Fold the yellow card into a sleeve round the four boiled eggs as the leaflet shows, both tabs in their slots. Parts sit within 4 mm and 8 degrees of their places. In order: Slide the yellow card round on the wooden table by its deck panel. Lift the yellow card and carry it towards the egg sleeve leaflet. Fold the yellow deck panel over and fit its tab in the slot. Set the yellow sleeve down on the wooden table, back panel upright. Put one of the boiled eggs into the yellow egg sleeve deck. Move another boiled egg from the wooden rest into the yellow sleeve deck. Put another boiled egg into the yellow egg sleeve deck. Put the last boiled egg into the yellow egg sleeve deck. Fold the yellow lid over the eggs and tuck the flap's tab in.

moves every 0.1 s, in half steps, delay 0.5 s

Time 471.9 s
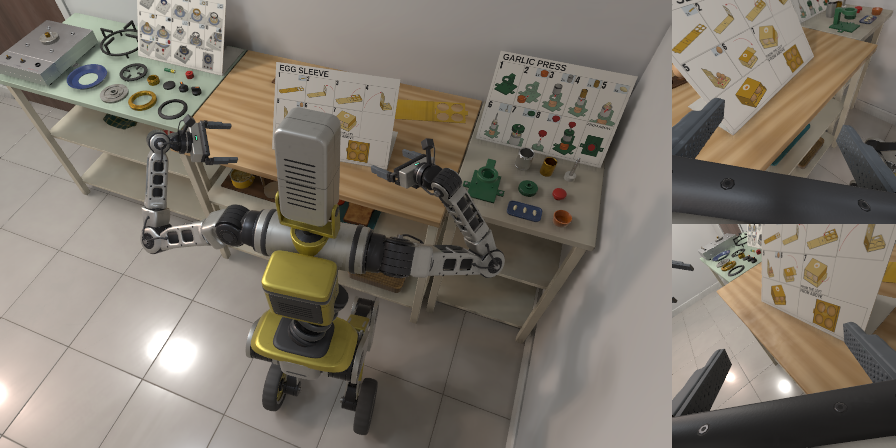C554 R522758496440535572579512560110e589800437 L407764526588537531522527406110e349800464

hold
R500496500 L500496500
R500488500e500488500 L500488500e500488500
R500478500e499478498 L500476500e500476500
R500466500e499466498 L500466500e502466499
R500456500e501456502 L500458500e500458500
R500448500e504446505 L500448500e497450503
R500450500e504448505 L500448500e497452503
R500454500e501456502 L500454500e499456503
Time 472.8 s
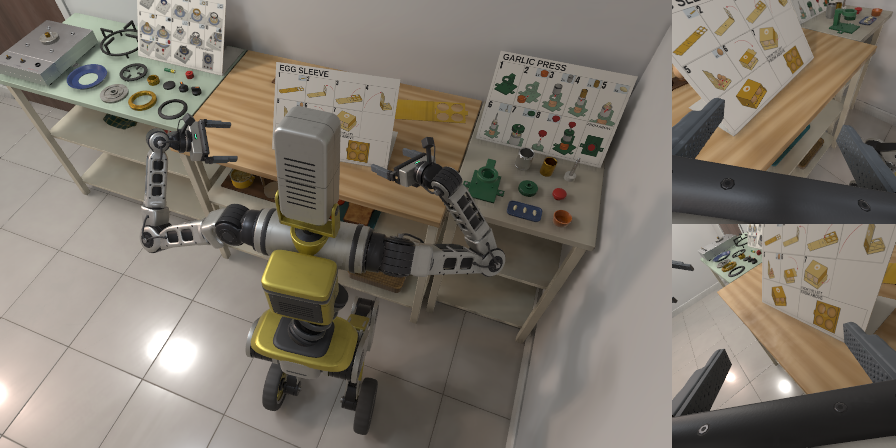C554 R523755496440535572579512560110e589797437 L407761526588537531522527406110e349797464

R500458500e500460500 L500460500e500460500
R500462500e499462498 L500462500e501462497
R500460500e499460498 L500460500e500460500
R500458500e500458500 L500458500e500458500
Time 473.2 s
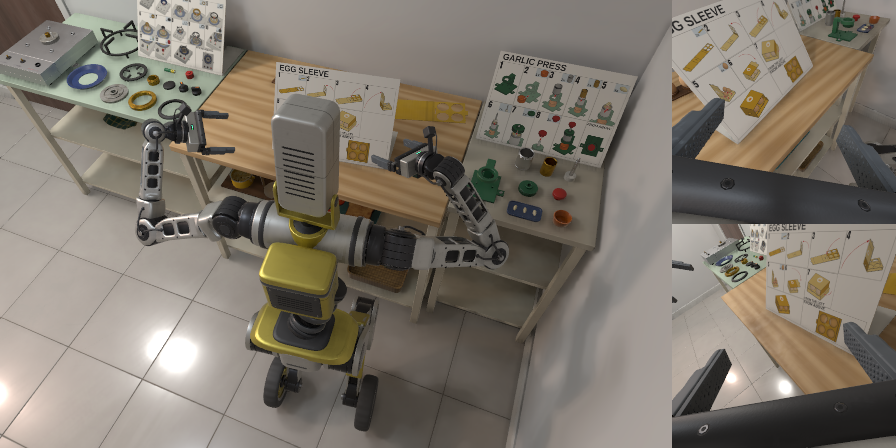C554 R522745496440535572579512560110e589787438 L407751526588537531522527406110e349787465

R500460500e500460500 L500460500e500460500
R500460500e500460500 L500460500e500460500
R500458500e500460500 L500460500e500460500
R500458500e500460500 L500460500e500460500
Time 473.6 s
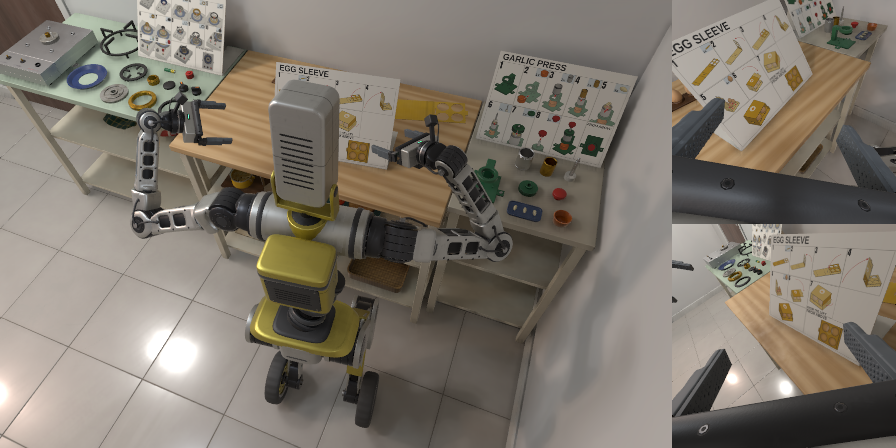C554 R522736496440535572579512560110e589778438 L407742526588537531522527406110e349778465

R500462500e499462498 L500460500e500460500
R500460500e500460500 L500460500e500460500
R500460500e500460500 L500460500e500460500
R500462500e499462498 L500462500e502462499
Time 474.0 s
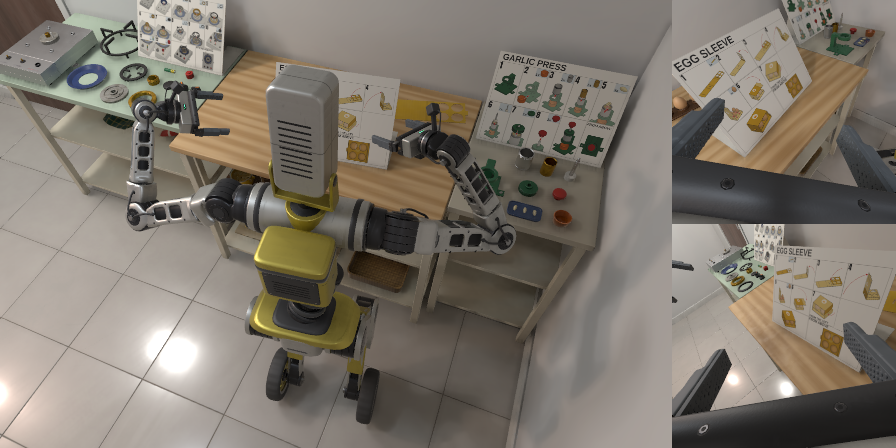C554 R522727496440535572579512560110e589769438 L407733526588537531522527406110e349769465

R500462500e497464499 L500462500e501462497
R500466500e497468497 L500466500e502464495
R500478500e496478495 L500476500e502474495
R500488500e497490497 Le501488497
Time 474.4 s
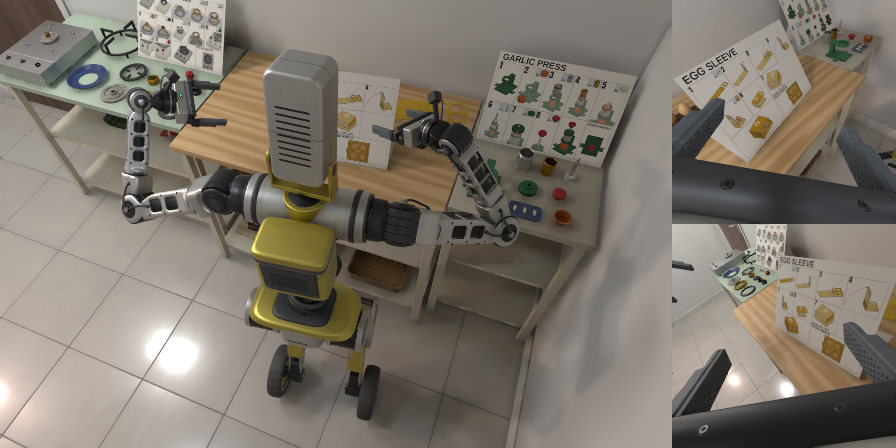C554 R522718496440535572579512560110e589760438 L407725526588537531522527406110e349761465

R500496500 L500498500
hold
hold
hold
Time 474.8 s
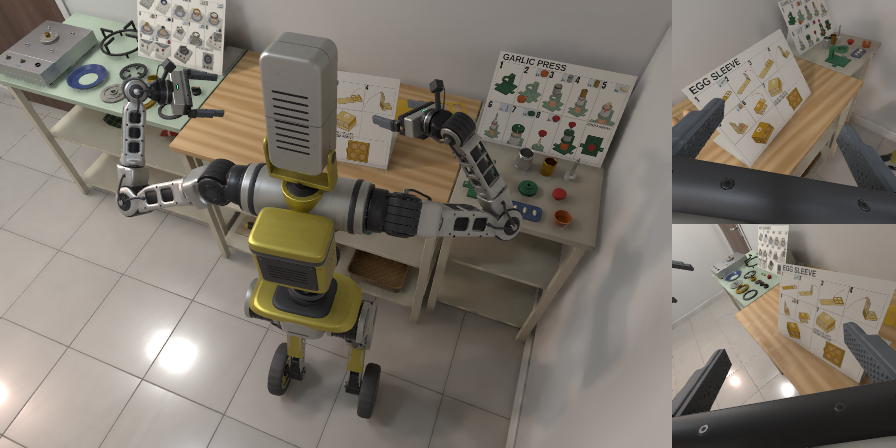C554 R523712496440535572579512560110e589753437 L407718526588537531522528406110e349753464

hold
hold
L501502504498500501500
L503504509494498500500e501500510
L508508516492496501500e506504517
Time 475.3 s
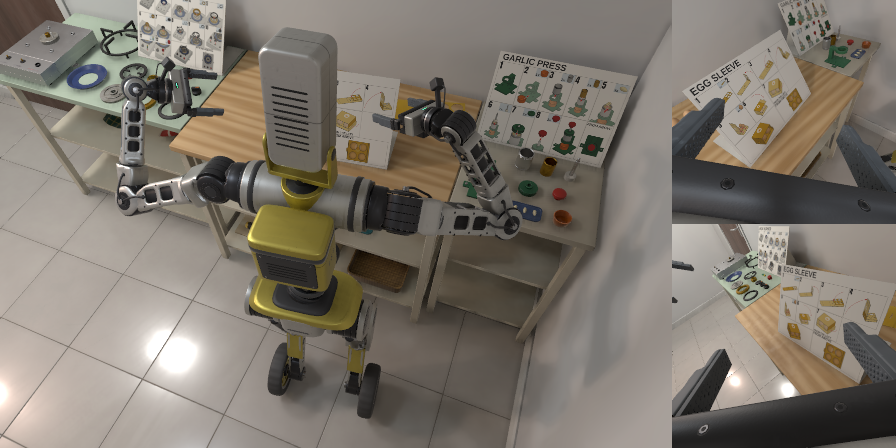C554 R523711496440535572579512560110e588753437 L407718526588537531522527406110e349753464

L510510522489494500500e507504521
L511514526485492501500e507502525
L515516529482492502500e509502531
L518518534480490505500e510498535
L520520539480488505500e511496536
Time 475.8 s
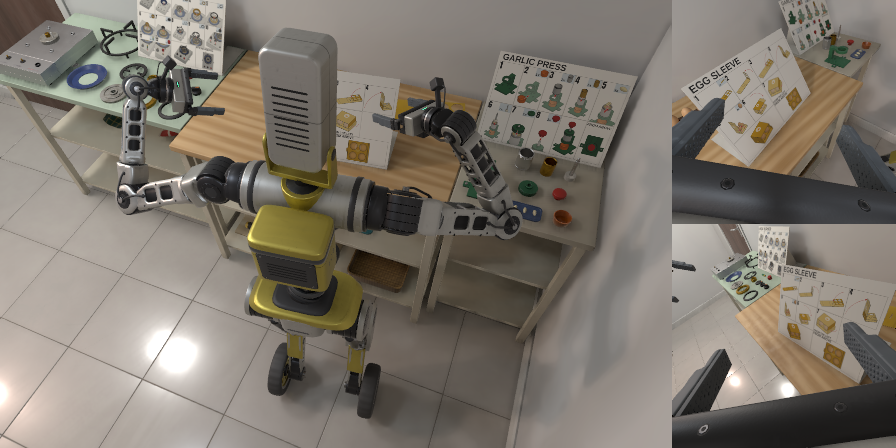C554 R523711496440535572579512560110e589753437 L408719529587538531523523406110e350753466

L521520541479486506500e512494538
L524520542477484508500e513490542
L524518544478482510500e514486544
L523518545481478511500e513484542
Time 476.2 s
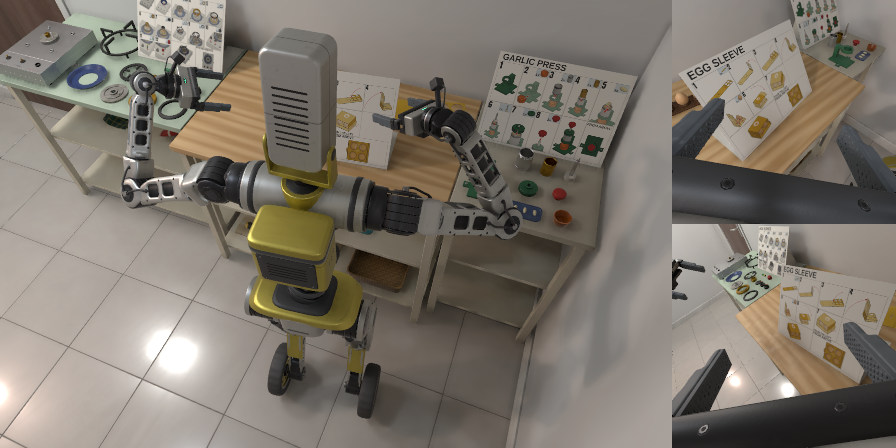C554 R523711496440535572579512560110e589753437 L411722534585544531528512405110e352753473

L521516546481476513500e513480542
L518512545483476512500e515476541
L516510543486474514500e513474538
L511508543486472514500
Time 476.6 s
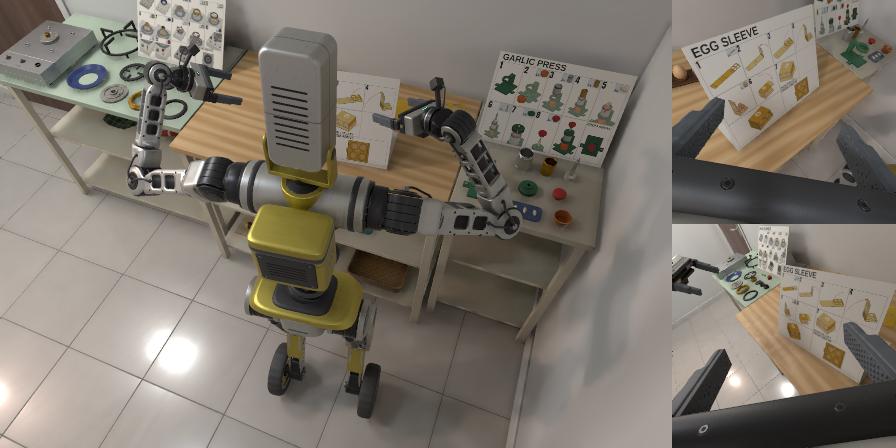C554 R523711496440535572579512560110e588753437 L416726544578554532539499408110e355751482

L506506540488470515500
L501502538492470513500e510468528
L498500535496472512500e505468520
L494496532498472511500e504470516
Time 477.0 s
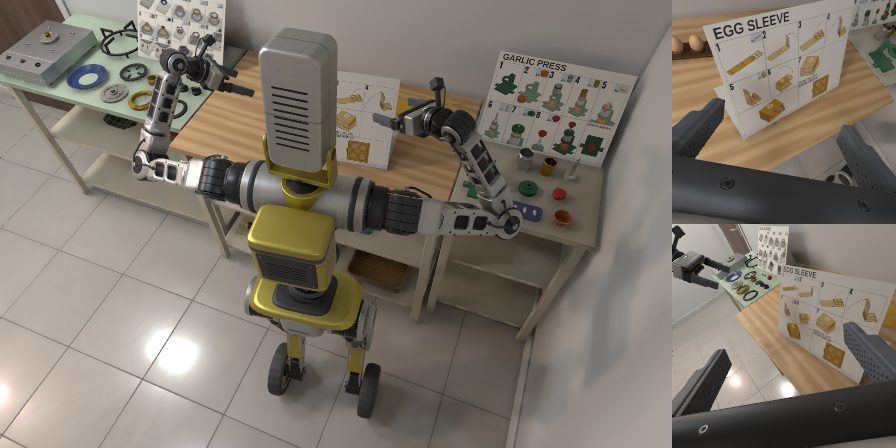C554 R523711496440535572579512560110e589753437 L420729553566565537555492417110e358746490

L491496529499474509500e505472515
L490494527499478509500e505476513
L491494522501480508500e504476511
L491494516502484506500e503480508
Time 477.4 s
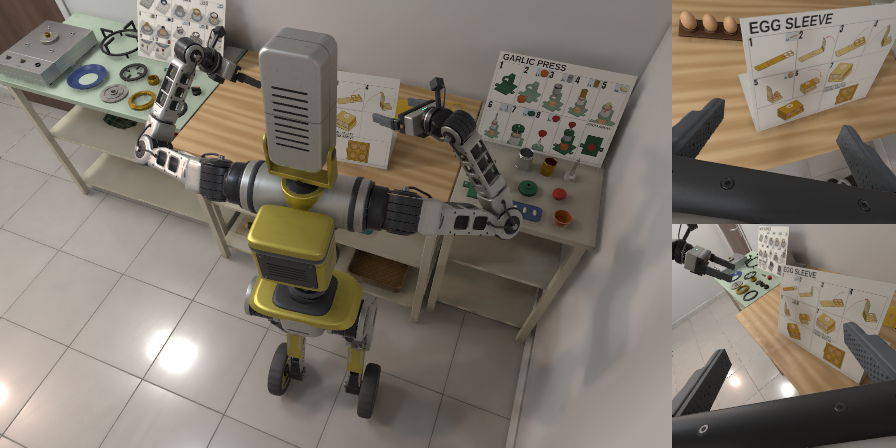C554 R523711496440535572579512560110e589753437 L421730562550574545572493431110e360739497

L493496511501488504500e501488504
L494496506
L499498503500498500500
hold
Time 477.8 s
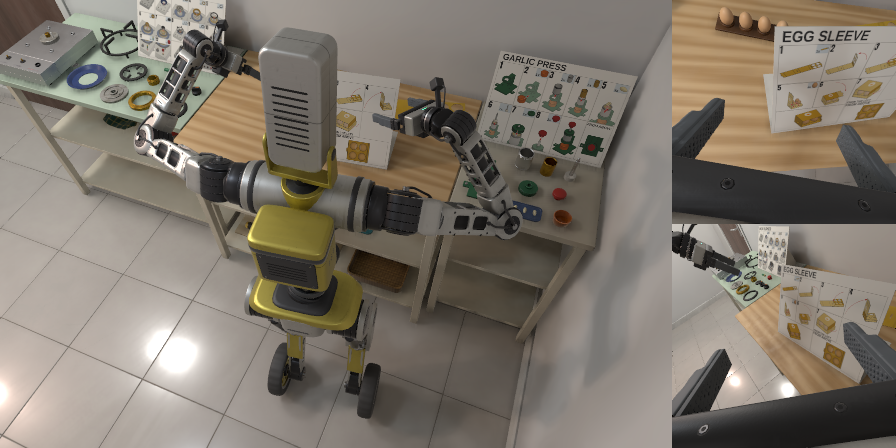C554 R522711496440535572579512560110e589753437 L419729567536578552584498445110e361733500

L500500500
hold
hold
R499500503
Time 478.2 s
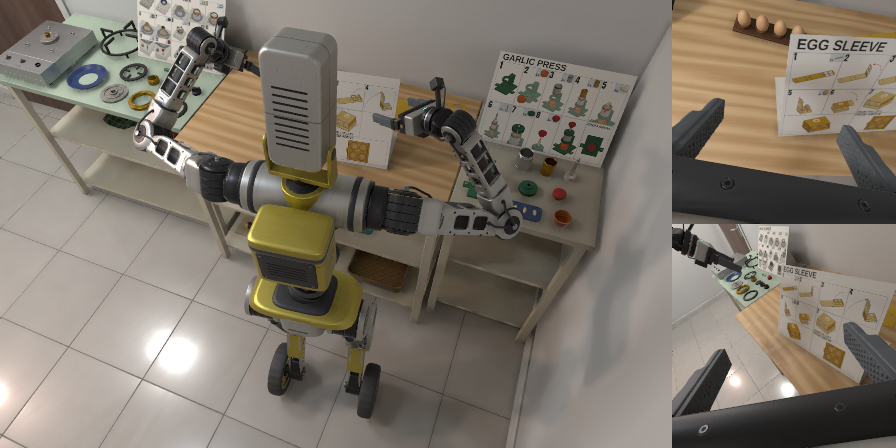C554 R523711496440535572579512560110e588753437 L418728569532578554587500450110e361732500

R498502505
R498506511497500499500
R496510518494500496500
R494514525494500494500e509478507
R492518531492500494500e510476505
R492524537491500493500e509474507
R496530542490502491500e508474510
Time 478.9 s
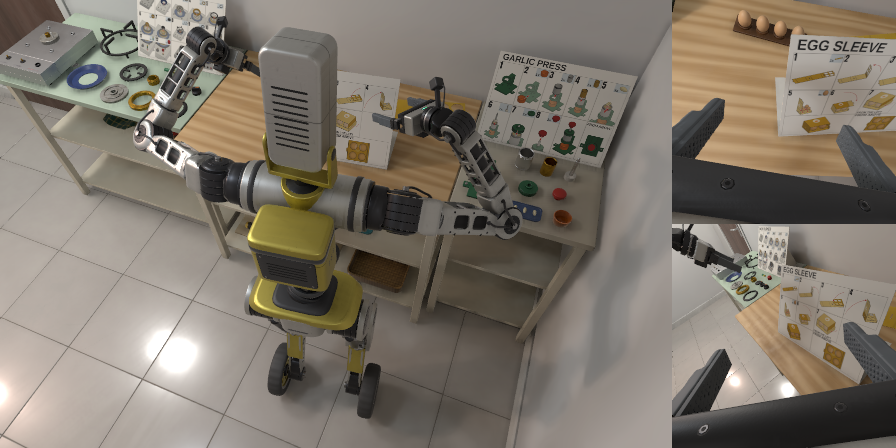C554 R522712498440535572579512560110e588753438 L418728569532578554587500450110e361732500

R498536543490504489500e509472507
R504542545490504489500e506470506
R508546546489506487500e510468503
R512552545488508485500e510468503
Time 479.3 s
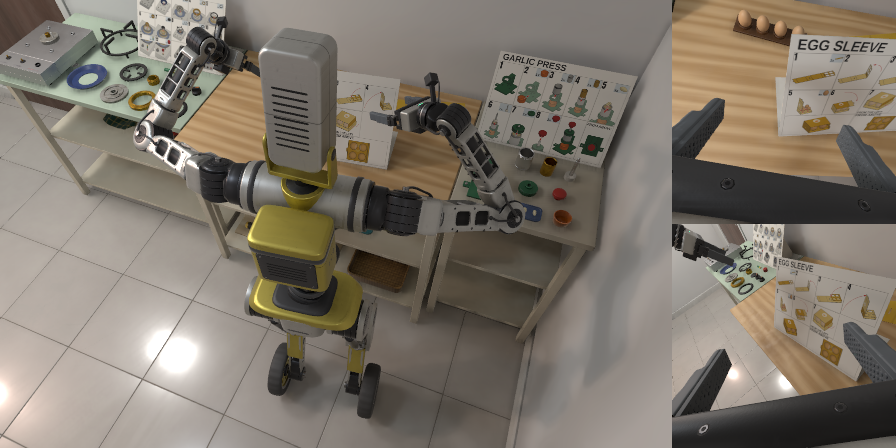C554 R521715503442541570579512559110e590748439 L418728569532578554587500450110e361732500

R517552541488508485500e508470504
R522554537488510485500e507474502
R527552533491510486500e506476498
R528546526493508487500e503478497
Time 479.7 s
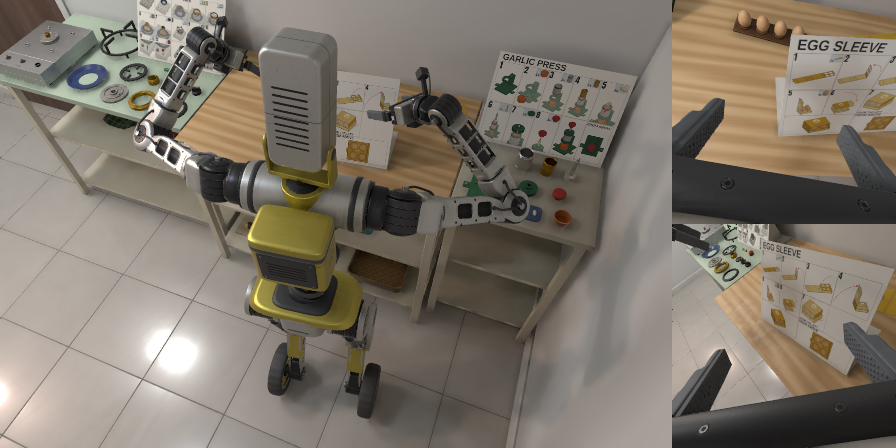C554 R521725514448553567582509556110e592741441 L418728569532578554587500450110e361732500

R526540520494508489500e503480497
R522532515495506491500e503484497
R519524512495504493500e502488499
R511514507498502494500e502494499
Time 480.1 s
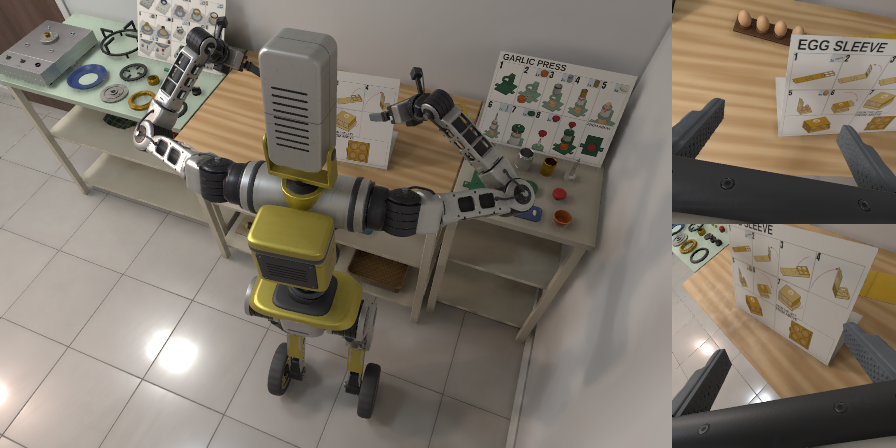C554 R525735521458563566586505550110e593735442 L418728569532578554587500450110e361732500

R505506502499502498500
hold
hold
hold
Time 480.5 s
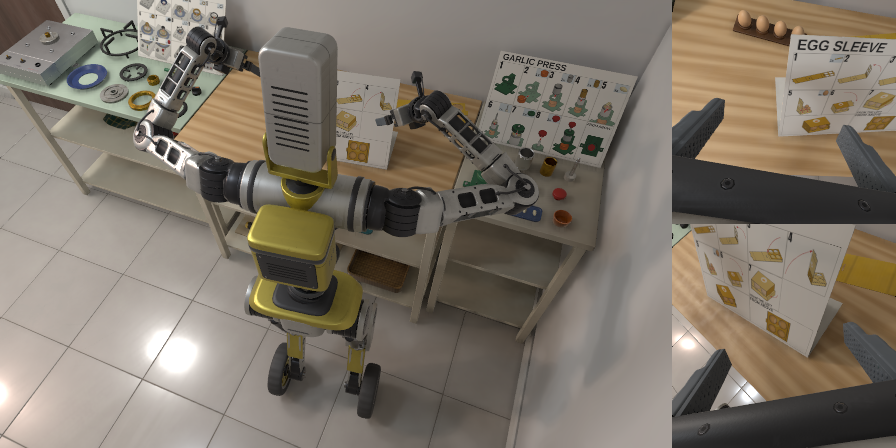C554 R530743526466568564589501546110e594732441 L418728569532578554587500450110e361732500

E506505
E526524
E557553
E585579
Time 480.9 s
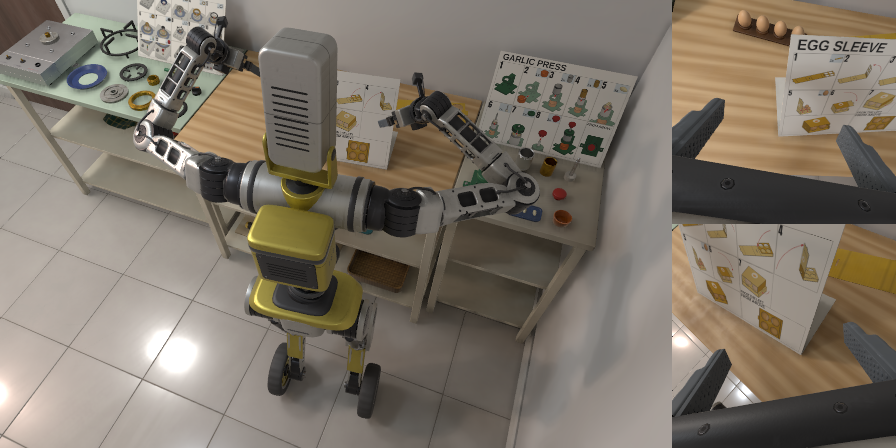C554 R531744526467569564589500545110e594732441 L418728569532578554587500450110e361732500

E597590
E588580
E559554
hold
hold
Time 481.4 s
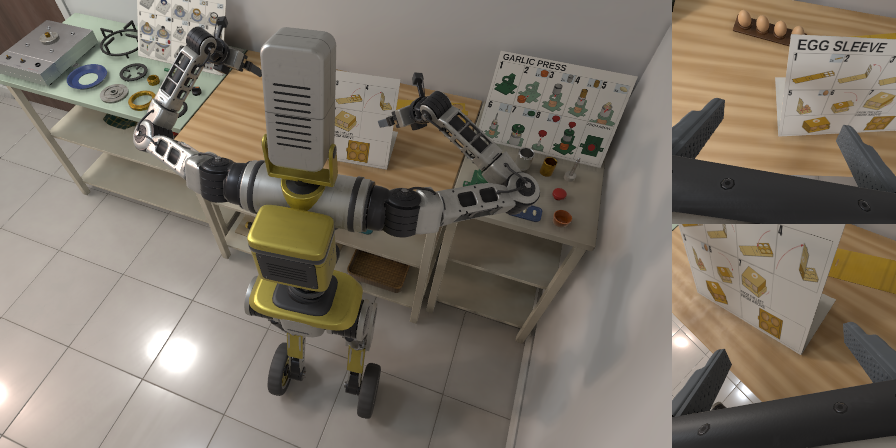C554 R531744526467569564589500545110e594732441 L418728569532578554587500450110e361732500

hold
hold
hold
hold
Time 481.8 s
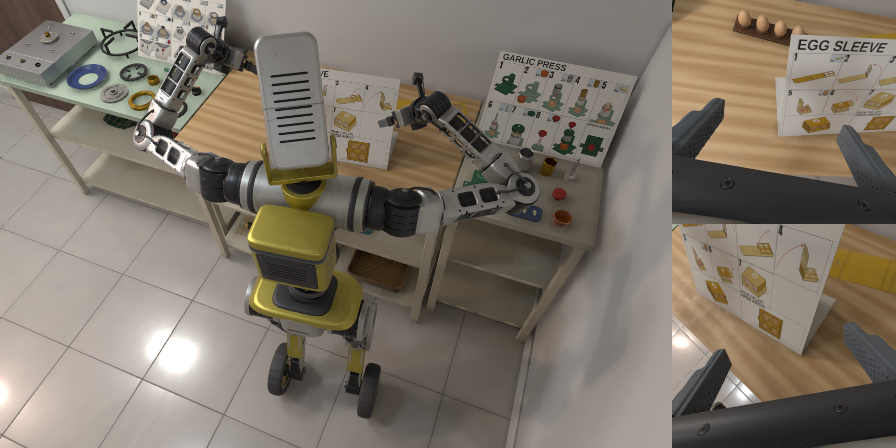C554 R531744526467569564589500545110e594732441 L418728569532578554587500450110e361732500

hold
B500500496
B500500488
R500500500 B500500479
L502500500 B500500470
B500500461
R502500498 L502500500 B500500452
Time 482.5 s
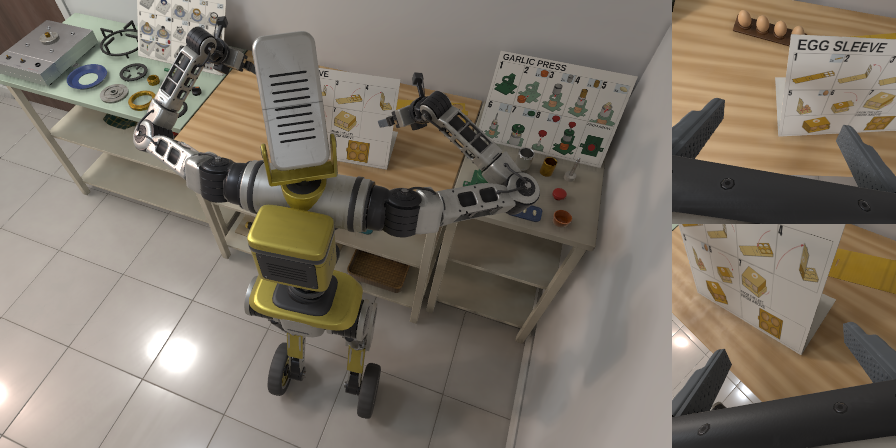C554 R531744526468569564589500545110e594732440 L418728569532578554586500450110e361732501

L502500500 B500500445
L502500500 B500500439
L502500500 B500500433
B500500428
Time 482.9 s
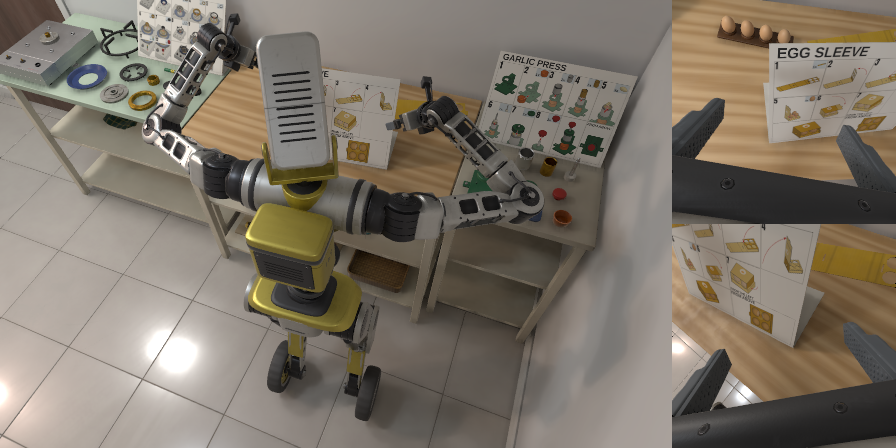C554 R540744520473569567593500537110e595732429 L431729573536578551582500443110e368732509

B500500424
B500500421
B500500418
R502500499 L502500499 B500500417
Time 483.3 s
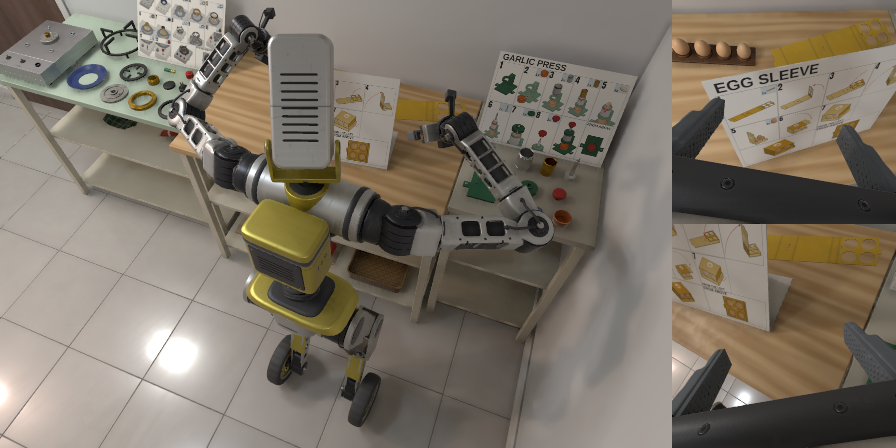C554 R556744505486569571598500520110e594732406 L458729577545578544570500429110e386732526

B500500417
B500500419
B500500421
B500500425
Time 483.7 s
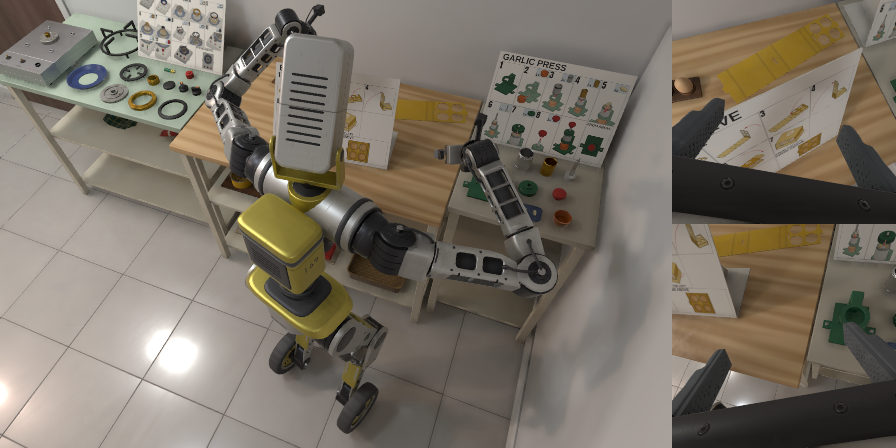C554 R574744478505569572600500493110e586732376 L499729573555578530549500413110e412732542

B500500429
R498500501 B500500434
L498498501 B500500439
B500500446
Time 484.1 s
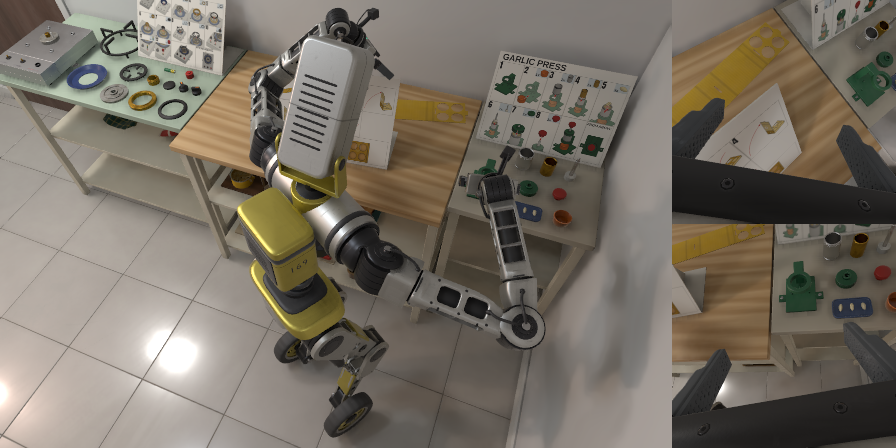C554 R584744454520569569596500472110e571732348 L530729562560578518529500404110e442732551

L499500501 B500500454
B500500463
L497500500 B500500472
R500500503 B500500480
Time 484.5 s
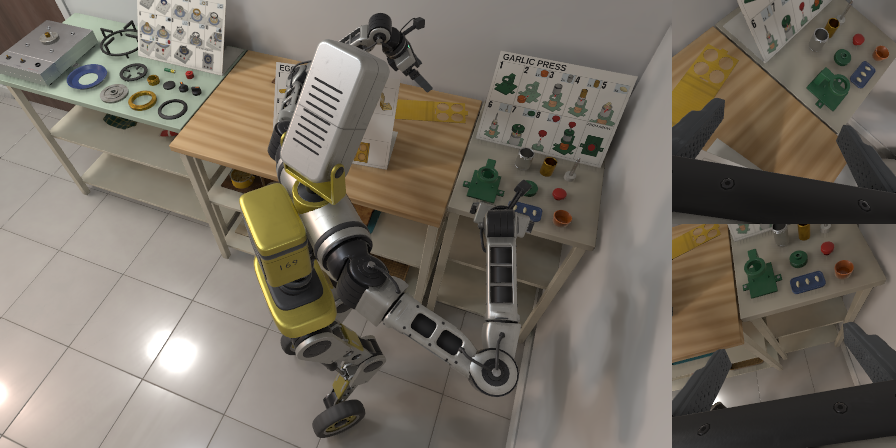C554 R587744430533569564588500453110e554732329 L557729547562578506510500400110e468732553

L499500502 B500500489
B504500493
L498500503 B517500486
L502502501 B533499471
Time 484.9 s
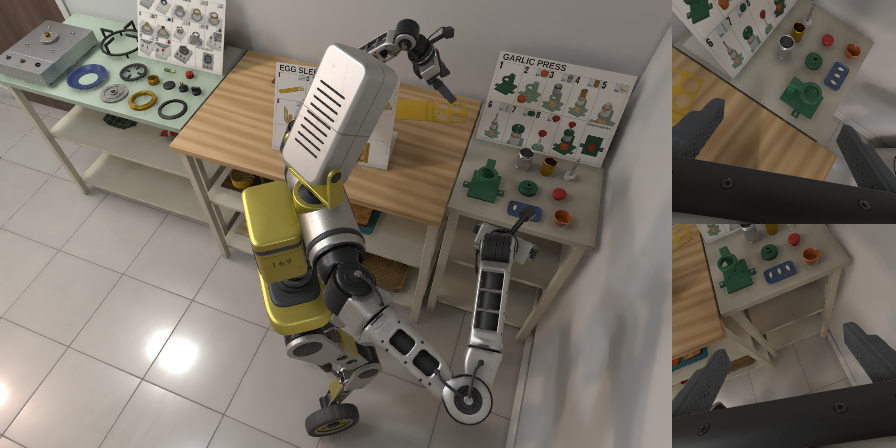C554 R587744415541569559582500443110e542732319 L570728535563578498498500400110e483732552

B545498460
L509504497 B549498456
R499500497 B545499461
B532499472
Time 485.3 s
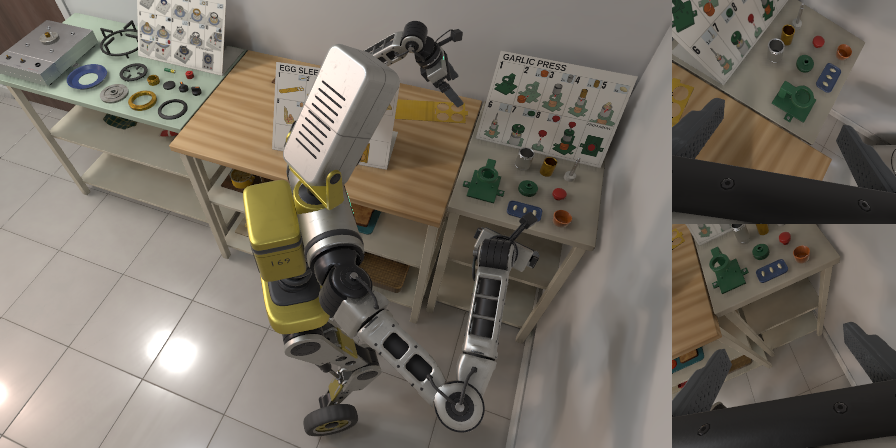C554 R588744412543569558580500440110e541732318 L576728532563578496494500400110e490732552

R497498501 L495498502 B515500487
R496498503 B502500497
L492496503 B498500500
B500500499
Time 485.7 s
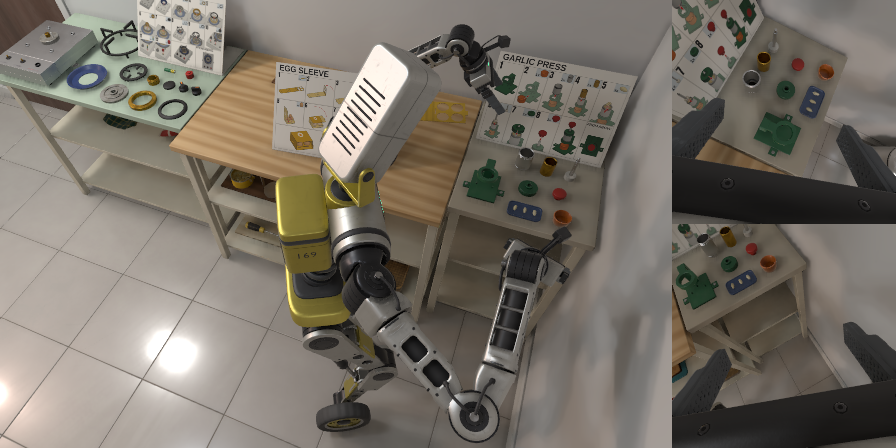C554 R607744400549569552573500431110e547732312 L609729521562578489482500402110e525732551

B503500497
R500500500 B505500496
B505500496
B506500495
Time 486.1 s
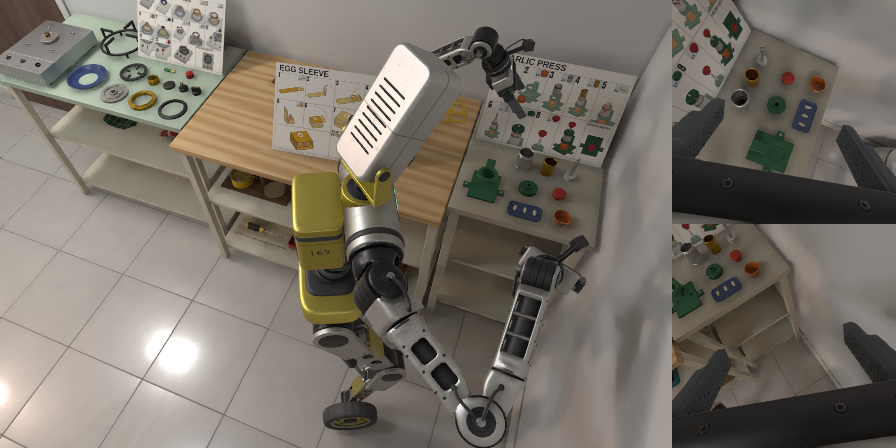C554 R609744398551569551571500430110e548732311 L614728519562578487480500402110e531732551

B507500494
B507500494
B507500493
B508500493
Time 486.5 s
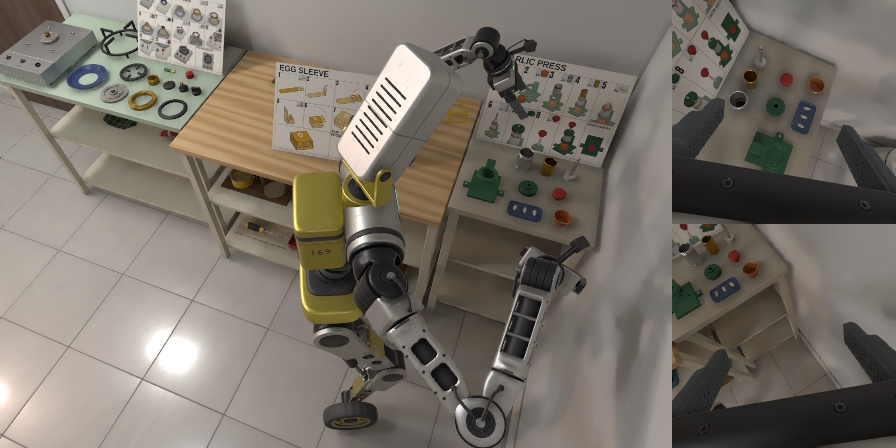C554 R611744397551569551570500429110e549732311 L617729518561578487479500402110e534732551

B509500492
B510500492
B510500491
B510500491
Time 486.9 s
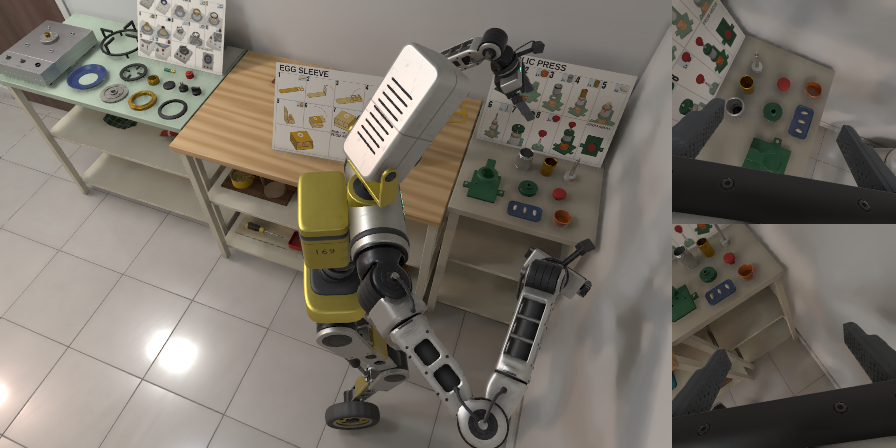C554 R613744395552569550569500428110e549732310 L621729515561578485477500403110e539732550

B510499491
B511499491
B511500490
B511500490
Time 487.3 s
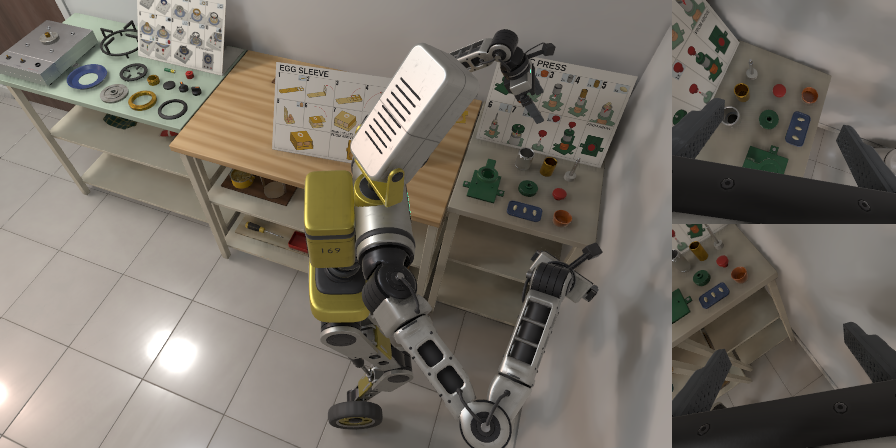C554 R616744392553569548567500426110e551732309 L627729512561578484475500403110e546732549

B511500490
B511500490
B511500490
B510500491
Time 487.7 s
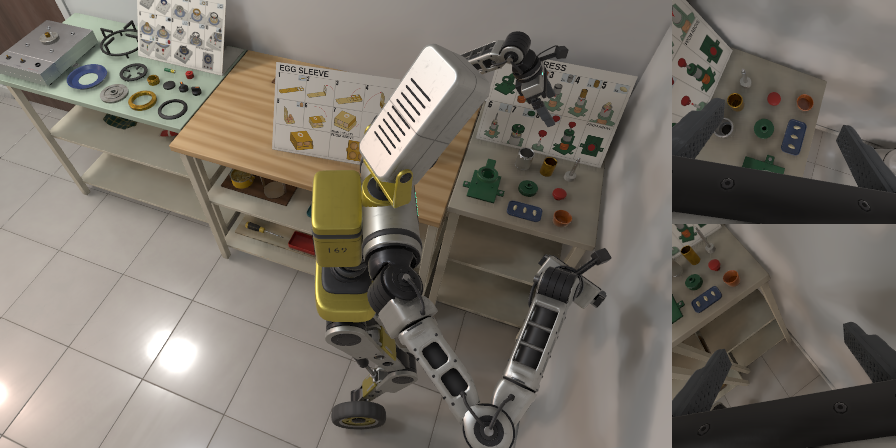C554 R620744388555569547565500424110e552732307 L634729508560578482472500404110e554732547

B510500491
R500500500 B510500491
B510500491
B509500492
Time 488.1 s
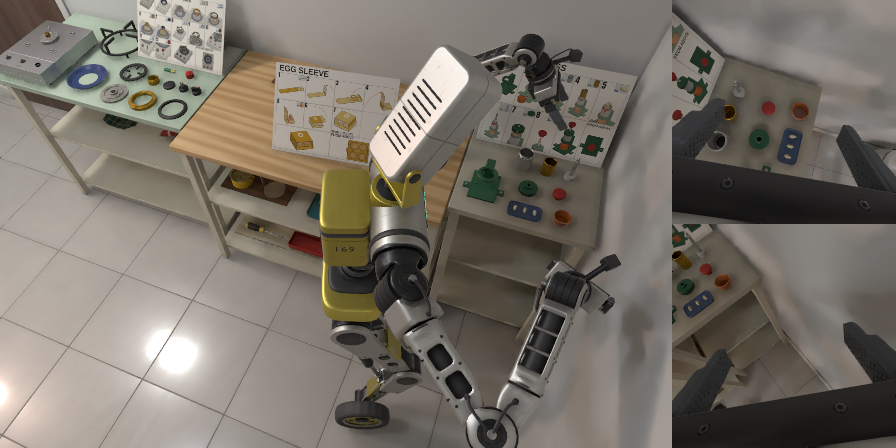C554 R623744385556569545563500422110e553732306 L642729504560578480469500405110e563732546

B508500493
B508500493
B507500494
B507500494
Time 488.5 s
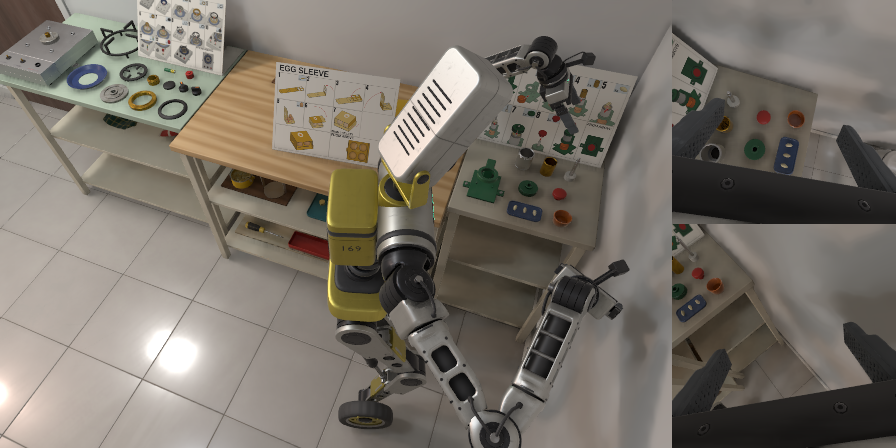C554 R626744382557569544561500420110e554732304 L648729501559578479467500406110e570732544

B506500495
B505500495
B504500496
B503500497
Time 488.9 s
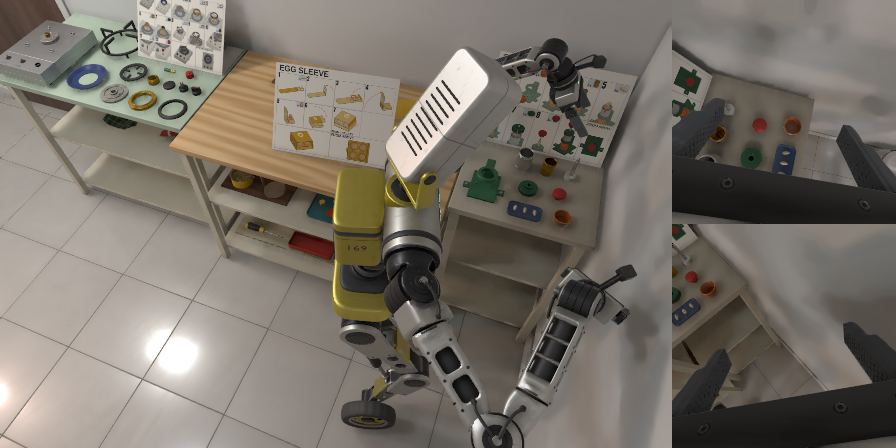C554 R629744379558569542559500419110e555732303 L653729497559578477465500407110e576732542

B502500498
hold
B501500500
hold
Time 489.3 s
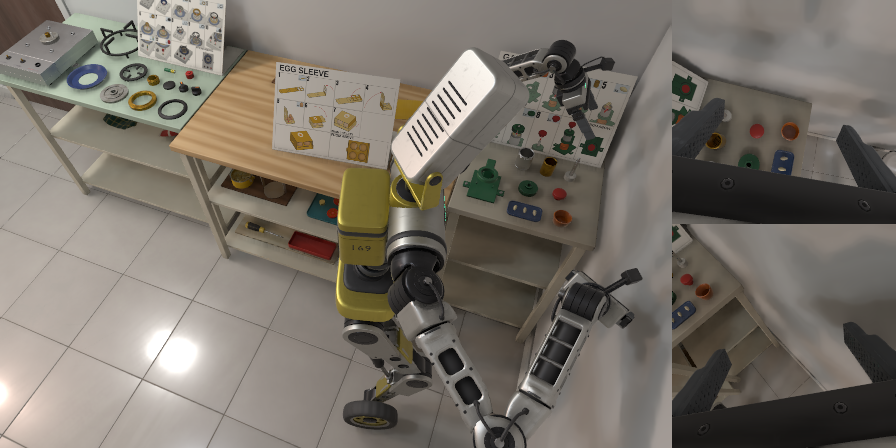C554 R630744377559569542558500418110e555732302 L656729495558578477463500407110e580732541

hold
hold
hold
hold
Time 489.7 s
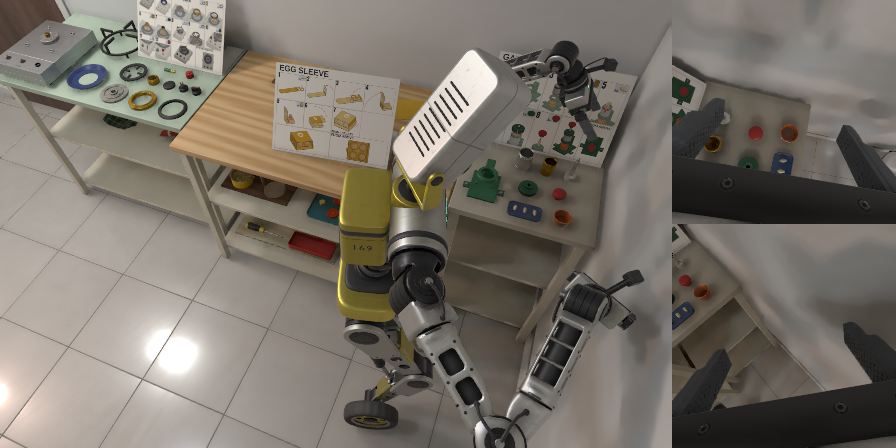C554 R631744377559569541557500418110e555732302 L657728495558578477463500407110e581732541

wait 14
L473516531501500503460
L447534563501498504460
L436540576501498504460
L437538573501500504464
L439536569502500507500e360390531
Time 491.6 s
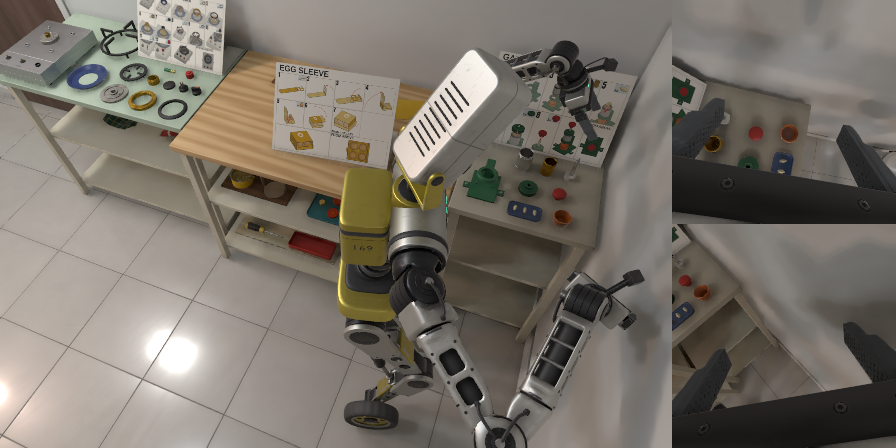C554 R631744377559569541557500418110e556732302 L657729495558578477463500407110e581732541

L439536569502498507500e374386507
L439538575501496504500e390412490
L438538577501498504500e409440484
L440540578502498507500
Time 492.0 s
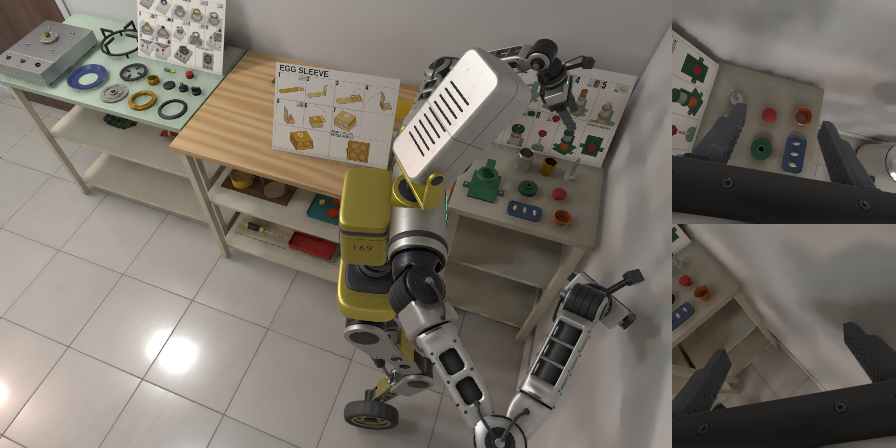C554 R631744377559569541557500418110e556732302 L645737509556580478464499407040e556723553

L442542578502498507500
L444544579502498507500
L444544579
L447546582503498509500
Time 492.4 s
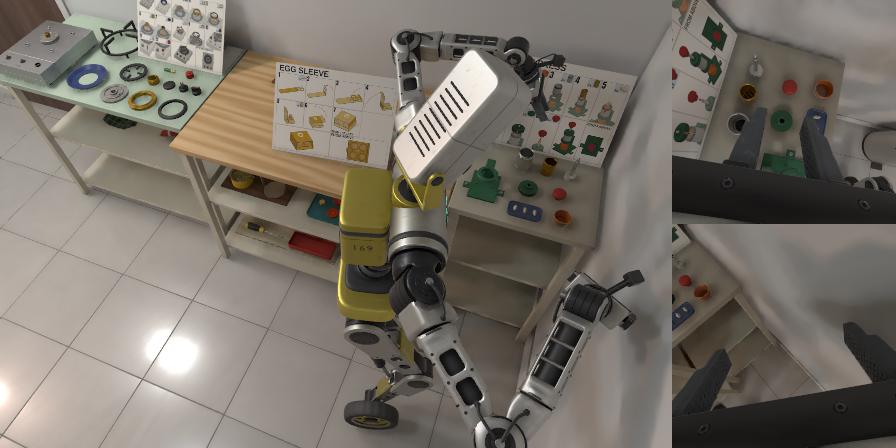C554 R631744377559569541557500418110e555732302 L632745525553582479465499406034e532704552

L449548582504496514500
L451550583505494518500
L451552583506494521500
L453552584506492521500
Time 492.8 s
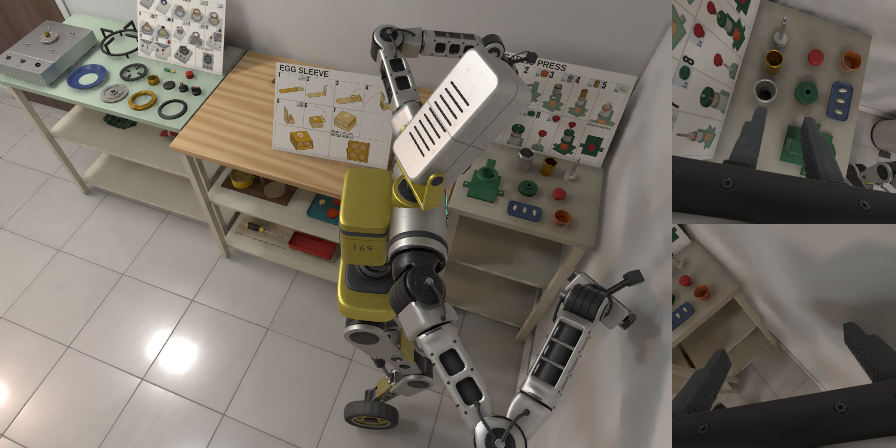C554 R631744377559569541557500418110e555732302 L620754542550584481467498406034e520700549

L455552584506492521500
L458552585507492523500
L460554586507494523500
L460554586505494523500
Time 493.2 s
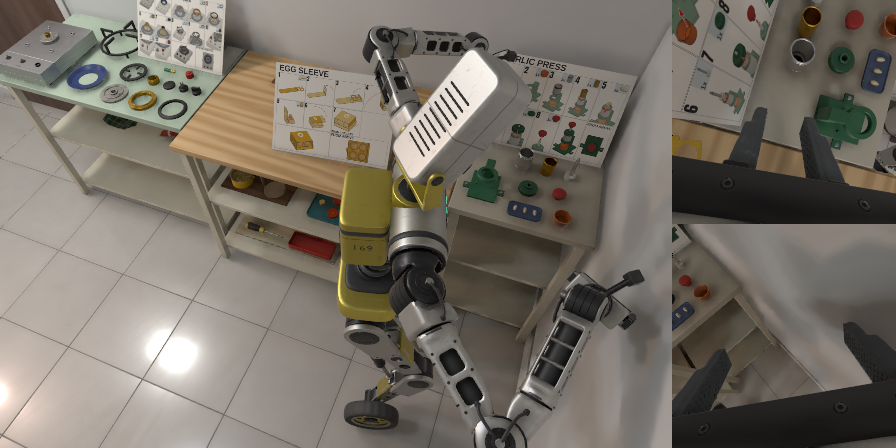C554 R631744377559569541557500418110e555732302 L609764560540590485470498405034e519700548

L462554587506492521500
L463554585508492521500
L463552585508492521500
L462552587508494521500
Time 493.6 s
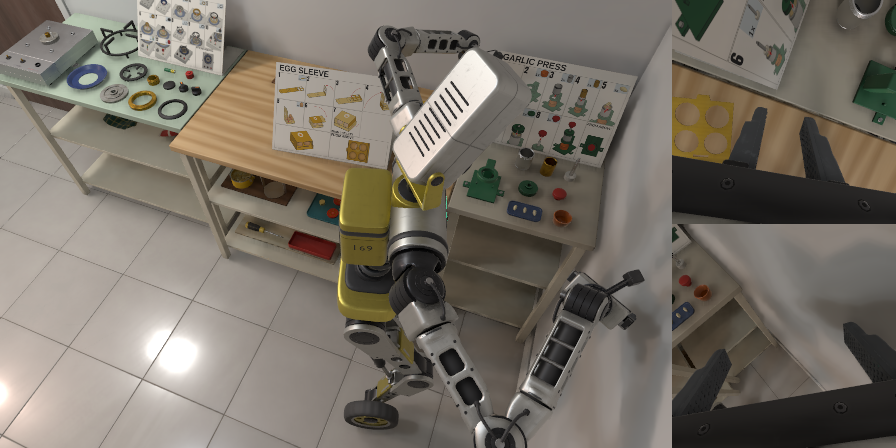C554 R631744377559569541557500418110e555732302 L600776578526596491476497403034e525702550

L463552585506494521500
L474536557503494516500
L491514522
L499500504504500501500
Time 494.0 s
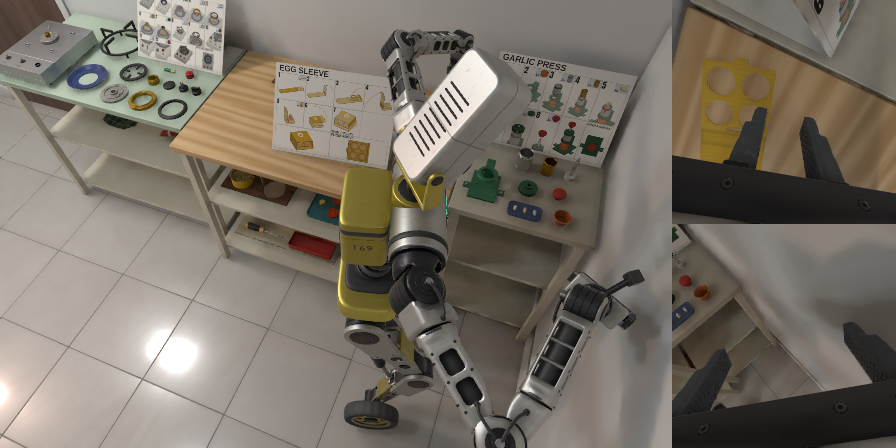C554 R631744377559569541557500418110e555732302 L591787596510599496482498402034e535709553

hold
hold
L498538506
L495572509
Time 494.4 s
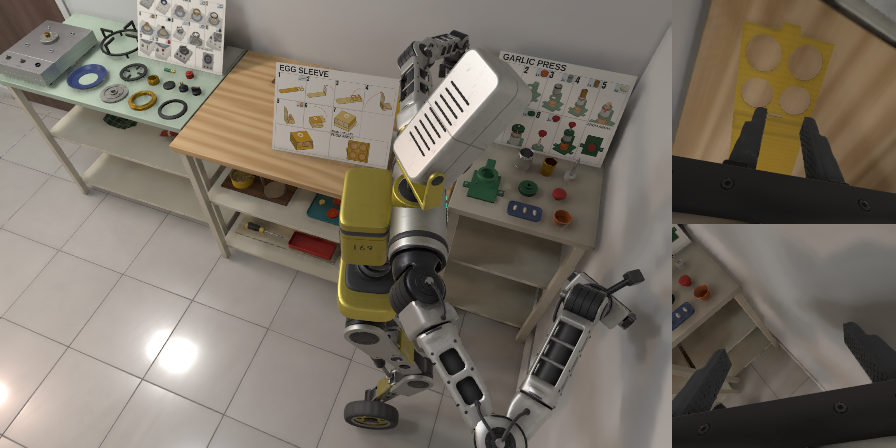C554 R631744377559569541557500418110e556732302 L586795608500600498485498401034e545717554

L496578507
L496562505
L497548503
L499538502
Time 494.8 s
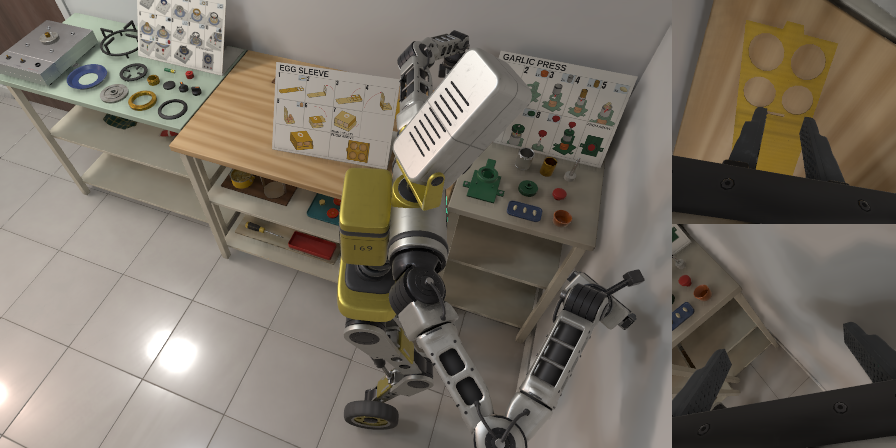C554 R631744377559569541557500418110e556732302 L586797609500600500485500401034e546718554

L500526500
L500516500
L500508500
hold
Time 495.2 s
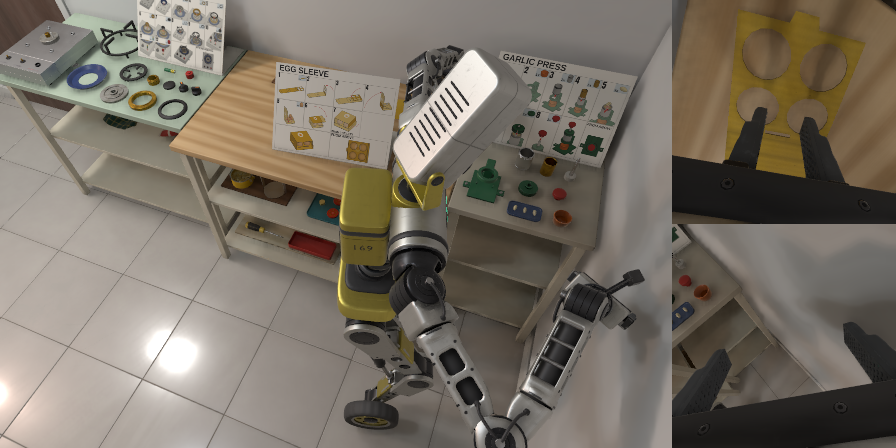C554 R631744377559569541557500418110e556732302 L585812610500600500485500401034e553727553

L501508498500500500466
hold
hold
L502508501
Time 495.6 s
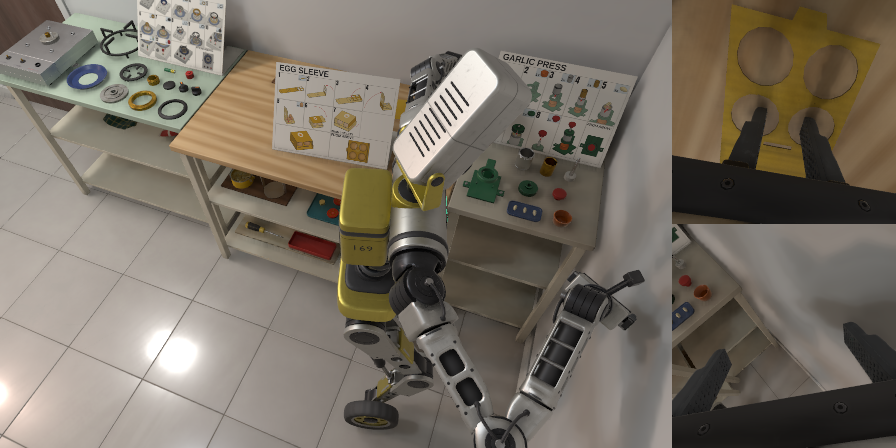C554 R631744376559569541557500418110e555732302 L585815610500600500485500401034e554730553

hold
hold
L498508493500506500500
L495506484500512500500
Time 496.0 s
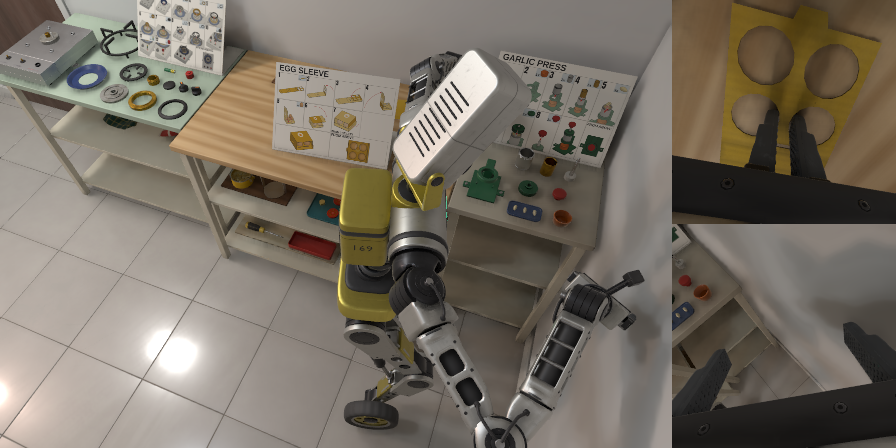C554 R631744376559569541557500418110e555732302 L585815610500600500485500401013e554729553

L489508469497520501500
L485506460498526499500
L483506455498528499500
L483506453498528499500
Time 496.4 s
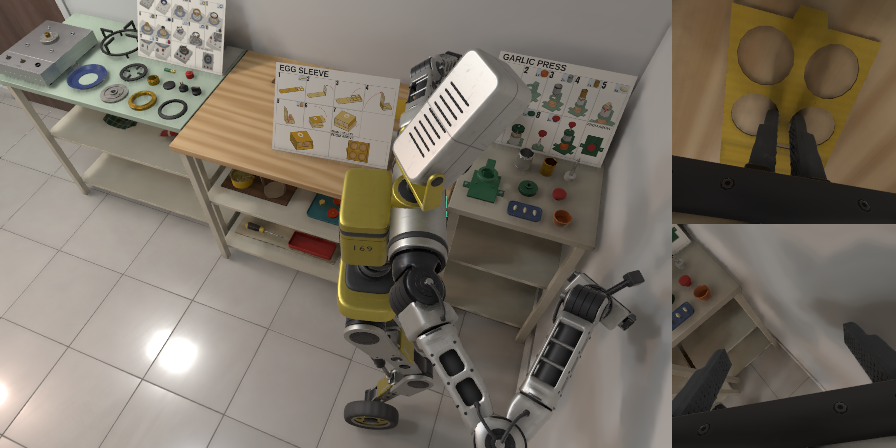C554 R631744376559569541557500418110e555732302 L585815610500600500484500401013e553728553

L483506453497528501500e468470501
L483506453499528502500
L485506453500528500500
L484506451498528499500
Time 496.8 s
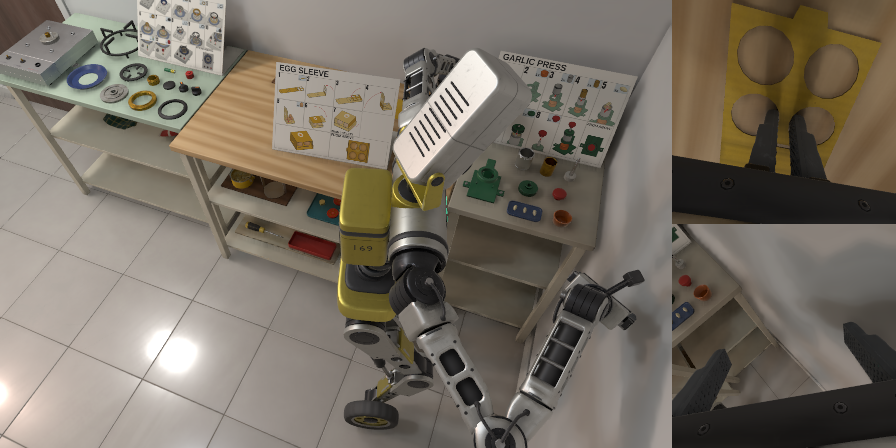C554 R631744377559569541557500418110e556732302 L582815603500600500468500405013e547720554

L484506451497528501500
L486506452497528501500
L486506450500528500500
L485506447500528500500
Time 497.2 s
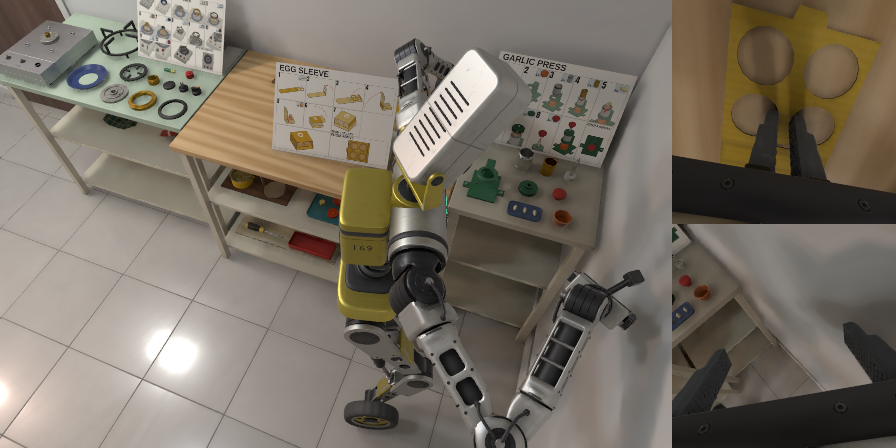C554 R631744377559569541557500418110e555732302 L578815594500600501449501414013e540713554

L485506447498528499500
L487506448497528501500
L488506446499528502500
L488506444500528500500
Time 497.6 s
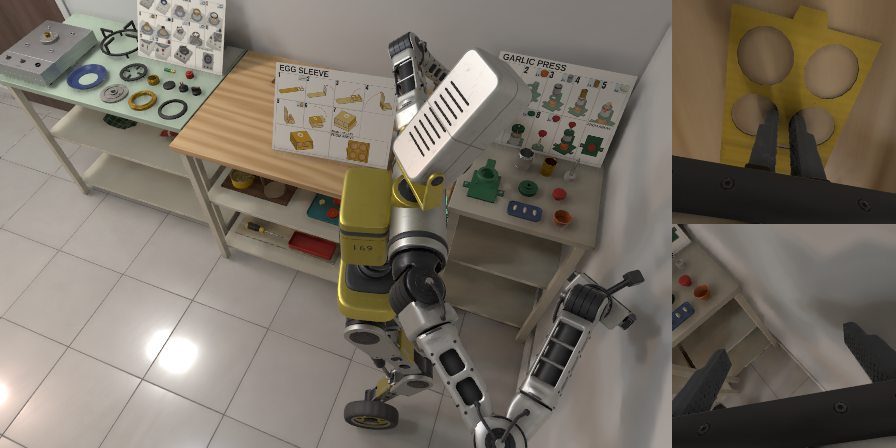C554 R631744377559569541557500418110e555732302 L575815584500600500432500426013e536707553

L486506443498528499500
L488506446498528499500
L486506445500528500500e495490496
L486506445500526500500
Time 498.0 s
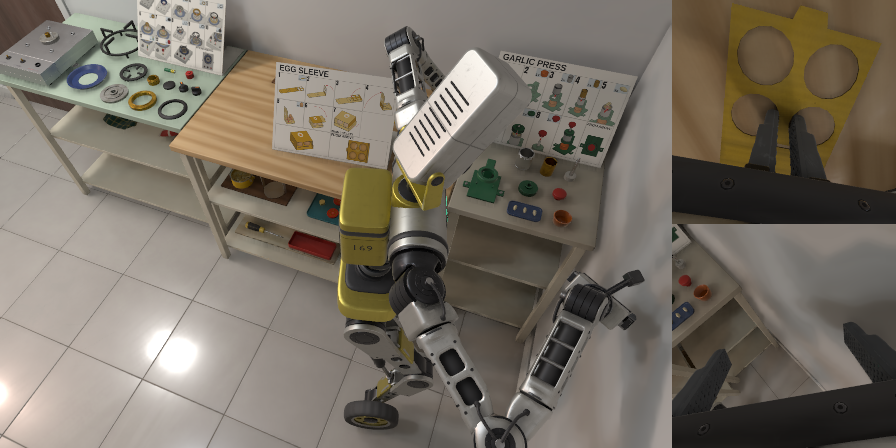C554 R631744377559569541557500418110e555732302 L572815573500600500418500442013e534702552

L486504443498526499500
L483506447497528501500
L483504447500528500500
L481504446498526499500
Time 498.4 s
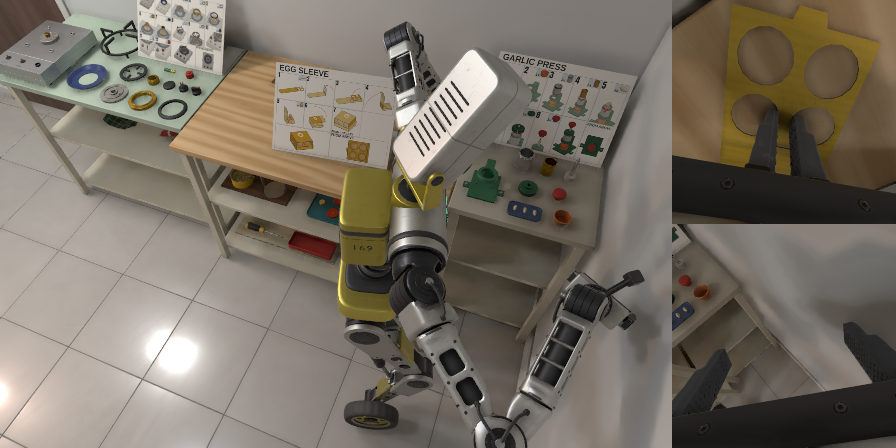C554 R631744376559569541557500418110e555732302 L569815561500600500408500461013e532699551

L481504446498526499500
L478504443500528500500
L474504437500528500500
L474506435498526499500
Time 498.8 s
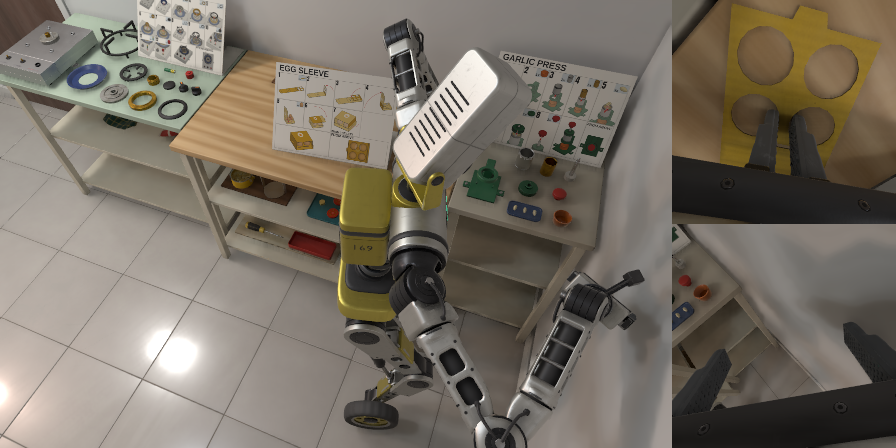C554 R631744377559569541557500418110e555732302 L565815548500600500401500483013e532695550

L478504443498522499500
L483504455497516501500
L485504462500512500500
L486504464500510500500
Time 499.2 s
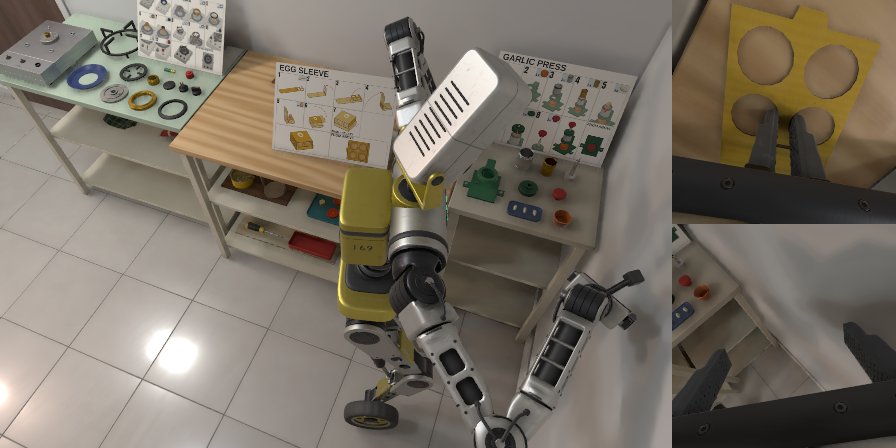C554 R631744377559569541557500418110e555732302 L561814537500600500400500501013e532694549

L493504477500508500500
hold
hold
hold
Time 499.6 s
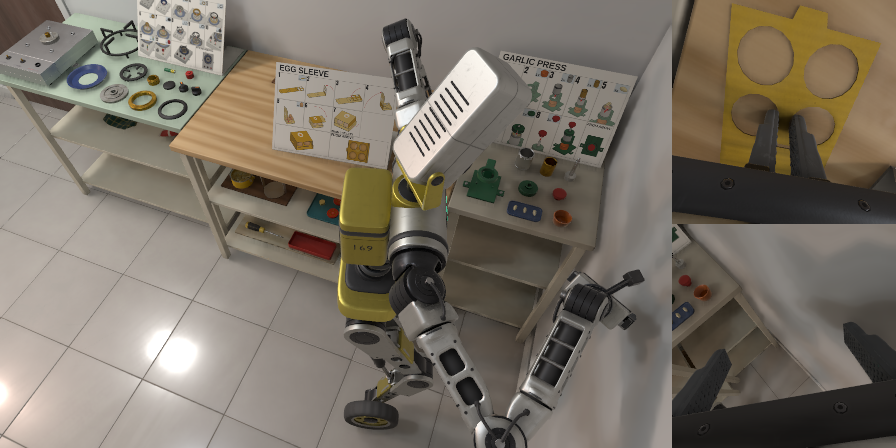C554 R631744377559569541557500418110e555732302 L557815526500600500401500514013e531696550

hold
L504504501 B499500501
L506504500 B498500502
R501500503 L508504500 B497500502
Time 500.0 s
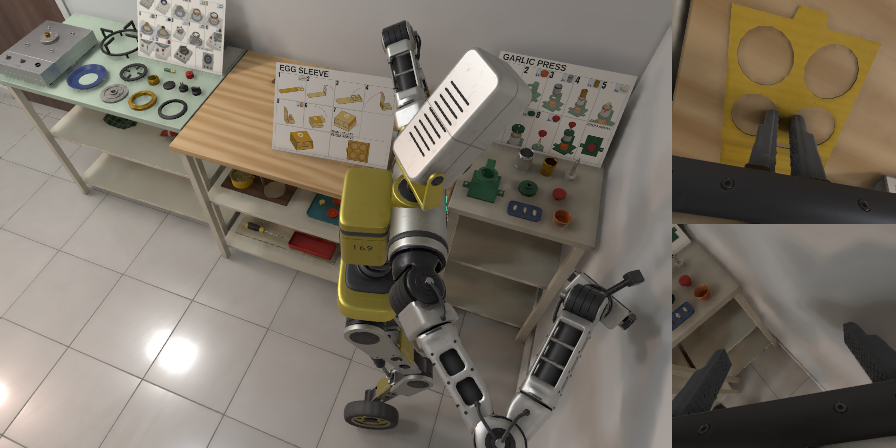C554 R631744377559569541557500418110e555732302 L556815523500600500402500518013e531697550

L510504501 B496500503
R501500504 L515504500 B495500504
R501500504500498500500 L516504501500500500500 B494500504
R501500504 L519504500500502500500 B493500505
R501500503 L521504499 B492500506
R501500504 L523504499 B491500507
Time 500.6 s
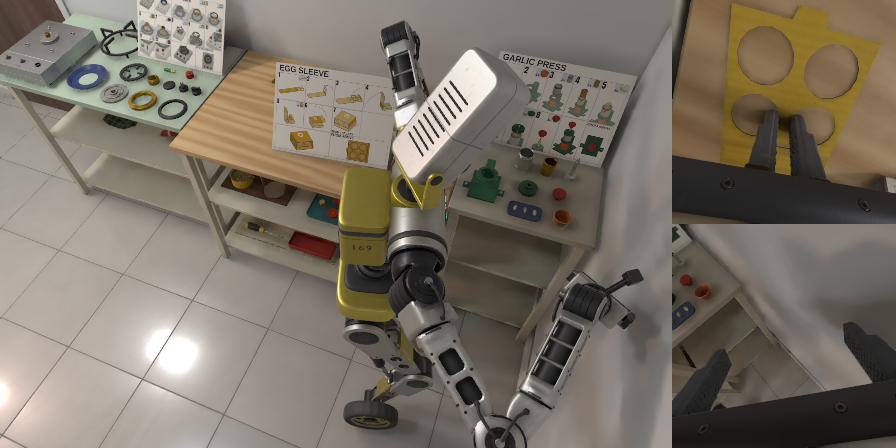C554 R630744378559569542558500418110e555732303 L556815523500600500402500518013e529698551

L528504499500502500500 B490500507
R501498503 L530504498 B489500508
R501498503 L534504499500502500500 B489500508
R501500503500498500500 L535504498500502500500 B488500509
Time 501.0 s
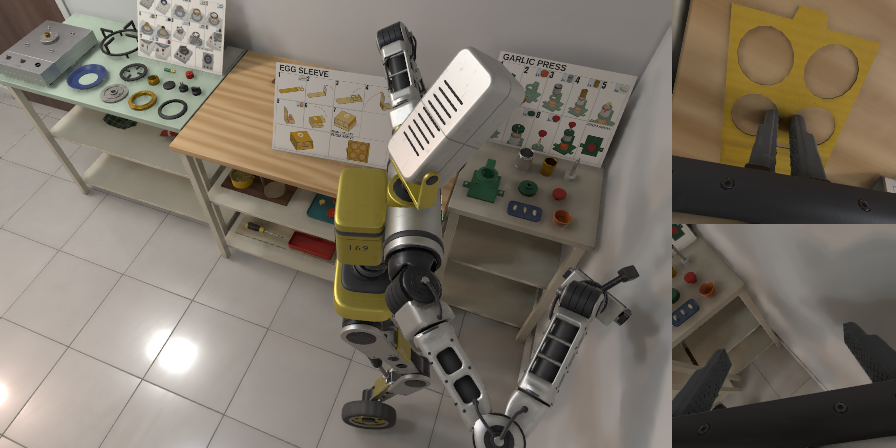C554 R629744380558569543560500420110e555732304 L555815523500600500401500517013e526700552

R501502503 L539504497500504500500 B487500510
R500500504 L542504496 B487500510
L542504497500502500500 B486500511
L545504496500504500500 B485500511
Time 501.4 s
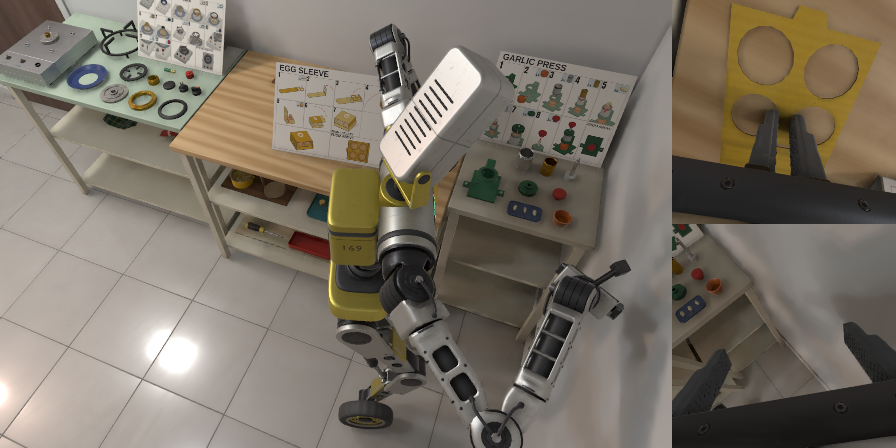C554 R626744383557569544561500421110e554732305 L555815524500600500401500516013e521703554

L547504495500504500500 B485500511
R499500502 L547504496500504500500 B484499512
L550504495500504500500 B484499512
R501500503 L551504493500504500500 B483500512
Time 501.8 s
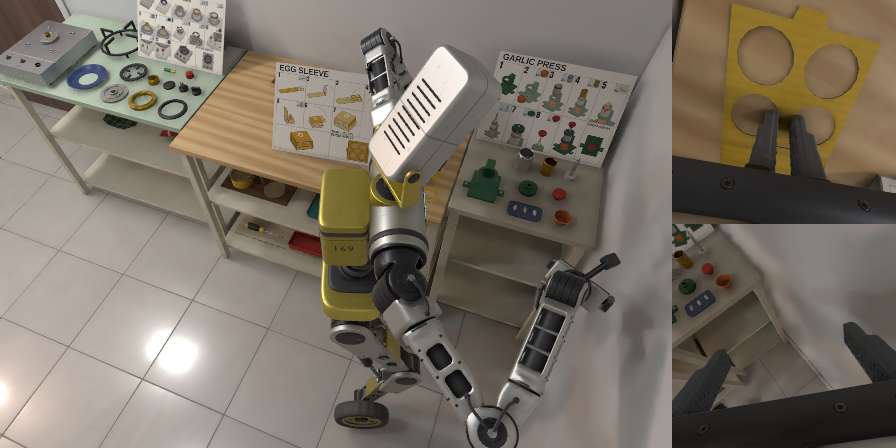C554 R621744388555569547565500424110e552732307 L554815524500600500401500516013e515708556

L553504495500504500500 B483500513
R502500505 L553504495500504500500 B483500513
L552504493500504500500 B483500513
L554504493500506500500 B483500513
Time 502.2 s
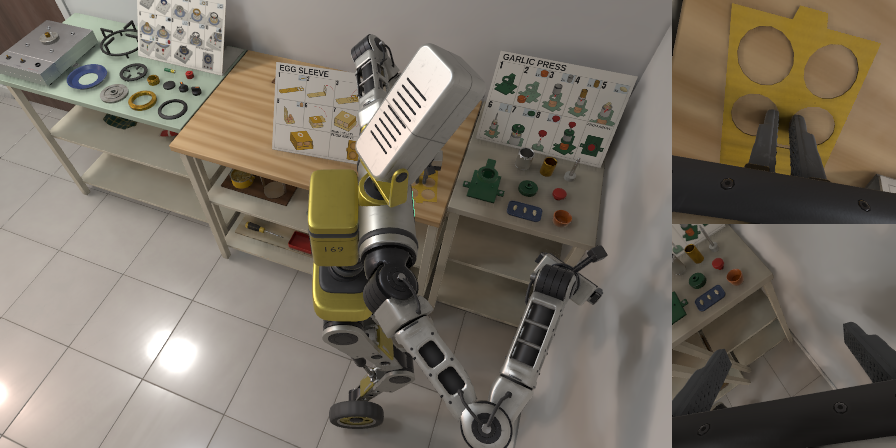C554 R615744393553569549567500426110e550732309 L554815524500600500401500516013e509714557

L554504493500506500500 B483500513
R500500500500498500500 L555504492500504500500 B483500513
L554504492500504500500 B482500513
L552504491500506500500 B482499513
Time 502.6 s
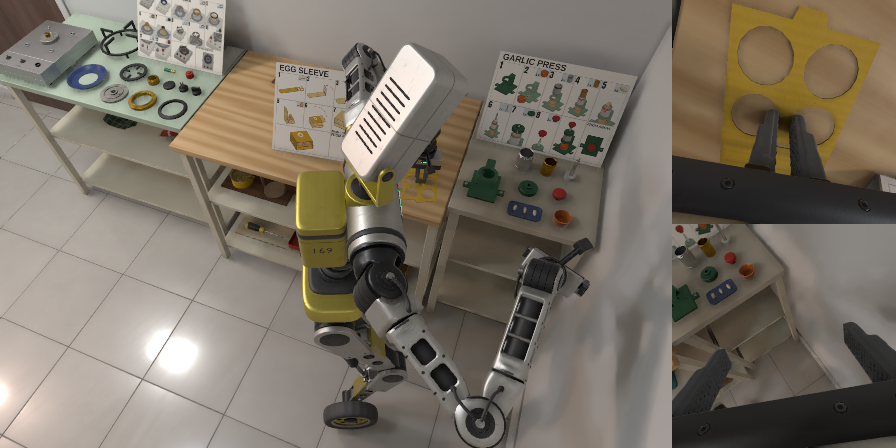C554 R609744398551569551570500429110e548732312 L554815525500600500401500515013e503722558

L552504492500506500500 B483499513
L551504489500504500500 B484500513
L552504490500504500500 B484500512
R500500500 L552504493498506499500 B484500512
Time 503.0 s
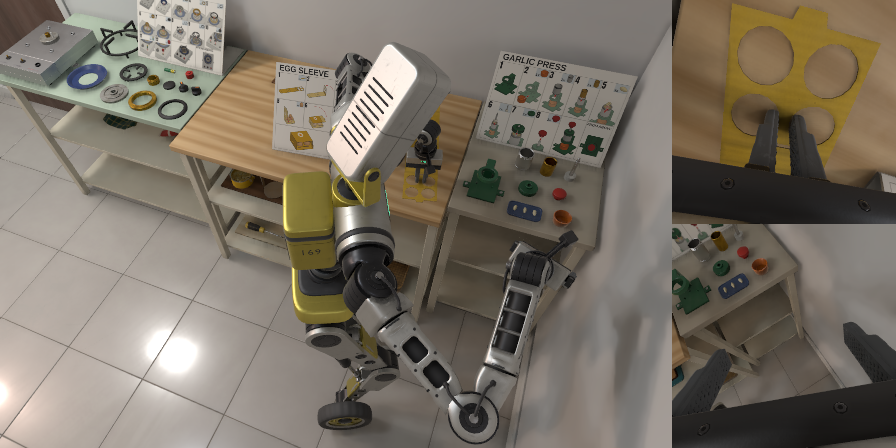C554 R604744402549569553573500432110e545732314 L554815525500600500401500515013e497730558

L551504493e541518489 B484500512
L549504492500504500500 B484500512
R500500500 L546504493500504500500 B485500511
R501500498500502500500 L545504493500504500500 B486500510
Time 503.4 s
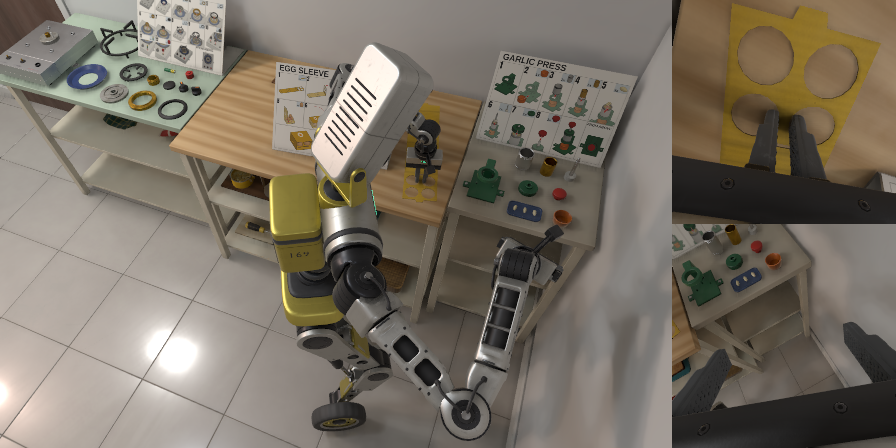C554 R597744405547569555576500435110e542732315 L554815525500600500401500515013e493736556

R501502498 L543504492500504500500 B487500510
R501502498 L541504491500504500500 B487500510
L539504492500504500500 B488500509
R499500497 L536504493500504500500 B488500508
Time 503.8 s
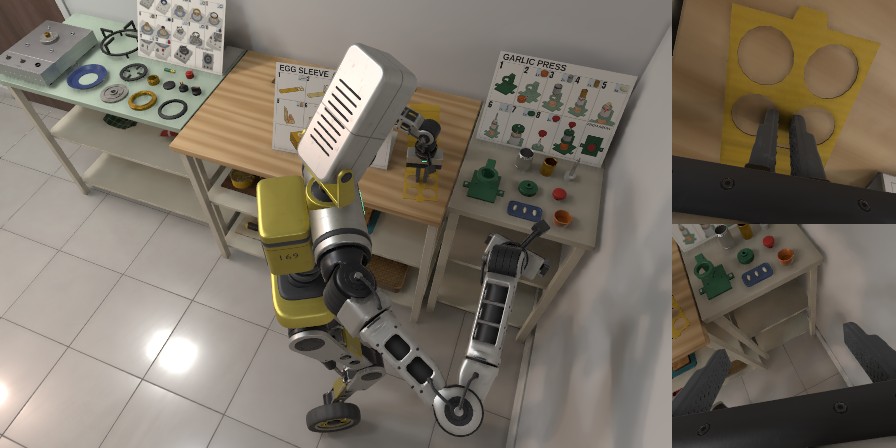C554 R591744409545569556578500437110e539733317 L555815525500600500401500515013e491740553

L533504494500504500500 B489499508
R499500497 L532504493500504500500 B490499508
L529504493500504500500 B492500507
R501500498 L526504494 B492501506
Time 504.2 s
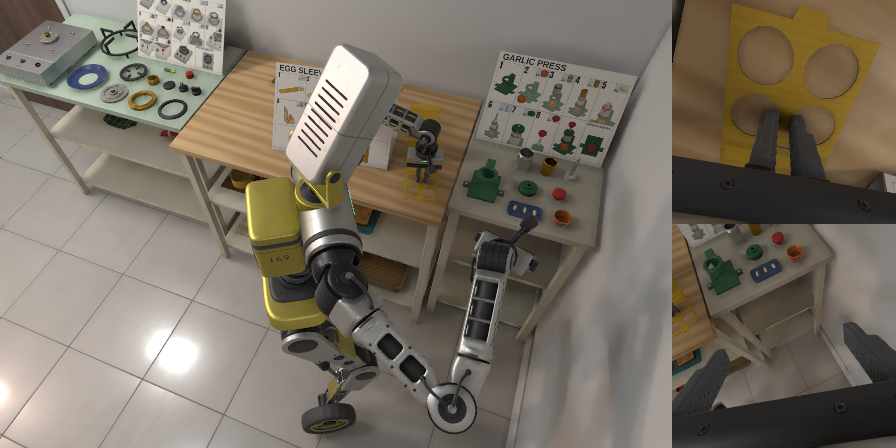C554 R585744411544569557579500439110e536733318 L555815525500600500401500515013e489744550

R501500498500502500500 L524504497498502499500 B493500505
L520504497500502500500 B494500504
R501502496 L518504496500502500500 B495500503
L515504496 B496500503
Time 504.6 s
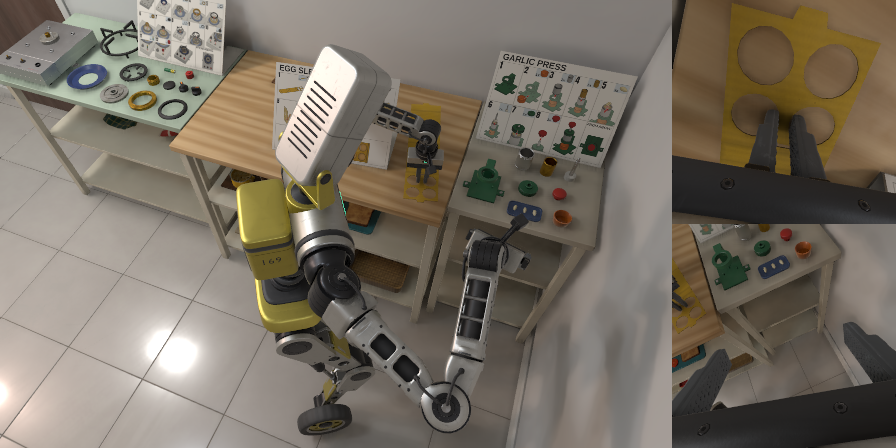C554 R582744412542569558581500441110e534732318 L555815525500600500401500516013e488746547

R501500498 L510504497500502500500 B497500503
R501500498 L508504496
R501500498 L505504496
R500500497500502500500 L504504498
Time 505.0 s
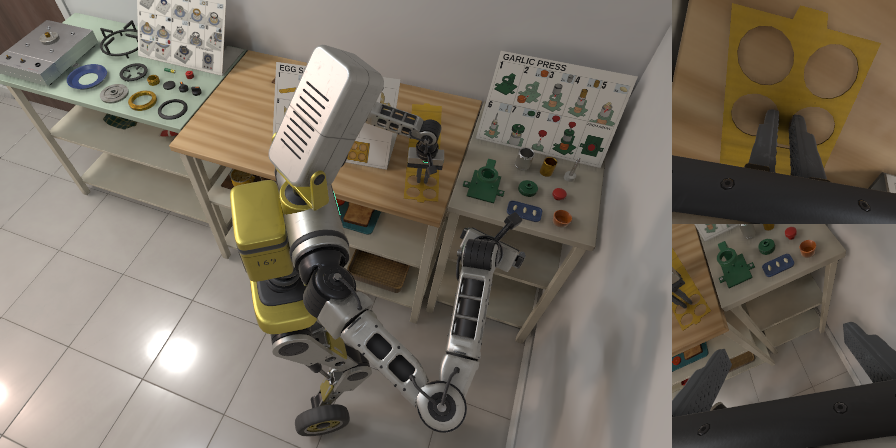C554 R579744413542569558581500441110e532732318 L556815525500600500401500516013e488747545

R500500497 L503504500
hold
hold
L489502464500506500500
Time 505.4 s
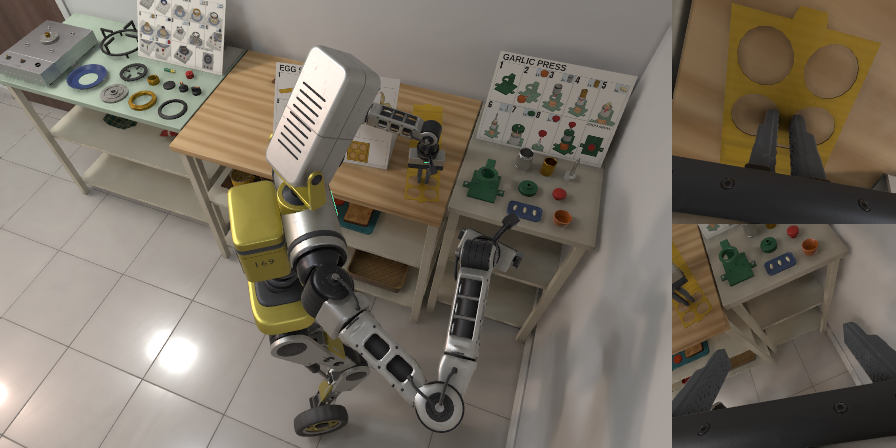C554 R578744413542569559581500442110e531732318 L556815524500600500401500517013e488747544

L477502431500512500500
L468502412500512500500
L466502408499510502500
L465502407499508502500
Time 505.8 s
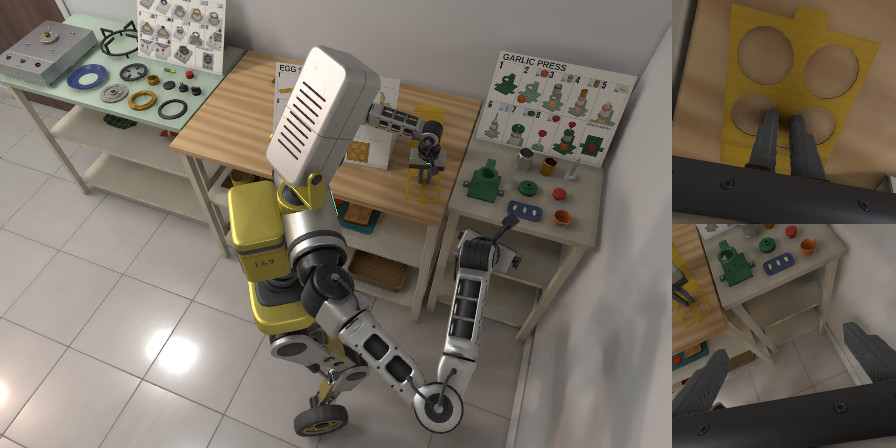C554 R578744413542569558581500441110e531732318 L557815524500600500401500517013e489747543

L466504408500506500500
L463502408
L462502410
L468502419
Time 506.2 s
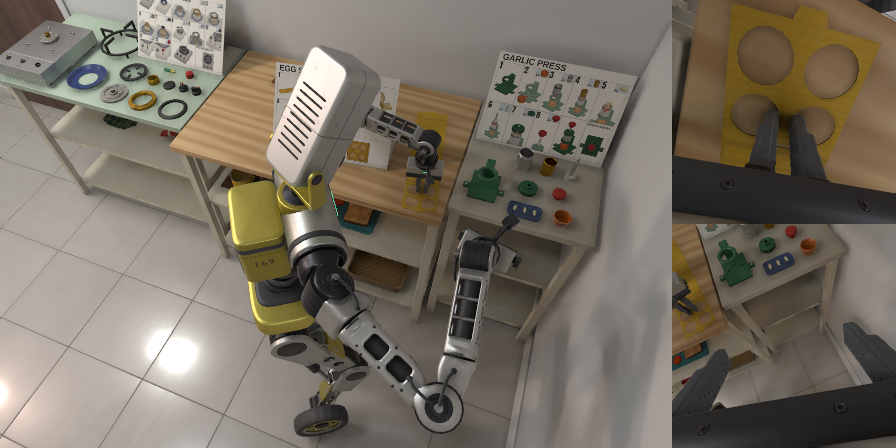C554 R578744413542569558581500441110e531732318 L551814507500600500403500525013e489749542

L474502434499498502517
L486500462
L494500488
hold
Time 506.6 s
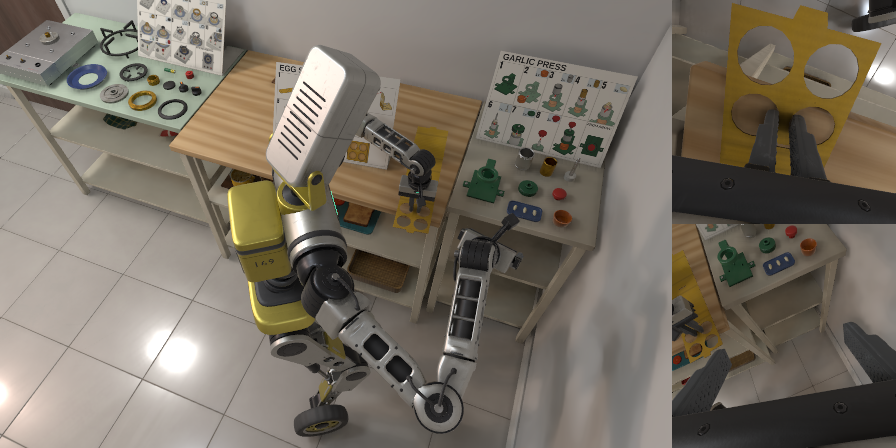C554 R578744413542569558581500441110e531732318 L544814490500600501404500527013e493753538

L502502501
L502514501
L500526500
L500520500
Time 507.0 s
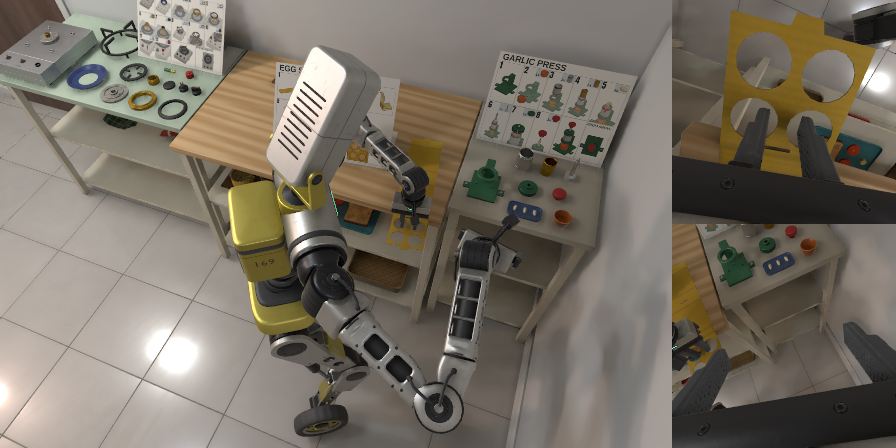C554 R578744413542569558581500441110e531732318 L540815478500600500404499526030e496756535

L500508500
hold
L500500500500500500470
hold
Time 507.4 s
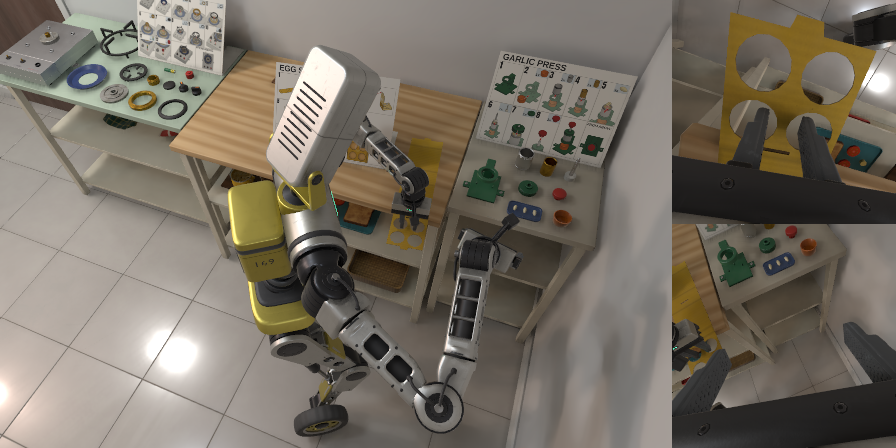C554 R578744413542569558581500441110e531732318 L539817478500600500404500526030e495757535

hold
hold
hold
hold
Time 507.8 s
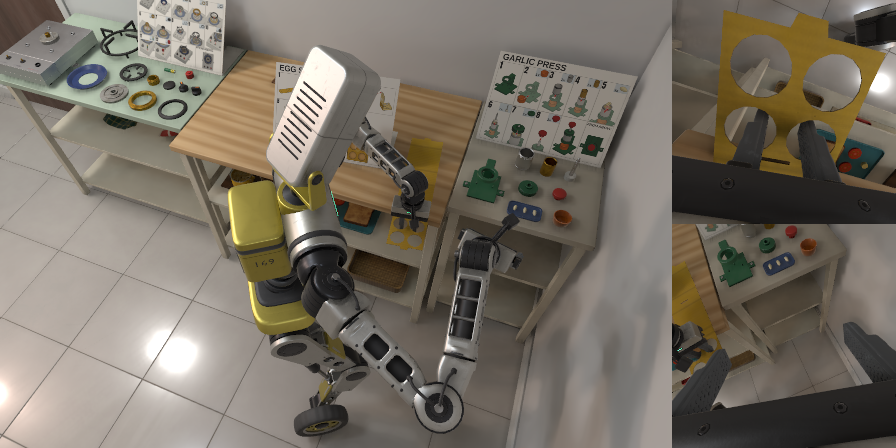C554 R578744413542569558581500441110e531732318 L540819478500600500404500526029e495757534

R500500500500500500460 L500470503504500498500
R500500500500500500460 L500438503511500496500
R500500500500500500460 L504416508519504491500
R500500500500500500460 L509414512524510488500
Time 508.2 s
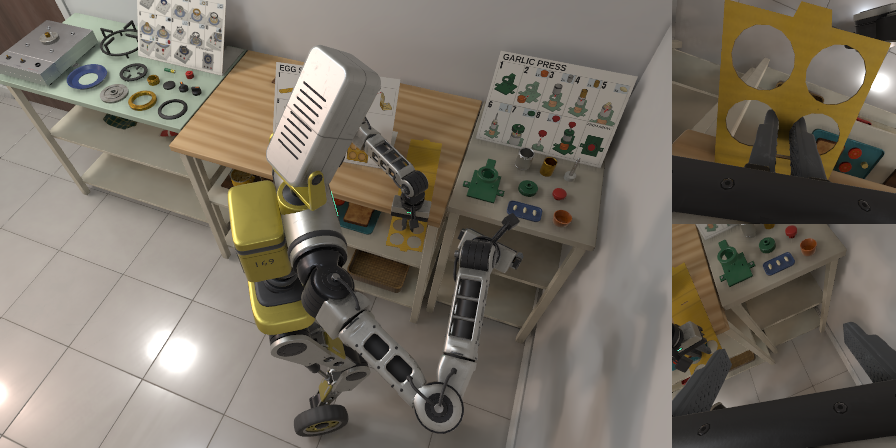C554 R578744413542569558581500441110e531732318 L540819478500600500404500526013e495757534

L513430517520518483500
L514450518515524479500
L517464517512528477500
R502498501500500503500 L517472515509530477500
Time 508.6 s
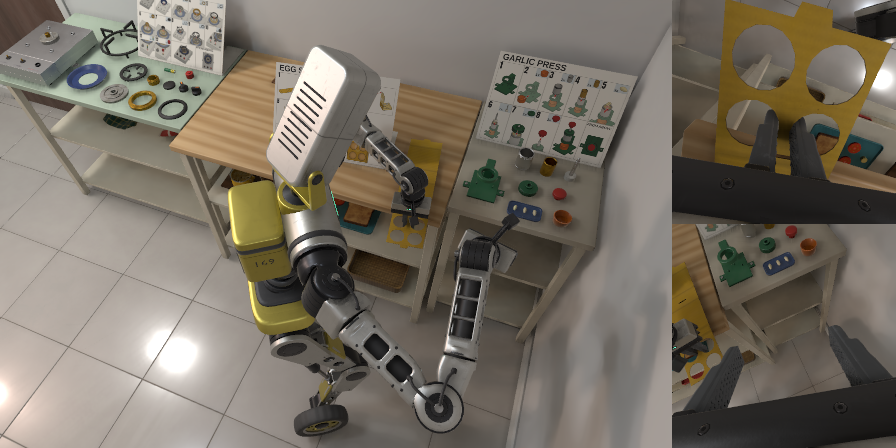C554 R578744413542569558581500441070e531732318 L540810479502600505404501527013e498753535

R510494510504504515500 L518476513505530479500
R517490520507506528500 L516478512503532480500
R522490524509506534500 L516478509500532480500
R522488524508508536500 L514478508498532479500
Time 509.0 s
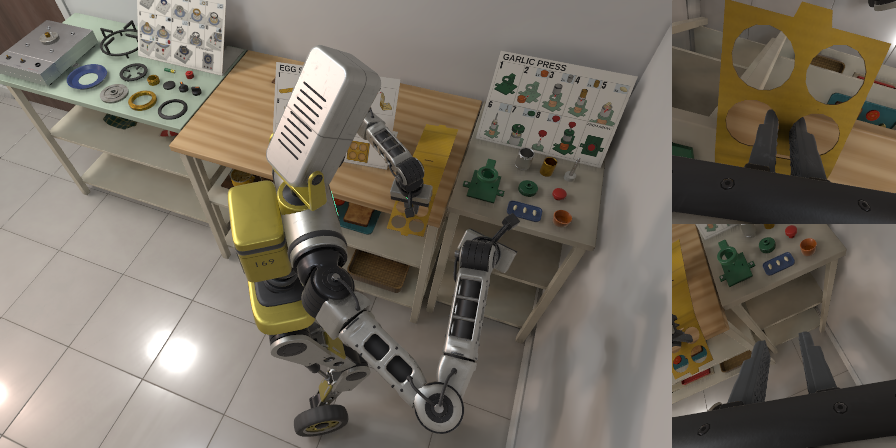C554 R578744413542569558581500441030e531732318 L543795483520596518411511544013e499747537

R522486524508508536500 L514476505497532480500
R523486527508508536500 L513476502495534484500
R522486524510508537500 L512474497493534485500
R522486524509506534500 L509472492492534487500
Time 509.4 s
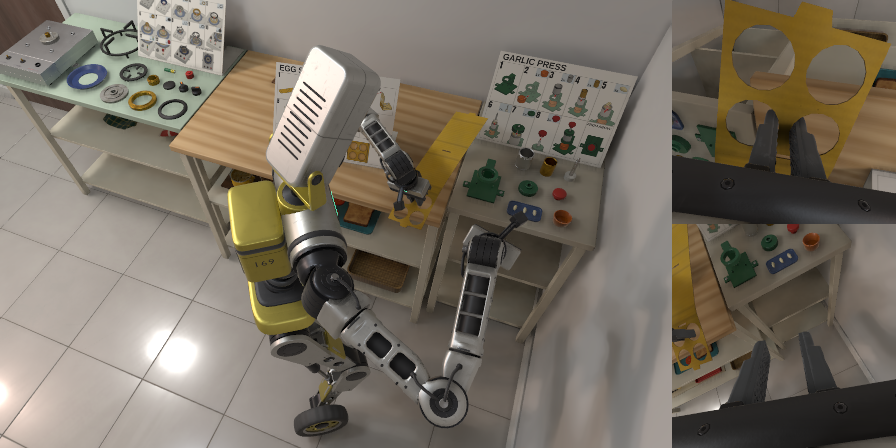C554 R581743416534572560578513439030e536732323 L546791485537592514424521561013e493743543

R522486524509508534500 L505470484490536487500
R523486527509508534500 L502468477490536490500
R523484527509508534500 L499470467490536490500
R524484525508508536500 L498470459490536490500
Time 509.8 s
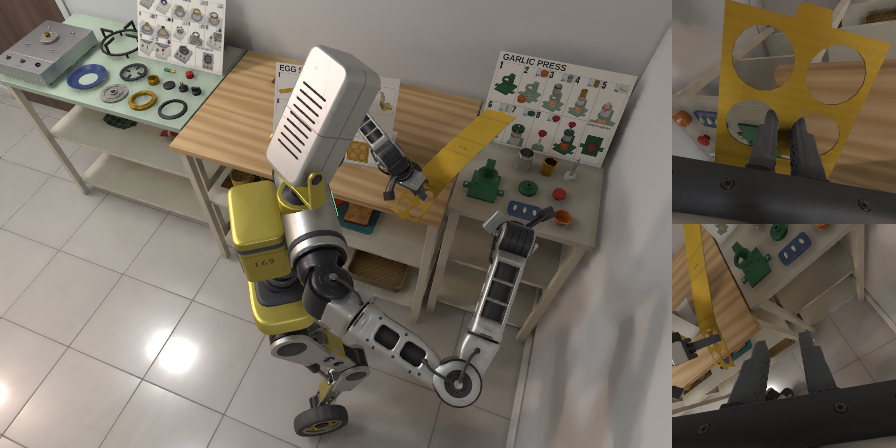C554 R586740421517575563568538437030e544732332 L549786486551586500445532577013e484739548

R522484524508508536500 L494470451490536493500
R521486525509506534500 L492472444489536494500
R519486524509506534500 L491472438488536496500
R515492526509508534500 L489472437488536496500
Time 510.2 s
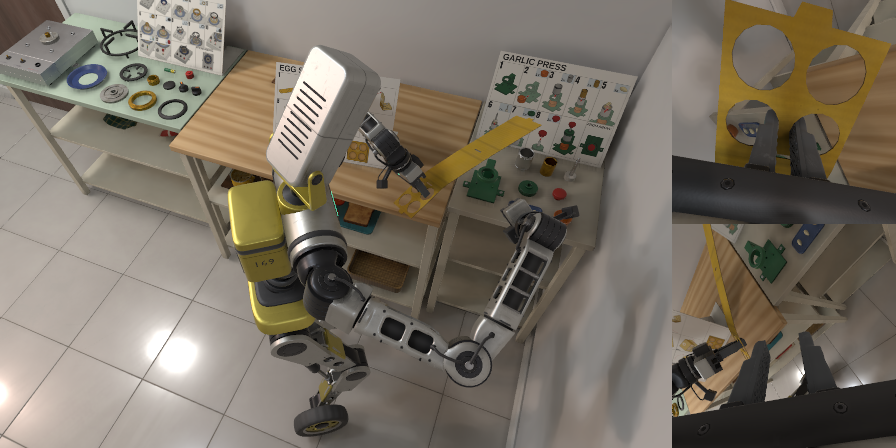C554 R590737426501573568551558437030e549730342 L550779482555581481469541586013e477735551

R508510543507506525500 L486474435490536497500
R503524557505504514500 L485476437491534498500
R499520542501502506500 L493486460493522500500
L498496486
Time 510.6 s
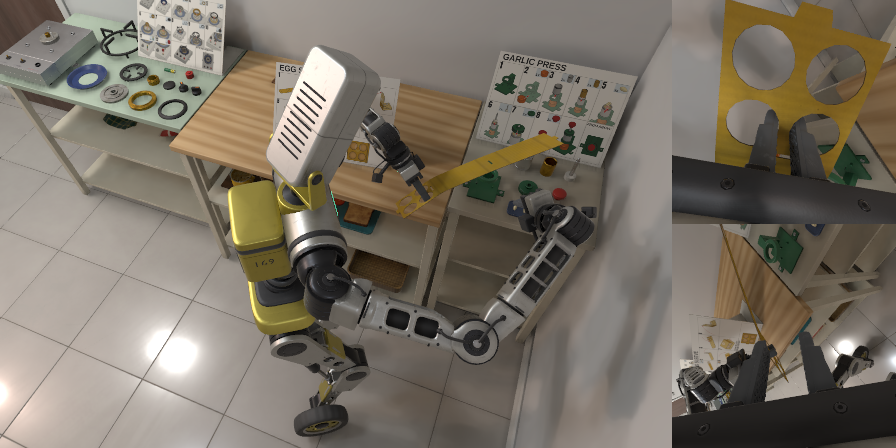C554 R595733431486566573531574440030e553728352 L548773470551576460495549587013e479735551

L498500499500502500500
hold
hold
hold
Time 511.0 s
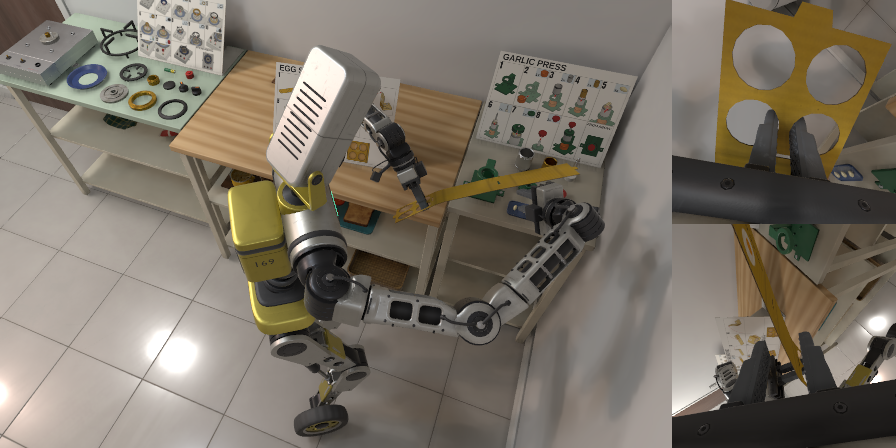C554 R597736441478560577516580442030e554730360 L545768457540572443518555582013e485735549

hold
R493514522501498498500
R488526543500498497500
R486530547500498497500
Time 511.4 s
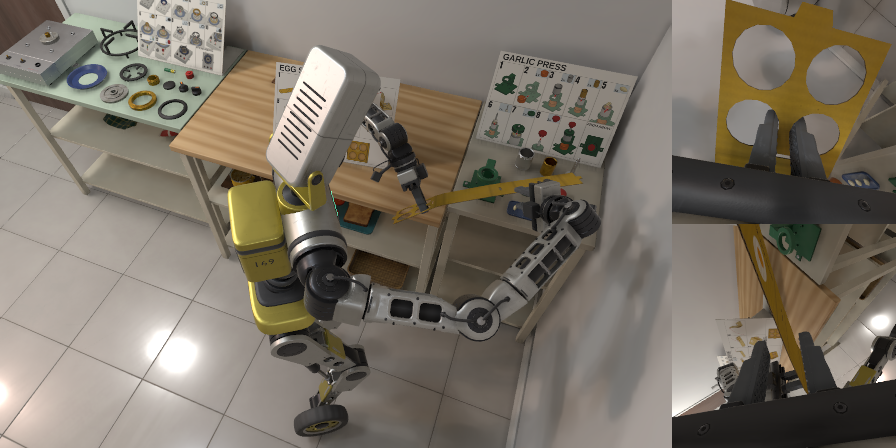C554 R597736441478560577516580442030e554729360 L545767457539571442519555581013e485735549

R489522534
R495514516
hold
R500500500
R500500500500500500470
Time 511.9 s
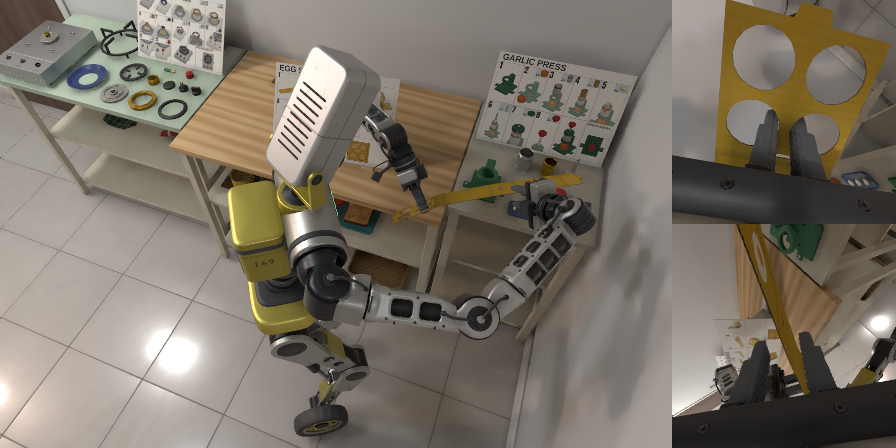C554 R595740448478561576518579442030e554732363 L545767457539571442519555581013e485735549

hold
hold
hold
hold
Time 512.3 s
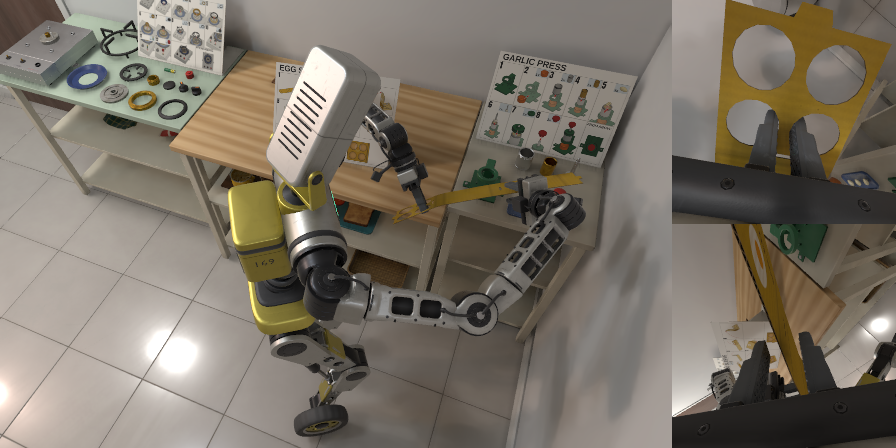C554 R594742450478561577518580442030e554733364 L545767457539571442519555581013e485735549

hold
B498500498
B493500491
B486500480
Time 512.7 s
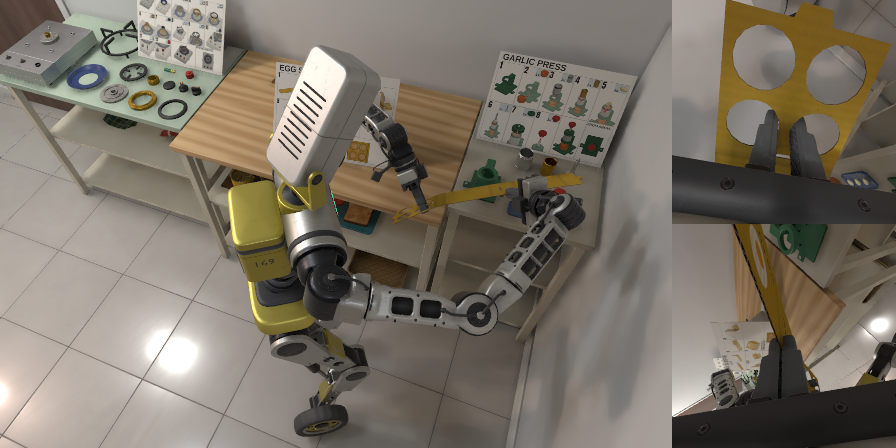C554 R594742450478561576518579442000e554733364 L545767457539572442519555581013e485735549

L500498497 B477501470
B469501460
R497498498 B463501451
B457502443
R499500497 B452503437
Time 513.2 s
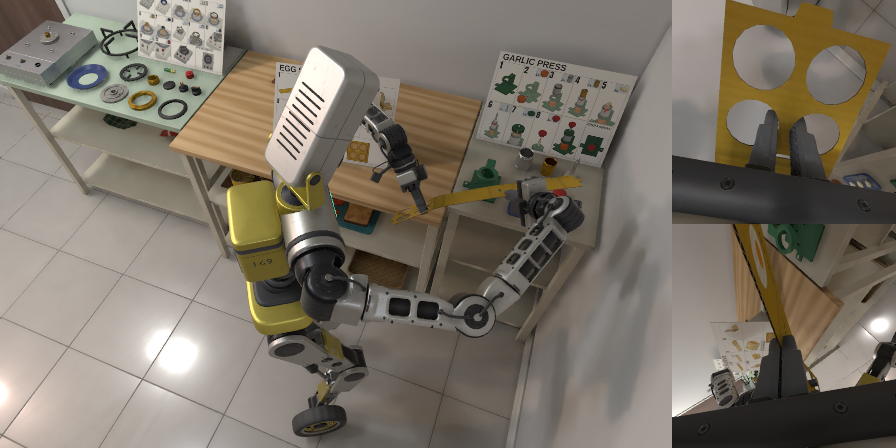C554 R591742444481561577515579441000e550732361 L543768452537572441522555580013e485735547

R498500499500500500500 L498498499 B448504431
B444504425
B441504422
B440504420
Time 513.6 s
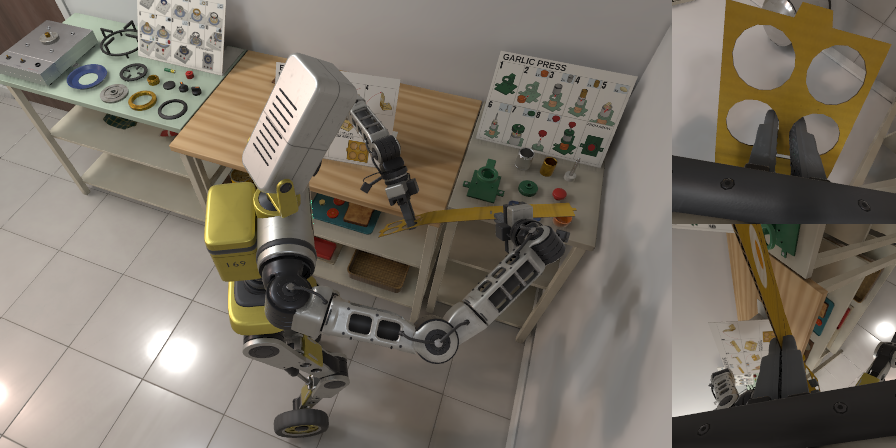C554 R576742421494561579506579440000e525733346 L530768436527572436534555576013e488735540

B440505419
B440505420
B441504422
B444504426
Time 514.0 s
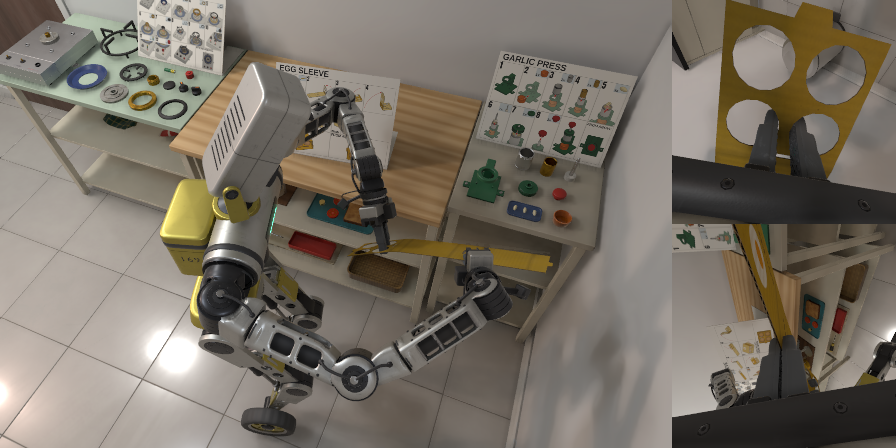C554 R552742395509561579494579439000e483733330 L510767420514572432549555568013e489735528

B448504430
B452503436
R502500502 B457502443
B463501451
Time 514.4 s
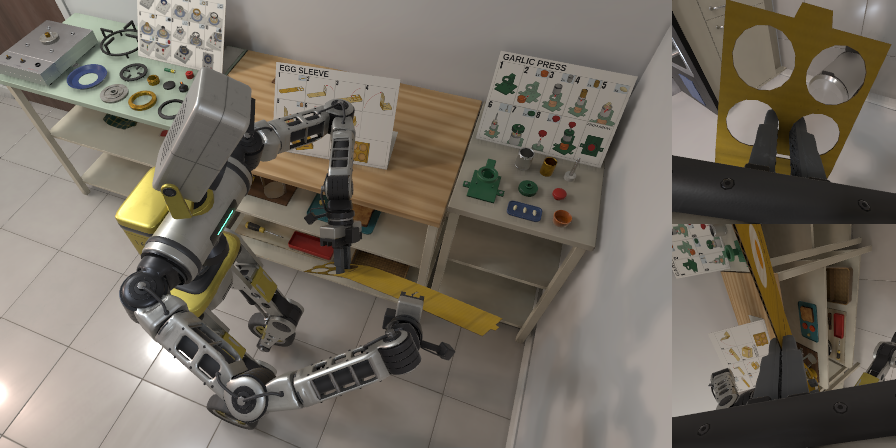C554 R512742369530561574478579443000e434733325 L478767404496572430565555552013e487735515

R502500502 B470501460
B478501470
R504502501 L502502501 B485500480
R504502501 B493500490
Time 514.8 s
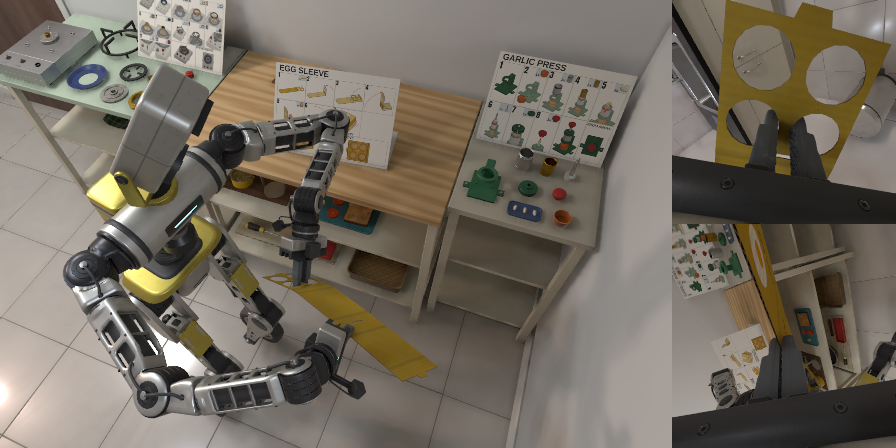C554 R484742358542561568469579448000e394733329 L456767398484572432573555541013e483735505

R502502501 B494500498
L502500499 B486500501
B472500500
L497496503 B458500499
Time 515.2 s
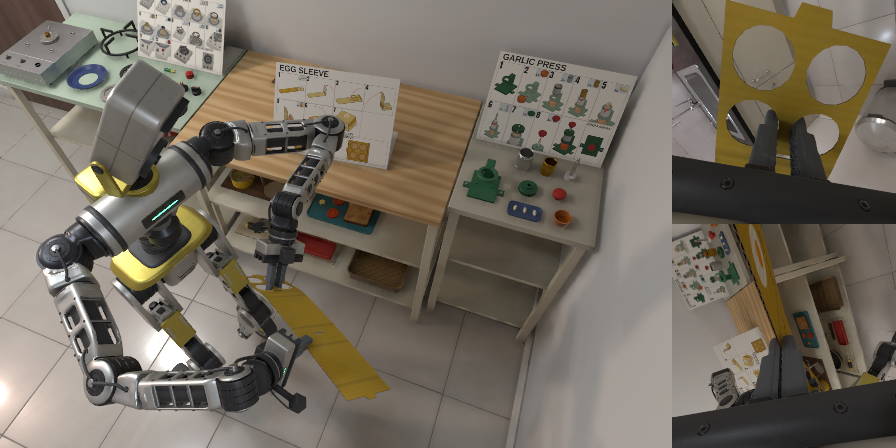C554 R468742355548561563464579451000e375732334 L444767397478571434576555534013e480735501

B448500500
B441500500
B437500500
B437500500
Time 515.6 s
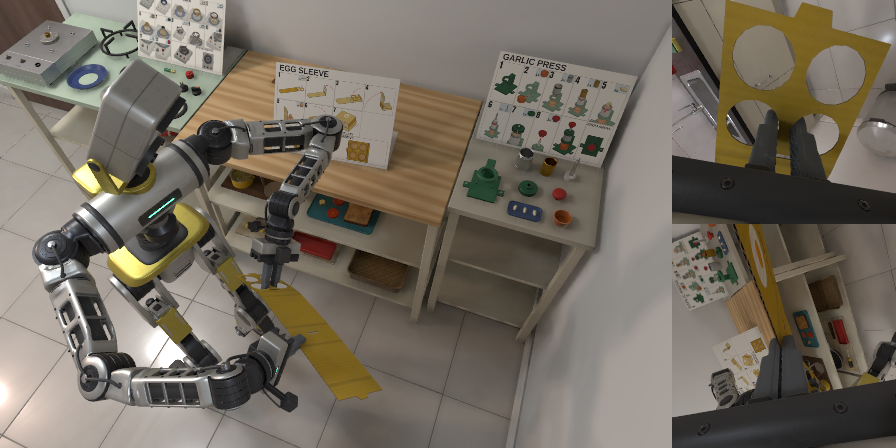C554 R462742360548561563464579451000e370732338 L437768402477572434576555534013e476735505

B440500500
B445500500
B454500500
B465500500
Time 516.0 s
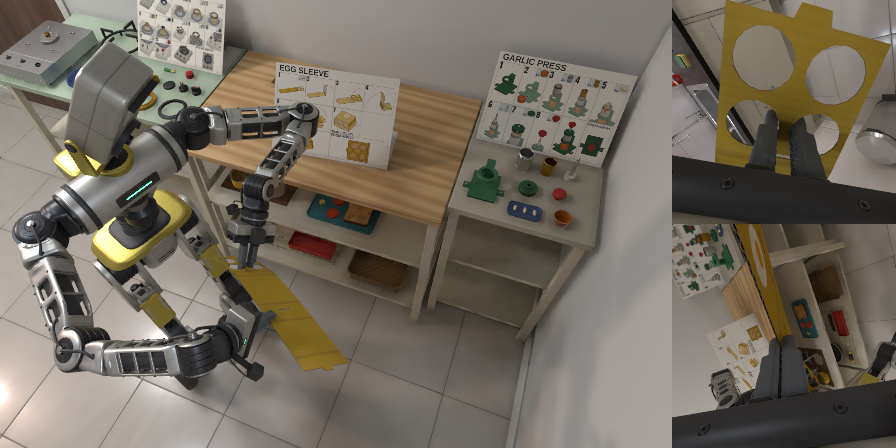C554 R445742374548561563464579451000e352732354 L421767417477572434576555533013e458735521

B478500500
B491500500
hold
hold
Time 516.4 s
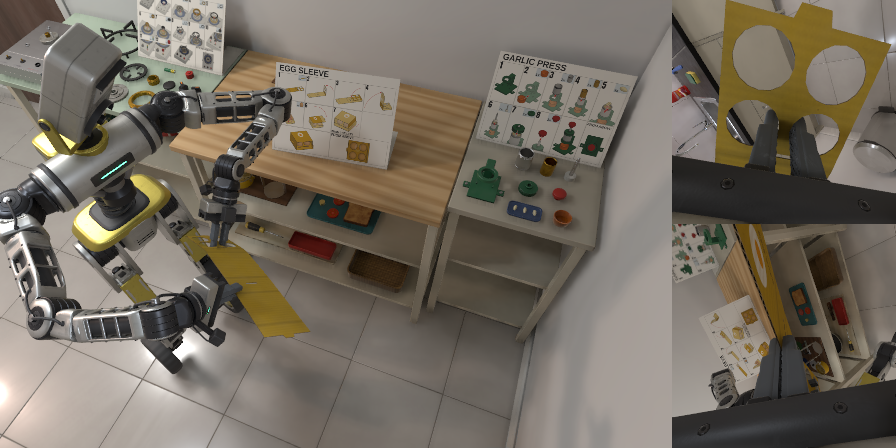C554 R425742392548561563464579451000e334733370 L401767434477571434576555533013e439735537

B498500497
B495500487
B492500473
R497500499 B490500459
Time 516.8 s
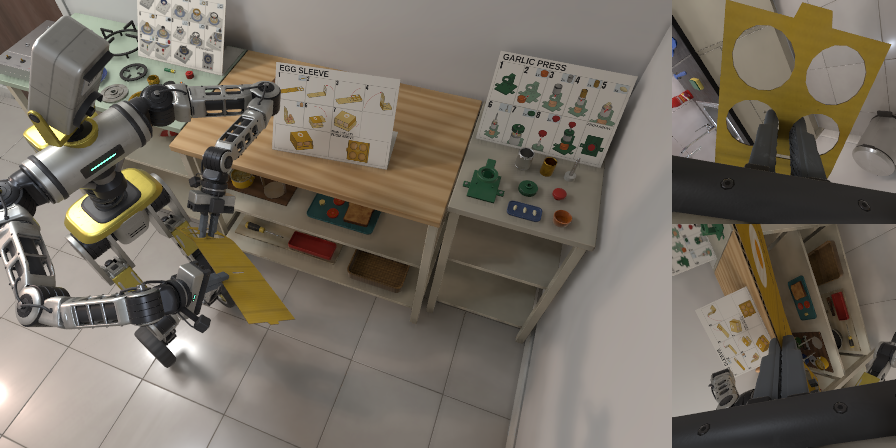C554 R423742394548561563464579451000e329732373 L398768436477571434576555533013e435735540

R497500497 B487501448
L497500499 B484501438
B482501431
B482501427
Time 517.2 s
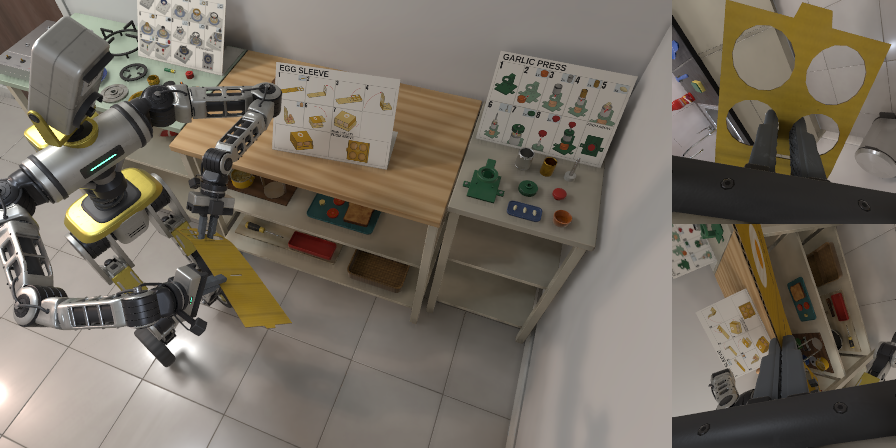C554 R418742391550561561462579452000e324732374 L395767435475571435578555530013e436735537

B482501425
R500500500 B482501426
B483501431
B485501438
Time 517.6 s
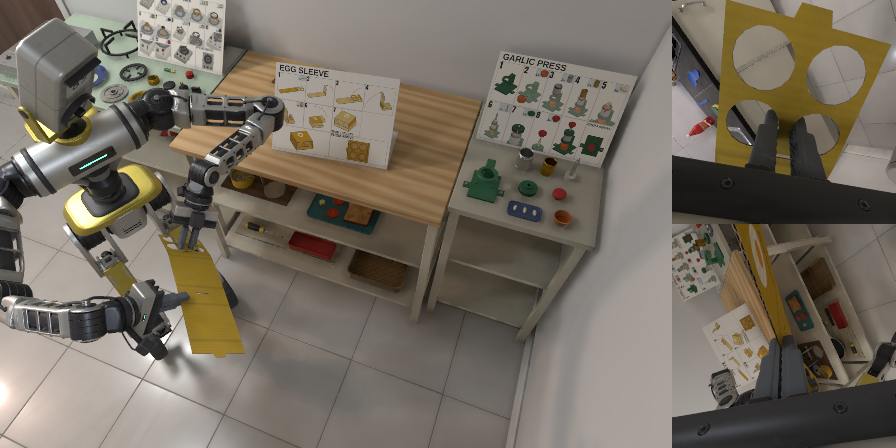C554 R390742378562561549453579461000e299733379 L377767425462571441582555514013e438735519

B488501448
B490501459
R503500500 B493500472
B497500486
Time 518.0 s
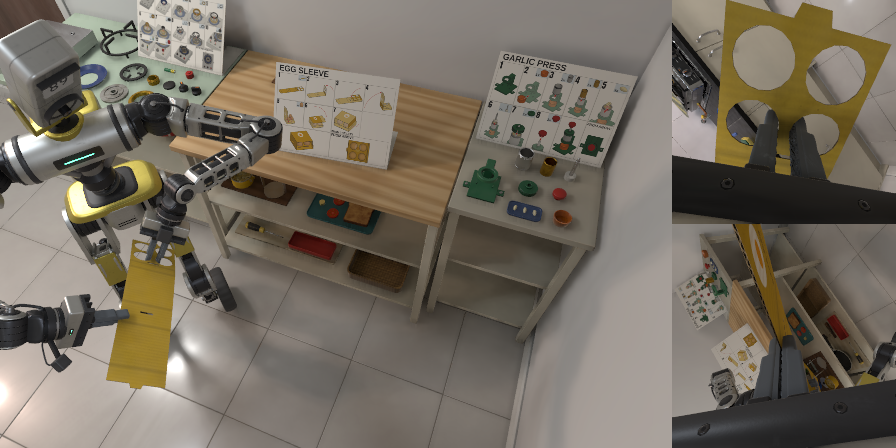C554 R363742371570561537447579471000e270733392 L359767420451572450583555498013e437736498

R504500501 L503500500
B500500499
B499500498
B498500495
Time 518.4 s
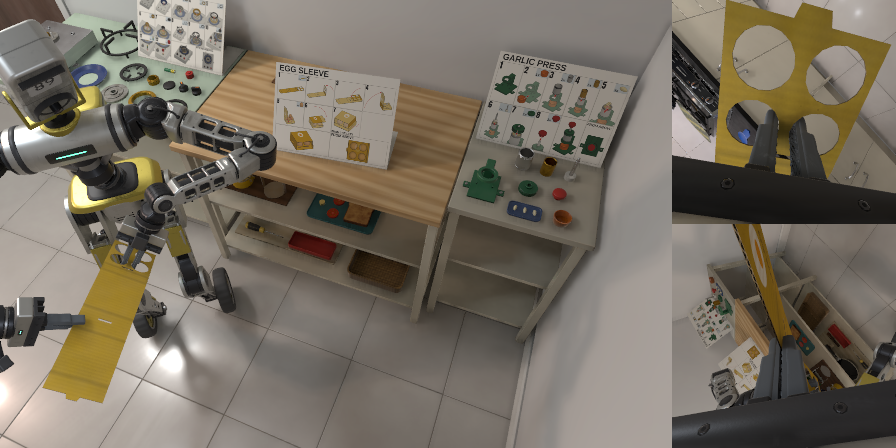C554 R345742369575561527443579478000e256733402 L347767418445571456582555487013e435735486

B498500493
B498500492
B498500491
B498500490
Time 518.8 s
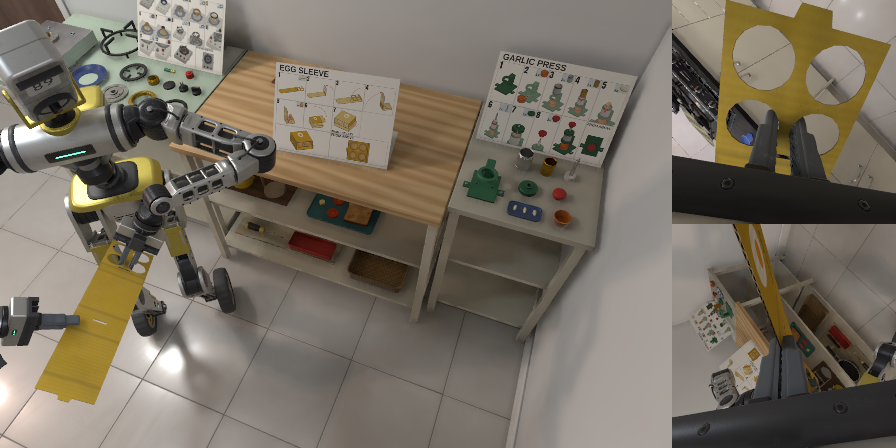C554 R344742369575561527443579478000e255733403 L347768418445571457582555486013e435735485

B497500488
B497500487
R500500500 B496500486
B496500485
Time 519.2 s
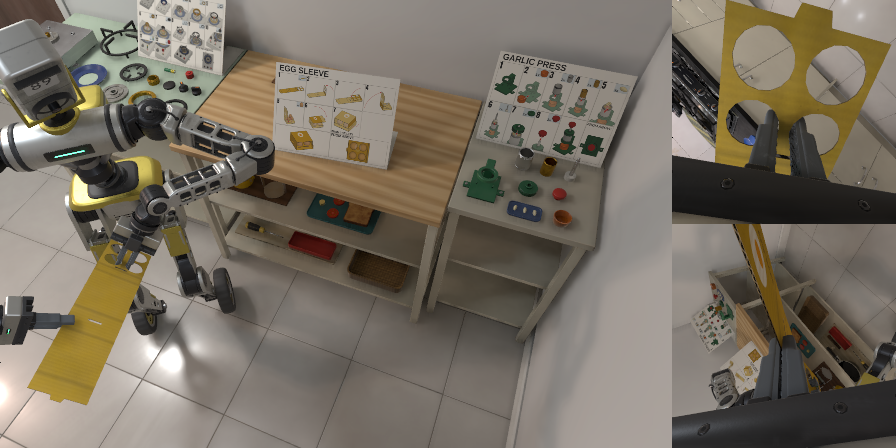C554 R341742369575561525443579480000e252733405 L345768418444571458582555485013e434735483

B496500484
B496500484
B496500483
B496500483
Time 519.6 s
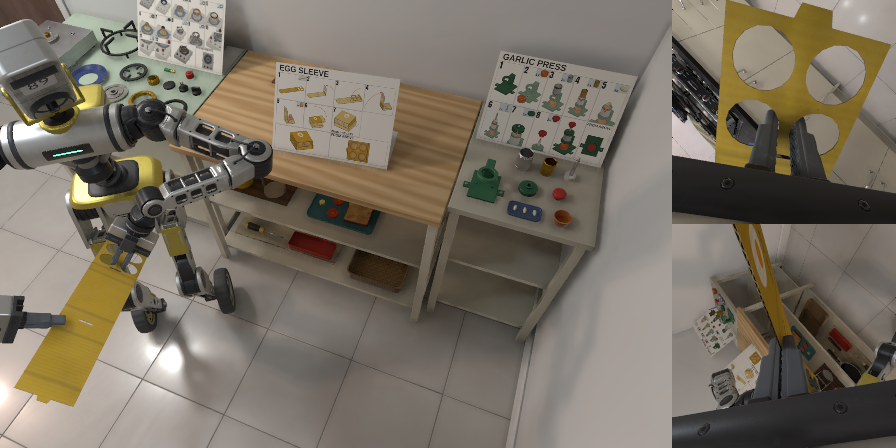C554 R335742369576561522442579482000e248733408 L341767418442571460581555481013e433735480

B496500482
B496500482
B496500482
B495500482
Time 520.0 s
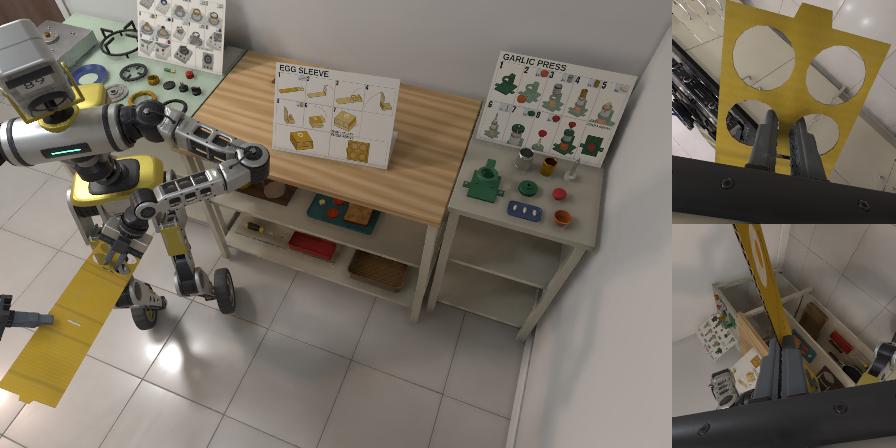C554 R327742370577561518441579485000e243733413 L336767418440571464580555477013e431735475

B495500483
B496500483
B496500483
B496500484
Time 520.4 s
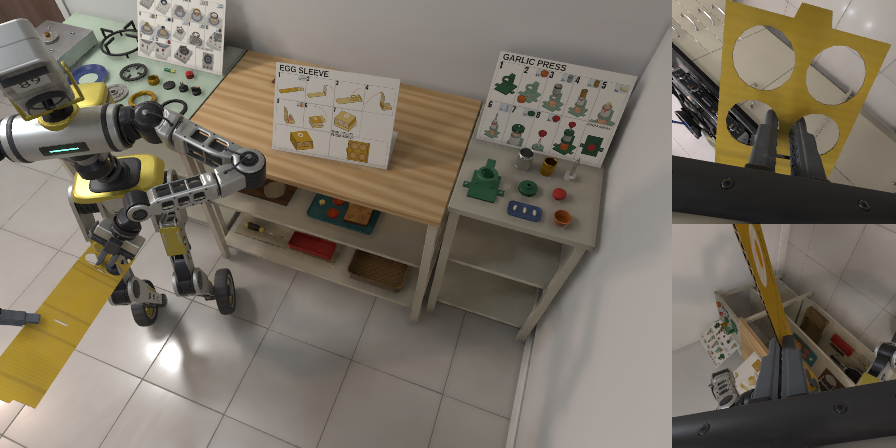C554 R321742371578561514440579488000e238732418 L331767419439571466579555473013e429735470

B496500485
B497500486
B497501487
B497500488
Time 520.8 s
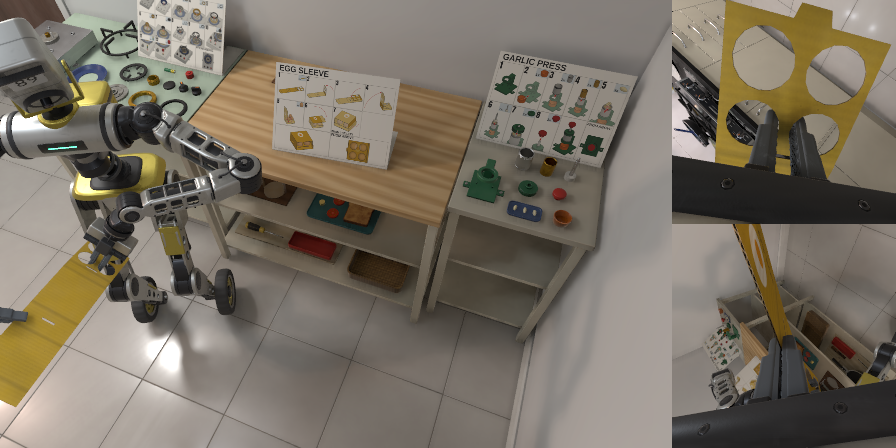C554 R313742372579561510440579491000e233732424 L326768419437571470577555469013e426735466

B497500489
B498500490
B498500491
B498500493
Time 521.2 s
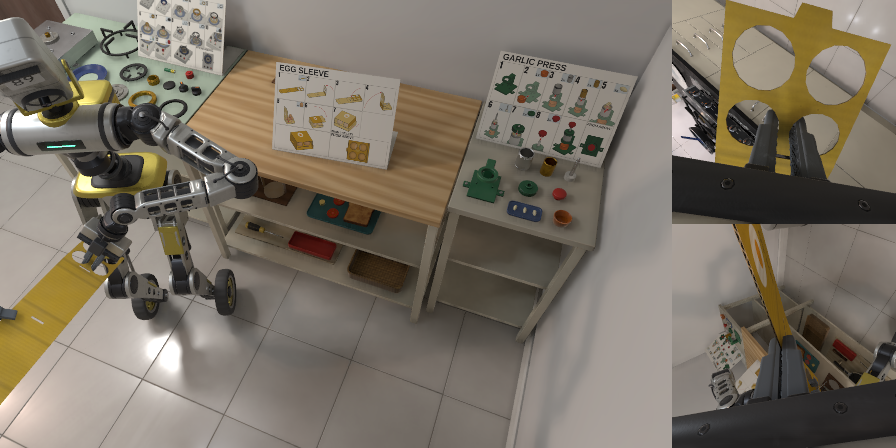C554 R307742373579561507440579493000e229733428 L322768420436572472576555466013e424735462

B499500495
B499500496
hold
hold
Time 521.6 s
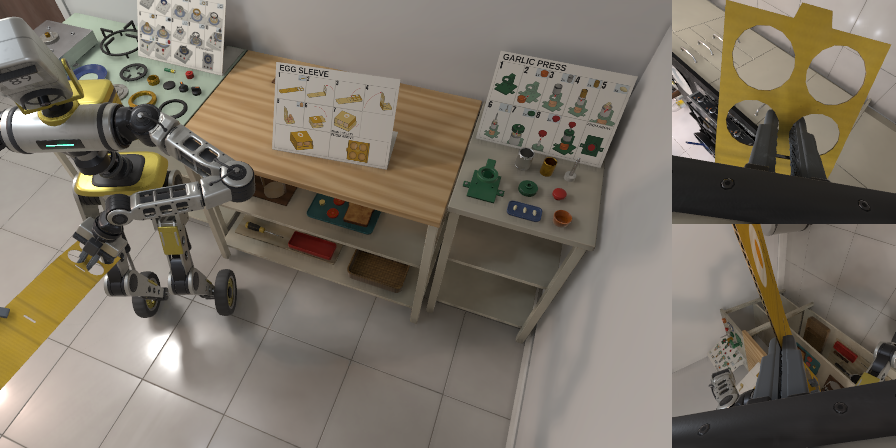C554 R302742375579561504439579496000e227733432 L319768421435571475575555463013e423735460

hold
hold
hold
hold
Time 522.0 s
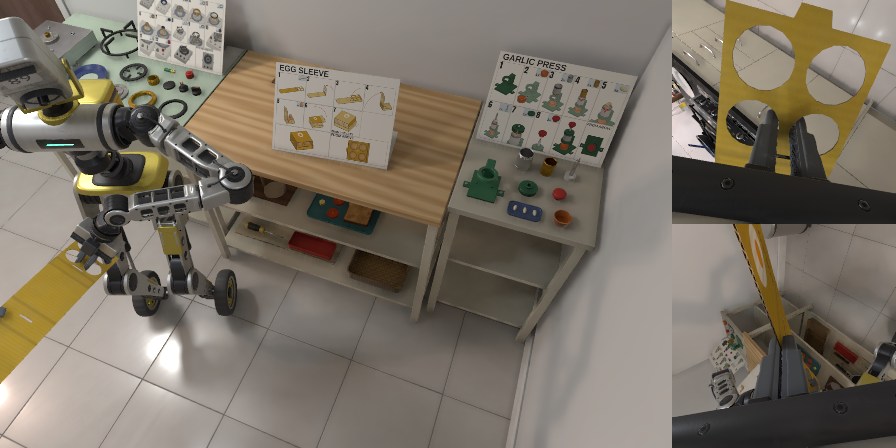C554 R301742375579561503439579496000e226733433 L318768421435571475575555463013e422735459

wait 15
B500500504
B500500510
B500500517
B500500523
B500500529
R502500501 L502500501 B500500535
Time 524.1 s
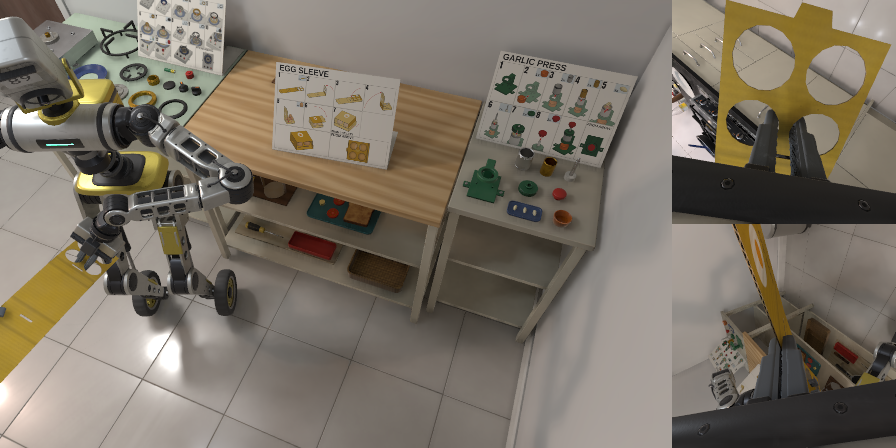C554 R302742375579561504439579496000e226733433 L319767421435571475575555463013e422735459

B500500541
B500500547
B500500553
R503500499 B500500558
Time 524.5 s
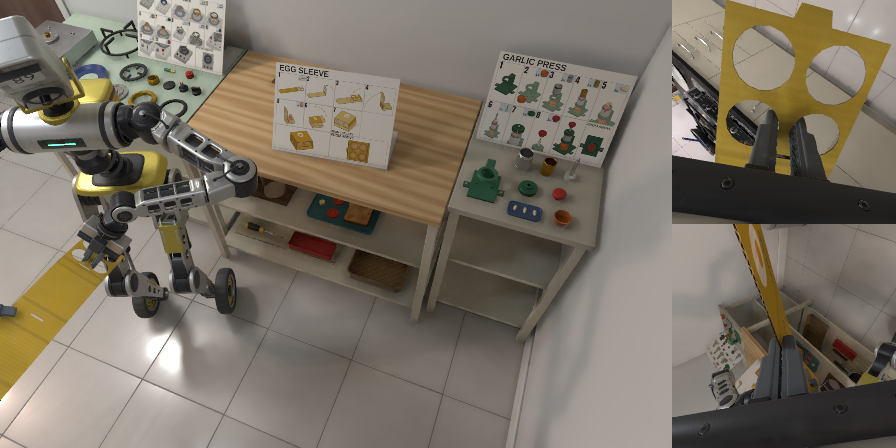C554 R311742375579561509440579492000e232733428 L325767422436571471577555468013e425735467

B500500563
B500500567
B500500571
L500500500 B500500574
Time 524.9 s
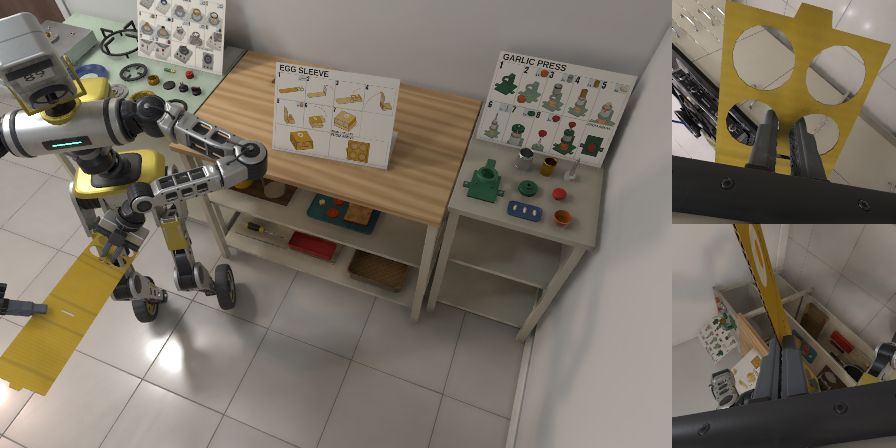C554 R330742377577561520441579484000e244733419 L338767426441571462581555479013e431735484

B500500577
R500500500500500500500 B500500580
B500500582
B500500584
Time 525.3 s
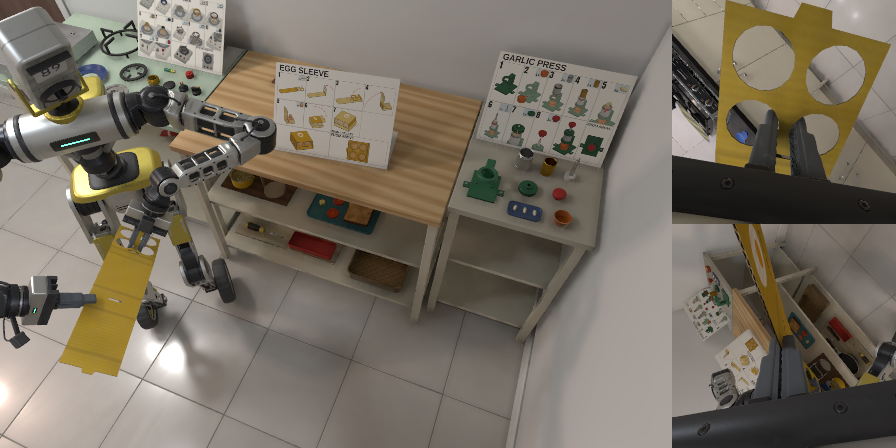C554 R357742385571561535446579472000e265732408 L355768433450571451583555495013e434735510

B500500585
B500500586
B500500586
B500500586
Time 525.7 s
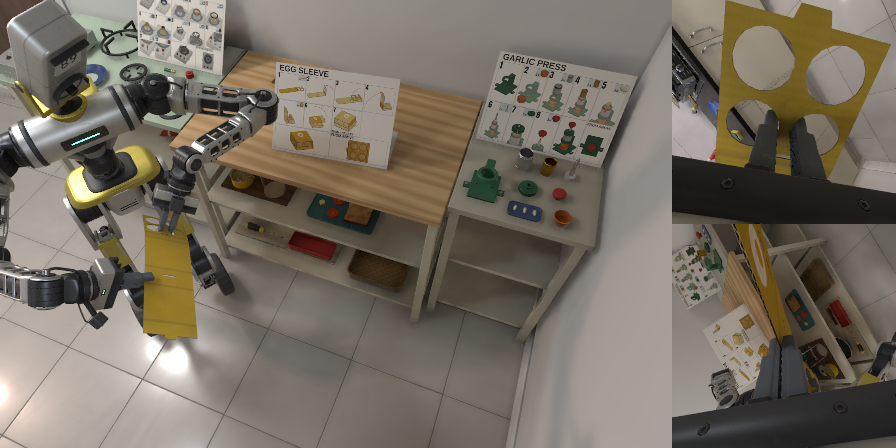C554 R386742400561561551454579460000e291732401 L372768447463571441582555515013e432735540

B500500585
B500500583
B500500581
B500500579
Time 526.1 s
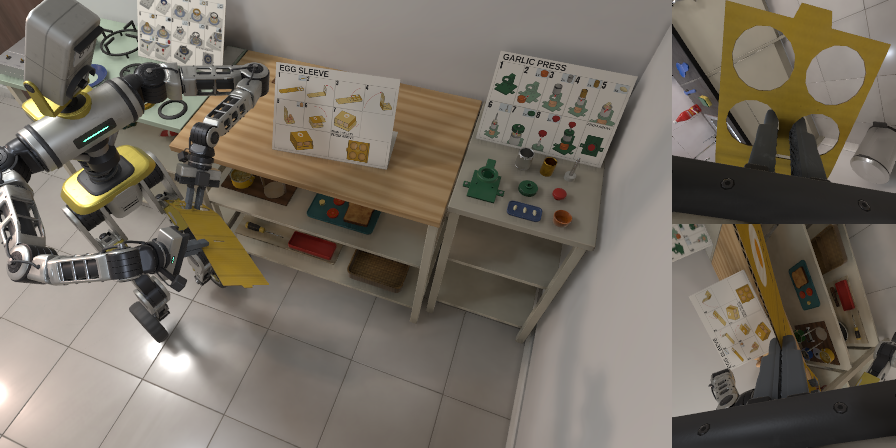C554 R413742424546561565465579450000e321732401 L387768466479571433575555536013e421735571

B500500576
B500500573
B500500569
B500500565
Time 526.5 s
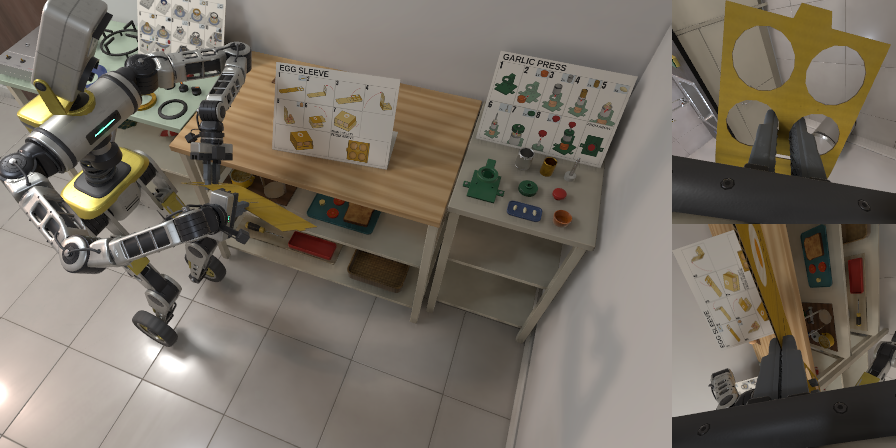C554 R432742454528561574479579443000e348732408 L397768488496571430564555553013e403735598

B500500560
B500500555
B500500550
B500500545
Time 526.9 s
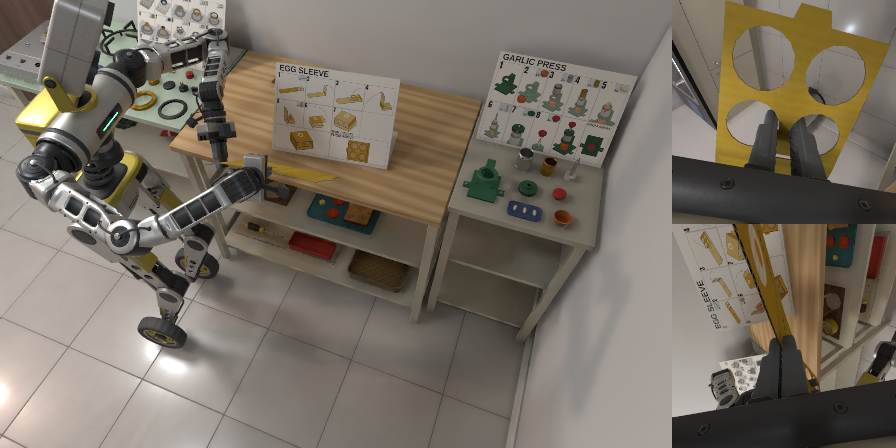C554 R442742483511561578492579440000e371732420 L400768508512571431551555566013e383735617

B500500539
R501500498 B500500533
B500500526
B500500520
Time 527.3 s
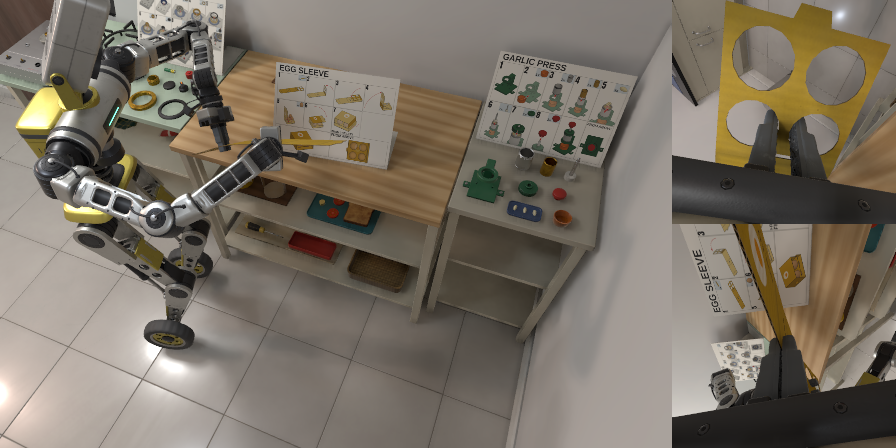C554 R445742506498561579502579439000e385732432 L400768524523571434539555574013e364735629

R499500497 L501500498 B500500513
R500498496 B500500507
hold
L500500500
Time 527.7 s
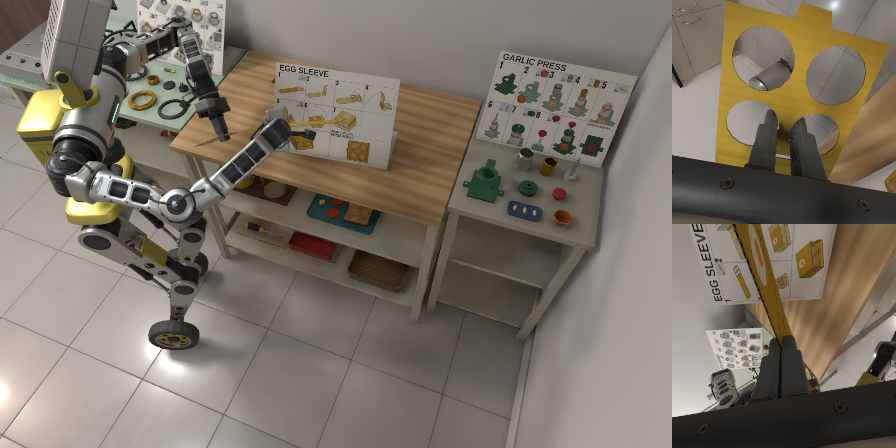C554 R446742520490561579509579440000e393732441 L398768534530571437531555577013e352735634

R500500500500500500500
hold
hold
L500500500
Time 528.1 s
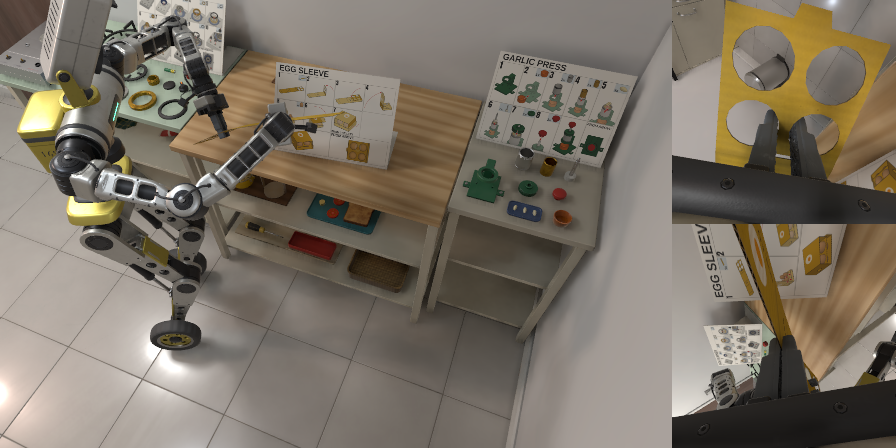C554 R445742523488561578510579440000e395732443 L398767536531571437529555578013e349735635

Le497520496
Le497536494
Le496542491
Le495544488
Le494546485
Le495546484
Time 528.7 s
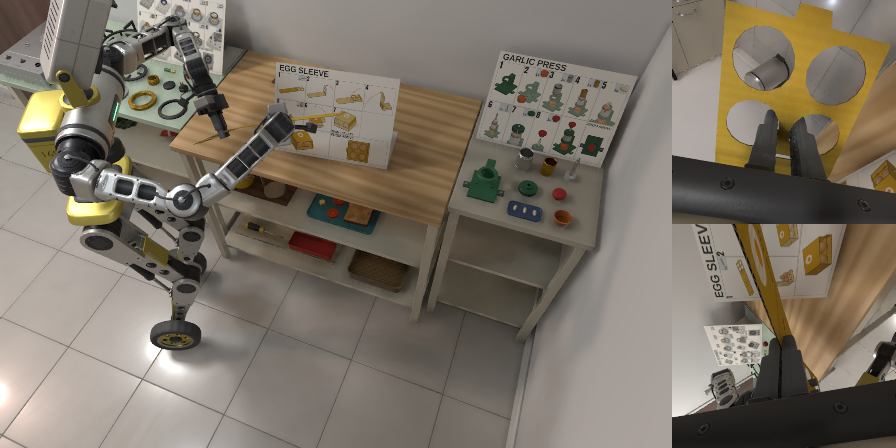C554 R445742523488561578510579440000e395732443 L398767536531571437529555578013e349737635

Le495542484
hold
hold
hold
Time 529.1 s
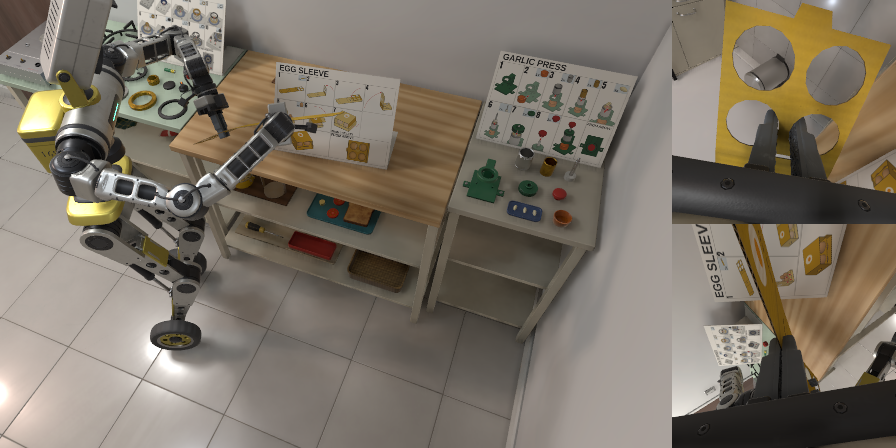C554 R445742523488561578510579440000e395732443 L398767536531571437529555578013e348746632

L500500500500500500517
hold
hold
hold
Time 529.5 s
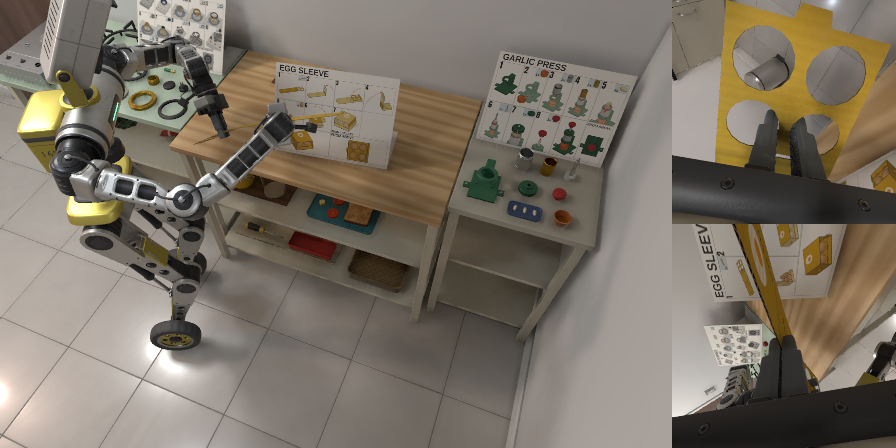C554 R445742523488561578510579440000e395732443 L398768536531571437529555578013e348752630

L496490507
L484462532
L474444550496502500500
L477456537485510503500
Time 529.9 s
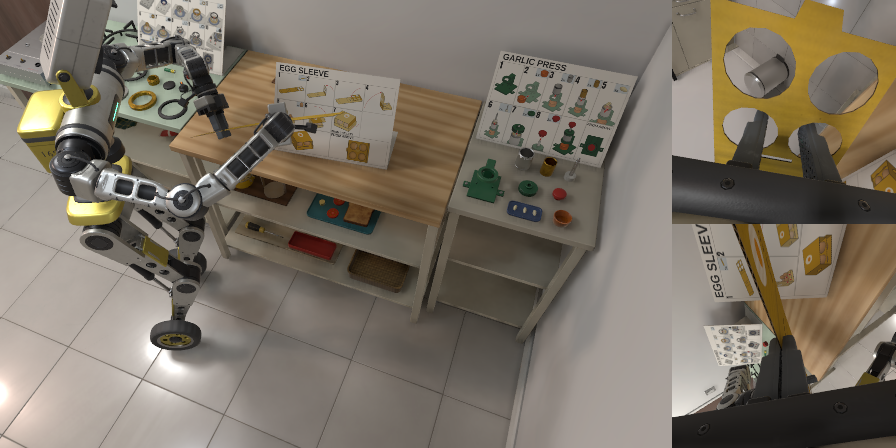C554 R445742523488561578510579440000e395732443 L398768536531571437529555578030e348752630

R498500499504500500500 L485474519474518506500
R498502492511498501500 L490480513471520511500
R494502485517496503500 L488478514474522513500
R493502480527496506500 L487474511481520514500
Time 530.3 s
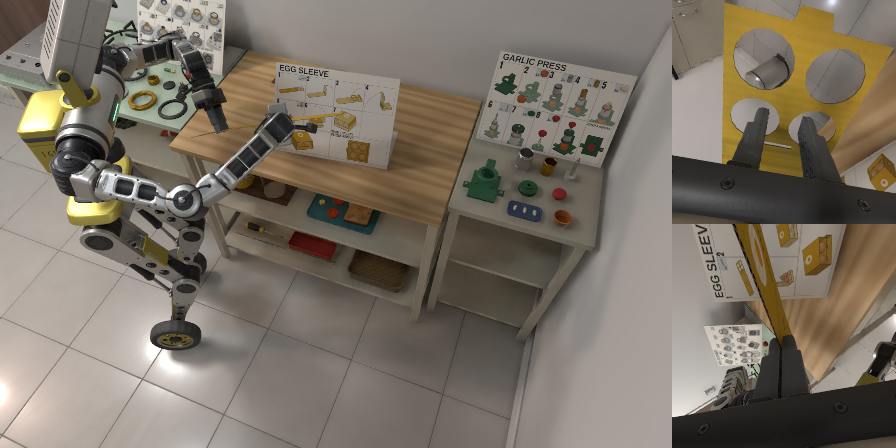C554 R445742523488561578510579440000e395732443 L395761542531571437530556577030e343746635

R491500475535494508500 L484470507486518517500
R489502471537494507500 L485468503492516518500
R489502471536494506500 L486468501496512516500
R488500473536494506500 L486466497497510517500
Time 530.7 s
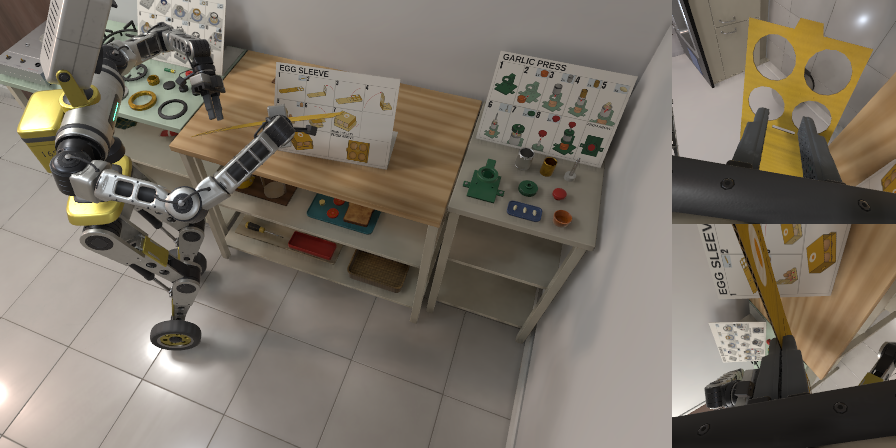C554 R445742522487555582510583446000e394735441 L392755546516559421535572560030e335744639

R489500471537494507500 L487464495499508518500
R490502469537494507500 L487464490499508518500
R490502469537492507500 L486462488498506520500
R489500471537492507500 L485462485496506520500
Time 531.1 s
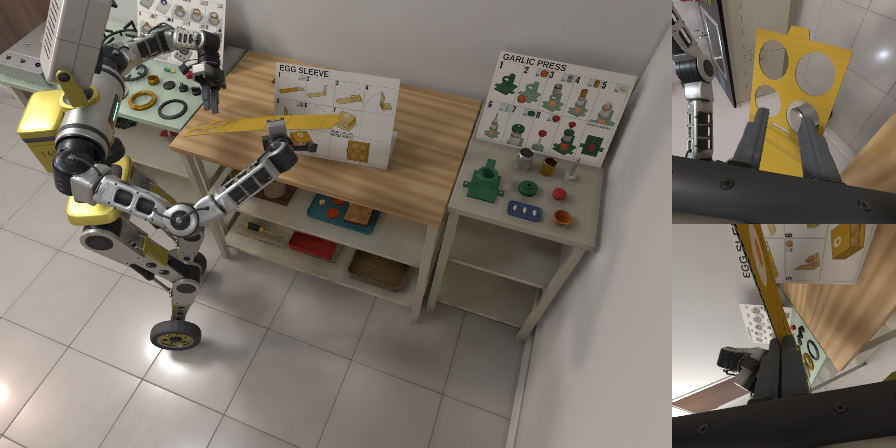C554 R442742516481531593508595470000e390745436 L389749547500554416532580551030e338745637

R489500471536494506500 L485464482491504520500
R490502469533494507500 L485468478485504523500
R492502473529494505500 L488476477478504522500
R495500484520496504500 L492494482471504518500
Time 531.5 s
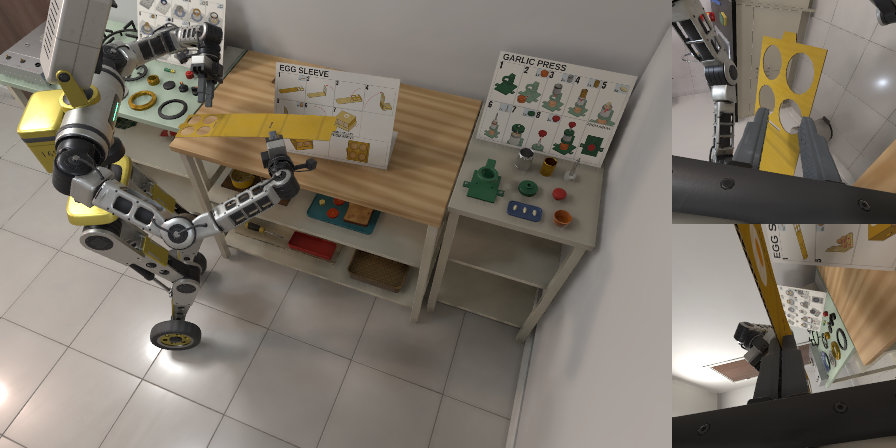C554 R440742510476504597504600497000e386754435 L386741545488552415523584549030e345744635

R498500492511498504500 L493506487469504515500
R497500496 L496506495482502508500
hold
hold
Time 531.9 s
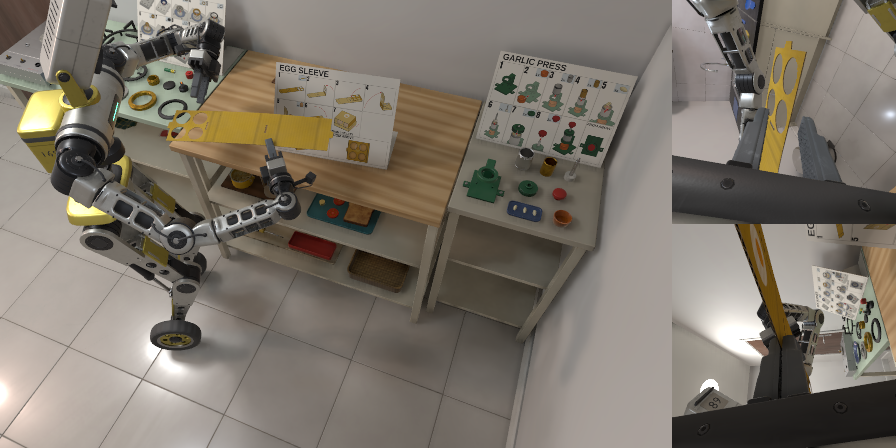C554 R438743503472479594499598522000e383760437 L383734541478540411510592539030e348746632

hold
L493502476
L487506454500502500500
R500500500 L486508451
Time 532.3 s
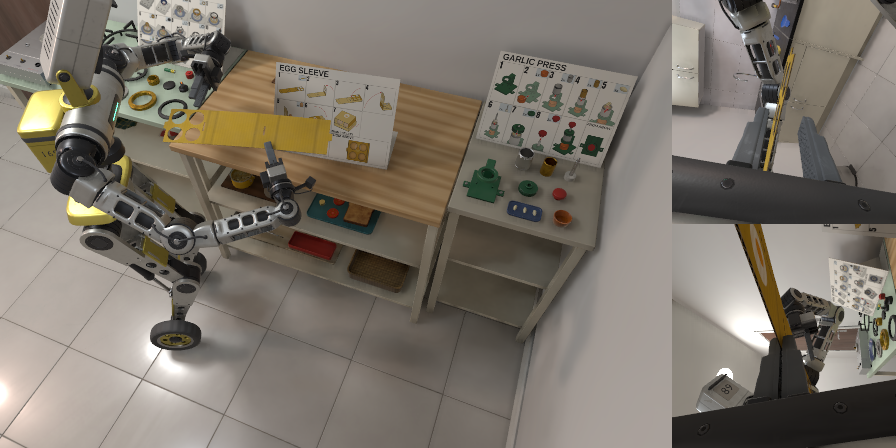C554 R438743502471474592497596527000e383761438 L382735539474526407504597526030e346751631

L491508463
L495504481
hold
L500500500
L500502500500500500470
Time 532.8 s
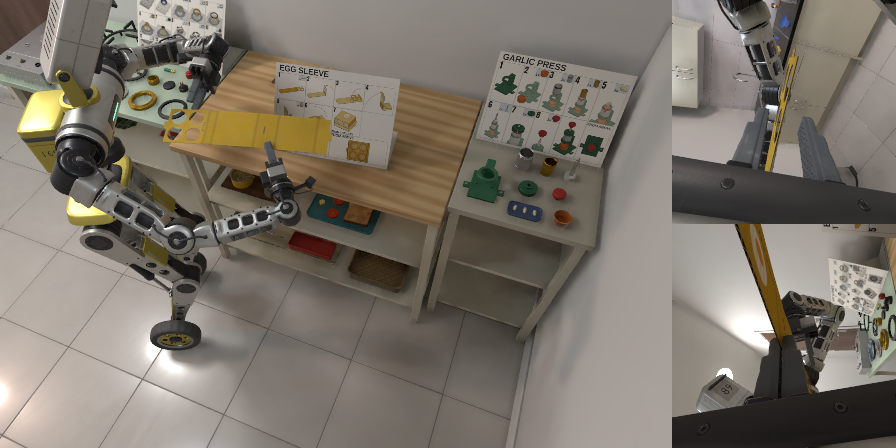C554 R438743502471474592497596526000e383761438 L380735533473526407505597526030e349753629

hold
hold
hold
hold
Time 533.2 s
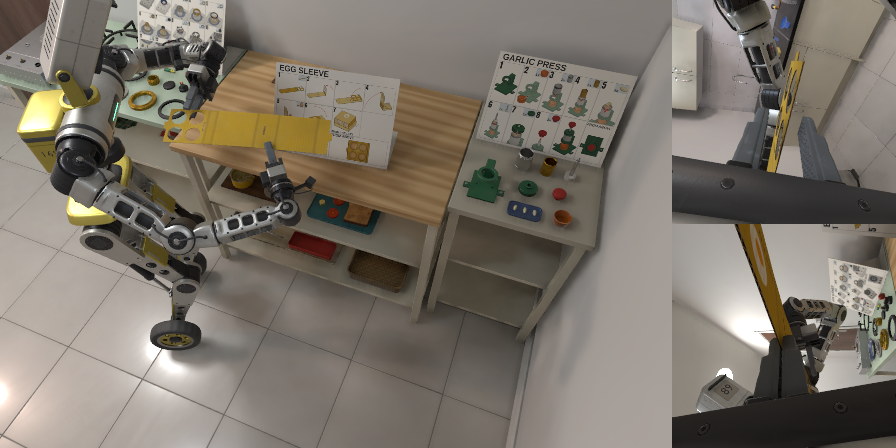C554 R438743502471474592497596526000e383761438 L379736529473526407505597526030e350754628

hold
R501506503499500497500 L503494499501496514500
R503510506 L504490497501490531500
R504512509498498499500 L505490498503488536500e498488508
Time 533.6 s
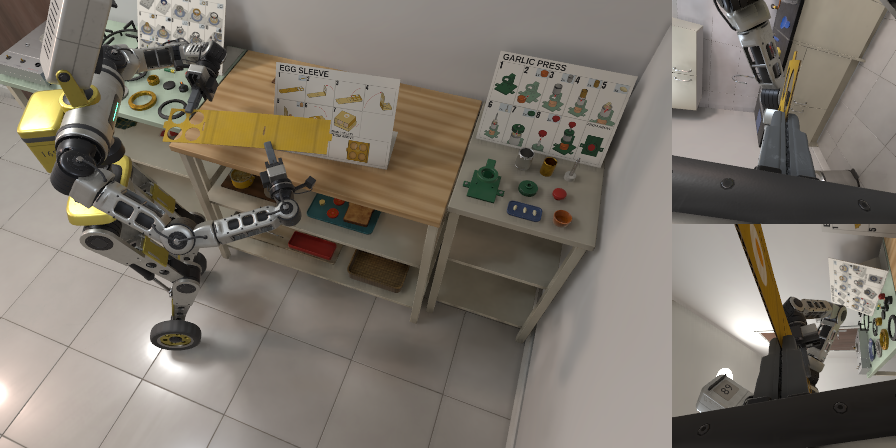C554 R438743502471474592497596526000e383761438 L379736529473526407505597526001e350754628

R502512508497498501500 L507490499503490536500e500484509
R501514507 L509490500503490536500e499490506
R500512509497498498500 L510490499502490538500e498494503
R500512509 L510490499502488538500
R497510510 L510492499503490536500
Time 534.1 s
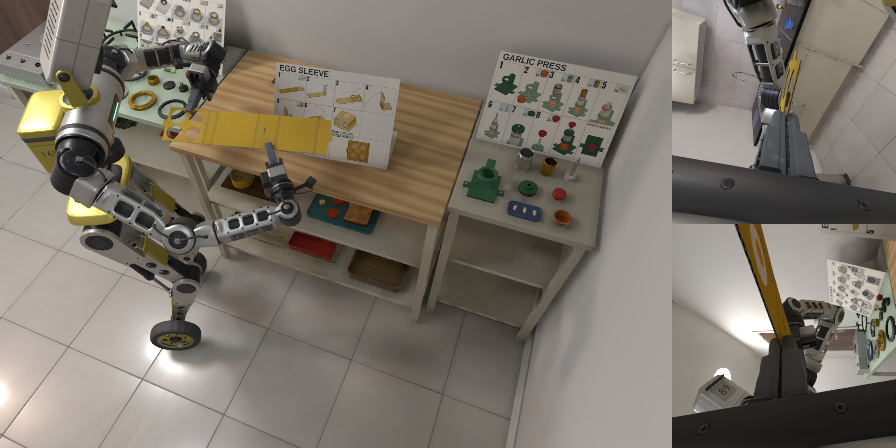C554 R438744503471475592498597526000e384760439 L380735529474523406490596526001e350753629

R495512509498498499500 L512492500501490535500
R495510509497498498500 L514492499501490535500
R495510509 L516494500501490535500
R495510509497498498500 L516494500503490536500
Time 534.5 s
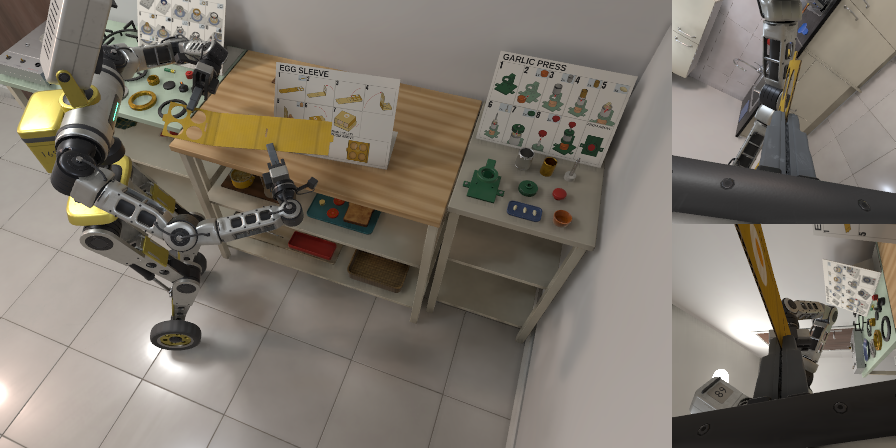C554 R439747504470477593498597524000e384760441 L381733529475518405462589527001e349750630

R493508508 L516494500503490536500
R494506506 L516494500501490535500
R494508506498498499500 L516496500501490535500
R492508507497498498500 L516496500501490535500
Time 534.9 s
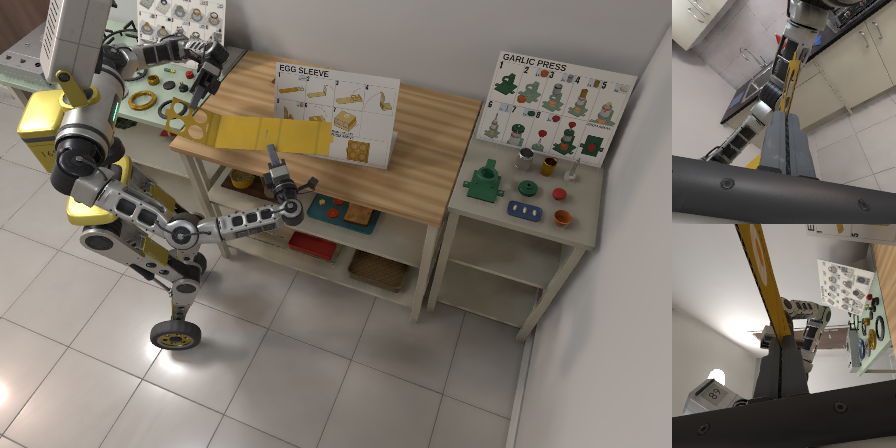C554 R438749506469479593499597522000e384760441 L384731529478513403438575524001e349749630

R492506507496500495500 L518496501501492535500
R493506505497500494500 L518498501501492535500
R493504505497500489500 L518502501503492536500
R490502506496502486500 L520504502502492538500
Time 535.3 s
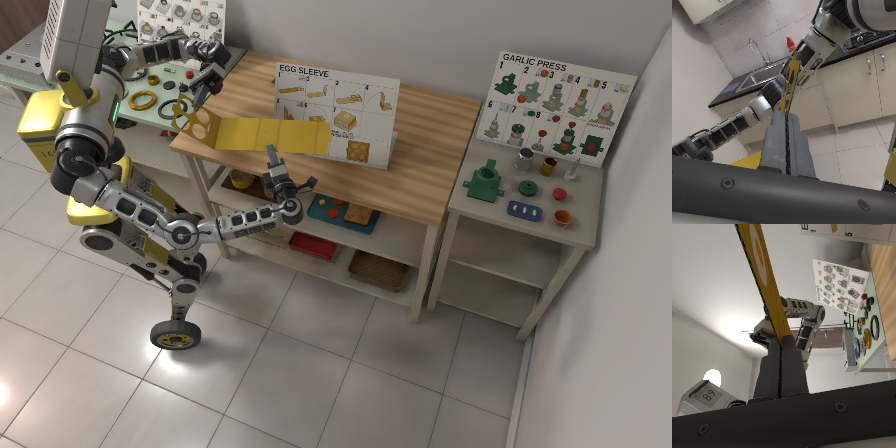C554 R437751507469480593500598521000e384761442 L387730529482509402419555520001e349748631

R491500504495502484500 L520504502500492537500
R493500505496502482500 L518504501501492535500e499488506
R493498505496502479500 L517508503501492535500
R494498503495502476500 L516508504501492535500
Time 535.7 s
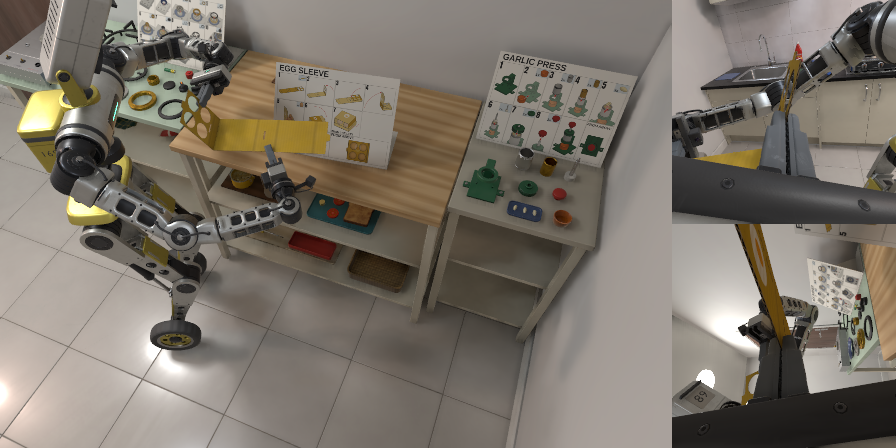C554 R436752509468483593503598519000e383762441 L391729529486506401406531515001e349747632

R495496504495504476500 L516510504501492535500
R495496504496504475500 L516510504502492538500
R495496504495504472500 L517512503502494538500
R495494502495504472500 L517512503500494537500
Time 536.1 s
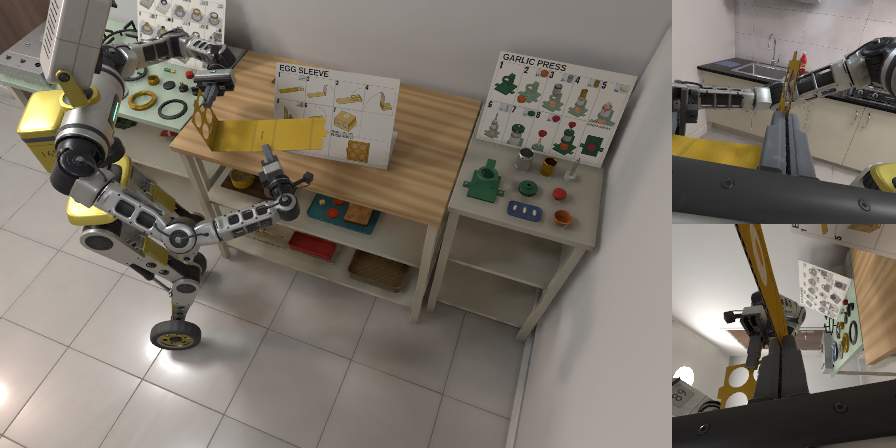C554 R434753510467490594516597516000e382762438 L395730529490504401401503510001e349745632

R495494502495504472500 L515514502500494537500
R496494503494504469500 L516514504502494538500
R496492503494504469500 L516514504502494538500
R495492504494504469500 L516514504501494535500
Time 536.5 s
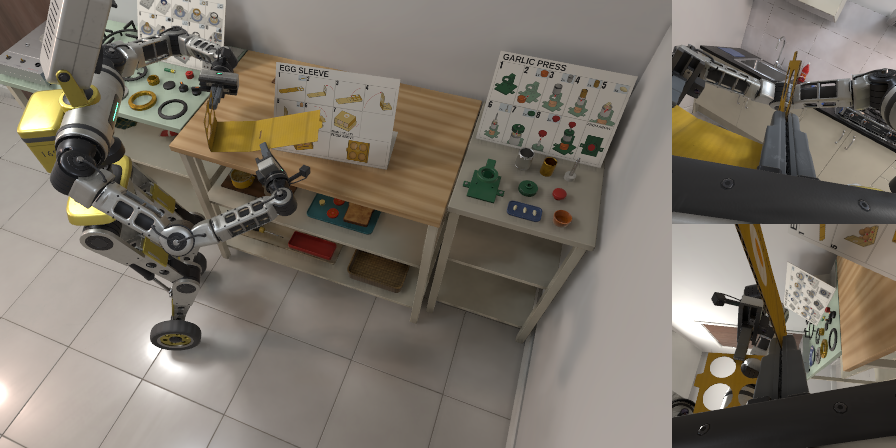C554 R433752511469499595534593513000e382762436 L398732530496502400403476504001e348744633

R495492504496502470500 L516516504501496535500
R496492503495502472500 L516516504502496538500
R496492503495504472500 L514516503502496538500
R496492503494502474500 L512516502502496538500
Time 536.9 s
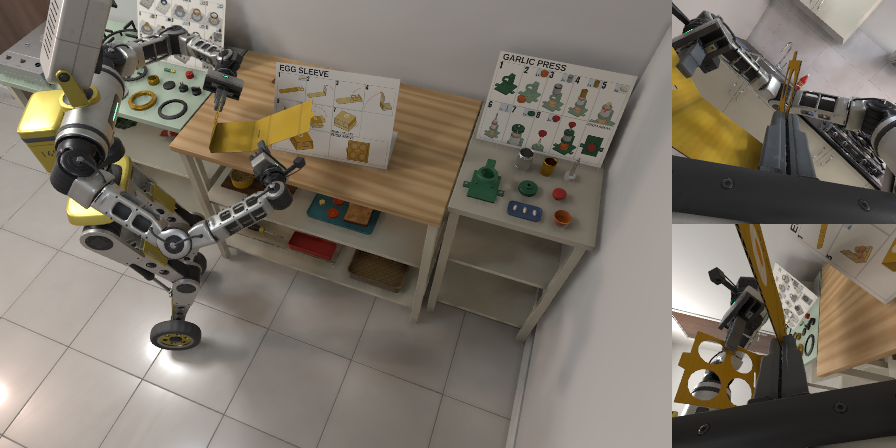C554 R432750511472509596555583508000e381761433 L402735531500502400413450499001e348743633

R496492503495502476500 L514516503502496538500
R498492503495502476500 L514516503502496538500
R498492503496502479500 L512516502502496538500
R500490504495500481500 L510516503500496537500e506486501
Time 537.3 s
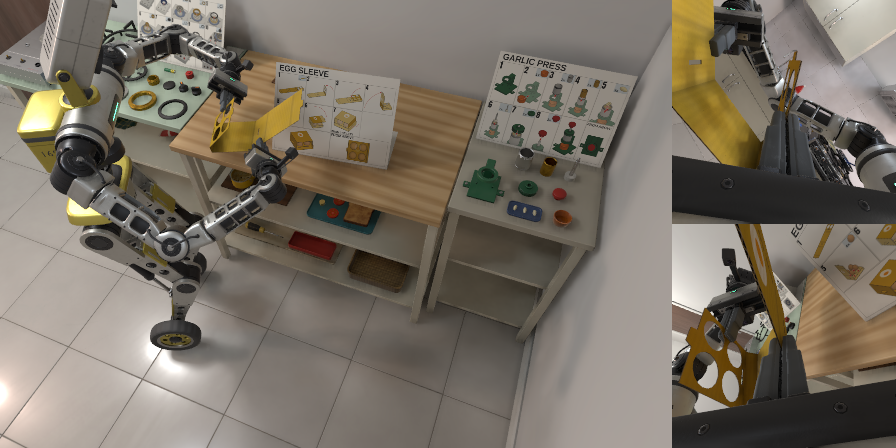C554 R430748512478518596573568504000e380760430 L406739532504503400432427495001e348743633

R500490504495500484500 L510514503500498537500
R500490504496500486500 L510514503500498537500
R503490504496500491500 L506514501502498538500
R503492504497500494500 L503514502501498535500
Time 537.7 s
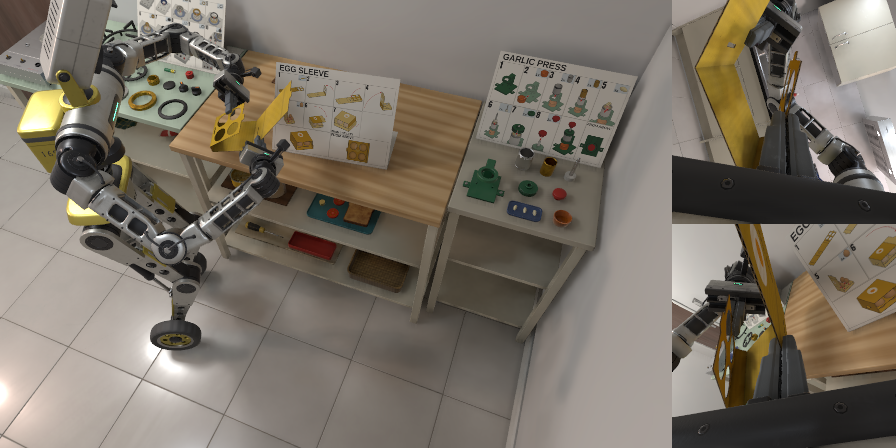C554 R430747512483524596583556501000e379759428 L409742533507504400453412493001e349741634

R501496503 L502510501502498522500
R501498503 L503504499501500507500
L501500498
hold
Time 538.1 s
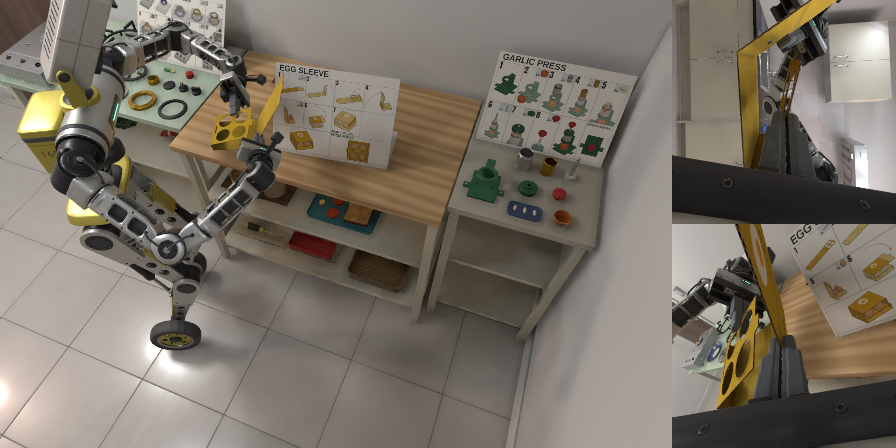C554 R430744513486528595589546499000e380758428 L411745534509506401482402492001e350739634

R499500502501500498500
R499498502500500491500 L501500498
R499498502499502486500 L503502499
R497498501499502481500 L504502497
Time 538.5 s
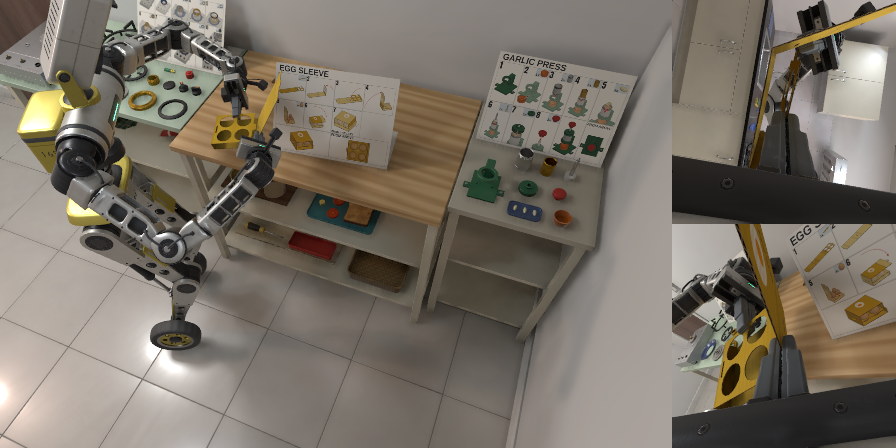C554 R430744513486529595589545499000e381757428 L412747534509507401492401492001e350739634

R497500501499502477500 L504502497
R497500501499502477500 L504500497
R497500501499502477500 L504500497
R497498501498502478500 L504502497
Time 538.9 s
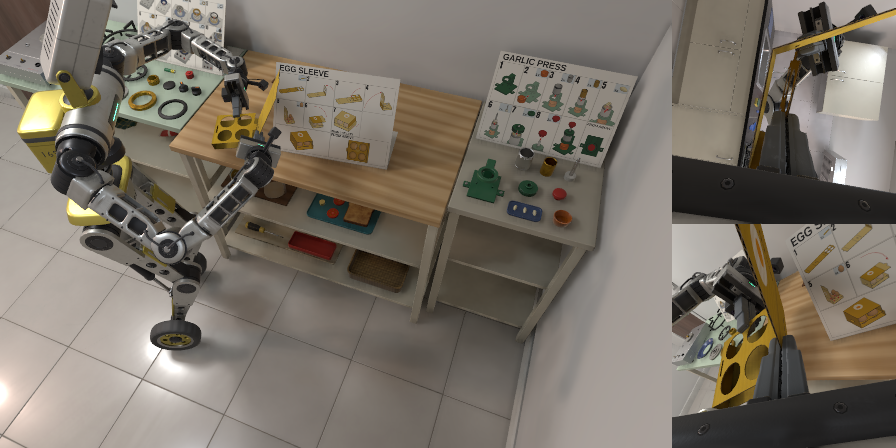C554 R430743513488530595592540499000e380757428 L412747535509507401492401492001e350739634

R497498501499502481500 L504502497
R496500503500502484500 L503502499501502503500
R496500503501502487500 L503502499
R497498501500500484500 L504500497
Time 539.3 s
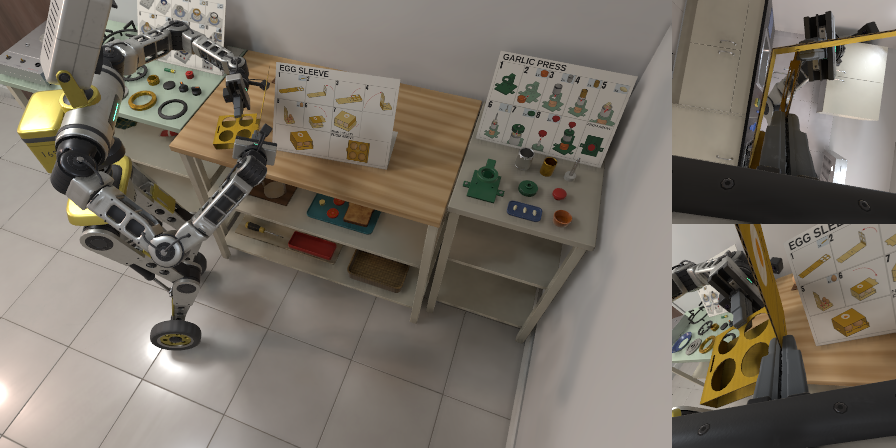C554 R430743513495532595597523497000e379758425 L413747534509507401492401492001e351739633

R497498501499502477500 L506500497501500498500
R496500503498502474500 L506500497
R496500503498502474500 L505500498
R496500503500500484500
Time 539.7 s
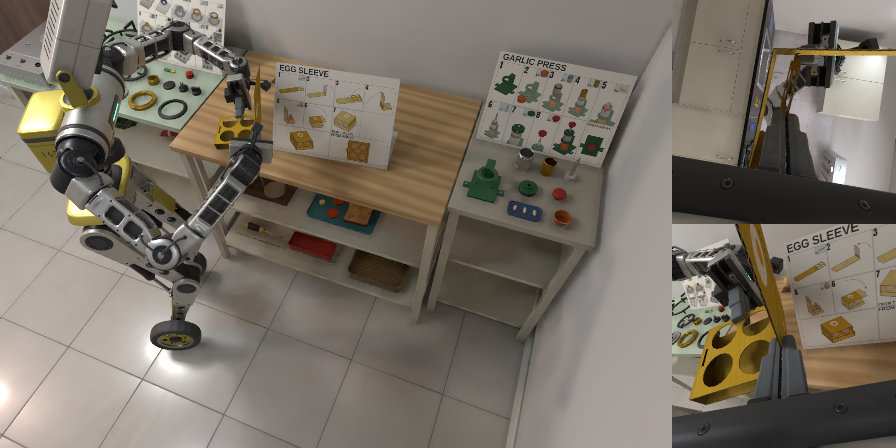C554 R429743513501533594599511495000e377759424 L414747534509508401493401492001e352739633

R499500502
hold
L501502498
L501502498500502500512
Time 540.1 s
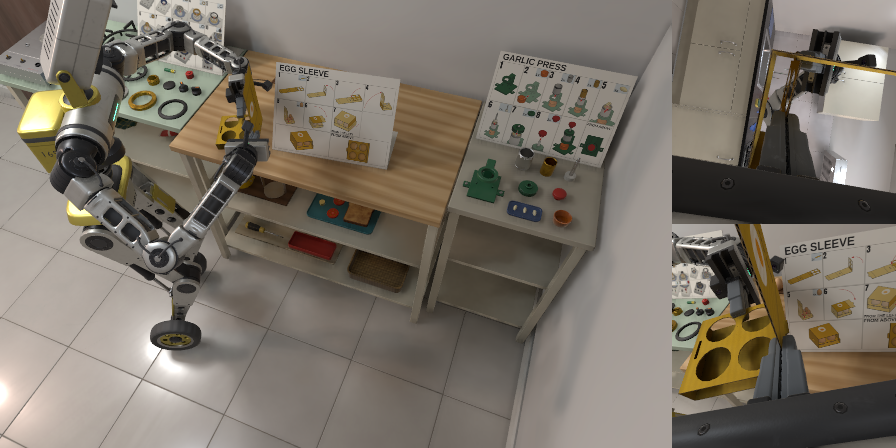C554 R428743513509534594599491494000e375760422 L415747534509508401492401492001e352739632

hold
hold
hold
L500498504
L498498524
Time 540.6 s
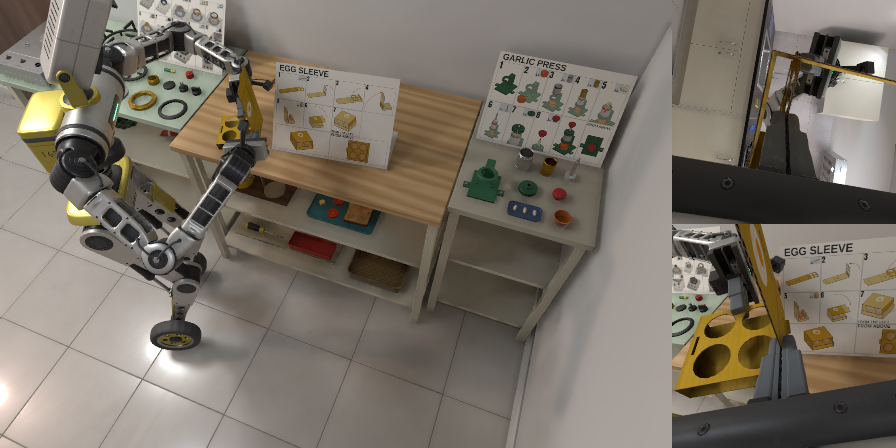C554 R428743513509534594599490494000e375760422 L415747534509508401492401492002e353739632

L495496545
L494496556
R499504506 L494496556503498499500
R489522535499502502500e501516519 L497500558514492499500
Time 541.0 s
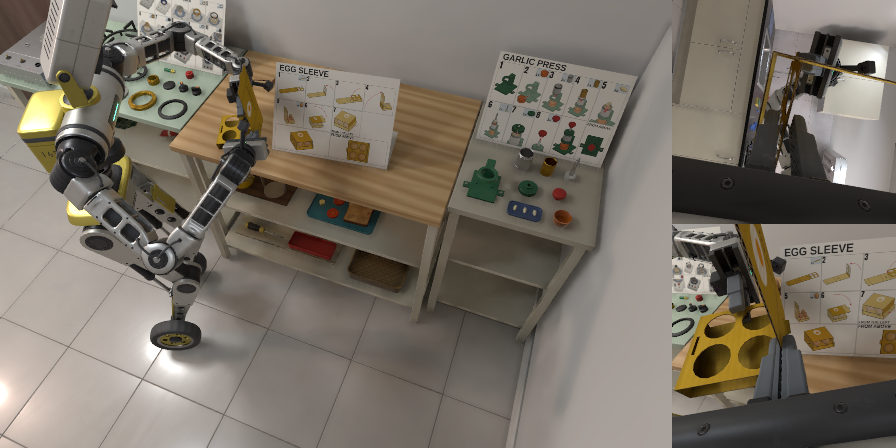C554 R428743513508533594599491494000e375760422 L415747535508508401492401492013e353739632

R480542569498504503500e502526533 L497506563526486498540
R476550585498504503500e504526541 L495512571531482497540
R476550585496502503500e505524544 L491516577534482496540
R476550585495502504500 L486520582535482499511
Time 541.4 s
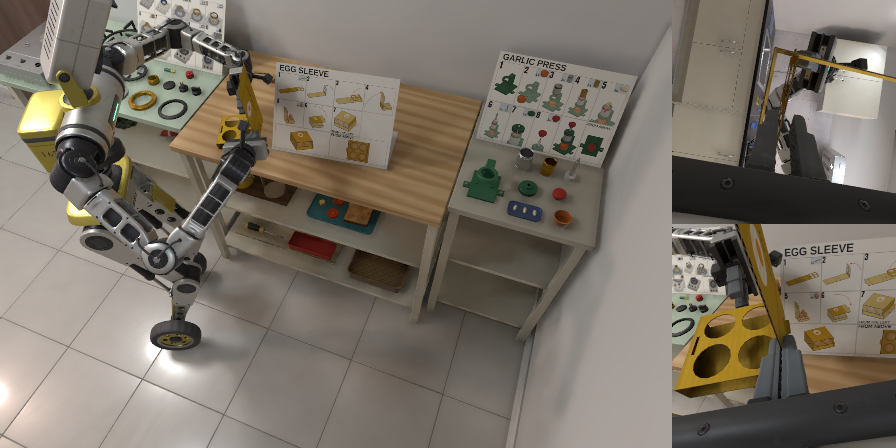C554 R428743514508533594599491494000e375760422 L414746545509508401492401491013e347737636

R476552585497502505500 L486522586533482498500
R477552583498504503500 L485524588533482498500
R478554581498504503500 L484524590533482498500
R479558580497502505500 L484522590535482499500
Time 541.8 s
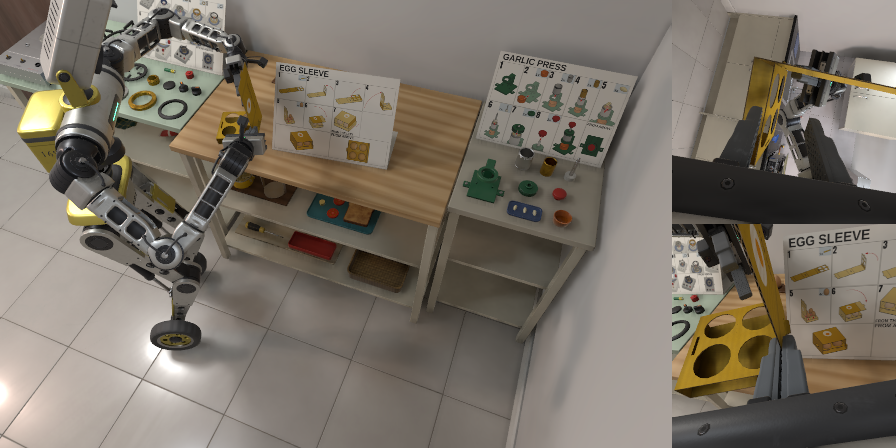C554 R424753530509536593599493493000e376766430 L413749560521529407492405469053e336729642

R478562577495502504500 L486522591535482499500
R480568573 L488524592533482498500
R481574567499502502500 L489524590534480496500
R482580561499502502500 L492526587534480496500
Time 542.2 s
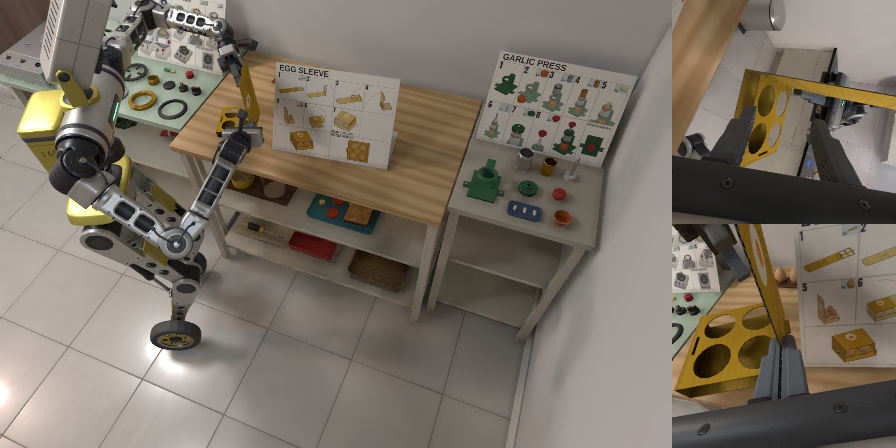C554 R419764548510538592599496491000e376771441 L410754579534550420497416446054e323724645

R484582553499502502500 L495528587533482498500
R487580543499502502500 L500532590535482499500
R491574532 L504534592535482499500
R495562518 L510540597533480498500
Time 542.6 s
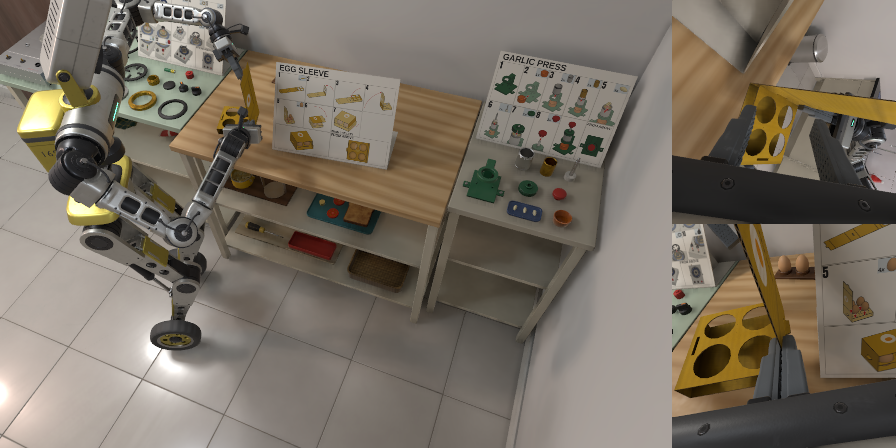C554 R414779564510540591599498490000e374776453 L407759599545567441504433426054e312721645

R499550506 L516548603533480498500
R500534500 L525554603533482498500
R500518500 L531556600533482498500
R500506500 L535558597533482498500
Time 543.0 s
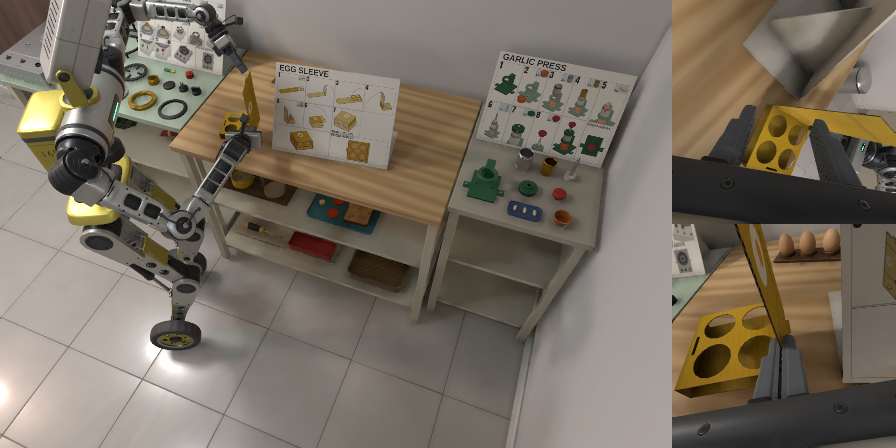C554 R412796574511540591599499489000e370780462 L407765618553578467514453413054e307720645

L537558594534480496500
L537558594534480496500
L534554587531482497500
L523534554521490500500
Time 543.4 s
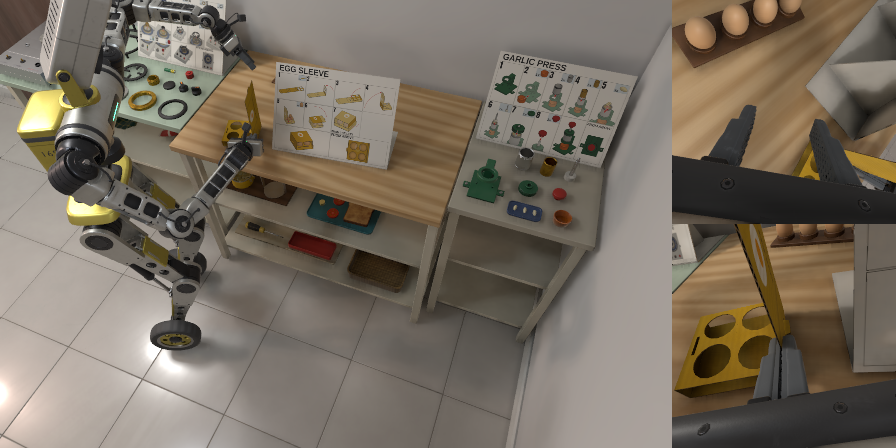C554 R411804575511540591599499488000e368781463 L412776640557582494526475407054e310721645

L508512518
hold
hold
L501500498
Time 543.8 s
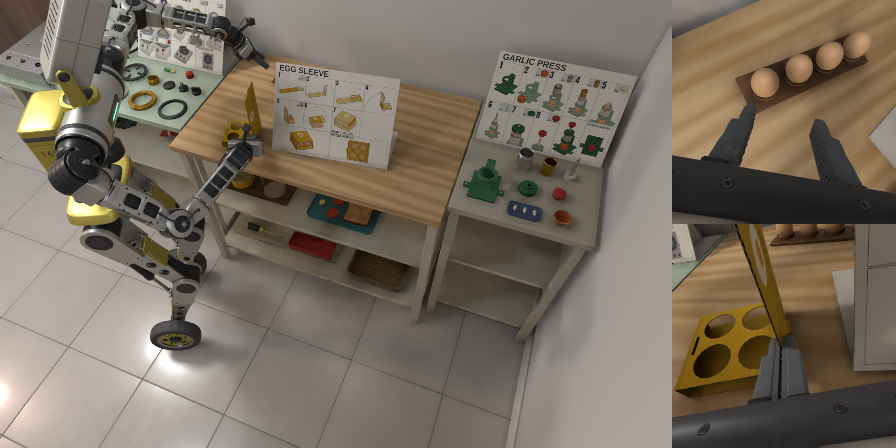C554 R411804575511540591599499488000e368781463 L420788660557579521539497408054e319726645

hold
hold
L503500499
hold
hold
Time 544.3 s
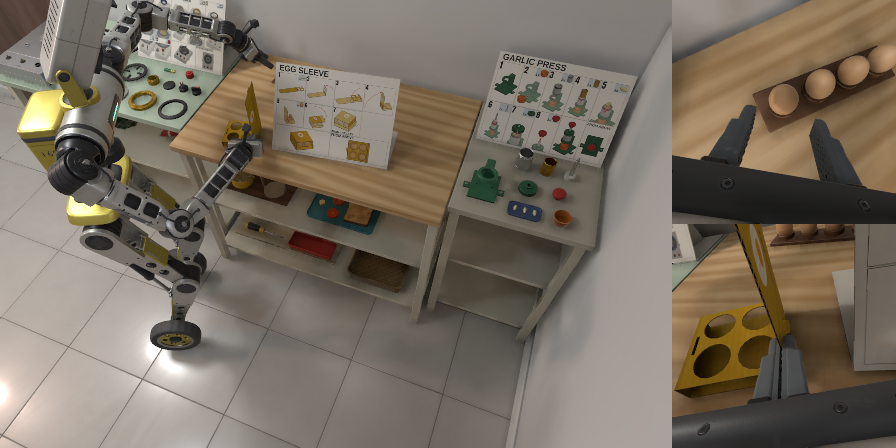C554 R411804575511540591599499488000e368781463 L421790662557578525540500408054e320727645

hold
R500500500500500500514 L521530507501498498500
R499500497 L543560517
R499494481 L547566519
R497484464 L537550516
R495480456 L524532511
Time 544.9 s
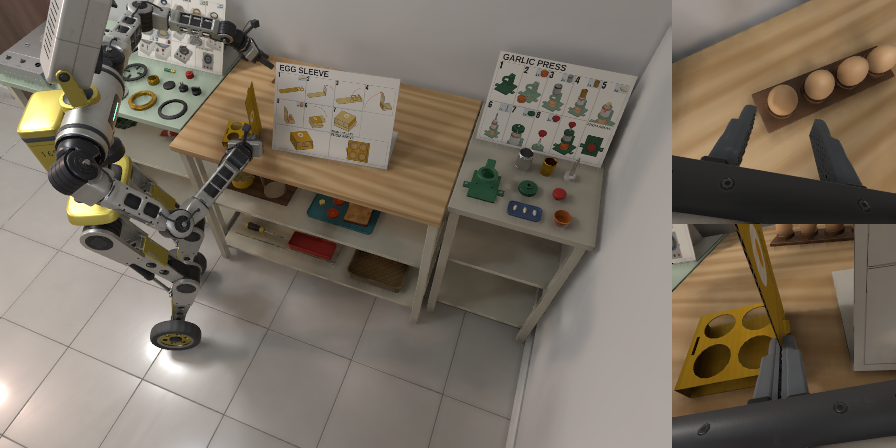C554 R411804575511540591599499488000e368781463 L421790662557578525540500408054e321727645

R495482460 L514522508
R496488475 L507512504
hold
hold
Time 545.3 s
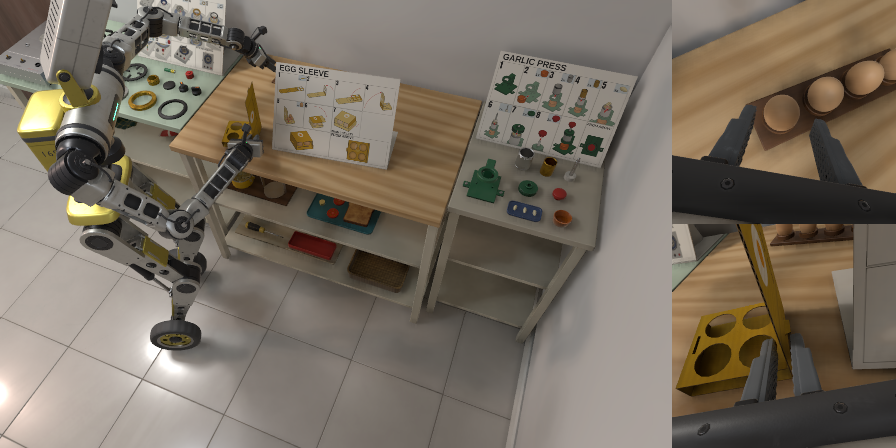C554 R411803572511541591599499488015e368781459 L429801665557578526541500409054e331733642

L500500500500500500497
hold
L500500500500500500497
hold
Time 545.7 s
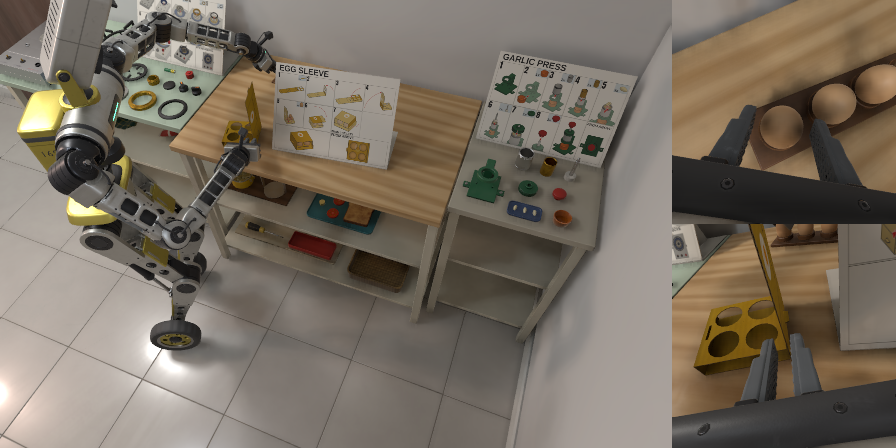C554 R410800565511540591599499488015e367782453 L432805667557578526541500409054e334735641

L500500500500500500497
hold
L500500500500500500497
hold
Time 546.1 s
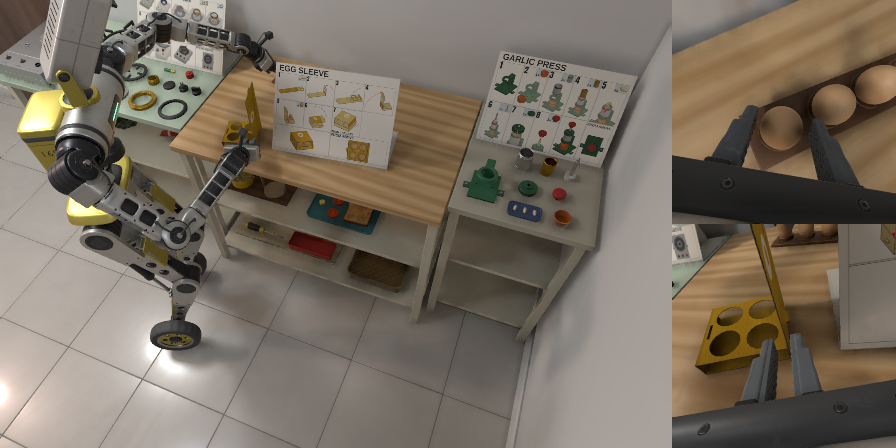C554 R410800565511540591599499488015e367781453 L432805667557578526541500409047e334735641

L500500500500500500497
hold
L500498500500500500497
hold
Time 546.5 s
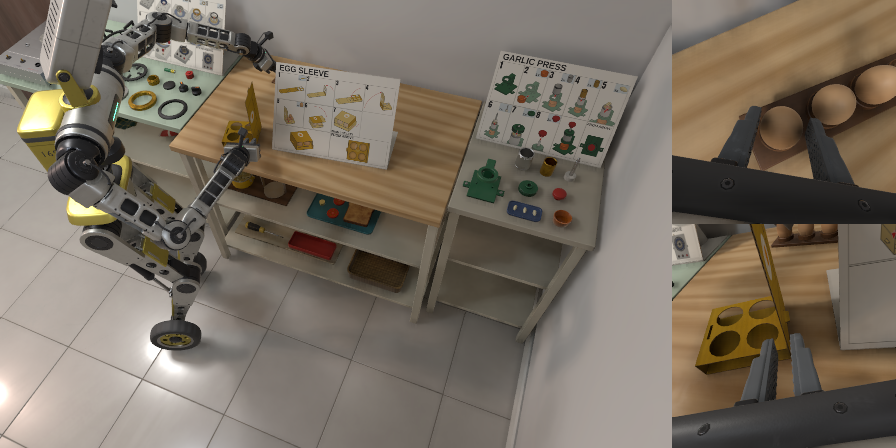C554 R410800565511540591599499488015e367781454 L432805667557578526541500409041e334735641

L500500500500500500497
L500500500
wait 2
R500496496502500517516 L500476500
R499490493503500531500 L498450499
R499486493505502537500 L490426490500502500500
R497488494505502540500 L478418474500506500500
R497488494505500540500 L457440451500516500500
R497486494506500538500 L440472427500526500500
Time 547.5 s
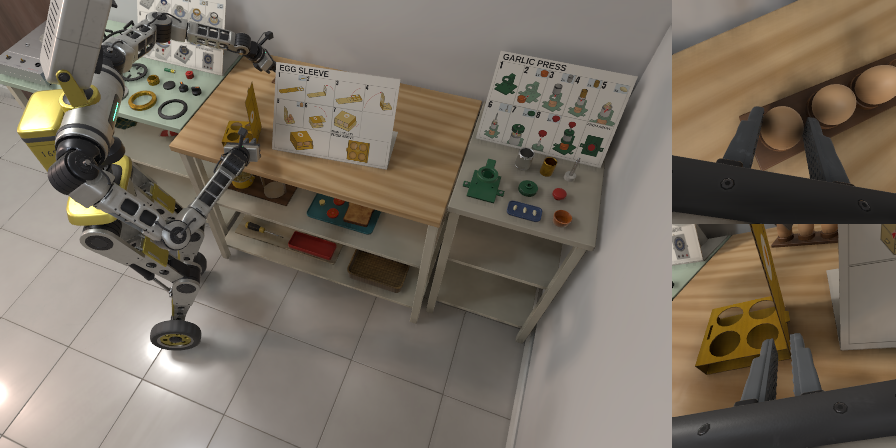C554 R410799565509540591599504488016e367781454 L432803666557578526541500409039e334735641

R498486495506500538500 L430492415499532502500
R498486495506500538500 L428500412499532502500
R499486493505500537500 L426502411498530499500
R499486493505500537500 L427504409498530499500
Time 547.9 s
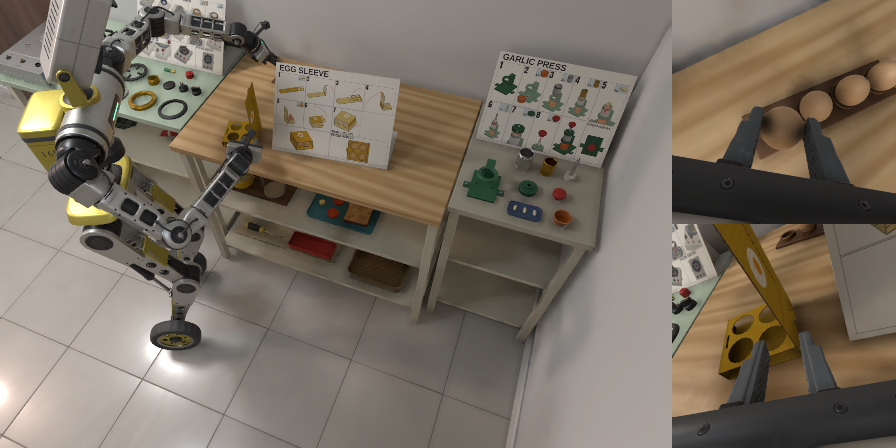C554 R410797564500538592595529488031e369780454 L428789663558578524538500407039e324728644

R498486495506502538500 L428502407499532502500
R498488495506502538500 L434504404499532502500
R498488495504500539500 L450506397499532502500e472490496
R499486497504500539500 L468506388500534500500
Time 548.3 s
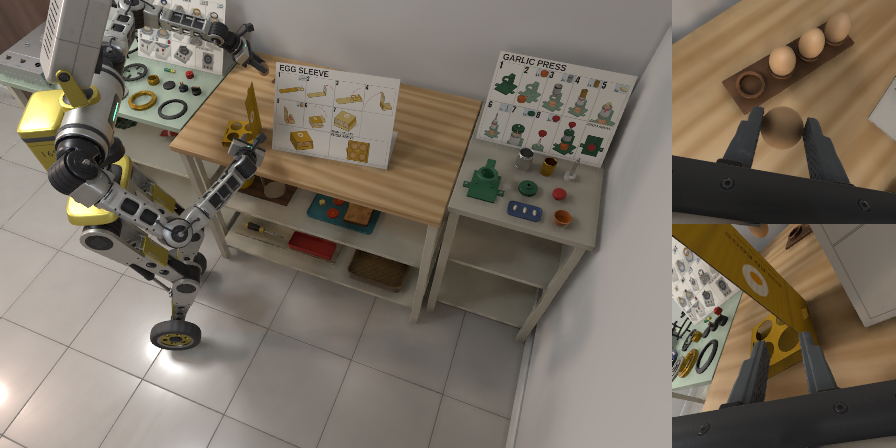C554 R409794562490532594583555490031e369780455 L414787645562578511517501401039e309721645

R499486497506500538500 L493508386498534499500
R500488496506500538500 L510512387497530501500
R500488496505500537500 L526510388499528502500
R499488497504500539500 L532508390500528500500
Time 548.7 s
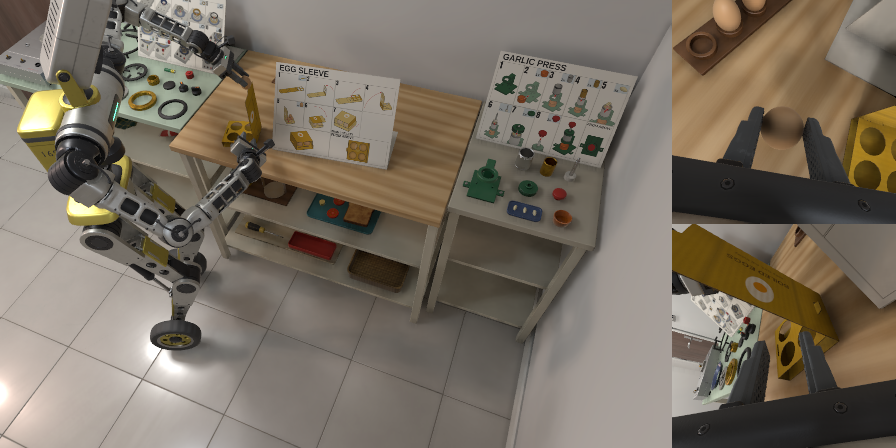C554 R409791561482524595564577492031e369780456 L399787625562578497494501400039e300716644

R498488499504500539500 L535508391500528500500
R500488500504500534500 L533508399500526500500
R501492498503500523500 L522504437500518500500
L505502478
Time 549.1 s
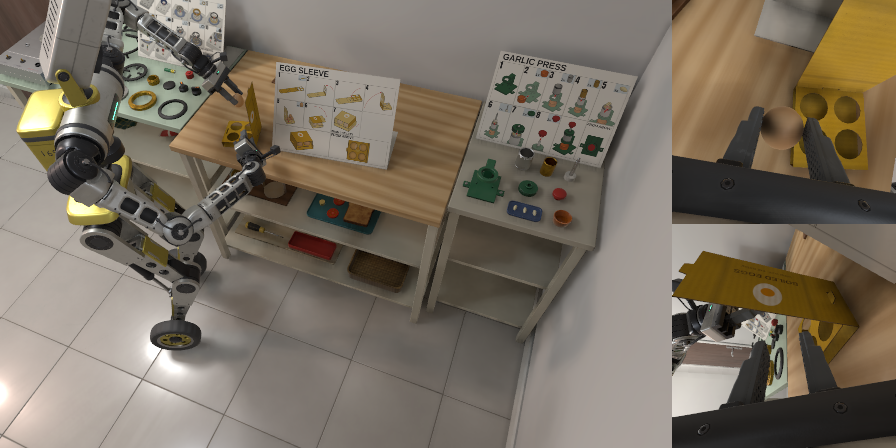C554 R409788560476515596540592496031e369780458 L398789601560578482471500404039e309721645

hold
hold
hold
hold
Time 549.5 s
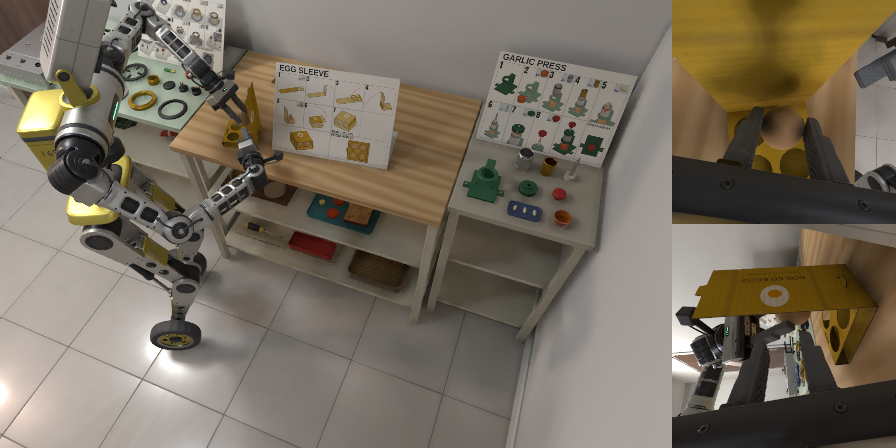C554 R409786560474505596514599499031e369780459 L405791579555578471453500412039e325730644

hold
L499500502
hold
hold
hold
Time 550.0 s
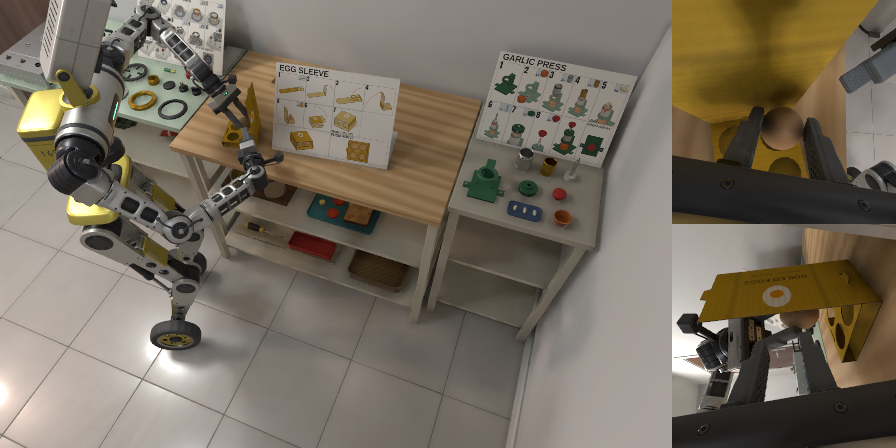C554 R409786560474504596513599499031e369780459 L405791578555578470452500412039e325730644

R500496500500500516500 L498536499
R500490500503500531500 L499568497
R500488500504500539500e491510511 L499570497
R500488500505500540500 L498548499
R500488500505500540500 L497530501
R500488500504500534500 L500518500500500500505
R502494501502500522500 L502510501
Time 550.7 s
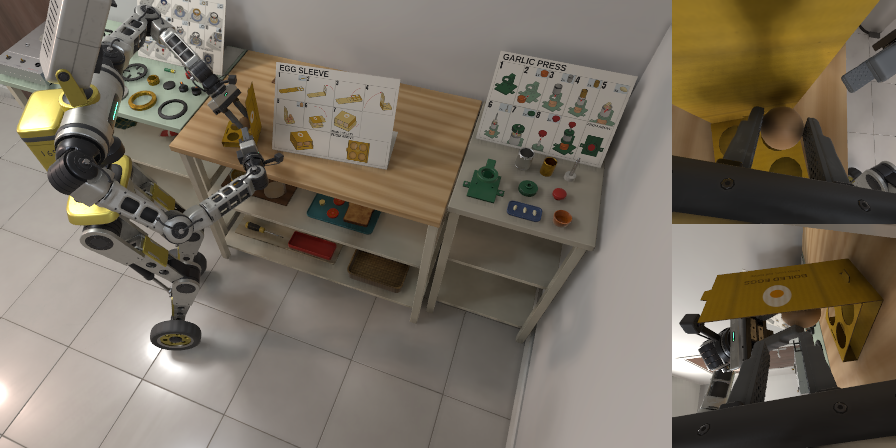C554 R409785560473502596505600499031e369780460 L405796578554578470452500412039e327733643

hold
R500500500 L500500500
hold
hold
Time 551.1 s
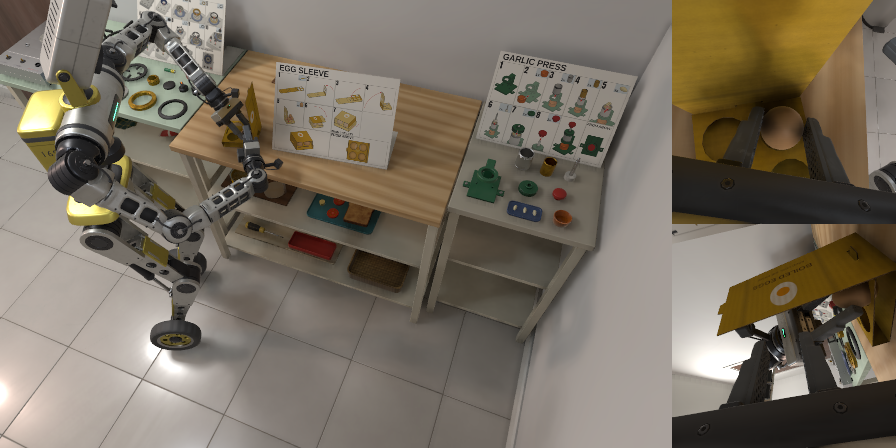C554 R409782560474491596476597503031e367782462 L405805578555578470452500412039e328736642

hold
R500496500503500515500 L493474505
R502490501505500532500 L483448509500500500510
R501486503504500539500 L479438518500498500500
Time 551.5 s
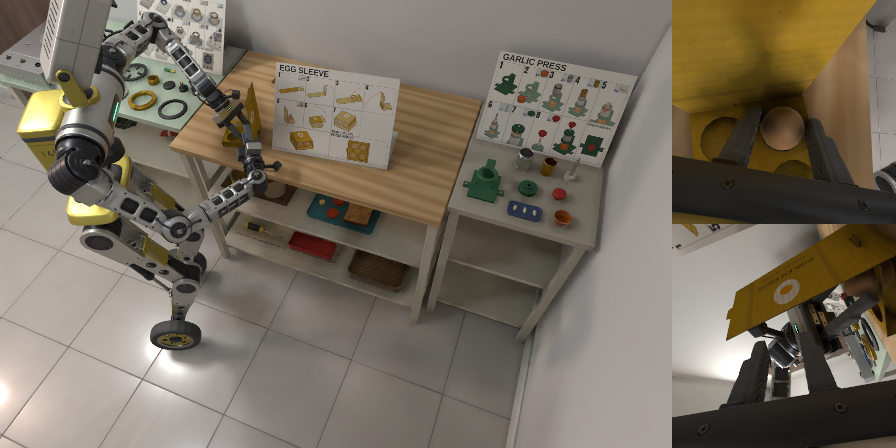C554 R409782560475489596470595503031e367782462 L405806578555578470452500412044e328736642

R501486503504500539500 L479444529500494500500
R501486503504500539500 L480452557500486500500
R501486503504500539500 L478458584500478500500
R501488503505500537500 L476462597498474499500
R503488504506500538500 L478464597499474497500
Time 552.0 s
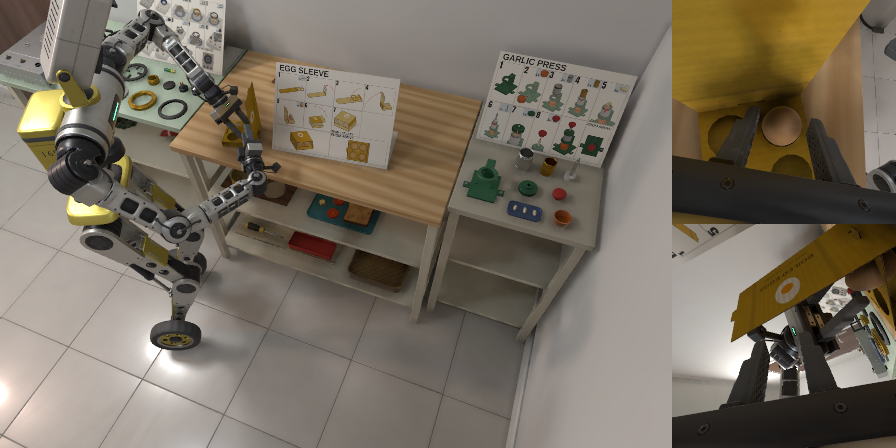C554 R409781560477483596456590505031e365783462 L403799579555578470452500412054e323731644

R503486504505500540500 L486468600501472498500e435466489
R502486505504500539500 L495474603500470500500
R502488505504500539500 L514482602500468500500
R503488504504500539500 L535492597501466498500
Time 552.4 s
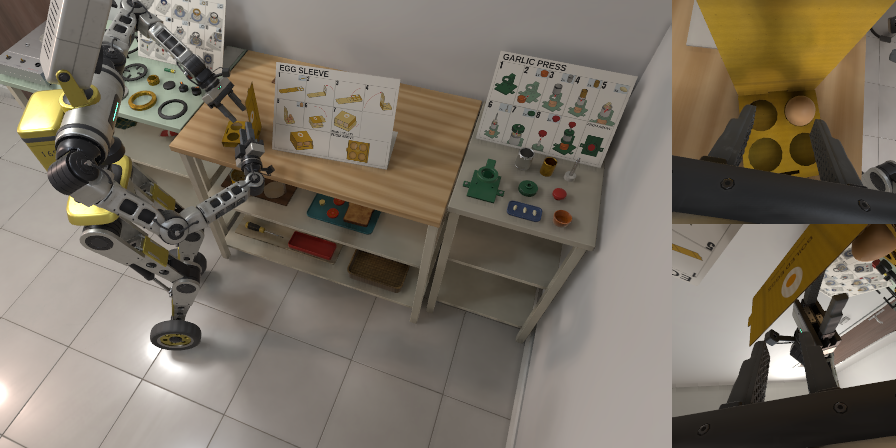C554 R409778560483475595432573507031e363785462 L398789593558578477463500407054e308720645

R504488505505500537500 L557504587501466498500
R504488505505502537500 L569514577500468500500
R502488505504500539500 L577518571500468500500
R502488505504500539500 L579520567501468498500
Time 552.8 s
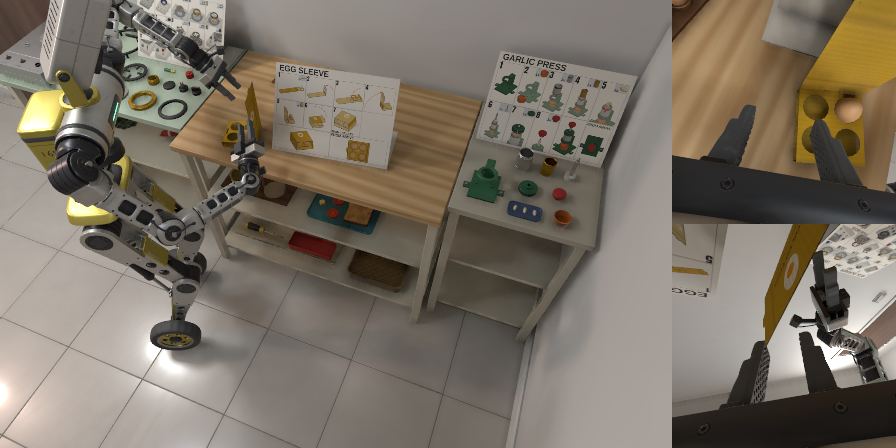C554 R410775562491468594414551510031e360787462 L396782615562577490484500401054e298715643

R503488506505500537500 L580520565501468498500
R502488505506500535500 L582520566501470498500
R501492503503500523500 L582520566501470498500
L574520560501470498500
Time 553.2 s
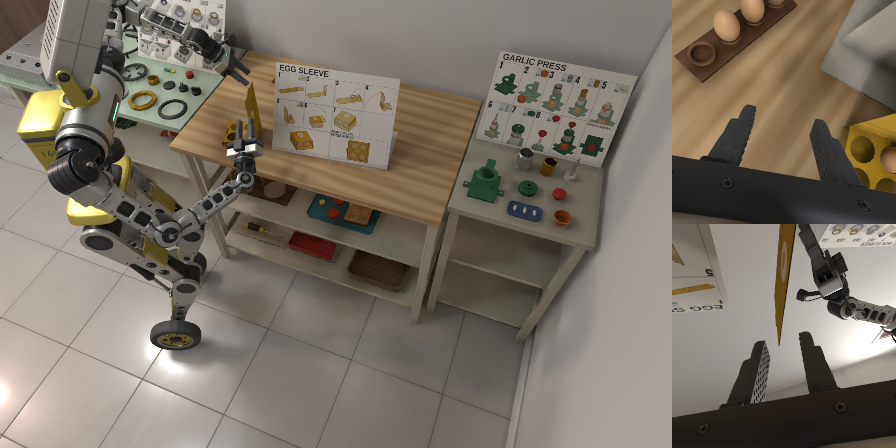C554 R410772563502464593404524511031e357788461 L408784633563577505508500400054e308721645

L546512537501482498500
L518504512503494499500
L502498501
hold
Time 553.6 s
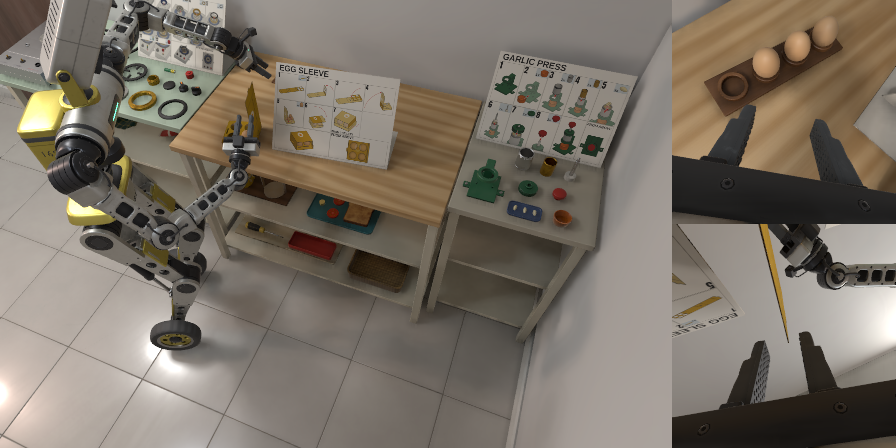C554 R411769564512462592401497511031e355789461 L426788648561577519530500405054e325729644

L503506502e507494499
L522532510
L541554516
L543562517
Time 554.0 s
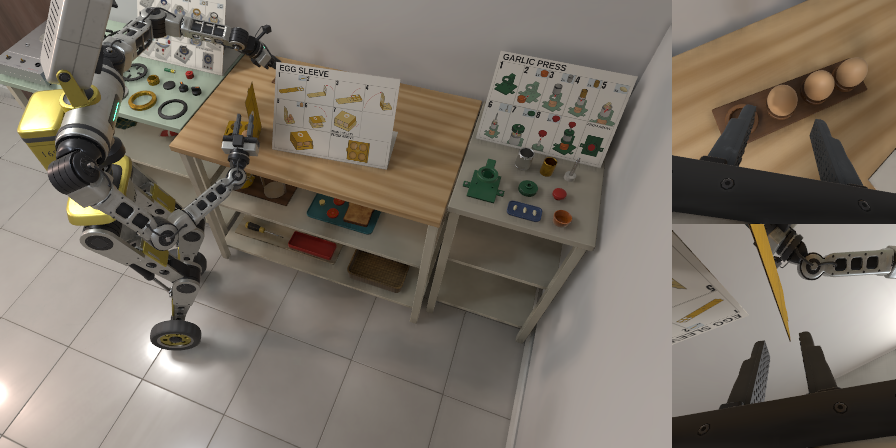C554 R411769564512462592401496511031e355789461 L434790654559576526541500409054e331732643

L537550516500498500500
L525534512
L514522508
L507510504
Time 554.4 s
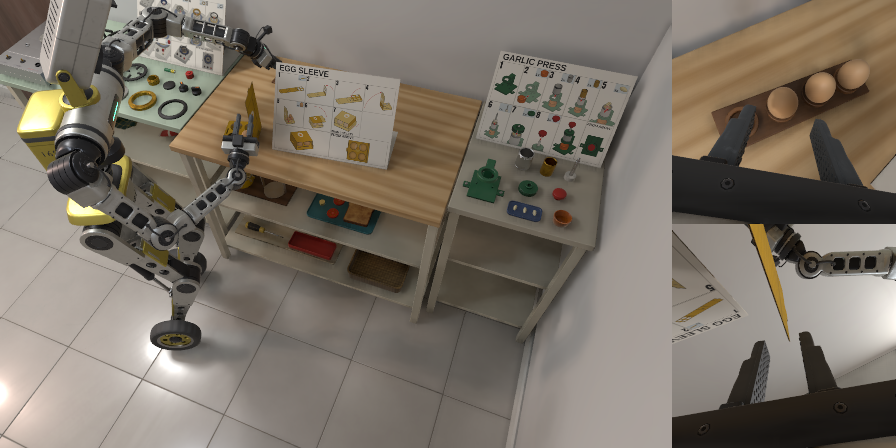C554 R411769564512462592401496511031e355789461 L437794655559576526541500409054e337734641

L502502501
hold
L500500500500500500497
L500500500
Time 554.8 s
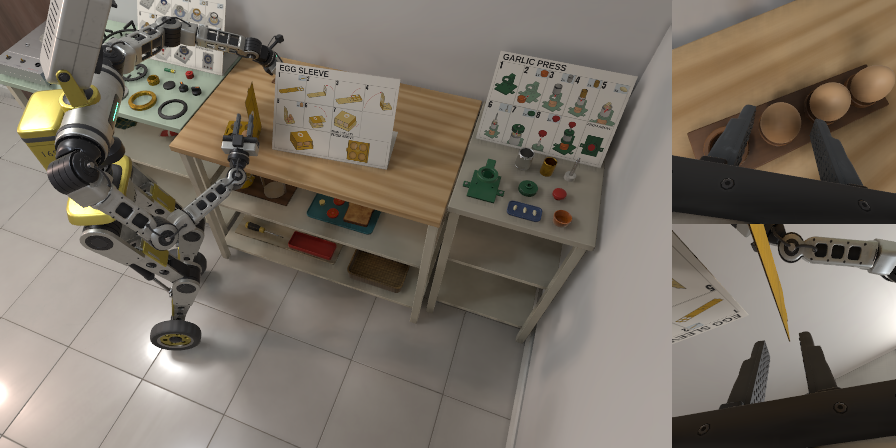C554 R411769564512462592401496511031e355789461 L444804659559576527541500409054e344739637

L500500500500500500497
hold
L500500500500500500497
hold
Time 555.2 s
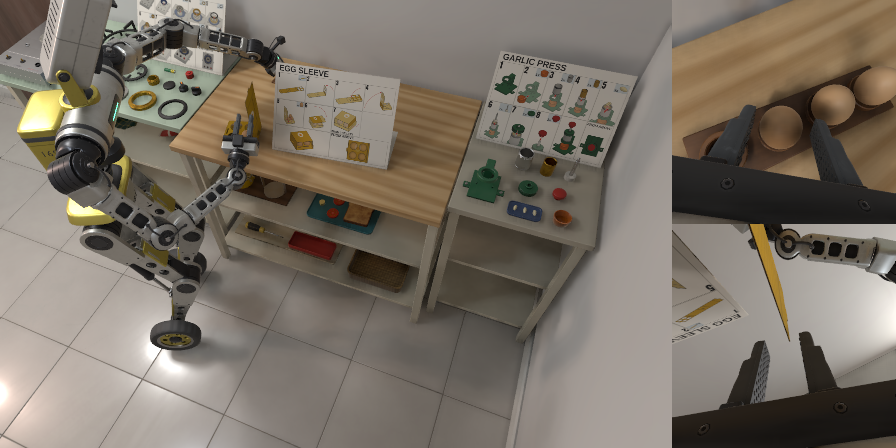C554 R411769564512462592401496511031e355789461 L445805659559576527541500409053e344739637

L500500500500500500497
hold
L500500500500500500497
hold
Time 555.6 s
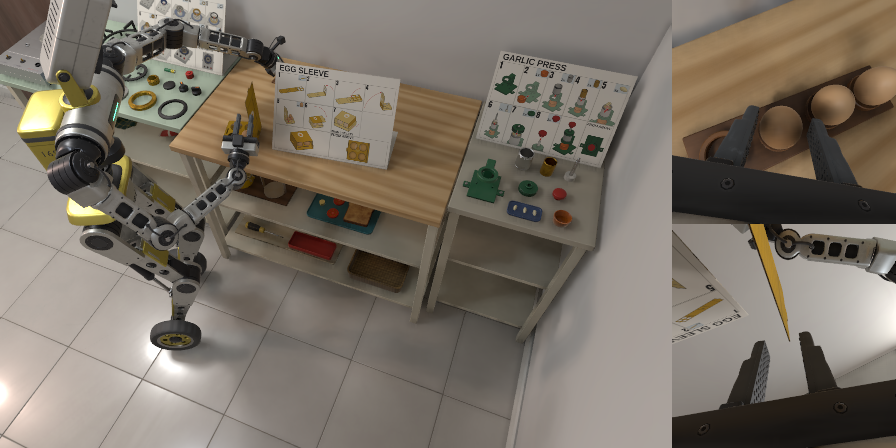C554 R411769564512462592401496511031e355789461 L445805659559576527541500409045e344739637

L500500500500500500497
hold
L500500500500500500497
hold
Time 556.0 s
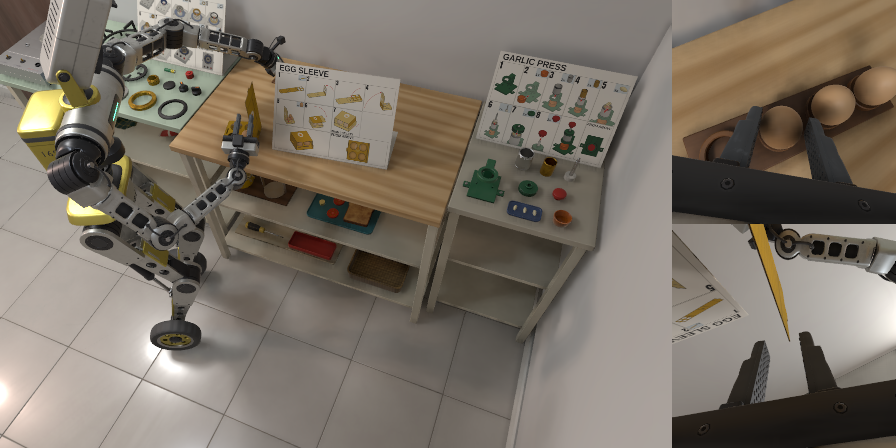C554 R411769564512462592401496511031e355789461 L445805659559576527541500409040e344739637

hold
L500476500
L498452499
L489426491500502500500
L474418481500506500500
L450438463500518500500
L429470447500530500500
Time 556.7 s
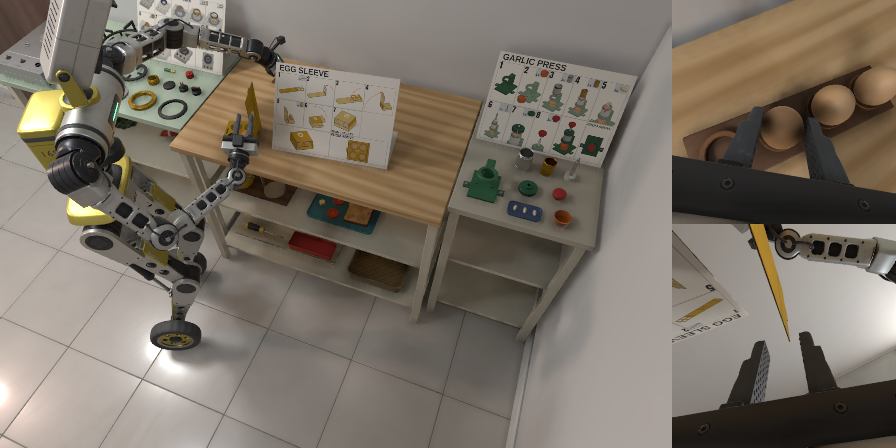C554 R411769564512462592401496511031e355789461 L444803659559576527541500409039e344738637

L414492436500536500500
L410500431500536500500
L409502429499534502500
L409502429497534501500
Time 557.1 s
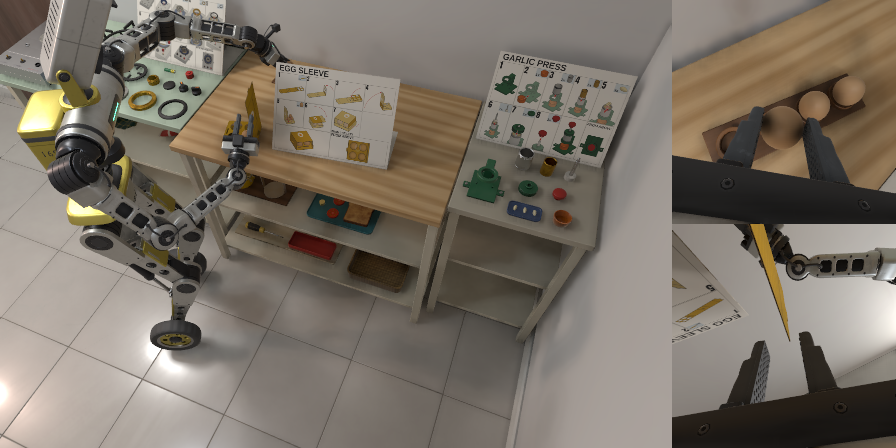C554 R411769564512462592401496511031e355789461 L437787653561576522533500406039e335732642

L409502429497536501500
L410504427500536500500
L425504421500538500500
L444506416499540502500e466484495
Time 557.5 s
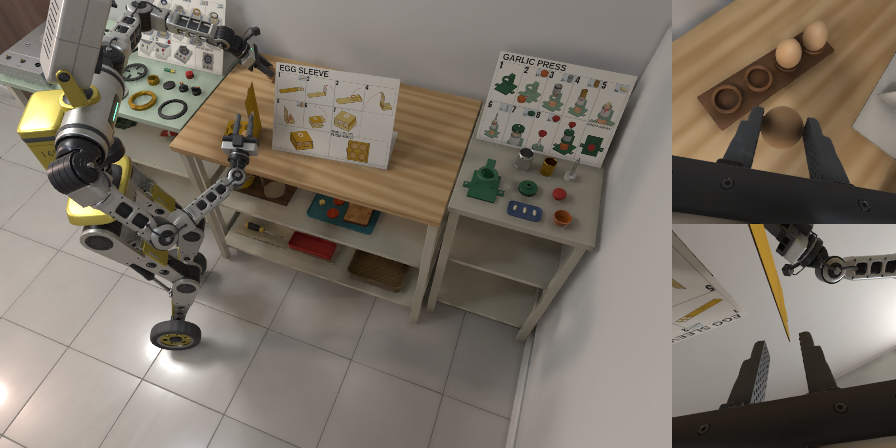C554 R411769564512462592401496511031e355789461 L418787639565576506508501400039e316725645

L469508416499540502500e489502499
L494508416498540499500
L515510415500540500497
L532510415500540500500
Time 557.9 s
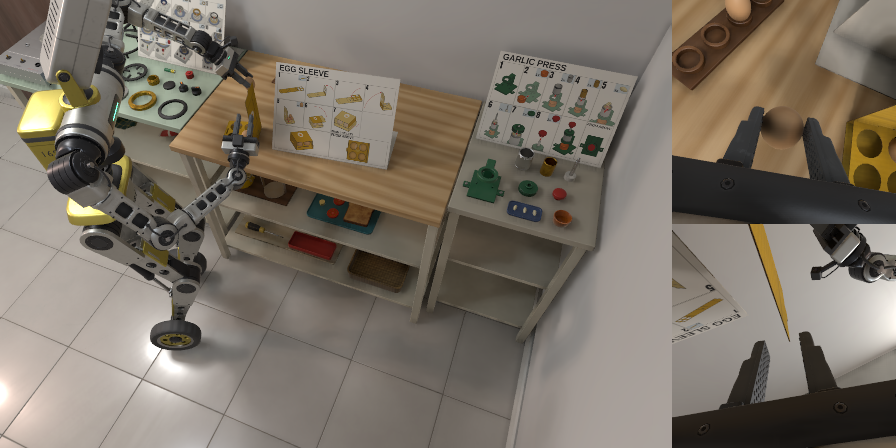C554 R411769564512462592401496511031e355789461 L402787625564576491485501401039e302716644

L541512415499538502500
L539512421499536502500
L526506450500522500500
L510500483
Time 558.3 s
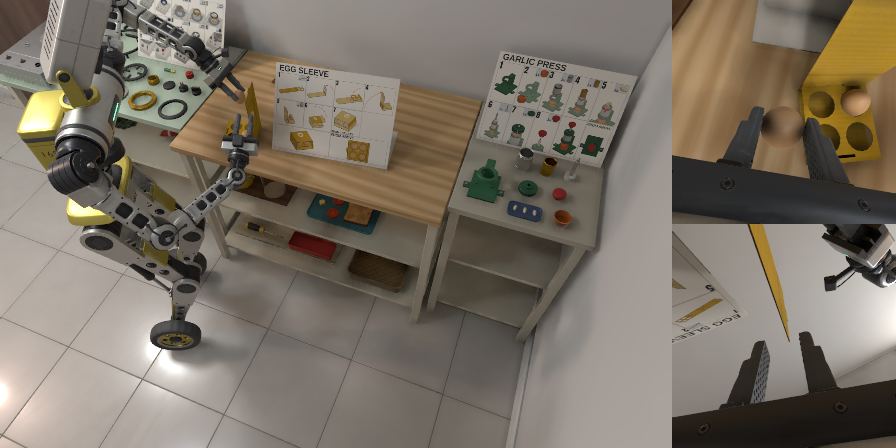C554 R411769564512462592401496511031e355789461 L399789607559576473457501410039e304719645

hold
L499500502498500499500
L500500500
hold
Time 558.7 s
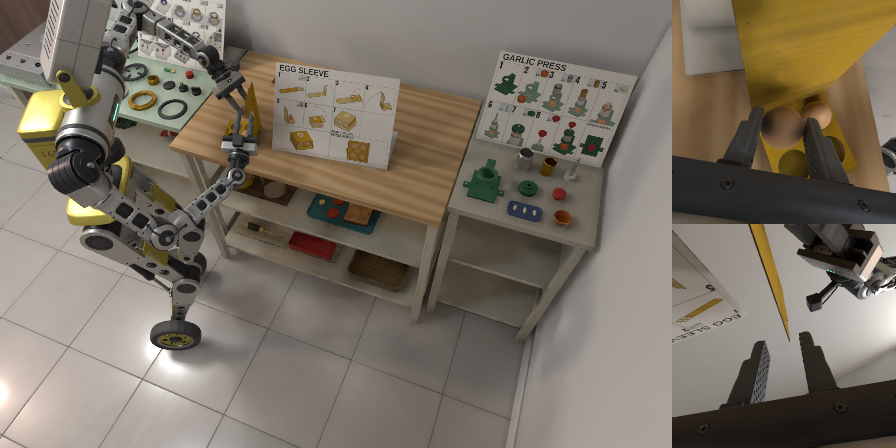C554 R411769564512462592401496511031e355789461 L407791592550577459436500423039e318726645

hold
hold
L498536499
L497568498
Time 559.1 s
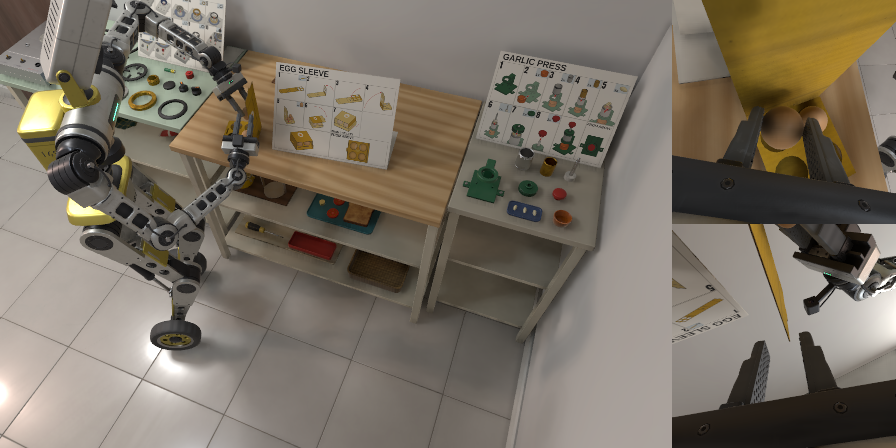C554 R411769564512462592401496511031e355789461 L407791592550576459436500423039e318726645

L498570499
L499550502
L499532502
L500518500502500501505
L500508500
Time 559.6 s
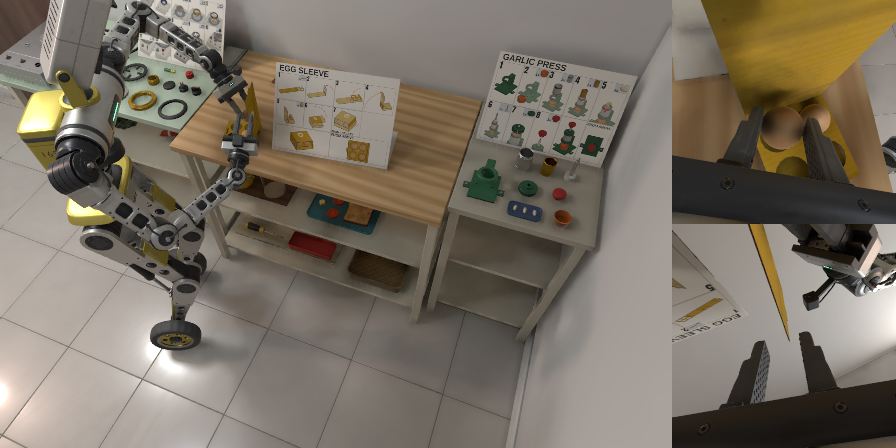C554 R411769564512462592401496511031e355789461 L406798591550576458436500423039e320729645

L500502500500500500500
hold
hold
hold
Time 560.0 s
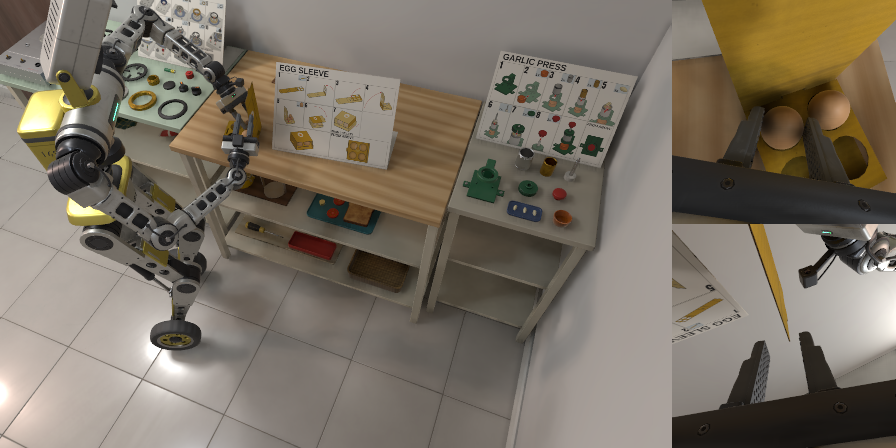C554 R411769564512462592401496511031e355789461 L406806591550576459436500423043e322731644

L492474507
L483448514500500500510
L479436521500498500500
L479442529500492500500
L476448546500480500500
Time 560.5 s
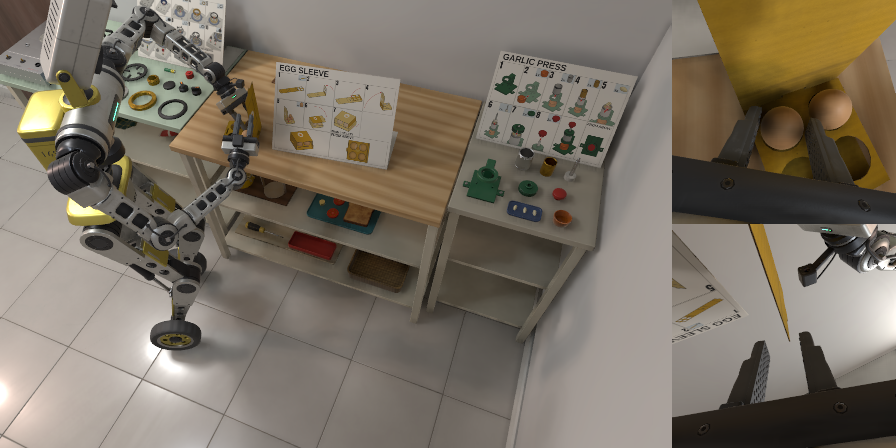C554 R411769564512462592401496511031e355789461 L406806591550576459436500423044e322731644

L472454562498468499500
L472458571499462497500
L478462572501462498500
L492470569500462500500e459480491
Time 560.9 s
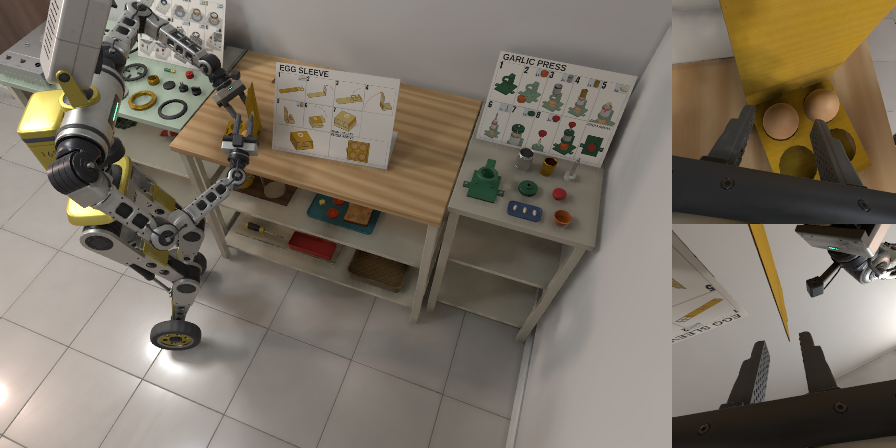C554 R411769564512462592401496511031e355789461 L402794596551576460438500421054e314725645

L509478567498462499500e478498495
L535488565499462497500
L557498562501464498500
L579508555500464500500
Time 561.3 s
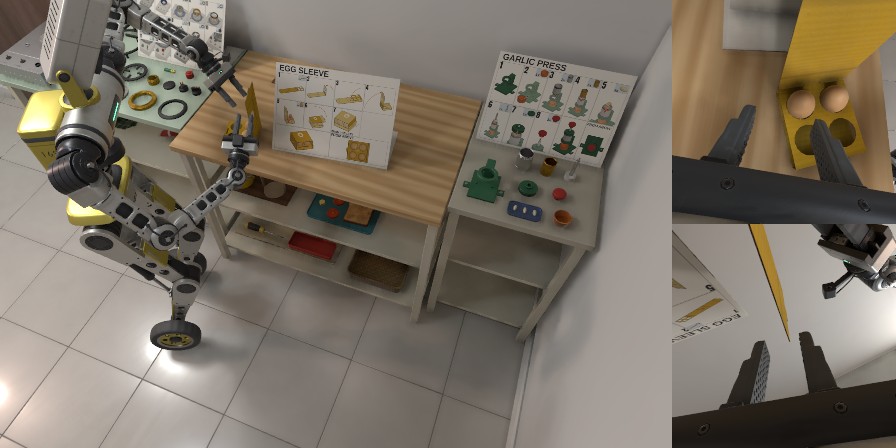C554 R411769564512462592401496511031e355789461 L397786608559576473457501410054e300715644

L592516553500464500500
L598520550501464498500
L597520547501464498500
L598520546501464498500
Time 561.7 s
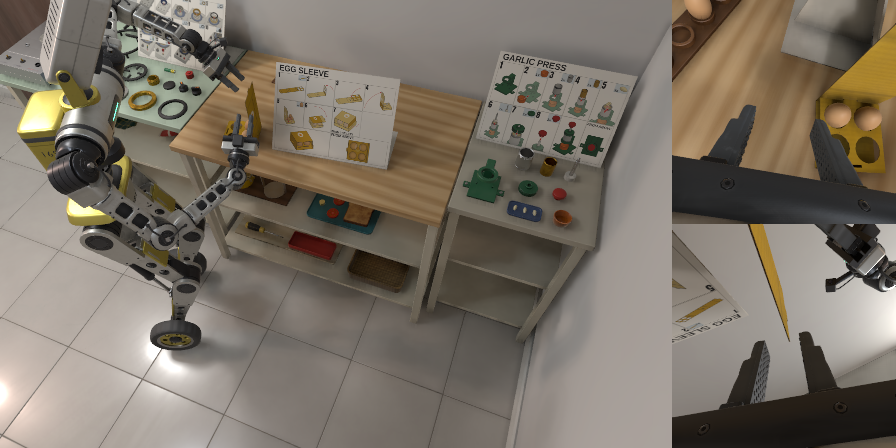C554 R411769564512462592401496511031e355789461 L401782623565575490484500401054e301717644

L597520547501466498500
L597520547501466498500e597534474
L590518543501466498500
L557512525501478498500
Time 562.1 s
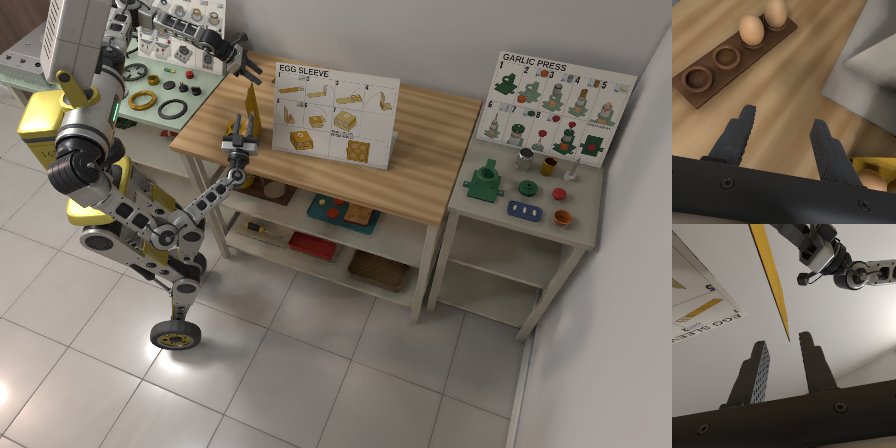C554 R411769564512462592401496511031e355789461 L421785634566575507510500401054e319726645

hold
hold
hold
hold
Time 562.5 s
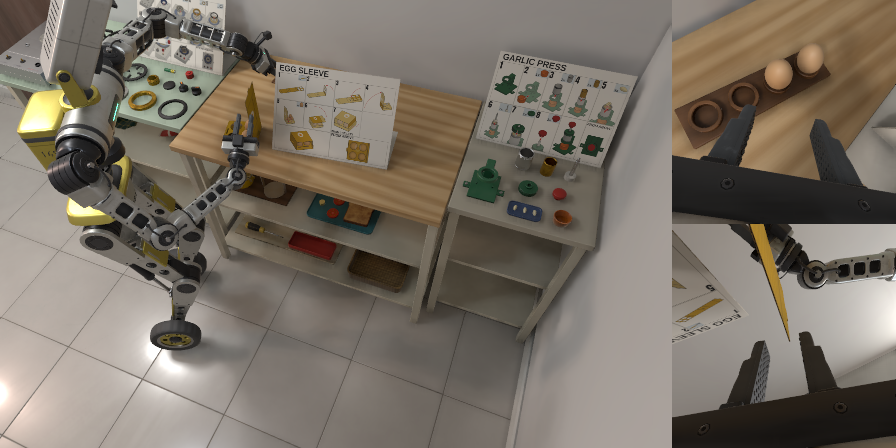C554 R411769564512462592401496511031e355789461 L442789644563574524535500406054e340734640

hold
L524530511
L546558521
L548562520
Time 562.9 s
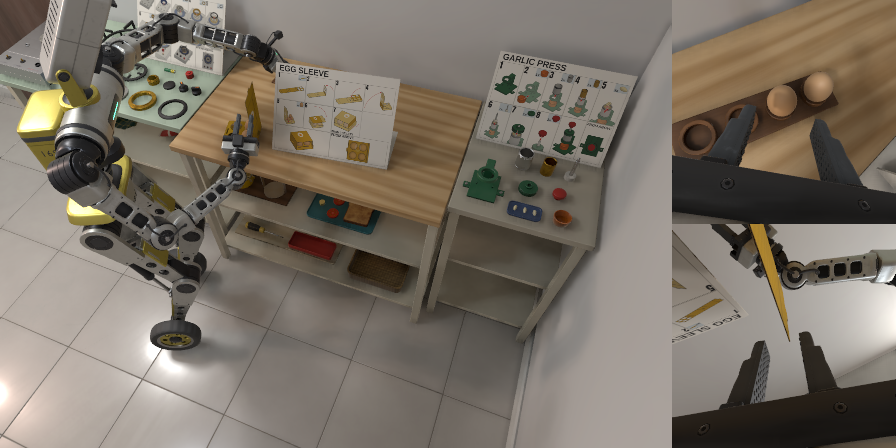C554 R411769564512462592401496511031e355789461 L446790646562574528541500409054e342735638

L539548517
L525530512500500500500
L517520507
L509510505
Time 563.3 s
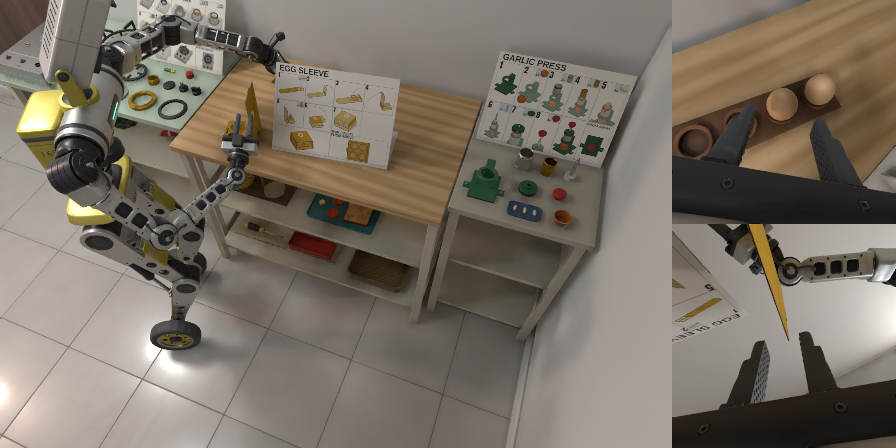C554 R411769564512462592401496511031e355789461 L451797648562574528541500409054e347738635

hold
hold
L500500500500500500497
hold
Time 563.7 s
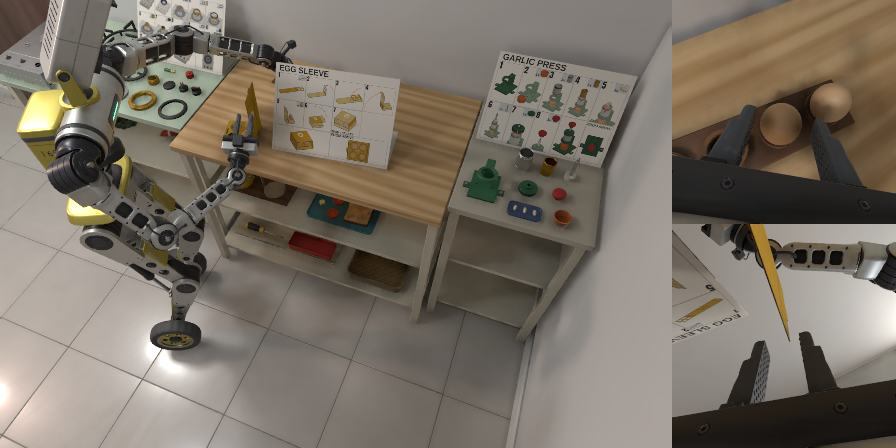C554 R411769564512462592401496511031e355789461 L457804651561574528541500409054e355742630

L500500500500500500497
L500500500500500500497
L500500500500500500497
L499500502500500500497
L500500500500500500497
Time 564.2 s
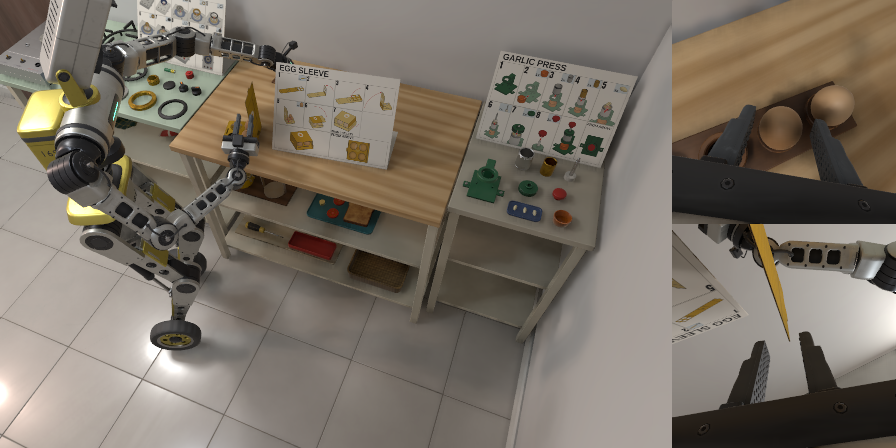C554 R411769564512462592401496511031e355789461 L458805651561574528541500409051e355743629

L500500500500500500497
L500500500500500500497
L500500500500500500497
L500500500500500500497
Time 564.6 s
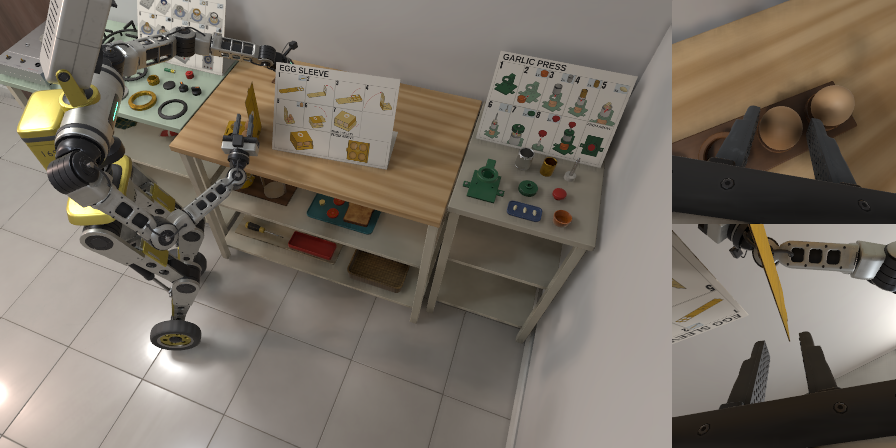C554 R411769564512462592401496511031e355789461 L458805651561574528541500409045e355743629

hold
L500500500500500500497
hold
L500500500500500500497
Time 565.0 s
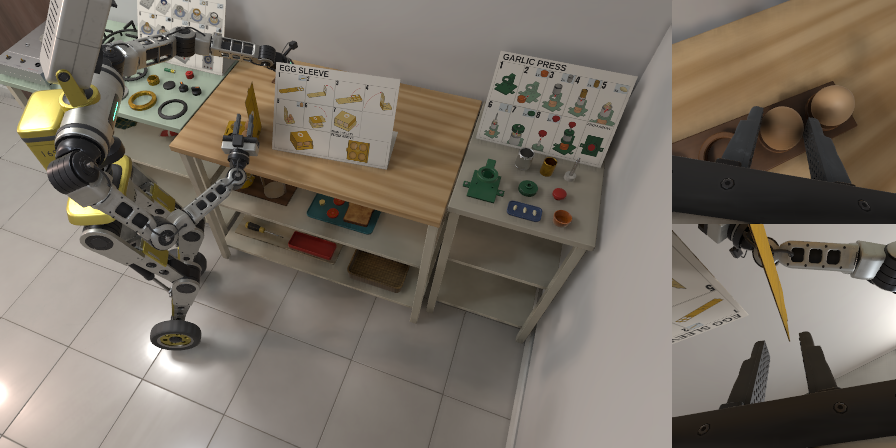C554 R411769564512462592401496511031e355789461 L457805651561574528541500409040e355743629

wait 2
L500478500
L498452499
L489426496
L473418487500504500500
L446438474500516500500
L421468461500528500500
L406492455500534500500
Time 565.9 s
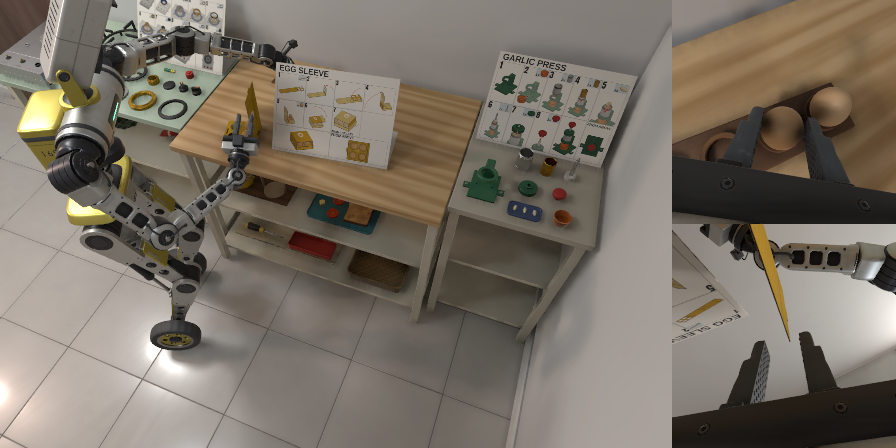C554 R411769564512462592401496511031e355789461 L457798651561574528541500409040e354741631

L404500451500532500500
L402502450499532502500
L399502451499532502500
L399502451499532502500
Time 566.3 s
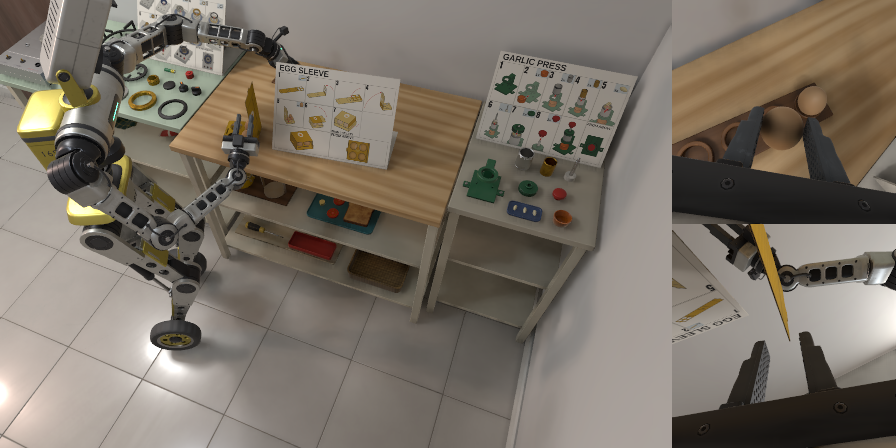C554 R411769564512462592401496511031e355789461 L447787646564574521531500405040e340734639

L400502449499532502500
L401502447500532500500
L403504444500532500500e424460492
L414504432497534501500e440470489
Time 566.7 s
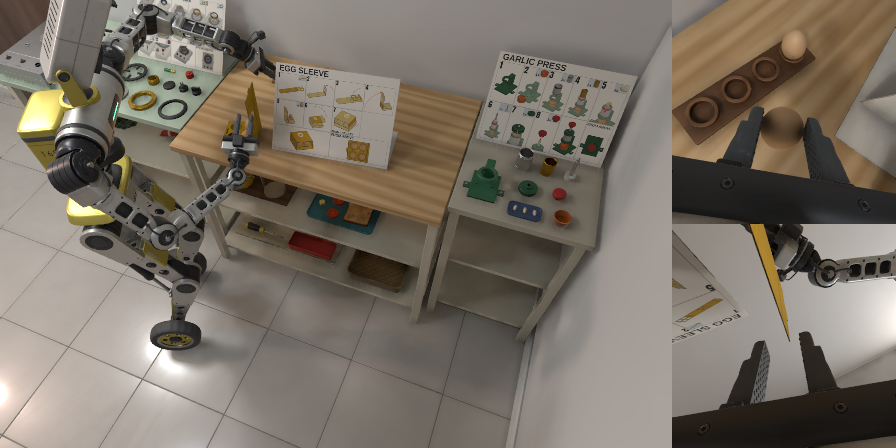C554 R411769564512462592401496511031e355789461 L426787636567574506509501400040e320727645

L429504417497538501500e457480490
L450508408500538500500e484488496
L469510400500538500500
L484510393499538502500
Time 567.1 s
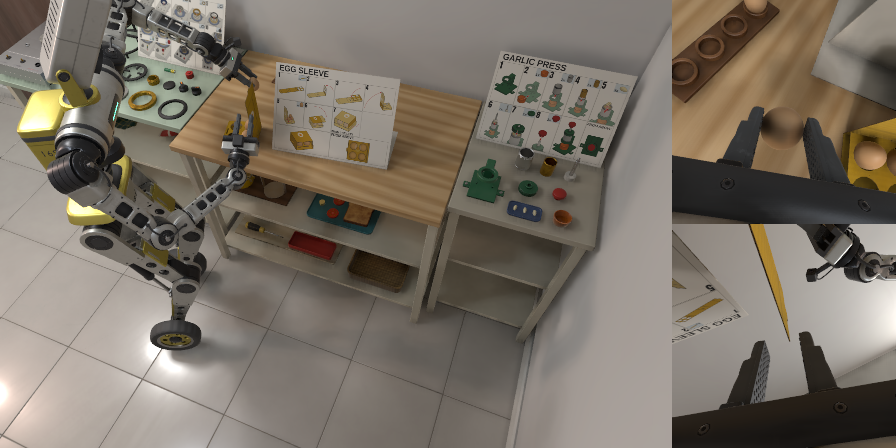C554 R411769564512462592401496511031e355789461 L404787625567574491486501401040e303717644

L493510389499538502500
L497510386500538500500
L498510393500536500500
L499506433500522500500
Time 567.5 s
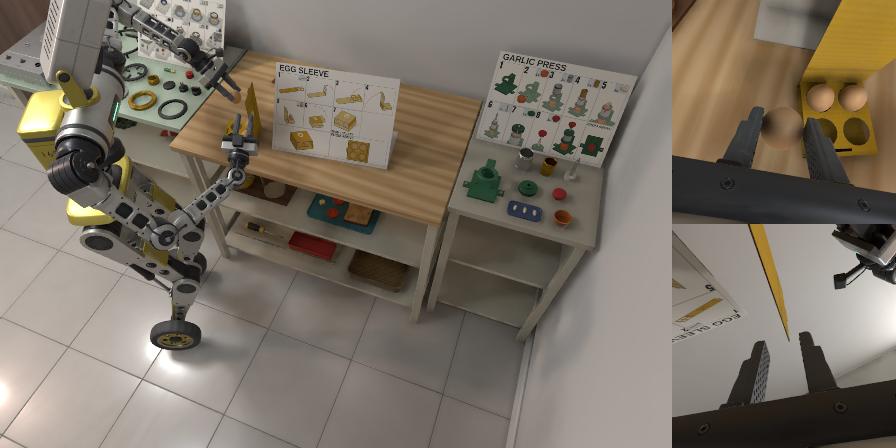C554 R411769564512462592401496511031e355789461 L393788603561574471456501410040e299715643

hold
hold
L499500502498500499500
hold
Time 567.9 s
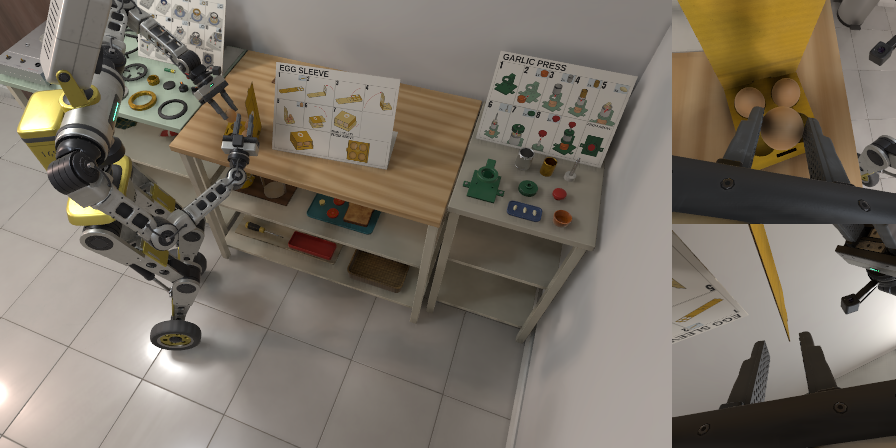C554 R411769564512462592401496511031e355789461 L392790583552574458436501423040e310722645

hold
L500536500
L498568499
L497568498
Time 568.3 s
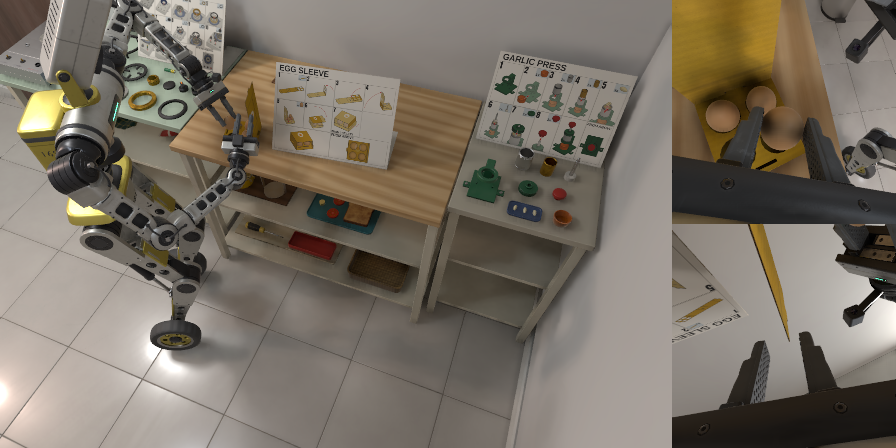C554 R411769564512462592401496511031e355789461 L392791580550574456433501425040e311723645

L498548499
L500530500
L500520500500500500505
hold
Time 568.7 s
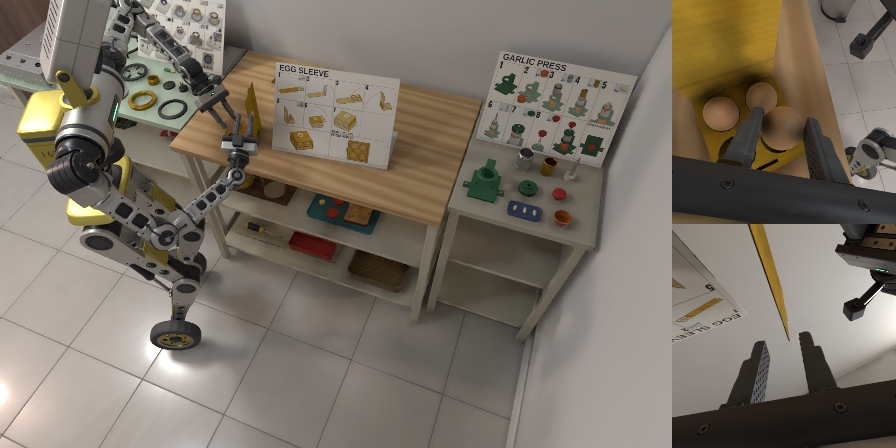C554 R411769564512462592401496511031e355789461 L392798580550574455433500425040e314726645

hold
hold
hold
hold
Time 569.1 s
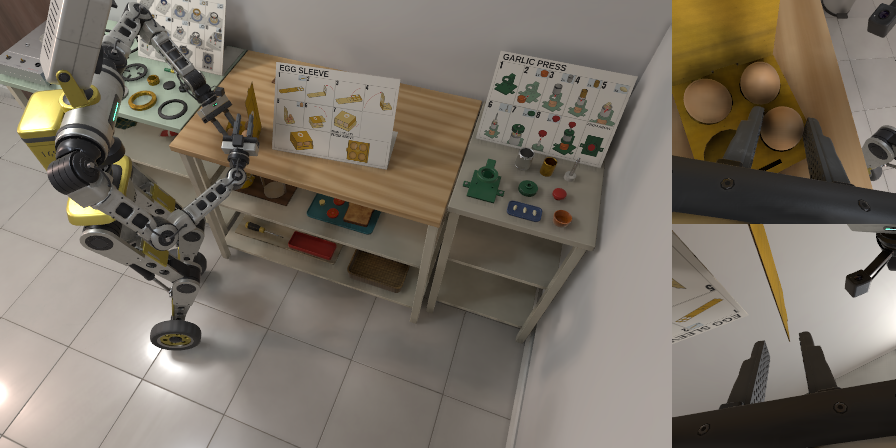C554 R411769564512462592401496511031e355789461 L392806579551574455433500426044e317729645

hold
L493476508
L485450515500500500510
L485438523500498500500
L489442535500492500500
L500448562500482500500
L505456585500472500500e441464490
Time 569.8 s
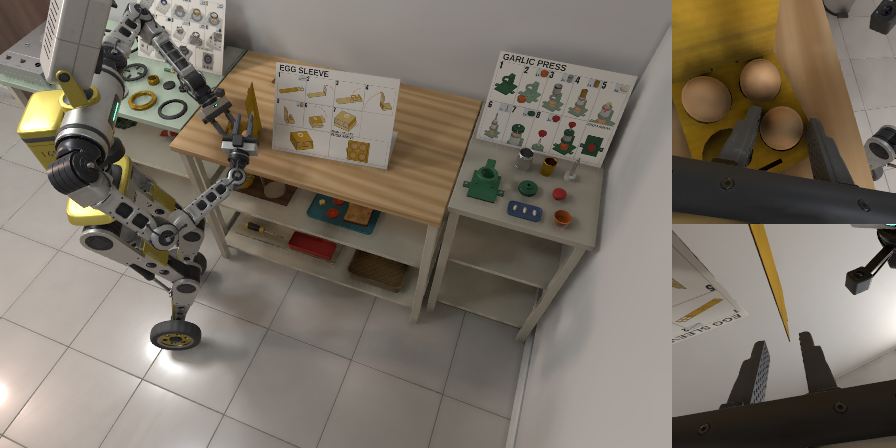C554 R411769564512462592401496511031e355789461 L391806580550574455433500425045e315728645

L511460600498466499500e443470487
L514462602499464497500e452472487
L524468596501464498500
L538474588501464498500
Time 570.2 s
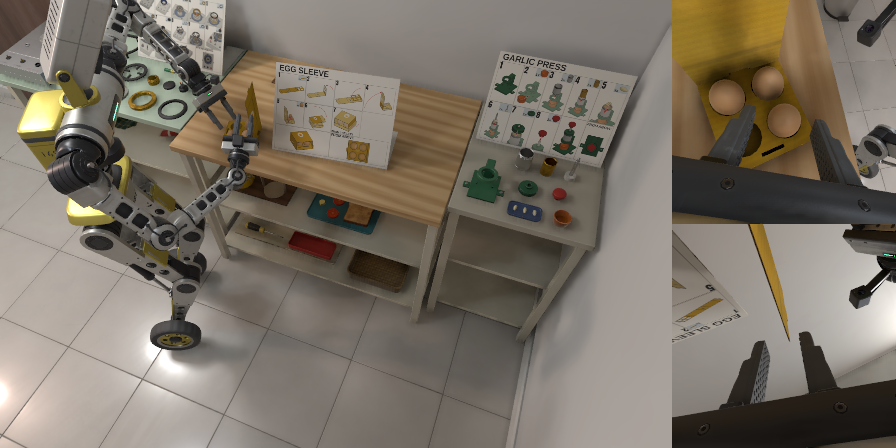C554 R411769564512462592401496511031e355789461 L389792589553574459439501421055e305718645

L558486576500464500500
L578496566498464499500
L592504553499466497500
L598512538501468498500
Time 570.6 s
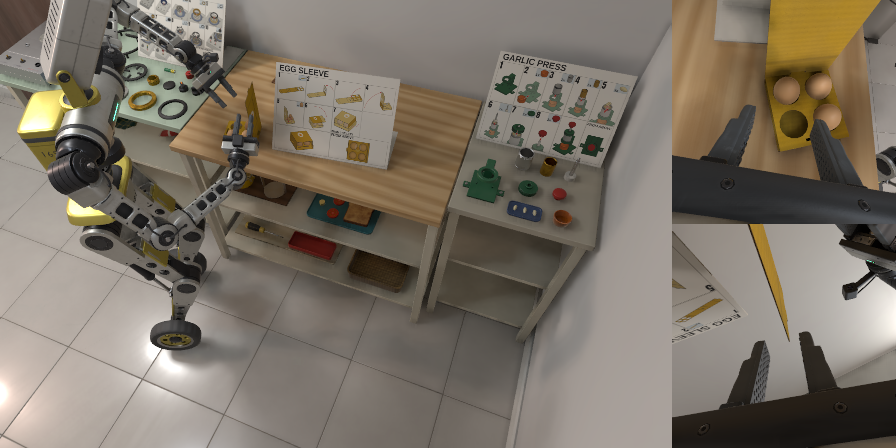C554 R411769564512462592401496511031e355789461 L392784610563573474461501408055e295713642

L600516530501470498500
L601518529501470498500
L603516530501470498500
L601516529501472498500
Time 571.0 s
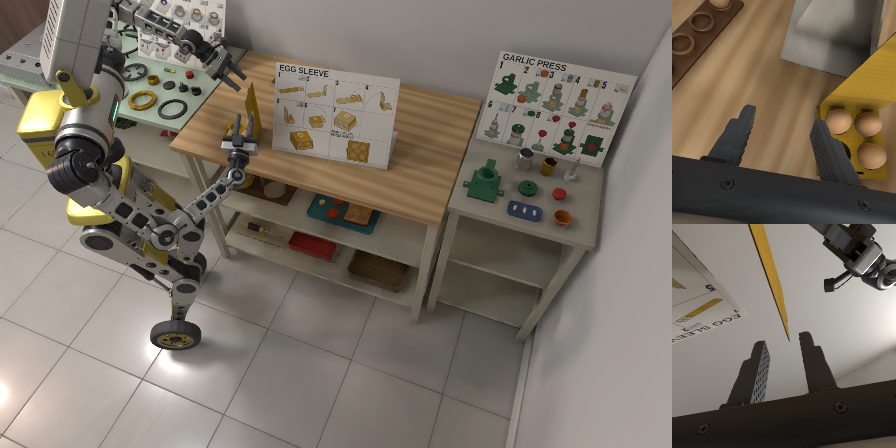C554 R411769564512462592401496511031e355789461 L408782624568573490486500401055e304718644

L601518529501472498500e596538476
L599520528501470498500e601532467
L600518526501470498500
L592516524501474498500
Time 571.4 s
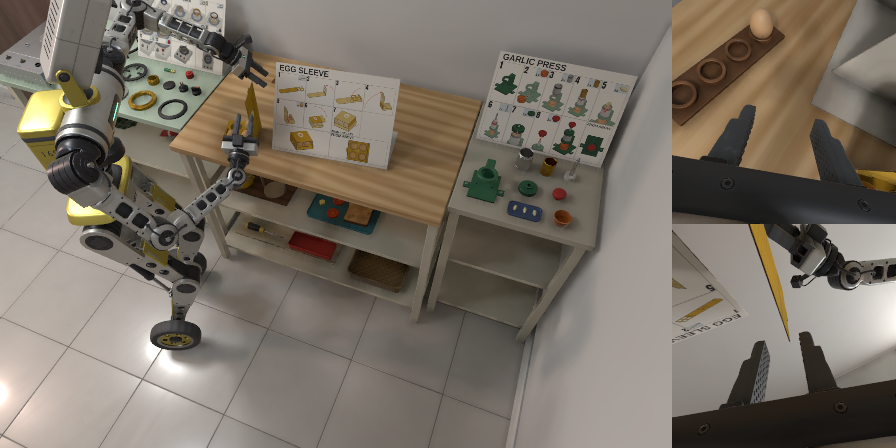C554 R411769564512462592401496511031e355789461 L426785630569572504505500400055e323728644

L558510514501484498500
L520504504
L502500501502498501500
hold
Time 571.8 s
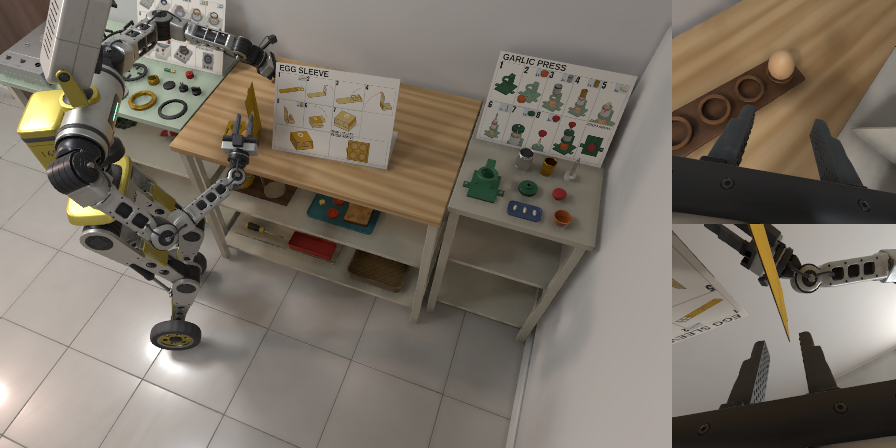C554 R411769564512462592401496512031e355789461 L448789636567572518527500404055e344736638

hold
hold
hold
L525530509
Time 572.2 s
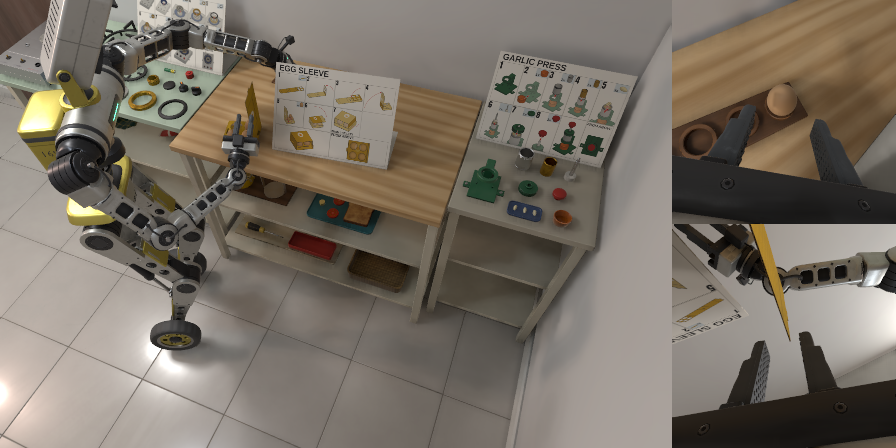C554 R411769564512462592401496511031e355789461 L458791639565571525536500407055e352738633

L549556518
L552560518
L540546515
L527530513
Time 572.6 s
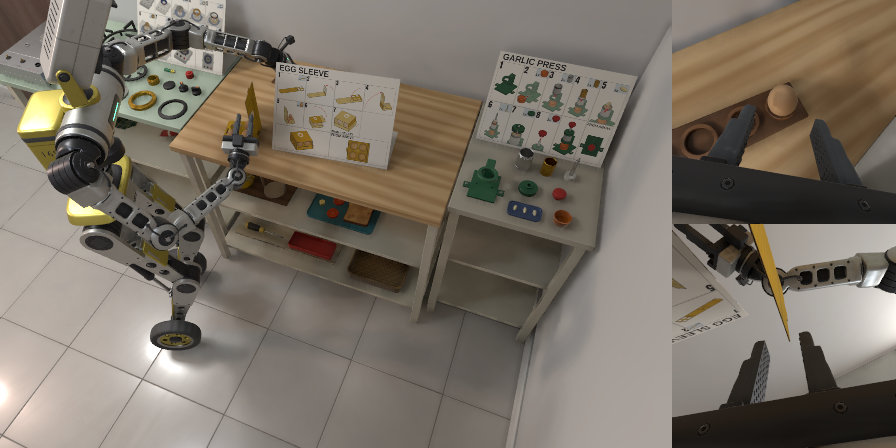C554 R411769564512462592401496511031e355789461 L458791639565571526537500407055e352738633

L518518508
L510508503
hold
hold
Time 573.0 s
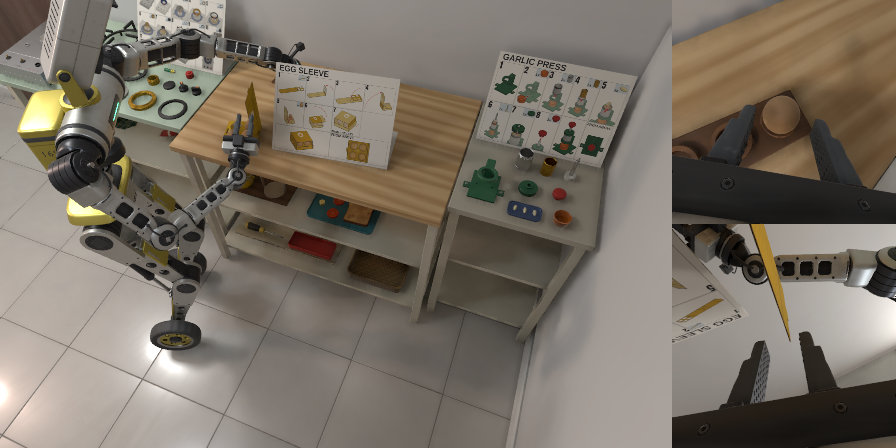C554 R411769564512462592401496511031e355789461 L468803642565572525536500407055e362744623

L500500500500500500497
hold
hold
L500500500501500498497
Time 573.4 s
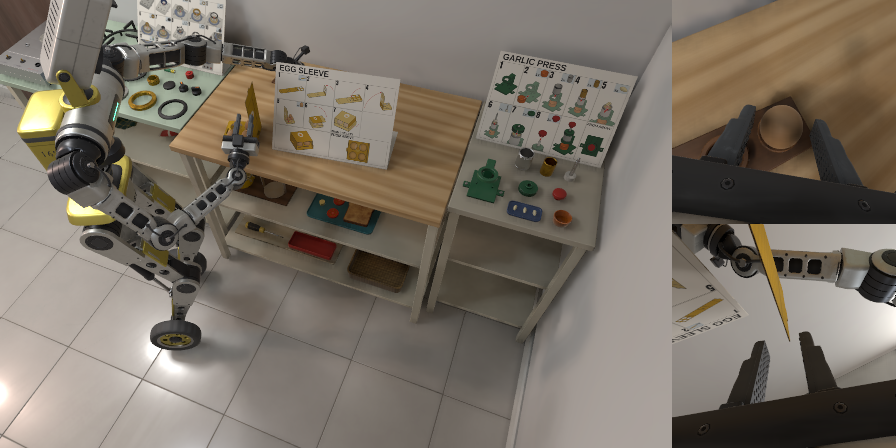C554 R411769564512462592401496511031e355789461 L470804643565572526536500407055e366745619

hold
L500500500500500500497
hold
L502500501500500500497
hold
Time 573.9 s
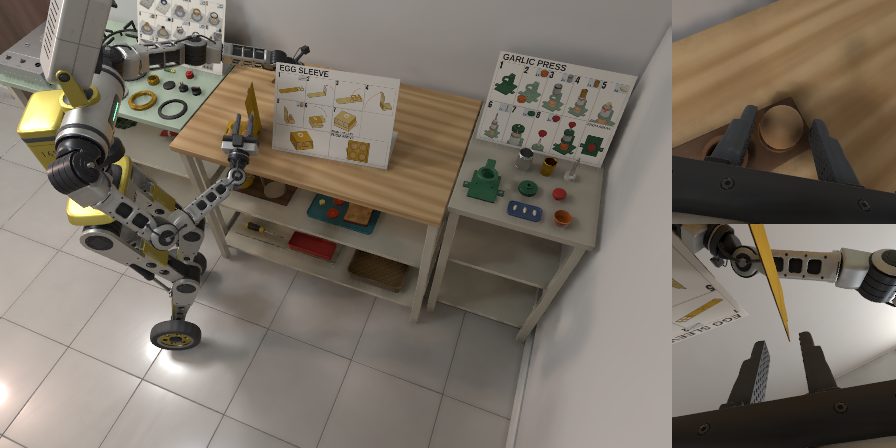C554 R411769564512462592401496511031e355789461 L470804643565571526536500407049e366745619

L500500500500500500497
hold
L500500500500500500497
hold
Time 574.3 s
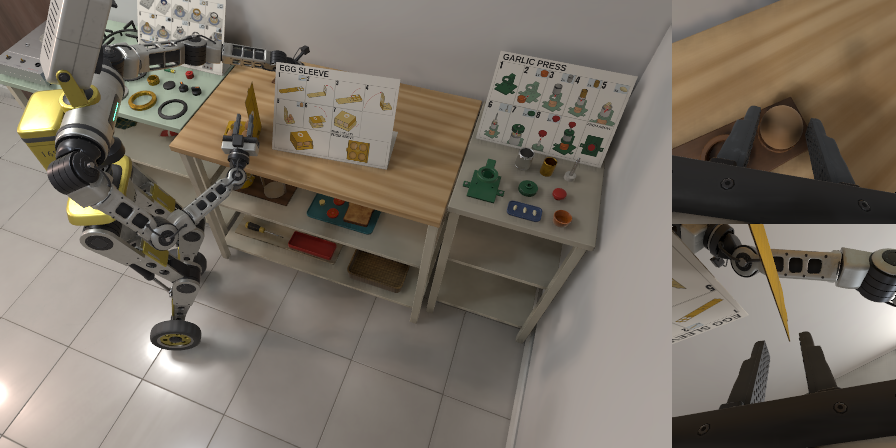C554 R411769564512462592401496511031e355789461 L470804643565571526536500407043e366745619

L500500500500500500497
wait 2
L500478500
L498454499
L488428498
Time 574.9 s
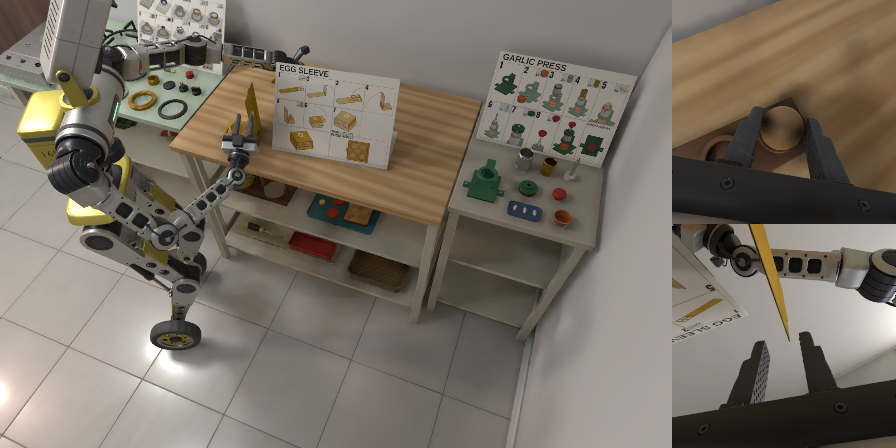C554 R411769564512462592401496511031e355789461 L470805643565571526536500407040e366745619

L474420493500504500500
L446436486500514500500
L418468475500526500500
L402490471499530502500
L398498469497528501500
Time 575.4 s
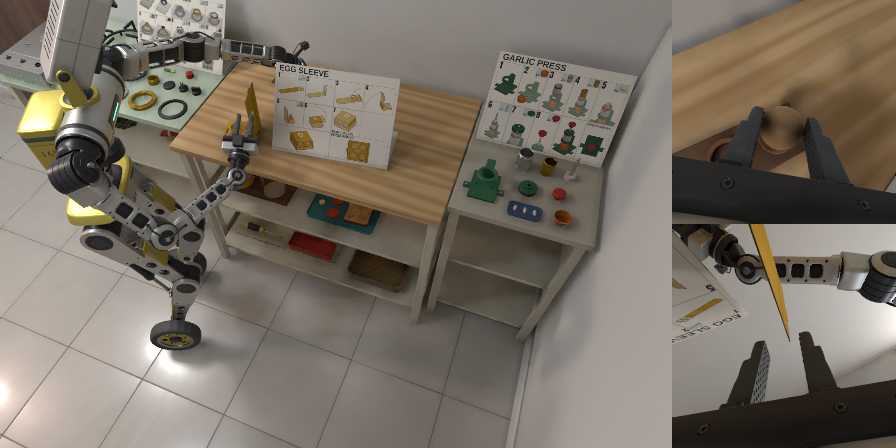C554 R411769564512462592401496511031e355789461 L468794643565571526536500407040e363741624

L398502466498528499500
L397502468500528500500
L397502468499528502500
L397502468499528502500
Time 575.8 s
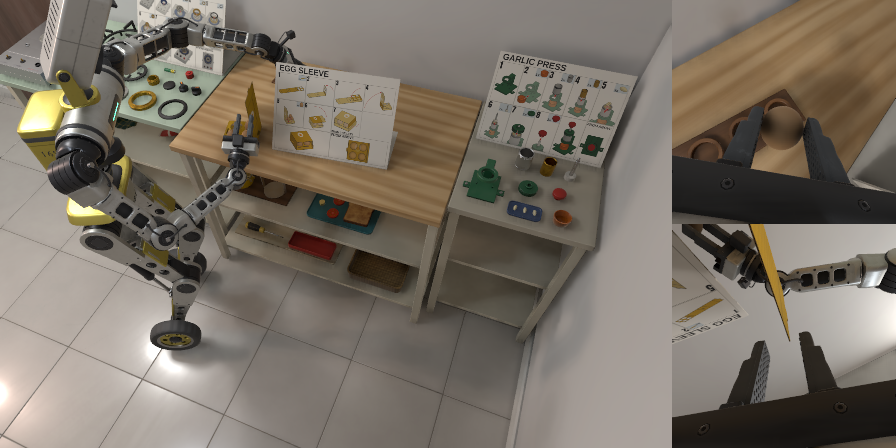C554 R411769564512462592401496511031e355789461 L451787638569571514520501402040e345736637

L395502467499528502500
L395502467500530500500
L396502465500530500500
L401504461499530502500e427458491
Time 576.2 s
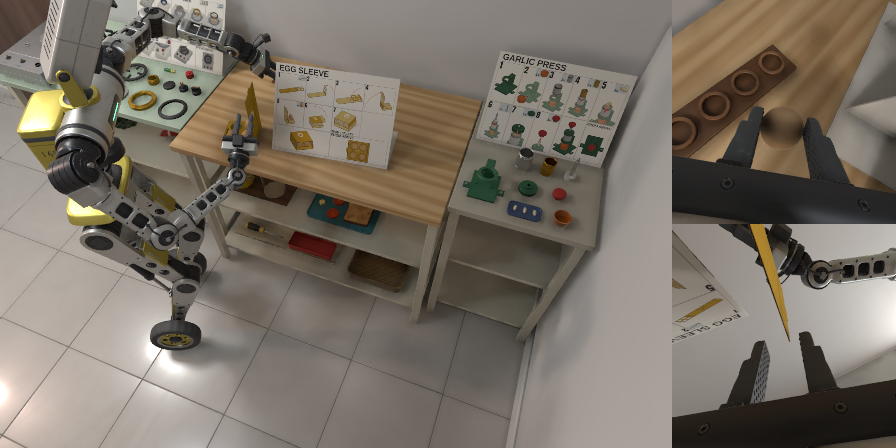C554 R411769564512462592401496511031e355789461 L432787632570571502502501400040e325729644

L414504452499532502500
L431504443498536499500
L453508437500538500500
L473508434500538500497
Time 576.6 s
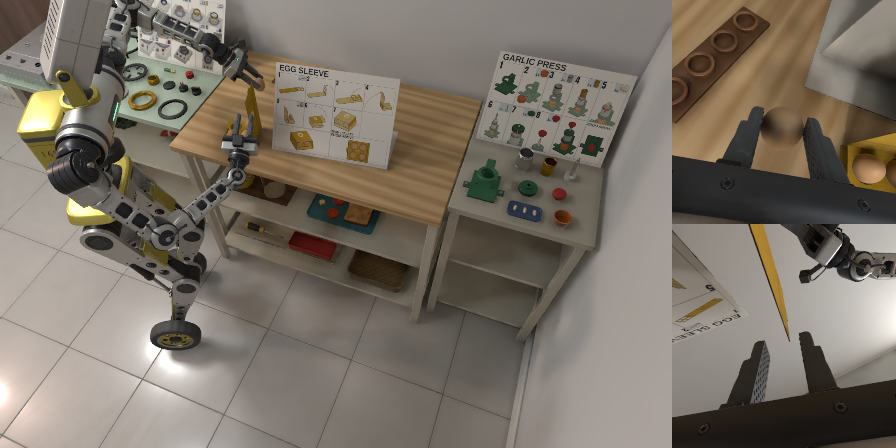C554 R411769564512462592401496511031e355789461 L410787625569571488482501402040e307719645

L488510431500538500500
L497510427499538502500
L502510426499538502500
L503508433500534500500
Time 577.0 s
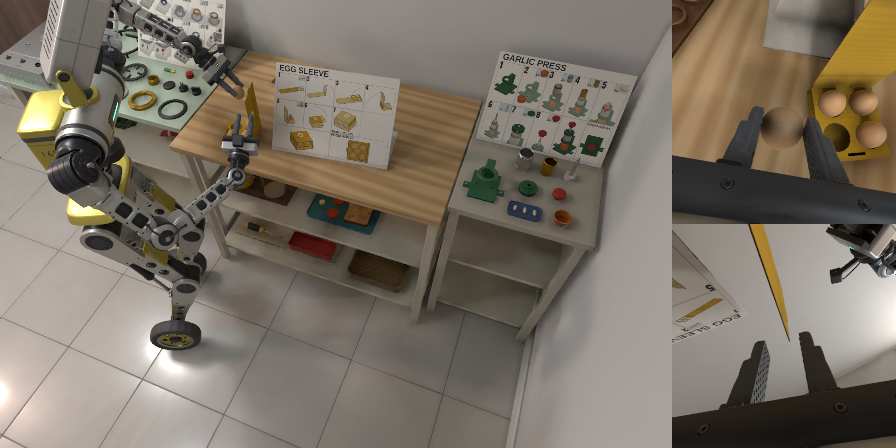C554 R411769564512462592401496511031e355789461 L394788614564571471458501409040e297714643

L502506460498522499500
L499502486
hold
hold
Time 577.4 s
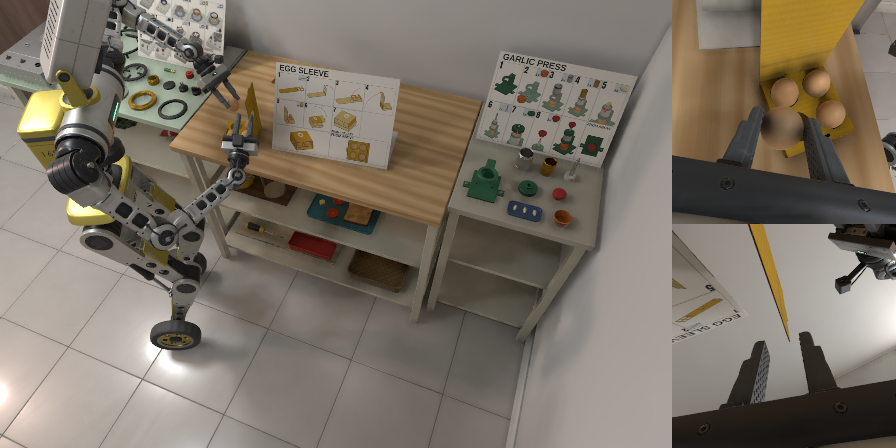C554 R411769564512462592401496511031e355789461 L393790598552572454434500425040e303718644

L501536498
L499568497
L498570499
L497550501
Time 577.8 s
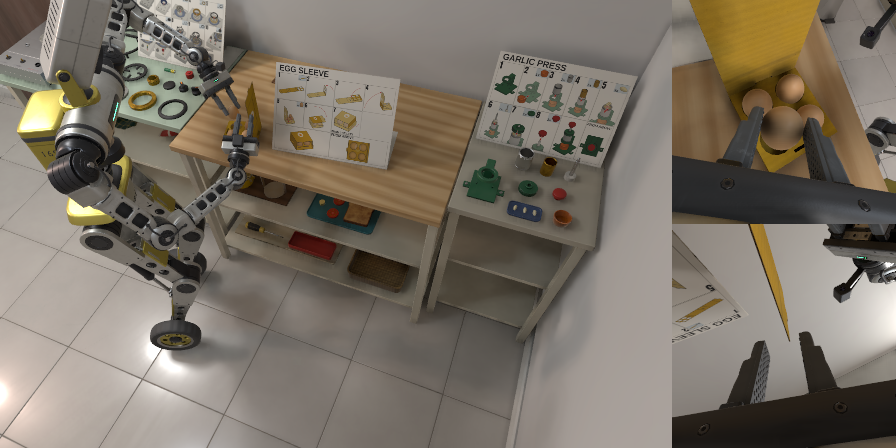C554 R411769564512462592401496511031e355789461 L393791593548571449427500432040e306720645

L498530499
L500518500502498501505
L500510500
L499504502500500500500
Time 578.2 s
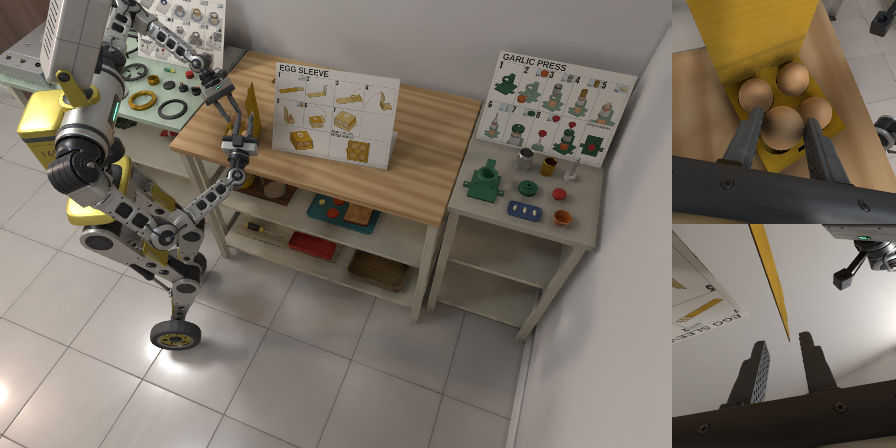C554 R411769564512462592401496511031e355789461 L393801593548571449427500432040e311723645

hold
hold
hold
L493474508
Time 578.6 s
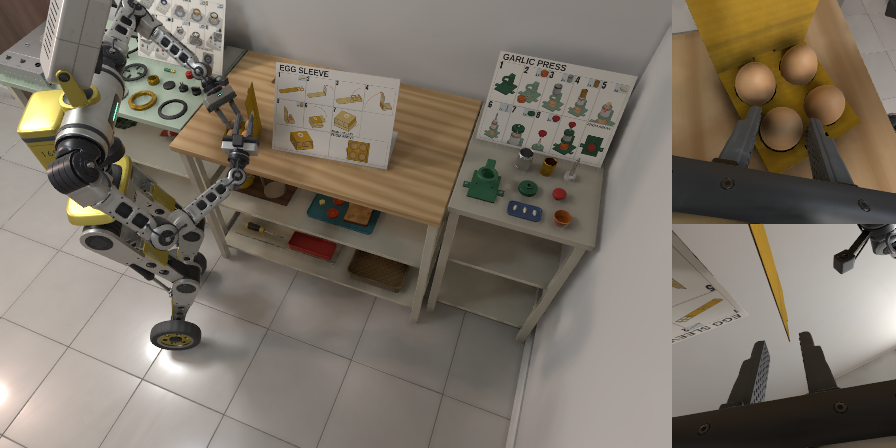C554 R411769564512462592401496511031e355789461 L393806593548572449428500431045e313725645

L484446516
L483432523500496500500
L486430529500492500500
L489422544500480500500e434464486
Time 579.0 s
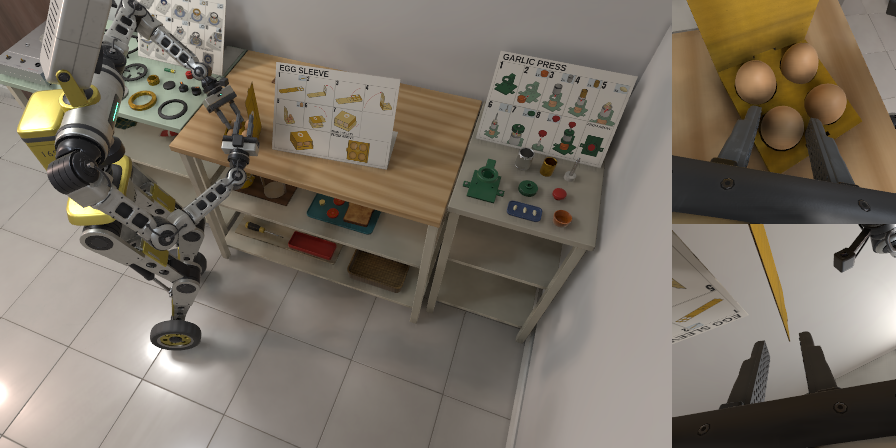C554 R411769564512462592401496511031e355789461 L393806593548571449427500431045e313725645

L492414560500470500500
L493412567500466500500
L493414567500464500500
L493412567498464499500
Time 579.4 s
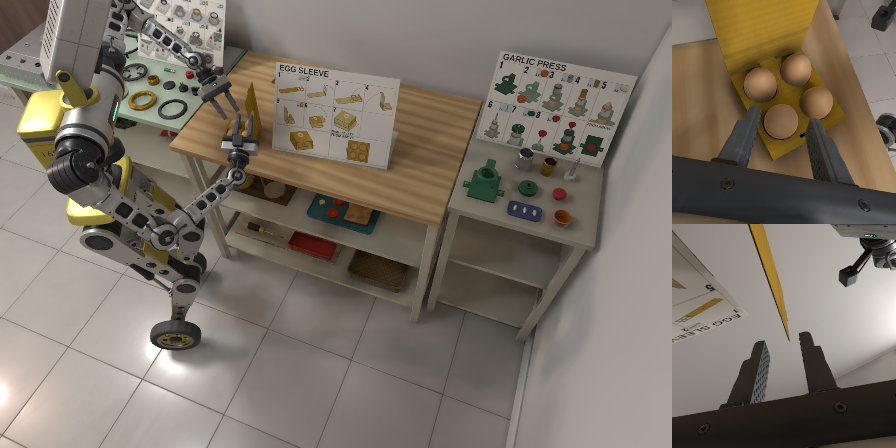C554 R411769564512462592401496511031e355789461 L390793598550571451430500429045e303718644

L492418564498466499500
L495450541500480500500
L499484513
hold
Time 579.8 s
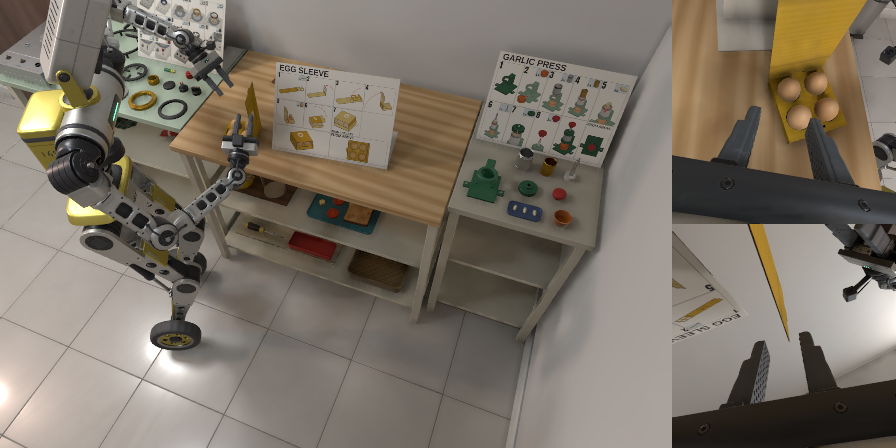C554 R411769564512462592401496511031e355789461 L388774611560572465449500414045e288709639

hold
R502492524499500497500
R506484547
R506480551499500497500
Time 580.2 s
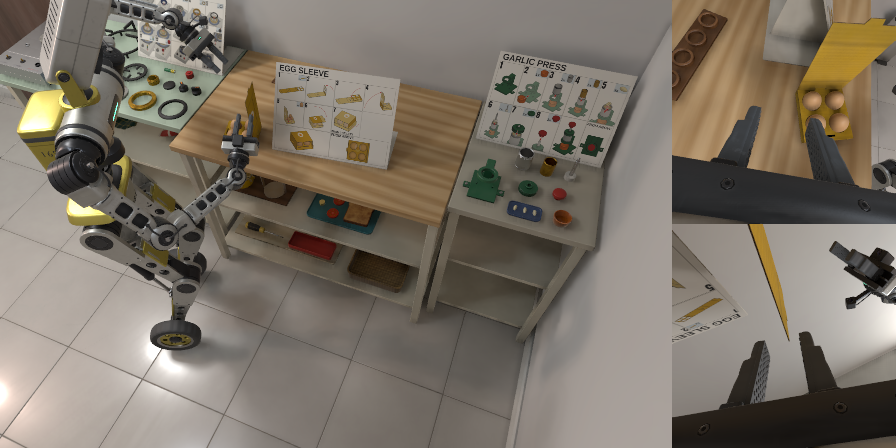C554 R411769564512462592401496511031e355789461 L387763620565572474463500407045e281705635

R504484539
R503490520
R501498507
L500500500500498500500
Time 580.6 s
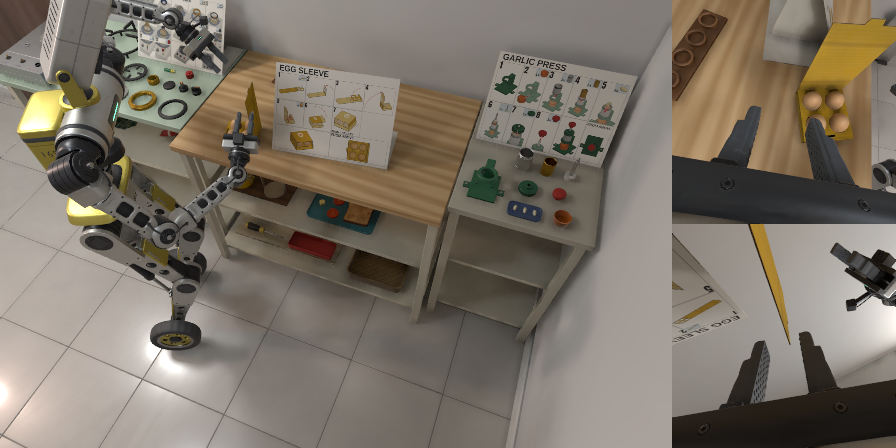C554 R412767570511462592401498511031e357788465 L387763620565571474463500407045e281705636

R500500500500500500470
hold
hold
hold
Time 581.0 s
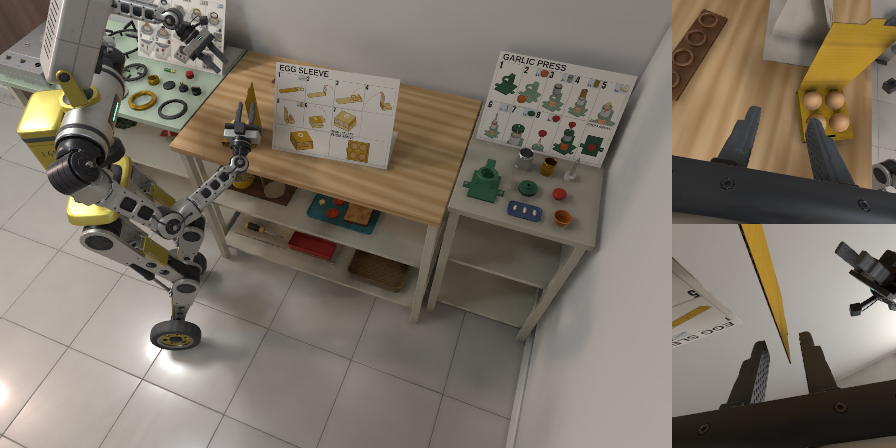C554 R412766574511462592401498511031e358787469 L387763620565571474463500407045e281705636

hold
hold
R478502502498500483500
R457504503497500469500e482508499
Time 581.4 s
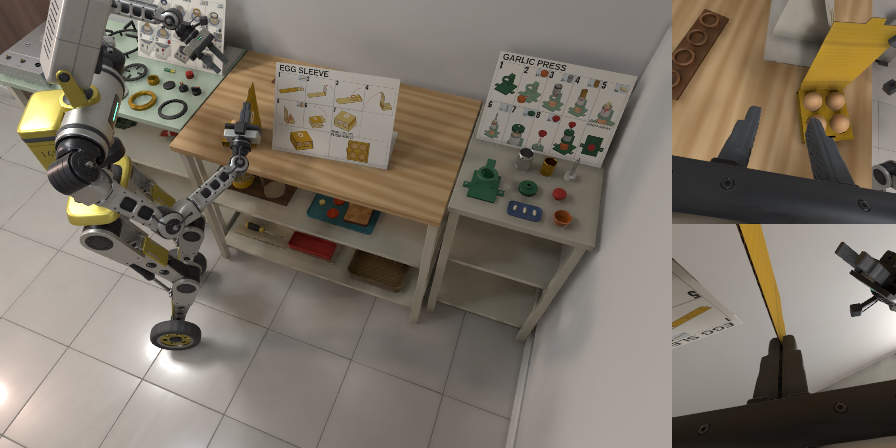C554 R412766574511462592401498511000e358787469 L387763620565571475464500407045e281704635

R449508506495500463500e479510500
R451510505496500461500
R456514505496500461500
R456516505496500461500
R459520504496498461500
R463522505495498463500
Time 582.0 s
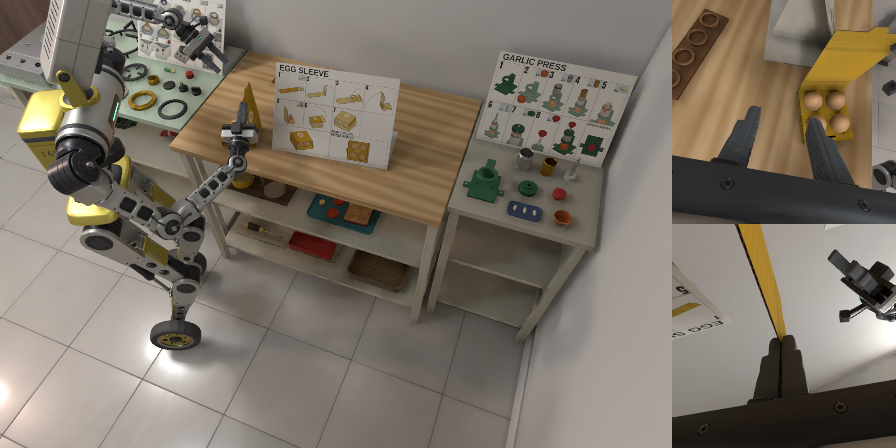C554 R406766574506463593402513512000e356788469 L387763620565571475464500407045e281704635

R466522504495500463500
R469524503496500461500
R471526502496500461500
R474526502495500463500
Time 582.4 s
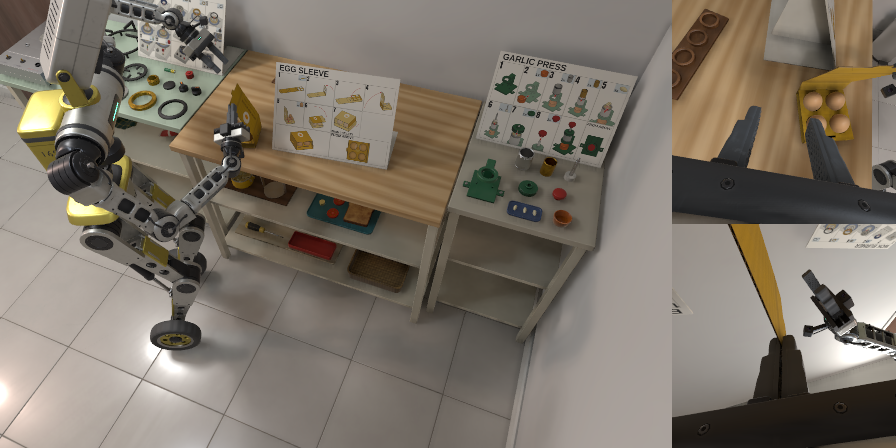C554 R397769576496466594410541511000e353789468 L387763620565571475464500407045e281704635

R477526503495500463500
R480526503495500463500
R481526501496500461500
R483526502496500461500
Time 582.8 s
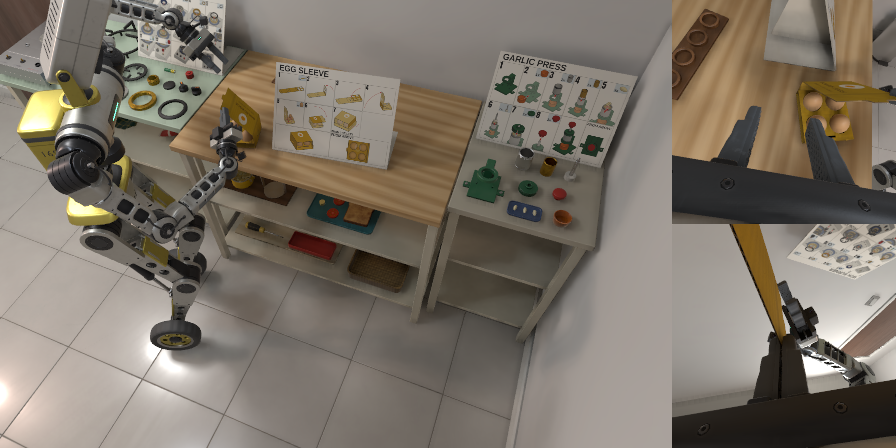C554 R389774576486471595425565509000e353790467 L387763620565571475464500407045e281704635

R486524501495500463500
R487524502495500463500
R488524500495500463500
R490524501496500461500
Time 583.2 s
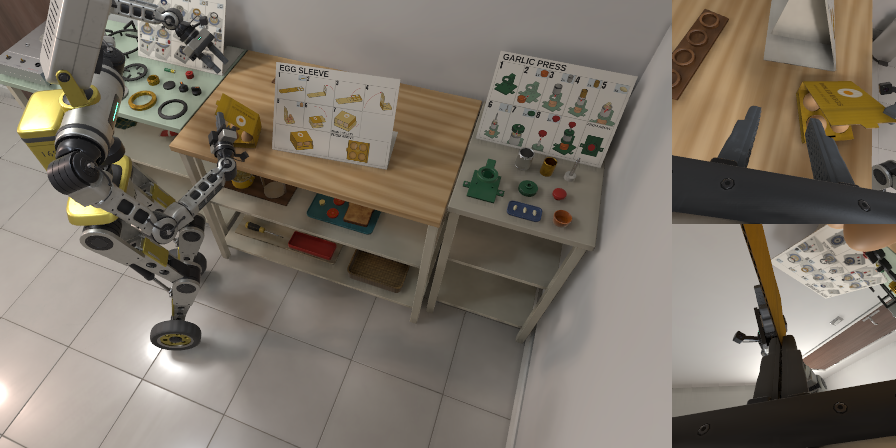C554 R384780577480479596446584507000e353790466 L387763620565571475464500407045e281704635

R493522501496500461500
R493522501495500460500
R495520502494500462500
R496518500495500463500e502500497
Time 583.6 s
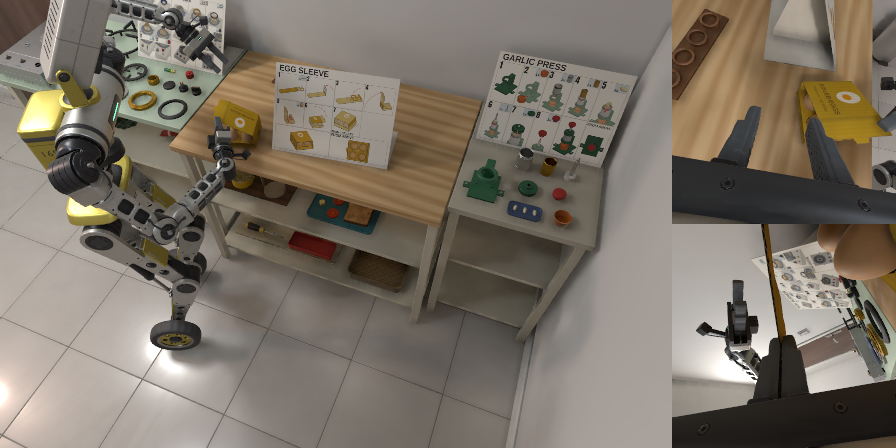C554 R381785577475489596471596504000e354789465 L387763620565571475464500407045e281704635

R497518501496500461500
R497518501496500461500
R500516500495500463500
R500516500495500463500
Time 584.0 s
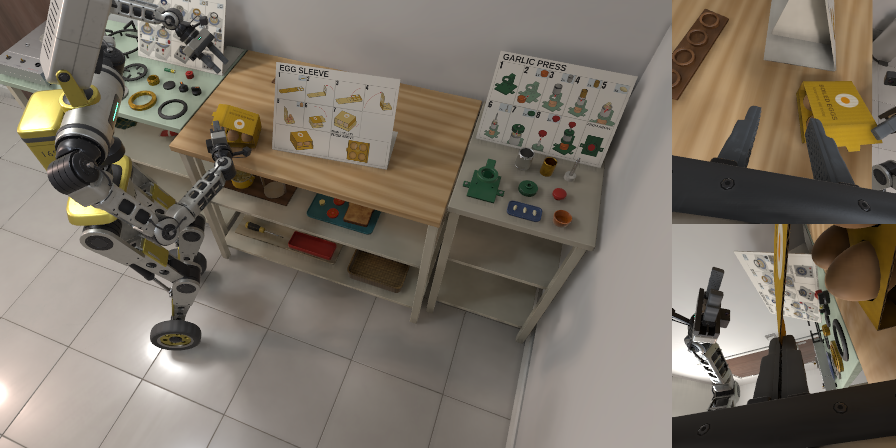C554 R380790578474501596504600499000e356789463 L387763620565571475464500407045e281704635

R503514499496500461500
R503512499496500461500
R503510499495500463500
R503510499495500463500
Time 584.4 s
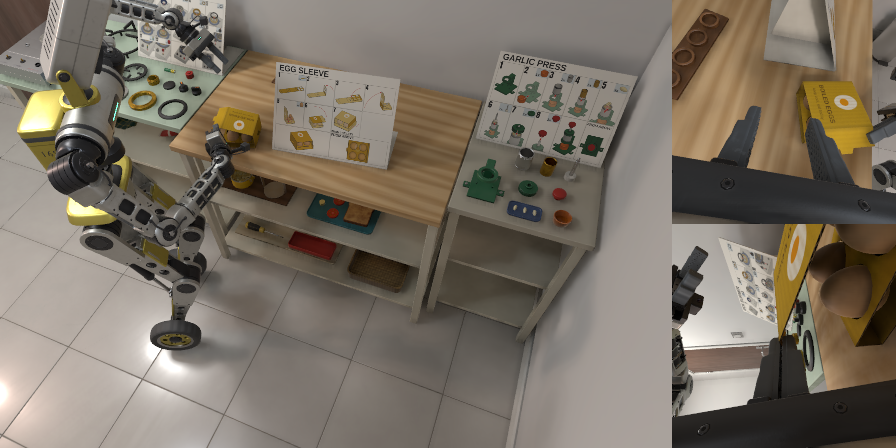C554 R379794578475510596528596497000e356788462 L387763620565571475464500407045e281704635

R504508500496500461500
R504506500496500461500
R505504498495500463500
R505506498495498463500
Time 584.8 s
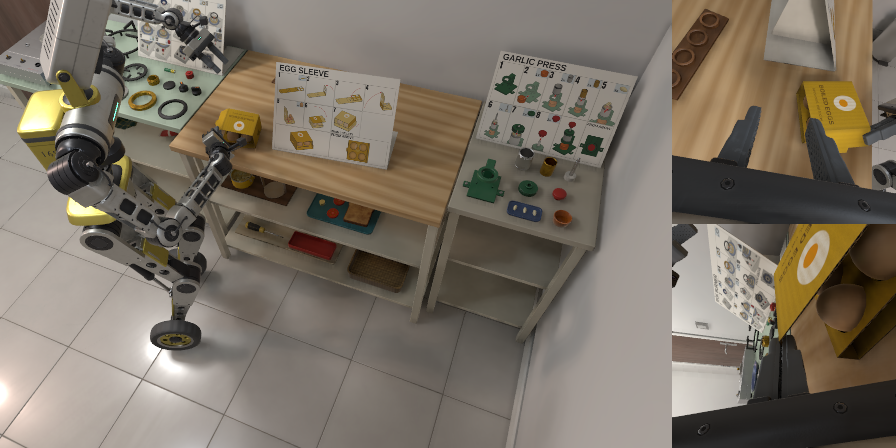C554 R379797578480520596554584494000e358787460 L387763620565571475464500407045e281704635

R505504498496498461500
R504504500496500461500
R504502500495500463500
R507502499495500463500
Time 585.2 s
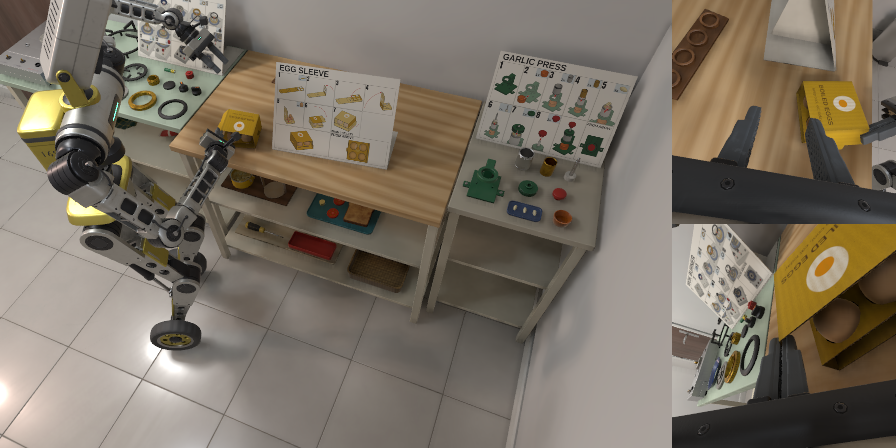C554 R380798578487528595575565491000e360786458 L387763620565571475464500407045e281704635

R507502499496500461500
R507504499496500461500
R507502499496500461500
R505500498496500466500
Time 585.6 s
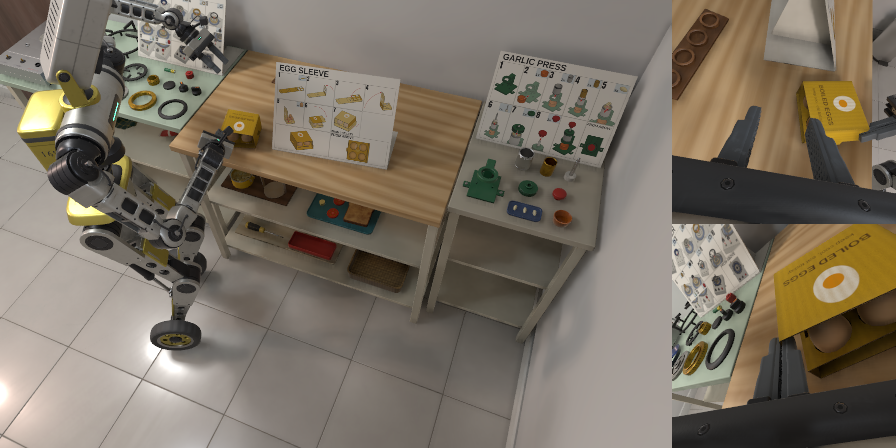C554 R382799577495534594591541489000e361786457 L387763620565571475464500407045e281704635

R503500499498500478500
R500500500
hold
hold
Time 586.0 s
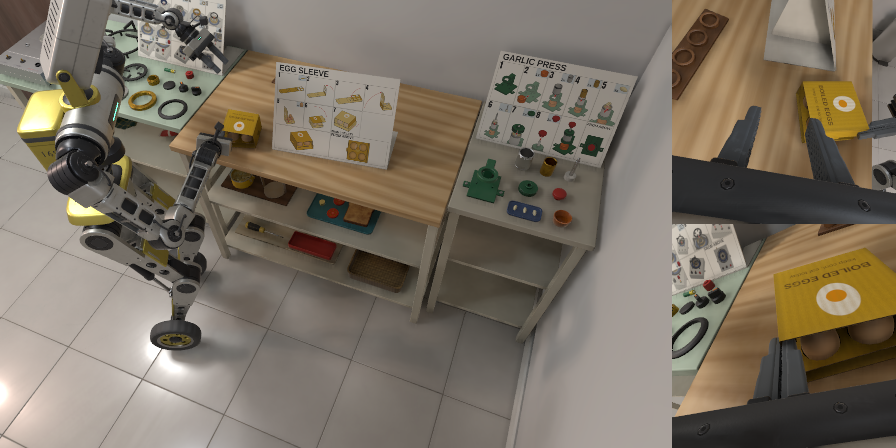C554 R383800577506537593598513489000e360786457 L387763620565571475464500407045e281704635

hold
R499504502
R497510501
R497510501
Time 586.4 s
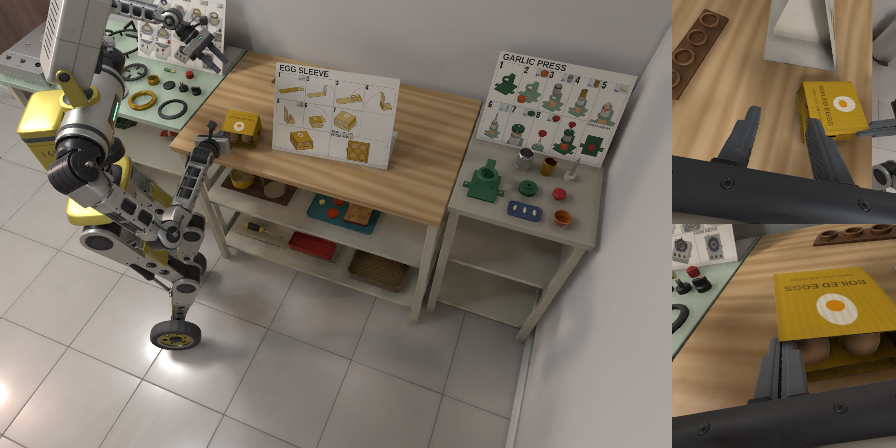C554 R384800577511537592599500488000e359787457 L387763620565571475464500407045e281704635

R498508499
R500508500
R500510500
R500508500
R500508500
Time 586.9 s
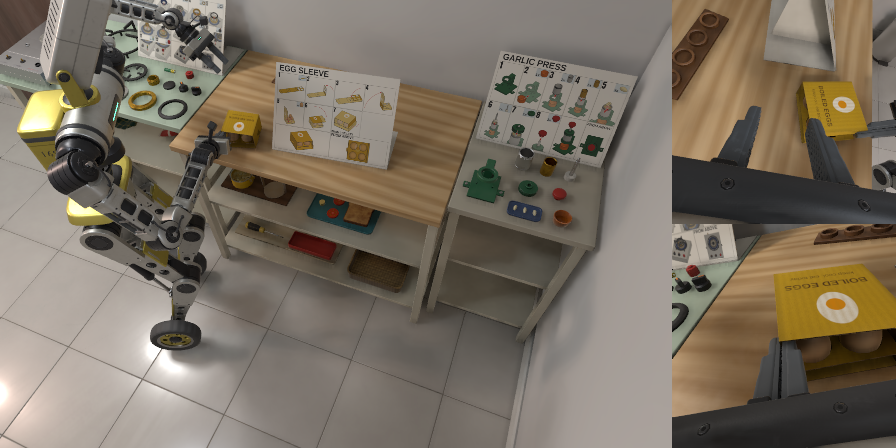C554 R383801577511537592599500488000e358787457 L387763620565571475464500407045e281704635

R500508500
R500506500
R500506500
L500500500
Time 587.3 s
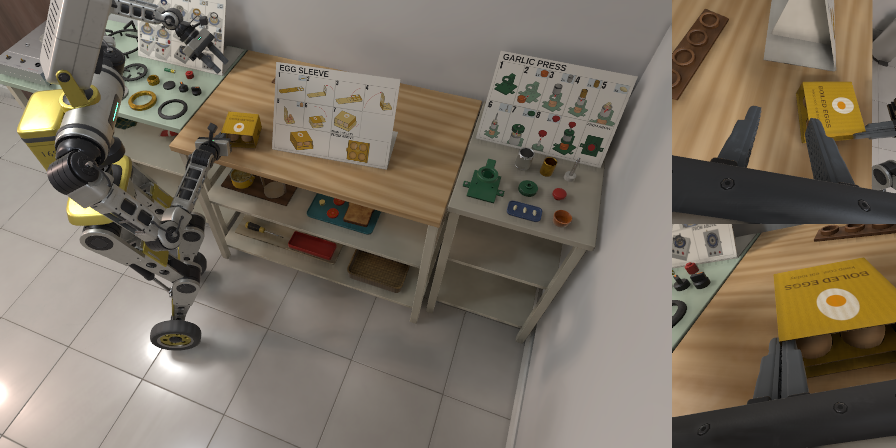C554 R383803577511537592599500488000e358787457 L387763620565571475464500407045e281704635

hold
hold
R500504500499500502510
R500502500499500502509
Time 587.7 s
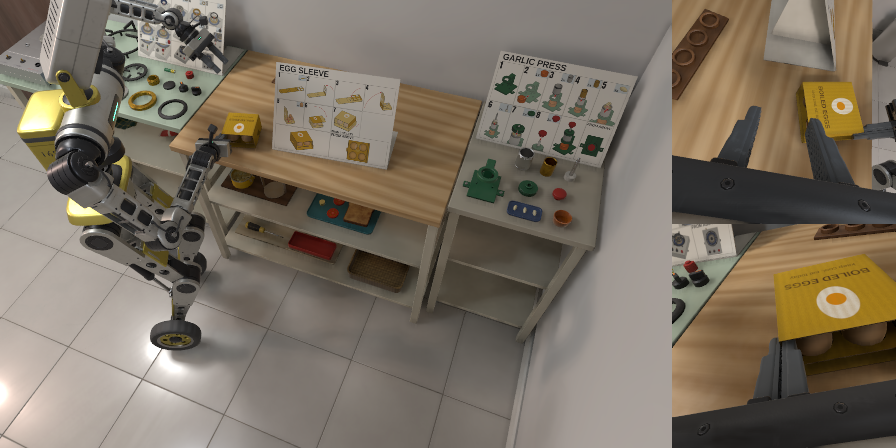C554 R383804577511537592599500488000e358787457 L387763620565571475464500407045e281704635

hold
R500498500
R500494488
R495488468
R494478453500500500531
R494468449
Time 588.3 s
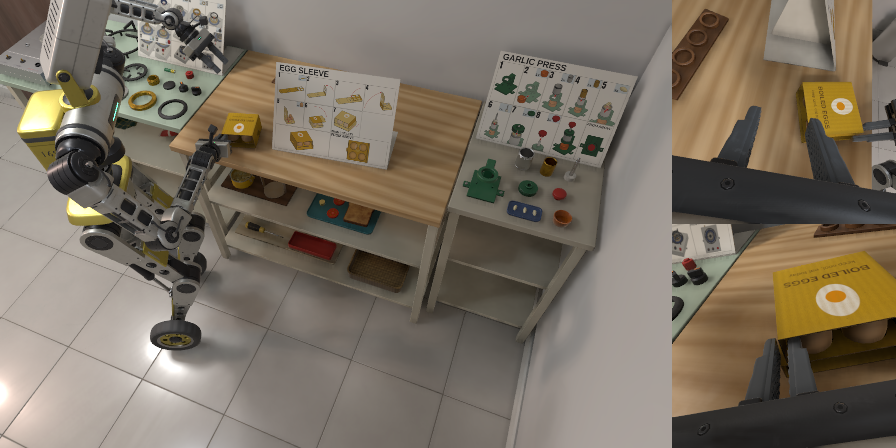C554 R383804577511538592599500488009e358788457 L387763620565571475464500407045e281704635

R494450449
R494428449
R496412450
R497408452
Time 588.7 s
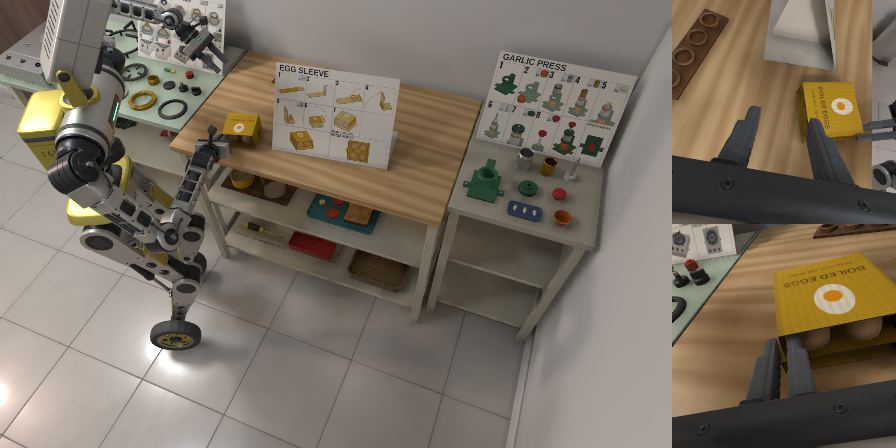C554 R383803573511538592599500488009e357787452 L387763620565571475464500407045e281704635

R495428463
R498464483
hold
hold
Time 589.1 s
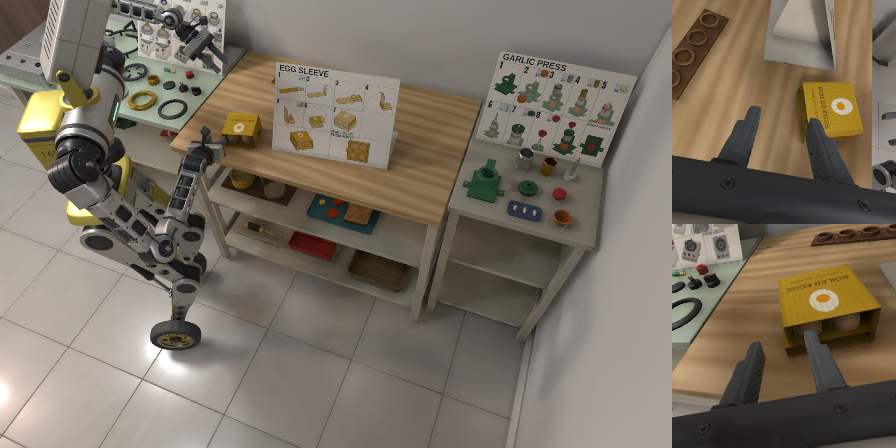C554 R381790561511538592599500488040e358785442 L387763620565571475464500407045e281704635

hold
hold
hold
hold
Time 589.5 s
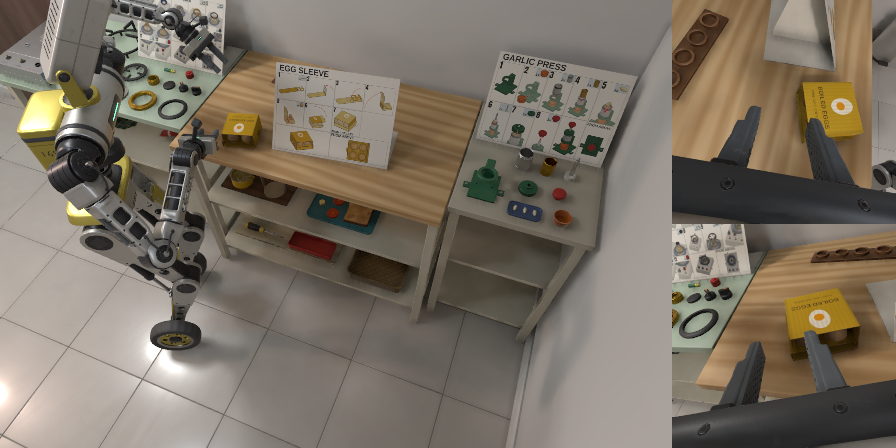C554 R381778555511538592599500488040e360783439 L387763620565571475464500407045e281704635

hold
hold
hold
hold
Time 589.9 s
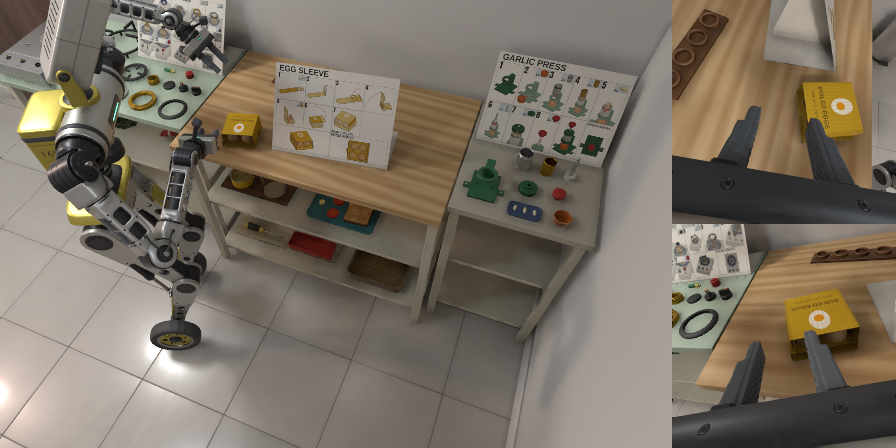C554 R381778555511538592599500488040e360783439 L387763620565571475464500407045e281704635

hold
hold
hold
hold
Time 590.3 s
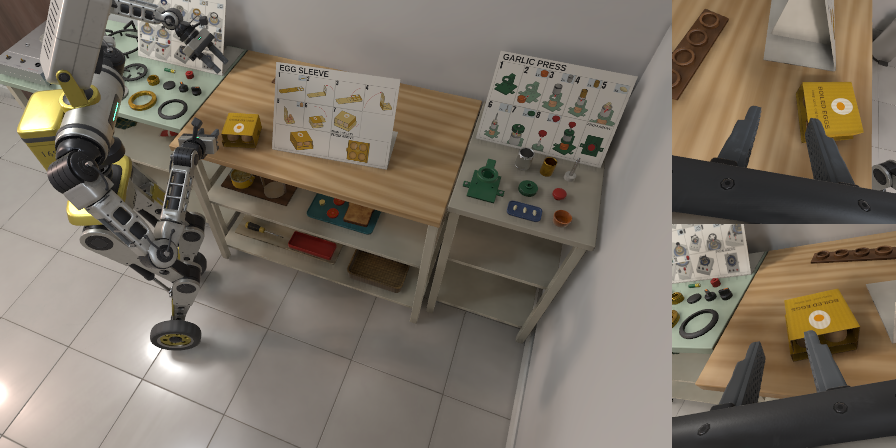C554 R381778555511538592599500488040e360783439 L387763620565571475464500407045e281704635

done
